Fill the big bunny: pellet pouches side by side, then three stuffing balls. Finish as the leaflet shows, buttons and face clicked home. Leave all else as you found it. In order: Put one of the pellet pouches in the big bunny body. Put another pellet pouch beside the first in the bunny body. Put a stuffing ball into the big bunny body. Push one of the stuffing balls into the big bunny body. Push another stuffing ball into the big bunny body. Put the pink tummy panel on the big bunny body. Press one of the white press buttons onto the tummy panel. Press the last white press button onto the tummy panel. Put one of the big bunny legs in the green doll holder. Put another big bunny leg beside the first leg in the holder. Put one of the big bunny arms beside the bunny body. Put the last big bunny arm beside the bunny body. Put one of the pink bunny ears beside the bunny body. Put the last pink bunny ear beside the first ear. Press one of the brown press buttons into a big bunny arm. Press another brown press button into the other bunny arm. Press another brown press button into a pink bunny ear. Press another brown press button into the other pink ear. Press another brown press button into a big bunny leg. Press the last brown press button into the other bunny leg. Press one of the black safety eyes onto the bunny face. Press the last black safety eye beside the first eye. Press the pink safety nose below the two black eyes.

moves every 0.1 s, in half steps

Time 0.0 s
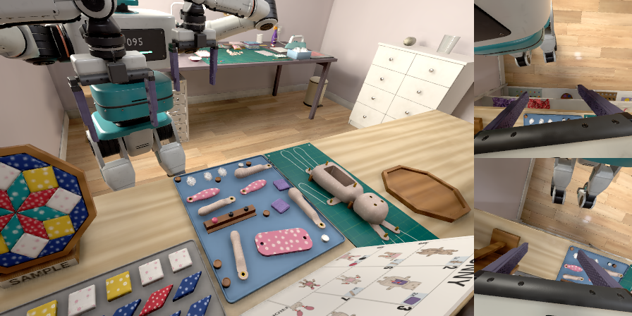C537 R439576371500600500578500563128e367519353 L470571444500600500578500563128e527516492

hold
B500500503
B500500511
B500500521
B500500531
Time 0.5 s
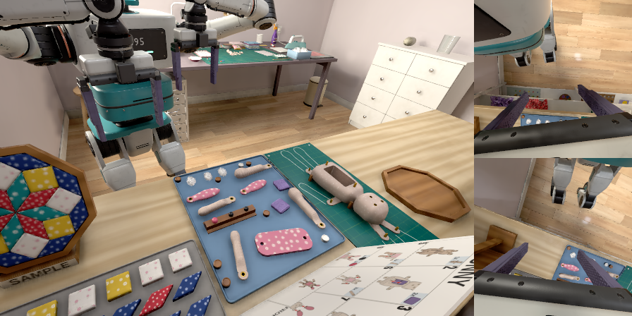C537 R444576373500600500575500567128e371519351 L472571447500600500575500566128e526516496

B500500541
R503500501 L501500502 B500500550
B500500557
B500500564
B500500569
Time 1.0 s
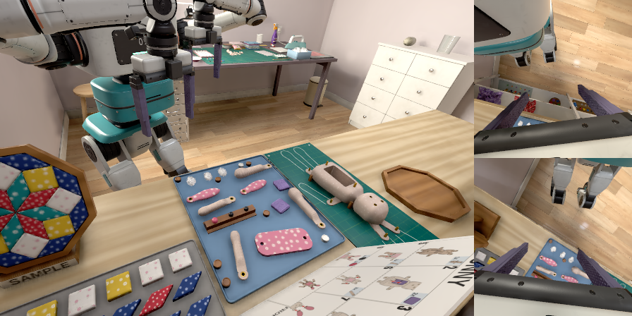C537 R465576385500600500558500581128e396519348 L476571463500600500559500581128e519516521

B500500573
B500500576
B500500577
B500500577
B500500575
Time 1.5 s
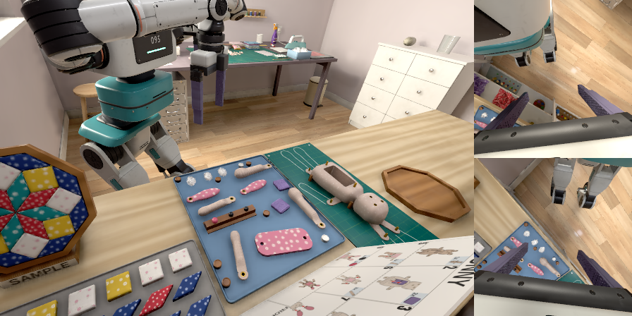C537 R488576408500600500532500595128e433519353 L475571486500600500532500595128e500516554

B500500572
B500500568
B500500562
B500500555
B500500547
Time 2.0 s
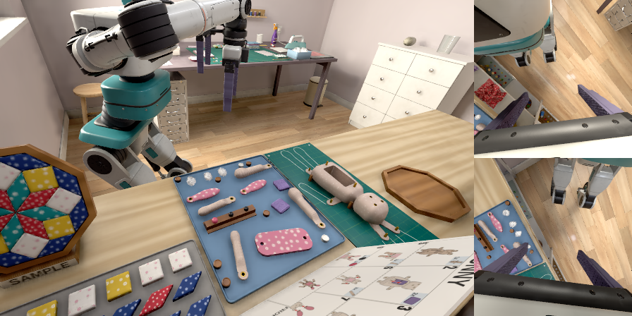C537 R502576431500600500508500600128e463519365 L470571504500600500508500600128e477516576

B500500539
B500500529
R499500498 B500500519
hold
R499500498 L501500497 B504500501
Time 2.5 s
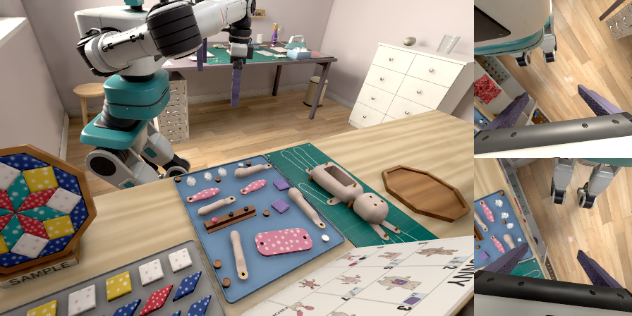C537 R505576439500600500500500600128e473519371 L468571509500600500500500600128e466516583

B513500500
B523500500
B533500500
B542500500
B550500500
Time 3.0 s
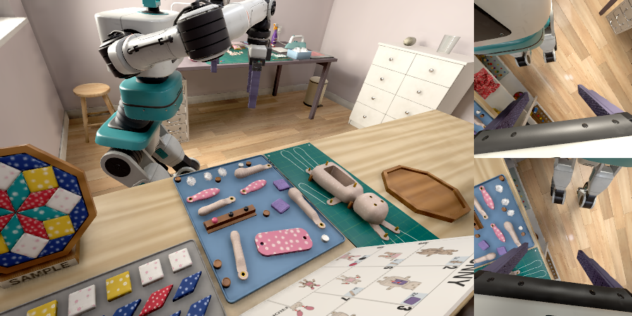C537 R522576439500600500500500600128e487519371 L485571509500600500501500600128e481516583

B556500500
B560500500
B563500500
B565500500
B565500500
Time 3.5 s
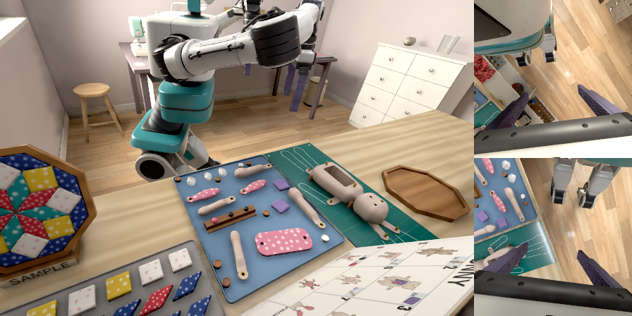C537 R557576438500600500500500600128e521519371 L520571509500600500501500600128e515516583

B563500500
B560500500
B555500500
B548500500
B540500500
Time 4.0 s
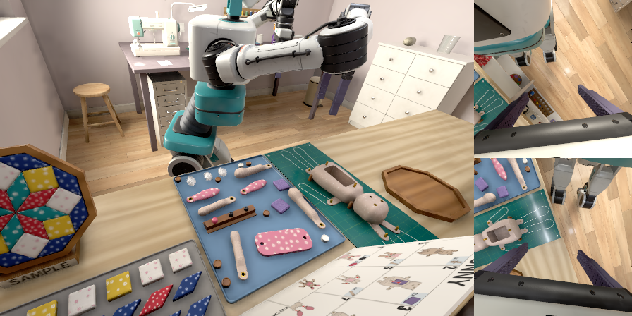C537 R588576438500600500500500600128e554519371 L551571509500600500501500600128e548516583

B532500499
B522500499
B512500500
B503500499
B499500495
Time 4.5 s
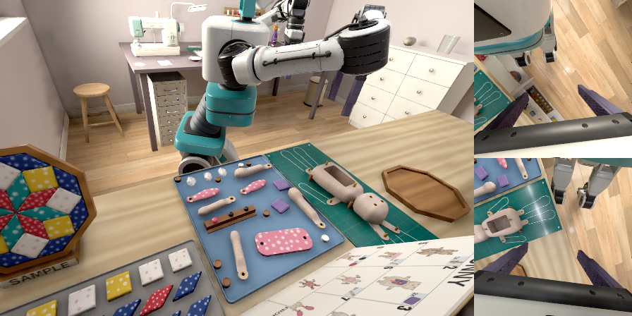C537 R596576438500600500501500600128e564519371 L559571508500600500501500600128e559516582

B499500488
B501500480
B501500473
R501500497 B501500467
B500500460
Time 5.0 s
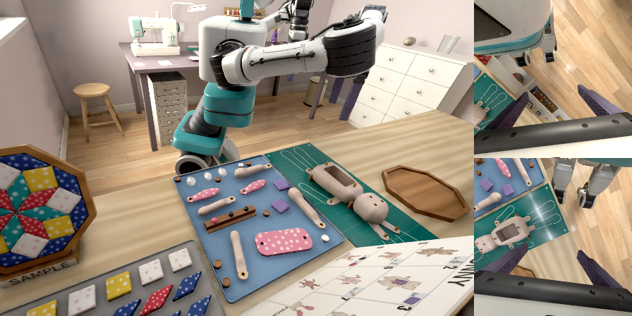C537 R592576428500600500511500599128e555519365 L562571501500600500511500599128e567516576

B500500454
B500500449
B500500444
B500500439
R497500499 L499500498 B500500434
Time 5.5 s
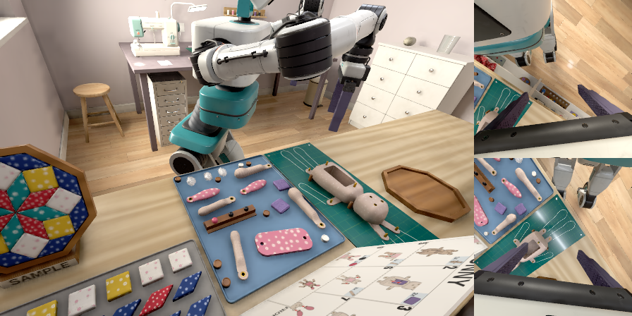C537 R579576407500600500532500595128e531519354 L567571485500600500532500595128e587516559

B500500430
B500500427
B500500424
B500500422
B500500420
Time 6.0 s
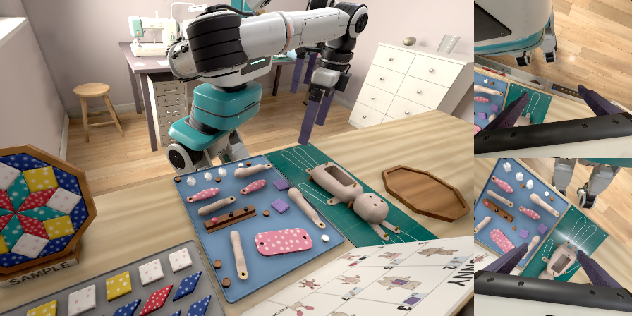C537 R556576384500600500558500581128e495519348 L567571463500600500558500581128e607516527

B500500419
B500500418
B500500419
B500500419
B500500421
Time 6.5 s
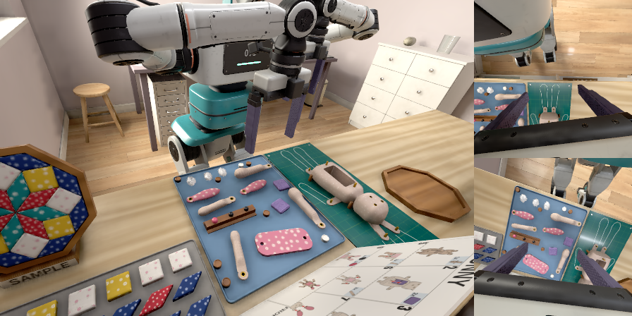C537 R525576368500600500581500559128e455519353 L560571440500600500581500559128e618516488

B500500423
B500500425
B500500428
B500500432
B500500436
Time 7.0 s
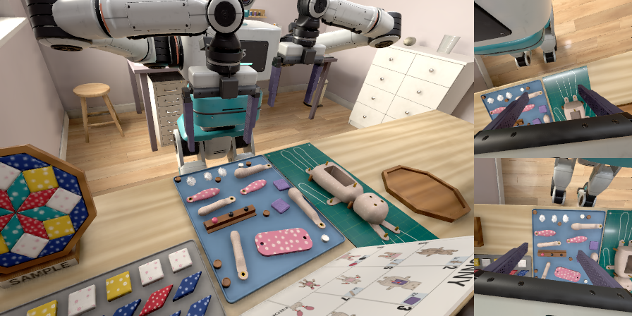C537 R494576363500600500594500534128e422519368 L548571422500600500594500534128e617516452

B500500440
B500500445
B500500451
R502500499 B500500457
B500500463
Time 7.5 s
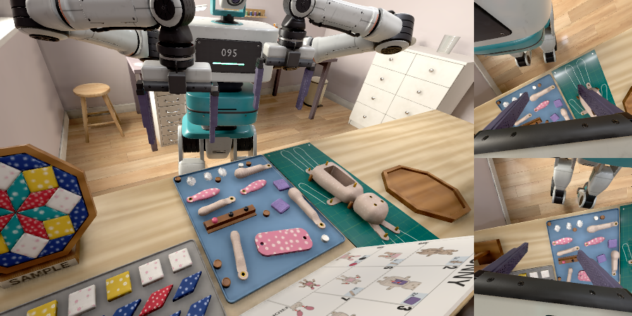C537 R473576365500600500599500515128e402519385 L537571412500600500599500515128e610516426

B500500469
B500500476
L502500499 B500500483
R503500501 L503500501 B500500490
hold
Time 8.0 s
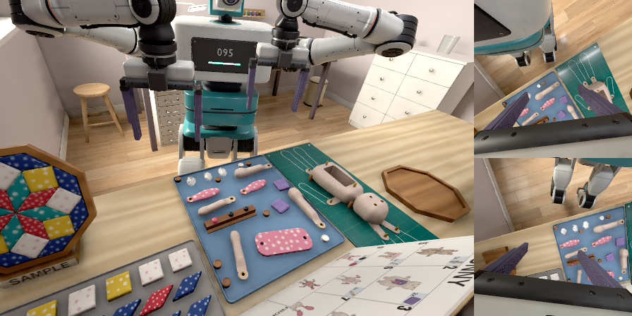C537 R465576367500600500600500508128e395519392 L532571409500600500600500508128e606516417

hold
hold
hold
R477500518500512500500 L505518484500494500460
R454500538500524500500 L515540466500488500460
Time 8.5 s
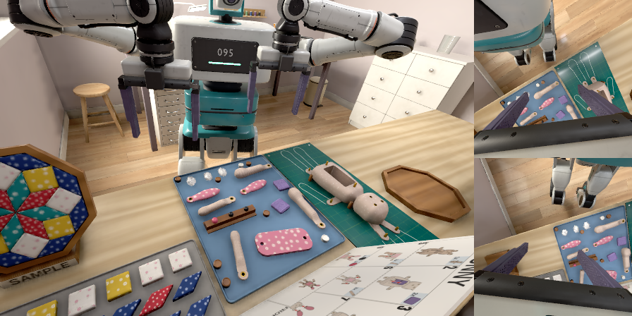C537 R462576369500600500600500502128e394519393 L533574407500600500599500511128e607518417

R436500551500532500500 L519558453500484500460
R423500562500540500500 L523568442500482500500
R418500569502544499500 L525572437499480498460
R418498569503542501500 L525574437497478499460e512534501
R417500567503542501500 L525576437497478499469
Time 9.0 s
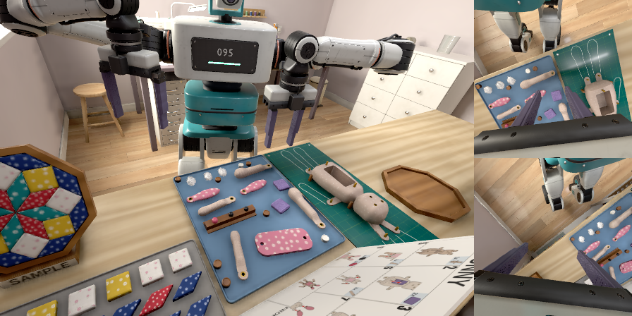C537 R441576387501600499593499464128e373523410 L540593390500600501595500530052e610529416

R417500567503544501500 L526574438497480499500
R417500567503544501500 L519570448498484501500
R418500569501542502500 L516562459498486501500
R416498570503542501500 L509546473497490499500
R420498564503540501500 L505530487
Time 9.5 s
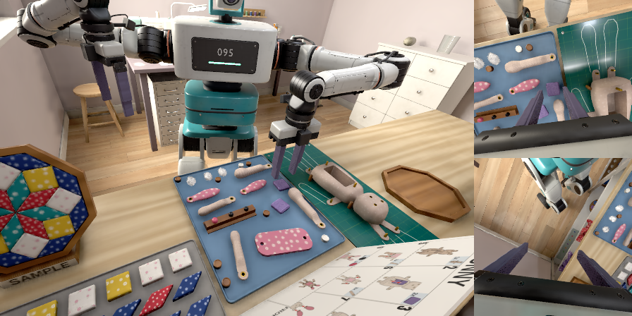C537 R418576405501600499571499429128e357536438 L544610379500600501591500542051e611538415

R446500544503528501500 L502514495
R473500522504514503500
R486500512503508501500 L500502500
R487500511500508500500
R486500512500508500500
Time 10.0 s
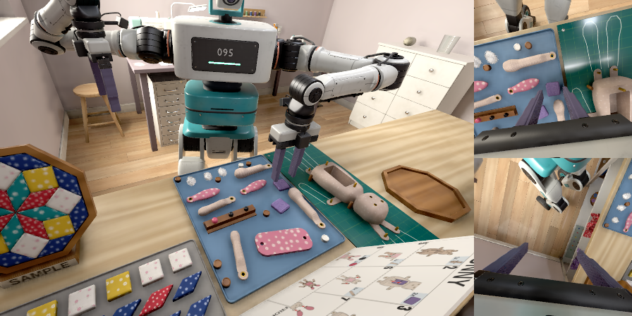C537 R411576411501600499561499420128e355543449 L545611379500600500591500542051e611539415

R484500512501508502500
R484500512501508502500
R486500512501506502500
R486500512501506502500
R486500512500508500500e500488540 Le498500501
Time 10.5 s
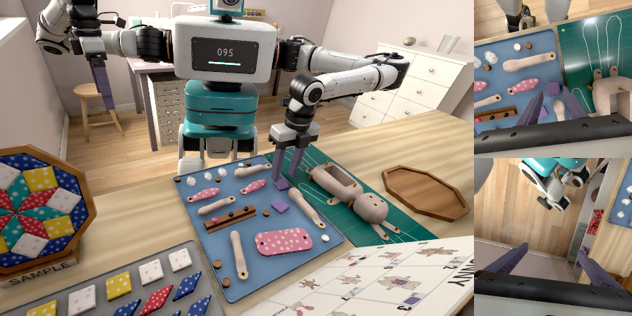C537 R406576414500600500555500416128e355544455 L545611379500600500591500542051e611539415

R484498512500508500500e501488539 Le501500502
R470500526500516500500e504498563
R442500546500530500500e519502616 Le501498502
R427500560500538500500e537490649
R429500559500538500500e552478644
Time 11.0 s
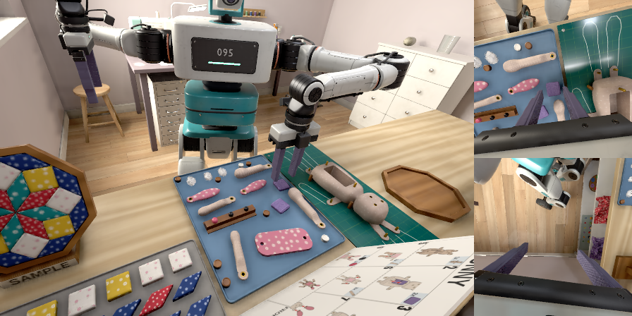C537 R393576426501600500532500405128e359542481 L545611379500600500591500542051e611538415

R442500546500530500500e555472611
R462500532501520502500e541474571
R479500517501510502500e525480537
R492500506501504502500
R498500501 L500500500
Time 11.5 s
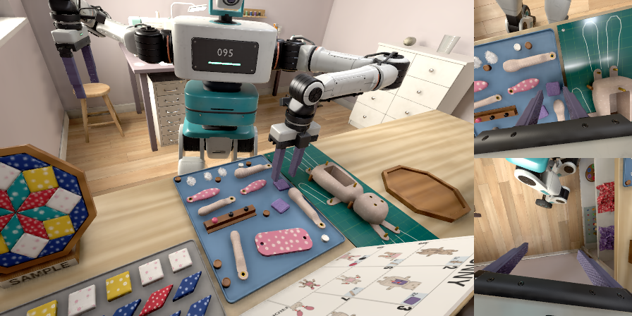C537 R385576432500600500519500402128e369536500 L545611379500600500591500542051e611538415

hold
hold
L500516500500502500500
L502534499
R500500500 L502536499500502500500
L500528500500502500500
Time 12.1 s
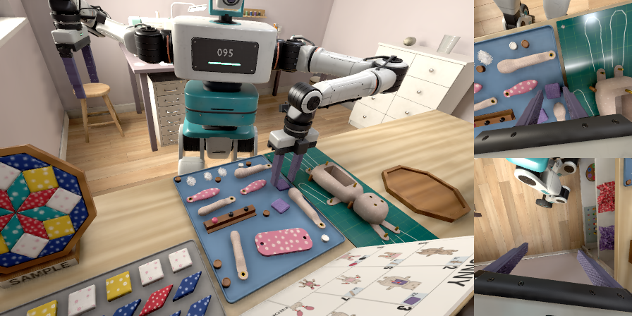C537 R385576432500600500520500402128e369536499 L545617379500600500591500541051e611541414

L500516500
hold
hold
L500500500500500500478
hold
hold
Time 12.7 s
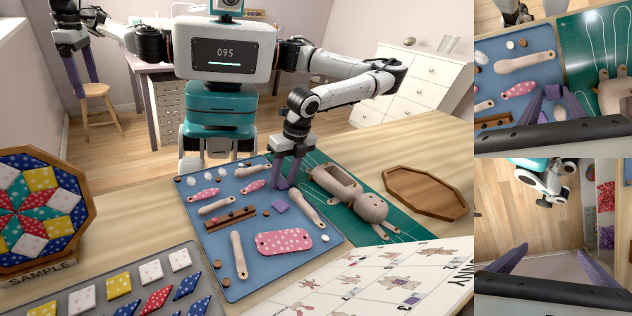C537 R385576432500600500520500402128e369536499 L545619379500600500592500540046e610542414

hold
hold
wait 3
L500472500
L502442499500498500500
L512420501500488500500e509460513
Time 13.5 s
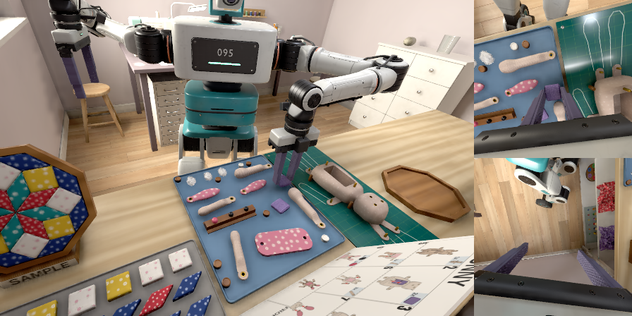C537 R385576432500600500520500402128e369536499 L545612379500600500591500541039e611539415

L524414504500474500500
L540432505500454500500
L555460507502438499500
L561480506502432499500
L562492508500432500500
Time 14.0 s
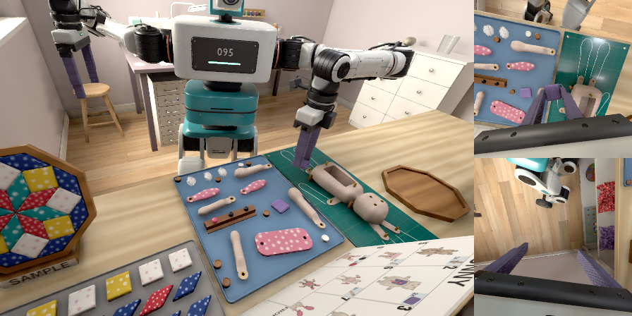C537 R385576432500600500520500402128e369536499 L557597380500600500563500578039e618533425

L562498508500432500500
L561500506500432500500
L556500506500436500500e518500540
L552500506501442497500
L545500505499450498500
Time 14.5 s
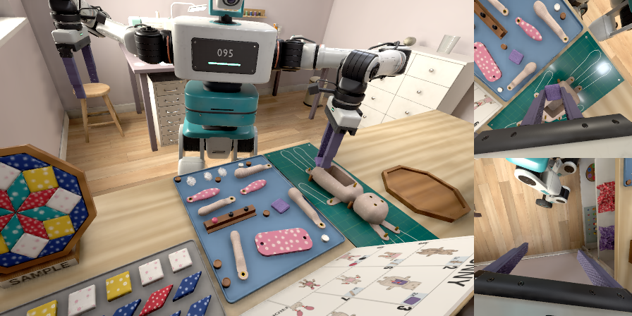C537 R385576432500600500520500402128e368537499 L573597382500600500505500600039e624535437

L542502504500454500500
L540504505500456500500
L540508505500456500500
L538516506499458498500
L535526503502462499500
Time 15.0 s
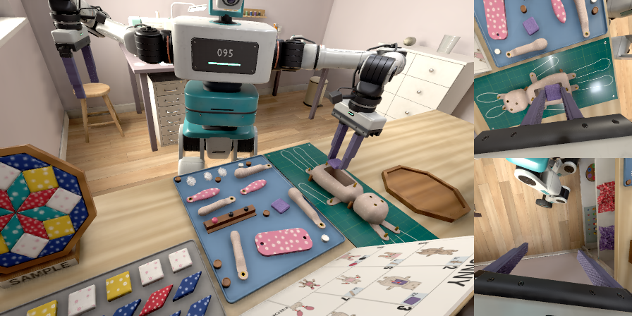C537 R385576432500600500520500402128e368537499 L584599384500600500462500593039e627538445

L521530501500476500500
L507528501
L501516502
hold
hold
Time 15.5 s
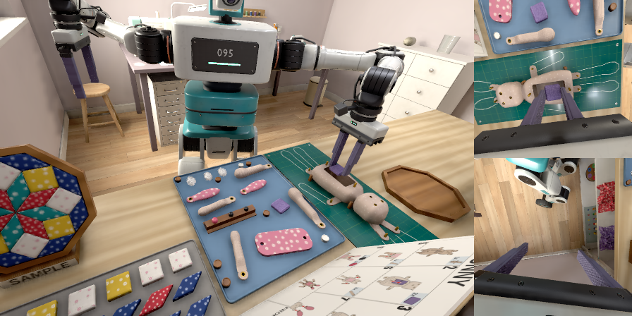C537 R385576432500600500520500402128e368537499 L587604384500600500453500588039e628539447

L499518498
L499538498
L500548500
L500546500
L500536500
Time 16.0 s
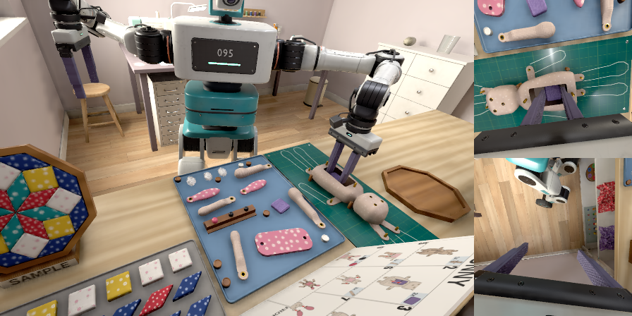C537 R385576432500600500520500402128e368537499 L587614384500600500453500588039e628542447

L500524500500500500510e499498498
L500512500500500500504
hold
hold
L500500500
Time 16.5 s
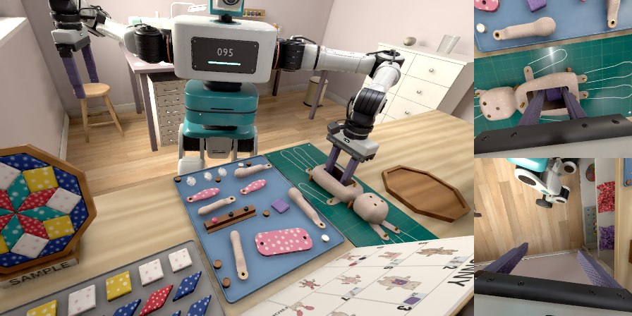C537 R385576432500600500520500402128e369536499 L587617384500600500453500588049e628541447

hold
hold
hold
hold
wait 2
L500498500506500504500
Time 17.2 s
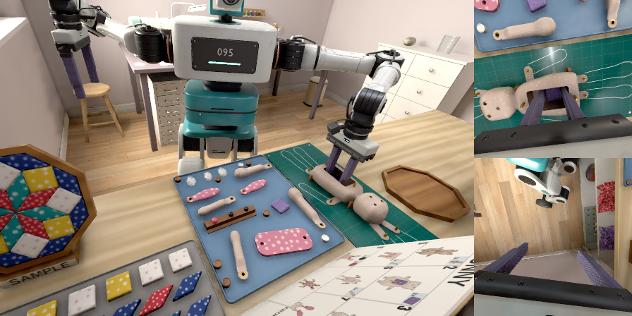C537 R385576432500600500520500402128e369536499 L587617384500600500453500588043e628541447

L500498500515500508500
L501498497521500512500
L502496499526500512500
L500494500524500513500
L499496498520500510500
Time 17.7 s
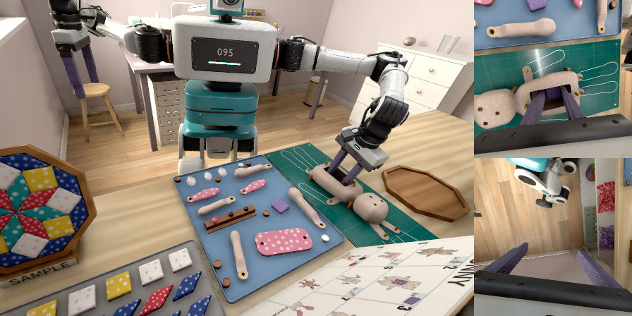C537 R385576432500600500520500402128e369536499 L587616384489597520454478586043e625541438

L500498500514500506500
L500498500509500505500
L500498500504500503500
hold
hold
L500502500500500500487
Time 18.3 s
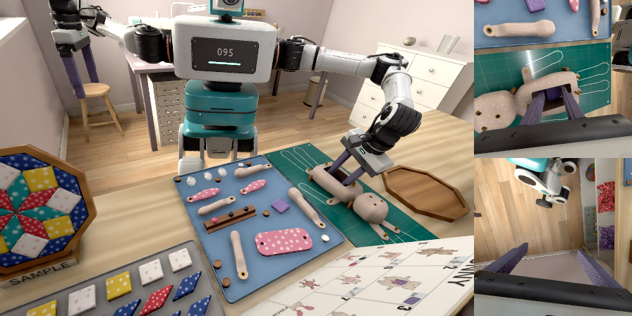C537 R385576432500600500520500402128e369536499 L587616384485595527455469584043e624542435

hold
L500500500
hold
L499500503
L495504509
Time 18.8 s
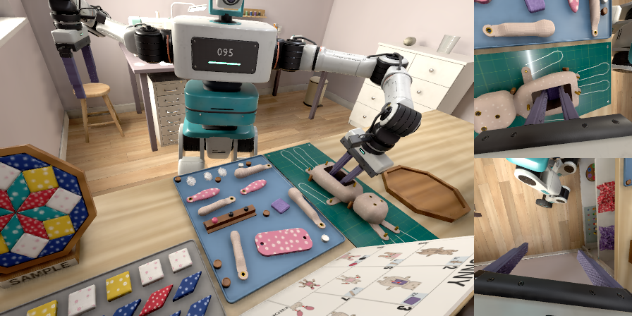C537 R385576432500600500520500402128e369536499 L587616384485595527455469584030e624542435

L495504512
hold
hold
hold
L502488499493500495500
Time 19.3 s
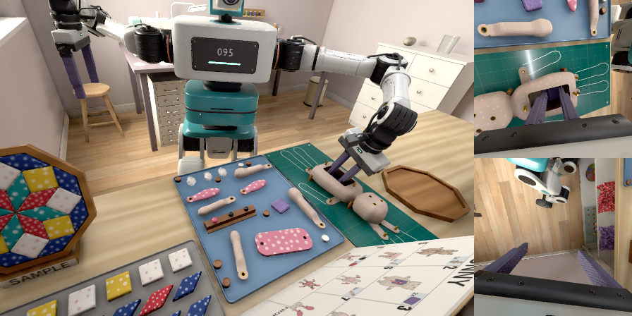C537 R385576432500600500520500402128e369536499 L587616385485595527455469584030e624542436

L501472497485500492500
L501458497477500489500
L502454499473500486500
L500454500473500486500
L497458499479500488500
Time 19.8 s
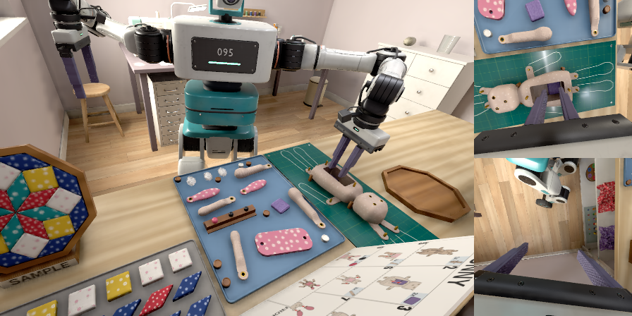C537 R385576432500600500520500402128e369536499 L587606385497600506453493588030e627539446

L490464494488498493500
L483472488
L472482485500496500500
L466492481500494500500e487486464
L463496478500496500500e486484462
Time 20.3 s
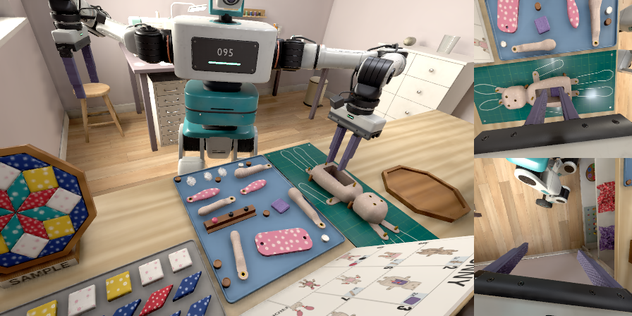C537 R385576432500600500520500402128e369536499 L581599381500600500450500587030e626537441

L462498476500496500500e482484460
L463500478500494500500e484492463
L463498478500494500500e482494462
L463500478500494500500
L462500476500494500521
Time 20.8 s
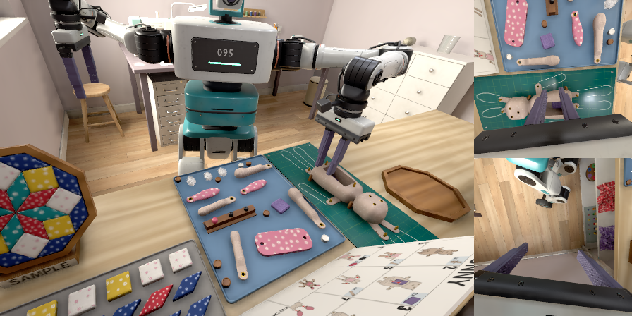C537 R385576432500600500520500402128e369536499 L571599375501600500446500584030e621534430

L456500475500494500500
L449500469498492501500
L436502460498490501500
L422508454500488500500
L416522452500488500500
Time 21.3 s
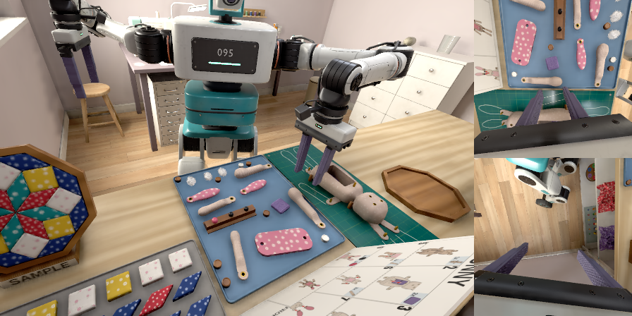C537 R385576432500600500520500402128e369536499 L554599365501600501439500579051e610532415

L422536454498490501500e441502442
L445552465498492501500e456512459
L468562480
L487554491498498501500
L496534497
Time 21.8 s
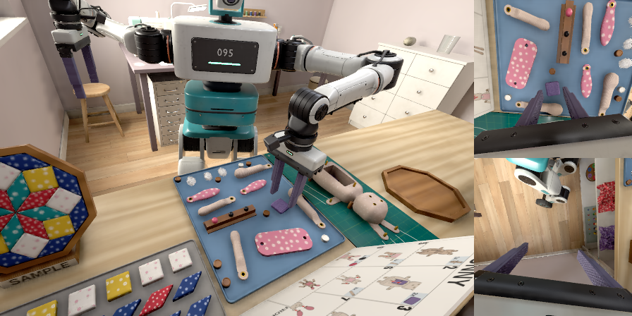C537 R385576432500600500520500402128e369536499 L541613357501600501434500575051e598536404

L500516500
hold
hold
hold
L500510500
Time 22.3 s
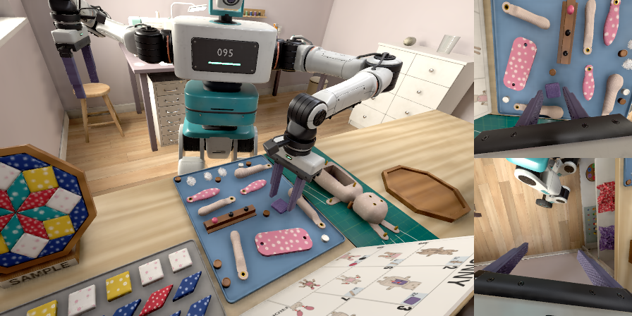C537 R385576432500600500520500402128e369536499 L541615357500600500434500575051e599537404

L501520502500498500500
L501524502
L502518499500498500500
L502510499
hold
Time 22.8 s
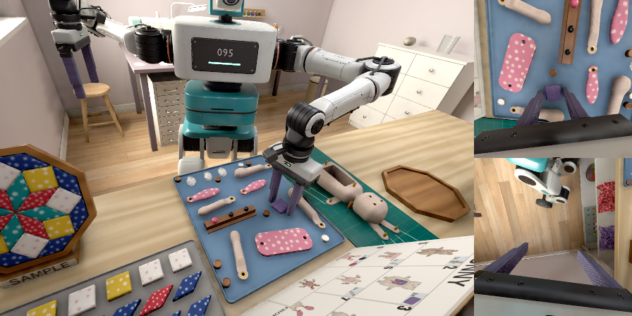C537 R385576432500600500520500402128e369536499 L541620357500600500432500574051e599540404

hold
L500500500500500500478
hold
hold
hold
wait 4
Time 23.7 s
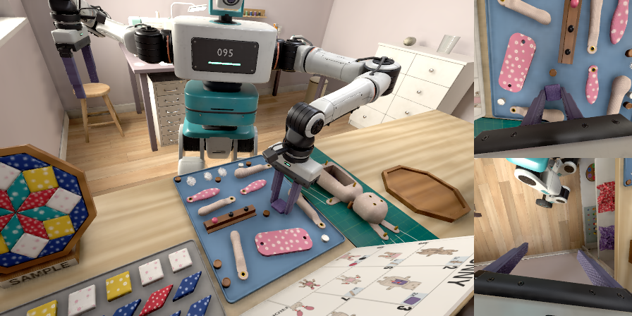C537 R385576432500600500520500402128e369536499 L541620357500600500432500574039e599540404

L500474500
L501446502
L512426505500502500500
L529418513500504500500
L552432524500508500500
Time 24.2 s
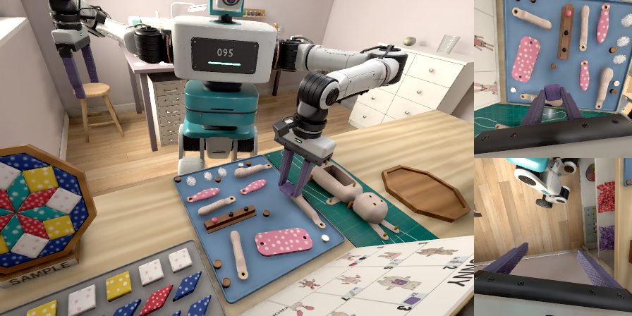C537 R385576432500600500520500402128e369536499 L546603359500600499434501575039e602533407

L572454534502512499500
L586474538503512501500
L588490539503512501500e558500569
L580498536502512499500
L570500535501510497500
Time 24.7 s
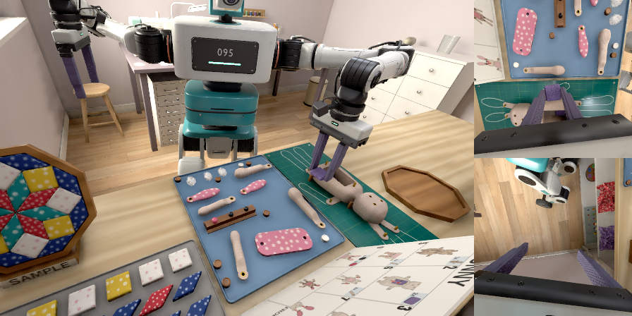C537 R385576432500600500520500402128e369536499 L568598370500600500443500582039e617533424

L563500529501510497500
L562502526502510499500
L560506526500508500500
L558508527500508500500
L553516525502508499500
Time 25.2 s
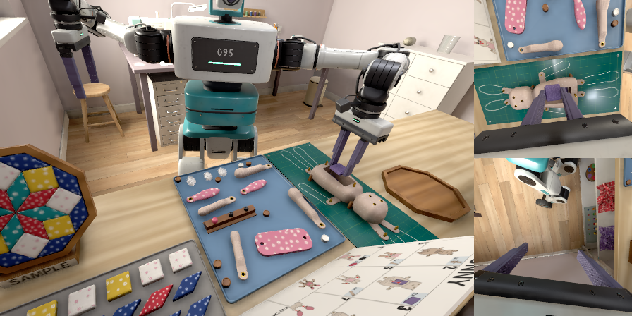C537 R385576432500600500520500402128e369536499 L585599377500600500451500587039e625536439

L546526522502506499500
L529530513500504500500
L509526505
L500514500
hold
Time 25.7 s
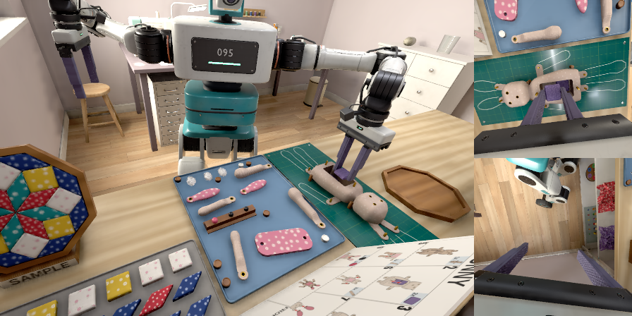C537 R385576432500600500520500402128e369536499 L590605380500600500453500588039e627539445

hold
L500500500
L500502500
L498514501
L498530501
L498536501
L500536500
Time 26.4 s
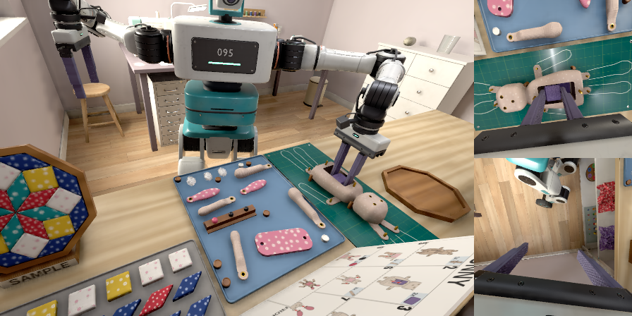C537 R385576432500600500520500402128e369536499 L589612380500600500453500588039e627540445

L500528500
L500518500500500500510
L500508500500500500505
hold
hold
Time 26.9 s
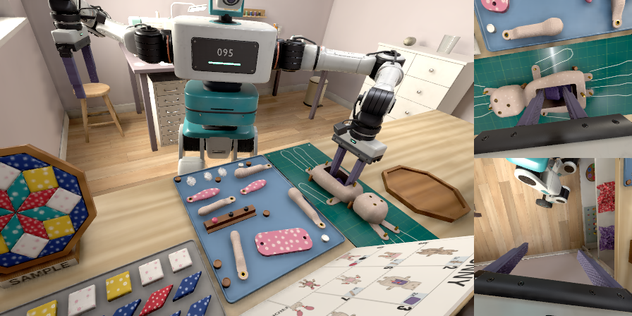C537 R385576432500600500520500402128e369536499 L589615380500600500453500588047e627541445

hold
hold
L500500500500500500486
hold
hold
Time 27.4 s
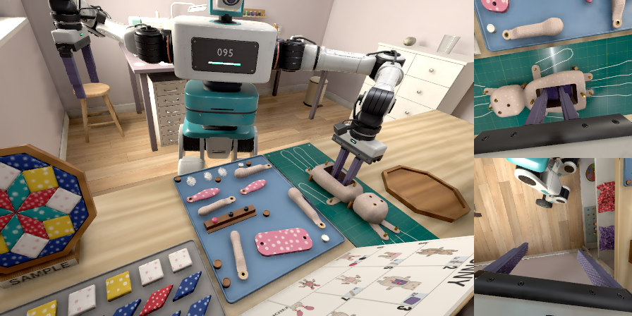C537 R385576432500600500520500402128e369536499 L589615380500600500453500588030e627541445

L503500496
L504500494
L503502492
L503506492
hold
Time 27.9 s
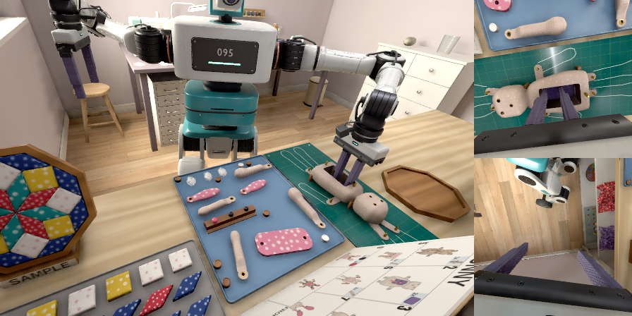C537 R385576432500600500520500402128e369536499 L590616378500600500453500588030e627542444

hold
hold
L499472503e500484504
L498444505e501480506
L490432503500502500500
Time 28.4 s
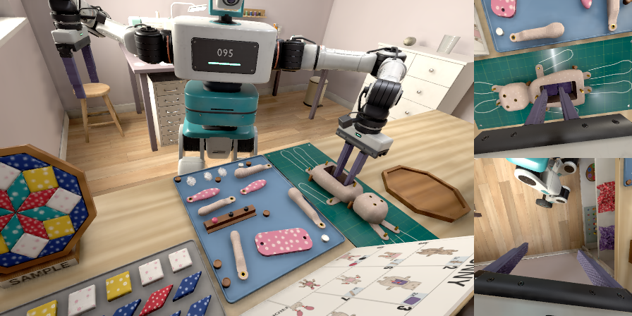C537 R385576432500600500520500402128e368536499 L590608379500600500453500588030e627539444

L480436501500506500500
L460454500500512500500
L441474498500520500500
L432488498502522499500
L430494499500522500500
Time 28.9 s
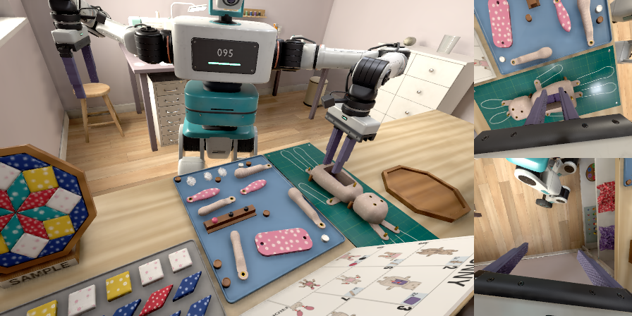C537 R385576432500600500520500402128e368536499 L576599379500600500468500595030e624536437

L428498499500524500500
L426500498500524500512e474484452
L414500498501528502500
L403500498501532502500
L396500497500534500500
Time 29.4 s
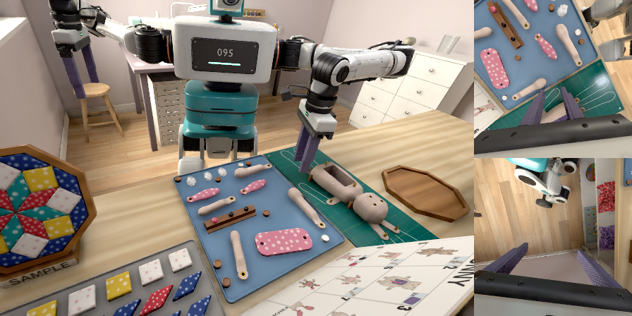C537 R385576432500600500520500402128e368536499 L552599378501600500495500600042e615532422

L394500498500536500500
L393500499501536502500e431490431
L393500499499534503500e427488438
L394500496499534503500e420492441
L394500496501534502500e415496446
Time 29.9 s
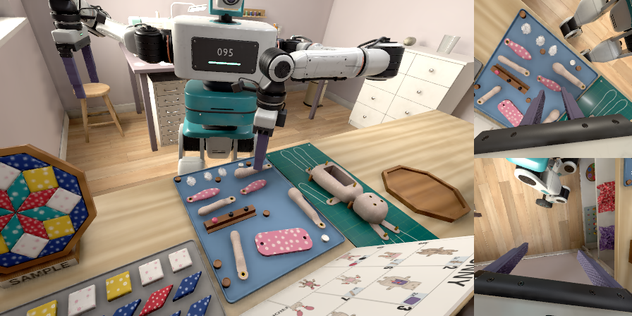C537 R385576432500600500520500402128e369536499 L522599377501600501529499596042e595529402

L394500496498536501500e410494453
L394500496498536501500
L394500498499534503500
L394504498499534503500
L396514497500534500500
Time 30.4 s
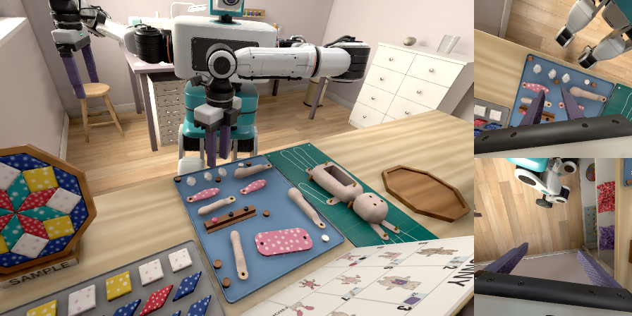C537 R385576432500600500520500402128e369536499 L492599376501600500559499581042e568529391

L401526497500532500500
L420544497499526503500
L445556498499518503500
L472550498498510501500
L490536498
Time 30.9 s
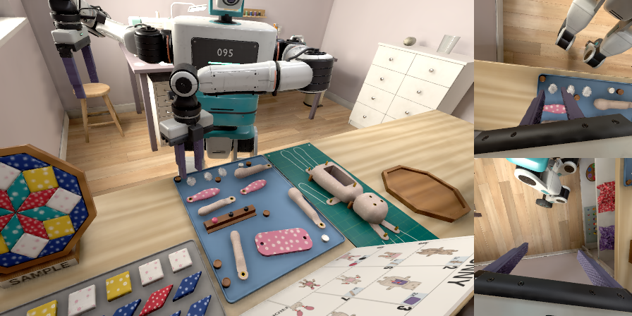C537 R385576432500600500520500402128e368536499 L476611376501600501573499568042e549536389

L497520499
L502506499499500503500
hold
hold
L502510499
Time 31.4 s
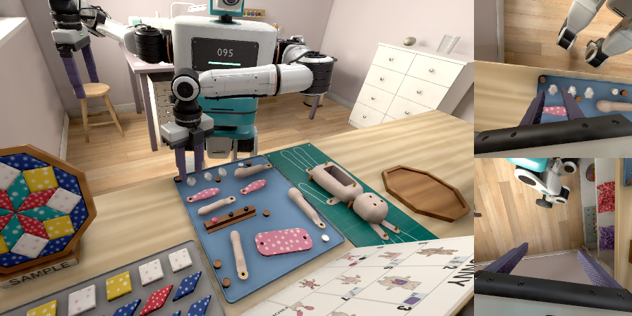C537 R385576432500600500520500402128e369536499 L476613376500600500573500568042e550538389

L502522499
L502524499
L502522499
L500520500
L500516500
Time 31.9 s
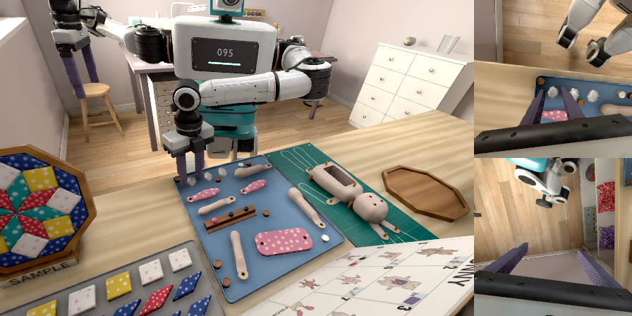C537 R385576432500600500520500402128e369536499 L476619376500600500573500568042e550541388

L500508500
hold
L500500500500500500470
hold
hold
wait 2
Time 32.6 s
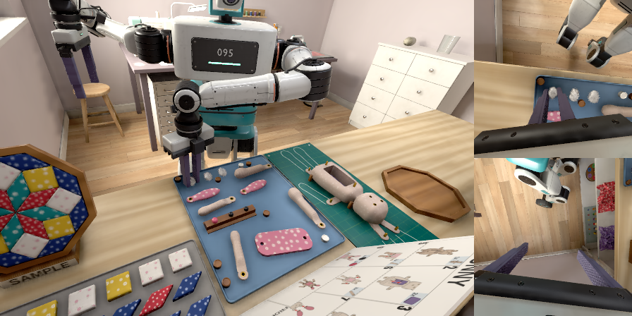C537 R385576432500600500520500402128e369536499 L476620376500600500573500568012e550541388

hold
hold
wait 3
L500472500
L503440501
L519420502500494500500
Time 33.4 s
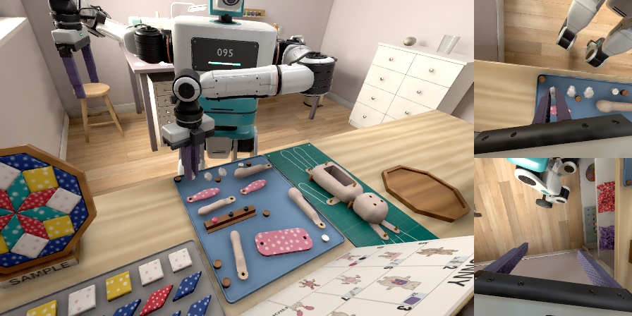C537 R385576432500600500520500402128e369536499 L477611376500600500573500569012e550538389

L539416503500486500500
L568434507500476500500
L592460511502468499500
L605480509502464499500
L607492510502464499500e600486527
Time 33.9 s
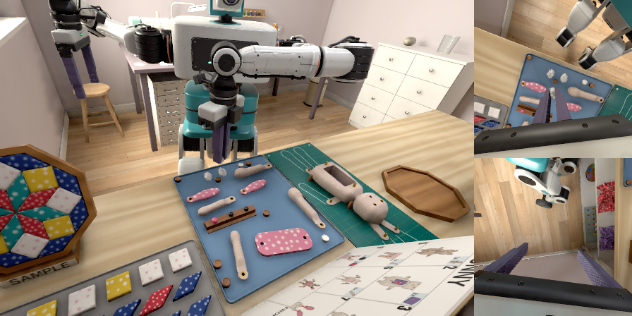C537 R385576432500600500520500402128e369536499 L499598378499600499551501586012e571530392

L608498512502464499500
L610502511502462499500
L610502511501462497500
L608502512501462497500
L607502510502462499500
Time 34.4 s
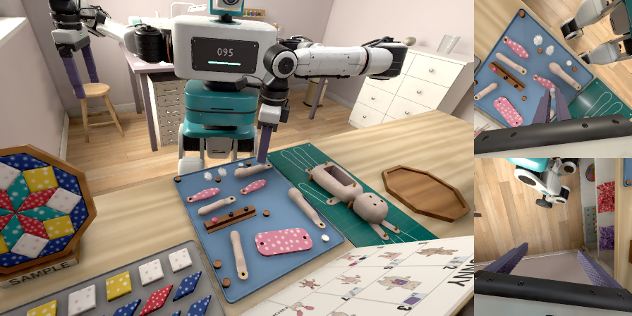C537 R385576432500600500520500402128e369536500 L529598381499600499517501598012e598529405

L609502509502464499500
L610500511501464497500e575506577
L605500511501464497500e565506577
L598500510502466499500e555508576
L594500510502468499500
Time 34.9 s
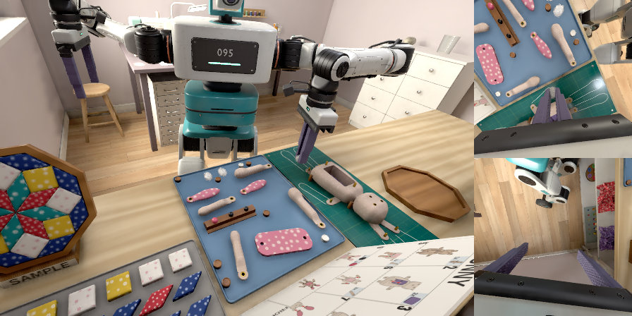C537 R385576432500600500520500402128e369536499 L559598384499600500483500599012e619532427

L584502508501472497500
L574502506501474497500
L570504506502476499500
L570508506500476500500
L568516507499478498500
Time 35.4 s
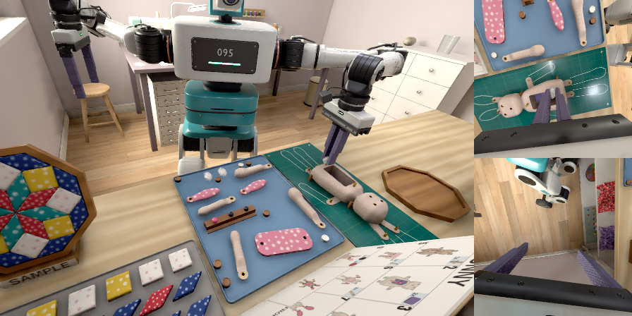C537 R385576432500600500520500402128e369536499 L579599386499600500459500591012e627537443

L559524507499480498500
L535528503
L512528501500496500500
L500518500
hold
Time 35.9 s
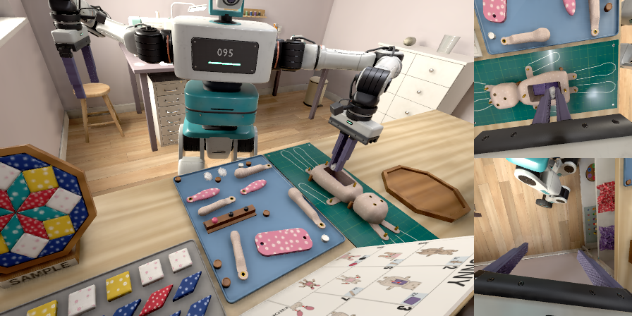C537 R385576432500600500520500402128e369536499 L586606387499600500453500588012e628540449

hold
hold
L500514500
L499530498
L500536500
L500534500
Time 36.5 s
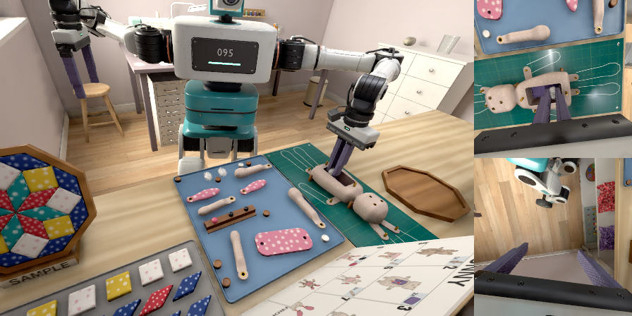C537 R385576432500600500520500402128e369536499 L586611387500600500453500588012e628541449

L500528500
L500518500
L500508500
hold
hold
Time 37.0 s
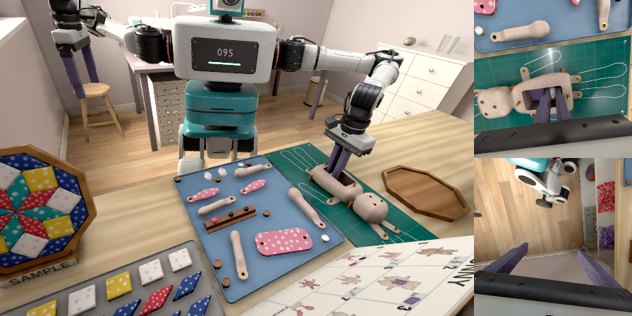C537 R385576432500600500520500402128e369536499 L586615387500600500453500588012e628542449

L503500496500500500509
L505500491500500500524
L504500489
L505500491
hold
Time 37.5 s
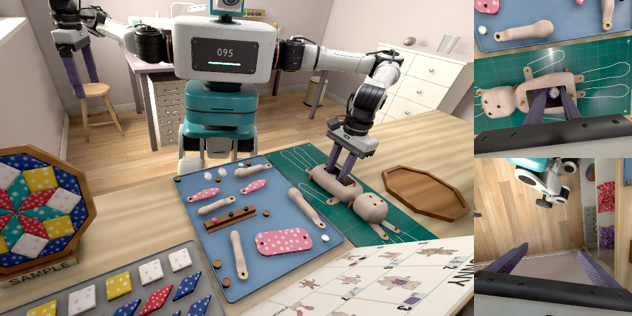C537 R385576432500600500520500402128e369536499 L587615385500600500453500588036e628542448

L502496499
L500474500
L499448498
L491436500e498480496
L479438502e497478488
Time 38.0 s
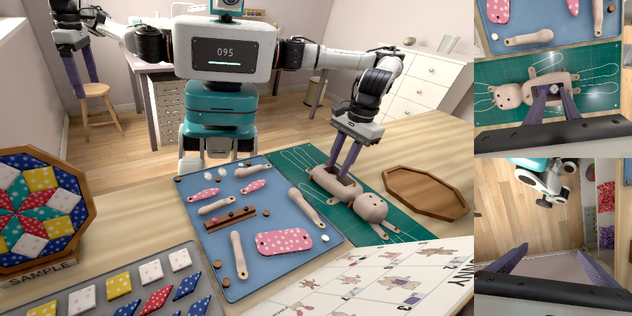C537 R385576432500600500520500402128e369536499 L585604385499600499453500588036e628539448

L459458502e492482475
L442478504e486484462
L435490503
L432494502
L430498503500500500500
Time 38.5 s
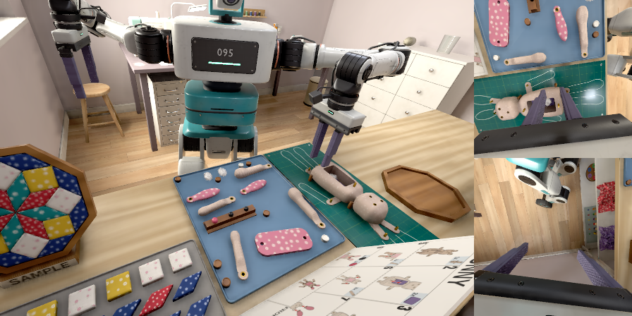C537 R385576432500600500520500402128e369536499 L569599385500600500453500588036e624535438

L428500504500500500506
L418500505
L405500506e455480431
L398500505e443476425
L397500504
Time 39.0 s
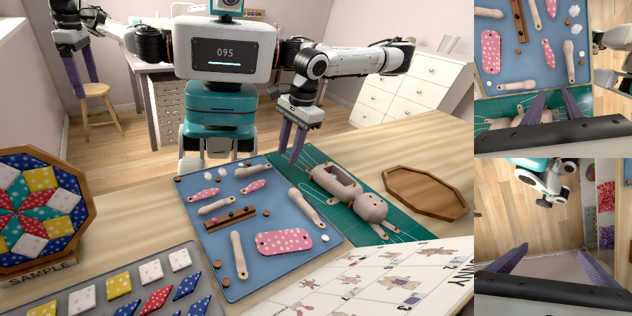C537 R385576432500600500520500402128e369536499 L543599387501600500453500588042e613530419

L395500505
L395500505
L395500505
L396504506e410488444
L398516505e409494451
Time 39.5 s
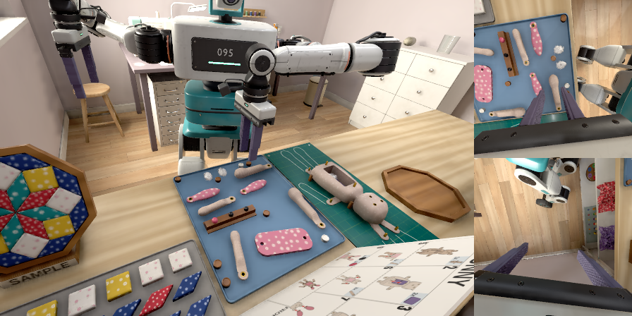C537 R385576432500600500520500402128e368536499 L514599388501600500453500588042e590527400

L404528505
L426544503
L449556500
L473548500
L491534500
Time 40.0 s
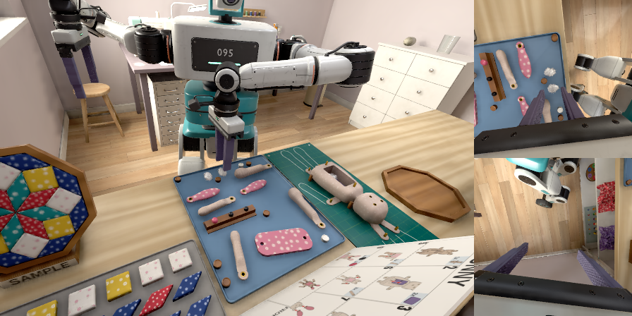C537 R385576432500600500520500402128e368536499 L498611389500600500453500588042e573532392

L500518500
hold
hold
hold
L499508498
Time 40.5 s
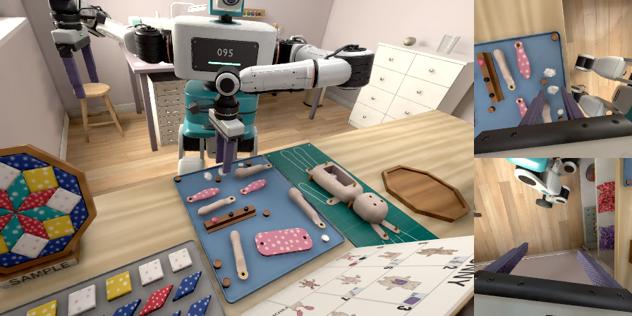C537 R385576432500600500520500402128e369536499 L499613389500600500453500588042e573533392

L499518498
L500524500
L500524500
L500520500
L500516500
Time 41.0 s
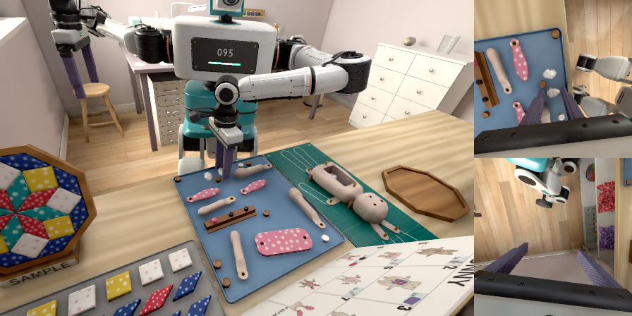C537 R385576432500600500520500402128e369536499 L499619388500600500453500588042e572536391

hold
hold
L500500500500500500470
hold
hold
hold
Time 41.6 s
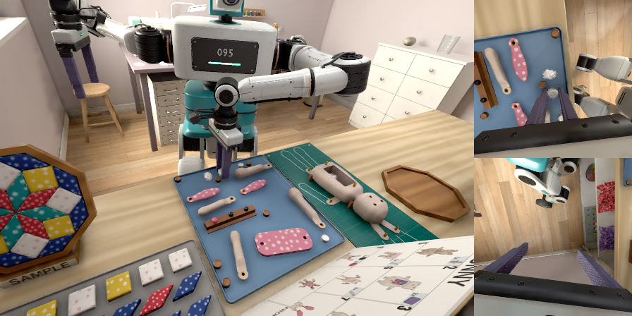C537 R385576432500600500520500402128e369536499 L499620389500600500453500588017e572537391

hold
hold
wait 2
L500474500
L502446499
L513426498
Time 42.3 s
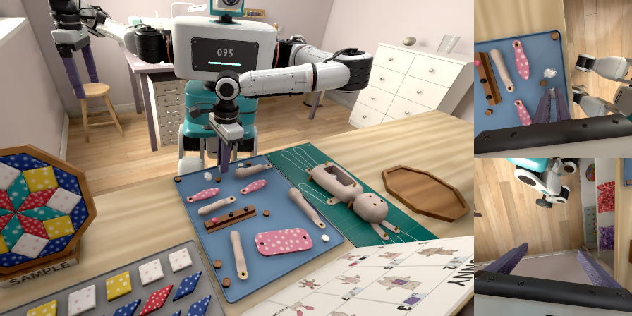C537 R385576432500600500520500402128e369536499 L499614388500600500453500588012e573534392

L530418498
L560432495
L584454494e578476537
L597476493e586490545
L601490493e587502551
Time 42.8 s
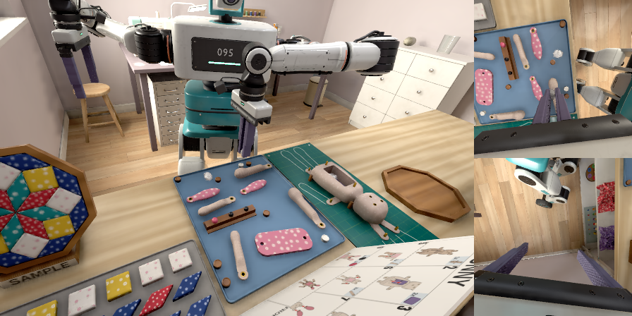C537 R385576432500600500520500402128e369536499 L517598387499600500453500588012e591526401

L603498492
L603500492
L601502493
L600500491
L602500490
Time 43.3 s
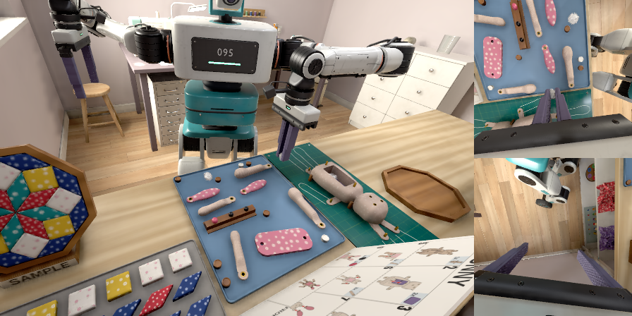C537 R385576432500600500520500402128e369536499 L545598385499600500453500588012e613531419

L600500491
L592500493e540510563
L581500494e528504553
L573500493
L569502495
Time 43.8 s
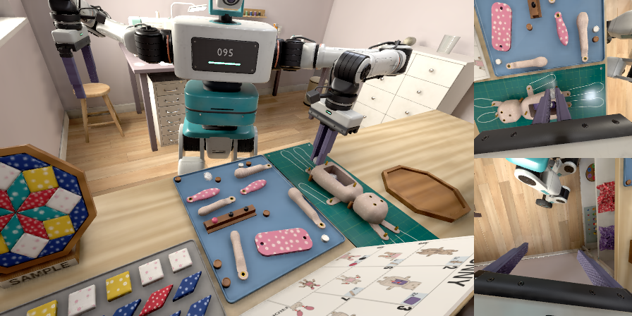C537 R385576432500600500520500402128e369536499 L570598383499600500453500588012e624534436

L566504494
L565508492
L562518494
L552526497
L532528498
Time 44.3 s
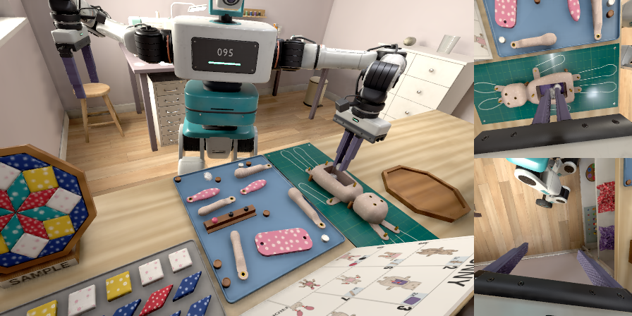C537 R385576432500600500520500402128e369536499 L587602382500600500453500588012e627538445

L511526499
L500516500
hold
hold
hold
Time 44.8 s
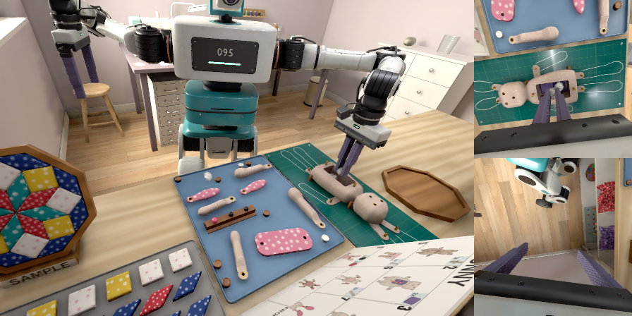C537 R385576432500600500520500402128e369536499 L588605382500600500453500588012e628539446

L500514500
L500530500
L500536500
L499534498
L500528500
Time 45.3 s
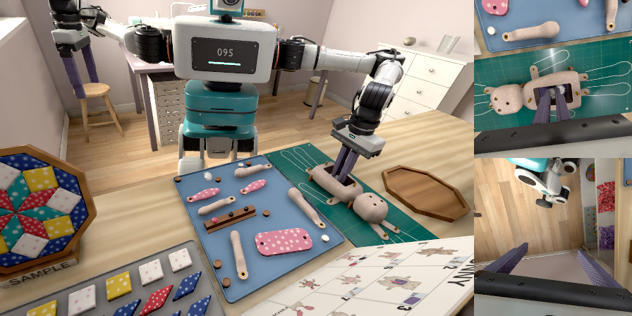C537 R385576432500600500520500402128e369536499 L588613382500600500453500588012e628541446

L500518500
L500508500
L500502500
hold
hold
L500500500500500500524
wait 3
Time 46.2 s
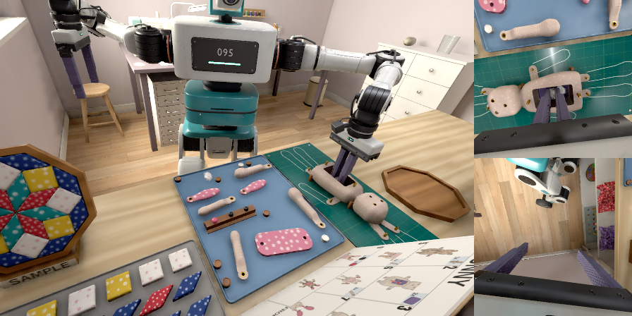C537 R385576432500600500520500402128e369536499 L588615382500600500453500588012e628541446

hold
hold
hold
hold
L500486500
L500460500
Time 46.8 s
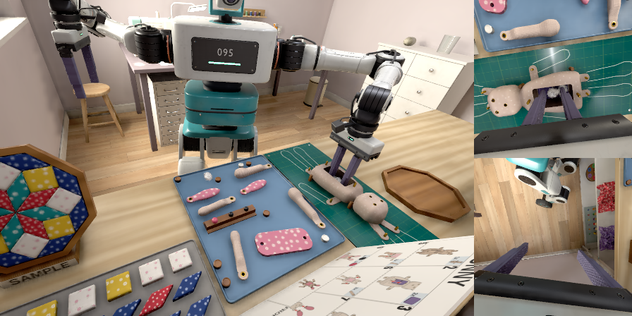C537 R385576432500600500520500402128e369536499 L588614382500600500453500588036e628541446

L496442500500502500500
L487436500500504500500e497480495
L469448500500508500500e494478483
L447468501502512499500e489482468
L436486500502514499500e483484457
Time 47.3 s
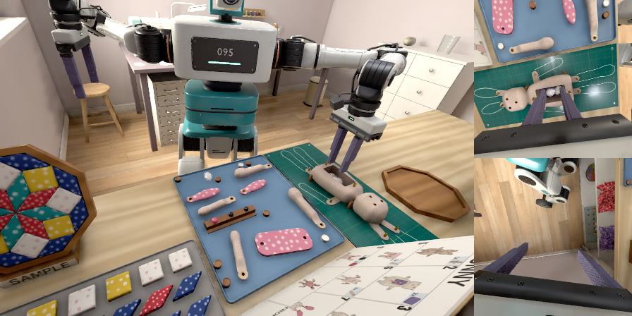C537 R385576432500600500520500402128e369536499 L581600382500600500458500591036e626536442

L433492499500514500500
L431496500501514502500
L429498501501516502500
L423500502500518500506
L410500502500520500500
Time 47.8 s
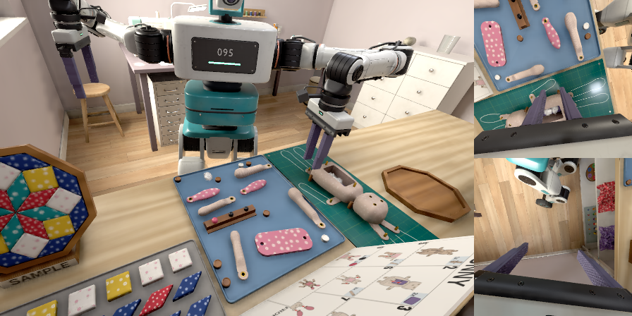C537 R385576432500600500520500402128e369536499 L561599382501600500472500596036e620533429

L398500501500522500500
L396500502499524503500e444482432
L396500502499524503500
L396500502500522500500
L394500501501524502500
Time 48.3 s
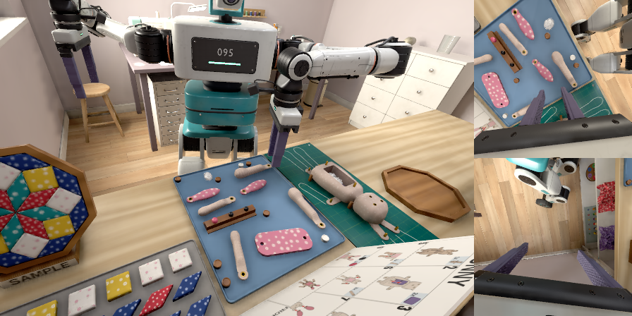C537 R385576432500600500520500402128e369536499 L533599382501600500494500600042e602529408

L395500500501524502500
L396500502499524503500e413494449
L396502502499524503500e410492457
L398510501498522501500
L398520501498522501500
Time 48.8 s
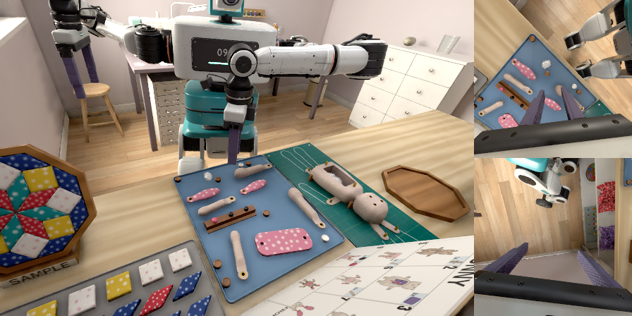C537 R385576432500600500520500402128e368536499 L503600382501600500517500598042e577528394

L411536501501520502500
L436552500501514502500
L462554499499508503500
L484544499498504501500
L497526499
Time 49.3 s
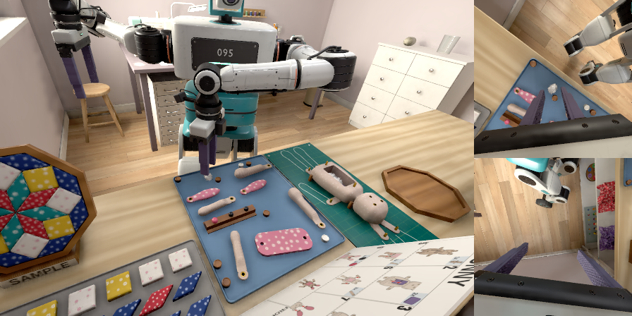C537 R385576432500600500520500402128e368536499 L488612383501600501529499596042e561535389

hold
hold
L500500500
hold
L500506500
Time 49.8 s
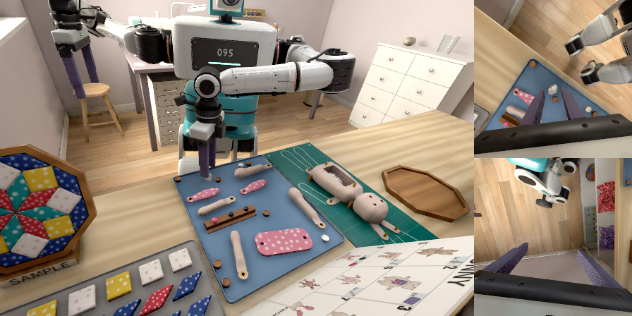C537 R385576432500600500520500402128e368536499 L488613382500600500529500596042e562536389

L500516500
L500522500
L500522500
L500520500
L500518500
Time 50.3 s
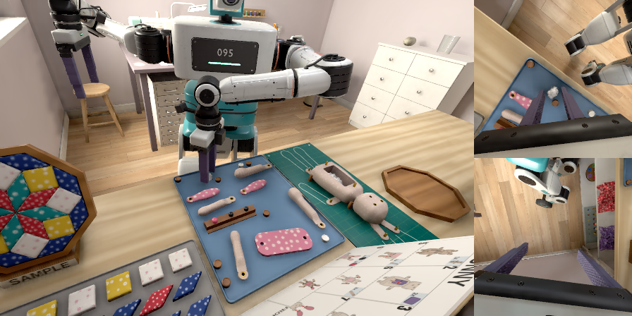C537 R385576432500600500520500402128e369536499 L488619383501600500529500596042e561538389

L500514500
hold
hold
L500500500500500500470
hold
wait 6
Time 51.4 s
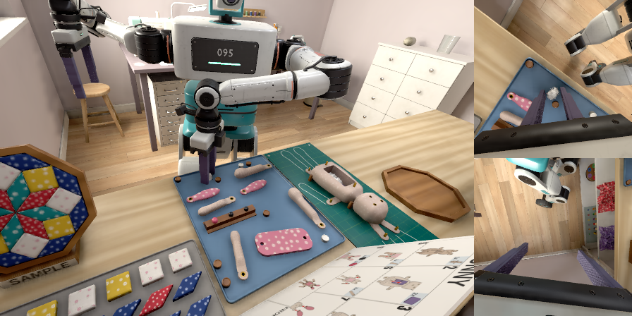C537 R385576432500600500520500402128e368536499 L488620383501600500529500596028e561539389

hold
hold
hold
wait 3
L500472500
L503444501
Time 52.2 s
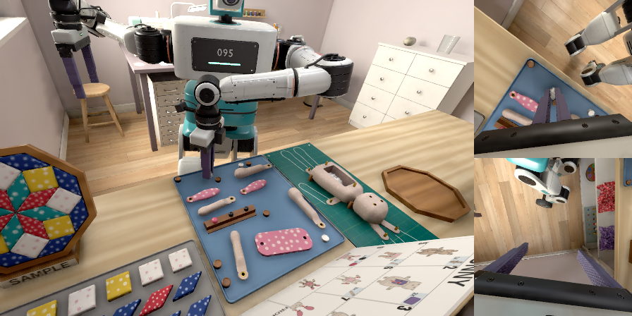C537 R385576432500600500520500402128e368536499 L488616382500600500529500596012e561538389

L517424498500498500500
L534418497500492500500
L561434497500486500500
L585456496500482500500
L598476495500478500500e594484532
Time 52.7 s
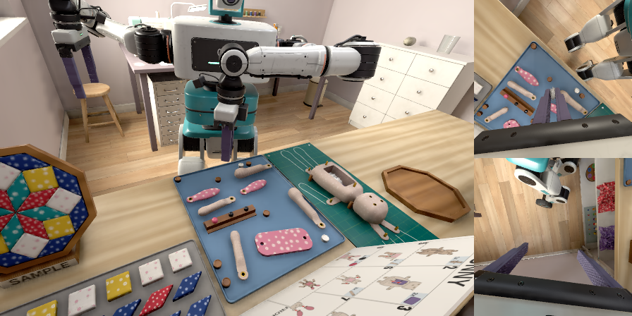C537 R385576432500600500520500402128e368536499 L504599382500600499517501598012e575529393

L602490495502478499500e592492537
L604498494502478499500e588500544
L604500494502478499500
L602500495502478499500
L602500495501476497500
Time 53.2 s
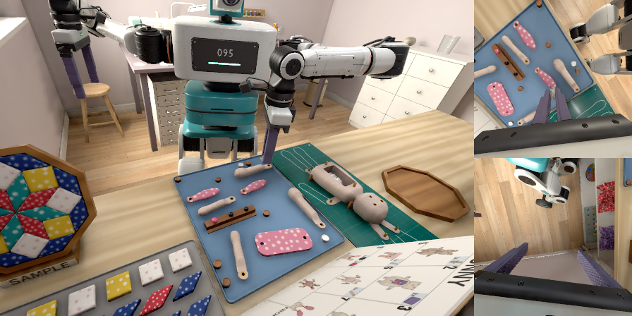C537 R385576432500600500520500402128e369537499 L532598380499600500496500600012e601529407

L604502494501476497500
L604500494499478498500
L602500495500478500500e558510568
L601500493502478499500e547504564
L593500495501480497500
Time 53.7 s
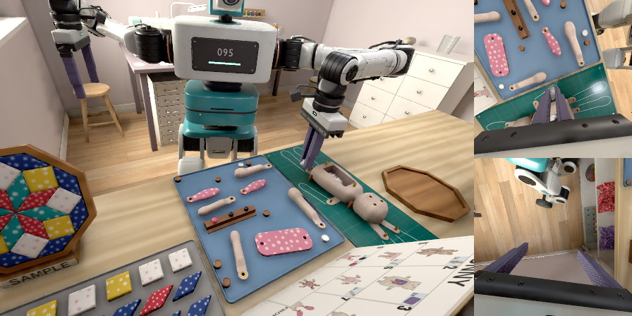C537 R385576432500600500520500402128e369536499 L561598379499600500474500597012e618532425

L584500494499482498500
L575502494499484498500
L570504497501484497500
L567504496501484497500
L564508495500486500500
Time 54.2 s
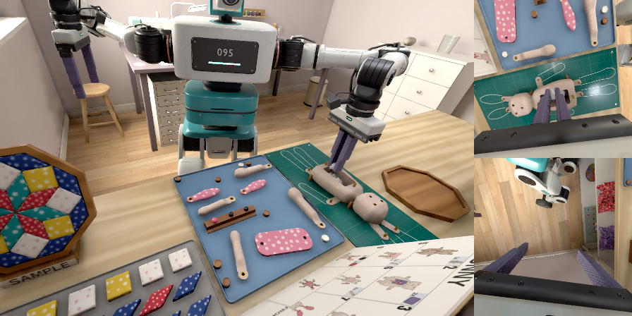C537 R385576432500600500520500402128e369536499 L581599378500600500459500591012e625536438

L563516496500488500500
L556524497499488498500
L532528498499492498500
L508526498
L500516500
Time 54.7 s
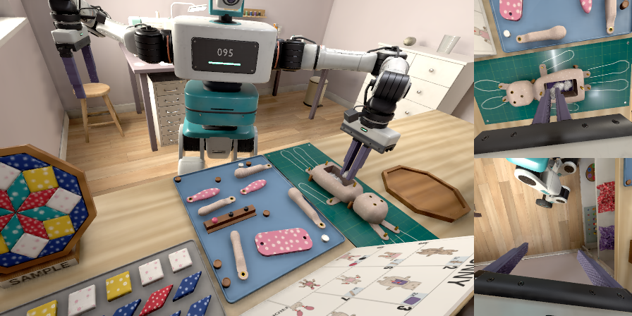C537 R385576432500600500520500402128e369536499 L591605377500600500453500588012e627539443

hold
L500500500
hold
L500502500
L500514500
L500528500
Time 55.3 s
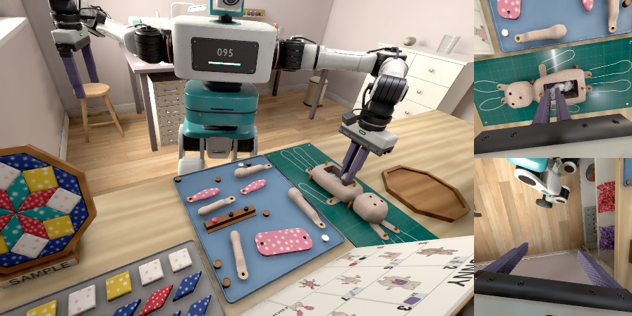C537 R385576432500600500520500402128e369536499 L591608377500600500453500588012e627539443

L500536500
L500536500
L500528500
L500518500
L500508500
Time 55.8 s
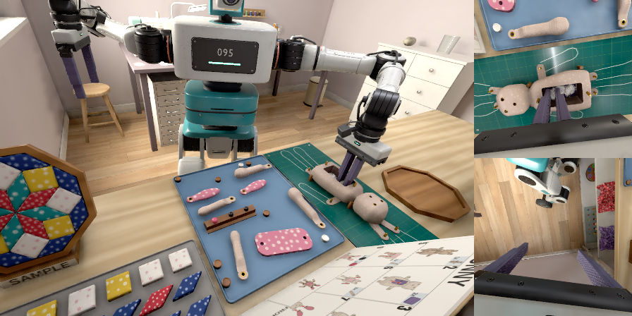C537 R385576432500600500520500402128e369536499 L591615377500600500453500588012e627541443

hold
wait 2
L497500504500500500509
L495500509500500500524
L496500511
L495500509
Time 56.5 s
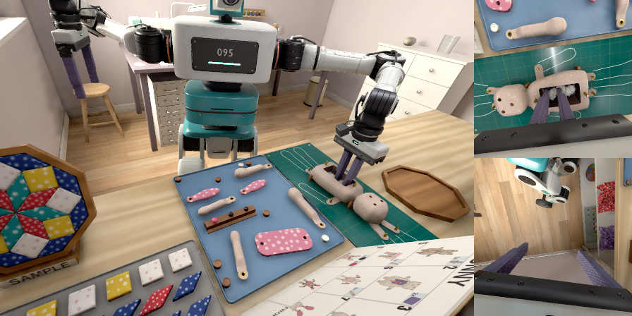C537 R385576432500600500520500402128e369536499 L590615379500600500453500588031e627541444

hold
L498496501
L500474500e501490502
L499450498e498480501
L495438494
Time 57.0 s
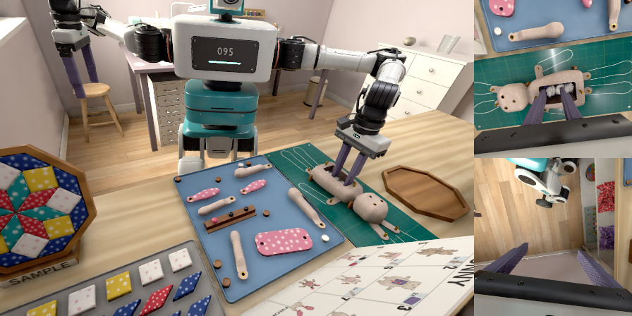C537 R385576432500600500519500402128e369536499 L590609379500600500453500588036e627539444

L487438486500502500500
L472456474500506500500
L458478460502506499500
L453490454502506499500
L452494452500508500500
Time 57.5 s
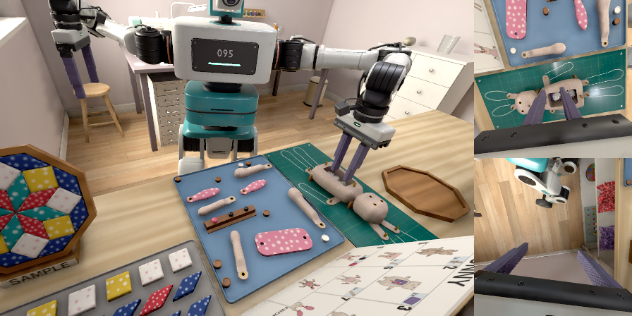C537 R385576432500600500520500402128e368537499 L581599371501600500457500590036e622535433

L453498454498508501500
L449500451498508501535
L441500444500510500500
L433500437500510500500
L430500430498512501500
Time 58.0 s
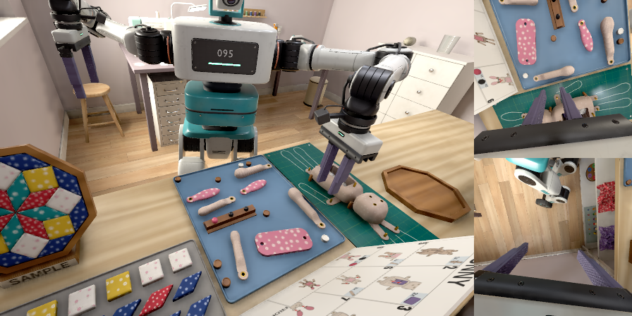C537 R385576432500600500520500402128e368537499 L565599356500600501465499594036e610533415

L427500429498512501500
L427504429498512501500
L427508429497512499500
L430522430497510499500e415506448
L438540437498510501500e419516457
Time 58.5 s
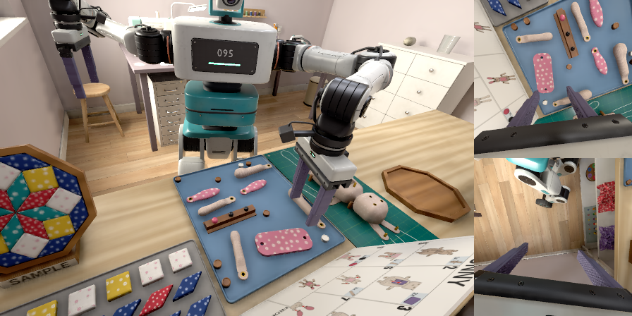C537 R385576432500600500520500402128e368536499 L545601336500600501476499597071e587534397

L457556454498508501500
L476566474497504499500
L492554488
L498536496
L502518499
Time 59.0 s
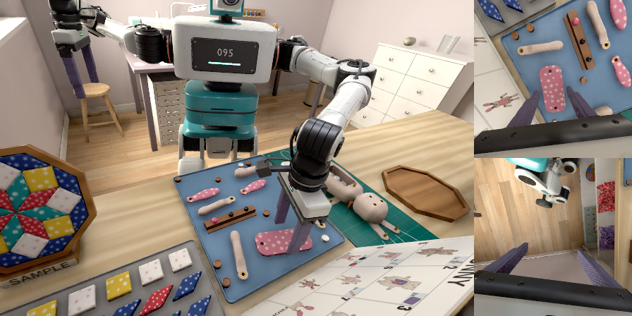C537 R385576432500600500520500402128e369536499 L538615329500600501479499598071e578541392

hold
hold
hold
L500510500
L499520503
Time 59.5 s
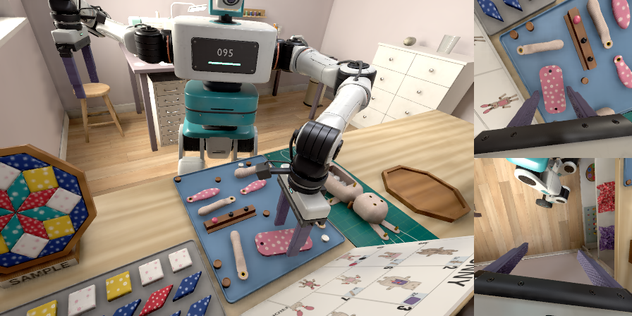C537 R385576432500600500520500402128e369536499 L539617329500600500479500598071e578542393

L499520503
L500514500
hold
L500502500
L500500500500500500477
hold
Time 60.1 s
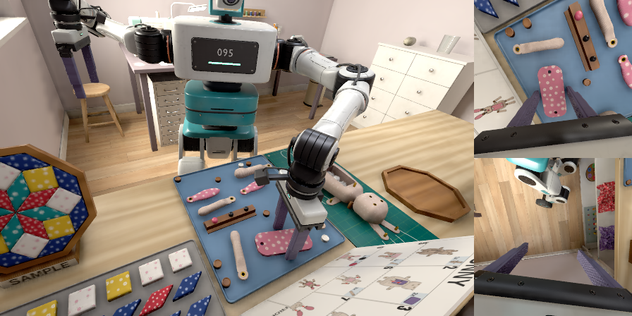C537 R385576432500600500520500402128e369536499 L539620329500600500479500598071e578543393

hold
hold
hold
hold
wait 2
L500474500
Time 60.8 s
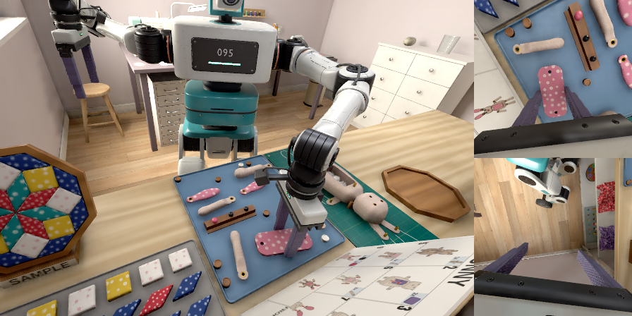C537 R385576432500600500520500402128e369536499 L539620330500600500479500598059e578543393

L501446502
L509422509500490500500
L521416521500478500500
L540432541500458500500
L556456559503442501500
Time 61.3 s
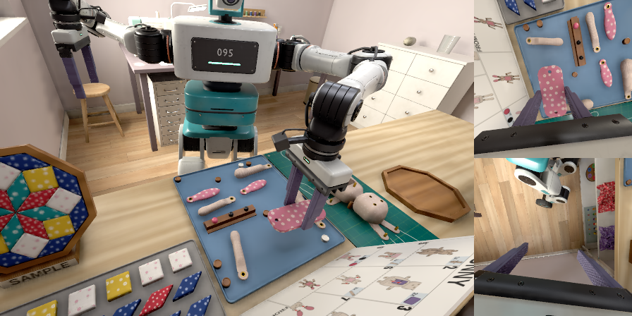C537 R385576432500600500520500402128e368536499 L545600336500600499456501590059e586534397

L563476565503434501500
L564490567503432501500
L564498567502432499500
L564502567502432499500e565492560
L565502569503432501500
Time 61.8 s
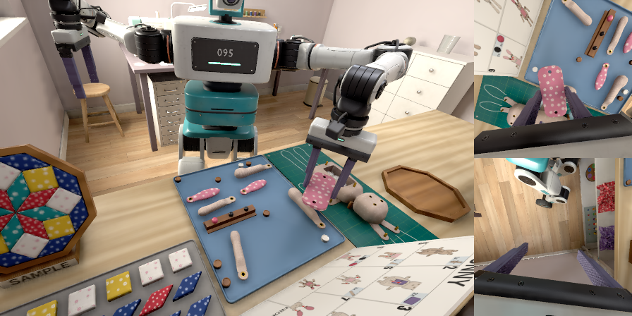C537 R385576432500600500520500402128e368537499 L563598355500600499411500545059e607531412

L562500568503434501500
L556502559502440499500
L551502553502446499500
L544500545502454499500
L540500541500458500500
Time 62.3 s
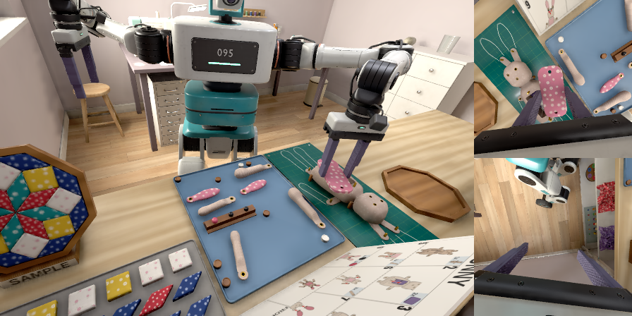C537 R385576432500600500520500402128e368537499 L577598370500600500400500494059e620533430

L536504538500460500500
L536506538502462499500
L536506538502462499500
L535510536500464500500
L527514529500472500500
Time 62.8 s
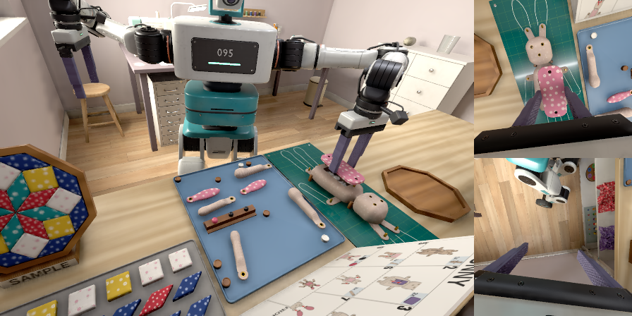C537 R385576432500600500520500402128e368537499 L587600380500600499409500458059e627536443

L516516519502482499500
L506510508502492499500
hold
hold
L500508500500500500500
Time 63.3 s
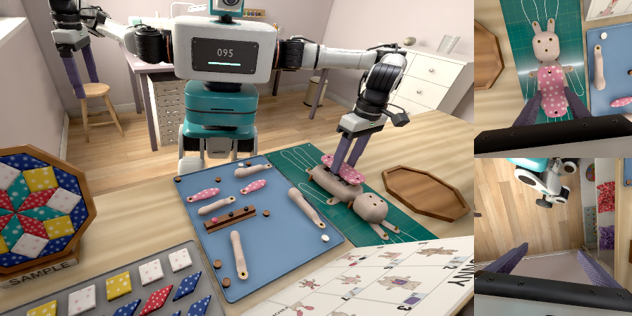C537 R385576432500600500520500402128e368537499 L588602382500600500412500453059e627537446

L502516499
L502518499
L500516500
L500516500
L500514500
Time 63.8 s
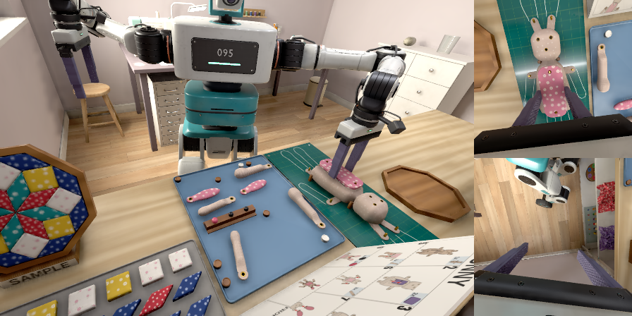C537 R385576432500600500520500402128e368537499 L588607382500600500412500453059e628538446

L500508500
hold
hold
L500500500500500500510
L500500500500500500508
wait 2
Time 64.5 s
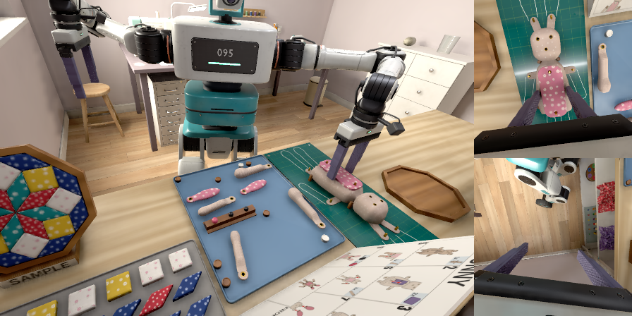C537 R385576432500600500520500402128e368537499 L588607382500600500412500453067e628539446

L500498500
L499478498e500490500
L496460491e496480491
L486462471
L477474453
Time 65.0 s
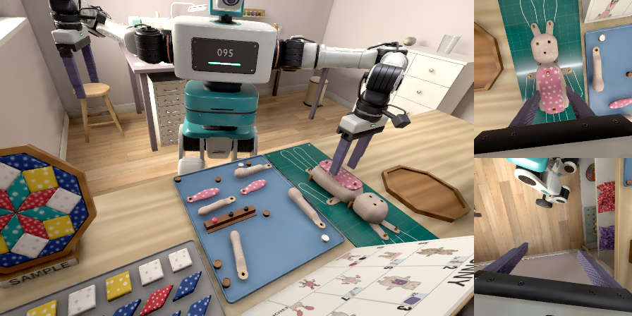C537 R385576432500600500520500402128e368537499 L587601379500600500412500453067e626535443

L473486444
L472492443
L474496442
L473498440498500501460
L468500435498500501460
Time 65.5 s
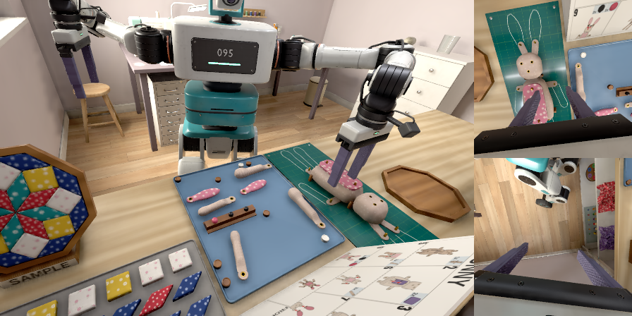C537 R385576432500600500520500402128e368537499 L580599363500600500412500453067e619532427

L465500428500500500460
L460504419
L460510413497500499478
L460524415
L465540424
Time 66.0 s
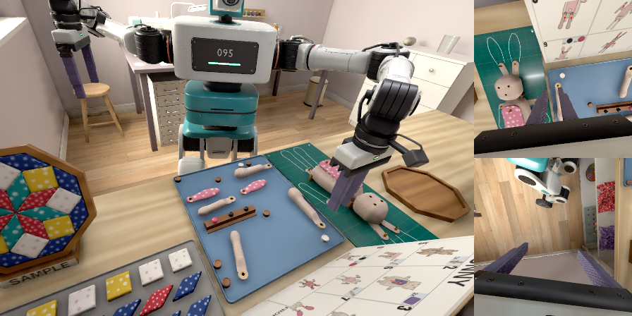C537 R385576432500600500520500402128e368537499 L569601341500600501412500453026e602533407

L476556447
L488562470
L496552487e488516490
L500534496
L502514499
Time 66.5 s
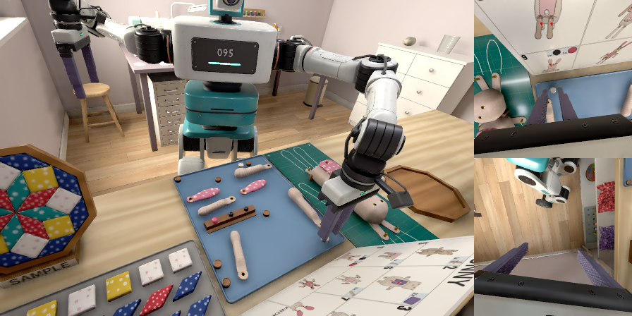C537 R385576432500600500520500402128e368536499 L565615332500600500412500453026e595538401

L501504502
hold
hold
L500510500
L500518500
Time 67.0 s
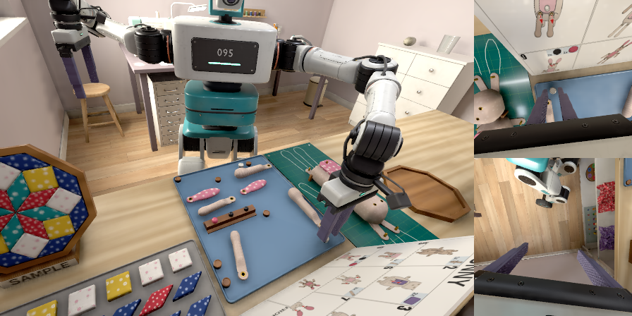C537 R385576432500600500520500402128e368536499 L565616333500600500412500453026e595539401

L500520500
L499516498
L500510500
hold
hold
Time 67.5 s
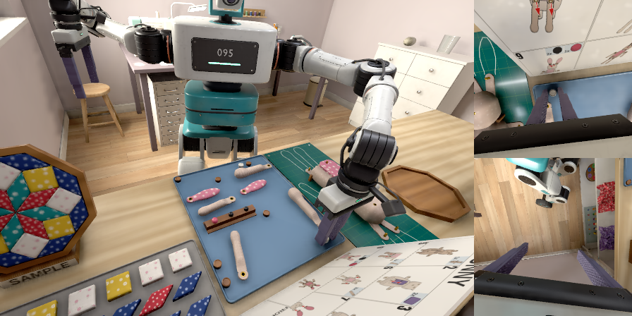C537 R385576432500600500520500402128e368536499 L565620333500600500412500453026e595541401

L500500500500500500482
hold
hold
hold
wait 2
L500470500
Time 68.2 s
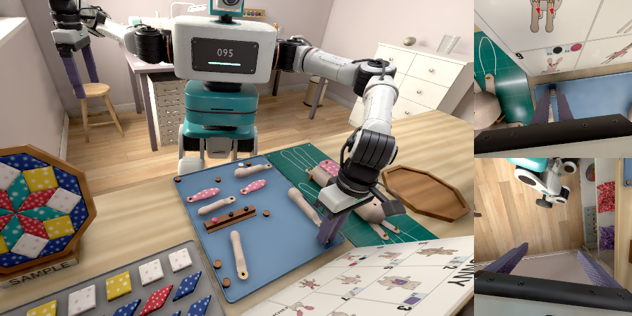C537 R385576432500600500520500402128e368536499 L565620333500600500412500453017e595541401

L501440502
L505420520
L511416541
L519434566
L524460591
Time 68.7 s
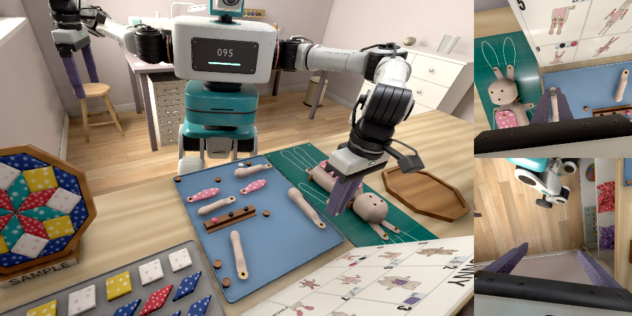C537 R385576432500600500520500402128e368536499 L568600341500600499412500453017e603532408

L528480602
L530492606
L528500602
L526502594
L523502580e536502565
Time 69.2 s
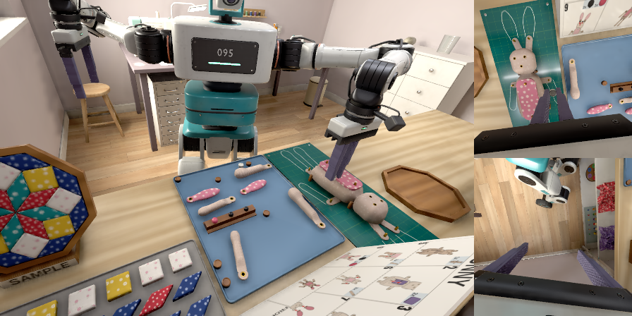C537 R385576432500600500520500402128e368536499 L575598369500600499412500453017e620532430

L520502568
L516504564
L517506563
L519506562
L516510559
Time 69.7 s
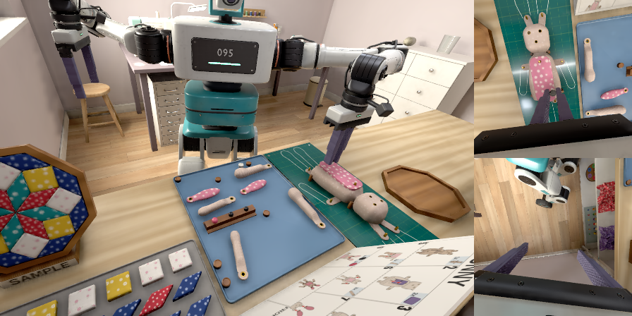C537 R385576432500600500520500402128e368536499 L580599387500600499412500453017e627535446

L510514544
L507516528
L504512513
hold
hold
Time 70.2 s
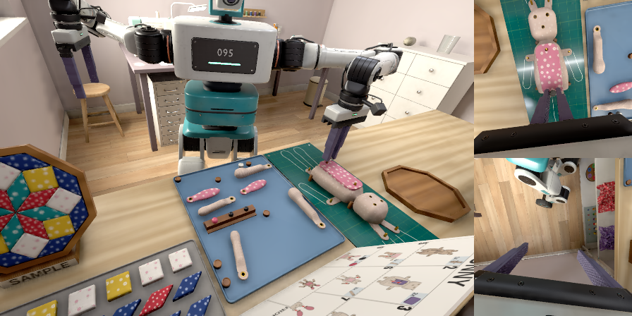C537 R385576432500600500520500402128e368536499 L582602394500600500412500453017e629538453

hold
L500508500
L500516500
L500516500
L500512500
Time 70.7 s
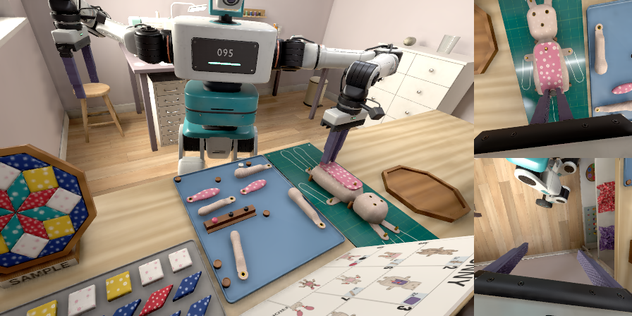C537 R385576432500600500520500402128e368536499 L582605394500600500412500453017e629539453

L500508500
hold
hold
L500510500
L501516502
L502516499
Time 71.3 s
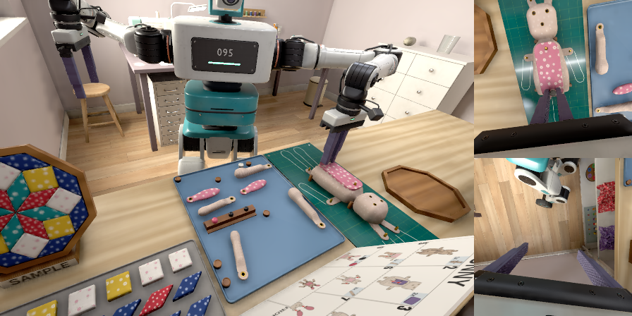C537 R385576432500600500520500402128e368536499 L582605394500600499412500453017e629539453

hold
hold
L500508500
L500502500501500502510
L500500500501500502507
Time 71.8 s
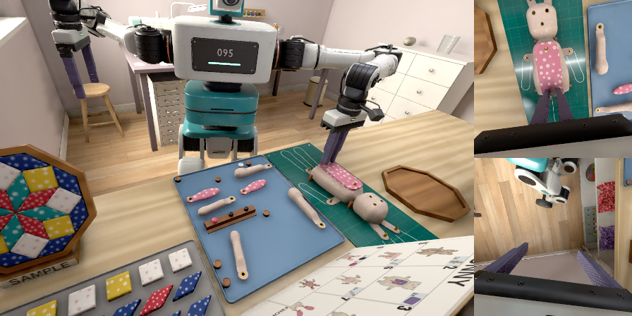C537 R385576432500600500520500402128e369537499 L582605394500600500412500453018e629539453

hold
hold
L498496501
L487482502499508498500
L472468502499520498500
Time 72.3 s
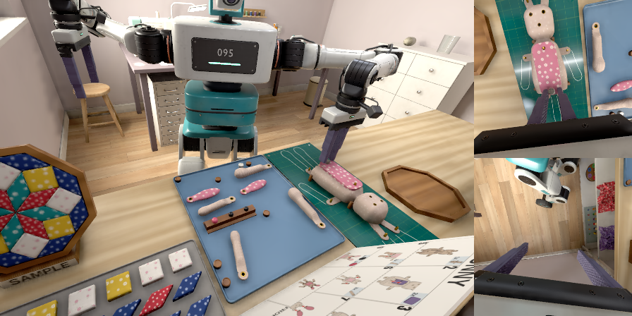C537 R385576432500600500520500402128e368536499 L580603394500600500410500457024e629539452

L453470503500532500500
L436482505501542502500
L430492507501546502500e482476449
L427496507500546500500
L426498507500550500500
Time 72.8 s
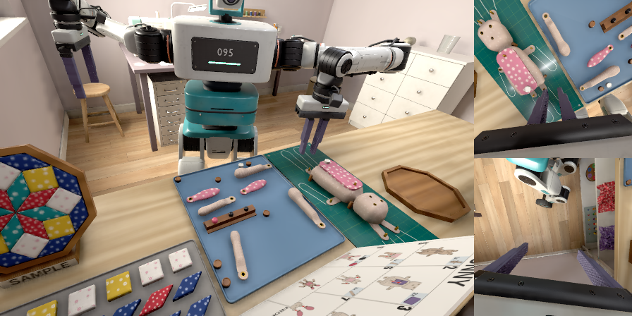C537 R385576432500600500520500402128e369536499 L562599396501600500400501497024e625533439

L421500507501554502500
L409500509501560502500
L396500511500568500500e438474410
L391502509500572500500e423474406
L391506509501570502500e418484413
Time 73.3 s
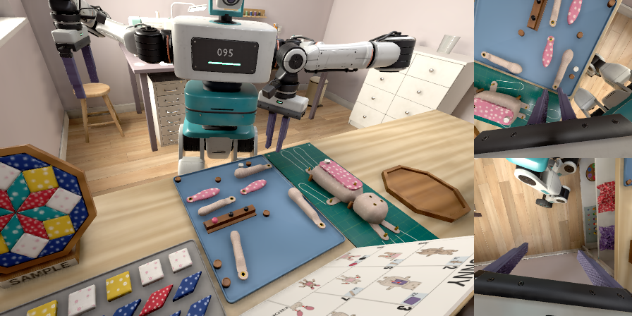C537 R385576432500600500520500402128e368536499 L534599398501600500418501557024e609527416

L393518510501568502500
L402532510499564503500
L427554505499548503500
L454568502501530502500
L480558501501514502500
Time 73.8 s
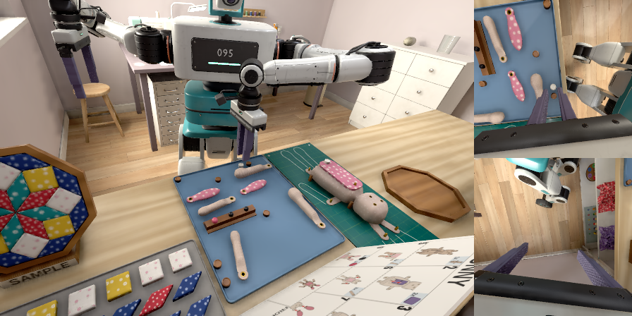C537 R385576432500600500520500402128e368537499 L514612401501600501452500588024e588531398

L495538498499504503500
L500518500
L502506499
hold
hold
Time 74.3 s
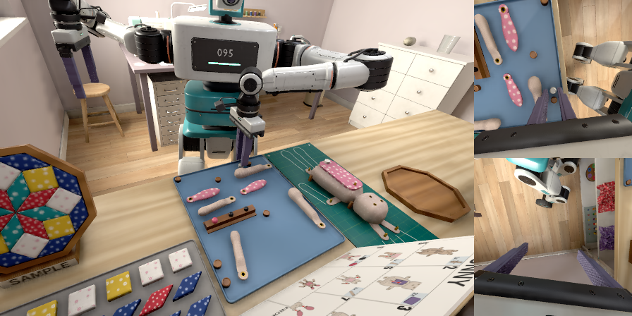C537 R385576432500600500520500402128e368537499 L514615400500600500453500588024e588535397

L500510500
L500518500
L499518498
L499516498
hold
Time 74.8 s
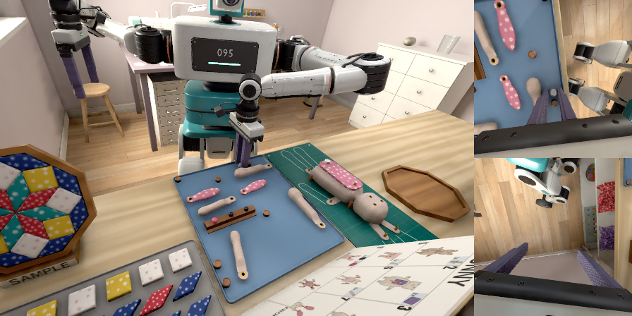C537 R385576432500600500520500402128e368537499 L514620400500600500453500588024e587537397

hold
hold
L500500500500500500484
hold
hold
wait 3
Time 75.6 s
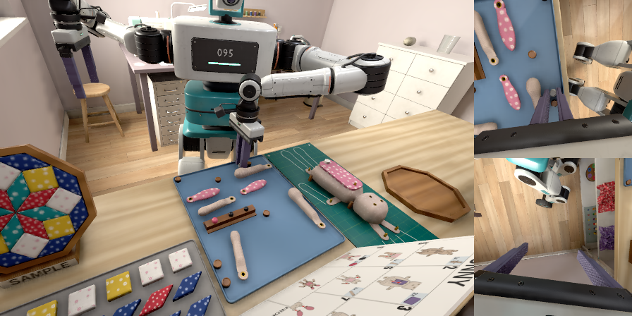C537 R385576432500600500520500402128e368537499 L514620400500600500453500588017e587537397

hold
hold
L500472500
L502442499500502500500e504462507
L517422494500510500500
L536416487500520500500
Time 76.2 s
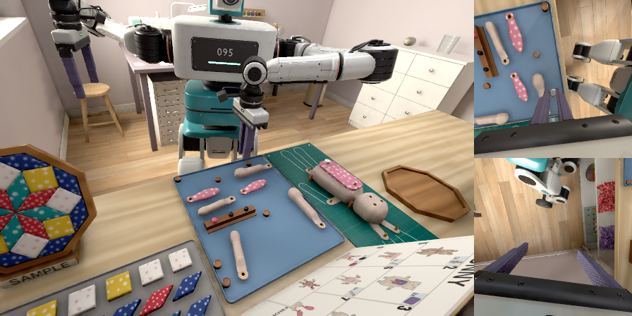C537 R385576432500600500520500402128e369536499 L516606399500600499458500591017e590530399

L564434475502534499500
L587458469502546499500
L598480463502554499500
L601492461499556498500
L601498461499556498500
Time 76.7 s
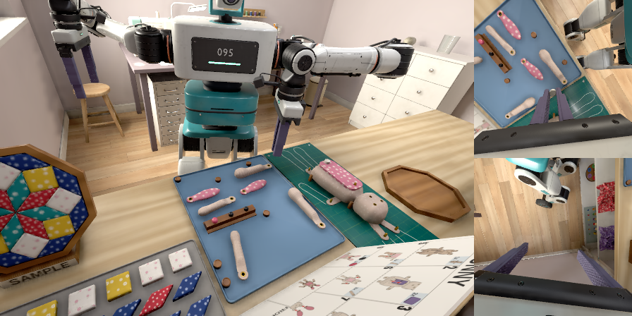C537 R385576432500600500520500402128e369536499 L541598390499600500504500600017e610531415

L600500462499556498500e550512562
L601502461499558498500
L601500461499558498500
L596500464499554498500
L586500467499548498500
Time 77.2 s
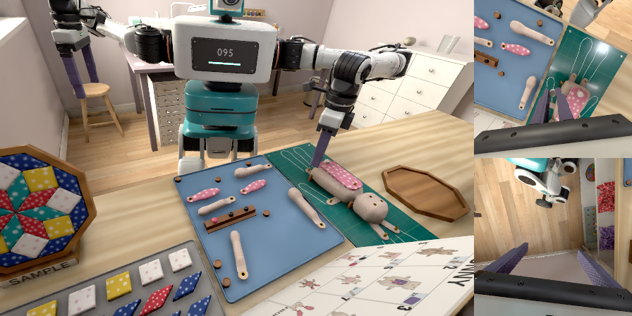C537 R385576432500600500520500402128e369536499 L569598380499600500554500584017e622535432

L574502470499542498500
L564502475499538498500
L558502478499534498500
L557504476499534498500
L559506475499534498500
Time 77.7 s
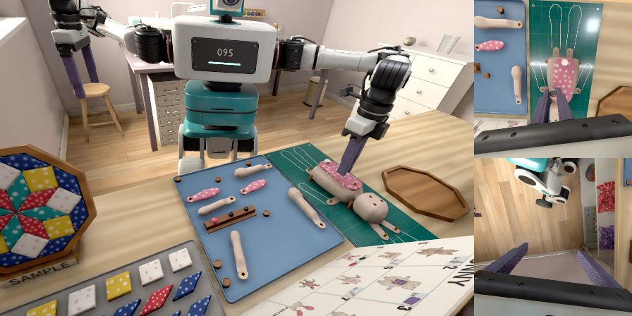C537 R385576432500600500520500402128e369536499 L587598373500600500580500561017e625538437

L557510479499532498500
L542514486500524500500
L526516489500514500500
L513512494499506498500
L504504498
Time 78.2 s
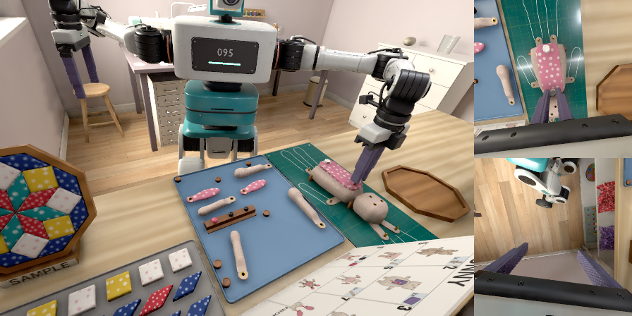C537 R385576432500600500520500402128e369536499 L595602370500600500588500547017e625539438

hold
hold
L500508500
L500516500e500498500
L500516500e500498500
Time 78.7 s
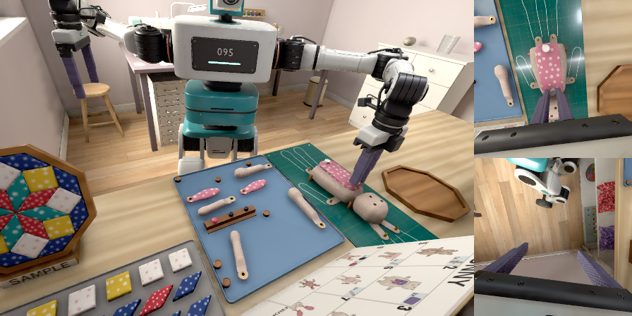C537 R385576432500600500520500402128e369536499 L595604370500600500588500547017e625539438

L500512500e501502502
Le500504500
L500502500
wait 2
L500510500
L500516500
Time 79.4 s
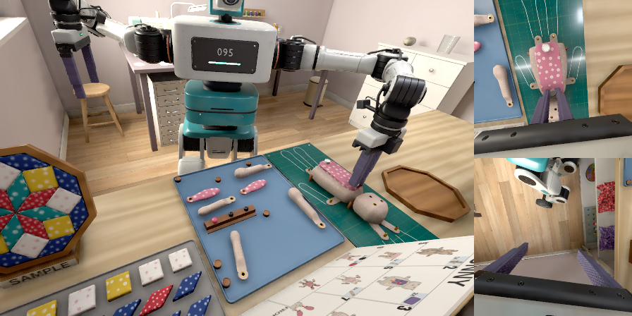C537 R385576432500600500520500402128e369536499 L595605370500600500588500547017e625540439

L500516500
hold
hold
L500508500
L500502500501500502510
L500500500500500500507
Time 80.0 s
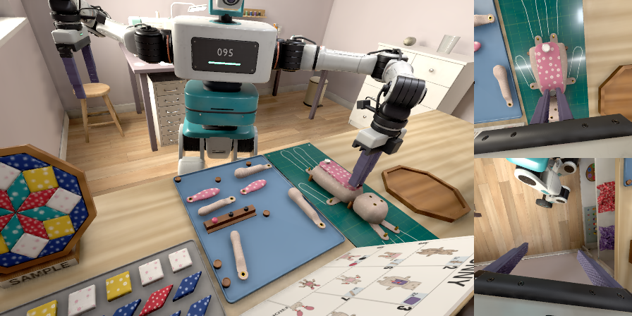C537 R385576432500600500520500402128e369536499 L595605370500600500588500548017e625540439

hold
hold
hold
hold
L498496501500502500500
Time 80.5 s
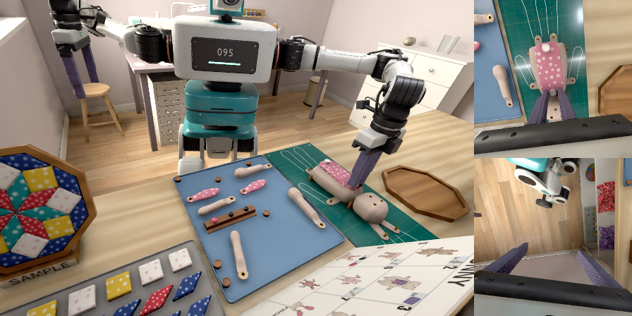C537 R385576432500600500520500402128e369536499 L595605370500600500588500547024e625540439

L491482504500508500500
L478470509500514500500
L460474513500524500500
L447484519501534502500
L442490522501538502500
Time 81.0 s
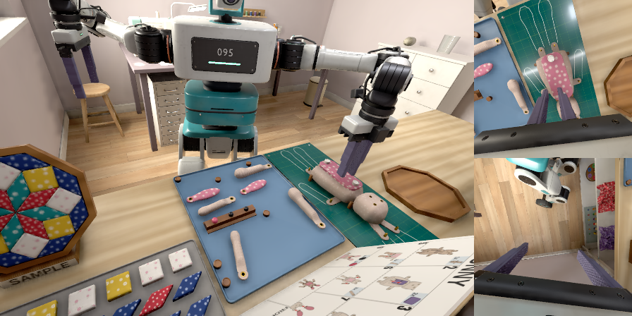C537 R385576432500600500520500402128e369536499 L585599374500600500596500527024e625538438

L439494521500538500500e492488484
L439498521500538500500
L438498524500540500511
L428500526503546501500
L417500530503552501500
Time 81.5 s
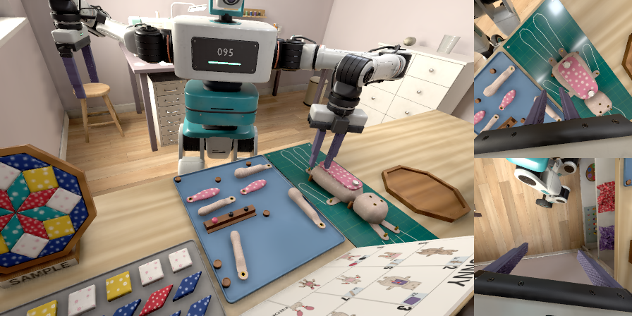C537 R385576432500600500520500402128e369536499 L566599380500600500599500485035e622536432

L411500532500556500500
L408500534500558500500
L408502534501560502500e463490447
L408504534501560502500e458488445
L409512533501558502500e449492442
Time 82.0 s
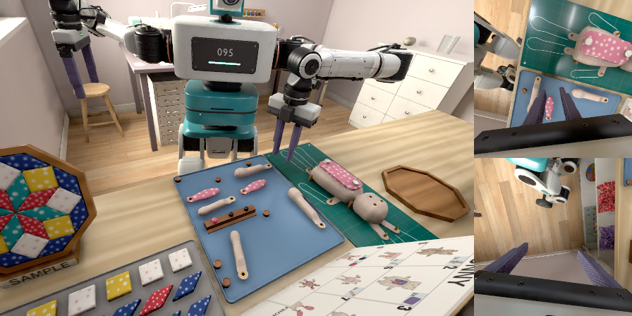C537 R385576432500600500520500402128e369536499 L540599390501600500575499434035e612534417

L413522531501554502500
L430536525501544502500
L451544517501532502500
L473540509501518502500
L490530503
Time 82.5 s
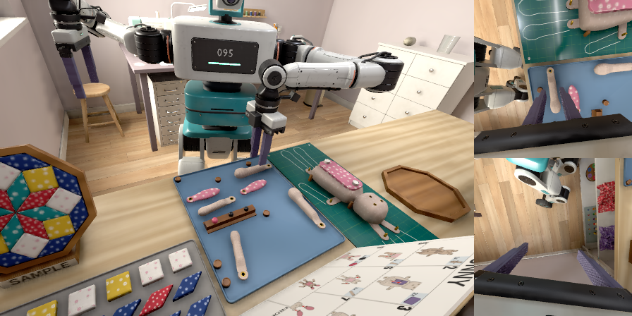C537 R385576432500600500520500402128e368537499 L526609395500600500550500414035e600538405

L498516501
hold
hold
L500512500
L500526500
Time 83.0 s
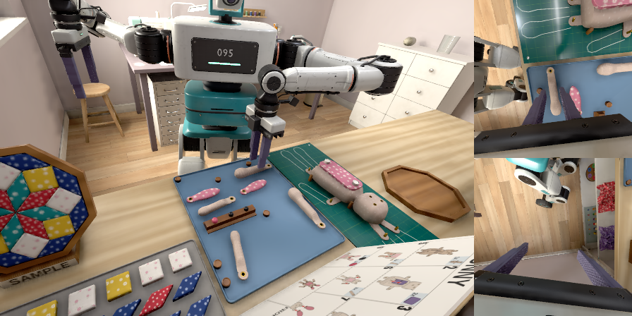C537 R385576432500600500520500402128e368537499 L526612395500600500551500414035e600539405

L500532500
L500532500
L500528500
L500524500
L500514500
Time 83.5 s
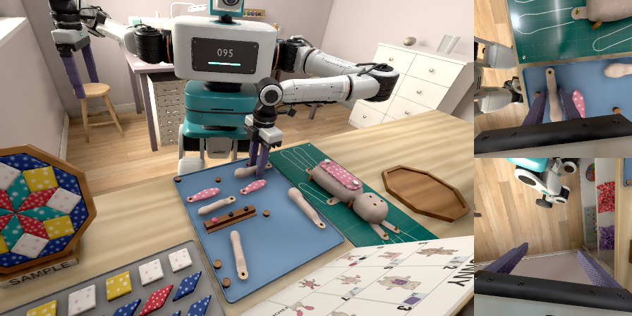C537 R385576432500600500520500402128e368537499 L526620395500600501551500414035e600544404

L500504500500502500500
hold
L500500500500500500477
hold
hold
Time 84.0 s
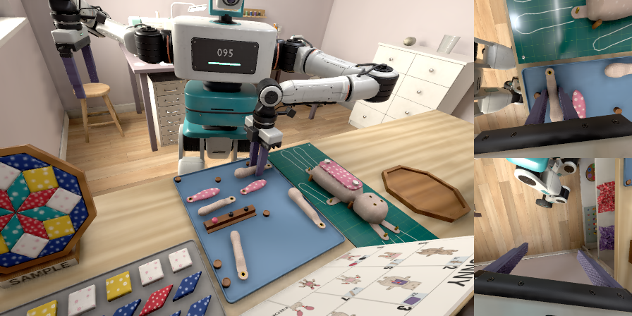C537 R385576432500600500520500402128e368537499 L526620395500600500550500413023e600544404

hold
hold
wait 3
L500476500
L499454498
L500456500
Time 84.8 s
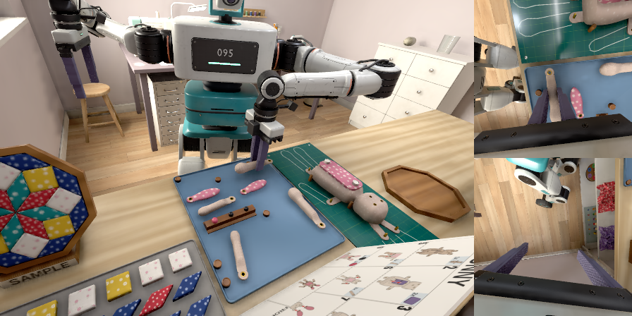C537 R385576432500600500520500402128e368537499 L526614394500600500550500413022e600542405

L500468500500500500500
L500476500
L500482500
L500484500
L500484500
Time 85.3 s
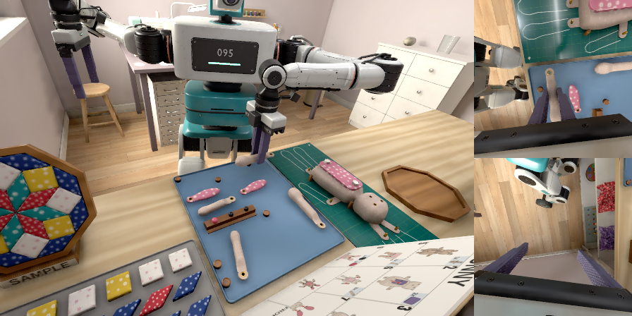C537 R385576432500600500520500402128e368537499 L526608395500600500550500413022e600538405

L500484500
L500484500e498484501
L502484499
L500484500
L500484500
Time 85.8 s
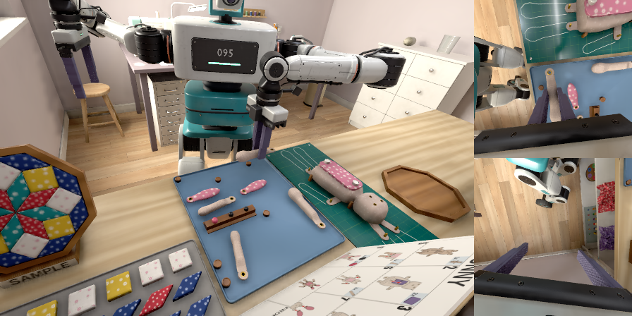C537 R385576432500600500520500402128e368537499 L526603395500600500550500413022e600535405

L500484500
L500484500
L500484500
L500484500
L500486500
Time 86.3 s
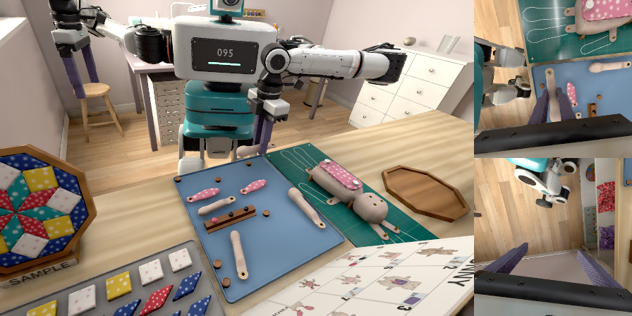C537 R385576432500600500520500402128e368537499 L526599395500600500550500413022e600533406

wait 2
L500500500
hold
B500500501
B500500509
B500500525
B500500541
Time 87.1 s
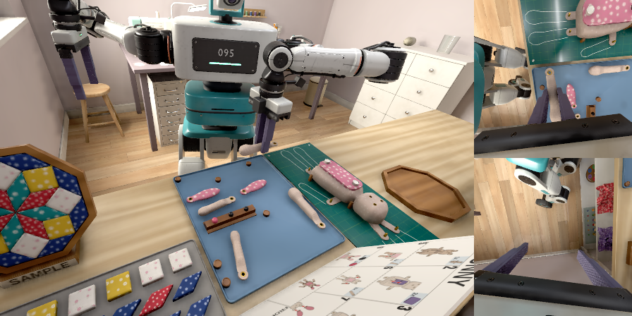C537 R386576428500600500523500403128e368537495 L529598396500600500553500415022e603533409

R501500497 B500500554
B500500562
L501500502 B500500565
B500500562
B500500554
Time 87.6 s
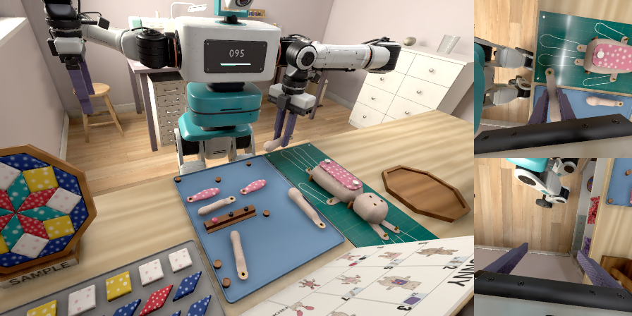C537 R400576405500600500545500411128e366536465 L546598407500600500571500430022e614533437

B500500543
B500500528
L499500498 B500500511
R499500503
hold
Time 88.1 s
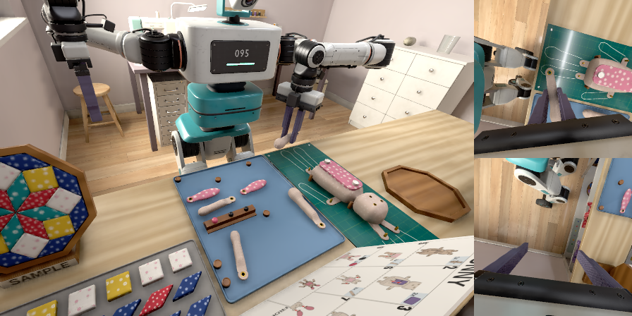C537 R407576397500600500553500415128e367536454 L551598412500600500577500437022e617533448

hold
hold
L504500500500482500500
L508500503500460500500
L512500503500444500500
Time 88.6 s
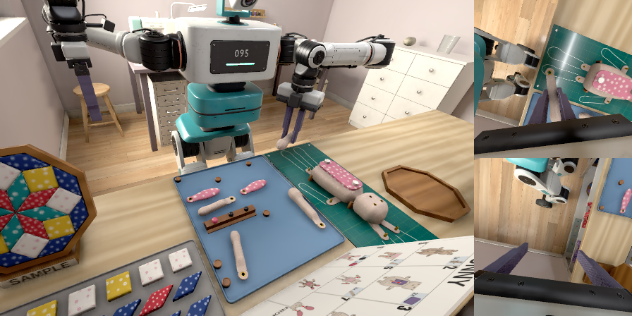C537 R406576397500600500553500415128e367537455 L552598412500600500586500449022e618533449

L515500504500434500500
L515500504500430500500
L515500504500430500500e505490515
L515500504500428500500e506488517
L515500504500428500500e509494518
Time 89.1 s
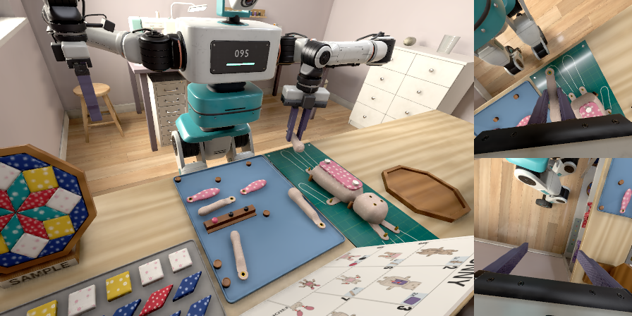C537 R406576397500600500553500415128e367537455 L556598413500600500599500513022e620531454

L516500505500430500500e505494515
L515500504500430500500
L513500505500428500500
L513500505500428500500
L515500504500430500500
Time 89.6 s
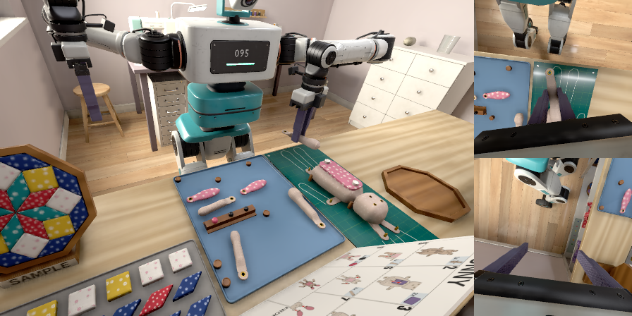C537 R406576397500600500553500415128e367537455 L560598414500600500568500574022e622530458

L515500504500430500500e506492517
L516500505500428500500e504490518
L515498504500428500500
L515498504500428500500
L517500503500428500500
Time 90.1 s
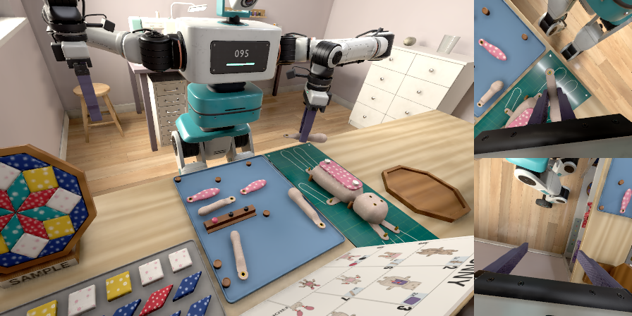C537 R406576397500600500553500415128e367537455 L565598415500600500505500600022e623529463

L515500504500430500500
L515500504500430500500e503492514
L515500504500428500500
L515500504500428500500
L515500504500430500500
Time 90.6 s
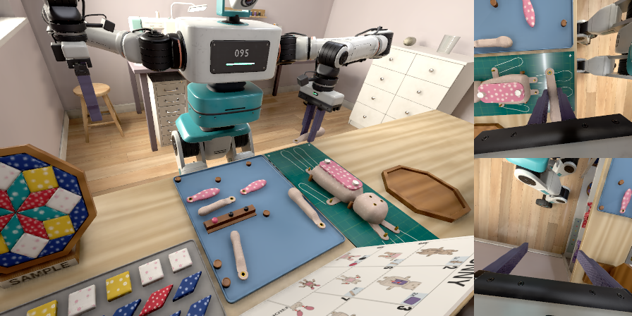C537 R406576397500600500553500415128e367536455 L569598416500600500440500580022e625528467

L515500504500428500500
L515500504500428500500e503496516
L515500504499430498500e503494516
L515500504499432498500e503496514
L513500505502438499500e503498512
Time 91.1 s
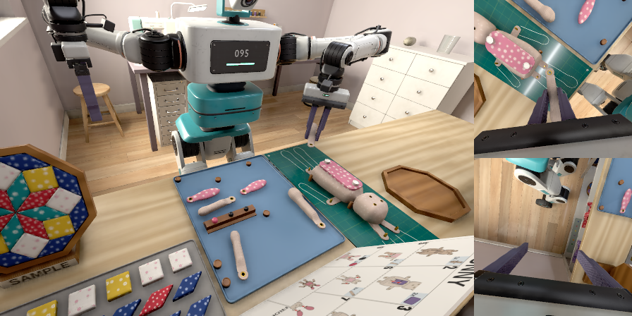C537 R406576397500600500553500415128e367537455 L573598417500600499403500524022e626528472

L512500503502444499500e503496510
L510502502500450500500
L510504502500454500500
L511508504500454500500
L510518502500456500500
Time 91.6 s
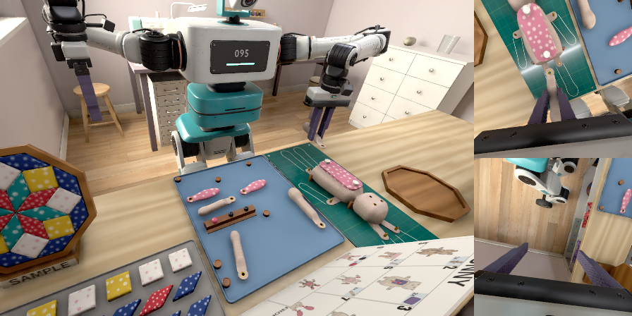C537 R406576397500600500553500415128e367537455 L576599418500600500403500475022e626528474

L508530503500460500500
L505552502500476500500
L503568501e500520491
L500558500
L499536498
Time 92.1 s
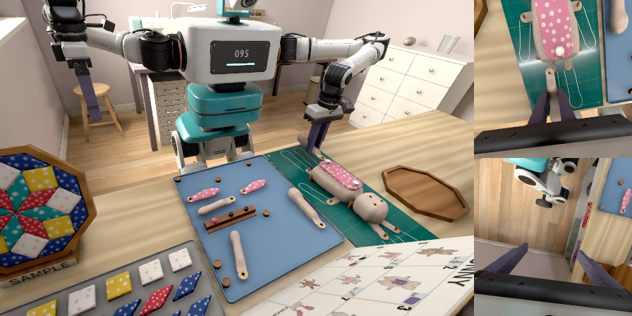C537 R407576397500600500553500415128e367537455 L578613419500600501410500457022e627533474

L498518501
hold
L500500500500498500500
hold
hold
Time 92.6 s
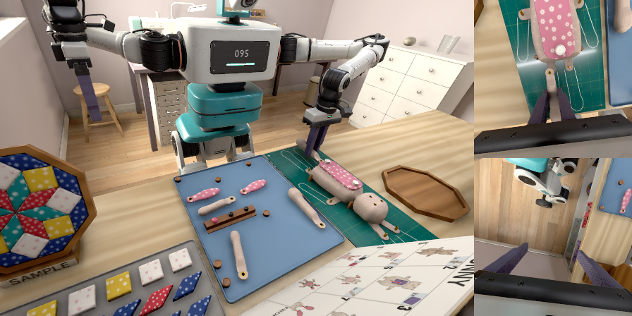C537 R406576397500600500553500415128e367537455 L578615418500600500410500456022e627534473

L497506495500502500500
L496512491
L496514493
L498514496
L500514500
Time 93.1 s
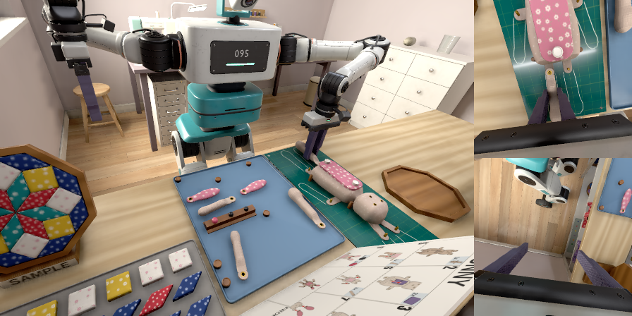C537 R406576397500600500553500415128e367537455 L577618417500600500410500457022e627535471

L500518500
hold
hold
hold
L500500500500500500510
L500500500500500500508
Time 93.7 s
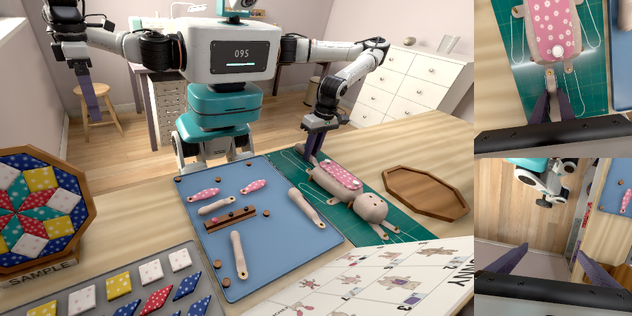C537 R406576397500600500553500415128e367537455 L577620417500600500410500457022e627536471

hold
hold
L500496500
L500472500
L500444500
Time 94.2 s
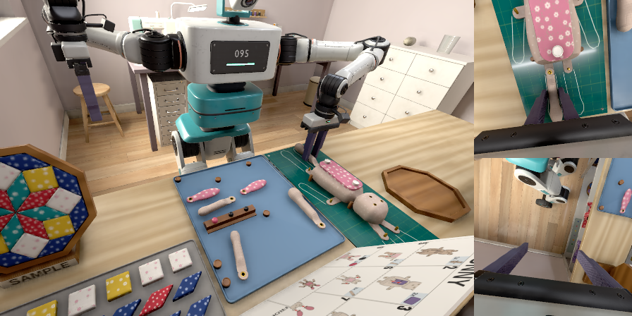C537 R407576397500600500553500415128e367537455 L577618417500600500410500457030e627535471

L500424500
L497418495e495464504
L491438473e490466480
L486464449e483476451
L483482437e480484441
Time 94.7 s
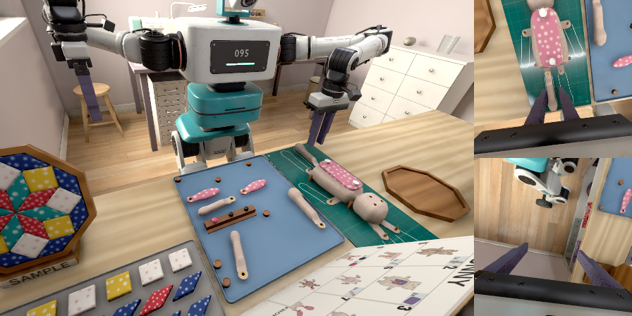C537 R406576397500600500553500415128e367536455 L575600411500600500410500457030e624527468

L481492434500498500500e476490438
L482496431e472490438
L481498429500498500504
L477498422
L475500412497498499500
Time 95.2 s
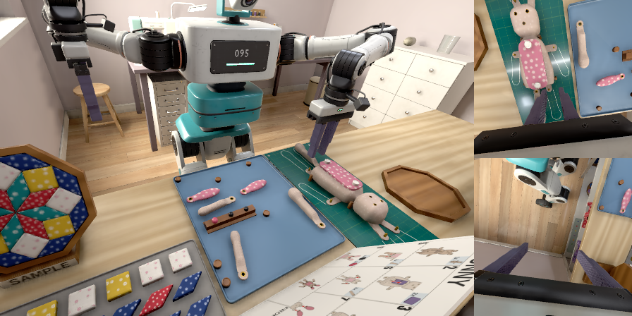C537 R406576397500600500553500415128e367537455 L570598391500600501410500456030e616524449

L475502403
L472502398498498501500
L471508396498496501500
L473518400
L478534415
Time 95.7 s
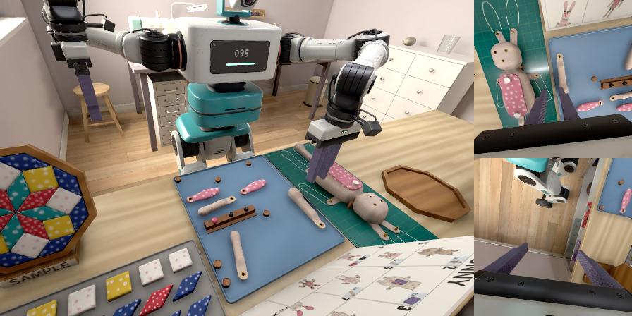C537 R406576397500600500553500415128e367537455 L562601364500600501411500453030e599528428

L483548433
L490546461
L498534483
L503518496497498499500
hold
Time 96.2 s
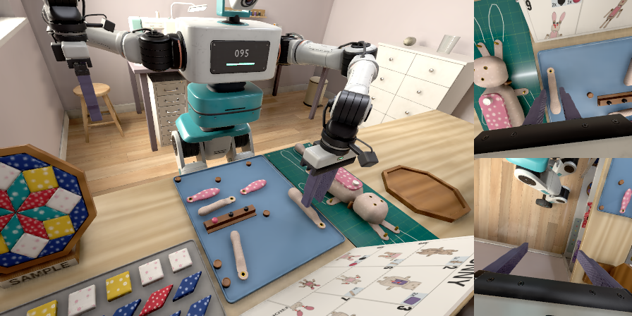C537 R407576397500600500553500415128e367537455 L560610354500600501412500453034e591534422

hold
hold
L500512500500502500500
L498526501500504500500
L499530503
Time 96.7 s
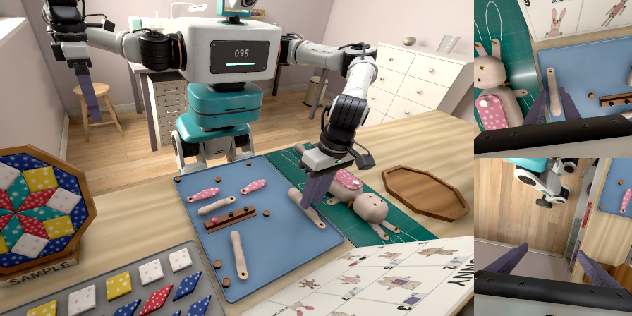C537 R406576397500600500553500415128e367537455 L559613354500600500411500454034e591536422

L500526500
L500522500
L498520501
hold
L500502500
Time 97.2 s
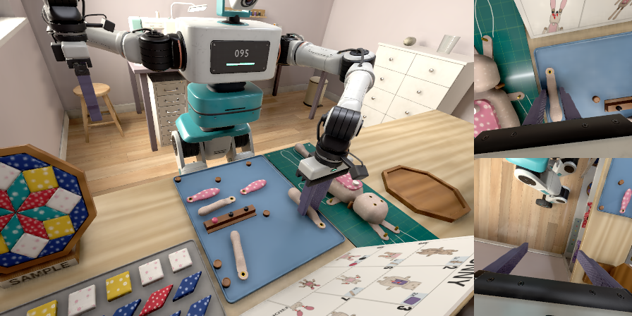C537 R406576397500600500553500415128e367537455 L559619354500600500411500454034e591539421

L502500499500500500477
hold
hold
hold
hold
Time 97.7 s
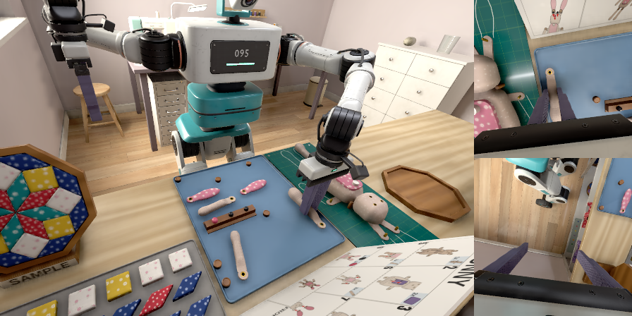C537 R406576397500600500553500415128e367537455 L559619354500600500411500454022e591539421

hold
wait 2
L500472500
L499444503
L501424520
L503418538
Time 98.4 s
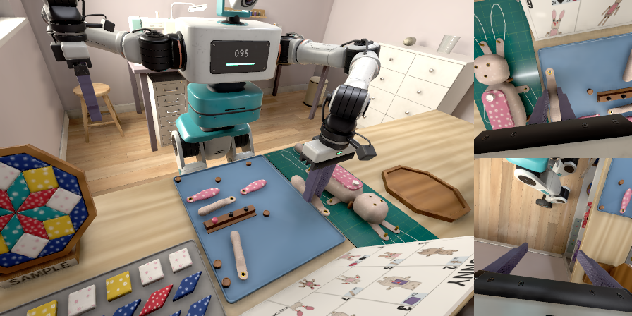C537 R406576397500600500553500415128e367537455 L560606357500600500411500454022e593533423

L509432564500498500500
L510456589502496499500e557458557
L511476599503496501500
L512490601503496501500
L511498595503496501500
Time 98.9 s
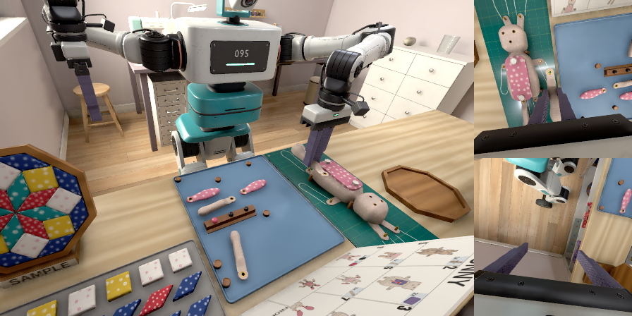C537 R406576397500600500553500415128e367537455 L562597382500600499413500452022e608523439

L508500585
L507502577503498501500
L507504570
L508506567503498501500
L508510565503496501500
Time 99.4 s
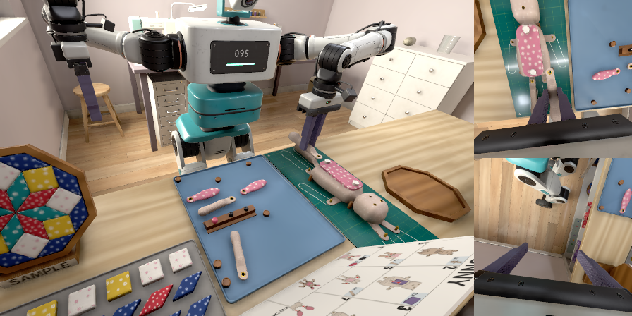C537 R406576397500600500553500415128e367537455 L564597402500600499414499450022e618523454

L506522562
L505534551502498499500
L503554530e510516511
L502566508
L500554500
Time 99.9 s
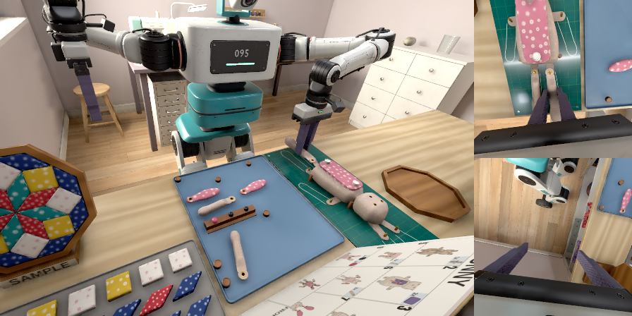C537 R406576397500600500553500415128e367537455 L565611411500600500414500448022e622528459

L500536500
L500516500
L500504500
hold
hold
L500510500
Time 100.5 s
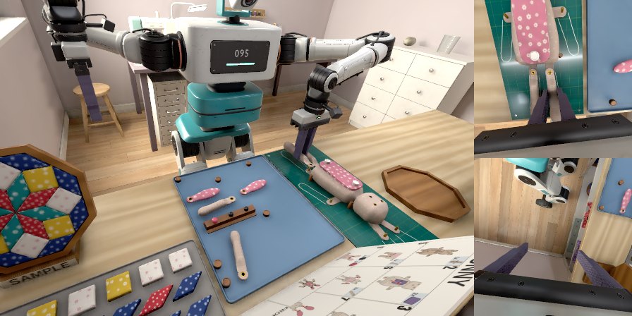C537 R406576397500600500553500415128e367537455 L565614411500600500414500448022e622530458

L500520500
L500522500
L500520500
L500512500
hold
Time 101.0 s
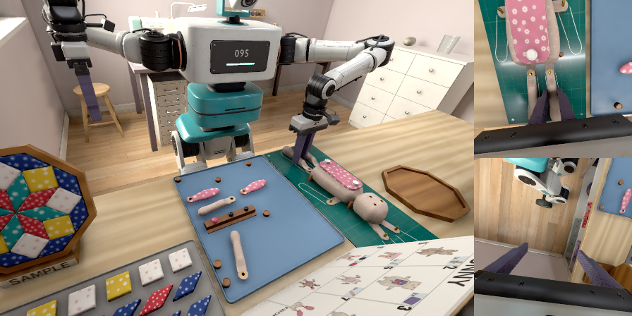C537 R406576397500600500553500415128e367537455 L565619411500600500414500448022e622533457

hold
L500500500500500500510
L500500500500500500508
hold
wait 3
L500486500
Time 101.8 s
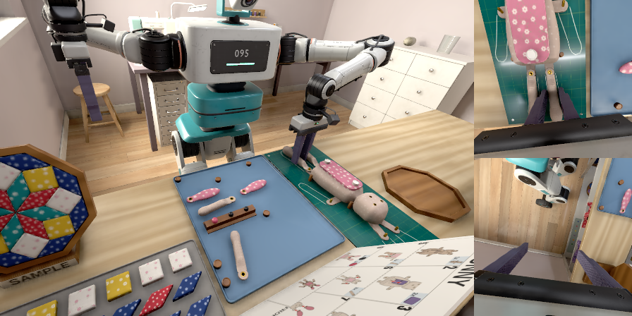C537 R406576397500600500553500415128e367537455 L565618411500600500414500448030e622533457

L500460500
L500440500
L500434500
L500446500e498472510
L500466500e495478504
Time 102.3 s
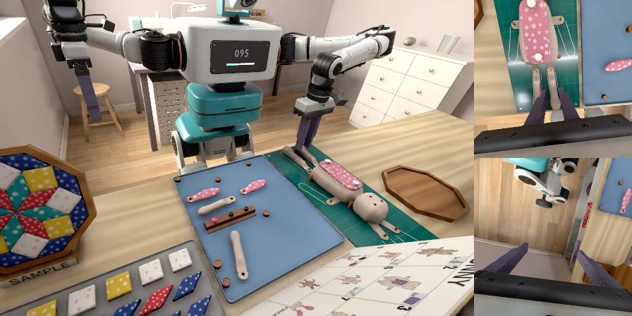C537 R406576397500600500553500415128e367537455 L565604411500600500414500448030e622526460

L500478500
L500482500
L500484500
L500486500
L500490500
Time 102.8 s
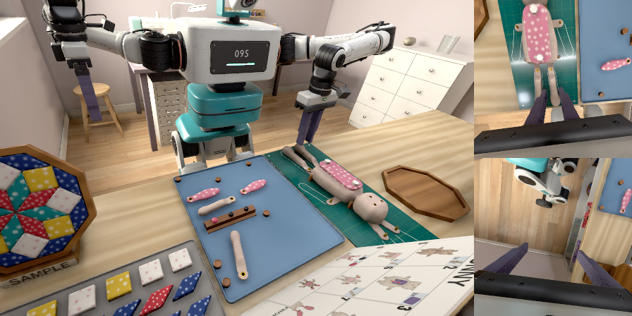C537 R406576397500600500553500415128e367537455 L565599411500600500414500448030e621524461

hold
hold
hold
L500500500 B500500497
B500500488
B500500476
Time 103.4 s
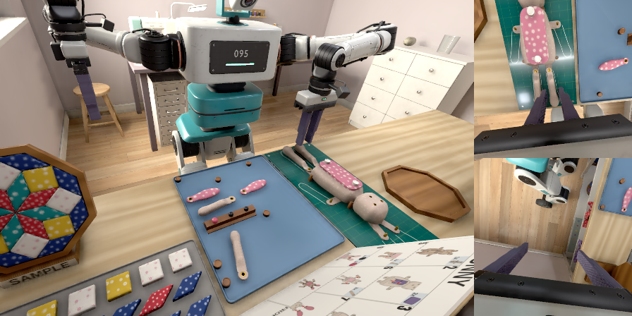C537 R405576399500600500550500414128e367537456 L564599409500600500413500451030e621524459

R498500501 L499500498 B500500464
B500500454
L497500499 B500500445
B500500437
R498500501 B500500431
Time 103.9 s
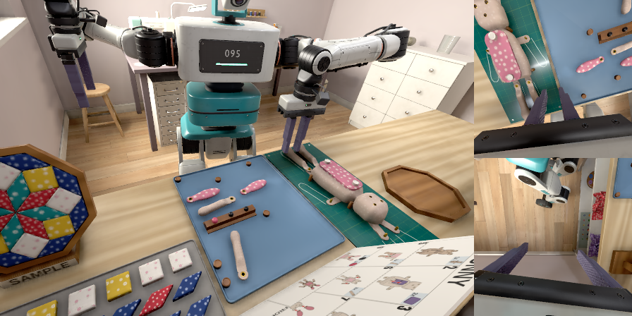C537 R391576419500600500532500405128e366537480 L549599396500600500405500470030e616524434

B500500427
R501500502 B500500426
B500500427
R500500500 B500500430
B500500434
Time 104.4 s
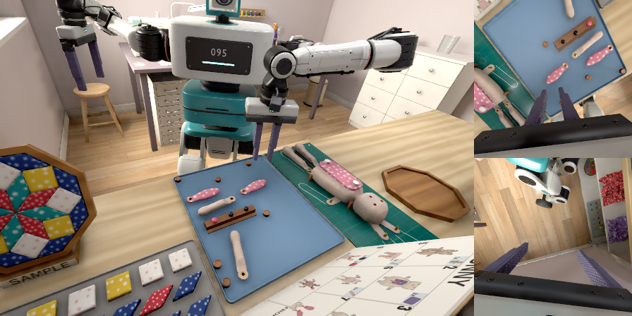C537 R380576449500600500504500400128e373537516 L525599383500600500400500497030e600524401

B500500441
B500500450
B500500460
R501500497 B500500471
L502500499 B500500483
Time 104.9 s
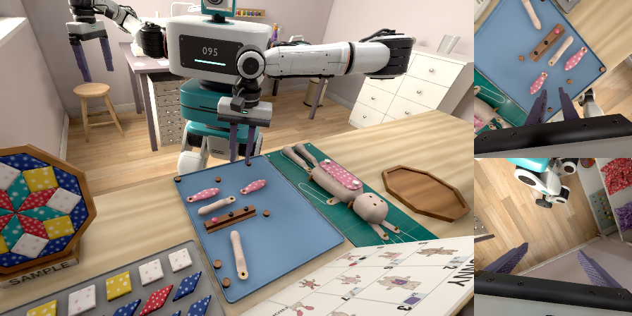C537 R377576467500600500488500401128e383537536 L510599379500600500401500513030e585523383

hold
L503500501
hold
hold
L499504476500496500500
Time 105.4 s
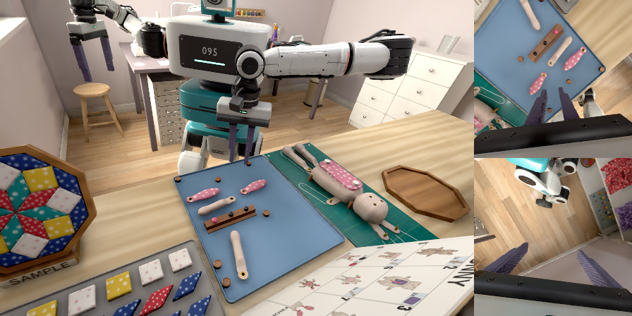C537 R377576468500600500488500401128e383537537 L510599378500600500401500513030e585524382

L498510450500492500500
L493514427500490500500
L493516412500486500500
L494518405500484500500
L494518405498486501500
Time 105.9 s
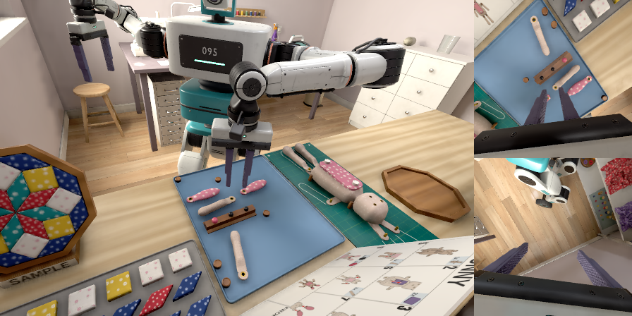C537 R377576468500600500487500401128e383537537 L508603356500600501400500501030e580527379

L495516413498488501500e471506485
L495514422497488499500
L494512429497490499500
L495512436498490501500
L497514439498490501500
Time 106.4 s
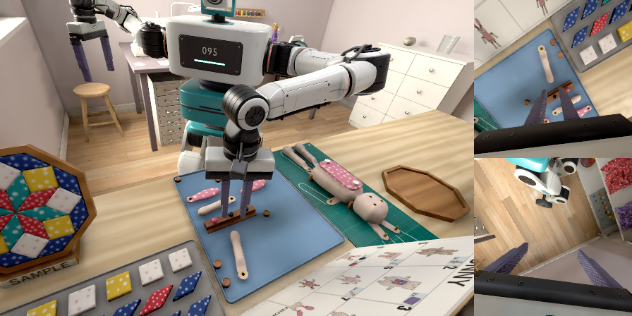C537 R377576468500600500487500401128e383537537 L507607335500600501400500490030e571530375

L495514440497490499500
L496518442497492499500
L496520446498492501500
L497520462498494501500
L498518477
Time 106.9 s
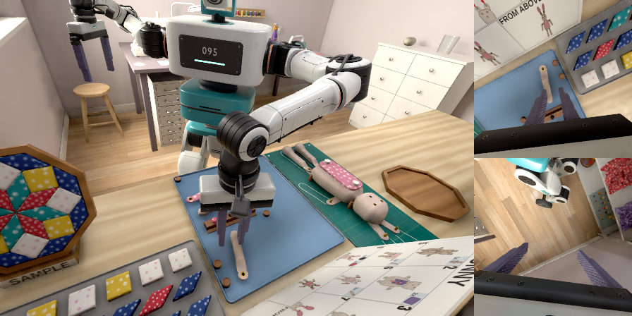C537 R377576468500600500487500401128e383537537 L506612322500600501401500484030e562535371

L499510489
L501504497498498501500
hold
L500500500
L502500499
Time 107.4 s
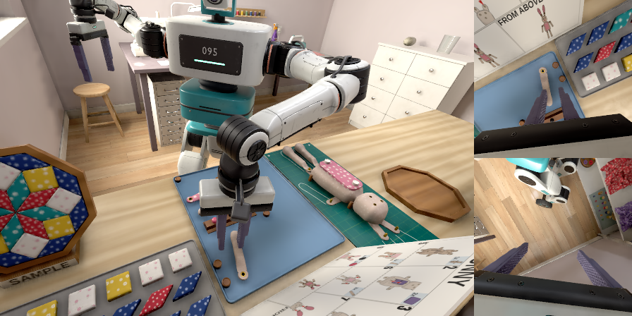C537 R377576468500600500487500401128e383537537 L506613321500600500401500483030e562535371

L512500501500498500500
L523502502500494500500
L521510503
L512518503500496500500
L507522501
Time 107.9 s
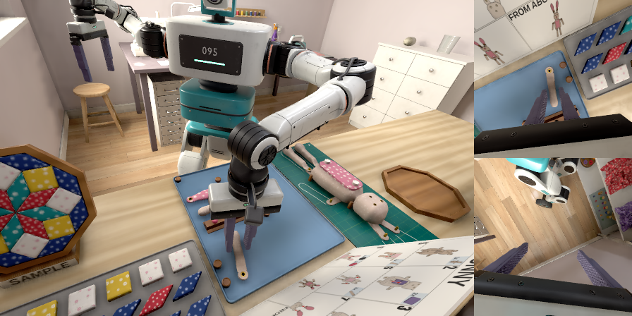C537 R377576468500600500487500401128e383537537 L511616322500600500402500479030e566536372

L503524501
L500522500
L500516500
L500510500
hold
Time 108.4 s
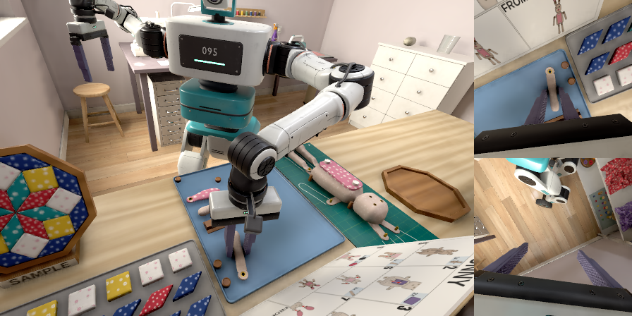C537 R377576468500600500487500401128e383537537 L511620322500600500402500479030e565538372

hold
L498498501500500500478
hold
L500500500
hold
hold
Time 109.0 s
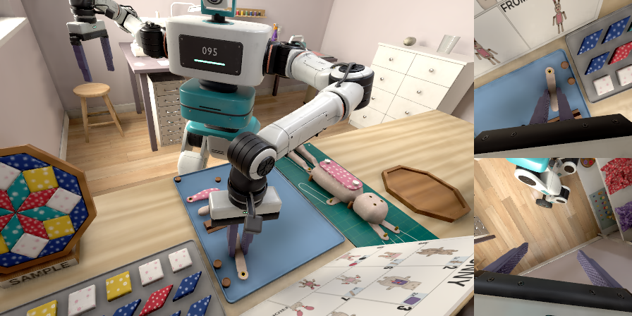C537 R377576468500600500487500401128e383537537 L511620322500600500402500479019e565538372

L500500500
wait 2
L500472500
L503442501
L515422513
L532418524
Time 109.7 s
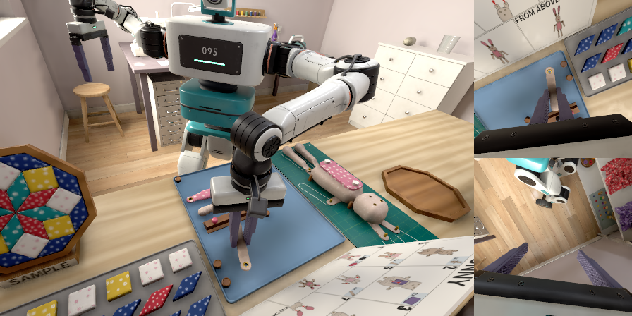C537 R377576468500600500487500401128e383537537 L512609323500600499402500479018e568533373

L555432540e562460527
L571456554
L581478561
L586492562
L587500564504498498500
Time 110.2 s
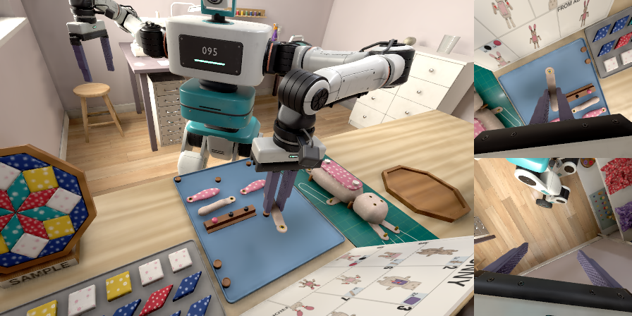C537 R377576468500600500487500401128e383537537 L531598337499600499402499479018e591528385

L585502565
L585502565
L587502564
L586500562
L587502564502498499500
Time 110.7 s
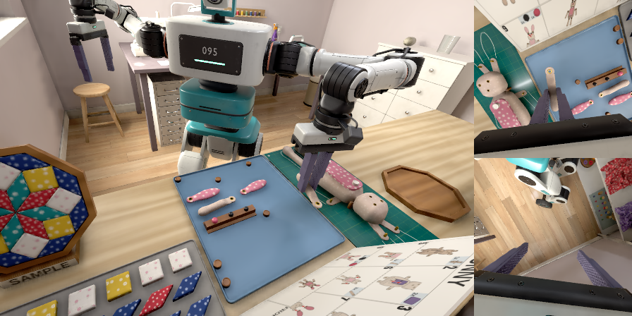C537 R377576468500600500487500401128e383537537 L555598355500600499402500478018e612534405

L587502564
L587502564
L586502562
L584500563
L580500559e515548586
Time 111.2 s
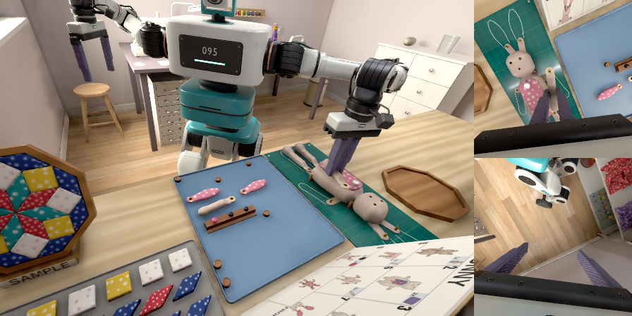C537 R377576468500600500487500401128e383537537 L579598373500600499403499477018e623546432

L572502552502498499500e508546576
L563502547e502530568
L558502545e500512569
L556506542e498498563
L555510540e497492566
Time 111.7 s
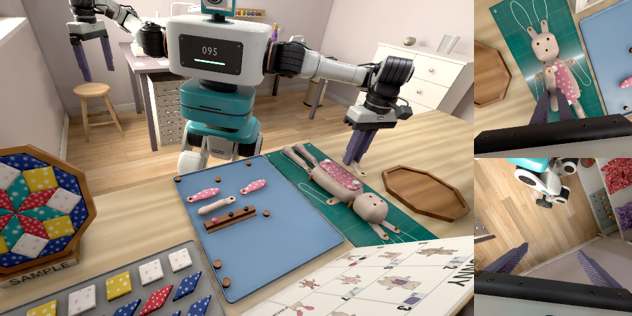C537 R377576468500600500487500401128e383537537 L596599386500600500403500477018e624553453

L551520535e494484565
L543532533e492474562
L525552519e493476541
L509564505e497482521
L502556499e498496505
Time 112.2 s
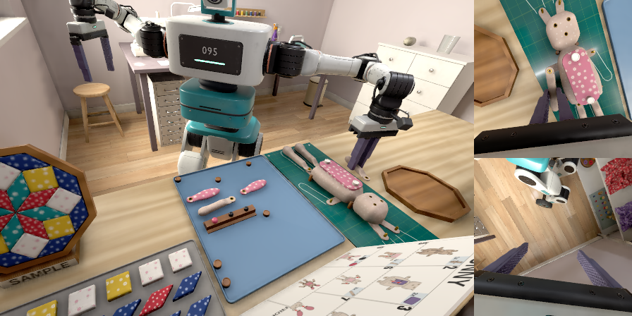C537 R377576468500600500487500401128e383537537 L605610393500600500403500477018e622548466

L500536500e499502503
L500516500
L498504501
hold
hold
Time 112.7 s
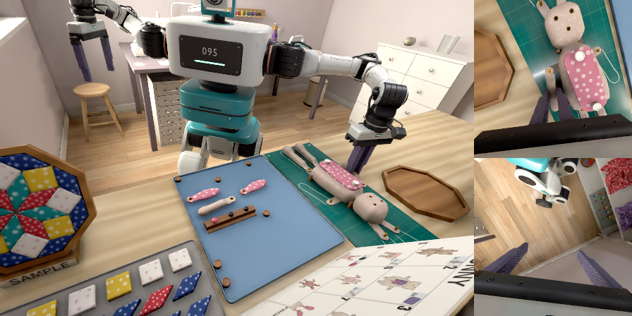C537 R377576468500600500487500401128e383537537 L605615393500600500403500476018e622548466

L500508500500498500500
L499514503
L499516503
L501514502
L500514500
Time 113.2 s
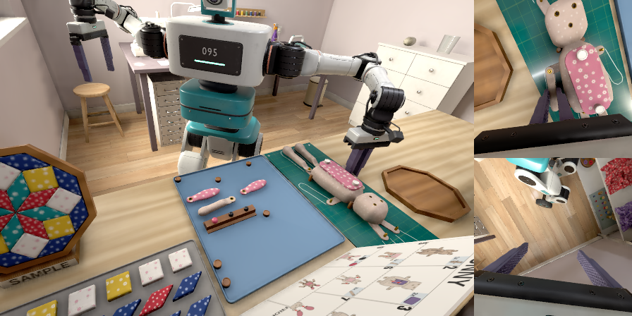C537 R377576468500600500487500401128e383537537 L605618393500600500403500476018e622548466

L500514500
hold
hold
hold
L501500502500500500510
L503500501500500500506
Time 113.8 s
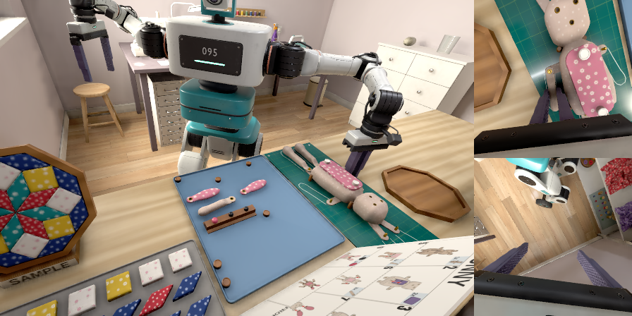C537 R377576468500600500487500401128e383537537 L605620393500600500403500476018e622548466

hold
L500496500
L500474500
L500448500e499506498
L500426500e500508496
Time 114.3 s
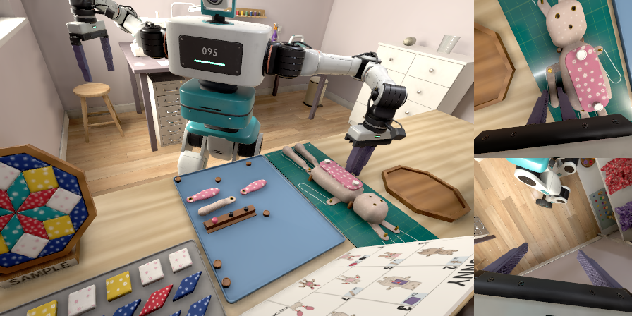C537 R377576468500600500487500401128e383537537 L605614393500600500403500476024e622548467

L496420497500502500500
L479438493502518499500
L457460485502534499500e510478466
L446478480501540502500
L443490479501544502500
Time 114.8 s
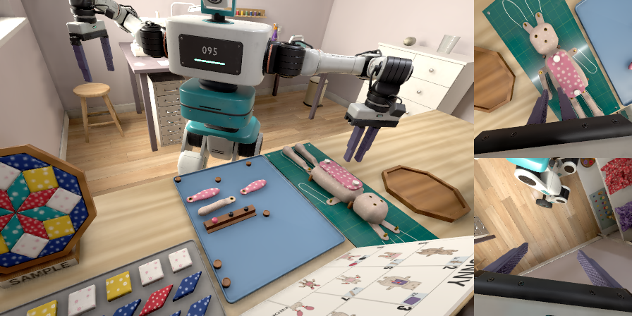C537 R377576468500600500487500401128e383536537 L597599391500600500400500497024e624545460

L443496479500546500500
L440498478500546500500
L435500476501550502500
L427500473501554502500
L421500470500560500500
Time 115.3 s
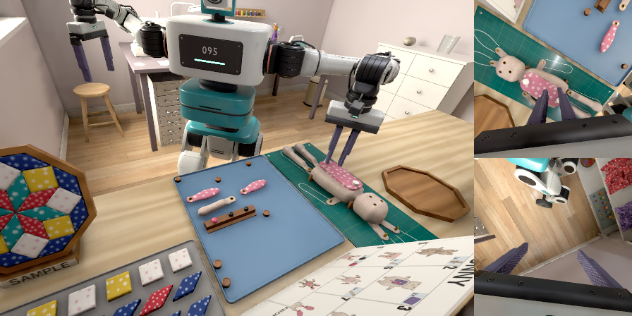C537 R377576468500600500487500401128e383536537 L579599384500600500410500544024e625543442

L416500470498566501500
L422500472499562503500
L432500475501552502500
L451500482500538500500
L468500489498524501500
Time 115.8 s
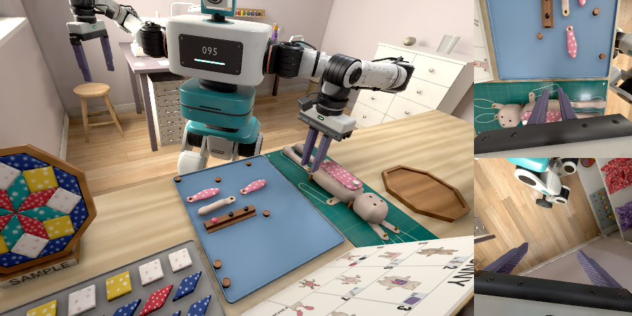C537 R377576468500600500487500401128e383536537 L560599377501600500445500583024e620542420

L485500496
L497500499500502500500
hold
hold
L500500500 B500500499
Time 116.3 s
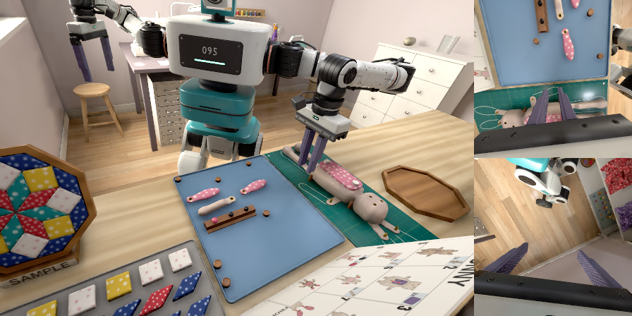C537 R377576468500600500487500401128e383536537 L558599376501600500449500586024e619542418

B500500489
B500500472
L497500499 B500500456
R499500503 L497500499500502500500 B500500448
B500500451
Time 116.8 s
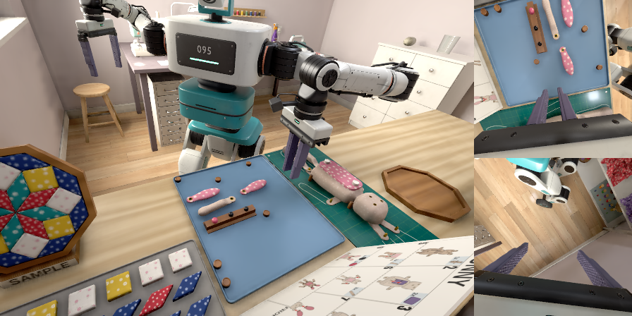C537 R378576484500600500474500404128e392537550 L543599367500600500462500592024e611542403

B500500464
B500500483
R501500497 L503500501
hold
hold
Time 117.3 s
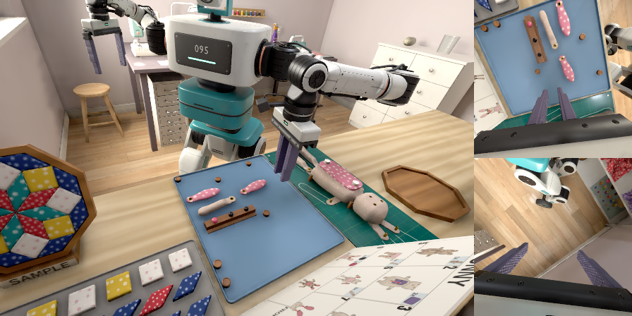C537 R378576489500600500469500405128e397537556 L539599365500600500466500594024e607542395

hold
L490502498500518500500
L479506494500538500500
L471508490500554500500
L466508490500566500500
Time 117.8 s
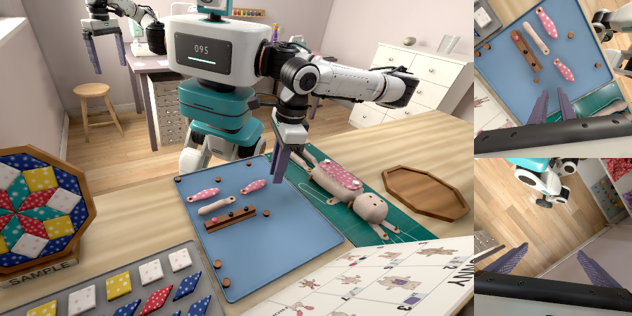C537 R378576489500600500469500405128e397536556 L534600364501600500498500600024e604543391

L463508489500570500500
L462508490500570500500
L462508490500570500500
L463508489500570500500
L463510489501570502500e473498471
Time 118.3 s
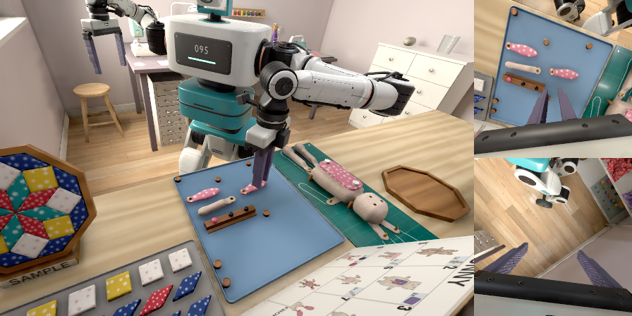C537 R378576489500600500469500405128e397536556 L523602361501600500562500578024e595544381

L463510489501568502500
L463508489498568501500
L462508490498570501500
L462508490500570500500
L463510489500570500500
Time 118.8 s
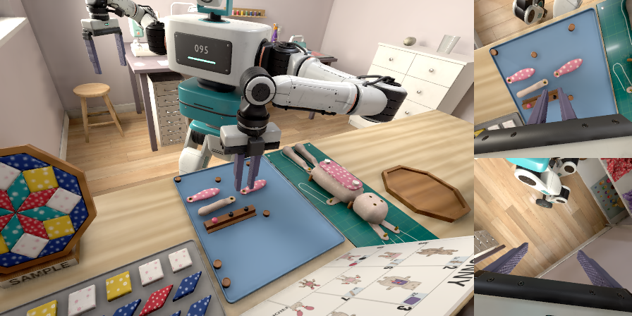C537 R378576489500600500469500405128e397536556 L513605358500600500597500522024e587545374

L463510489500570500500
L463508489500570500500e470496479
L464508491500568500500e466496481
L466506490500562500500
L471506492499554503500
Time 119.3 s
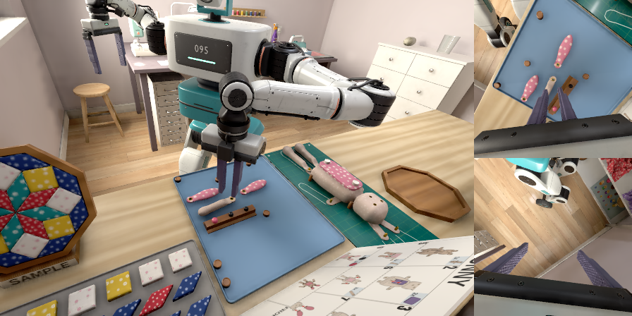C537 R378576489500600500469500405128e397536556 L503607355500600500592500460024e577545368

L477508494499546503500
L477508494500542500500
L477508494500542500500
L479510493500542500500
L479514493500540500500
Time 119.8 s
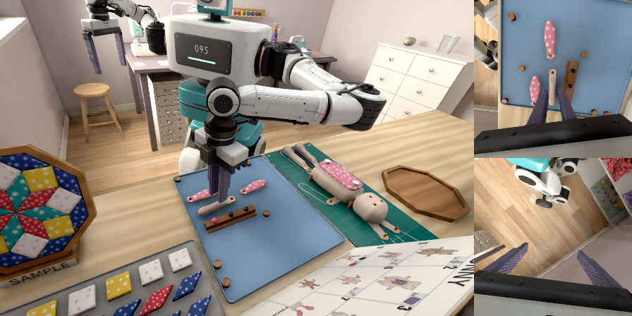C537 R378576489500600500469500405128e397536556 L497610353500600500567500426024e571547365

L482518495498530501500
L490520498498520501500
L497512499500510500500
L497504499
hold
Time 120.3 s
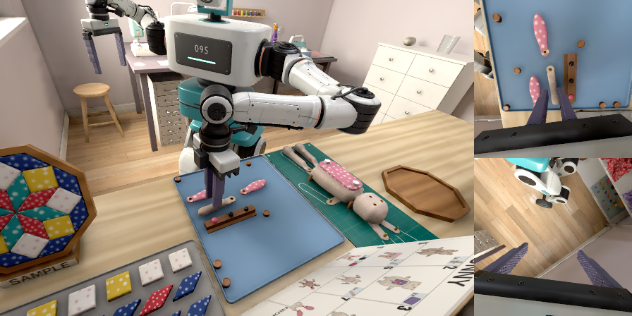C537 R378576489500600500469500405128e397536556 L494613352500600500557500418024e569548365

hold
L503510501
L504520500
L504524500
L502524499
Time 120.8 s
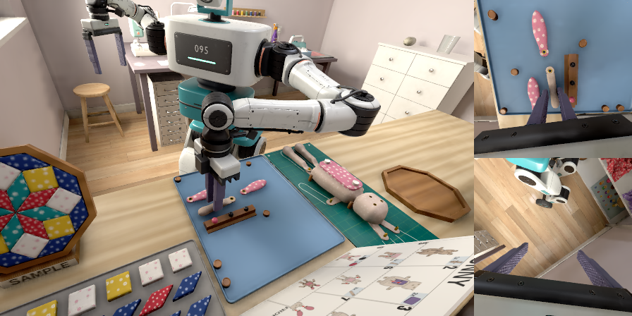C537 R378576489500600500469500405128e397536556 L495617352500600500557500418024e569550365

L500520500
L500516500
L500510500
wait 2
L500500500500500500484
hold
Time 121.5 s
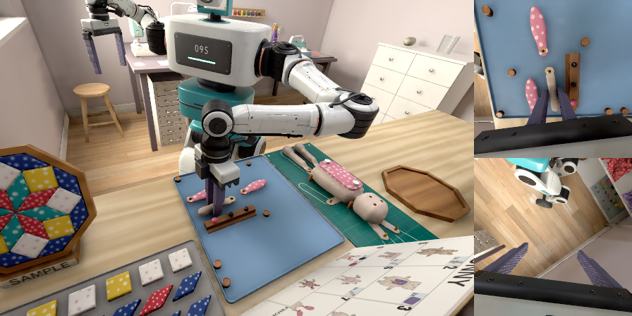C537 R378576489500600500469500405128e397536556 L495620352500600500557500418024e569551365

hold
hold
hold
hold
L500470500
L500438500500496500500
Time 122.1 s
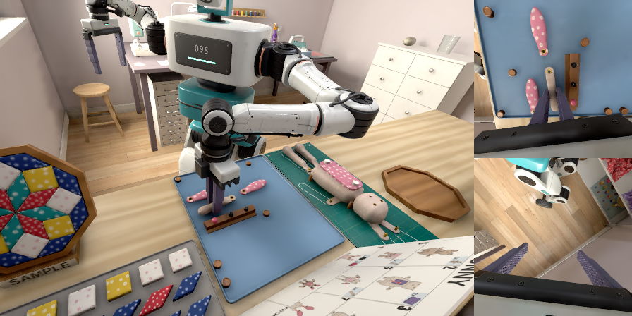C537 R378576489500600500469500405128e397536556 L495618352500600500557500418018e569551365

L508418503500482500500
L521412506500466500500e515460504
L531432509502448499500e523466511
L535462512502434499500
L538484510502428499500
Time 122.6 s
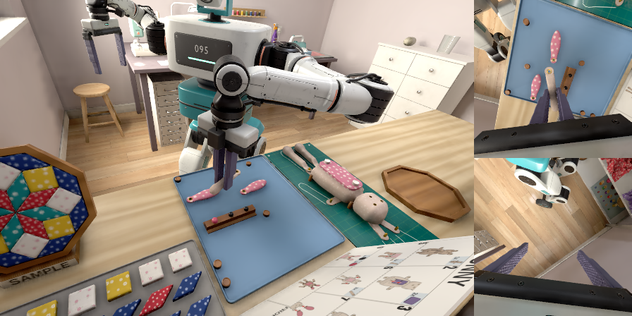C537 R378576489500600500469500405128e397536556 L501599354500600500584500446018e575542367

L538496510500428500500
L539500512500430500500
L538500510502430499500
L538500510502428499500
L537500511500428500500
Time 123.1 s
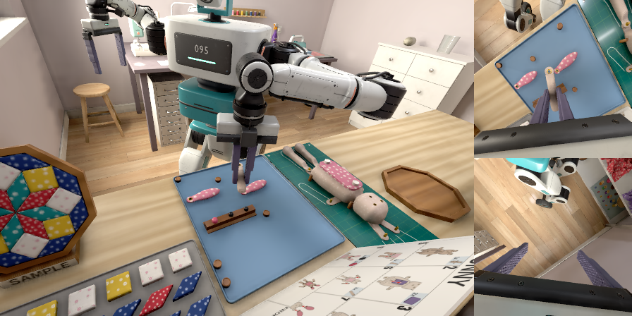C537 R378576489500600500469500405128e397536556 L512598357500600500599500513018e585543373

L537500513500428500500
L539500512502428499500e533496526
L538500510502430499500e534492528
L538500510500430500500
L538500510500428500500
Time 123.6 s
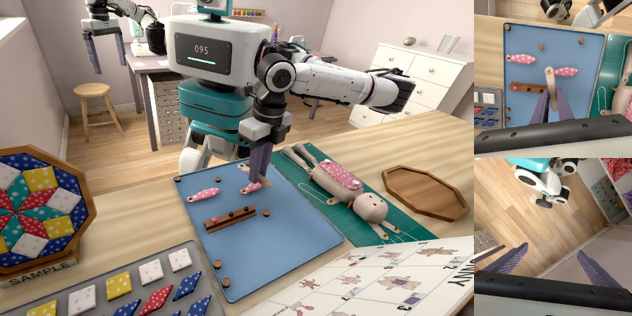C537 R378576489500600500469500405128e397537556 L523598360500600500568500573018e595542381

L538500510502428499500
L537500511501428497500
L537500513499428498500
L539500512500430500500
L538500510500430500500
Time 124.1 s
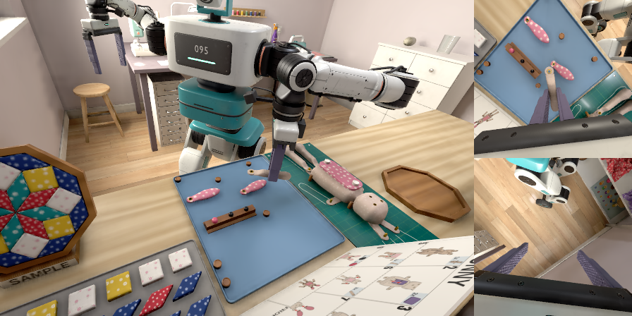C537 R378576489500600500469500405128e397537556 L533598364500600500505500600018e603542390

L538500510500428500500
L538500510500428500500
L539500512502430499500
L539500512502430499500
L538500510499428498500
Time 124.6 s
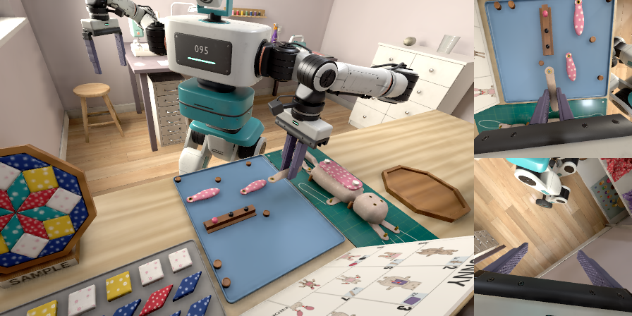C537 R378576489500600500469500405128e397537556 L544598367500600500440499580018e610543401

L537500511499428498500
L537500511500430500500
L538500510500430500500
L538500510500428500500e516504541
L538500510502428499500e515506539
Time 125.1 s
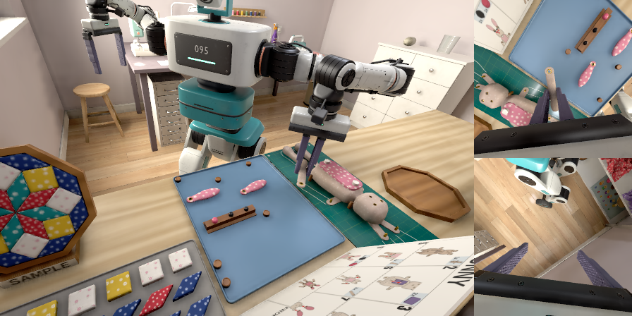C537 R378576489500600500469500405128e397537556 L555598370500600500403500523018e615543413

L537500511502432499500e514504538
L534500510499438498500e511502537
L530502507499446498500e508502534
L526502507500450500500e506500530
L524504508500452500500e507500528
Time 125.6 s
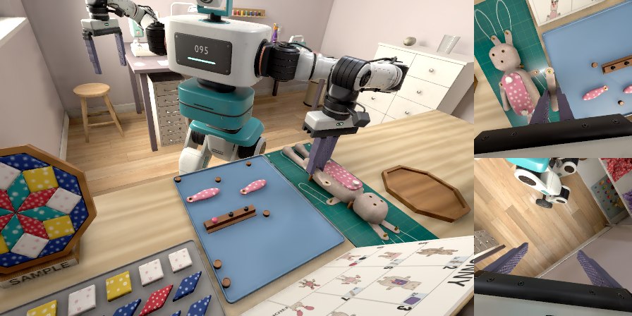C537 R378576489500600500469500405128e397537556 L564598372500600500406500465018e618543424

L526508507500454500500e505502529
L525518506500456500500
L521530507502460499500
L513550505499476498500
L504566500
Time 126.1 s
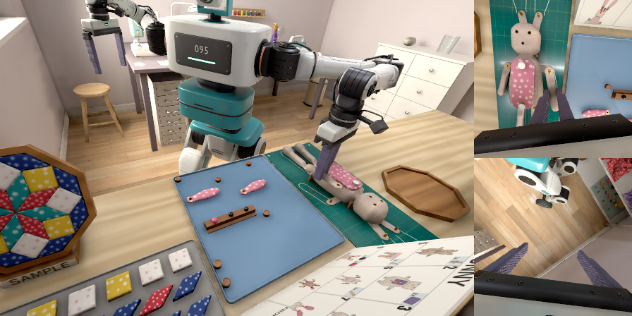C537 R378576489500600500469500405128e397537556 L570606374500600500425500433018e619543431

L500558500500500500500
L498538501
L500518500
L500504500
hold
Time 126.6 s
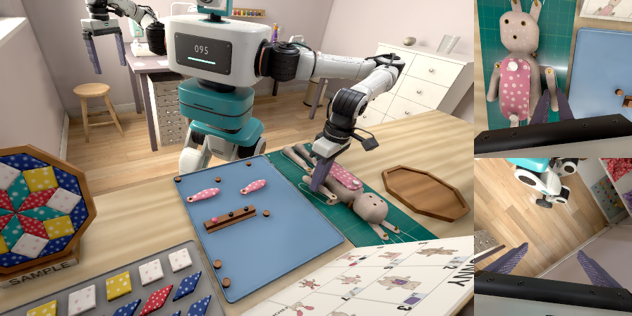C537 R378576489500600500469500405128e397537556 L570615374500600500426500433018e619541431

hold
L500510500e503508501
L501520502500498500500
L500522500
L500520500
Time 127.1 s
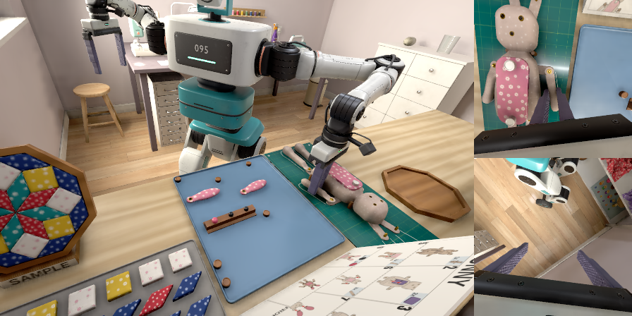C537 R378576489500600500469500405128e397536556 L570619374500600500426500433018e619542431

L500512500
hold
hold
hold
L499500498500500500510
L498500496500500500506
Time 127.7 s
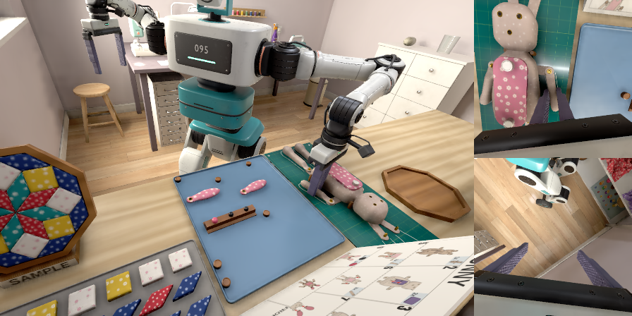C537 R378576489500600500469500405128e397536556 L570620374500600500426500433018e619542430

hold
L500496500
L500472500
L500446500
L500428500
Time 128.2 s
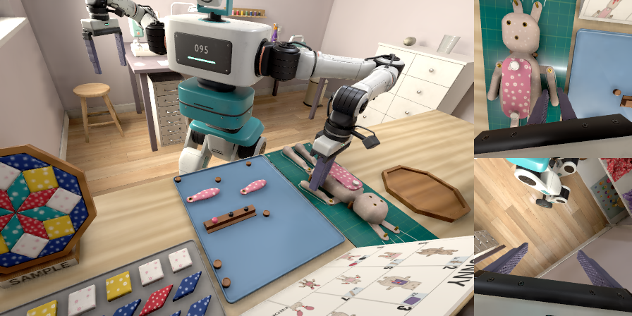C537 R378576489500600500469500405128e397536556 L570612374500600500426500433024e619542431

L496420502500504500500
L482436500500518500500e498510479
L466460499500534500500
L458480501502542499500
L456490501502544499500
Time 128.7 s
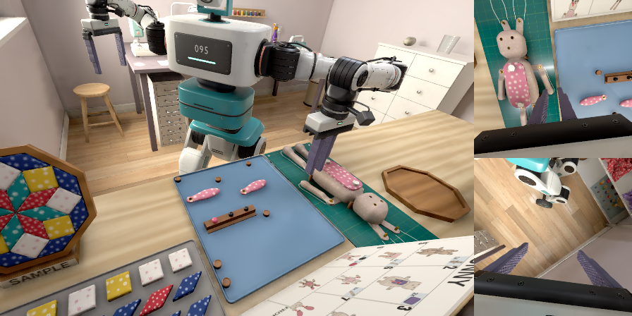C537 R378576489500600500469500405128e397536556 L562599374501600500411500454024e618543424

L456496501501546502500
L455498500501546502519
L451500500500550500500
L445500500500556500500
L438500501500562500500
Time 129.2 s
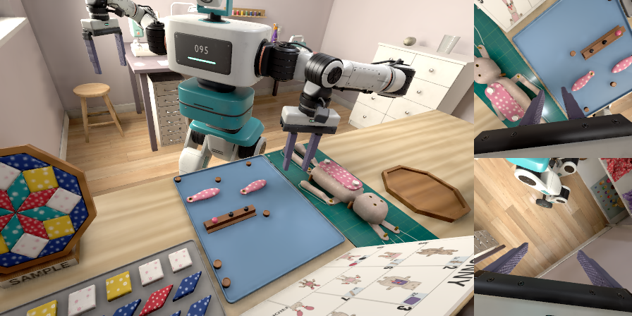C537 R378576489500600500469500405128e397536556 L548599374501600500400501503043e614543411

L434500501501566502500
L433502499501568502500
L433504499501568502500
L434516501500568500500
L436532500498566501500e456502441
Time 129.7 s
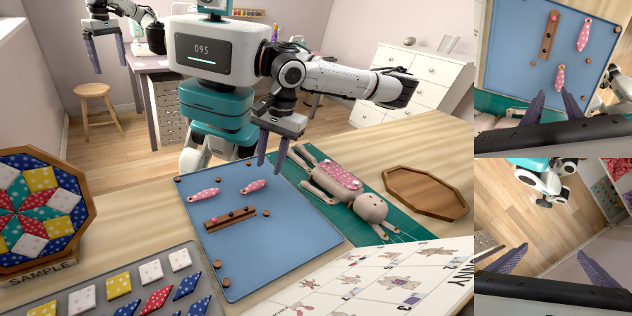C537 R378576489500600500469500405128e397536556 L529601374501600500423501564043e603543390

L449552500499552503500e465506457
L467564501501534502500e477514476
L484554499501516502500e490514489
L496536500
L500516500498500501500
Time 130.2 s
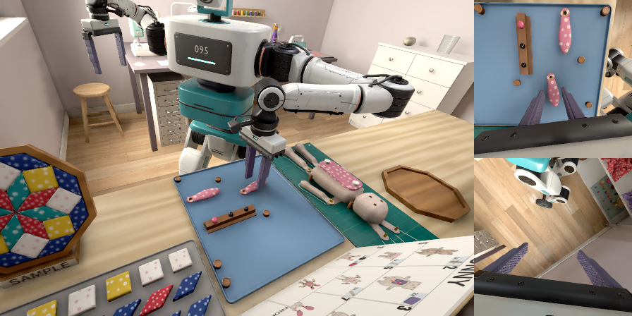C537 R378576489500600500469500405128e397537556 L523614374500600500440500580043e597546383

L500504500
hold
hold
L500512500
L502524499500502500500
L502526499
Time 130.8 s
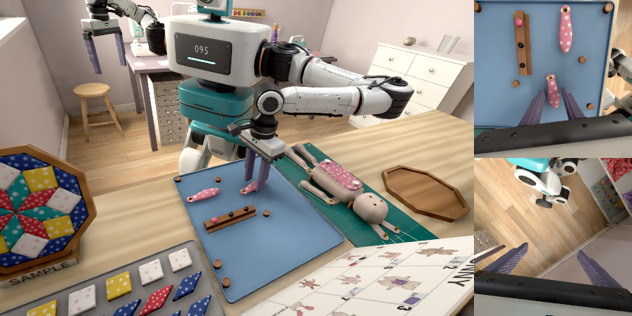C537 R378576489500600500469500405128e397537556 L523617374500600500440500580043e597547383

L502520499
L500512500
hold
hold
L500500500500500500477
hold
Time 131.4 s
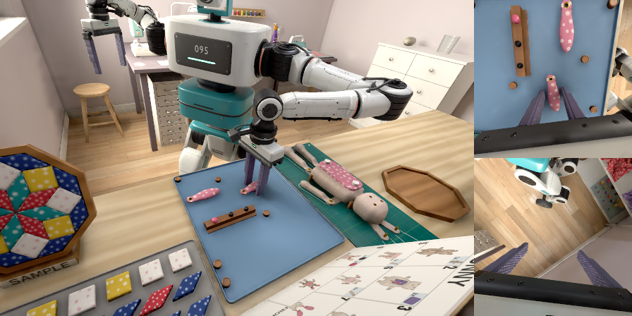C537 R378576489500600500469500405128e397537556 L523620374500600500440500580043e597547383

hold
hold
hold
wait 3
L500472500
L502442499500502500500
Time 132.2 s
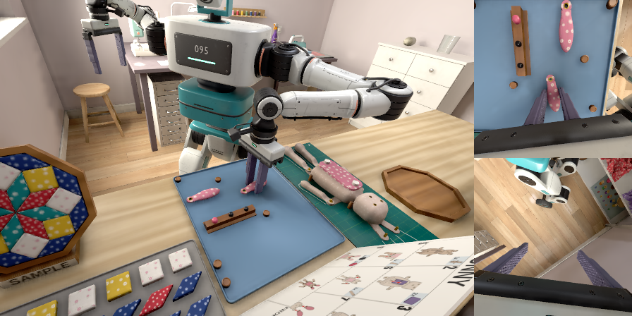C537 R378576489500600500469500405128e397537556 L523618374500600500440500580031e597547383

L517422494500508500500
L538418486500516500500
L563434474502528499500
L583458466502538499500
L595478462500542500500
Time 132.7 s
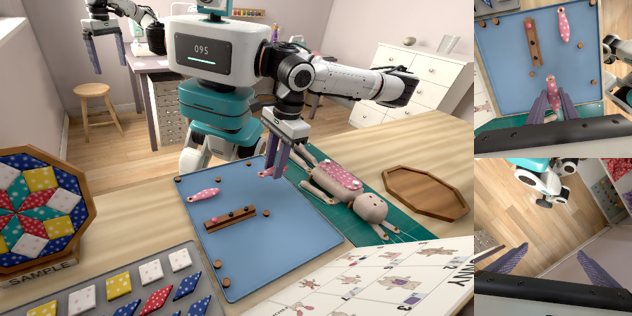C537 R378576489500600500469500405128e397537556 L536599369499600500459500591031e606543395

L599492461499544498500
L599498461499544498500
L599500461499544498500
L599500461499544498500
L598500459499544498500
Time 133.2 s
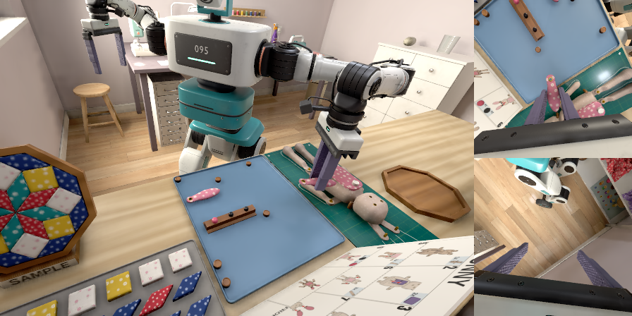C537 R378576489500600500469500405128e397537556 L564598358499600500499500600031e615542412

L598500459499546498500e511504526
L599502461499546498500e506506517
L599500461499544498500e505504511
L596500460499544498500e501502502
L591502462499542498500
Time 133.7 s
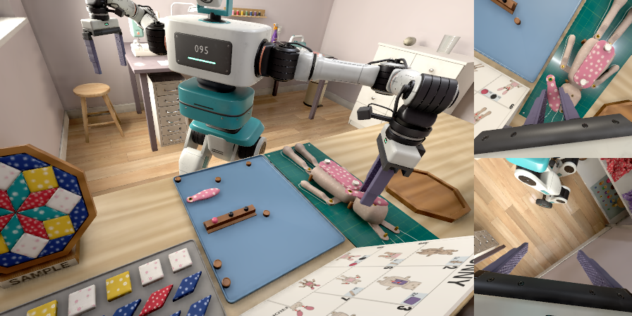C537 R378576489500600500469500405128e397537556 L591598347499600501541500591031e616543417

L582500467498538496500
L572500469498532496500
L566502470499530498500
L562506472499530498500
L560510473499528498500
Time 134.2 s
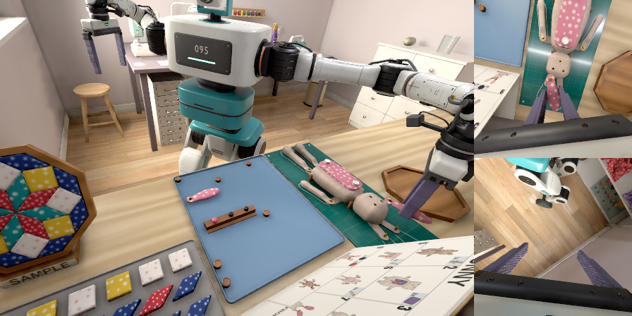C537 R378576489500600500469500405128e397537556 L612599339499600501568500574031e615543413

L557518476499526498500
L549530478497524499500
L529552486497514499500
L509568496
L500556500
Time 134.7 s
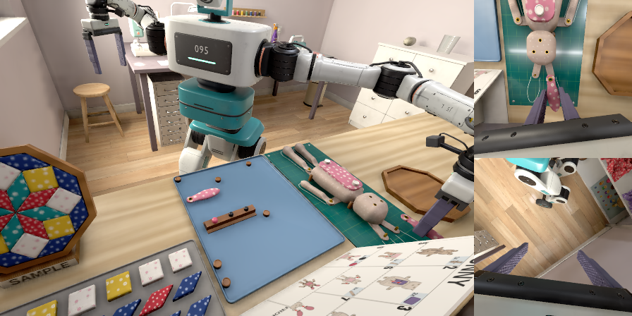C537 R378576489500600500469500405128e397537556 L622610335500600500579500562031e614543409

L500536500
L498518501
hold
hold
hold
L504506498
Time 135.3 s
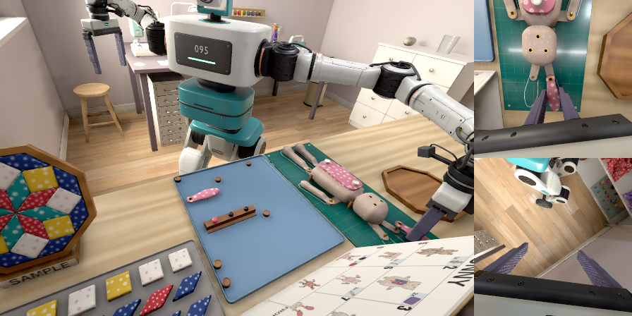C537 R378576489500600500469500405128e397537556 L622615335500600500579500562031e614543410

L506514499
L503516501
L500514500
L500514500
L500514500
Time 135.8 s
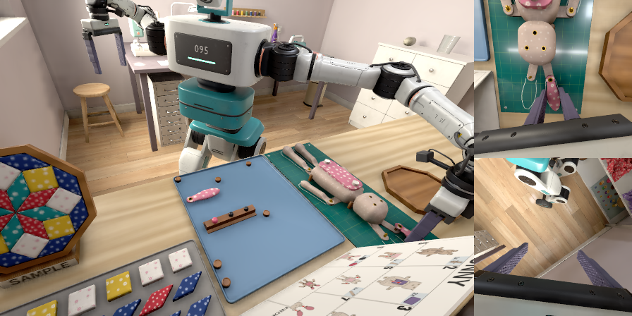C537 R378576489500600500469500405128e397537556 L623619335500600500579500562031e614543409

L500510500
hold
hold
L500496500
L500484500
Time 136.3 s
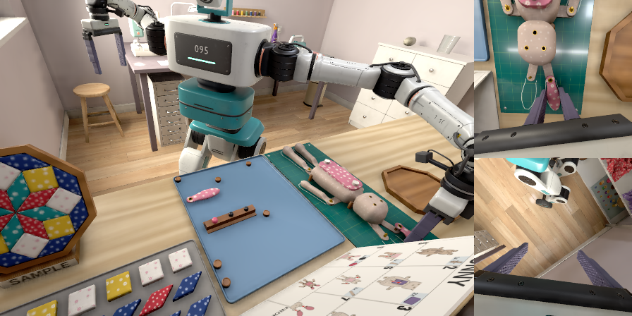C537 R378576489500600500469500405128e397537556 L623619335500600500579500562031e614543409

L500478500
L499480498
hold
L500498500
hold
hold
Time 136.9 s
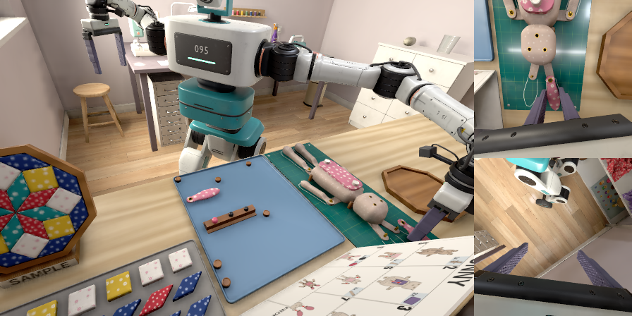C537 R378576489500600500469500405128e397537556 L623615335500600500579500562031e614542410

L500510500
L501518502
L501520502
L500516500
L501510497
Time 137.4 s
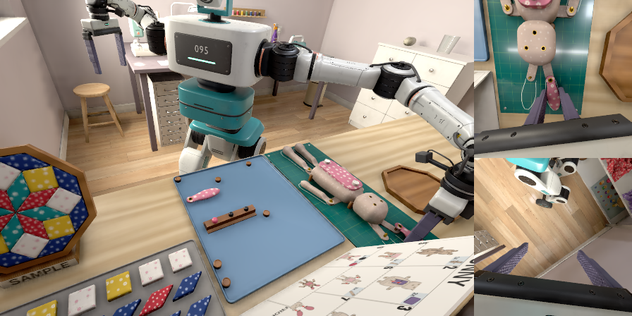C537 R378576489500600500469500405128e397537556 L623619335500600500579500562031e614543409

L503504496
L504502498
L504502503
hold
L500502504
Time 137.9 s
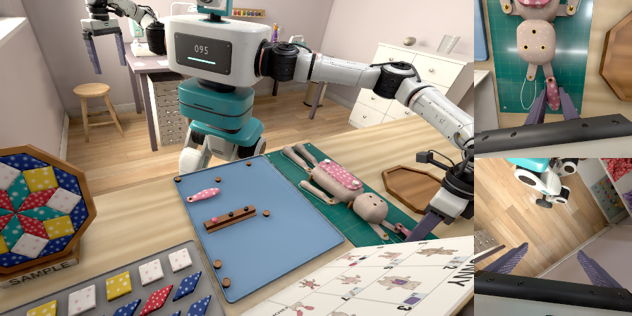C537 R378576489500600500469500405128e397537556 L623619335500600499579501562031e614542409

L497502504
L495502503
L496502500
L496502497
L497502495
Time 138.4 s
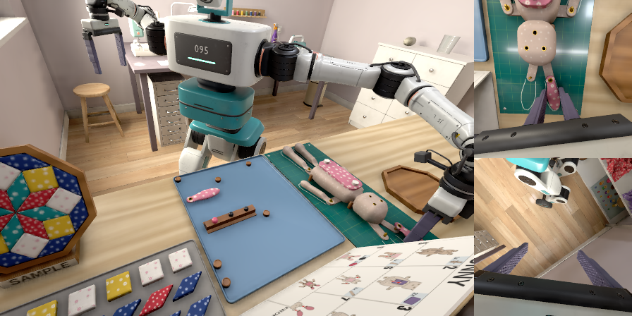C537 R378576489500600500469500405128e397537556 L623619335500600500578500562031e614542410

L499504494
L500508496
L501512497
L501518497
L502520499
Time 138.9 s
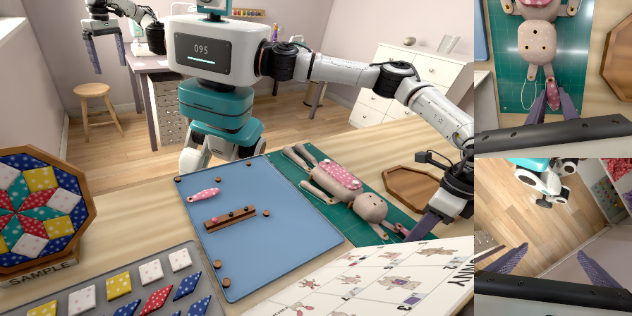C537 R378576489500600500469500405128e397536556 L623619335500600499578501562031e614542409

L502514499
L502508499
hold
hold
L500496500
L500484500
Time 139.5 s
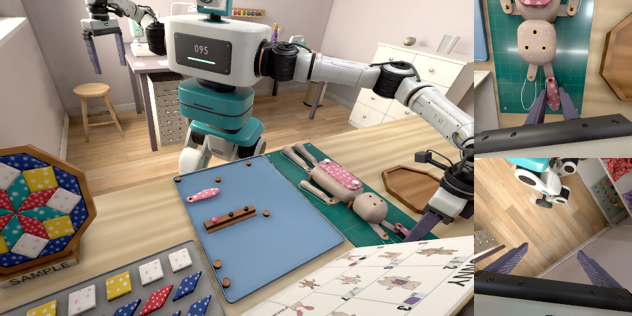C537 R378576489500600500469500405128e397537556 L623619335500600500579500562031e614542410

L501478497
L500480500
hold
L500498500
hold
hold
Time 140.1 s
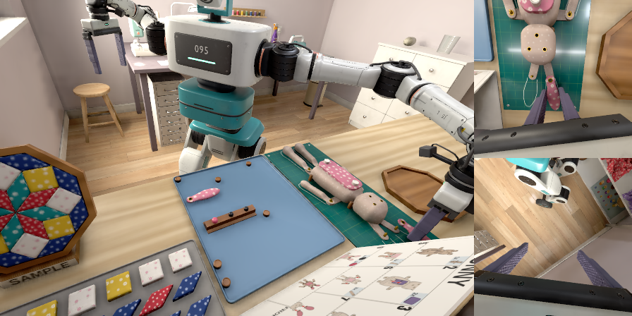C537 R378576489500600500469500405128e397537556 L623615335500600500579500562031e614542410

L500510500
L501518502
L501520502
L502516499
L501510497
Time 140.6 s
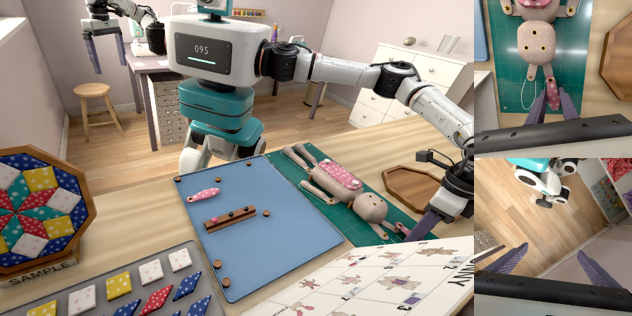C537 R378576489500600500469500405128e397537556 L623619335500600500579500562031e614542409

L503504496
L504504498
L503504501
Re500498500 L502502504e502508504
L500502504
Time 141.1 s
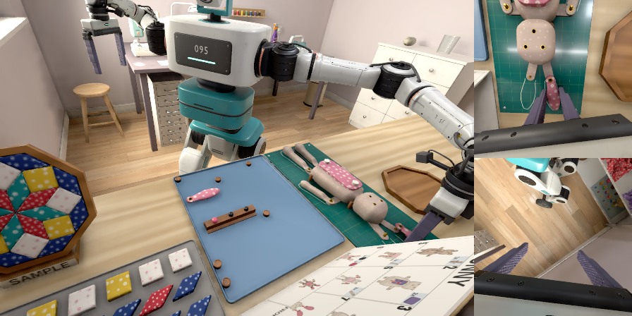C537 R378576489500600500469500405128e397536556 L623619335500600499579501562031e614543410

L498502505
L495504504
L496504500
L496504497
L497502495
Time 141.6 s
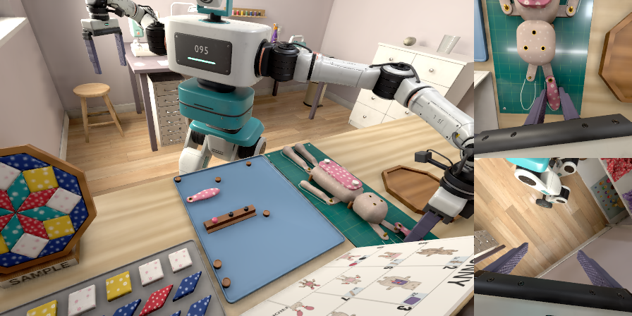C537 R378576489500600500469500405128e397536556 L623619335500600500578500562031e614543410

L497504495
L498508496
L500512500
L500518500
L501520502
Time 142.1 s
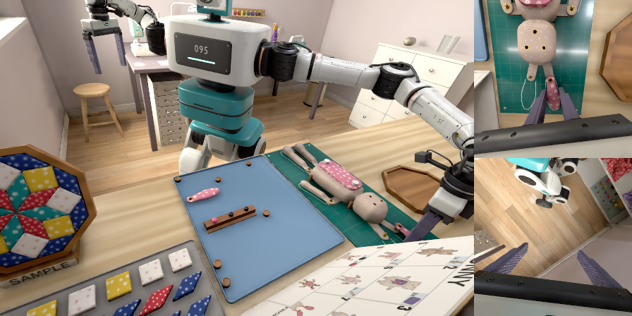C537 R378576489500600500469500405128e397536556 L623619335500600499578501562031e614543409

L501514502
L501508502
hold
hold
L501494502
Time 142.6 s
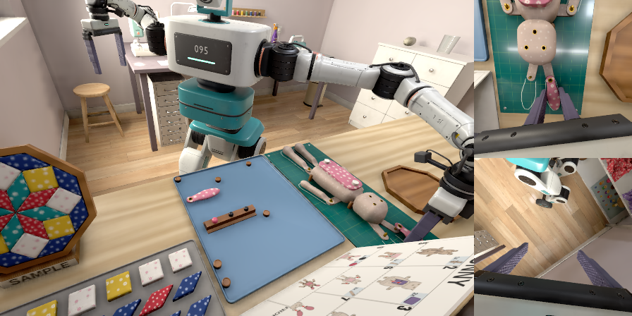C537 R378576489500600500469500405128e397536556 L623619335500600499579500562031e614543410

L501484502
L502478499
L500482500
L499490498
hold
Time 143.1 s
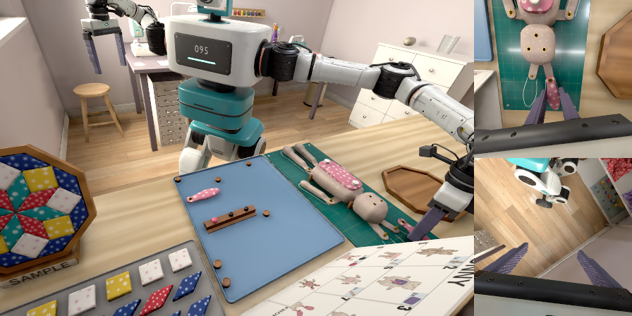C537 R378576489500600500469500405128e397536556 L623615335500600500579500562031e614543410

hold
hold
L502510499
L503520496
L501520497
L500516500
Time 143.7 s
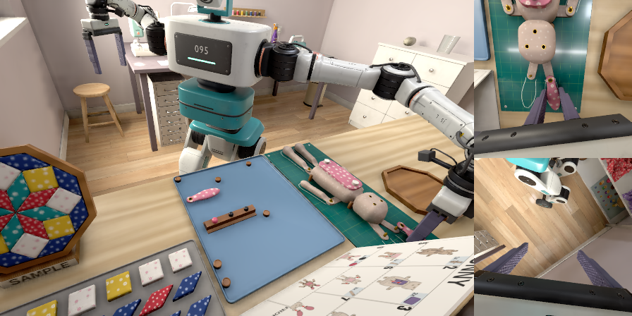C537 R378576489500600500469500405128e397536556 L623618335500600500579500562031e614543409

L502510499
L503504496
L504504498
L503502501
L502502504
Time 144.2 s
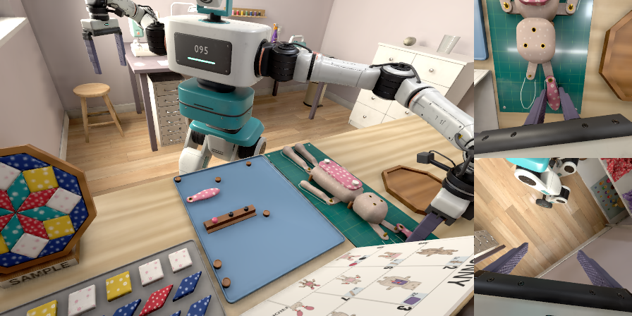C537 R378576489500600500469500405128e397536556 L624619335500600499579501562031e614543409

L500502504
L497504504
L495504503
L494502501
L495504498
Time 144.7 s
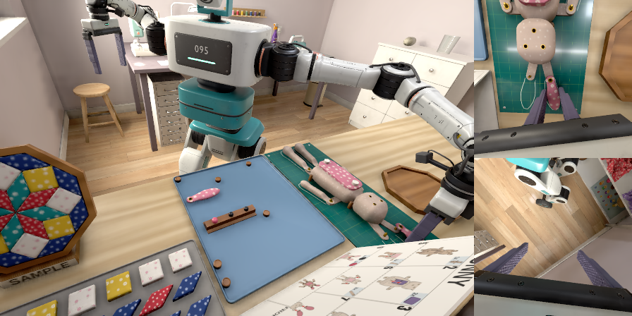C537 R378576489500600500469500405128e397536556 L623619335500600499578500562031e614543409

L498504496
hold
L500508496
L501514497
L501518497
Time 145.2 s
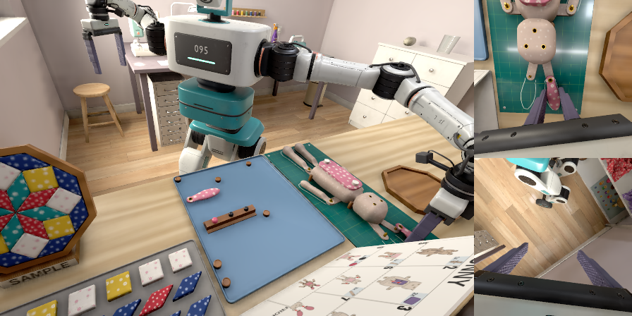C537 R378576489500600500469500405128e397536556 L623619335500600499578500562031e614543409

L500520500
L500514500
L500508500
hold
hold
hold
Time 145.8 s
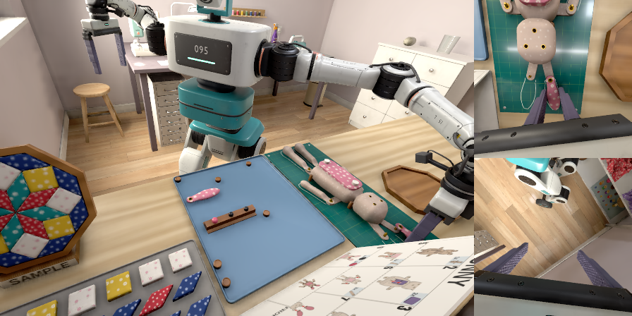C537 R378576489500600500469500405128e397536556 L623619335500600499578500562031e614543409

L500494500
L498484501
L498478501
L498482501
L501492502
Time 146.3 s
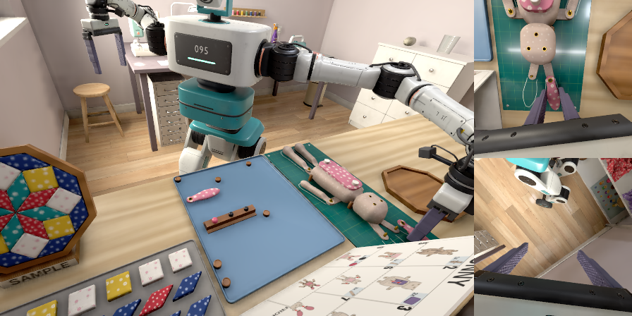C537 R378576489500600500469500405128e397536556 L623616335500600500579500562031e614543410

L500498500
hold
hold
L499508503
L497518504
L499520503
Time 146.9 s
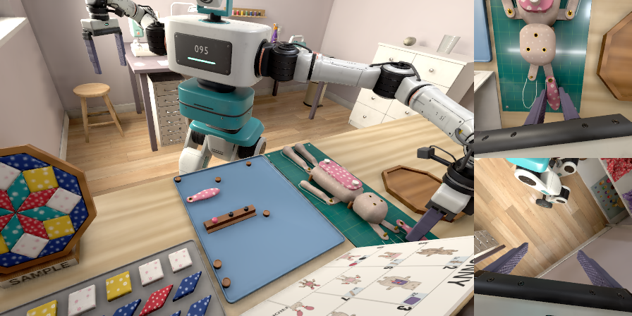C537 R378576489500600500469500405128e397536556 L623617336500600500579500562031e614543410

L501518502
L502510499
L501504497
L502504499
L503502501
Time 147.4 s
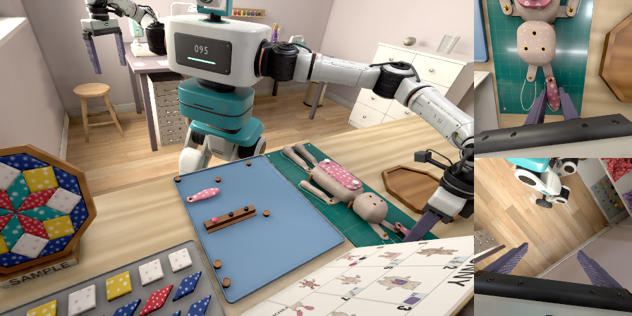C537 R378576489500600500469500405128e397536556 L623619336500600499578500562031e614543410

L502502504
L500502504
L497504504
hold
L496502500
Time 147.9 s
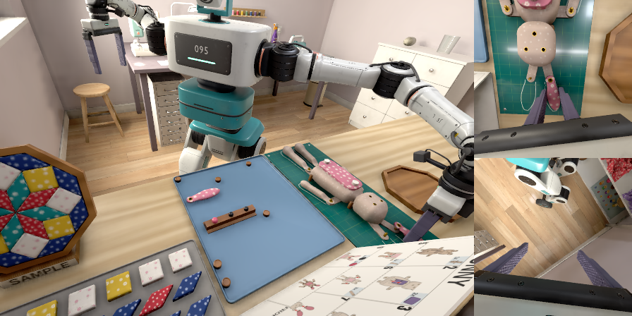C537 R378576489500600500469500405128e397536556 L623619336500600499578500562031e614543411

hold
L496502497
L498504496
L501508497
L499512498
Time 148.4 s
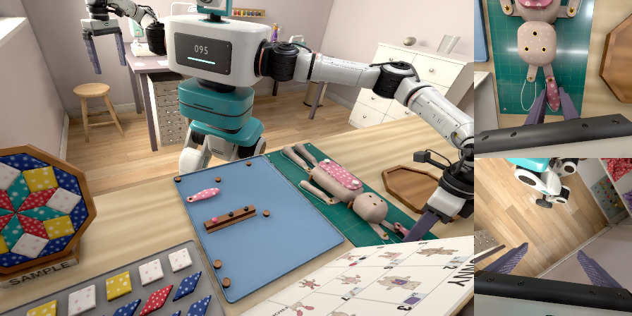C537 R378576489500600500469500405128e397536556 L623619336500600499578500562031e614543410

L500516500
L500518500
L502508499
L502502499
L502500499
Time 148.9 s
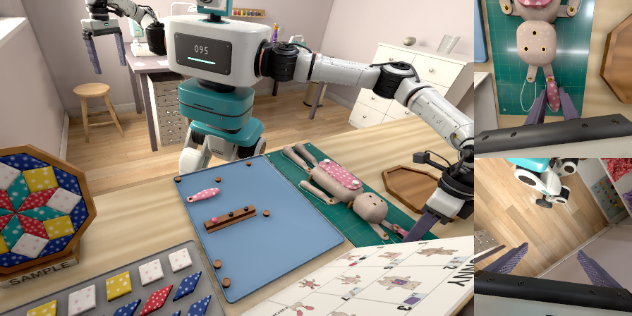C537 R378576489500600500469500405128e397536556 L623620336500600500579500562031e614543410

hold
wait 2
L500502500500498500510
L500502500500498500508
hold
hold
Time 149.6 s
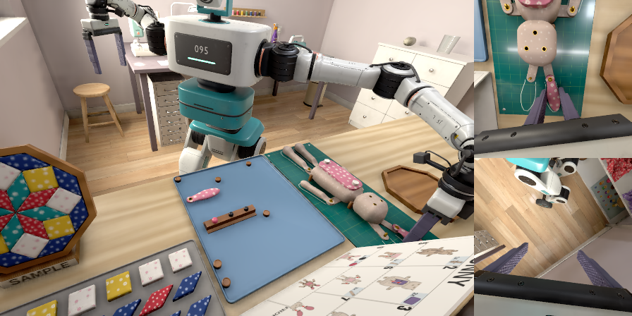C537 R378576489500600500469500405128e397536556 L623620336500600499578500563031e614543410

hold
L500500500
L500484500
L500460500
L500436500
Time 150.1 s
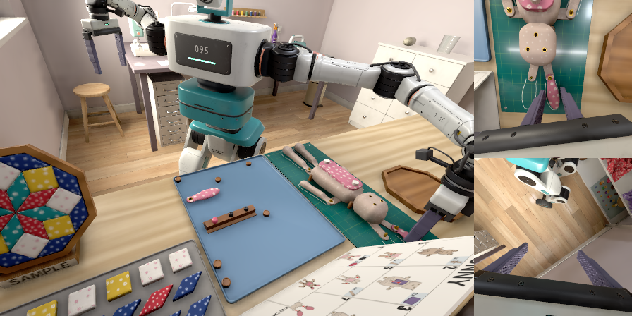C537 R378576489500600500469500405128e397536556 L623616336500600500578500563039e614542410

L500420500
L487426504502506499500
L464450509502514499500e502506504
L447472510500520500500
L439484512500522500500
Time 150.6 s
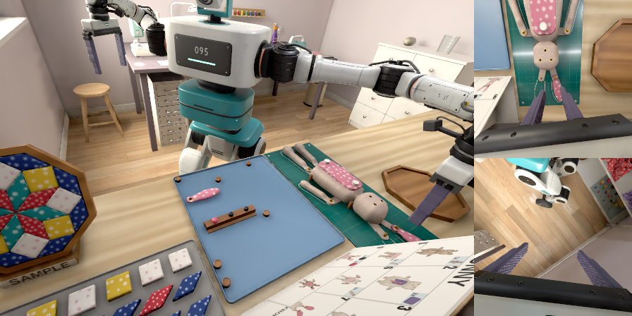C537 R378576489500600500469500405128e397537556 L616600337500600499584500555039e615543412

L435492514503524501500
L434498515501524502500
L429500515501524502504
L424498517501528502500
L415500517500532500500
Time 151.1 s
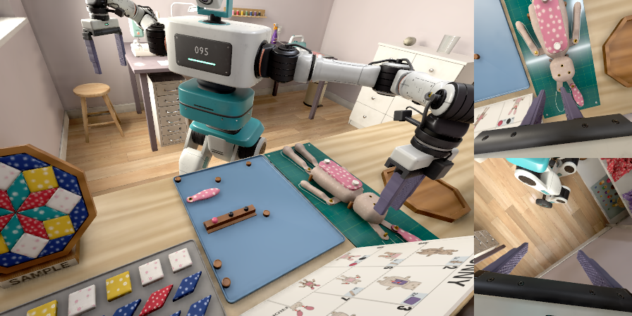C537 R378576489500600500469500405128e397537556 L596599341500600500594500533039e615542413

L407500519500534500500
L401500520501536502500
L399500521501536502500
L400500522501536502500
L400500522501536502500
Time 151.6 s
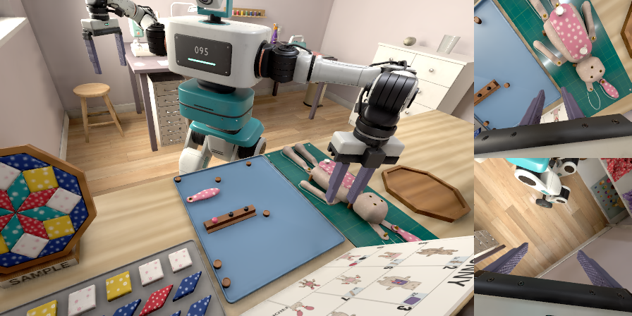C537 R378576489500600500469500405128e397537556 L569599347501600499600499499043e613543407

L399500521501538502500
L399502521503538501500e471498445
Re505492502 L399500521503536501500e465492442
Re502498499 L399500521501536502500e459494440
L399500521501536502500
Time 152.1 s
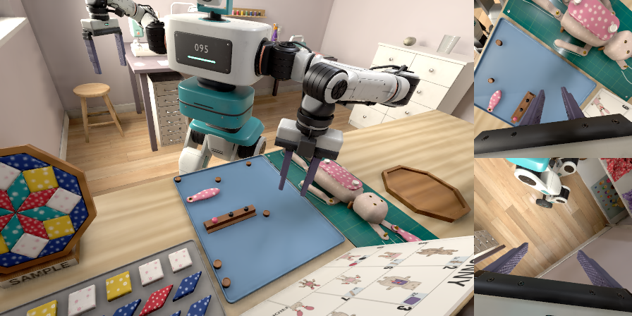C537 R378576489500600500469500405128e397536556 L541599353500600500593500464043e604542391

L400500522500536500500
L400500522500536500500
L399500521501538502500
L399502521501538502500
L401504520499536503500e419494448
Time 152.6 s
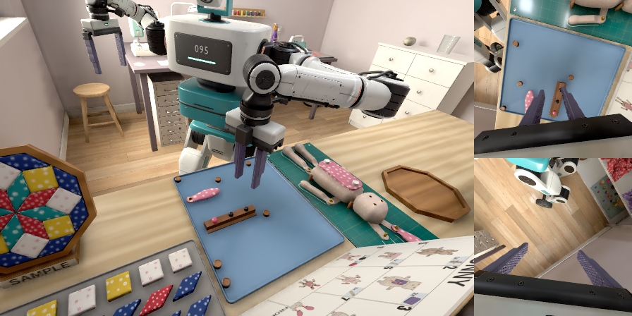C537 R378576489500600500469500405128e397536556 L512599358501600500574499433043e585543373

L403514521499534503500
L405528520501534502500
L421544516501530502500
L445558511499520503500
L468556507499512503500
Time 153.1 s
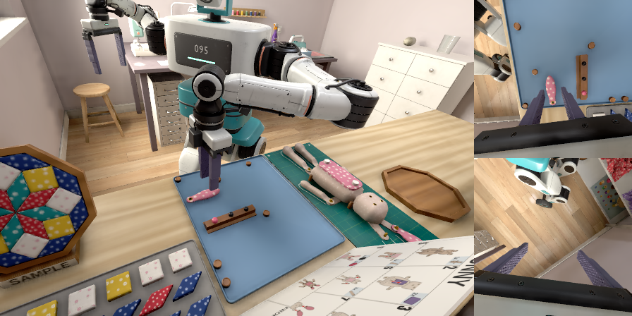C537 R378576489500600500469500405128e397536556 L489608363500600500552500415043e564546363

L487542502
L498524501
L500510500
L500502500500500500500
hold
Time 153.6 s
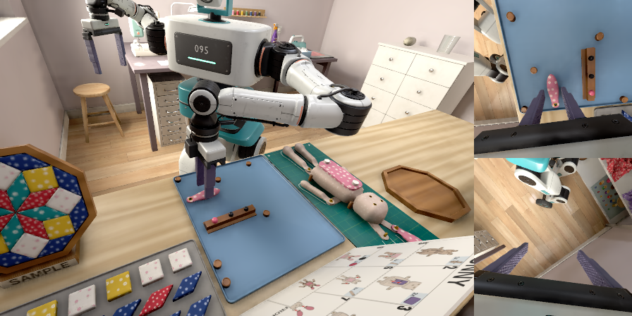C537 R378576489500600500469500405128e397536556 L488615363500600500550500414043e563549363

hold
L502512499
L502524499500502500500
L502526499
L500520500
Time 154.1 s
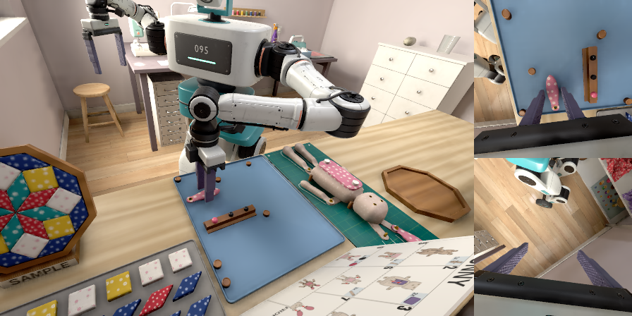C537 R378576489500600500469500405128e397536556 L488619363500600500549500413043e563551363

L500512500
hold
hold
L500500500500500500477
hold
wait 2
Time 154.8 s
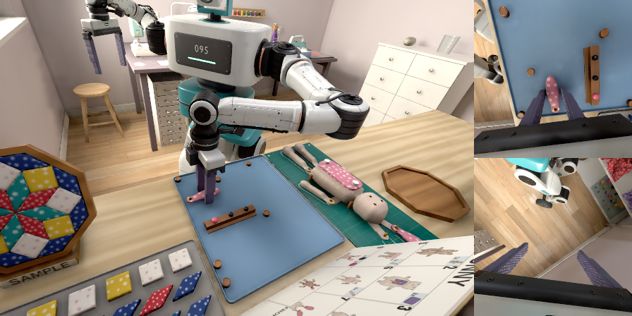C537 R378576489500600500469500405128e397536556 L488620363500600500549500413037e563551363

hold
hold
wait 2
L500472500
L502442499500498500500
L513422498500486500500
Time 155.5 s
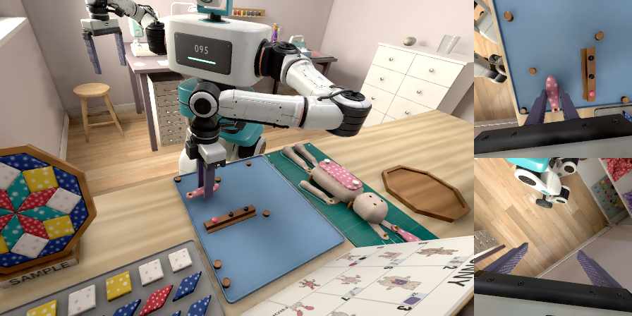C537 R378576489500600500469500405128e397536556 L488614363500600500550500413031e563549363

L527414496500470500500e522458505
L544432494502452499500e540462514
L556458492502438499500
L560480491502432499500
L560492491499432498500
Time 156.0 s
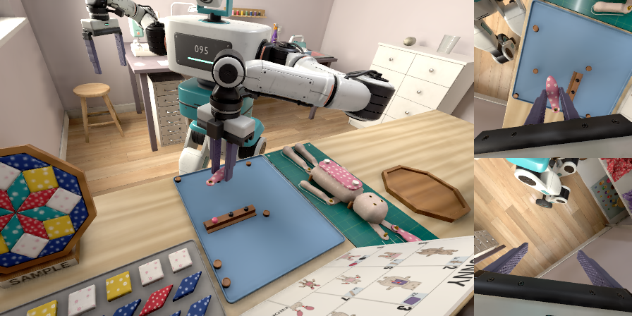C537 R378576489500600500469500405128e397536556 L500598361499600500585501447031e575541367

L561500492501432497500
L560500491502432499500
L560502491500432500500
L560502491500432500500
L560500491500432500500
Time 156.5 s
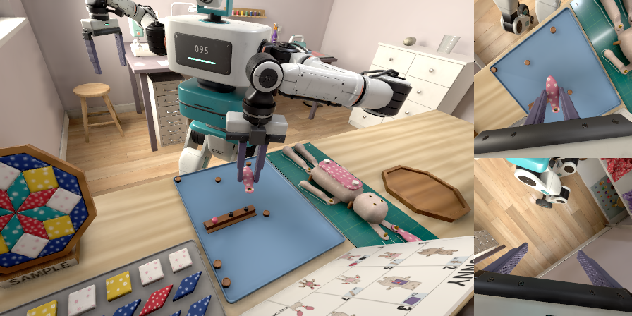C537 R378576489500600500469500405128e397536556 L517598359499600500599501510031e590542377

L560500491499432498500
L560500491501432497500
L561500492502432499500
L561500492500432500500
L560500491499432498500
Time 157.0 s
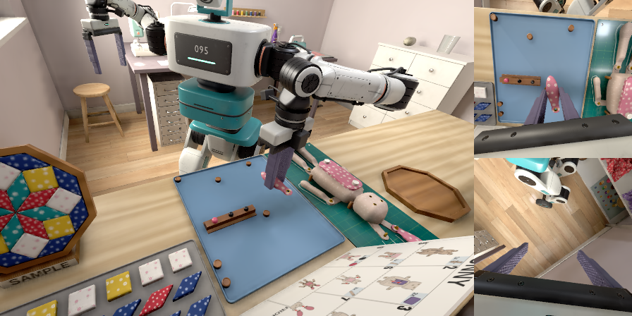C537 R378576489500600500469500405128e397536556 L534598357500600500572500570031e602543388

L560500491499432498500
L562500490500432500500
L562500490500432500500
L560500491499432498500
L560500491499432498500
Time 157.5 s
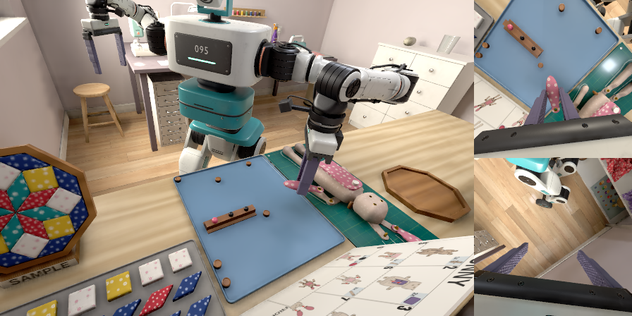C537 R378576489500600500469500405128e397536556 L551598354500600500513500599031e610543400

L560500491500432500500
L560500491500432500500
L560500491499432498500
Re500498500 L561500492499432498500e512506530
L560500491500432500500
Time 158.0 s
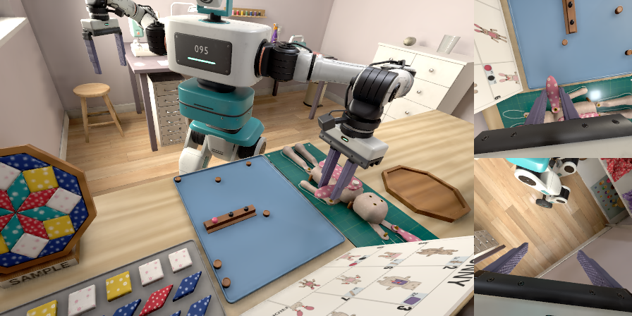C537 R378576489500600500469500405128e397536556 L568598352500600500449500586031e614543410

L560500491500432500500
L560500491499432498500
L560500491499432498500
L558500492500436500500
L550500493500444500500
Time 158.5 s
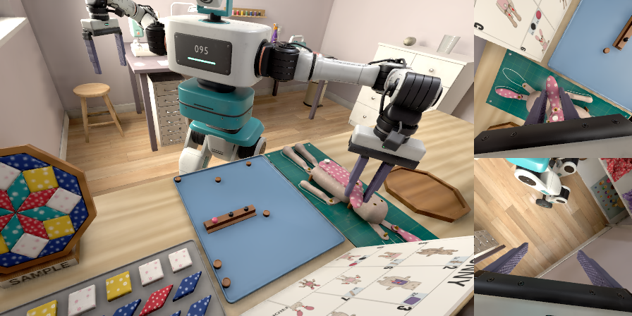C537 R378576489500600500469500405128e397536556 L585598349500600500407500536031e616543417

L539500494499454498500
L535500494499462498500e503504505
L533500495500464500500e504504503
L531502496500464500500e502504504
L531504496499464498500
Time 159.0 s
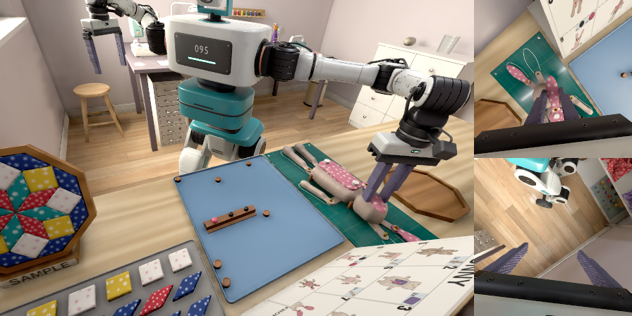C537 R378576489500600500469500405128e398536556 L595598348500600500400500497031e617543419

L530504494499466498500
L529506495500468500500
L525512497500472500500
L517514498500480500500
L508508498499490498500
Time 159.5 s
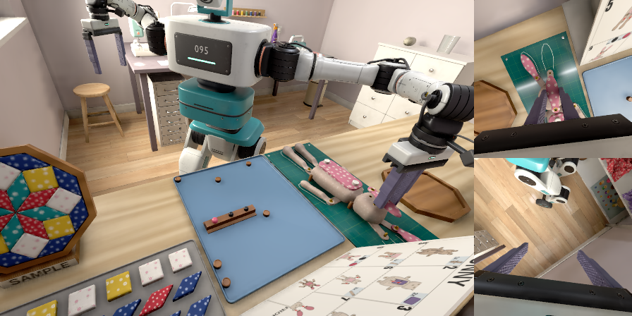C537 R378576489500600500469500405128e397536556 L602601347500600500405500469031e617543420

hold
L500500500500500500500
hold
L501500497
L508500476
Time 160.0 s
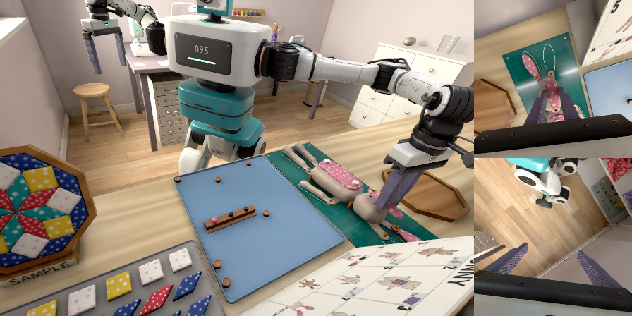C537 R378576489500600500469500405128e397536556 L603601346500600500405500468031e617543420

L516500455
L517500445
L517500445
L516502452
L515504457
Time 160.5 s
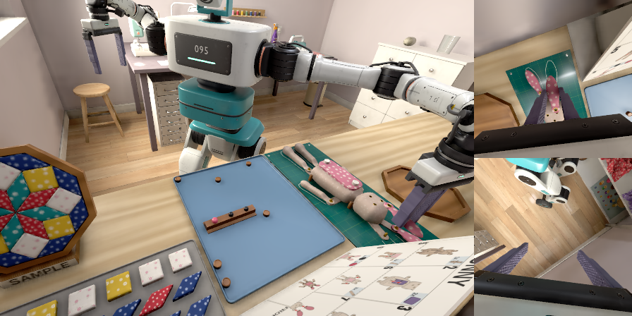C537 R378576489500600500469500405128e397536556 L607601333500600501405500468031e613543407

L513510463
L510520471
L505540484
L502554495
L502552499
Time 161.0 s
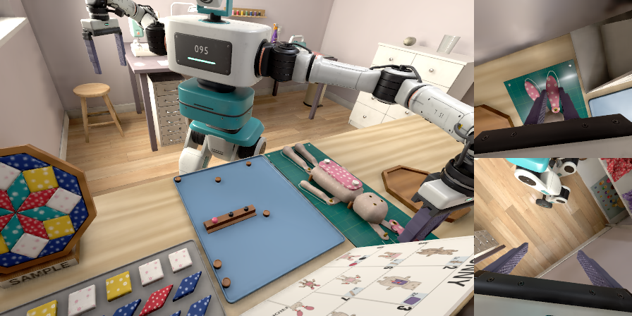C537 R378576489500600500469500405128e398536556 L610610326500600500405500468031e610544401

L500544500
L500534500
L500524500
L500518500
L500516500
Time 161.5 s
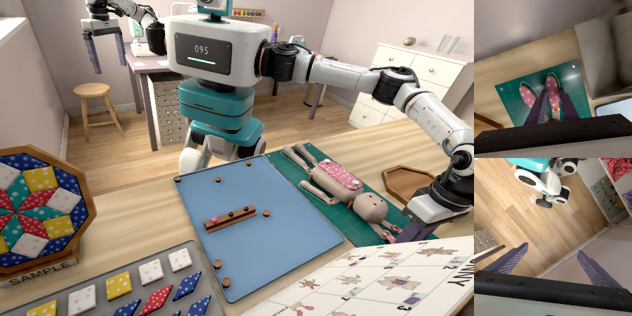C537 R378576489500600500469500405128e397536556 L610619326500600500405500468031e610544401

L500510500
hold
hold
L500500500500500500510
L500500500500500500508
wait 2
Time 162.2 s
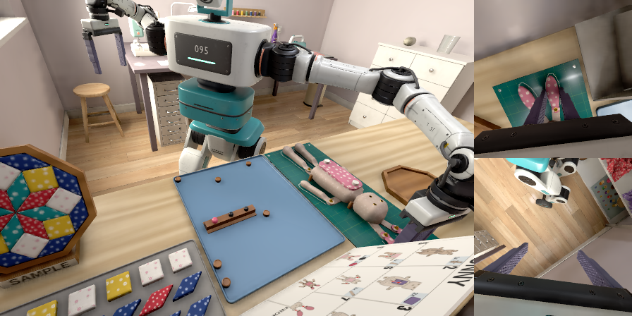C537 R378576489500600500469500405128e397536556 L610620326500600500405500468040e610544401

hold
hold
L500494500
L500472500
L500446500
L498426501
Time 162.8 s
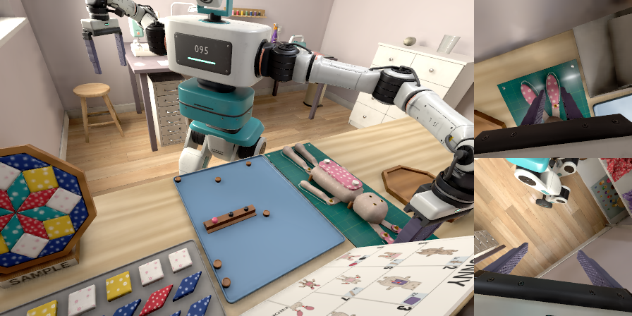C537 R378576489500600500469500405128e397536556 L610614326500600500405500468039e610544402

L496418502
L475438508500494500500
L452464515500488500500
L440480518503484501500
L436490520503484501500
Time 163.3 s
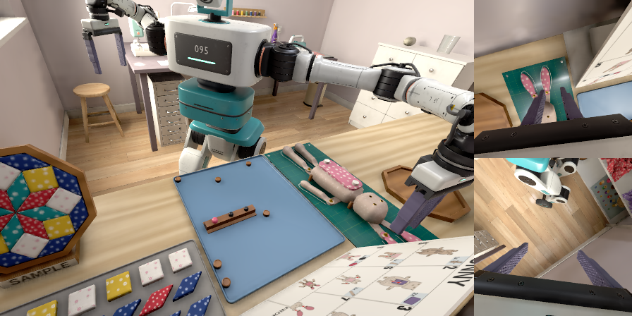C537 R378576489500600500469500405128e397536556 L601599329500600500408500461039e611543403

L434496519500484500500
L432498520501482502487
L425500524501480502500
L415500526501480502500
L407500528501478502500
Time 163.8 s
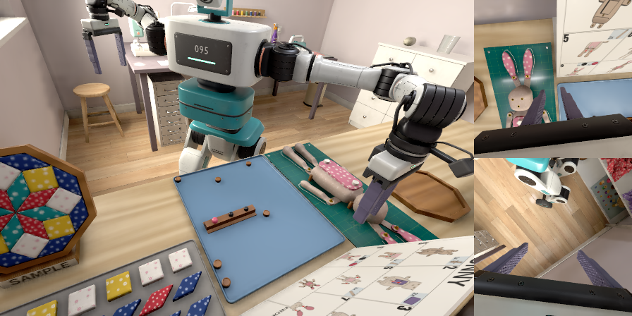C537 R378576489500600500469500405128e397536556 L580599335500600499416500445039e611543403

L400500529503476501500
L399500530503474501500
L400500531501474502500e481498467
Re499504498 L400504531500474500500e477496462
L401508530500474500500e470498457
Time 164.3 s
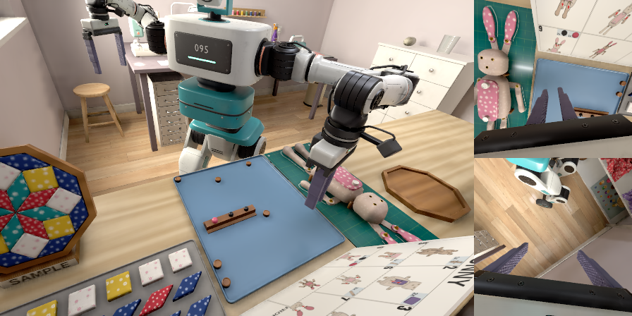C537 R378576489500600500469500405128e397536556 L552599344501600500432500426026e606543394

L402520528501476502500e465502455
L410536526501478502500e464504458
L434554519501482502500e473508467
L458564514501490502500
L481554507501496502500
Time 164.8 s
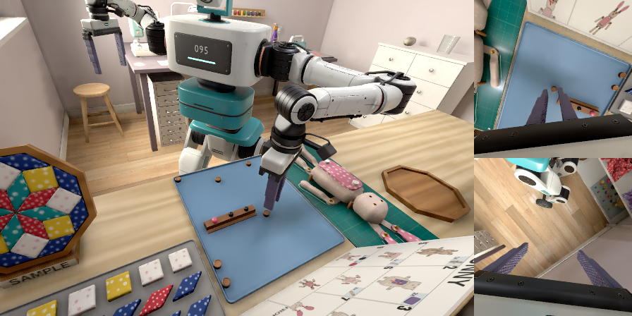C537 R378576489500600500469500405128e397536556 L531611350501600500446500416026e598544384

L494536501
L499518498
hold
hold
hold
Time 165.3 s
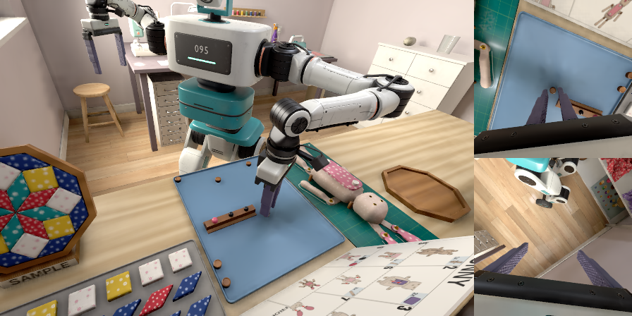C537 R378576489500600500469500405128e397536556 L530615350500600500447500415026e597546383

L500510500
L500518500
L500520500
L500516500
hold
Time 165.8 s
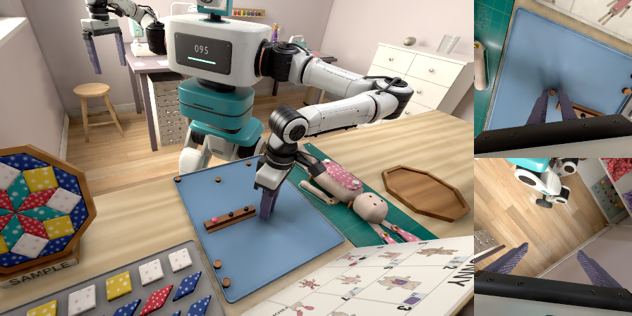C537 R378576489500600500469500405128e397536556 L530620350500600500447500415026e597547383

hold
L500500500500498500482
hold
hold
hold
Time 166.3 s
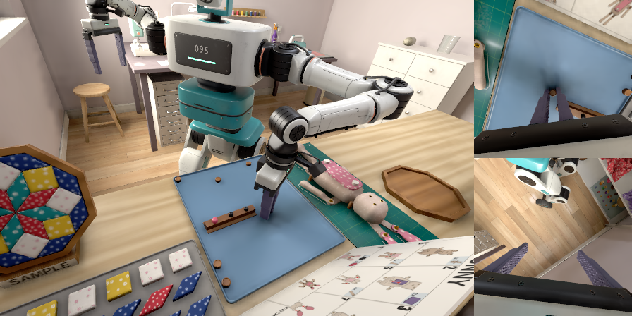C537 R378576489500600500469500405128e397536556 L530620350500600500448500415017e597547383

hold
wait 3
L500472500
L503442501500502500500
L517424507500504500500
L538418515500506500500
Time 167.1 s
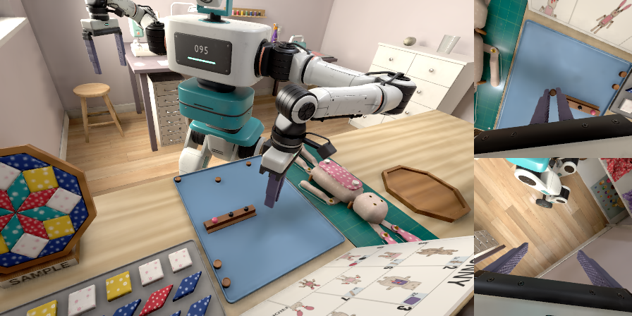C537 R378576489500600500469500405128e397536556 L533606351500600500446500416017e599544385

L563432525500512500500
L583456533502516499500
L594478537502518499500
L598492537502518499500
L599498538502518499500
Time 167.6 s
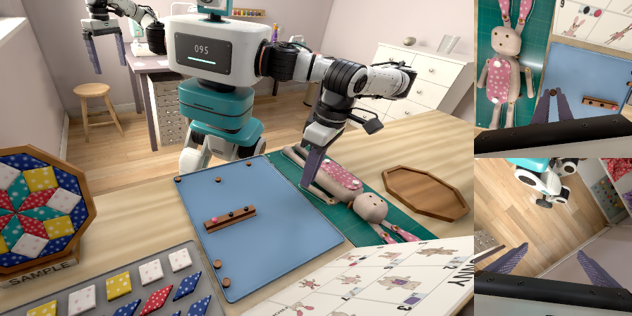C537 R378576489500600500469500405128e397536556 L557598360499600500433500426017e612543406

L601500537501520497500e535508599
Re497504499 L600500536499520498500e526512599
L598500537500518500500e516512597
L591502536502516499500
L583502533502516499500
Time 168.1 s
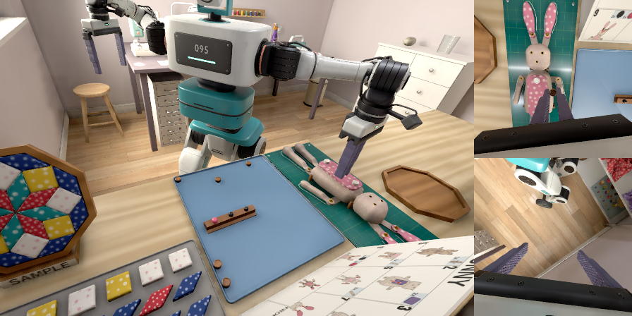C537 R378576489500600500469500405128e397537556 L584598371499600500421500438017e619545434

L574500528499514498500e501486566
L568502525499512498500
L565504524501514497500
L564508522500512500500
L560516522500510500500
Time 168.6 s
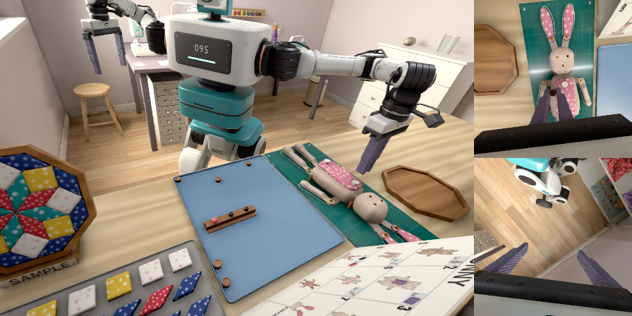C537 R378576489500600500469500405128e397537556 L603599378499600500414499449017e618543449

L553528521499510498500
L532548511499506498500e494508523
L511564504e496512511
L500554500e499506503
L500536500500500500500e499504498
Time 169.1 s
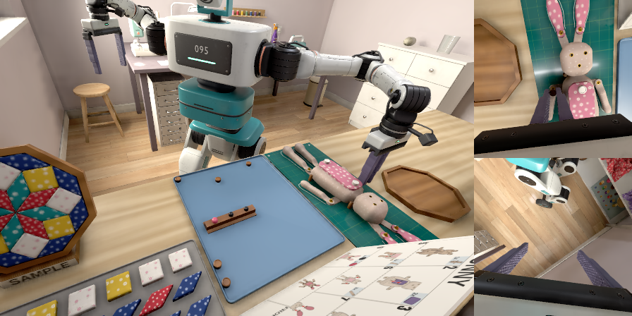C537 R378576489500600500469500405128e397537556 L608612380500600500412500452017e617545455

L500518500
hold
hold
hold
L500508500
L500516500
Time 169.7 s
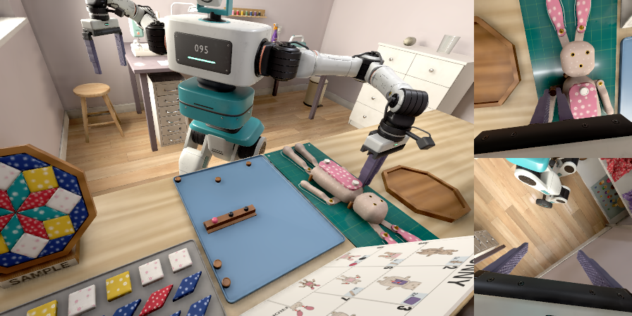C537 R378576489500600500469500405128e397537556 L608615380500600500412500452017e617545454

L500516500
L500512500
hold
L500502500
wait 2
L500510500
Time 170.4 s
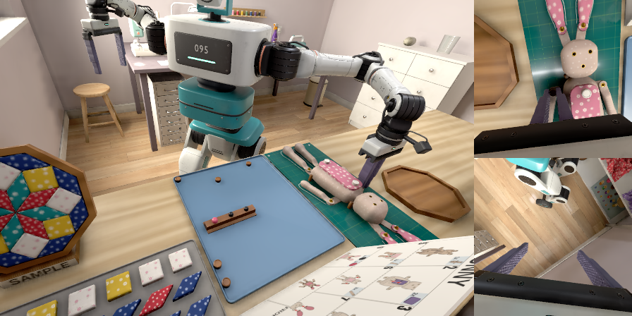C537 R378576489500600500469500405128e397537556 L608617380500600500412500452017e617545454

L500516500
L500516500500502500500
hold
hold
hold
L500506500
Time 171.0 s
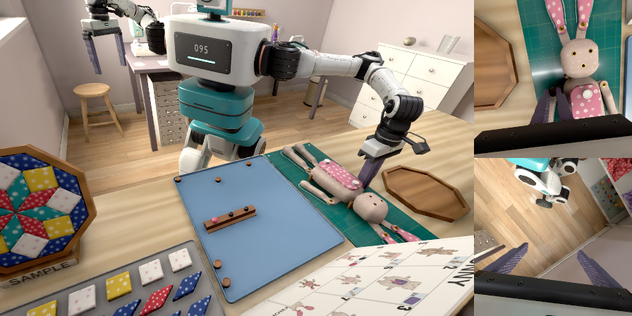C537 R378576489500600500469500405128e397537556 L608618380500600500412500453017e617545454

L500502500501500502510
L500500500500500500504
hold
L500490500
L500482500
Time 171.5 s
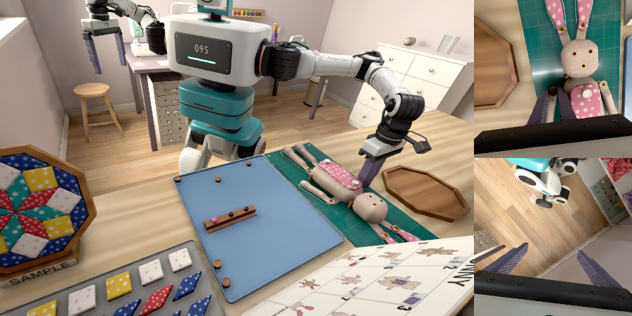C537 R378576489500600500469500405128e397537556 L608616380500600500412500453021e617545454

L500482500
L499488498
Le500506496
L500498500
hold
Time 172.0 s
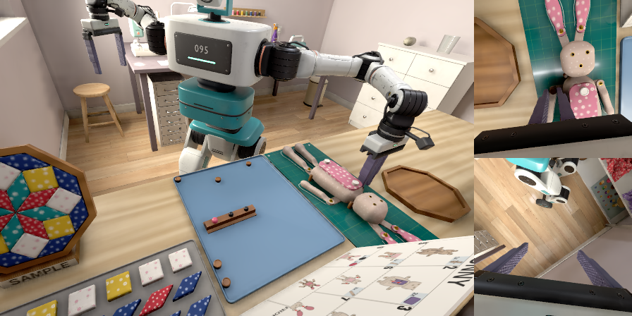C537 R378576489500600500469500405128e397537556 L608614380500600500412500453021e617545454

hold
L500502500500500500479
hold
L500500500
hold
hold
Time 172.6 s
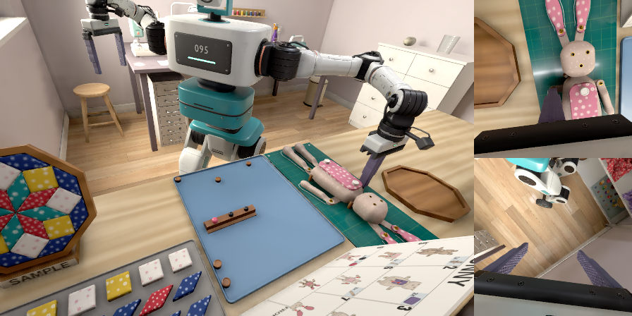C537 R378576489500600500469500405128e397537556 L608614380500600500412500453000e617545454

hold
L500502500
L500510500
L500516500
L500518500
L500516500
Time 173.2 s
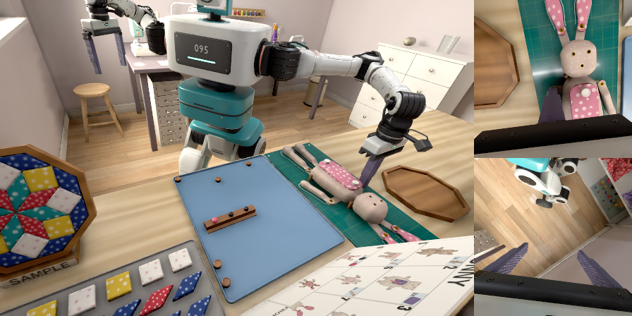C537 R378576489500600500469500405128e397537556 L608616380501600500412500453000e617545454

L500518500
hold
hold
L500490500
L500460500e500500500
L497430499e501500497
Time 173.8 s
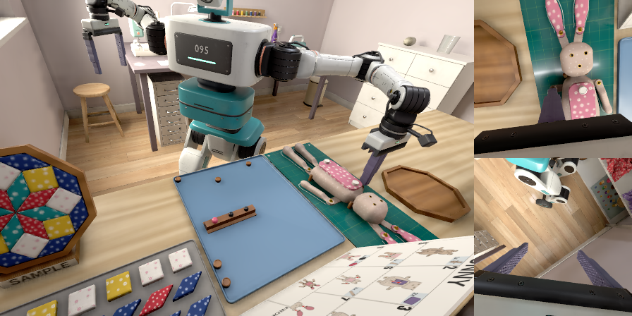C537 R379576489500600500469500405128e397537556 L608610380500600500412500453000e617545454

L491422500
L470442497
L445464496501500502526
L427482496
L415494495e506500462
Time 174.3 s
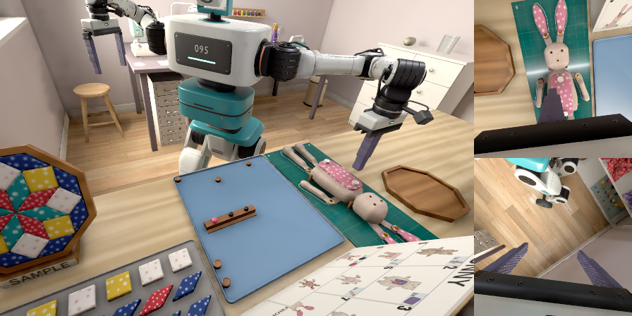C537 R378576489500600500469500405128e397537556 L595598379500600500412500453000e618543451

L403498494e506504448
L396498493e506502435
L395498494
L393500495
L393500495
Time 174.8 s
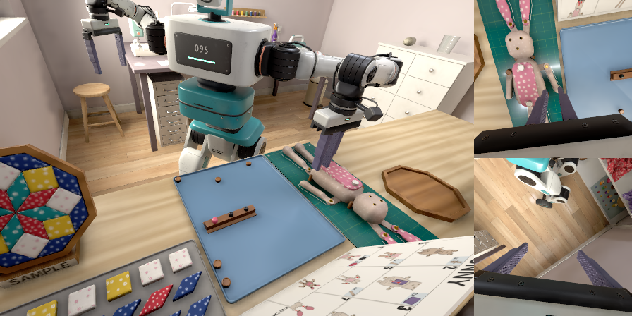C537 R378576489500600500469500405128e397537556 L566598377500600500412500453026e619542432

L393500495
L394502496
L393502499
L394502501
L394502503500500500500
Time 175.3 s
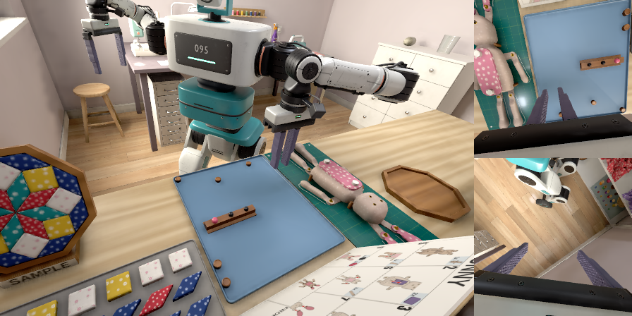C537 R378576489500600500469500405128e397537556 L536598376500600500412500453026e609542399

L394502505
Re499500498 L393502508e410500399
L393502510e403494412
L396504511
L404518514
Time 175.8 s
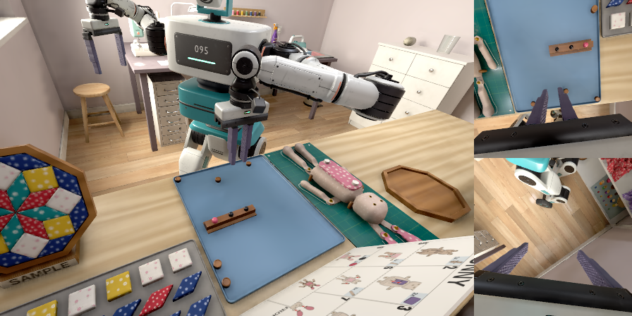C537 R378576489500600500469500405128e397537556 L506599379501600500412501453026e582543371

L416536515
L444556509
L471570505
L489560501
L498538501
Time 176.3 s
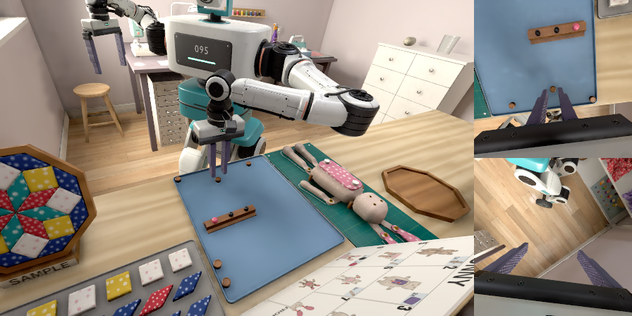C537 R378576489500600500469500405128e397537556 L495614381501600500412501453026e568550365

L502518499
hold
L500500500
hold
hold
L500508500
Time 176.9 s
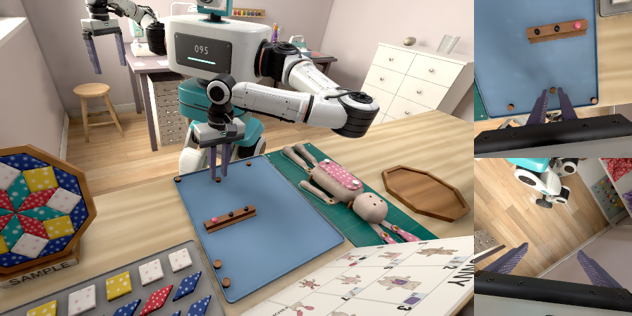C537 R378576489500600500469500405128e397537556 L496616381500600500412500453026e569551365

L500518500
L500520500
L500516500
hold
L500502500
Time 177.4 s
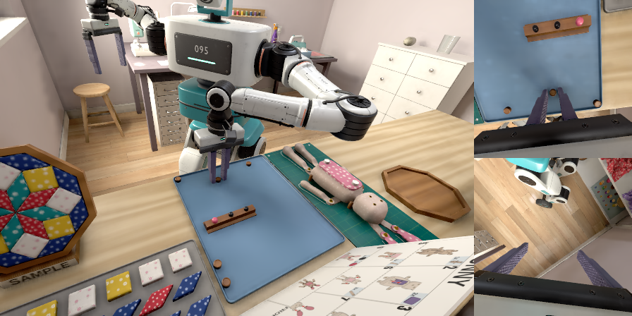C537 R378576489500600500469500405128e397537556 L496620381500600500412500453026e569553365

L500502500500502500482
hold
L500500500
hold
hold
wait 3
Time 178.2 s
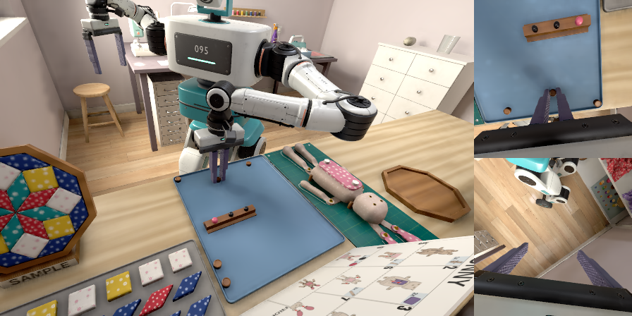C537 R378576489500600500469500405128e397537556 L496620381500600500411500453017e569553365

L500472500
L504442498
L521422497e518456505
L541416493
L567434487
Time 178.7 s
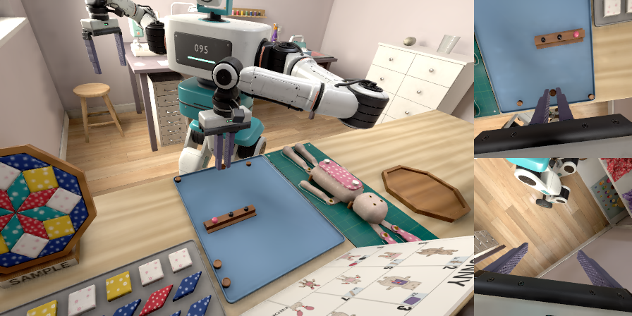C537 R378576489500600500469500405128e397536556 L500604380500600499411499453017e574545367

L589460481502498499500
L601480479
L606492479
L606498479
L605500478
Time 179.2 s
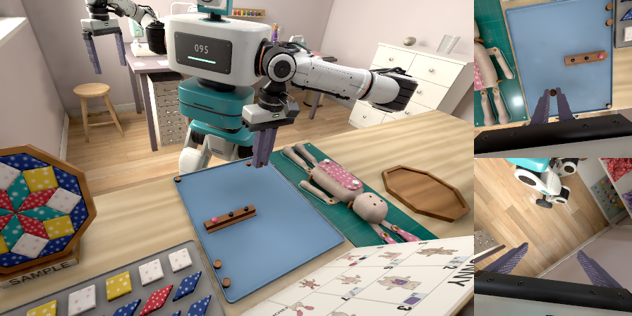C537 R378576489500600500469500405128e397536556 L528598374499600500412500453017e601543388

L605500478
L603500478
L597500479e542498586
L589500481e532502574
L581500483e520502559
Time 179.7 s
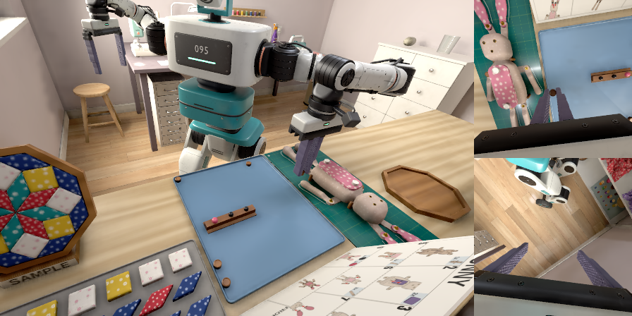C537 R378576489500600500469500405128e397537556 L555598369499600500412500453017e615542413

L573502484e516502550
L569504486
L567508487
L565516486
L558528487
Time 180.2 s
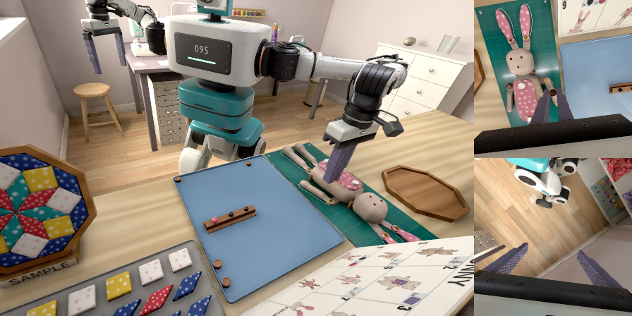C537 R378576489500600500469500405128e397537556 L575600365500600501412500453017e618542426

L535548494
L511564499
L500556500
L499536498e503508501
L500516500e501508502
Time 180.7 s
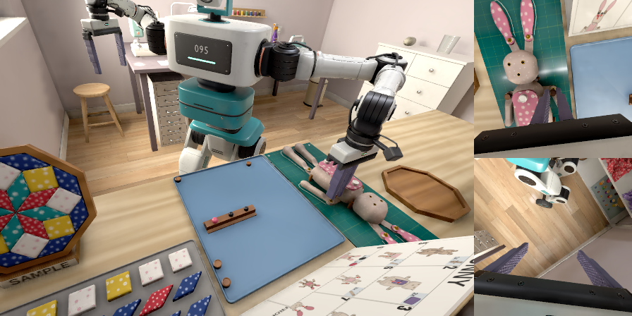C537 R378576489500600500469500405128e397536556 L579613364500600501412501453017e618541428

hold
L500502500500498500500
L500500500
hold
L500500500
L499508498
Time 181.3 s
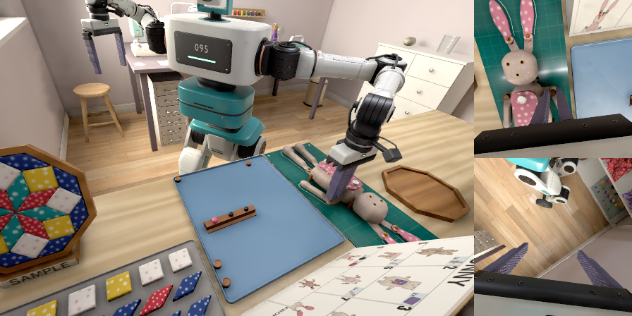C537 R378576489500600500469500405128e397536556 L579614364500600500412500452017e618541428

L499514498
L500516500
L500514500
hold
hold
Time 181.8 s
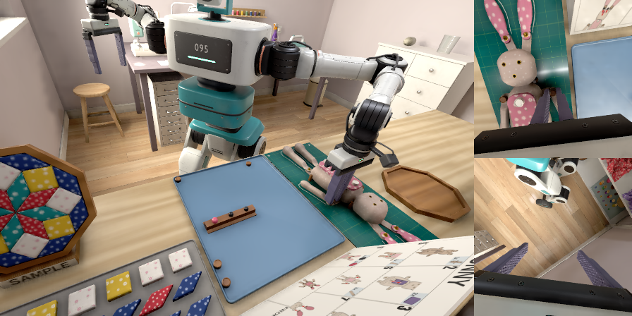C537 R378576489500600500469500405128e397536556 L579617364500600500412500452017e618541427

hold
L500510500
L500516500
L500516500
hold
hold
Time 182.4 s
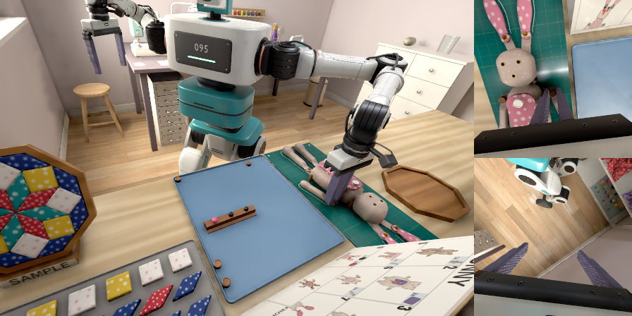C537 R378576489500600500469500405128e397536556 L579618364500600500412500452017e618541427

hold
L500506500
L500502500500500500510
L500500500500500500504
hold
L499490498
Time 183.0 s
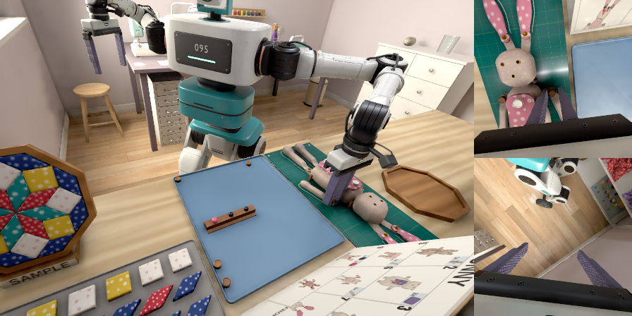C537 R378576489500600500469500405128e397536556 L579618364500600500412500452025e618541427

L500482500
L500482500
L500488500
L500494500
L500498500
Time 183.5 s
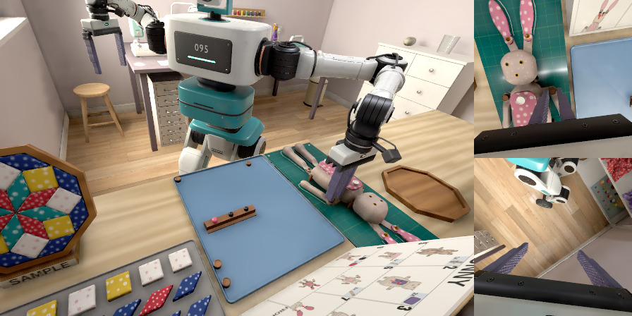C537 R378576489500600500469500405128e397536556 L579614364500600500412500452021e618541428

hold
L500500500500500500479
hold
hold
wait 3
L500502500
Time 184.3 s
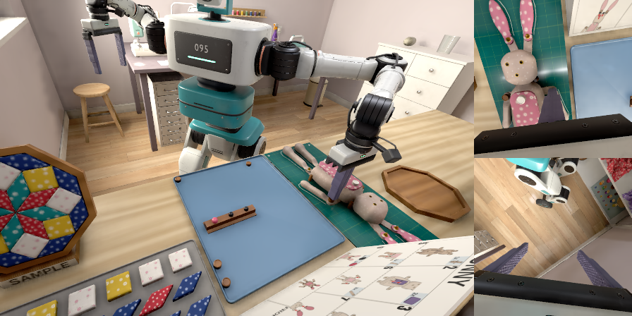C537 R378576489500600500469500405128e397536556 L579614364500600500412500452000e618541428

L500510500
L500518500
L500518500
L500516500
L500518500
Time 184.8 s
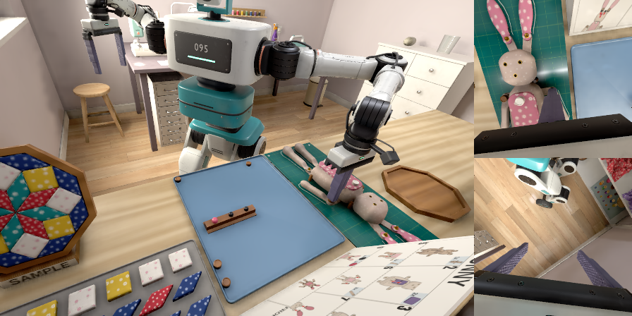C537 R378576489500600500469500405128e397536556 L579616364501600499412500452000e618540428

hold
hold
L500490500
L500462500
L499434498500502500500e501510502
L492424497500504500500
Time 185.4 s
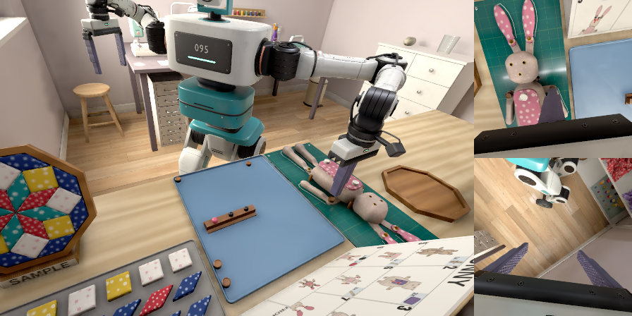C537 R378576489500600500469500405128e397536556 L579608364500600500412500452000e618541428

L473444482501512502500
L455468471502522499500
L445484465502526499500
L442492464500526500500
L444496463500528500500
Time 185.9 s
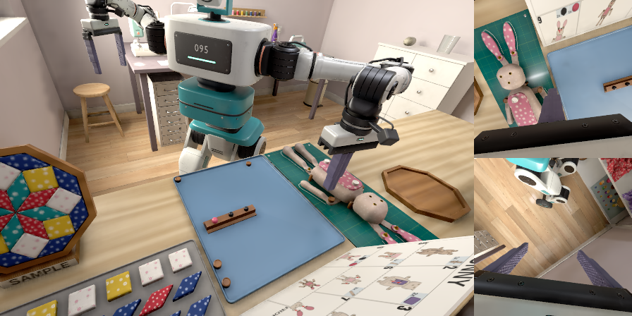C537 R378576489500600500469500405128e397536556 L567599356500600500405500470000e615542413

L441500462500528500526
L433500459498530501500
L426500454498536501500
L419500448500540500500
L413500445500540500500
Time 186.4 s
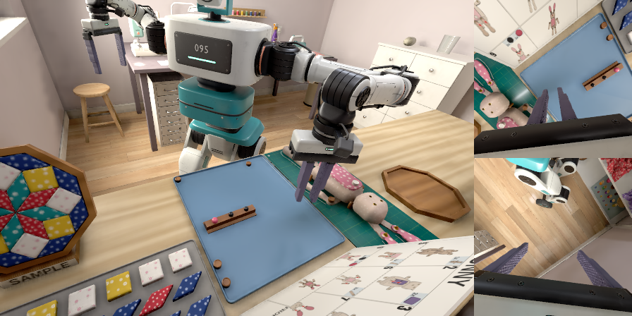C537 R378576489500600500469500405128e397536556 L548599344501600501400501503026e604543391

L413500445498542501500
L413500445498542501500
L413500445498542501500
L412500443498542501500
L413502445498540501500e416496447
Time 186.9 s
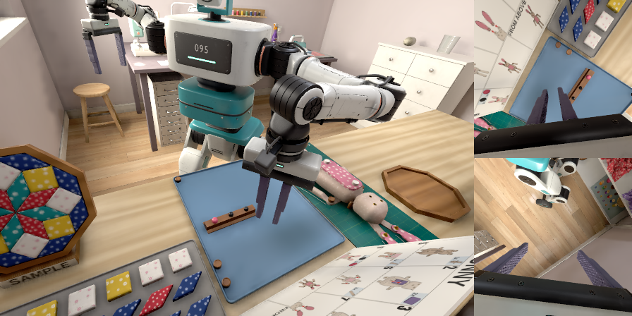C537 R378576489500600500469500405128e397536556 L523599328501600501409500542026e582544371

L415508444498540501500e415494455
L417522445498540501500e415500464
L424538450498538501500
L444554463498528501500
L466564476496516502500
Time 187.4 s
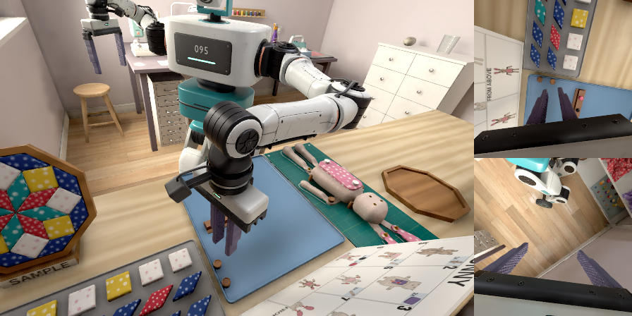C537 R378576489500600500469500405128e397537556 L502607315501600501429500571026e559546361

L485554487
L497536495498502501500
L501518497
hold
hold
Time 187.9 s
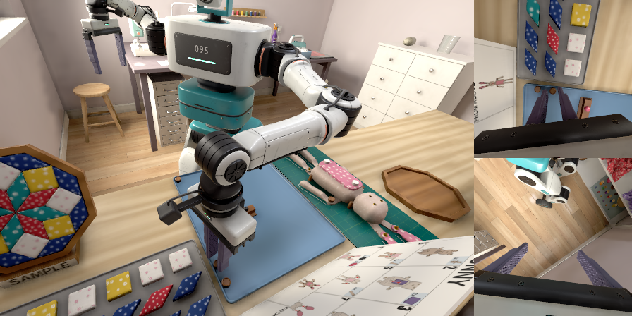C537 R378576489500600500469500405128e397537556 L500616313500600500432500573026e557549361

hold
L500508500
L500516500
L500516500
L500512500
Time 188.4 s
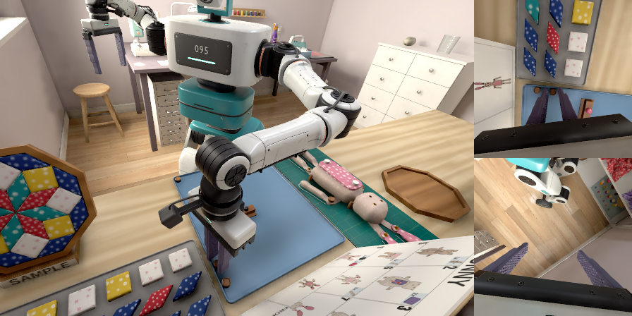C537 R378576489500600500469500405128e397537556 L500618313500600500432500573026e557550361

hold
hold
L500500500500500500482
hold
hold
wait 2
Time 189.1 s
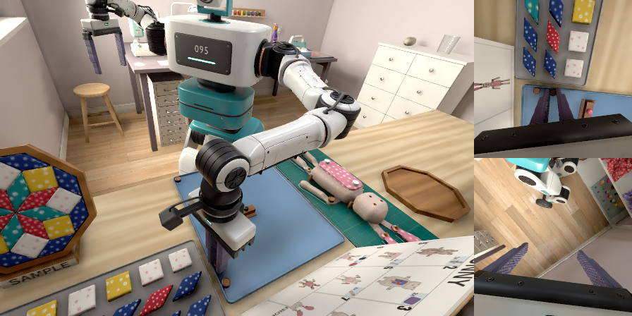C537 R378576489500600500469500405128e397537556 L500619313500600500432500573017e557551361

hold
hold
hold
L500472500
L503442501
L520422504500510500500
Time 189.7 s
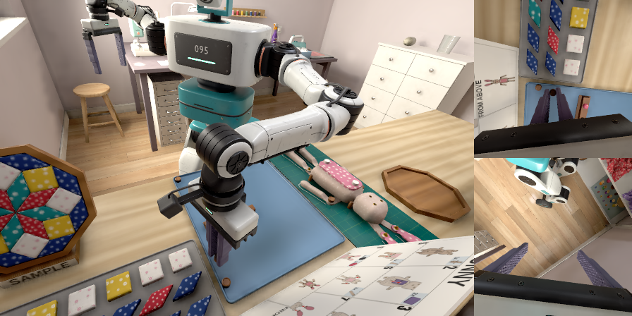C537 R378576489500600500469500405128e397537556 L501610313500600500433500574016e558548361

L542418508500520500500
L567432514500532500500
L587456520502544499500
L600480522502550499500
L604492522502550499500
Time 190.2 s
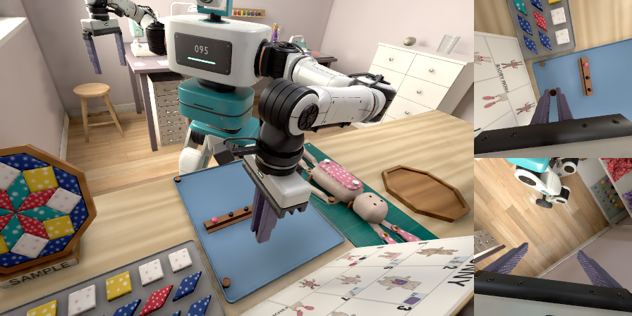C537 R378576489500600500469500405128e397537556 L523597318500600499465501594016e575543367

L605498524503550501500
L603500523502550499500
L603500523502552499500
L604500522502552499500
L604500522502552499500
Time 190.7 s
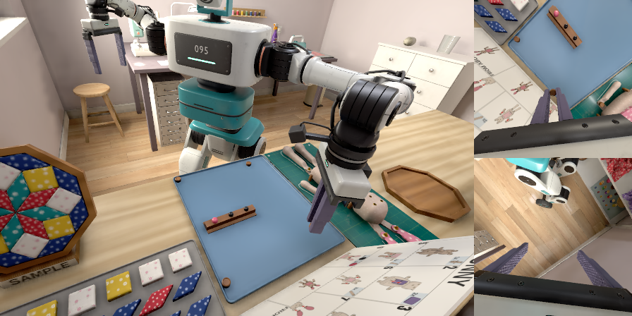C537 R378576489500600500469500405128e397537556 L552597325500600500514500599016e596543382

L603500523502552499500
L603502523500552500500
L603502523499550498500
L597500521499548498500
L589500519502544499500
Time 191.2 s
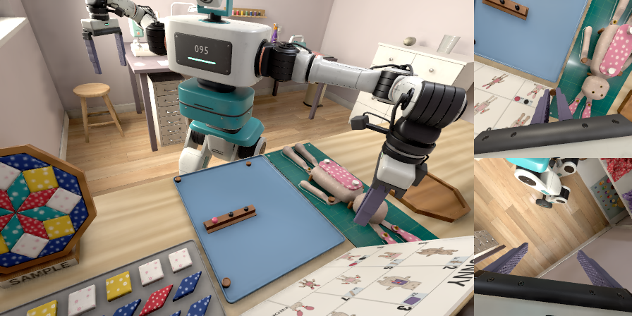C537 R378576489500600500469500405128e397537556 L580597331499600499558501581016e609543398

L579500517502540499500
L571502514499536498500
L567504514499534498500
L567508514500532500500
L565516515500532500500
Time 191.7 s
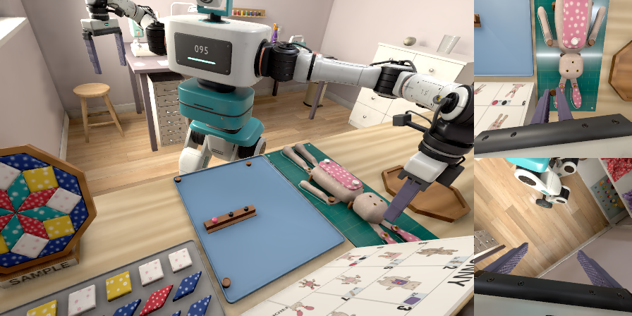C537 R378576489500600500469500405128e397537556 L600598335499600500582501557016e613542408

L558528514501528497500
L535548507499516498500
L510564502500506500500
L500556500
L499536498e503506501
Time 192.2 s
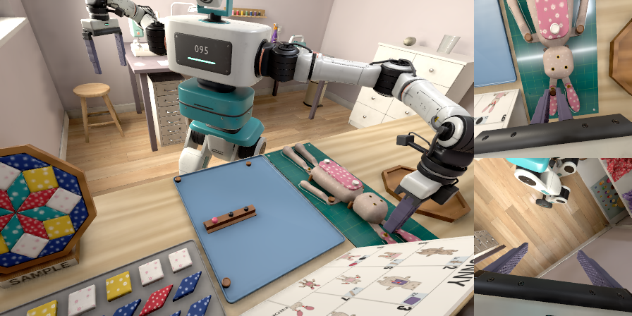C537 R378576489500600500469500405128e397537556 L606612337500600500588500548016e615542411

L500516500e503506501
L500504500e501504502
hold
hold
L497506499
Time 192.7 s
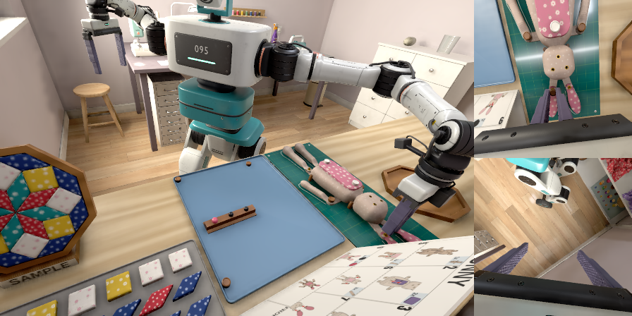C537 R378576489500600500469500405128e397537556 L606613337500600500588500548016e615543412

L498516501
L498518501
L500512500
L500506500
hold
hold
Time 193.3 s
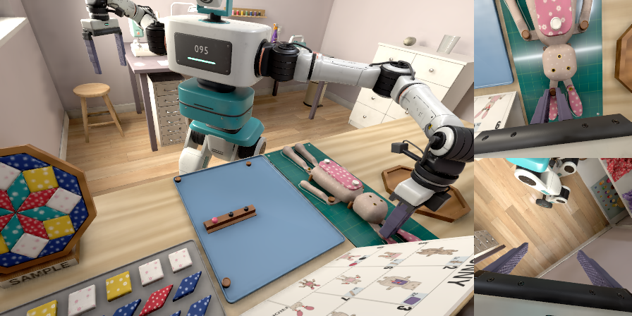C537 R378576489500600500469500405128e397537556 L606616337500600500588500548016e615543411

L500504500500502500510
L500504500500502500509
L500502500500500500500
L500502500
L500494500
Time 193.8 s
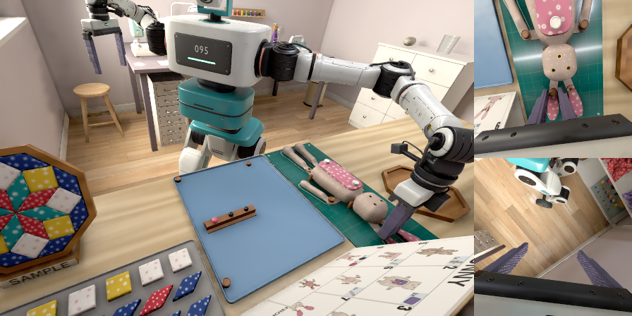C537 R378576489500600500469500405128e397537556 L606617337500600500588500548025e615543411

L500486500
L500486500
hold
L500498500
L500500500500500500475
hold
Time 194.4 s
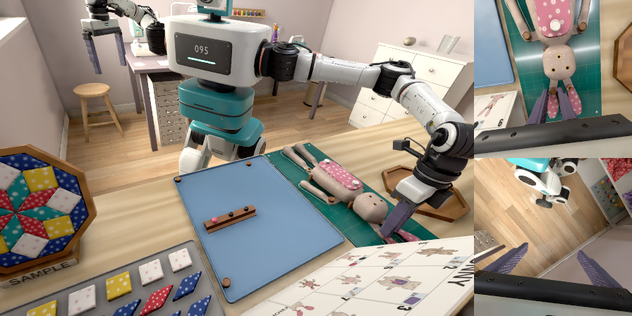C537 R378576489500600500469500405128e397537556 L606614337500600500588500548025e615543412

hold
hold
hold
hold
hold
L500508500
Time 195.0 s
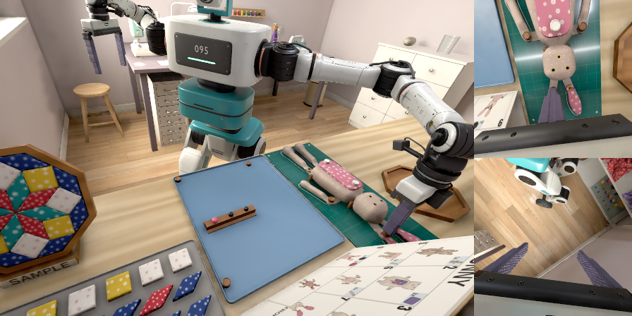C537 R378576489500600500469500405128e397537556 L606615337500600500588500548000e615543412

L500516500
L500518500
L500518500
hold
L500518500
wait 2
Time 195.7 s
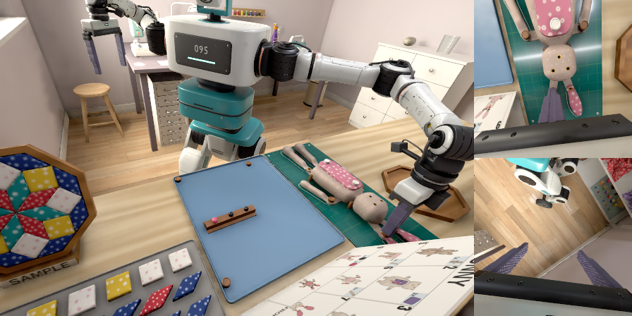C537 R378576489500600500469500405128e397537556 L606616337500600499588500548000e615542412

L500492500
L499462498
L496432497
L490424498
L471444490
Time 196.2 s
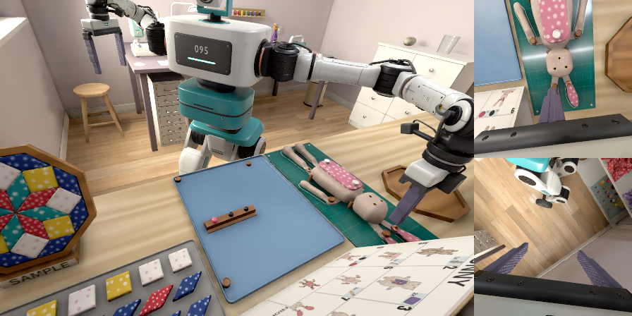C537 R378576489500600500469500405128e397537556 L604602336500600499588501548000e615542411

L449470483
L439486481
L437492480
L434496479
L433498477500500500526
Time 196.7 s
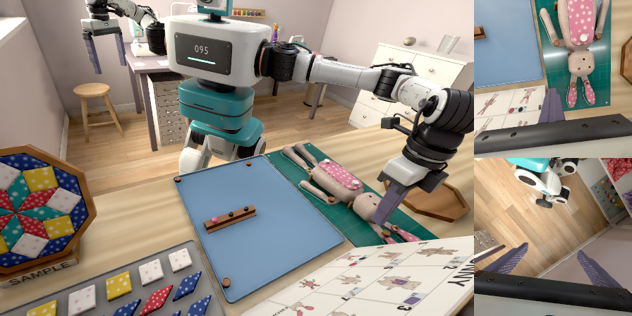C537 R378576489500600500469500405128e397537556 L587599331500600500588500548000e611543402

L426500476
L416500474
L407500470e464500444
Re502496499 L404500467e456496441
L402500468e451496441
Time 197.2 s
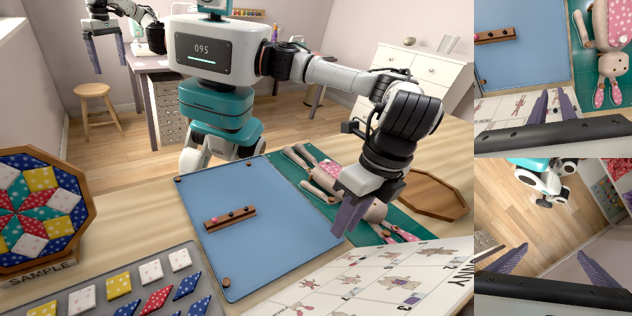C537 R378576489500600500469500405128e397536556 L562599322500600500588500548026e601543388

L400500469
L400500469
L402500468
L402500468
L401500466
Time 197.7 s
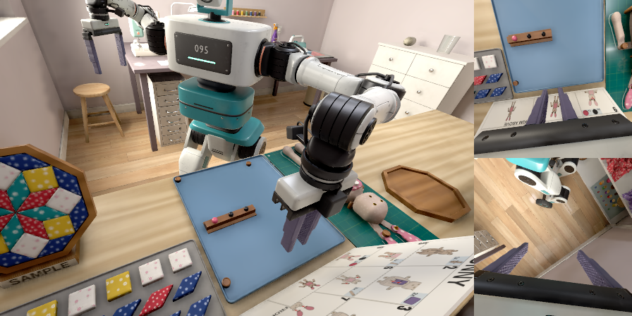C537 R378576489500600500469500405128e397536556 L534599313500600500588500548026e583543372

L401502466
L402508468498502501500
L405522471
L413538473
L436556478
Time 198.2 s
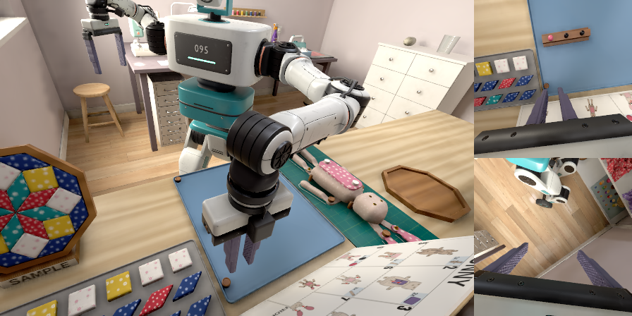C537 R378576489500600500469500405128e397536556 L508605305500600500588500547026e560544362

L462564485
L483554493
L495536498
L500518500
hold
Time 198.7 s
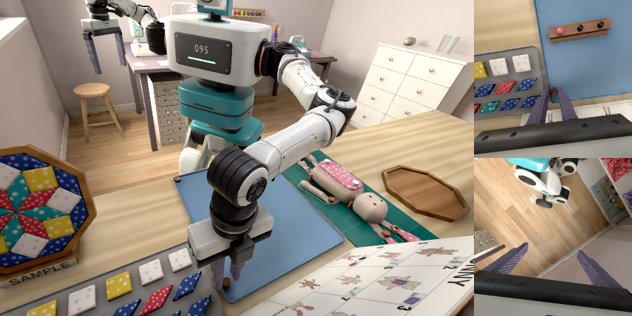C537 R378576489500600500469500405128e397536556 L505616304500600500588500547026e554549361

hold
hold
L500506500
L500514500
L500516500
L500514500
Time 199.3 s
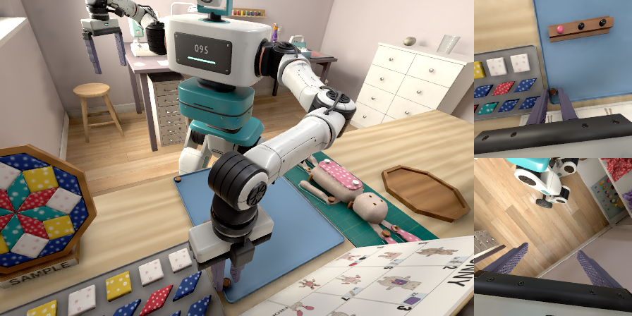C537 R378576489500600500469500405128e397536556 L505618304500600500588500547026e554550361

L500508500
hold
L500500500500500500482
hold
hold
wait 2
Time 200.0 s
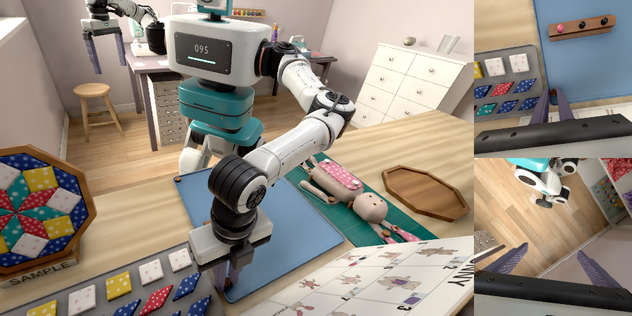C537 R378576489500600500469500405128e397536556 L505619304500600500588500547017e554551361

hold
hold
hold
L500472500
L503444501
L516422505
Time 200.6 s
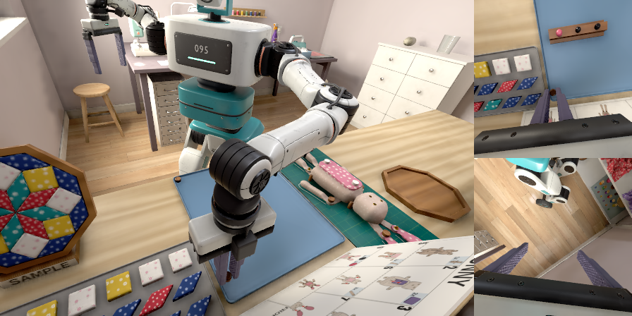C537 R378576489500600500469500405128e397536556 L506611304500600500588501547017e555548361

L537418513
L564434522
L583456528
L594478532
L599492534
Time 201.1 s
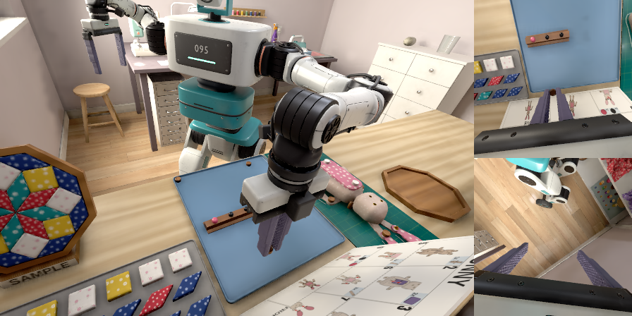C537 R378576489500600500469500405128e397536556 L527597311500600499588501547017e573543366

L600498536
L599500534
L599500534
L599500534
L599500534
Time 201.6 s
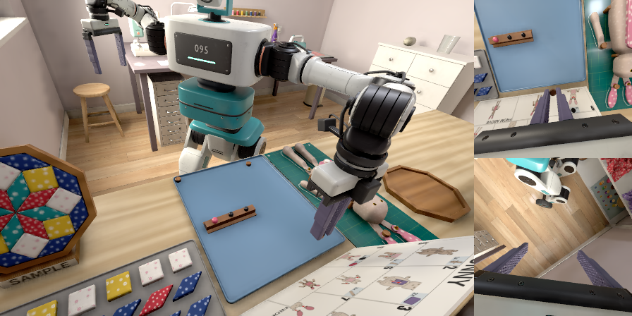C537 R378576489500600500469500405128e397536556 L554597321500600499588501547017e595543381

L599500534
L599500534
L599500534
L599502534502498499500
L597502535
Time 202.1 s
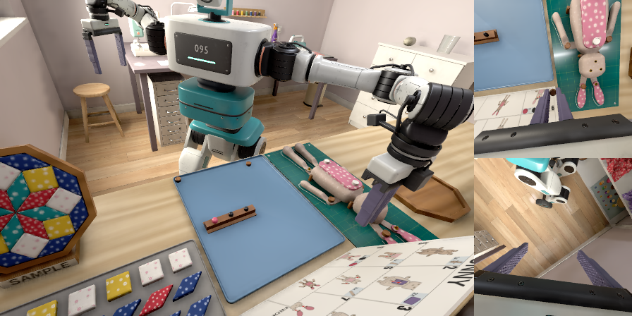C537 R378576489500600500469500405128e397536556 L582597331500600500588501548017e608543398

L591500531
L583500528
L574500524e518502538
L567502523e515504531
L564504522e513504531
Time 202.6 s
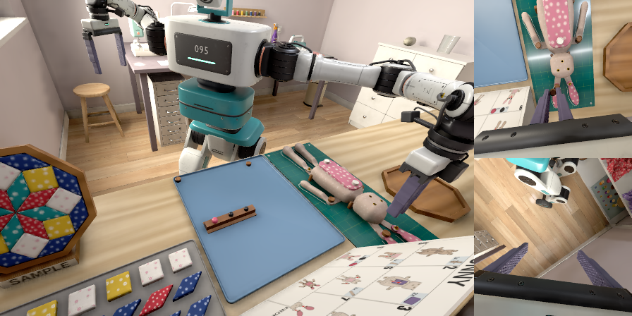C537 R378576489500600500469500405128e397537556 L604597338500600500588500548017e614542411

L564508522
L562518521
L554528518
L532548511
L509564505
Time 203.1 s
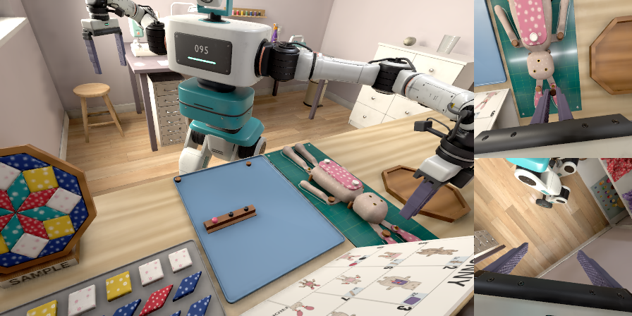C537 R378576489500600500469500405128e397536556 L616606343500600500588500548016e616542418

L500554500
L500536500
L500518500
hold
hold
L500506500
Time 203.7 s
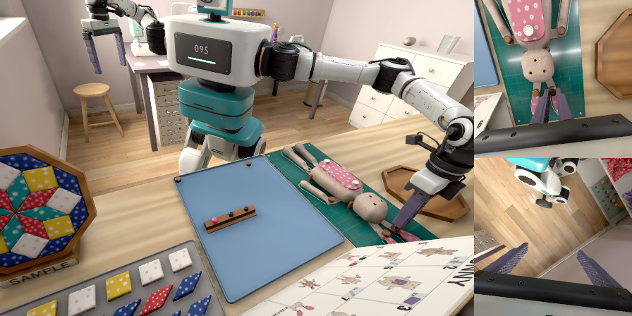C537 R378576489500600500469500405128e397536556 L616613343500600500588500548017e616542418

L500514500
L500516500
L499514498
hold
hold
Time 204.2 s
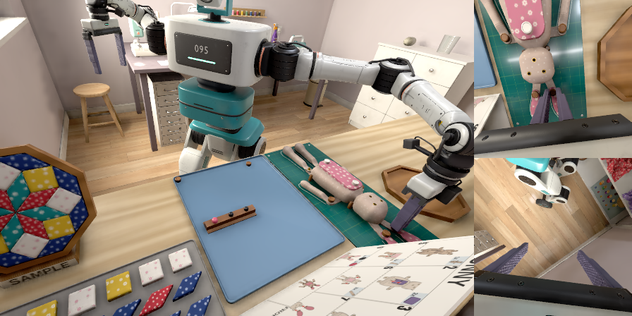C537 R378576489500600500469500405128e397536556 L616616343500600500588500548017e616542417

L500504500
hold
L500504500500500500510
L500504500500500500508
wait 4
L500498500
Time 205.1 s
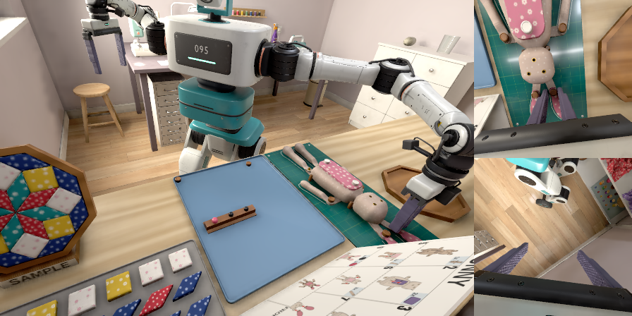C537 R378576489500600500469500405128e397536556 L616617343500600500588500548025e616542417

L500490500
L501484502
L501488502
hold
hold
L500500500500500500475
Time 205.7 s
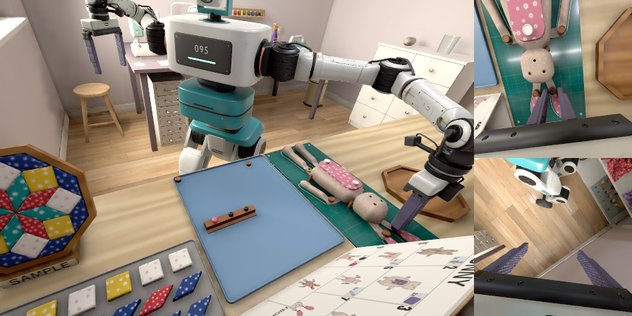C537 R378576489500600500469500405128e397536556 L616614343500600500588500548025e616542418

hold
hold
hold
hold
hold
hold
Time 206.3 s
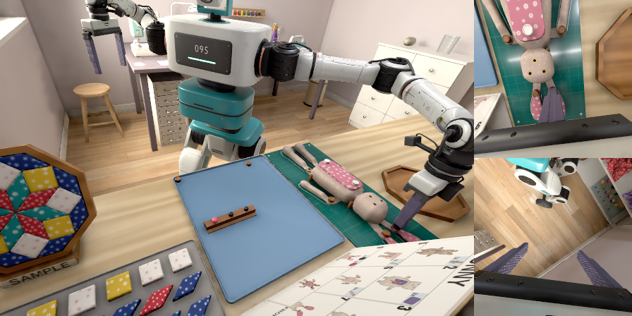C537 R378576489500600500469500405128e397536556 L616614343500600500588500548000e616542418

L500508500
L500518500
L499520498
L500518500
L500518500
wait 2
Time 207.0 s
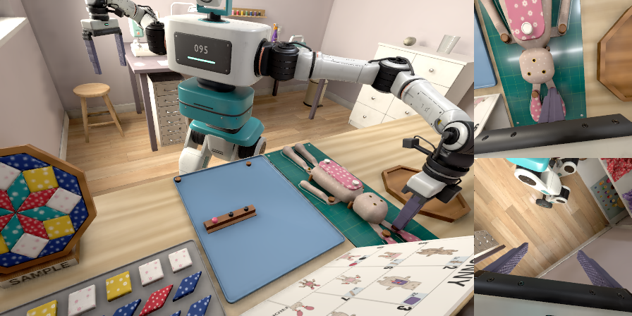C537 R378576489500600500469500405128e397536556 L616616343500600499588500548000e616542418

L500492500e502508499
L500462500
L497432499
L490422503
L468444507500496500500
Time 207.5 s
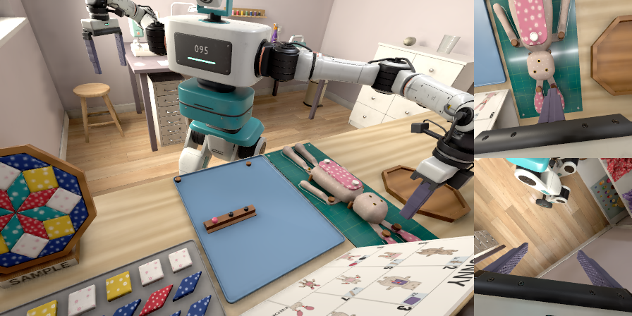C537 R378576489500600500469500405128e397536556 L615603343500600499588500548000e617542418

L446470513500492500500
L436486516502490499500
L435492516503490501500
L432496516501490502500e501504497
L430498516501490502526e500508496
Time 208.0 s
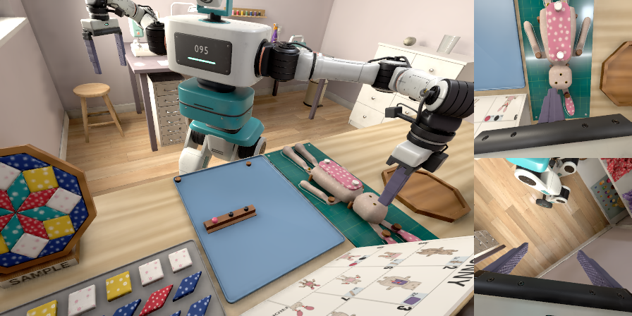C537 R378576489500600500469500405128e397536556 L598599347501600500583500556000e617542419

L422500518501488502500
L412500521501486502500
L404500522500486500500
L399500525500486500500
L397500526501486502500
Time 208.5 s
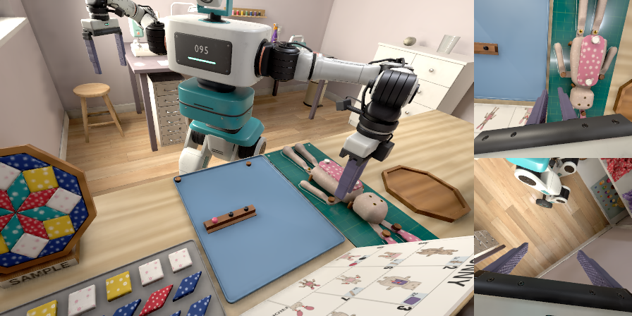C537 R378576489500600500469500405128e397536556 L573599353501600499575499566026e615542414

L398500523501484502500
L398500523501484502500
L399502525501484502500
L399500525501484502500
L396500524501486502500
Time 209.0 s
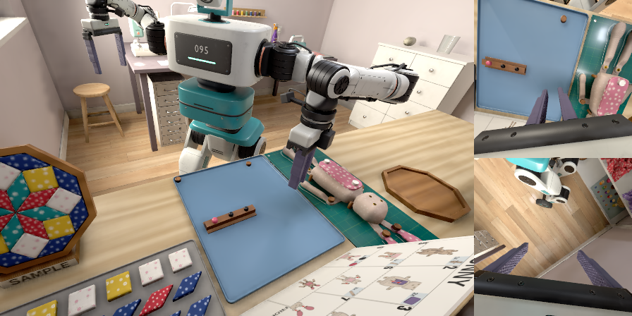C537 R378576489500600500469500405128e397536556 L545599359501600500565500576026e608543397

Re500502500 L396500524501486502500e448496425
L398500523501484502500
L398500523499484503500
L399502525499484503500
L399500525501484502500
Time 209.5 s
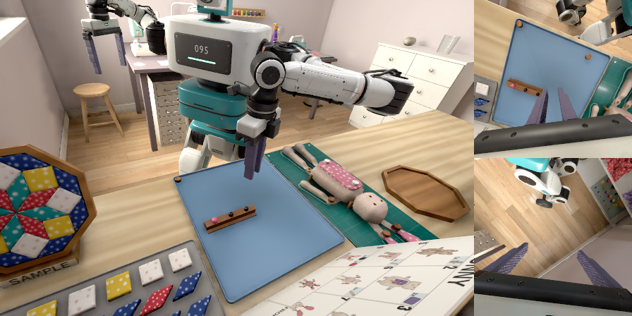C537 R378576489500600500469500405128e397537556 L516599366501600500553500585026e589542376

L398500523501484502500
L398500523501484502500
L398500523500486500500e398488456
L396502524498486501500
L399506525499484503500
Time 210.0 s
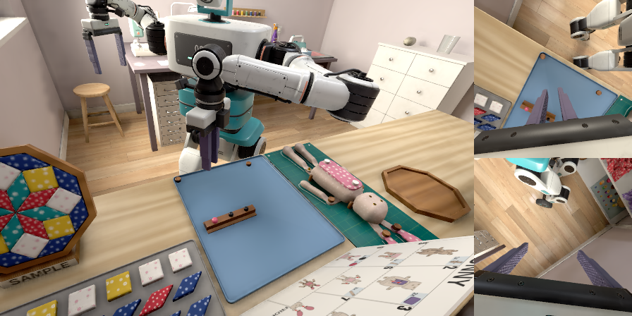C537 R378576489500600500469500405128e397537556 L487599373501600500540500592026e560540362

L403522525501486502500
L410538522499488503500
L432554516499490503500
L460564509499494503500
L481554503499496503500
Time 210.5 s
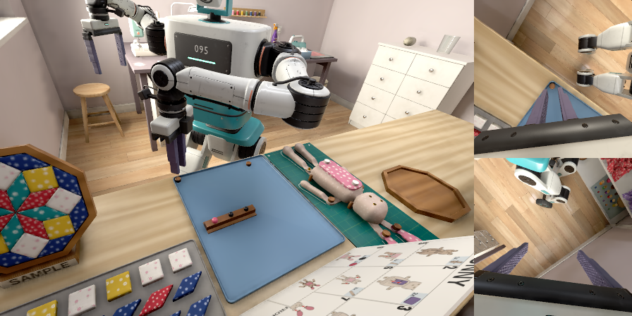C537 R378576489500600500469500405128e397537556 L466611378501600500530500596026e538546359

L495536498
L499518498
hold
hold
L500500500
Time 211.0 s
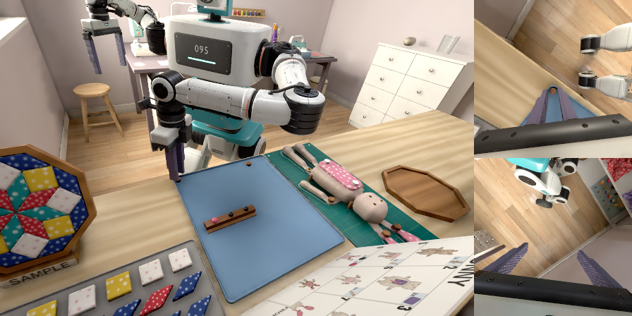C537 R378576489500600500469500405128e397537556 L465616378500600500529500596026e538549360

L500502500
L500508500
L500514500
L500516500
L500512500
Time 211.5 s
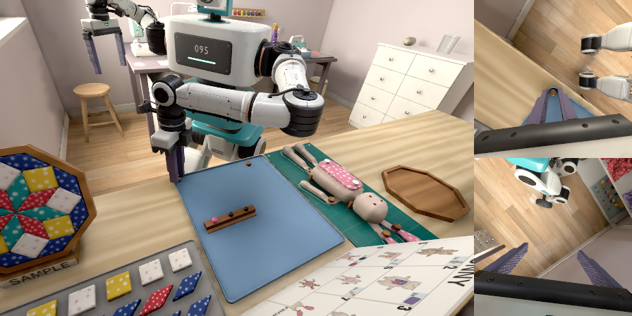C537 R378576489500600500469500405128e397537556 L465618378500600500529500596026e538550360

L500506500
hold
hold
L500500500500500500482
hold
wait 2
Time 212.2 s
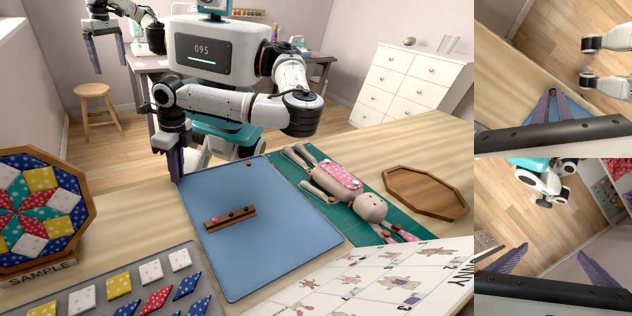C537 R378576489500600500469500405128e397537556 L465619378500600500529500596017e538550360

hold
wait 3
L500472500
L503442501500498500500
L503418501500486500500
L505408502502472499500
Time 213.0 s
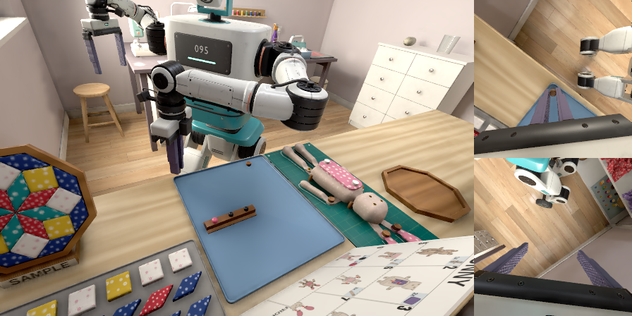C537 R378576489500600500469500405128e397537556 L466607378499600500524501597016e539545359

L508430503501458497500
L511462504499450498500
L508486503500460500500
L505496502500476500500
L503500501500488500500
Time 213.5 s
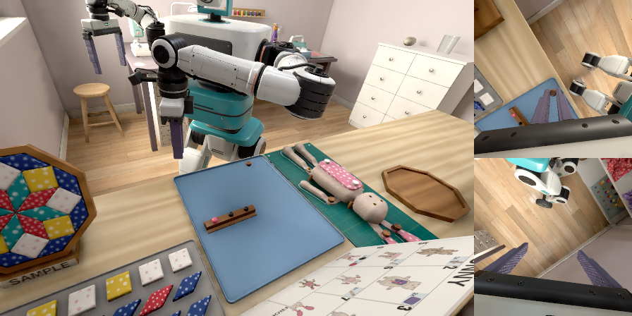C537 R378576489500600500469500405128e397537556 L468597379500600500488500599016e540539360

hold
hold
B500500501
B500500508
B500500520
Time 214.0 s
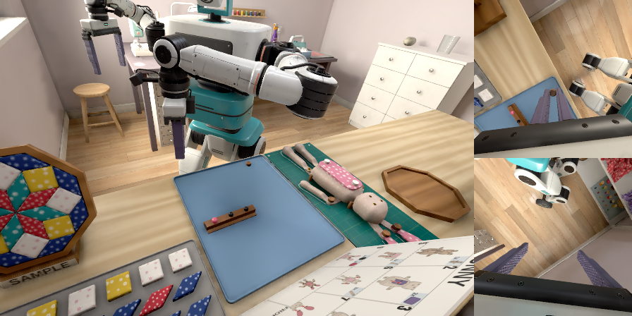C537 R378576487500600500471500404128e396537555 L469597378500600500485500599016e541539360

B500500535
R501500497 L502500499 B500500547
B500500557
B500500565
Le503490501 B500500570
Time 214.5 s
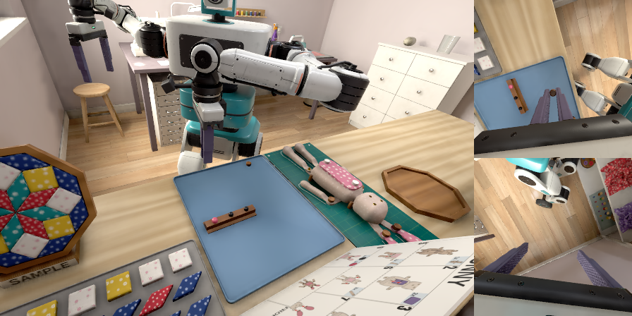C537 R378576463500600500492500400128e382536535 L490597376500600500465500594016e562539371

R499500498 L502500499 B500500571
B500500569
B500500564
L498500501 B500500556
R501500502 B500500546
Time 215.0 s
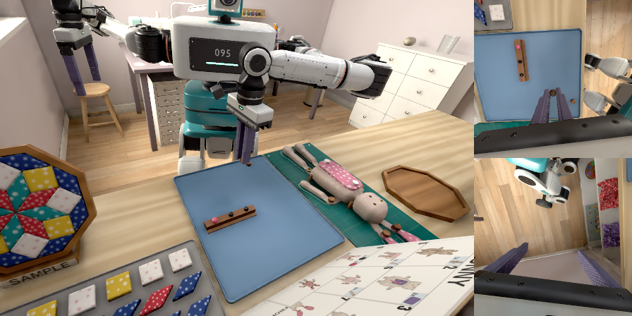C537 R384576435500600500516500401128e370537505 L514597378500600500443500582016e586538393

B500500534
B500500520
R498500501
L497500499
R498500501
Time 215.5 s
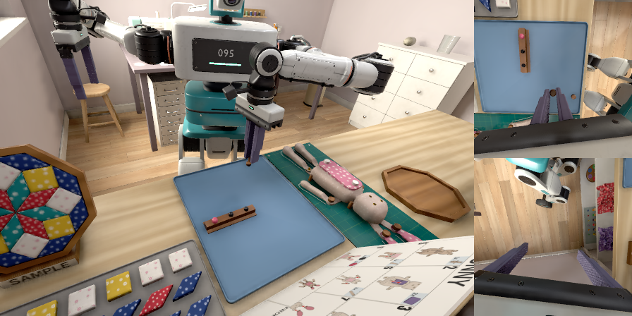C537 R386576430500600500521500402128e368537497 L518597380500600500439500579016e591538399

hold
hold
L525500510500482500500
L552500519500462500500
L574500528500446500500
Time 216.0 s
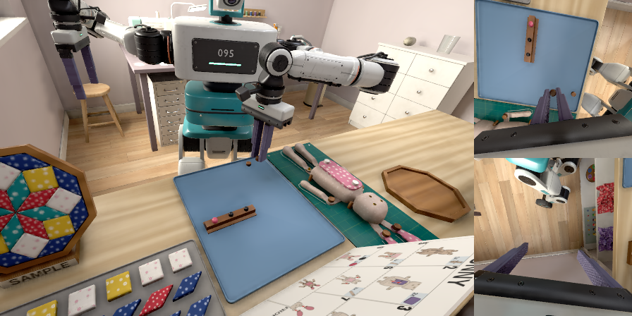C537 R386576430500600500521500402128e368537497 L526597382500600499425500566016e596538403

L586500534502436499500
L591498536502432499500
L592500537502432499500
L588500535502438499500
L580500532502442499500
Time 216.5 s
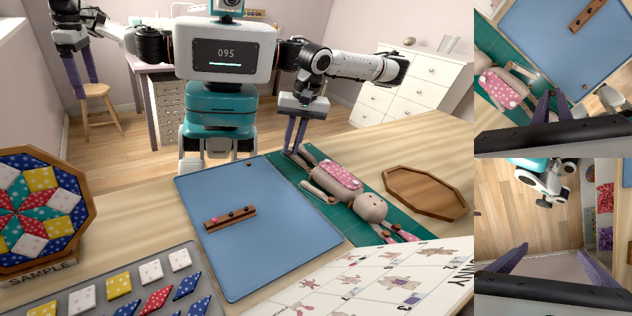C537 R386576430500600500521500402128e368537497 L551597392499600500400499508016e617539423

L570500528502448499500
L563502525502454499500
L561504524501456497500
L561508524499456498500
L557518521500458500500
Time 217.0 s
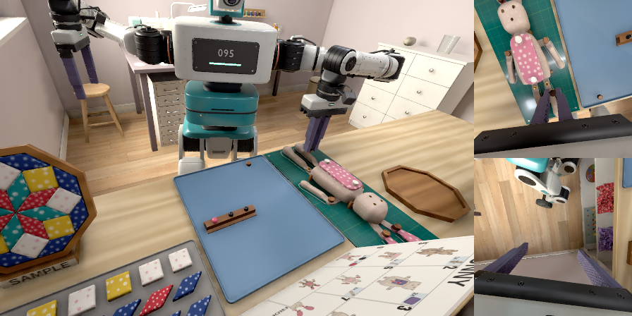C537 R386576430500600500521500402128e368537497 L568598399500600499407499463016e627541443

L552530519502462499500
L532548511502478499500
L509562505500494500500
L500554500
L499536498
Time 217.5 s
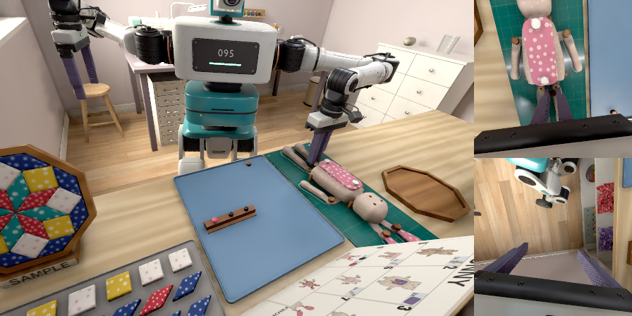C537 R386576430500600500521500402128e368537497 L574612402500600501413500451016e629545453

L500518500
hold
hold
hold
L492502493
L487506486500502500500e498494477
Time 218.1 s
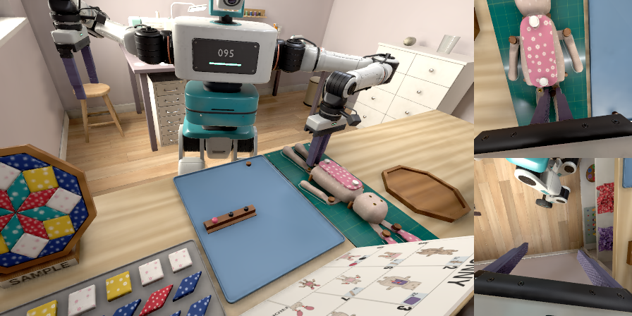C537 R386576430500600500521500402128e368537497 L573613401500600500413500451016e629546452

L491510491
L498512496
L500512500
L500510500
hold
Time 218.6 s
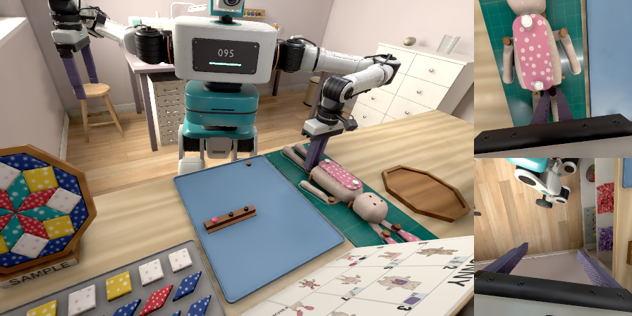C537 R386576430500600500521500402128e368537497 L572616400500600500412500452016e628545450

L500502500
L500502500500500500500
hold
L500502500500500500510
L500502500500500500508
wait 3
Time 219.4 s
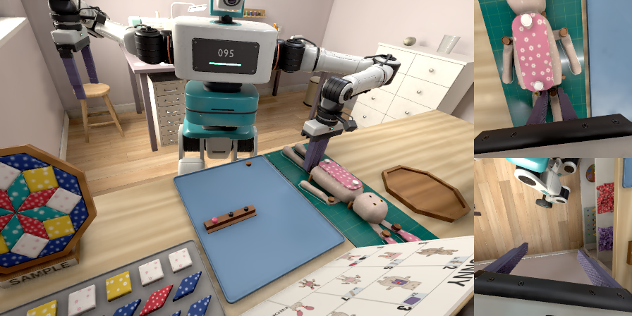C537 R386576430500600500521500402128e368537497 L572617400500600500412500452026e628545450

hold
L500498500
L498490501
L498484501
L500488500
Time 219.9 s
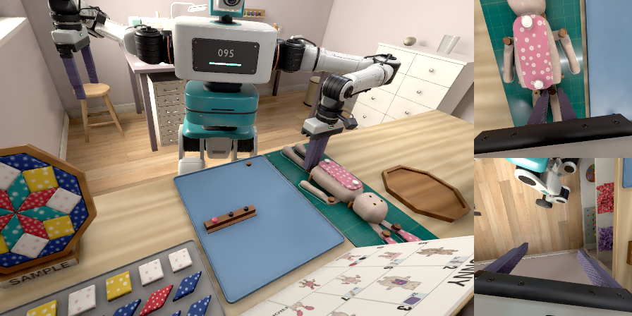C537 R386576430500600500521500402128e368537497 L572615400500600500412500452024e628545450

hold
hold
L500500500500500500476
hold
hold
hold
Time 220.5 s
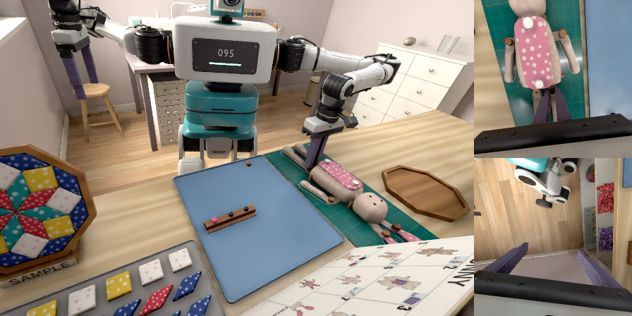C537 R386576430500600500521500402128e368537497 L572614400500600500412500452001e628545450

hold
hold
L500502500
L500510500
L500518500
L500518500
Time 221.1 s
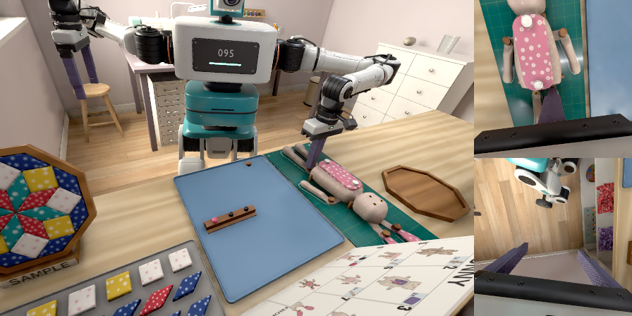C537 R386576430500600500521500402128e368537497 L572616400500600500412500452000e628545450

L500516500
L500518500
hold
hold
L500488500
L500458500
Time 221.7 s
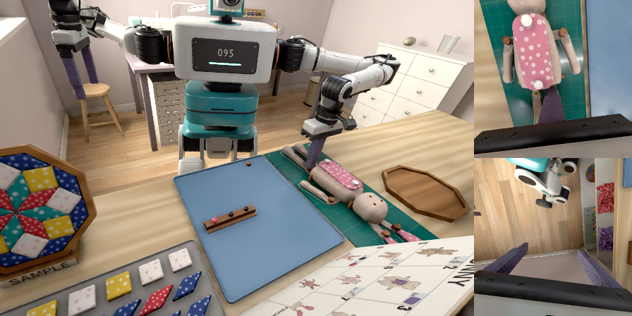C537 R386576430500600500521500402128e368537497 L572615400500600500412500452000e628545449

L496432500
L487424502
L466444503
L444470503
L433486504
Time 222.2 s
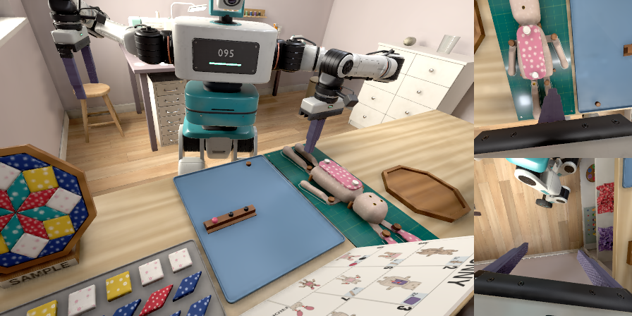C537 R386576430500600500521500402128e368537497 L565600400500600500412500452000e626541442

L429494506e472484434
L429498506
L427498505500500500526
L416502506
L403506507
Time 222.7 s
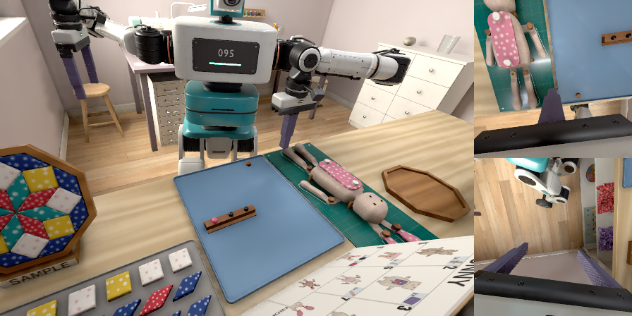C537 R386576430500600500521500402128e368537497 L544599402501600500413500452000e615538421

L399520507
L405536506
L427554505e438522446
L453566503e460526468
L478556500e484528486
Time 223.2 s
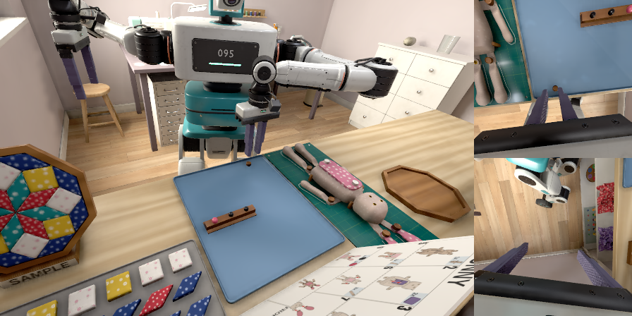C537 R386576430500600500521500402128e368537497 L521610403501600500413501452026e596542402

L494538501
L500518500
hold
hold
L500500500
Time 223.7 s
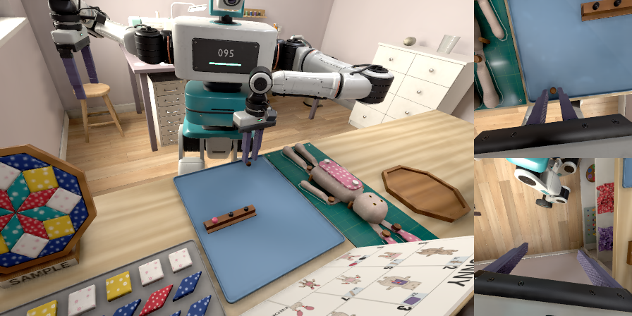C537 R386576430500600500521500402128e368537497 L521615403500600500412500452026e595545402

L500502500
L500510500500502500500
L500518500
L500520500
L500516500
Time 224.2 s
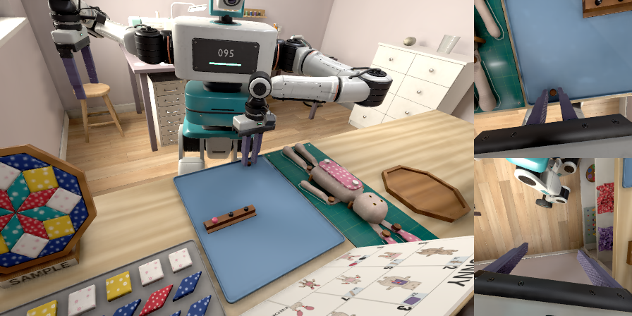C537 R386576430500600500521500402128e368537497 L521619403500600500412500452026e595547402

L498508501
hold
L500500500
L500500500500500500482
hold
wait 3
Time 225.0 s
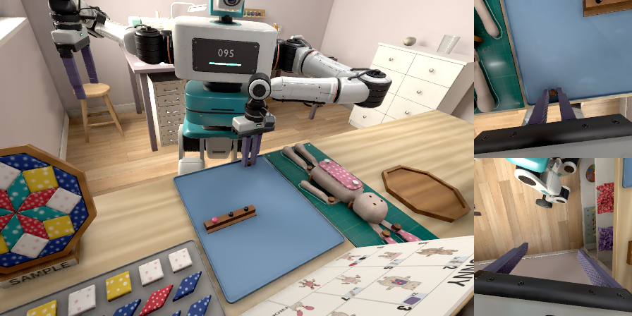C537 R386576430500600500521500402128e368537497 L520620403500600500412500452017e595547402

hold
hold
hold
L500472500
L504442500
L521422501
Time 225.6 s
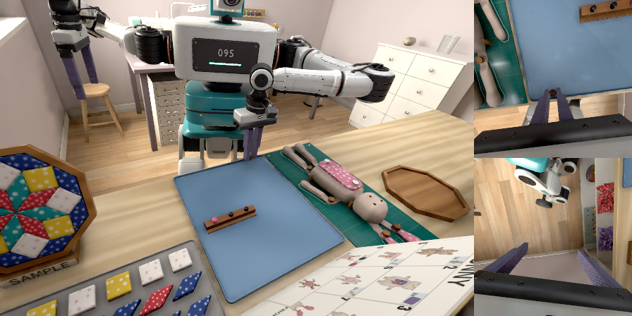C537 R386576430500600500521500402128e368537497 L521611403500600499412500452017e596544402

L543416501
L570434501
L593458503
L604478503
L606492504
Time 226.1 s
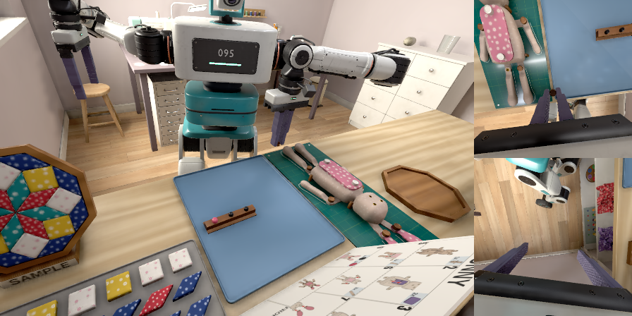C537 R386576430500600500521500402128e368537497 L544598404499600499412499452017e614538420

L602500504
L595502503
L583502502
L574502502
L571504503
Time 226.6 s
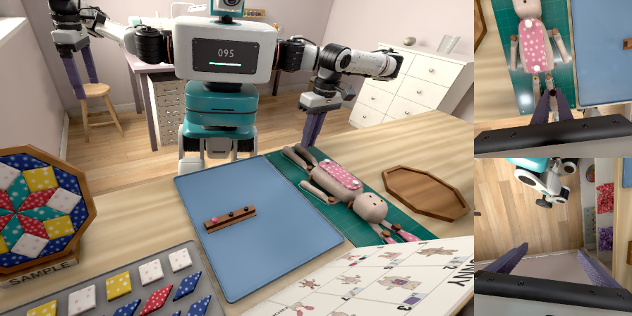C537 R386576430500600500521500402128e368537497 L568598405500600500412500452017e628541447

L570508501500498500500
L567516501
L559526502
L536548500
L512564501
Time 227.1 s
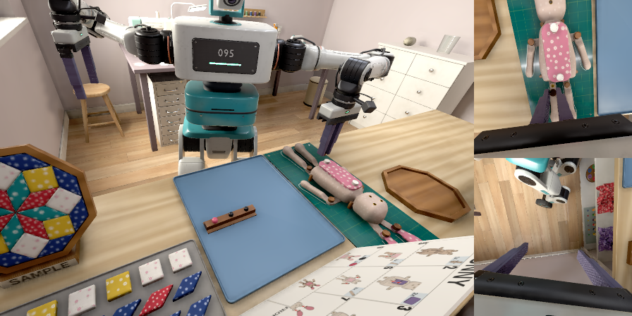C537 R386576430500600500521500402128e368537497 L582607405499600500413500452017e630544463

L502556499
L500536500
L498518501
hold
hold
hold
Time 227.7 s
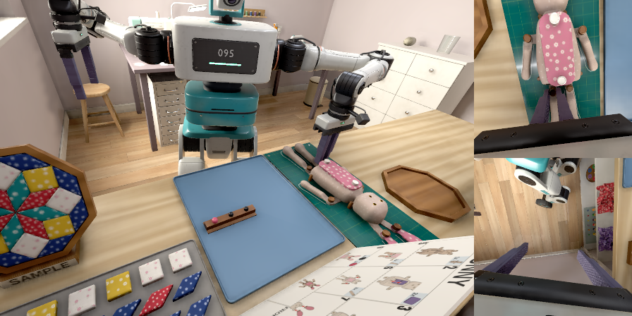C537 R386576430500600500521500402128e368537497 L582614405500600500412500452017e630545463

L499506498
L499514498500502500500
L500516500
L500514500
L500508500
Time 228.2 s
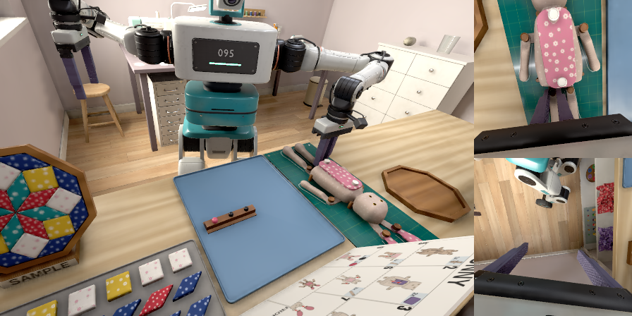C537 R386576430500600500521500402128e368537497 L582617405500600500412500452017e630545463

hold
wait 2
L500510500
L500516500
L500516500
hold
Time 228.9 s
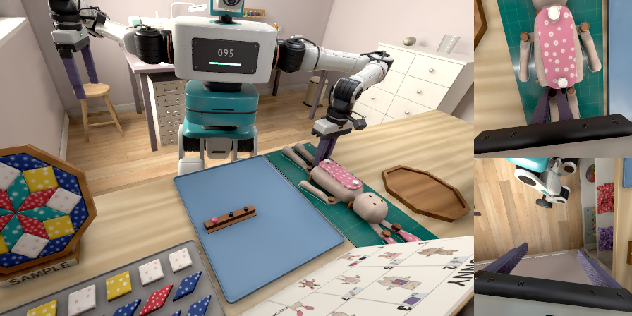C537 R386576430500600500521500402128e368537497 L582618405500600500412500452018e630545463

hold
hold
L500506500
L500502500500500500510
L500500500500500500507
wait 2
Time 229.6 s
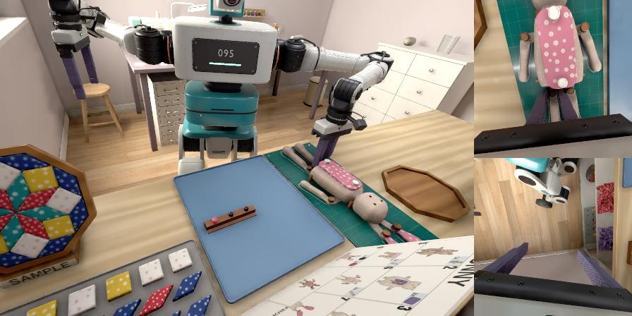C537 R386576430500600500521500402128e368537497 L582618405500600500412500452027e630546463

L500498500
L500490500
L500482500
L500482500
L500486500
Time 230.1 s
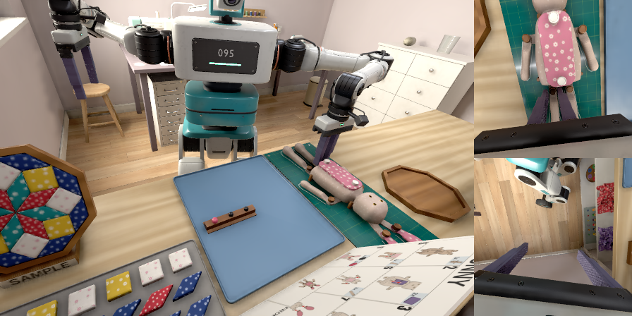C537 R386576430500600500521500402128e368537497 L582615405500600500412500452024e630545463

hold
hold
L500500500500500500476
hold
hold
hold
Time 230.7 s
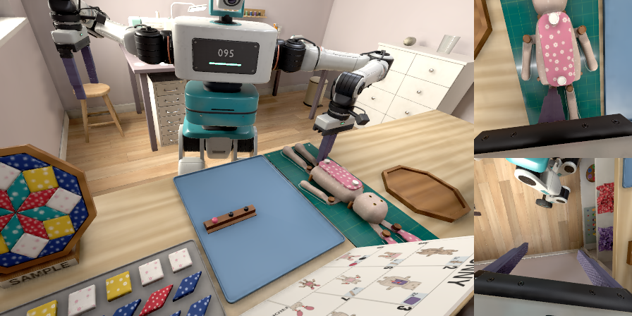C537 R386576430500600500521500402128e368537497 L582614405500600500412500452000e630545463

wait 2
L500502500
L500510500
L500518500
L500518500
L500516500
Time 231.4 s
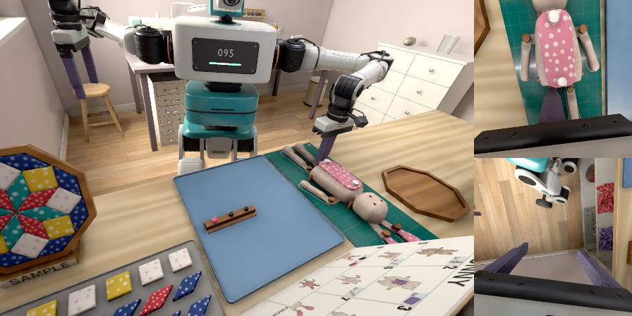C537 R386576430500600500521500402128e368537497 L582616405500600499412500452000e630545463

L500518500
hold
hold
L500490500
L500462500
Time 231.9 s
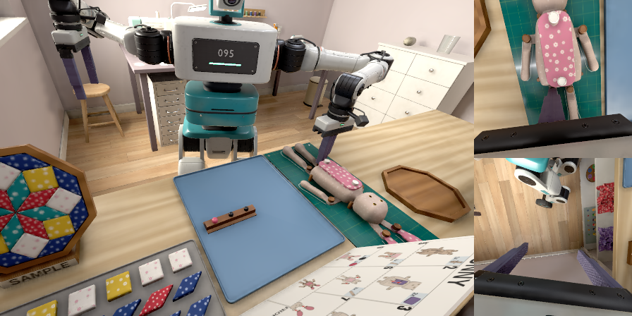C537 R386576430500600500521500402128e368537497 L582614405500600500412500452000e630545463

L497434499
L491424495
Re500502500 L476444478e495484453
L460468464
L450484458
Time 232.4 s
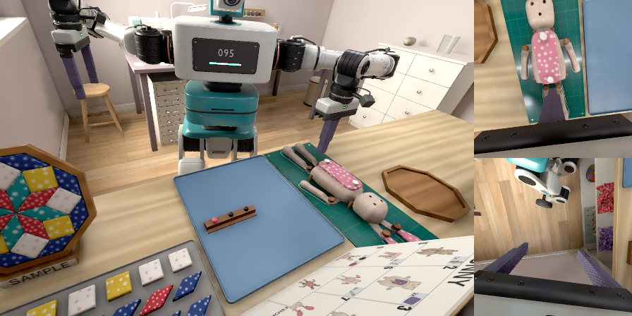C537 R386576430500600500521500402128e368537497 L576599400500600500412500452000e629542454

L448492457
L448496457
L445498456500500500521
L440500449
L432500444e455490417
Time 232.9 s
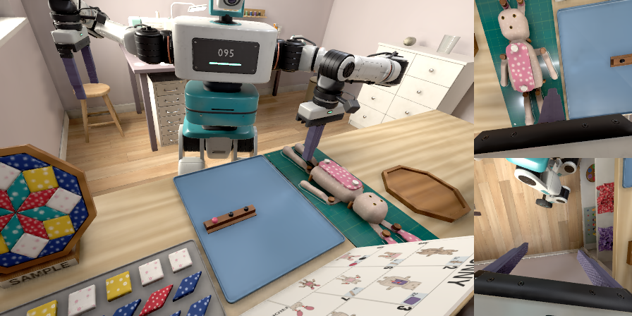C537 R386576430500600500521500402128e368537497 L560599386500600501412501452000e622541431

L425500439e445486415
L423500433
L420500432
L420500432
L420500432
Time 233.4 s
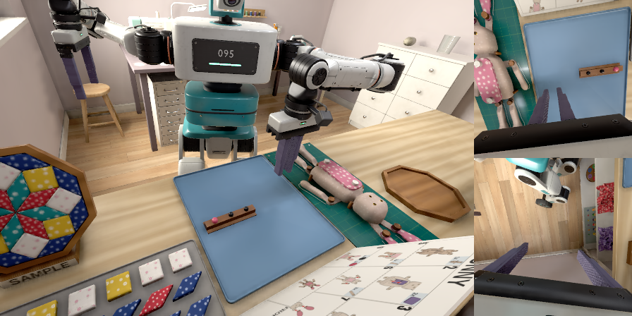C537 R386576430500600500521500402128e368537497 L538599368501600501412501452021e603539408

L421504434
L421514434
L426526436
L441542449
L457552463
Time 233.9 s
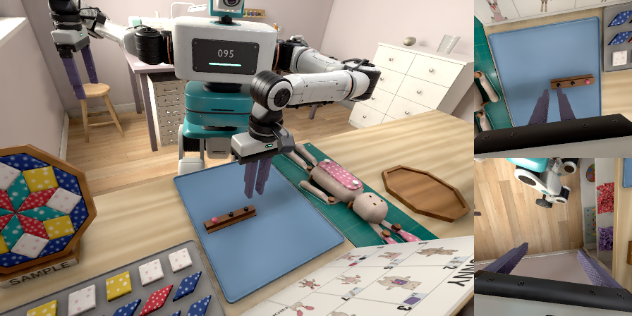C537 R386576430500600500521500402128e368537497 L519606352501600501412501452021e581541395

L476546478
L493534490
L501518497
hold
L500500500
hold
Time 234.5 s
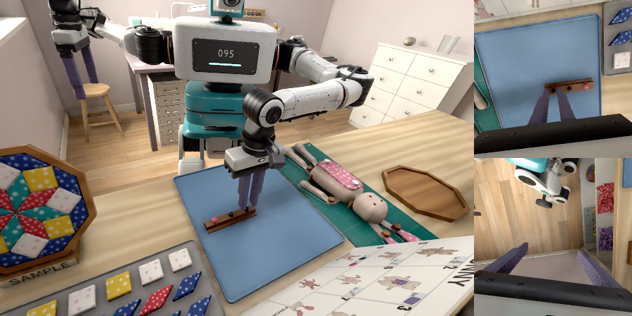C537 R386576430500600500521500402128e368537497 L517612350500600500412500452021e578545393

L500502500
L500510500
L500518500
L500518500
L501516502
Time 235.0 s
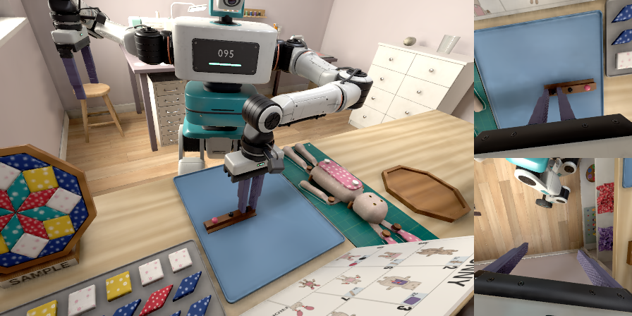C537 R386576430500600500521500402128e368537497 L517615350500600500412500452021e578546393

L501510502
L500504500
hold
L500500500500500500479
hold
hold
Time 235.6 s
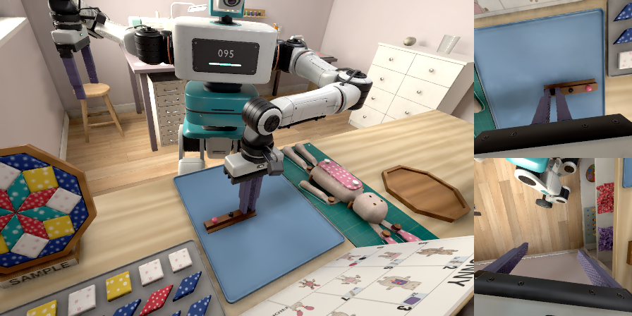C537 R386576430500600500521500402128e368537497 L517616350500600500412500452011e578547393

hold
hold
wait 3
L500472500
L502442499
L512418501
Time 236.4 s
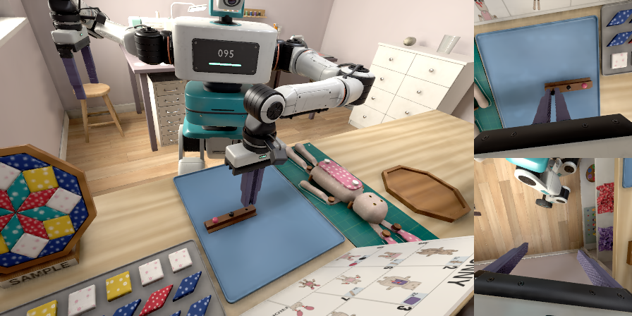C537 R386576430500600500521500402128e368537497 L517607350500600500412500452010e578544394

L528410502
L557424503
L582448504
L598470505
L604486507
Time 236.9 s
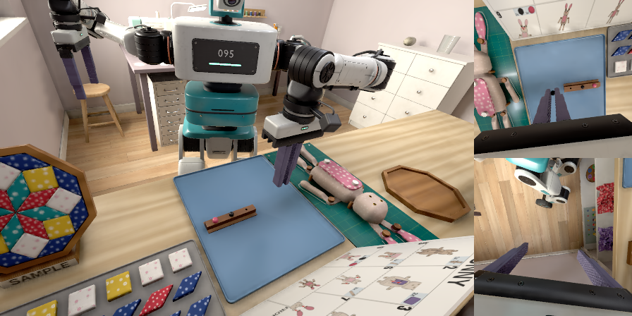C537 R386576430500600500521500402128e368537497 L538592351500600500412499452010e591536400

L605496506
L606500504
L606502504
L605502506e552498548
L605500506
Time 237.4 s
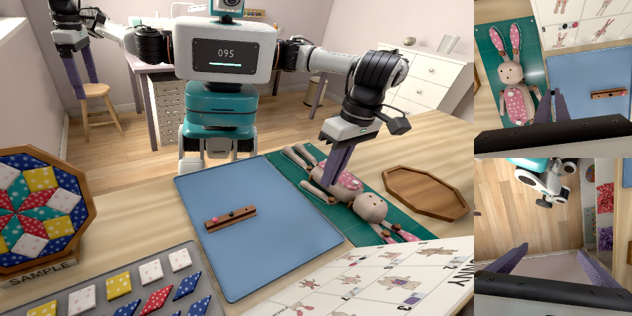C537 R386576430500600500521500402128e368537497 L567592353500600500412500452010e608537413

L603500505
L594500505
L582500504
L575502503
L571504503
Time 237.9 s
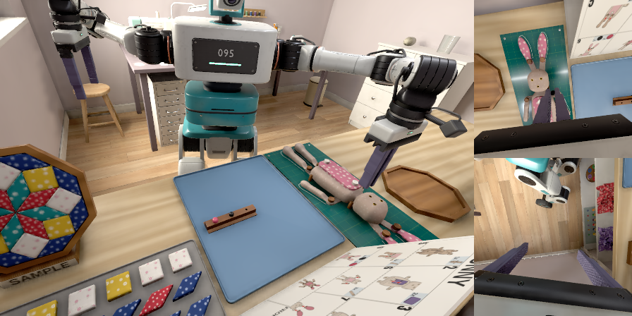C537 R386576430500600500521500402128e368537497 L591592354500600500412500452010e616538423

L569506504
L566510503
L557524503
L545536500
L525536501
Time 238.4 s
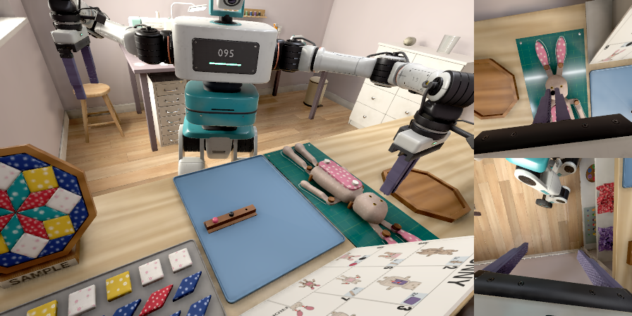C537 R386576430500600500521500402128e368537497 L607598355500600500412500452010e620540428

L507530501
L500518500
hold
hold
hold
L499508498
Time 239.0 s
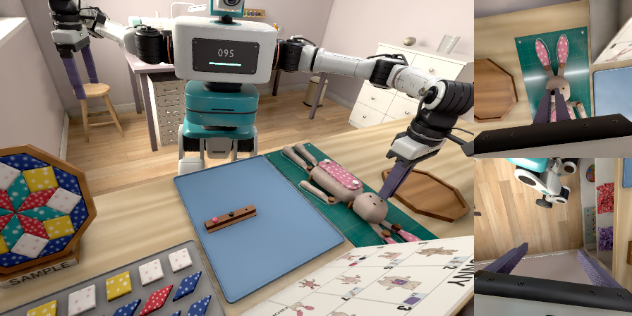C537 R386576430500600500521500402128e368537497 L607602355500600500412500452010e620542429

L499518498
L500520500
L500516500
L500510500
hold
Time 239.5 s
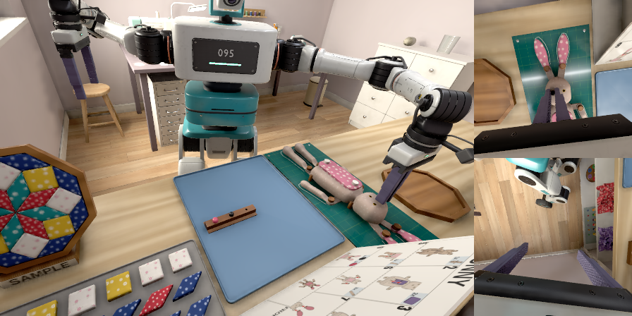C537 R386576430500600500521500402128e368537497 L607605355500600500412500452010e620543429

hold
L500512500
L501520502
L501522502
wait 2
L501508502
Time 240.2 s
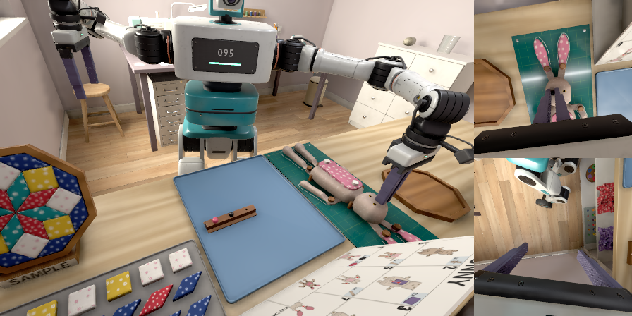C537 R386576430500600500521500402128e368537497 L607606355500600499412500452010e621544429

L501502502503498501510
L500500500501498502508
L500500500500500500500
hold
hold
hold
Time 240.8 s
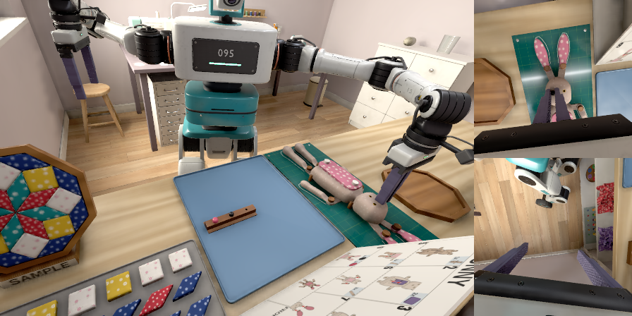C537 R386576430500600500521500402128e368537497 L607606355500600500412500452010e620544429

hold
hold
hold
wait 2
L500490500
L500482500
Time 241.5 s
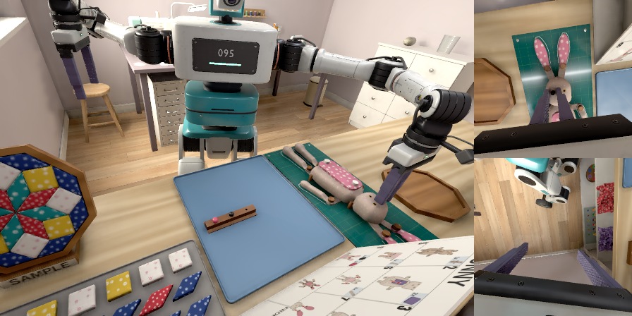C537 R386576430500600500521500402128e368537497 L607605355500600500412500452018e620543429

L500482500
L500488500
L500494500
hold
L500500500500500500482
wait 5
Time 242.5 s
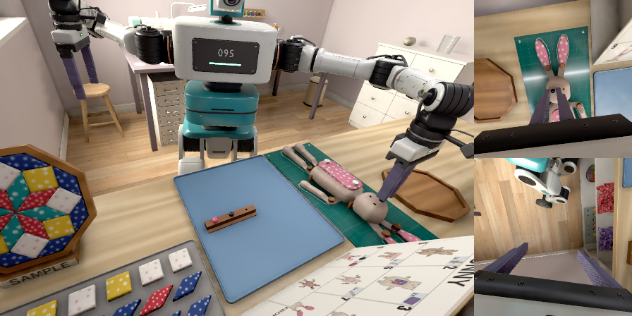C537 R386576430500600500521500402128e368537497 L607602355500600500412500452018e620542429

hold
hold
hold
hold
L500502500
L500510500
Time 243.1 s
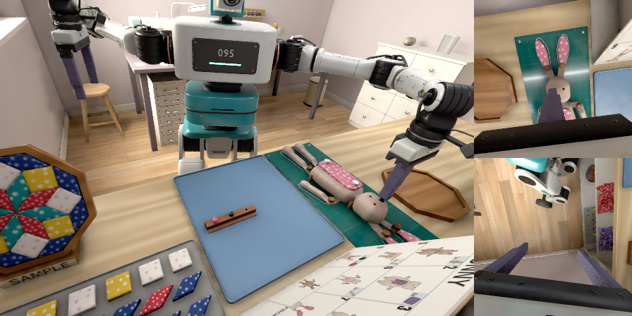C537 R386576430500600500521500402128e368537497 L607602355500600500412500452000e620543429

L500520500
L500522500
L501520502
L501522502
hold
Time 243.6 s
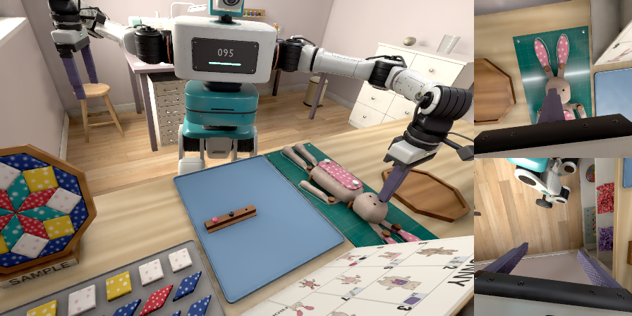C537 R386576430500600500521500402128e368537497 L607604355500600499412500452000e621543429

hold
L496500502
L487480500e496484495
Re502494499 L462470496
L442472495
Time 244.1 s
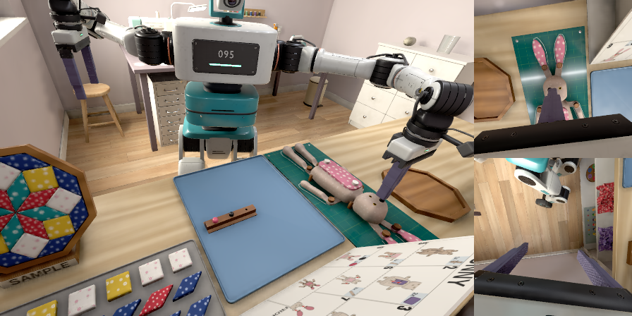C537 R386576430500600500521500402128e368537497 L603601355500600500412500452000e620541428

L432486493
L432494493
L429496492
L428498493500500500521
L418500491
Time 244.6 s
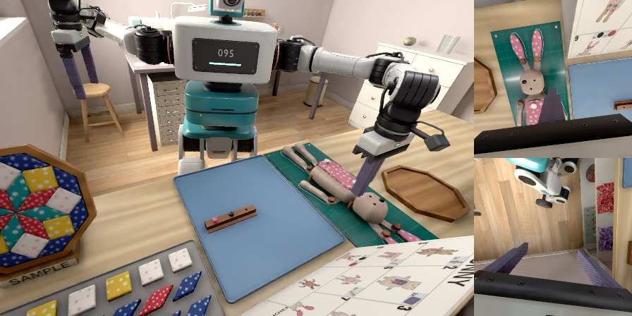C537 R386576430500600500521500402128e368537497 L584598353501600500412500452000e615540420

L406500490
L399500489
L395502491
L395502491
L395500489
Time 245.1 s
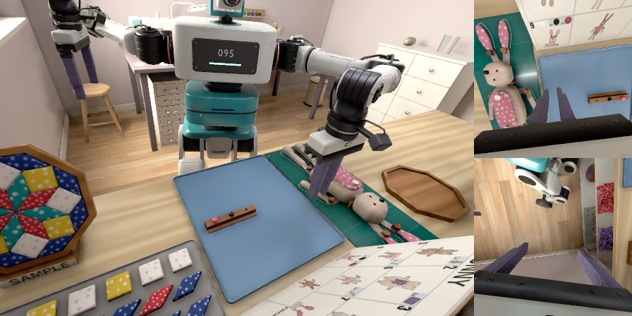C537 R386576430500600500521500402128e368537497 L556599350501600500412501452021e603539407

L396500488
L396500488
L395500489
L395504489
L396512488
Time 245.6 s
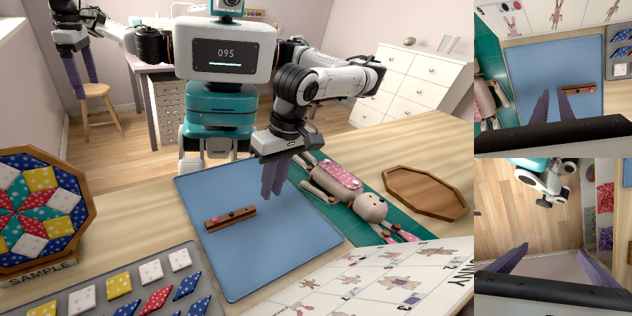C537 R386576430500600500521500402128e368537497 L526599346501600500412501452021e582539395

L402524490
L420540492
L444552494
L469546495
L488532499
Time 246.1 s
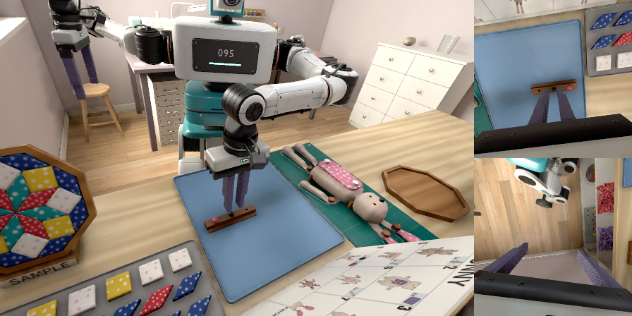C537 R386576430500600500521500402128e368537497 L507609344501600501412501452021e566544390

L498518501
L500506500
hold
hold
L500508500
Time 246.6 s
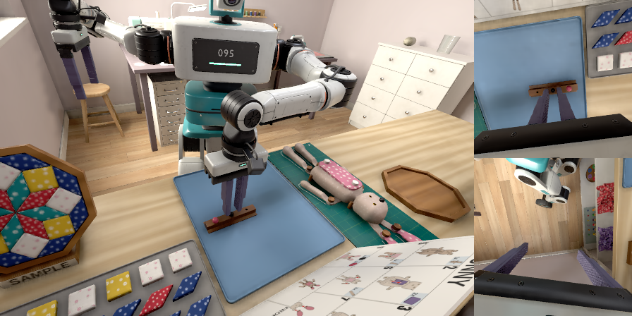C537 R386576430500600500521500402128e368537497 L507612344500600500412500452021e566545390

L500518500
L502520499
L502516499
L500510500
hold
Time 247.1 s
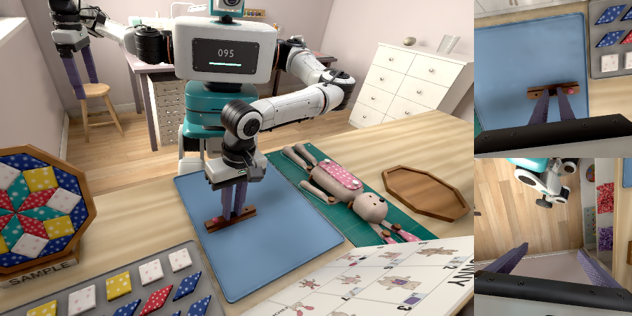C537 R386576430500600500521500402128e368537497 L507616344500600500412500452021e566547390

hold
L500498500500500500479
hold
hold
hold
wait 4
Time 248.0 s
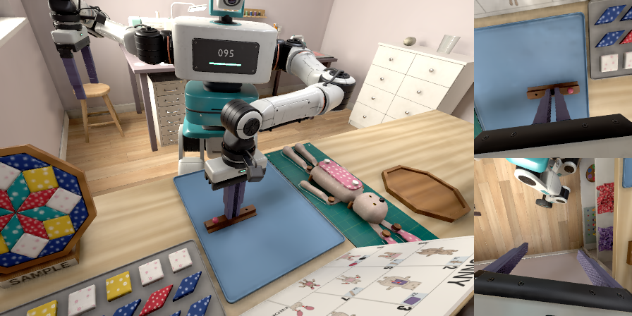C537 R386576430500600500521500402128e368537497 L507616344500600500412500452010e566547390

L500472500
L502440499
L514416502
L530410503
L560424504
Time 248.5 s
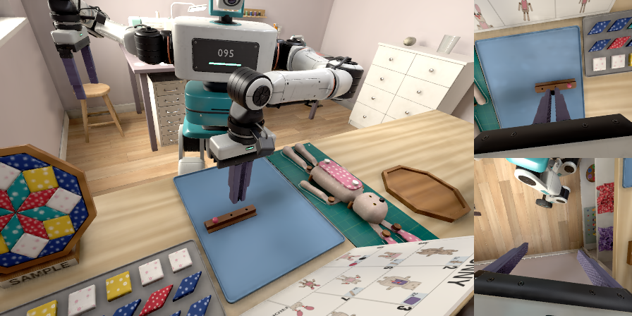C537 R386576430500600500521500402128e368537497 L510599345500600500412500452010e569539391

L588448506
L602472508
L606488508
L608498507
L609500509
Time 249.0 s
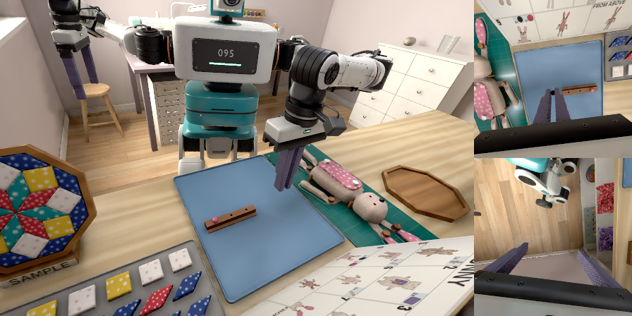C537 R386576430500600500521500402128e368537497 L538591347500600500412500452010e590536399

L609500509
L608500507
L608500507
L606500508
L599500507500500500500e543496541
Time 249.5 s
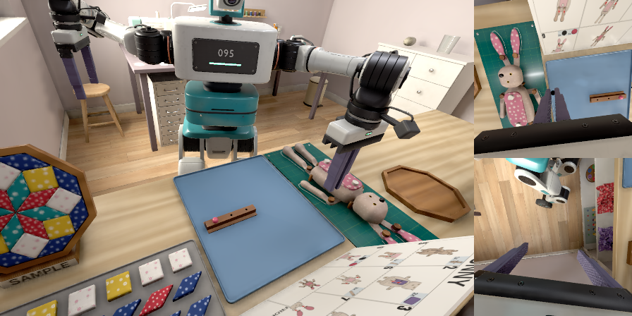C537 R386576430500600500521500402128e368537497 L568591349500600500412500452010e607538412

L589502505
L578502504
L573504504
L572504505
L570510506
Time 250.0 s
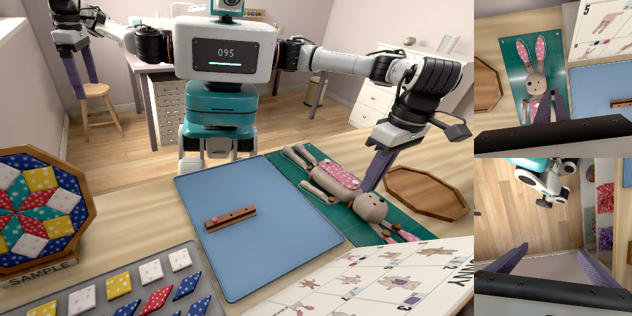C537 R386576430500600500521500402128e368536497 L591592351500600500412500452010e615538421

L560524504
L547536501
L525536501
L507532501
L500518500
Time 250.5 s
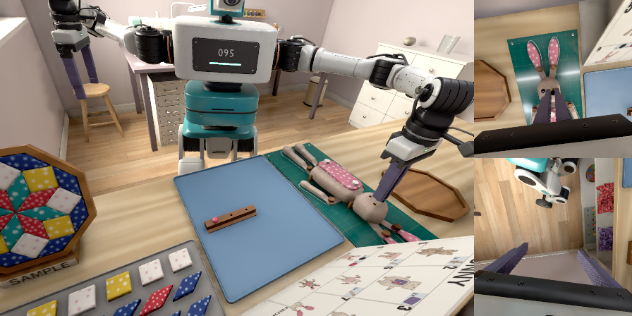C537 R386576430500600500521500402128e368536497 L601600352500600500412500452010e618541424

hold
hold
L500510500
L500518500500502500500
L500520500
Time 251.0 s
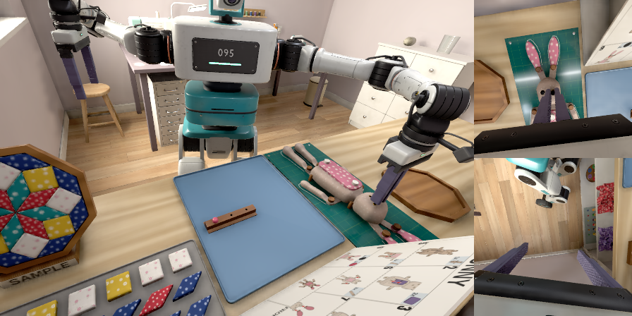C537 R386576430500600500521500402128e368536497 L601603352500600500412500452010e618542424

L500516500
hold
L500502500
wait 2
L500512500
L500520500
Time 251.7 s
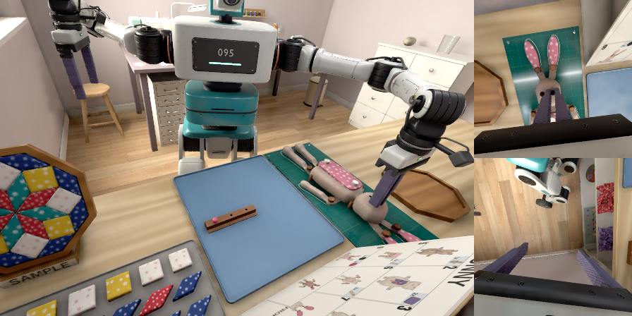C537 R386576430500600500521500402128e368536497 L601605352500600500412500453010e618543425

L500522500
hold
hold
L500510500
L500502500503500501510
L500500500500500500509
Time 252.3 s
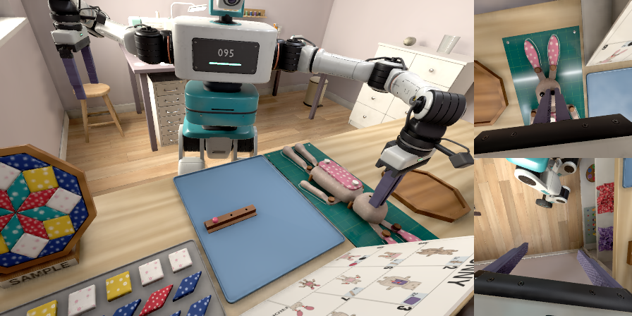C537 R386576430500600500521500402128e368537498 L601605351500600501412500453010e618543424

hold
hold
hold
hold
L498496501
L488480499
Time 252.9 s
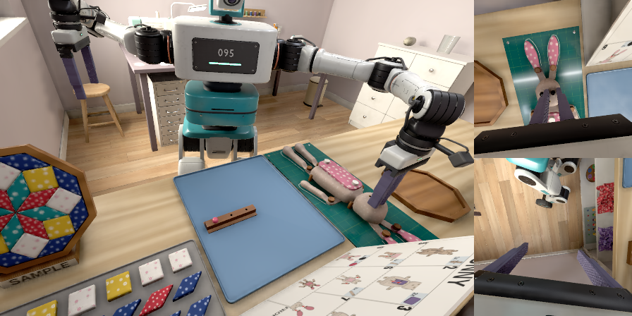C537 R386576430500600500521500402128e368536497 L601605352500600500412500453019e618543425

L474466497
L454470496
L438482492
L433492491
L431496491
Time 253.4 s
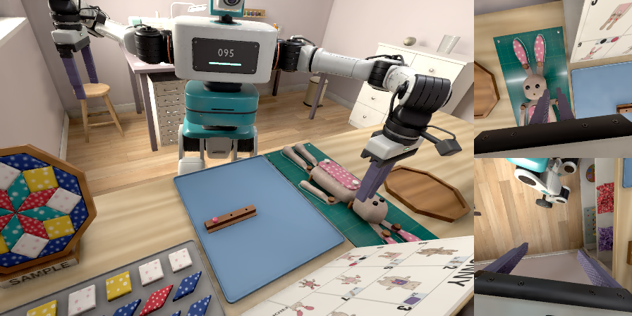C537 R386576430500600500521500402128e368536497 L587599350500600499412500453019e614541420

L429498492e474490470
L425500492501500502505
L413498491
L401498488
L395500487
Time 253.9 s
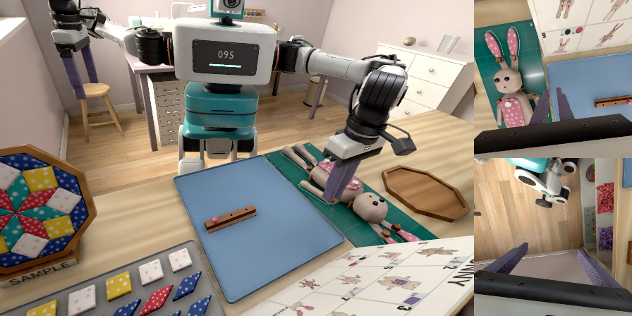C537 R386576430500600500521500402128e368537497 L564598347500600500412500453019e605540410

L394500487
L394502487
L395502489
L396500488
L395500487
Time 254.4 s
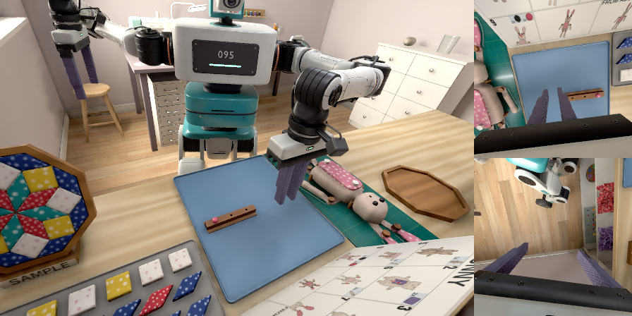C537 R386576430500600500521500402128e368537497 L534599344500600500412500453024e586539397

L394500487
L394502487
L396512488
L401524488
L420540490
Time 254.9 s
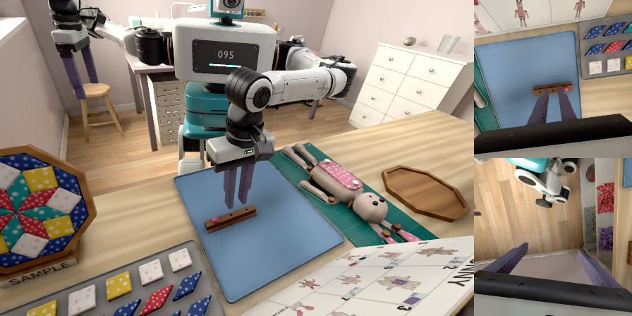C537 R386576430500600500521500402128e368537497 L505601340500600501412500453024e561540390

L441552493
L469548495
L488534497
L497516499
hold
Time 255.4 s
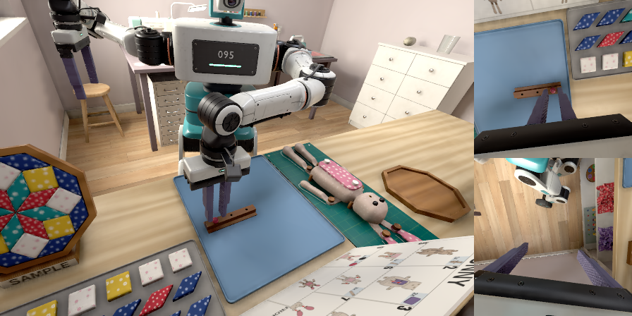C537 R386576430500600500521500402128e368537497 L497612339500600500412500453024e553545389

hold
L500500500
L500502500
L500510500
L500518500
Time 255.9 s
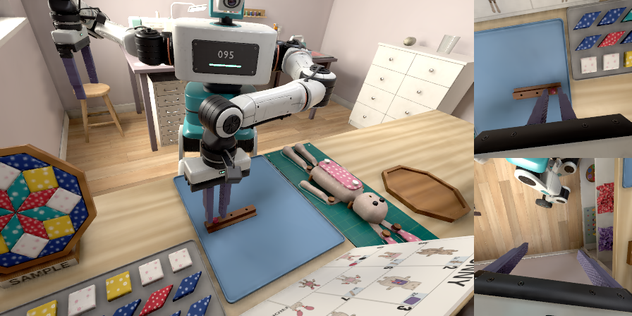C537 R386576430500600500521500402128e368537497 L497613339499600500412500453024e553545389

L500518500
L500516500
hold
hold
L500500500499500498476
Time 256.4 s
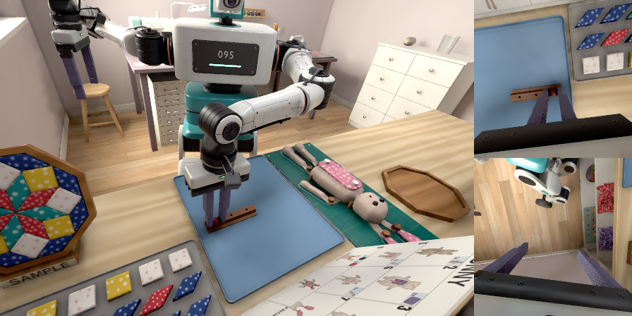C537 R386576430500600500521500402128e368537497 L497616339500600500412500453024e553547389

hold
hold
hold
hold
hold
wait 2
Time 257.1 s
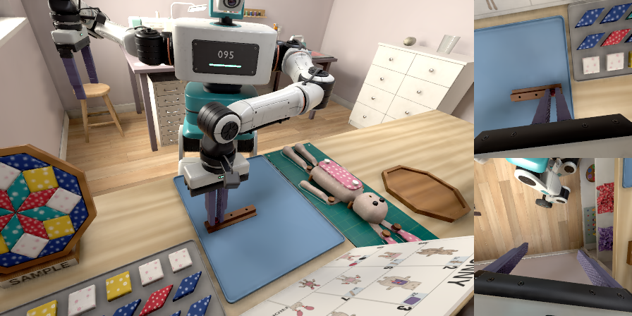C537 R386576430500600500521500402128e368537497 L497616339500600500412500453013e553547389

L500472500
L503440501
L513416505
L529410506
L559424511
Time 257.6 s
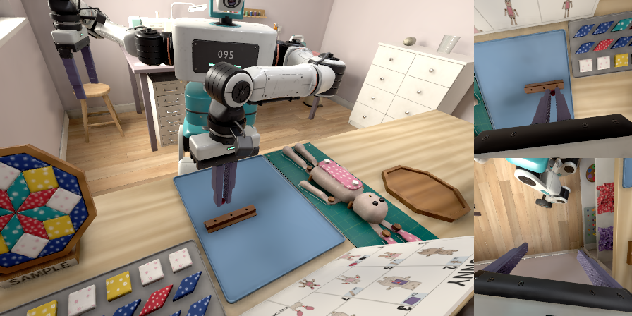C537 R386576430500600500521500402128e368537497 L502597340500600499412500453013e556538390

L584448517503500501500
L602472517
L607488519
L606496521
L607500519
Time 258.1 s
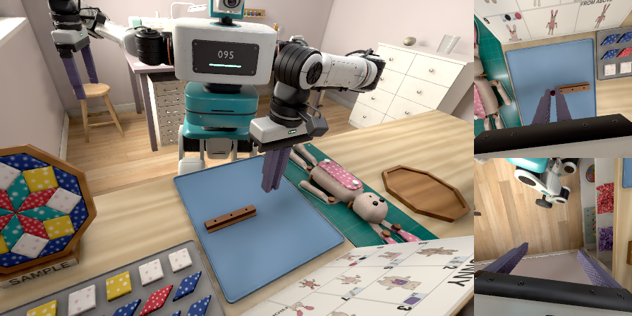C537 R386576430500600500521500402128e368537497 L530591345500600499412499453013e582536396

L607502519
L608502521
L608500521
L607500519
L605500518
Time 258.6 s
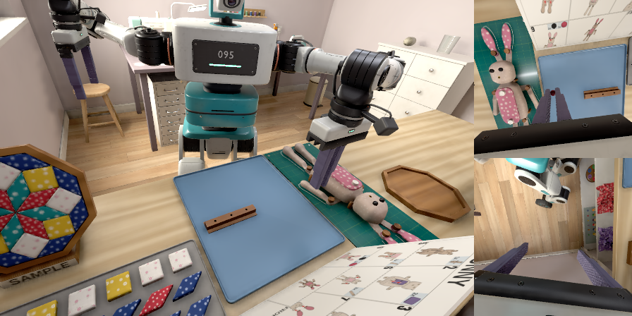C537 R386576430500600500521500402128e368537497 L560591351500600500412500453013e603538409

L605500518
L597500517
L586502516
L577502516
L573502513
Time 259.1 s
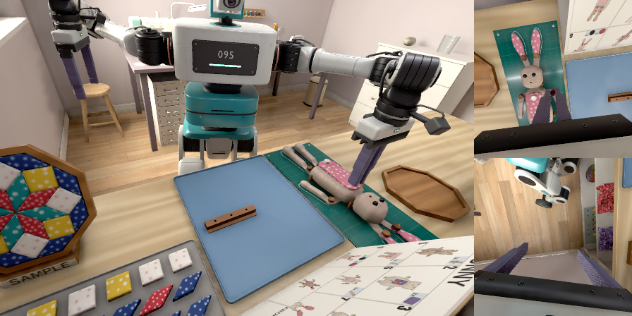C537 R386576430500600500521500402128e368537497 L585592356500600500412500453013e615539422

L571506512
L568510511
L558522509
L546536507
L525538506
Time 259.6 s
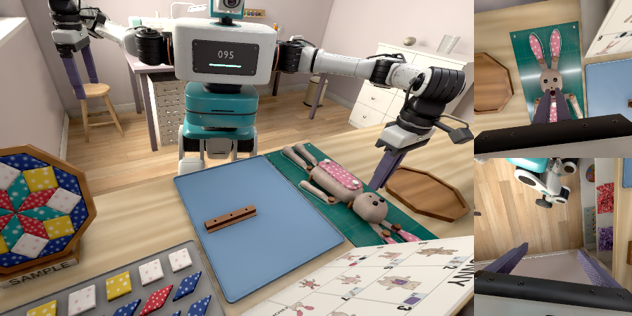C537 R386576430500600500521500402128e368537497 L601598359500600500412500453013e621542429

L507532501
L500518500
hold
hold
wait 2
L500508500
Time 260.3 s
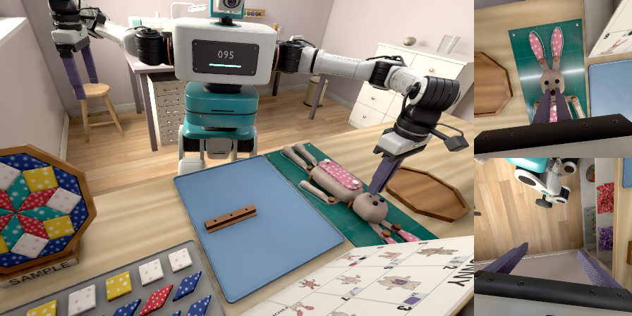C537 R386576430500600500521500402128e368537497 L601601359500600500412500453013e621543430

L500518500
L500520500500498500500
L500516500
L498510501
hold
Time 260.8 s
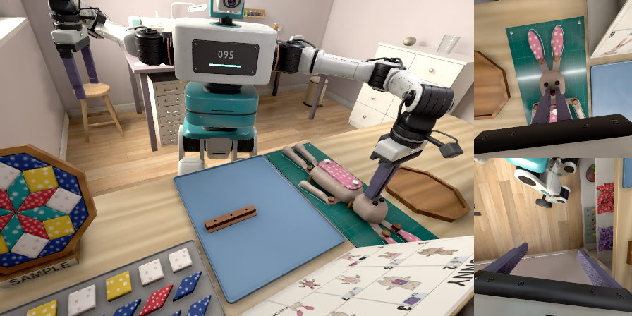C537 R386576430500600500521500402128e368537497 L601605358500600500412500452013e621545431

hold
L501512502
L501522502
L501522502
L499522503
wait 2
L499510503
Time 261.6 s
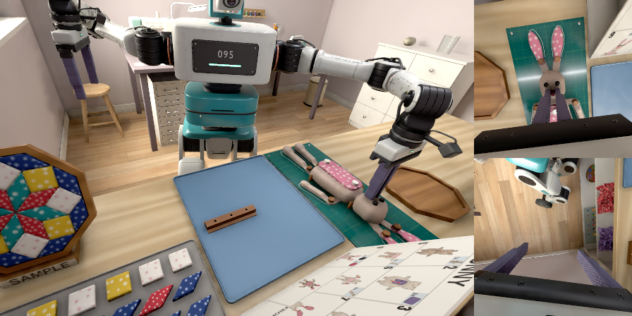C537 R386576430500600500521500402128e368537497 L601605358501600499412500452012e621545431

L499502503503502501510e500494500
L499500503501500502509e499494503
L499500503501500502500e499494503
Le500498500
hold
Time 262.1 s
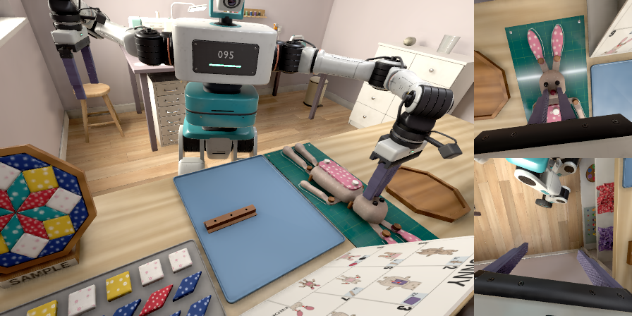C537 R386576430500600500521500402128e368538497 L601606359500600500412500452022e621544431

hold
L500496500
L496478506
L492456515
L482442536
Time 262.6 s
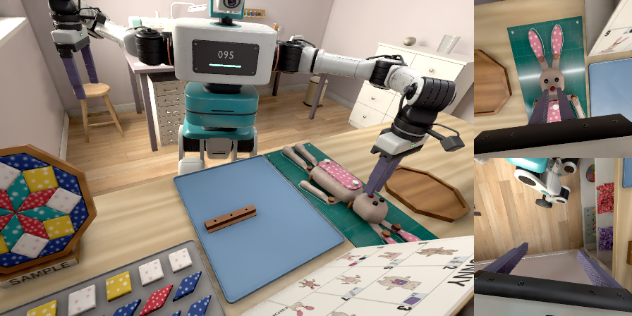C537 R386576430500600500521500402128e368537497 L600600360500600500412500452022e622542432

L471436554
L465438564
L464442567500500500539
L468450562
L473458553503500501500
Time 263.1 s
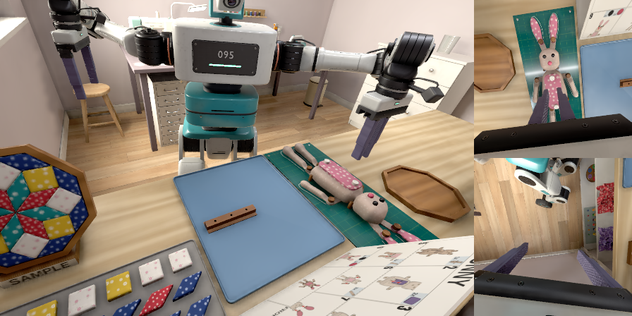C537 R386576430500600500521500402128e368537497 L591584377500600499412500452022e626539441

L479470539
L485482525
L493492512
L497498504
hold
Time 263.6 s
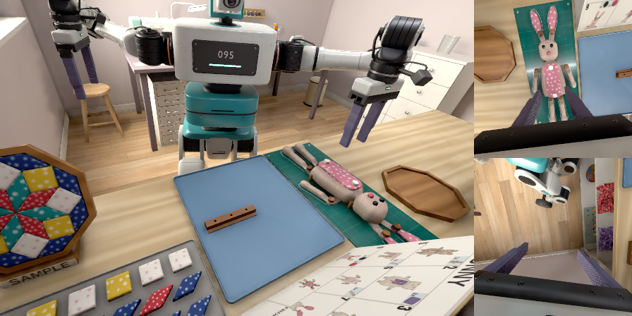C537 R386576430500600500521500402128e368537497 L588579383500600500412500452061e626538443

hold
hold
hold
hold
hold
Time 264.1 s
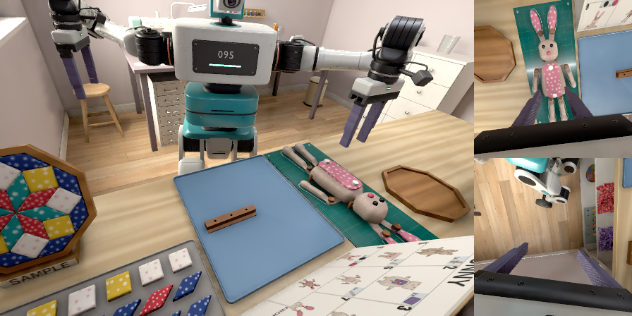C537 R386576430500600500521500402128e368537497 L588579383500600500412500452061e626538442

hold
hold
hold
hold
hold
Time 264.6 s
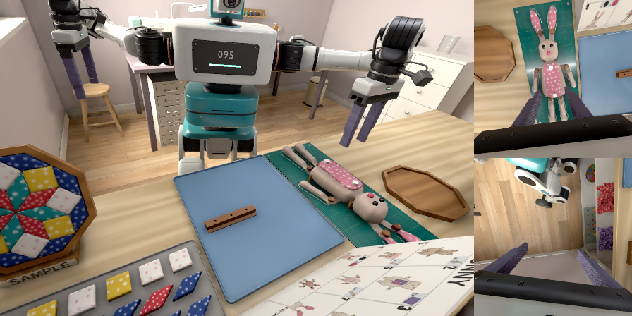C537 R386576430500600500521500402128e368537497 L588579383500600500412500452061e626538442

done
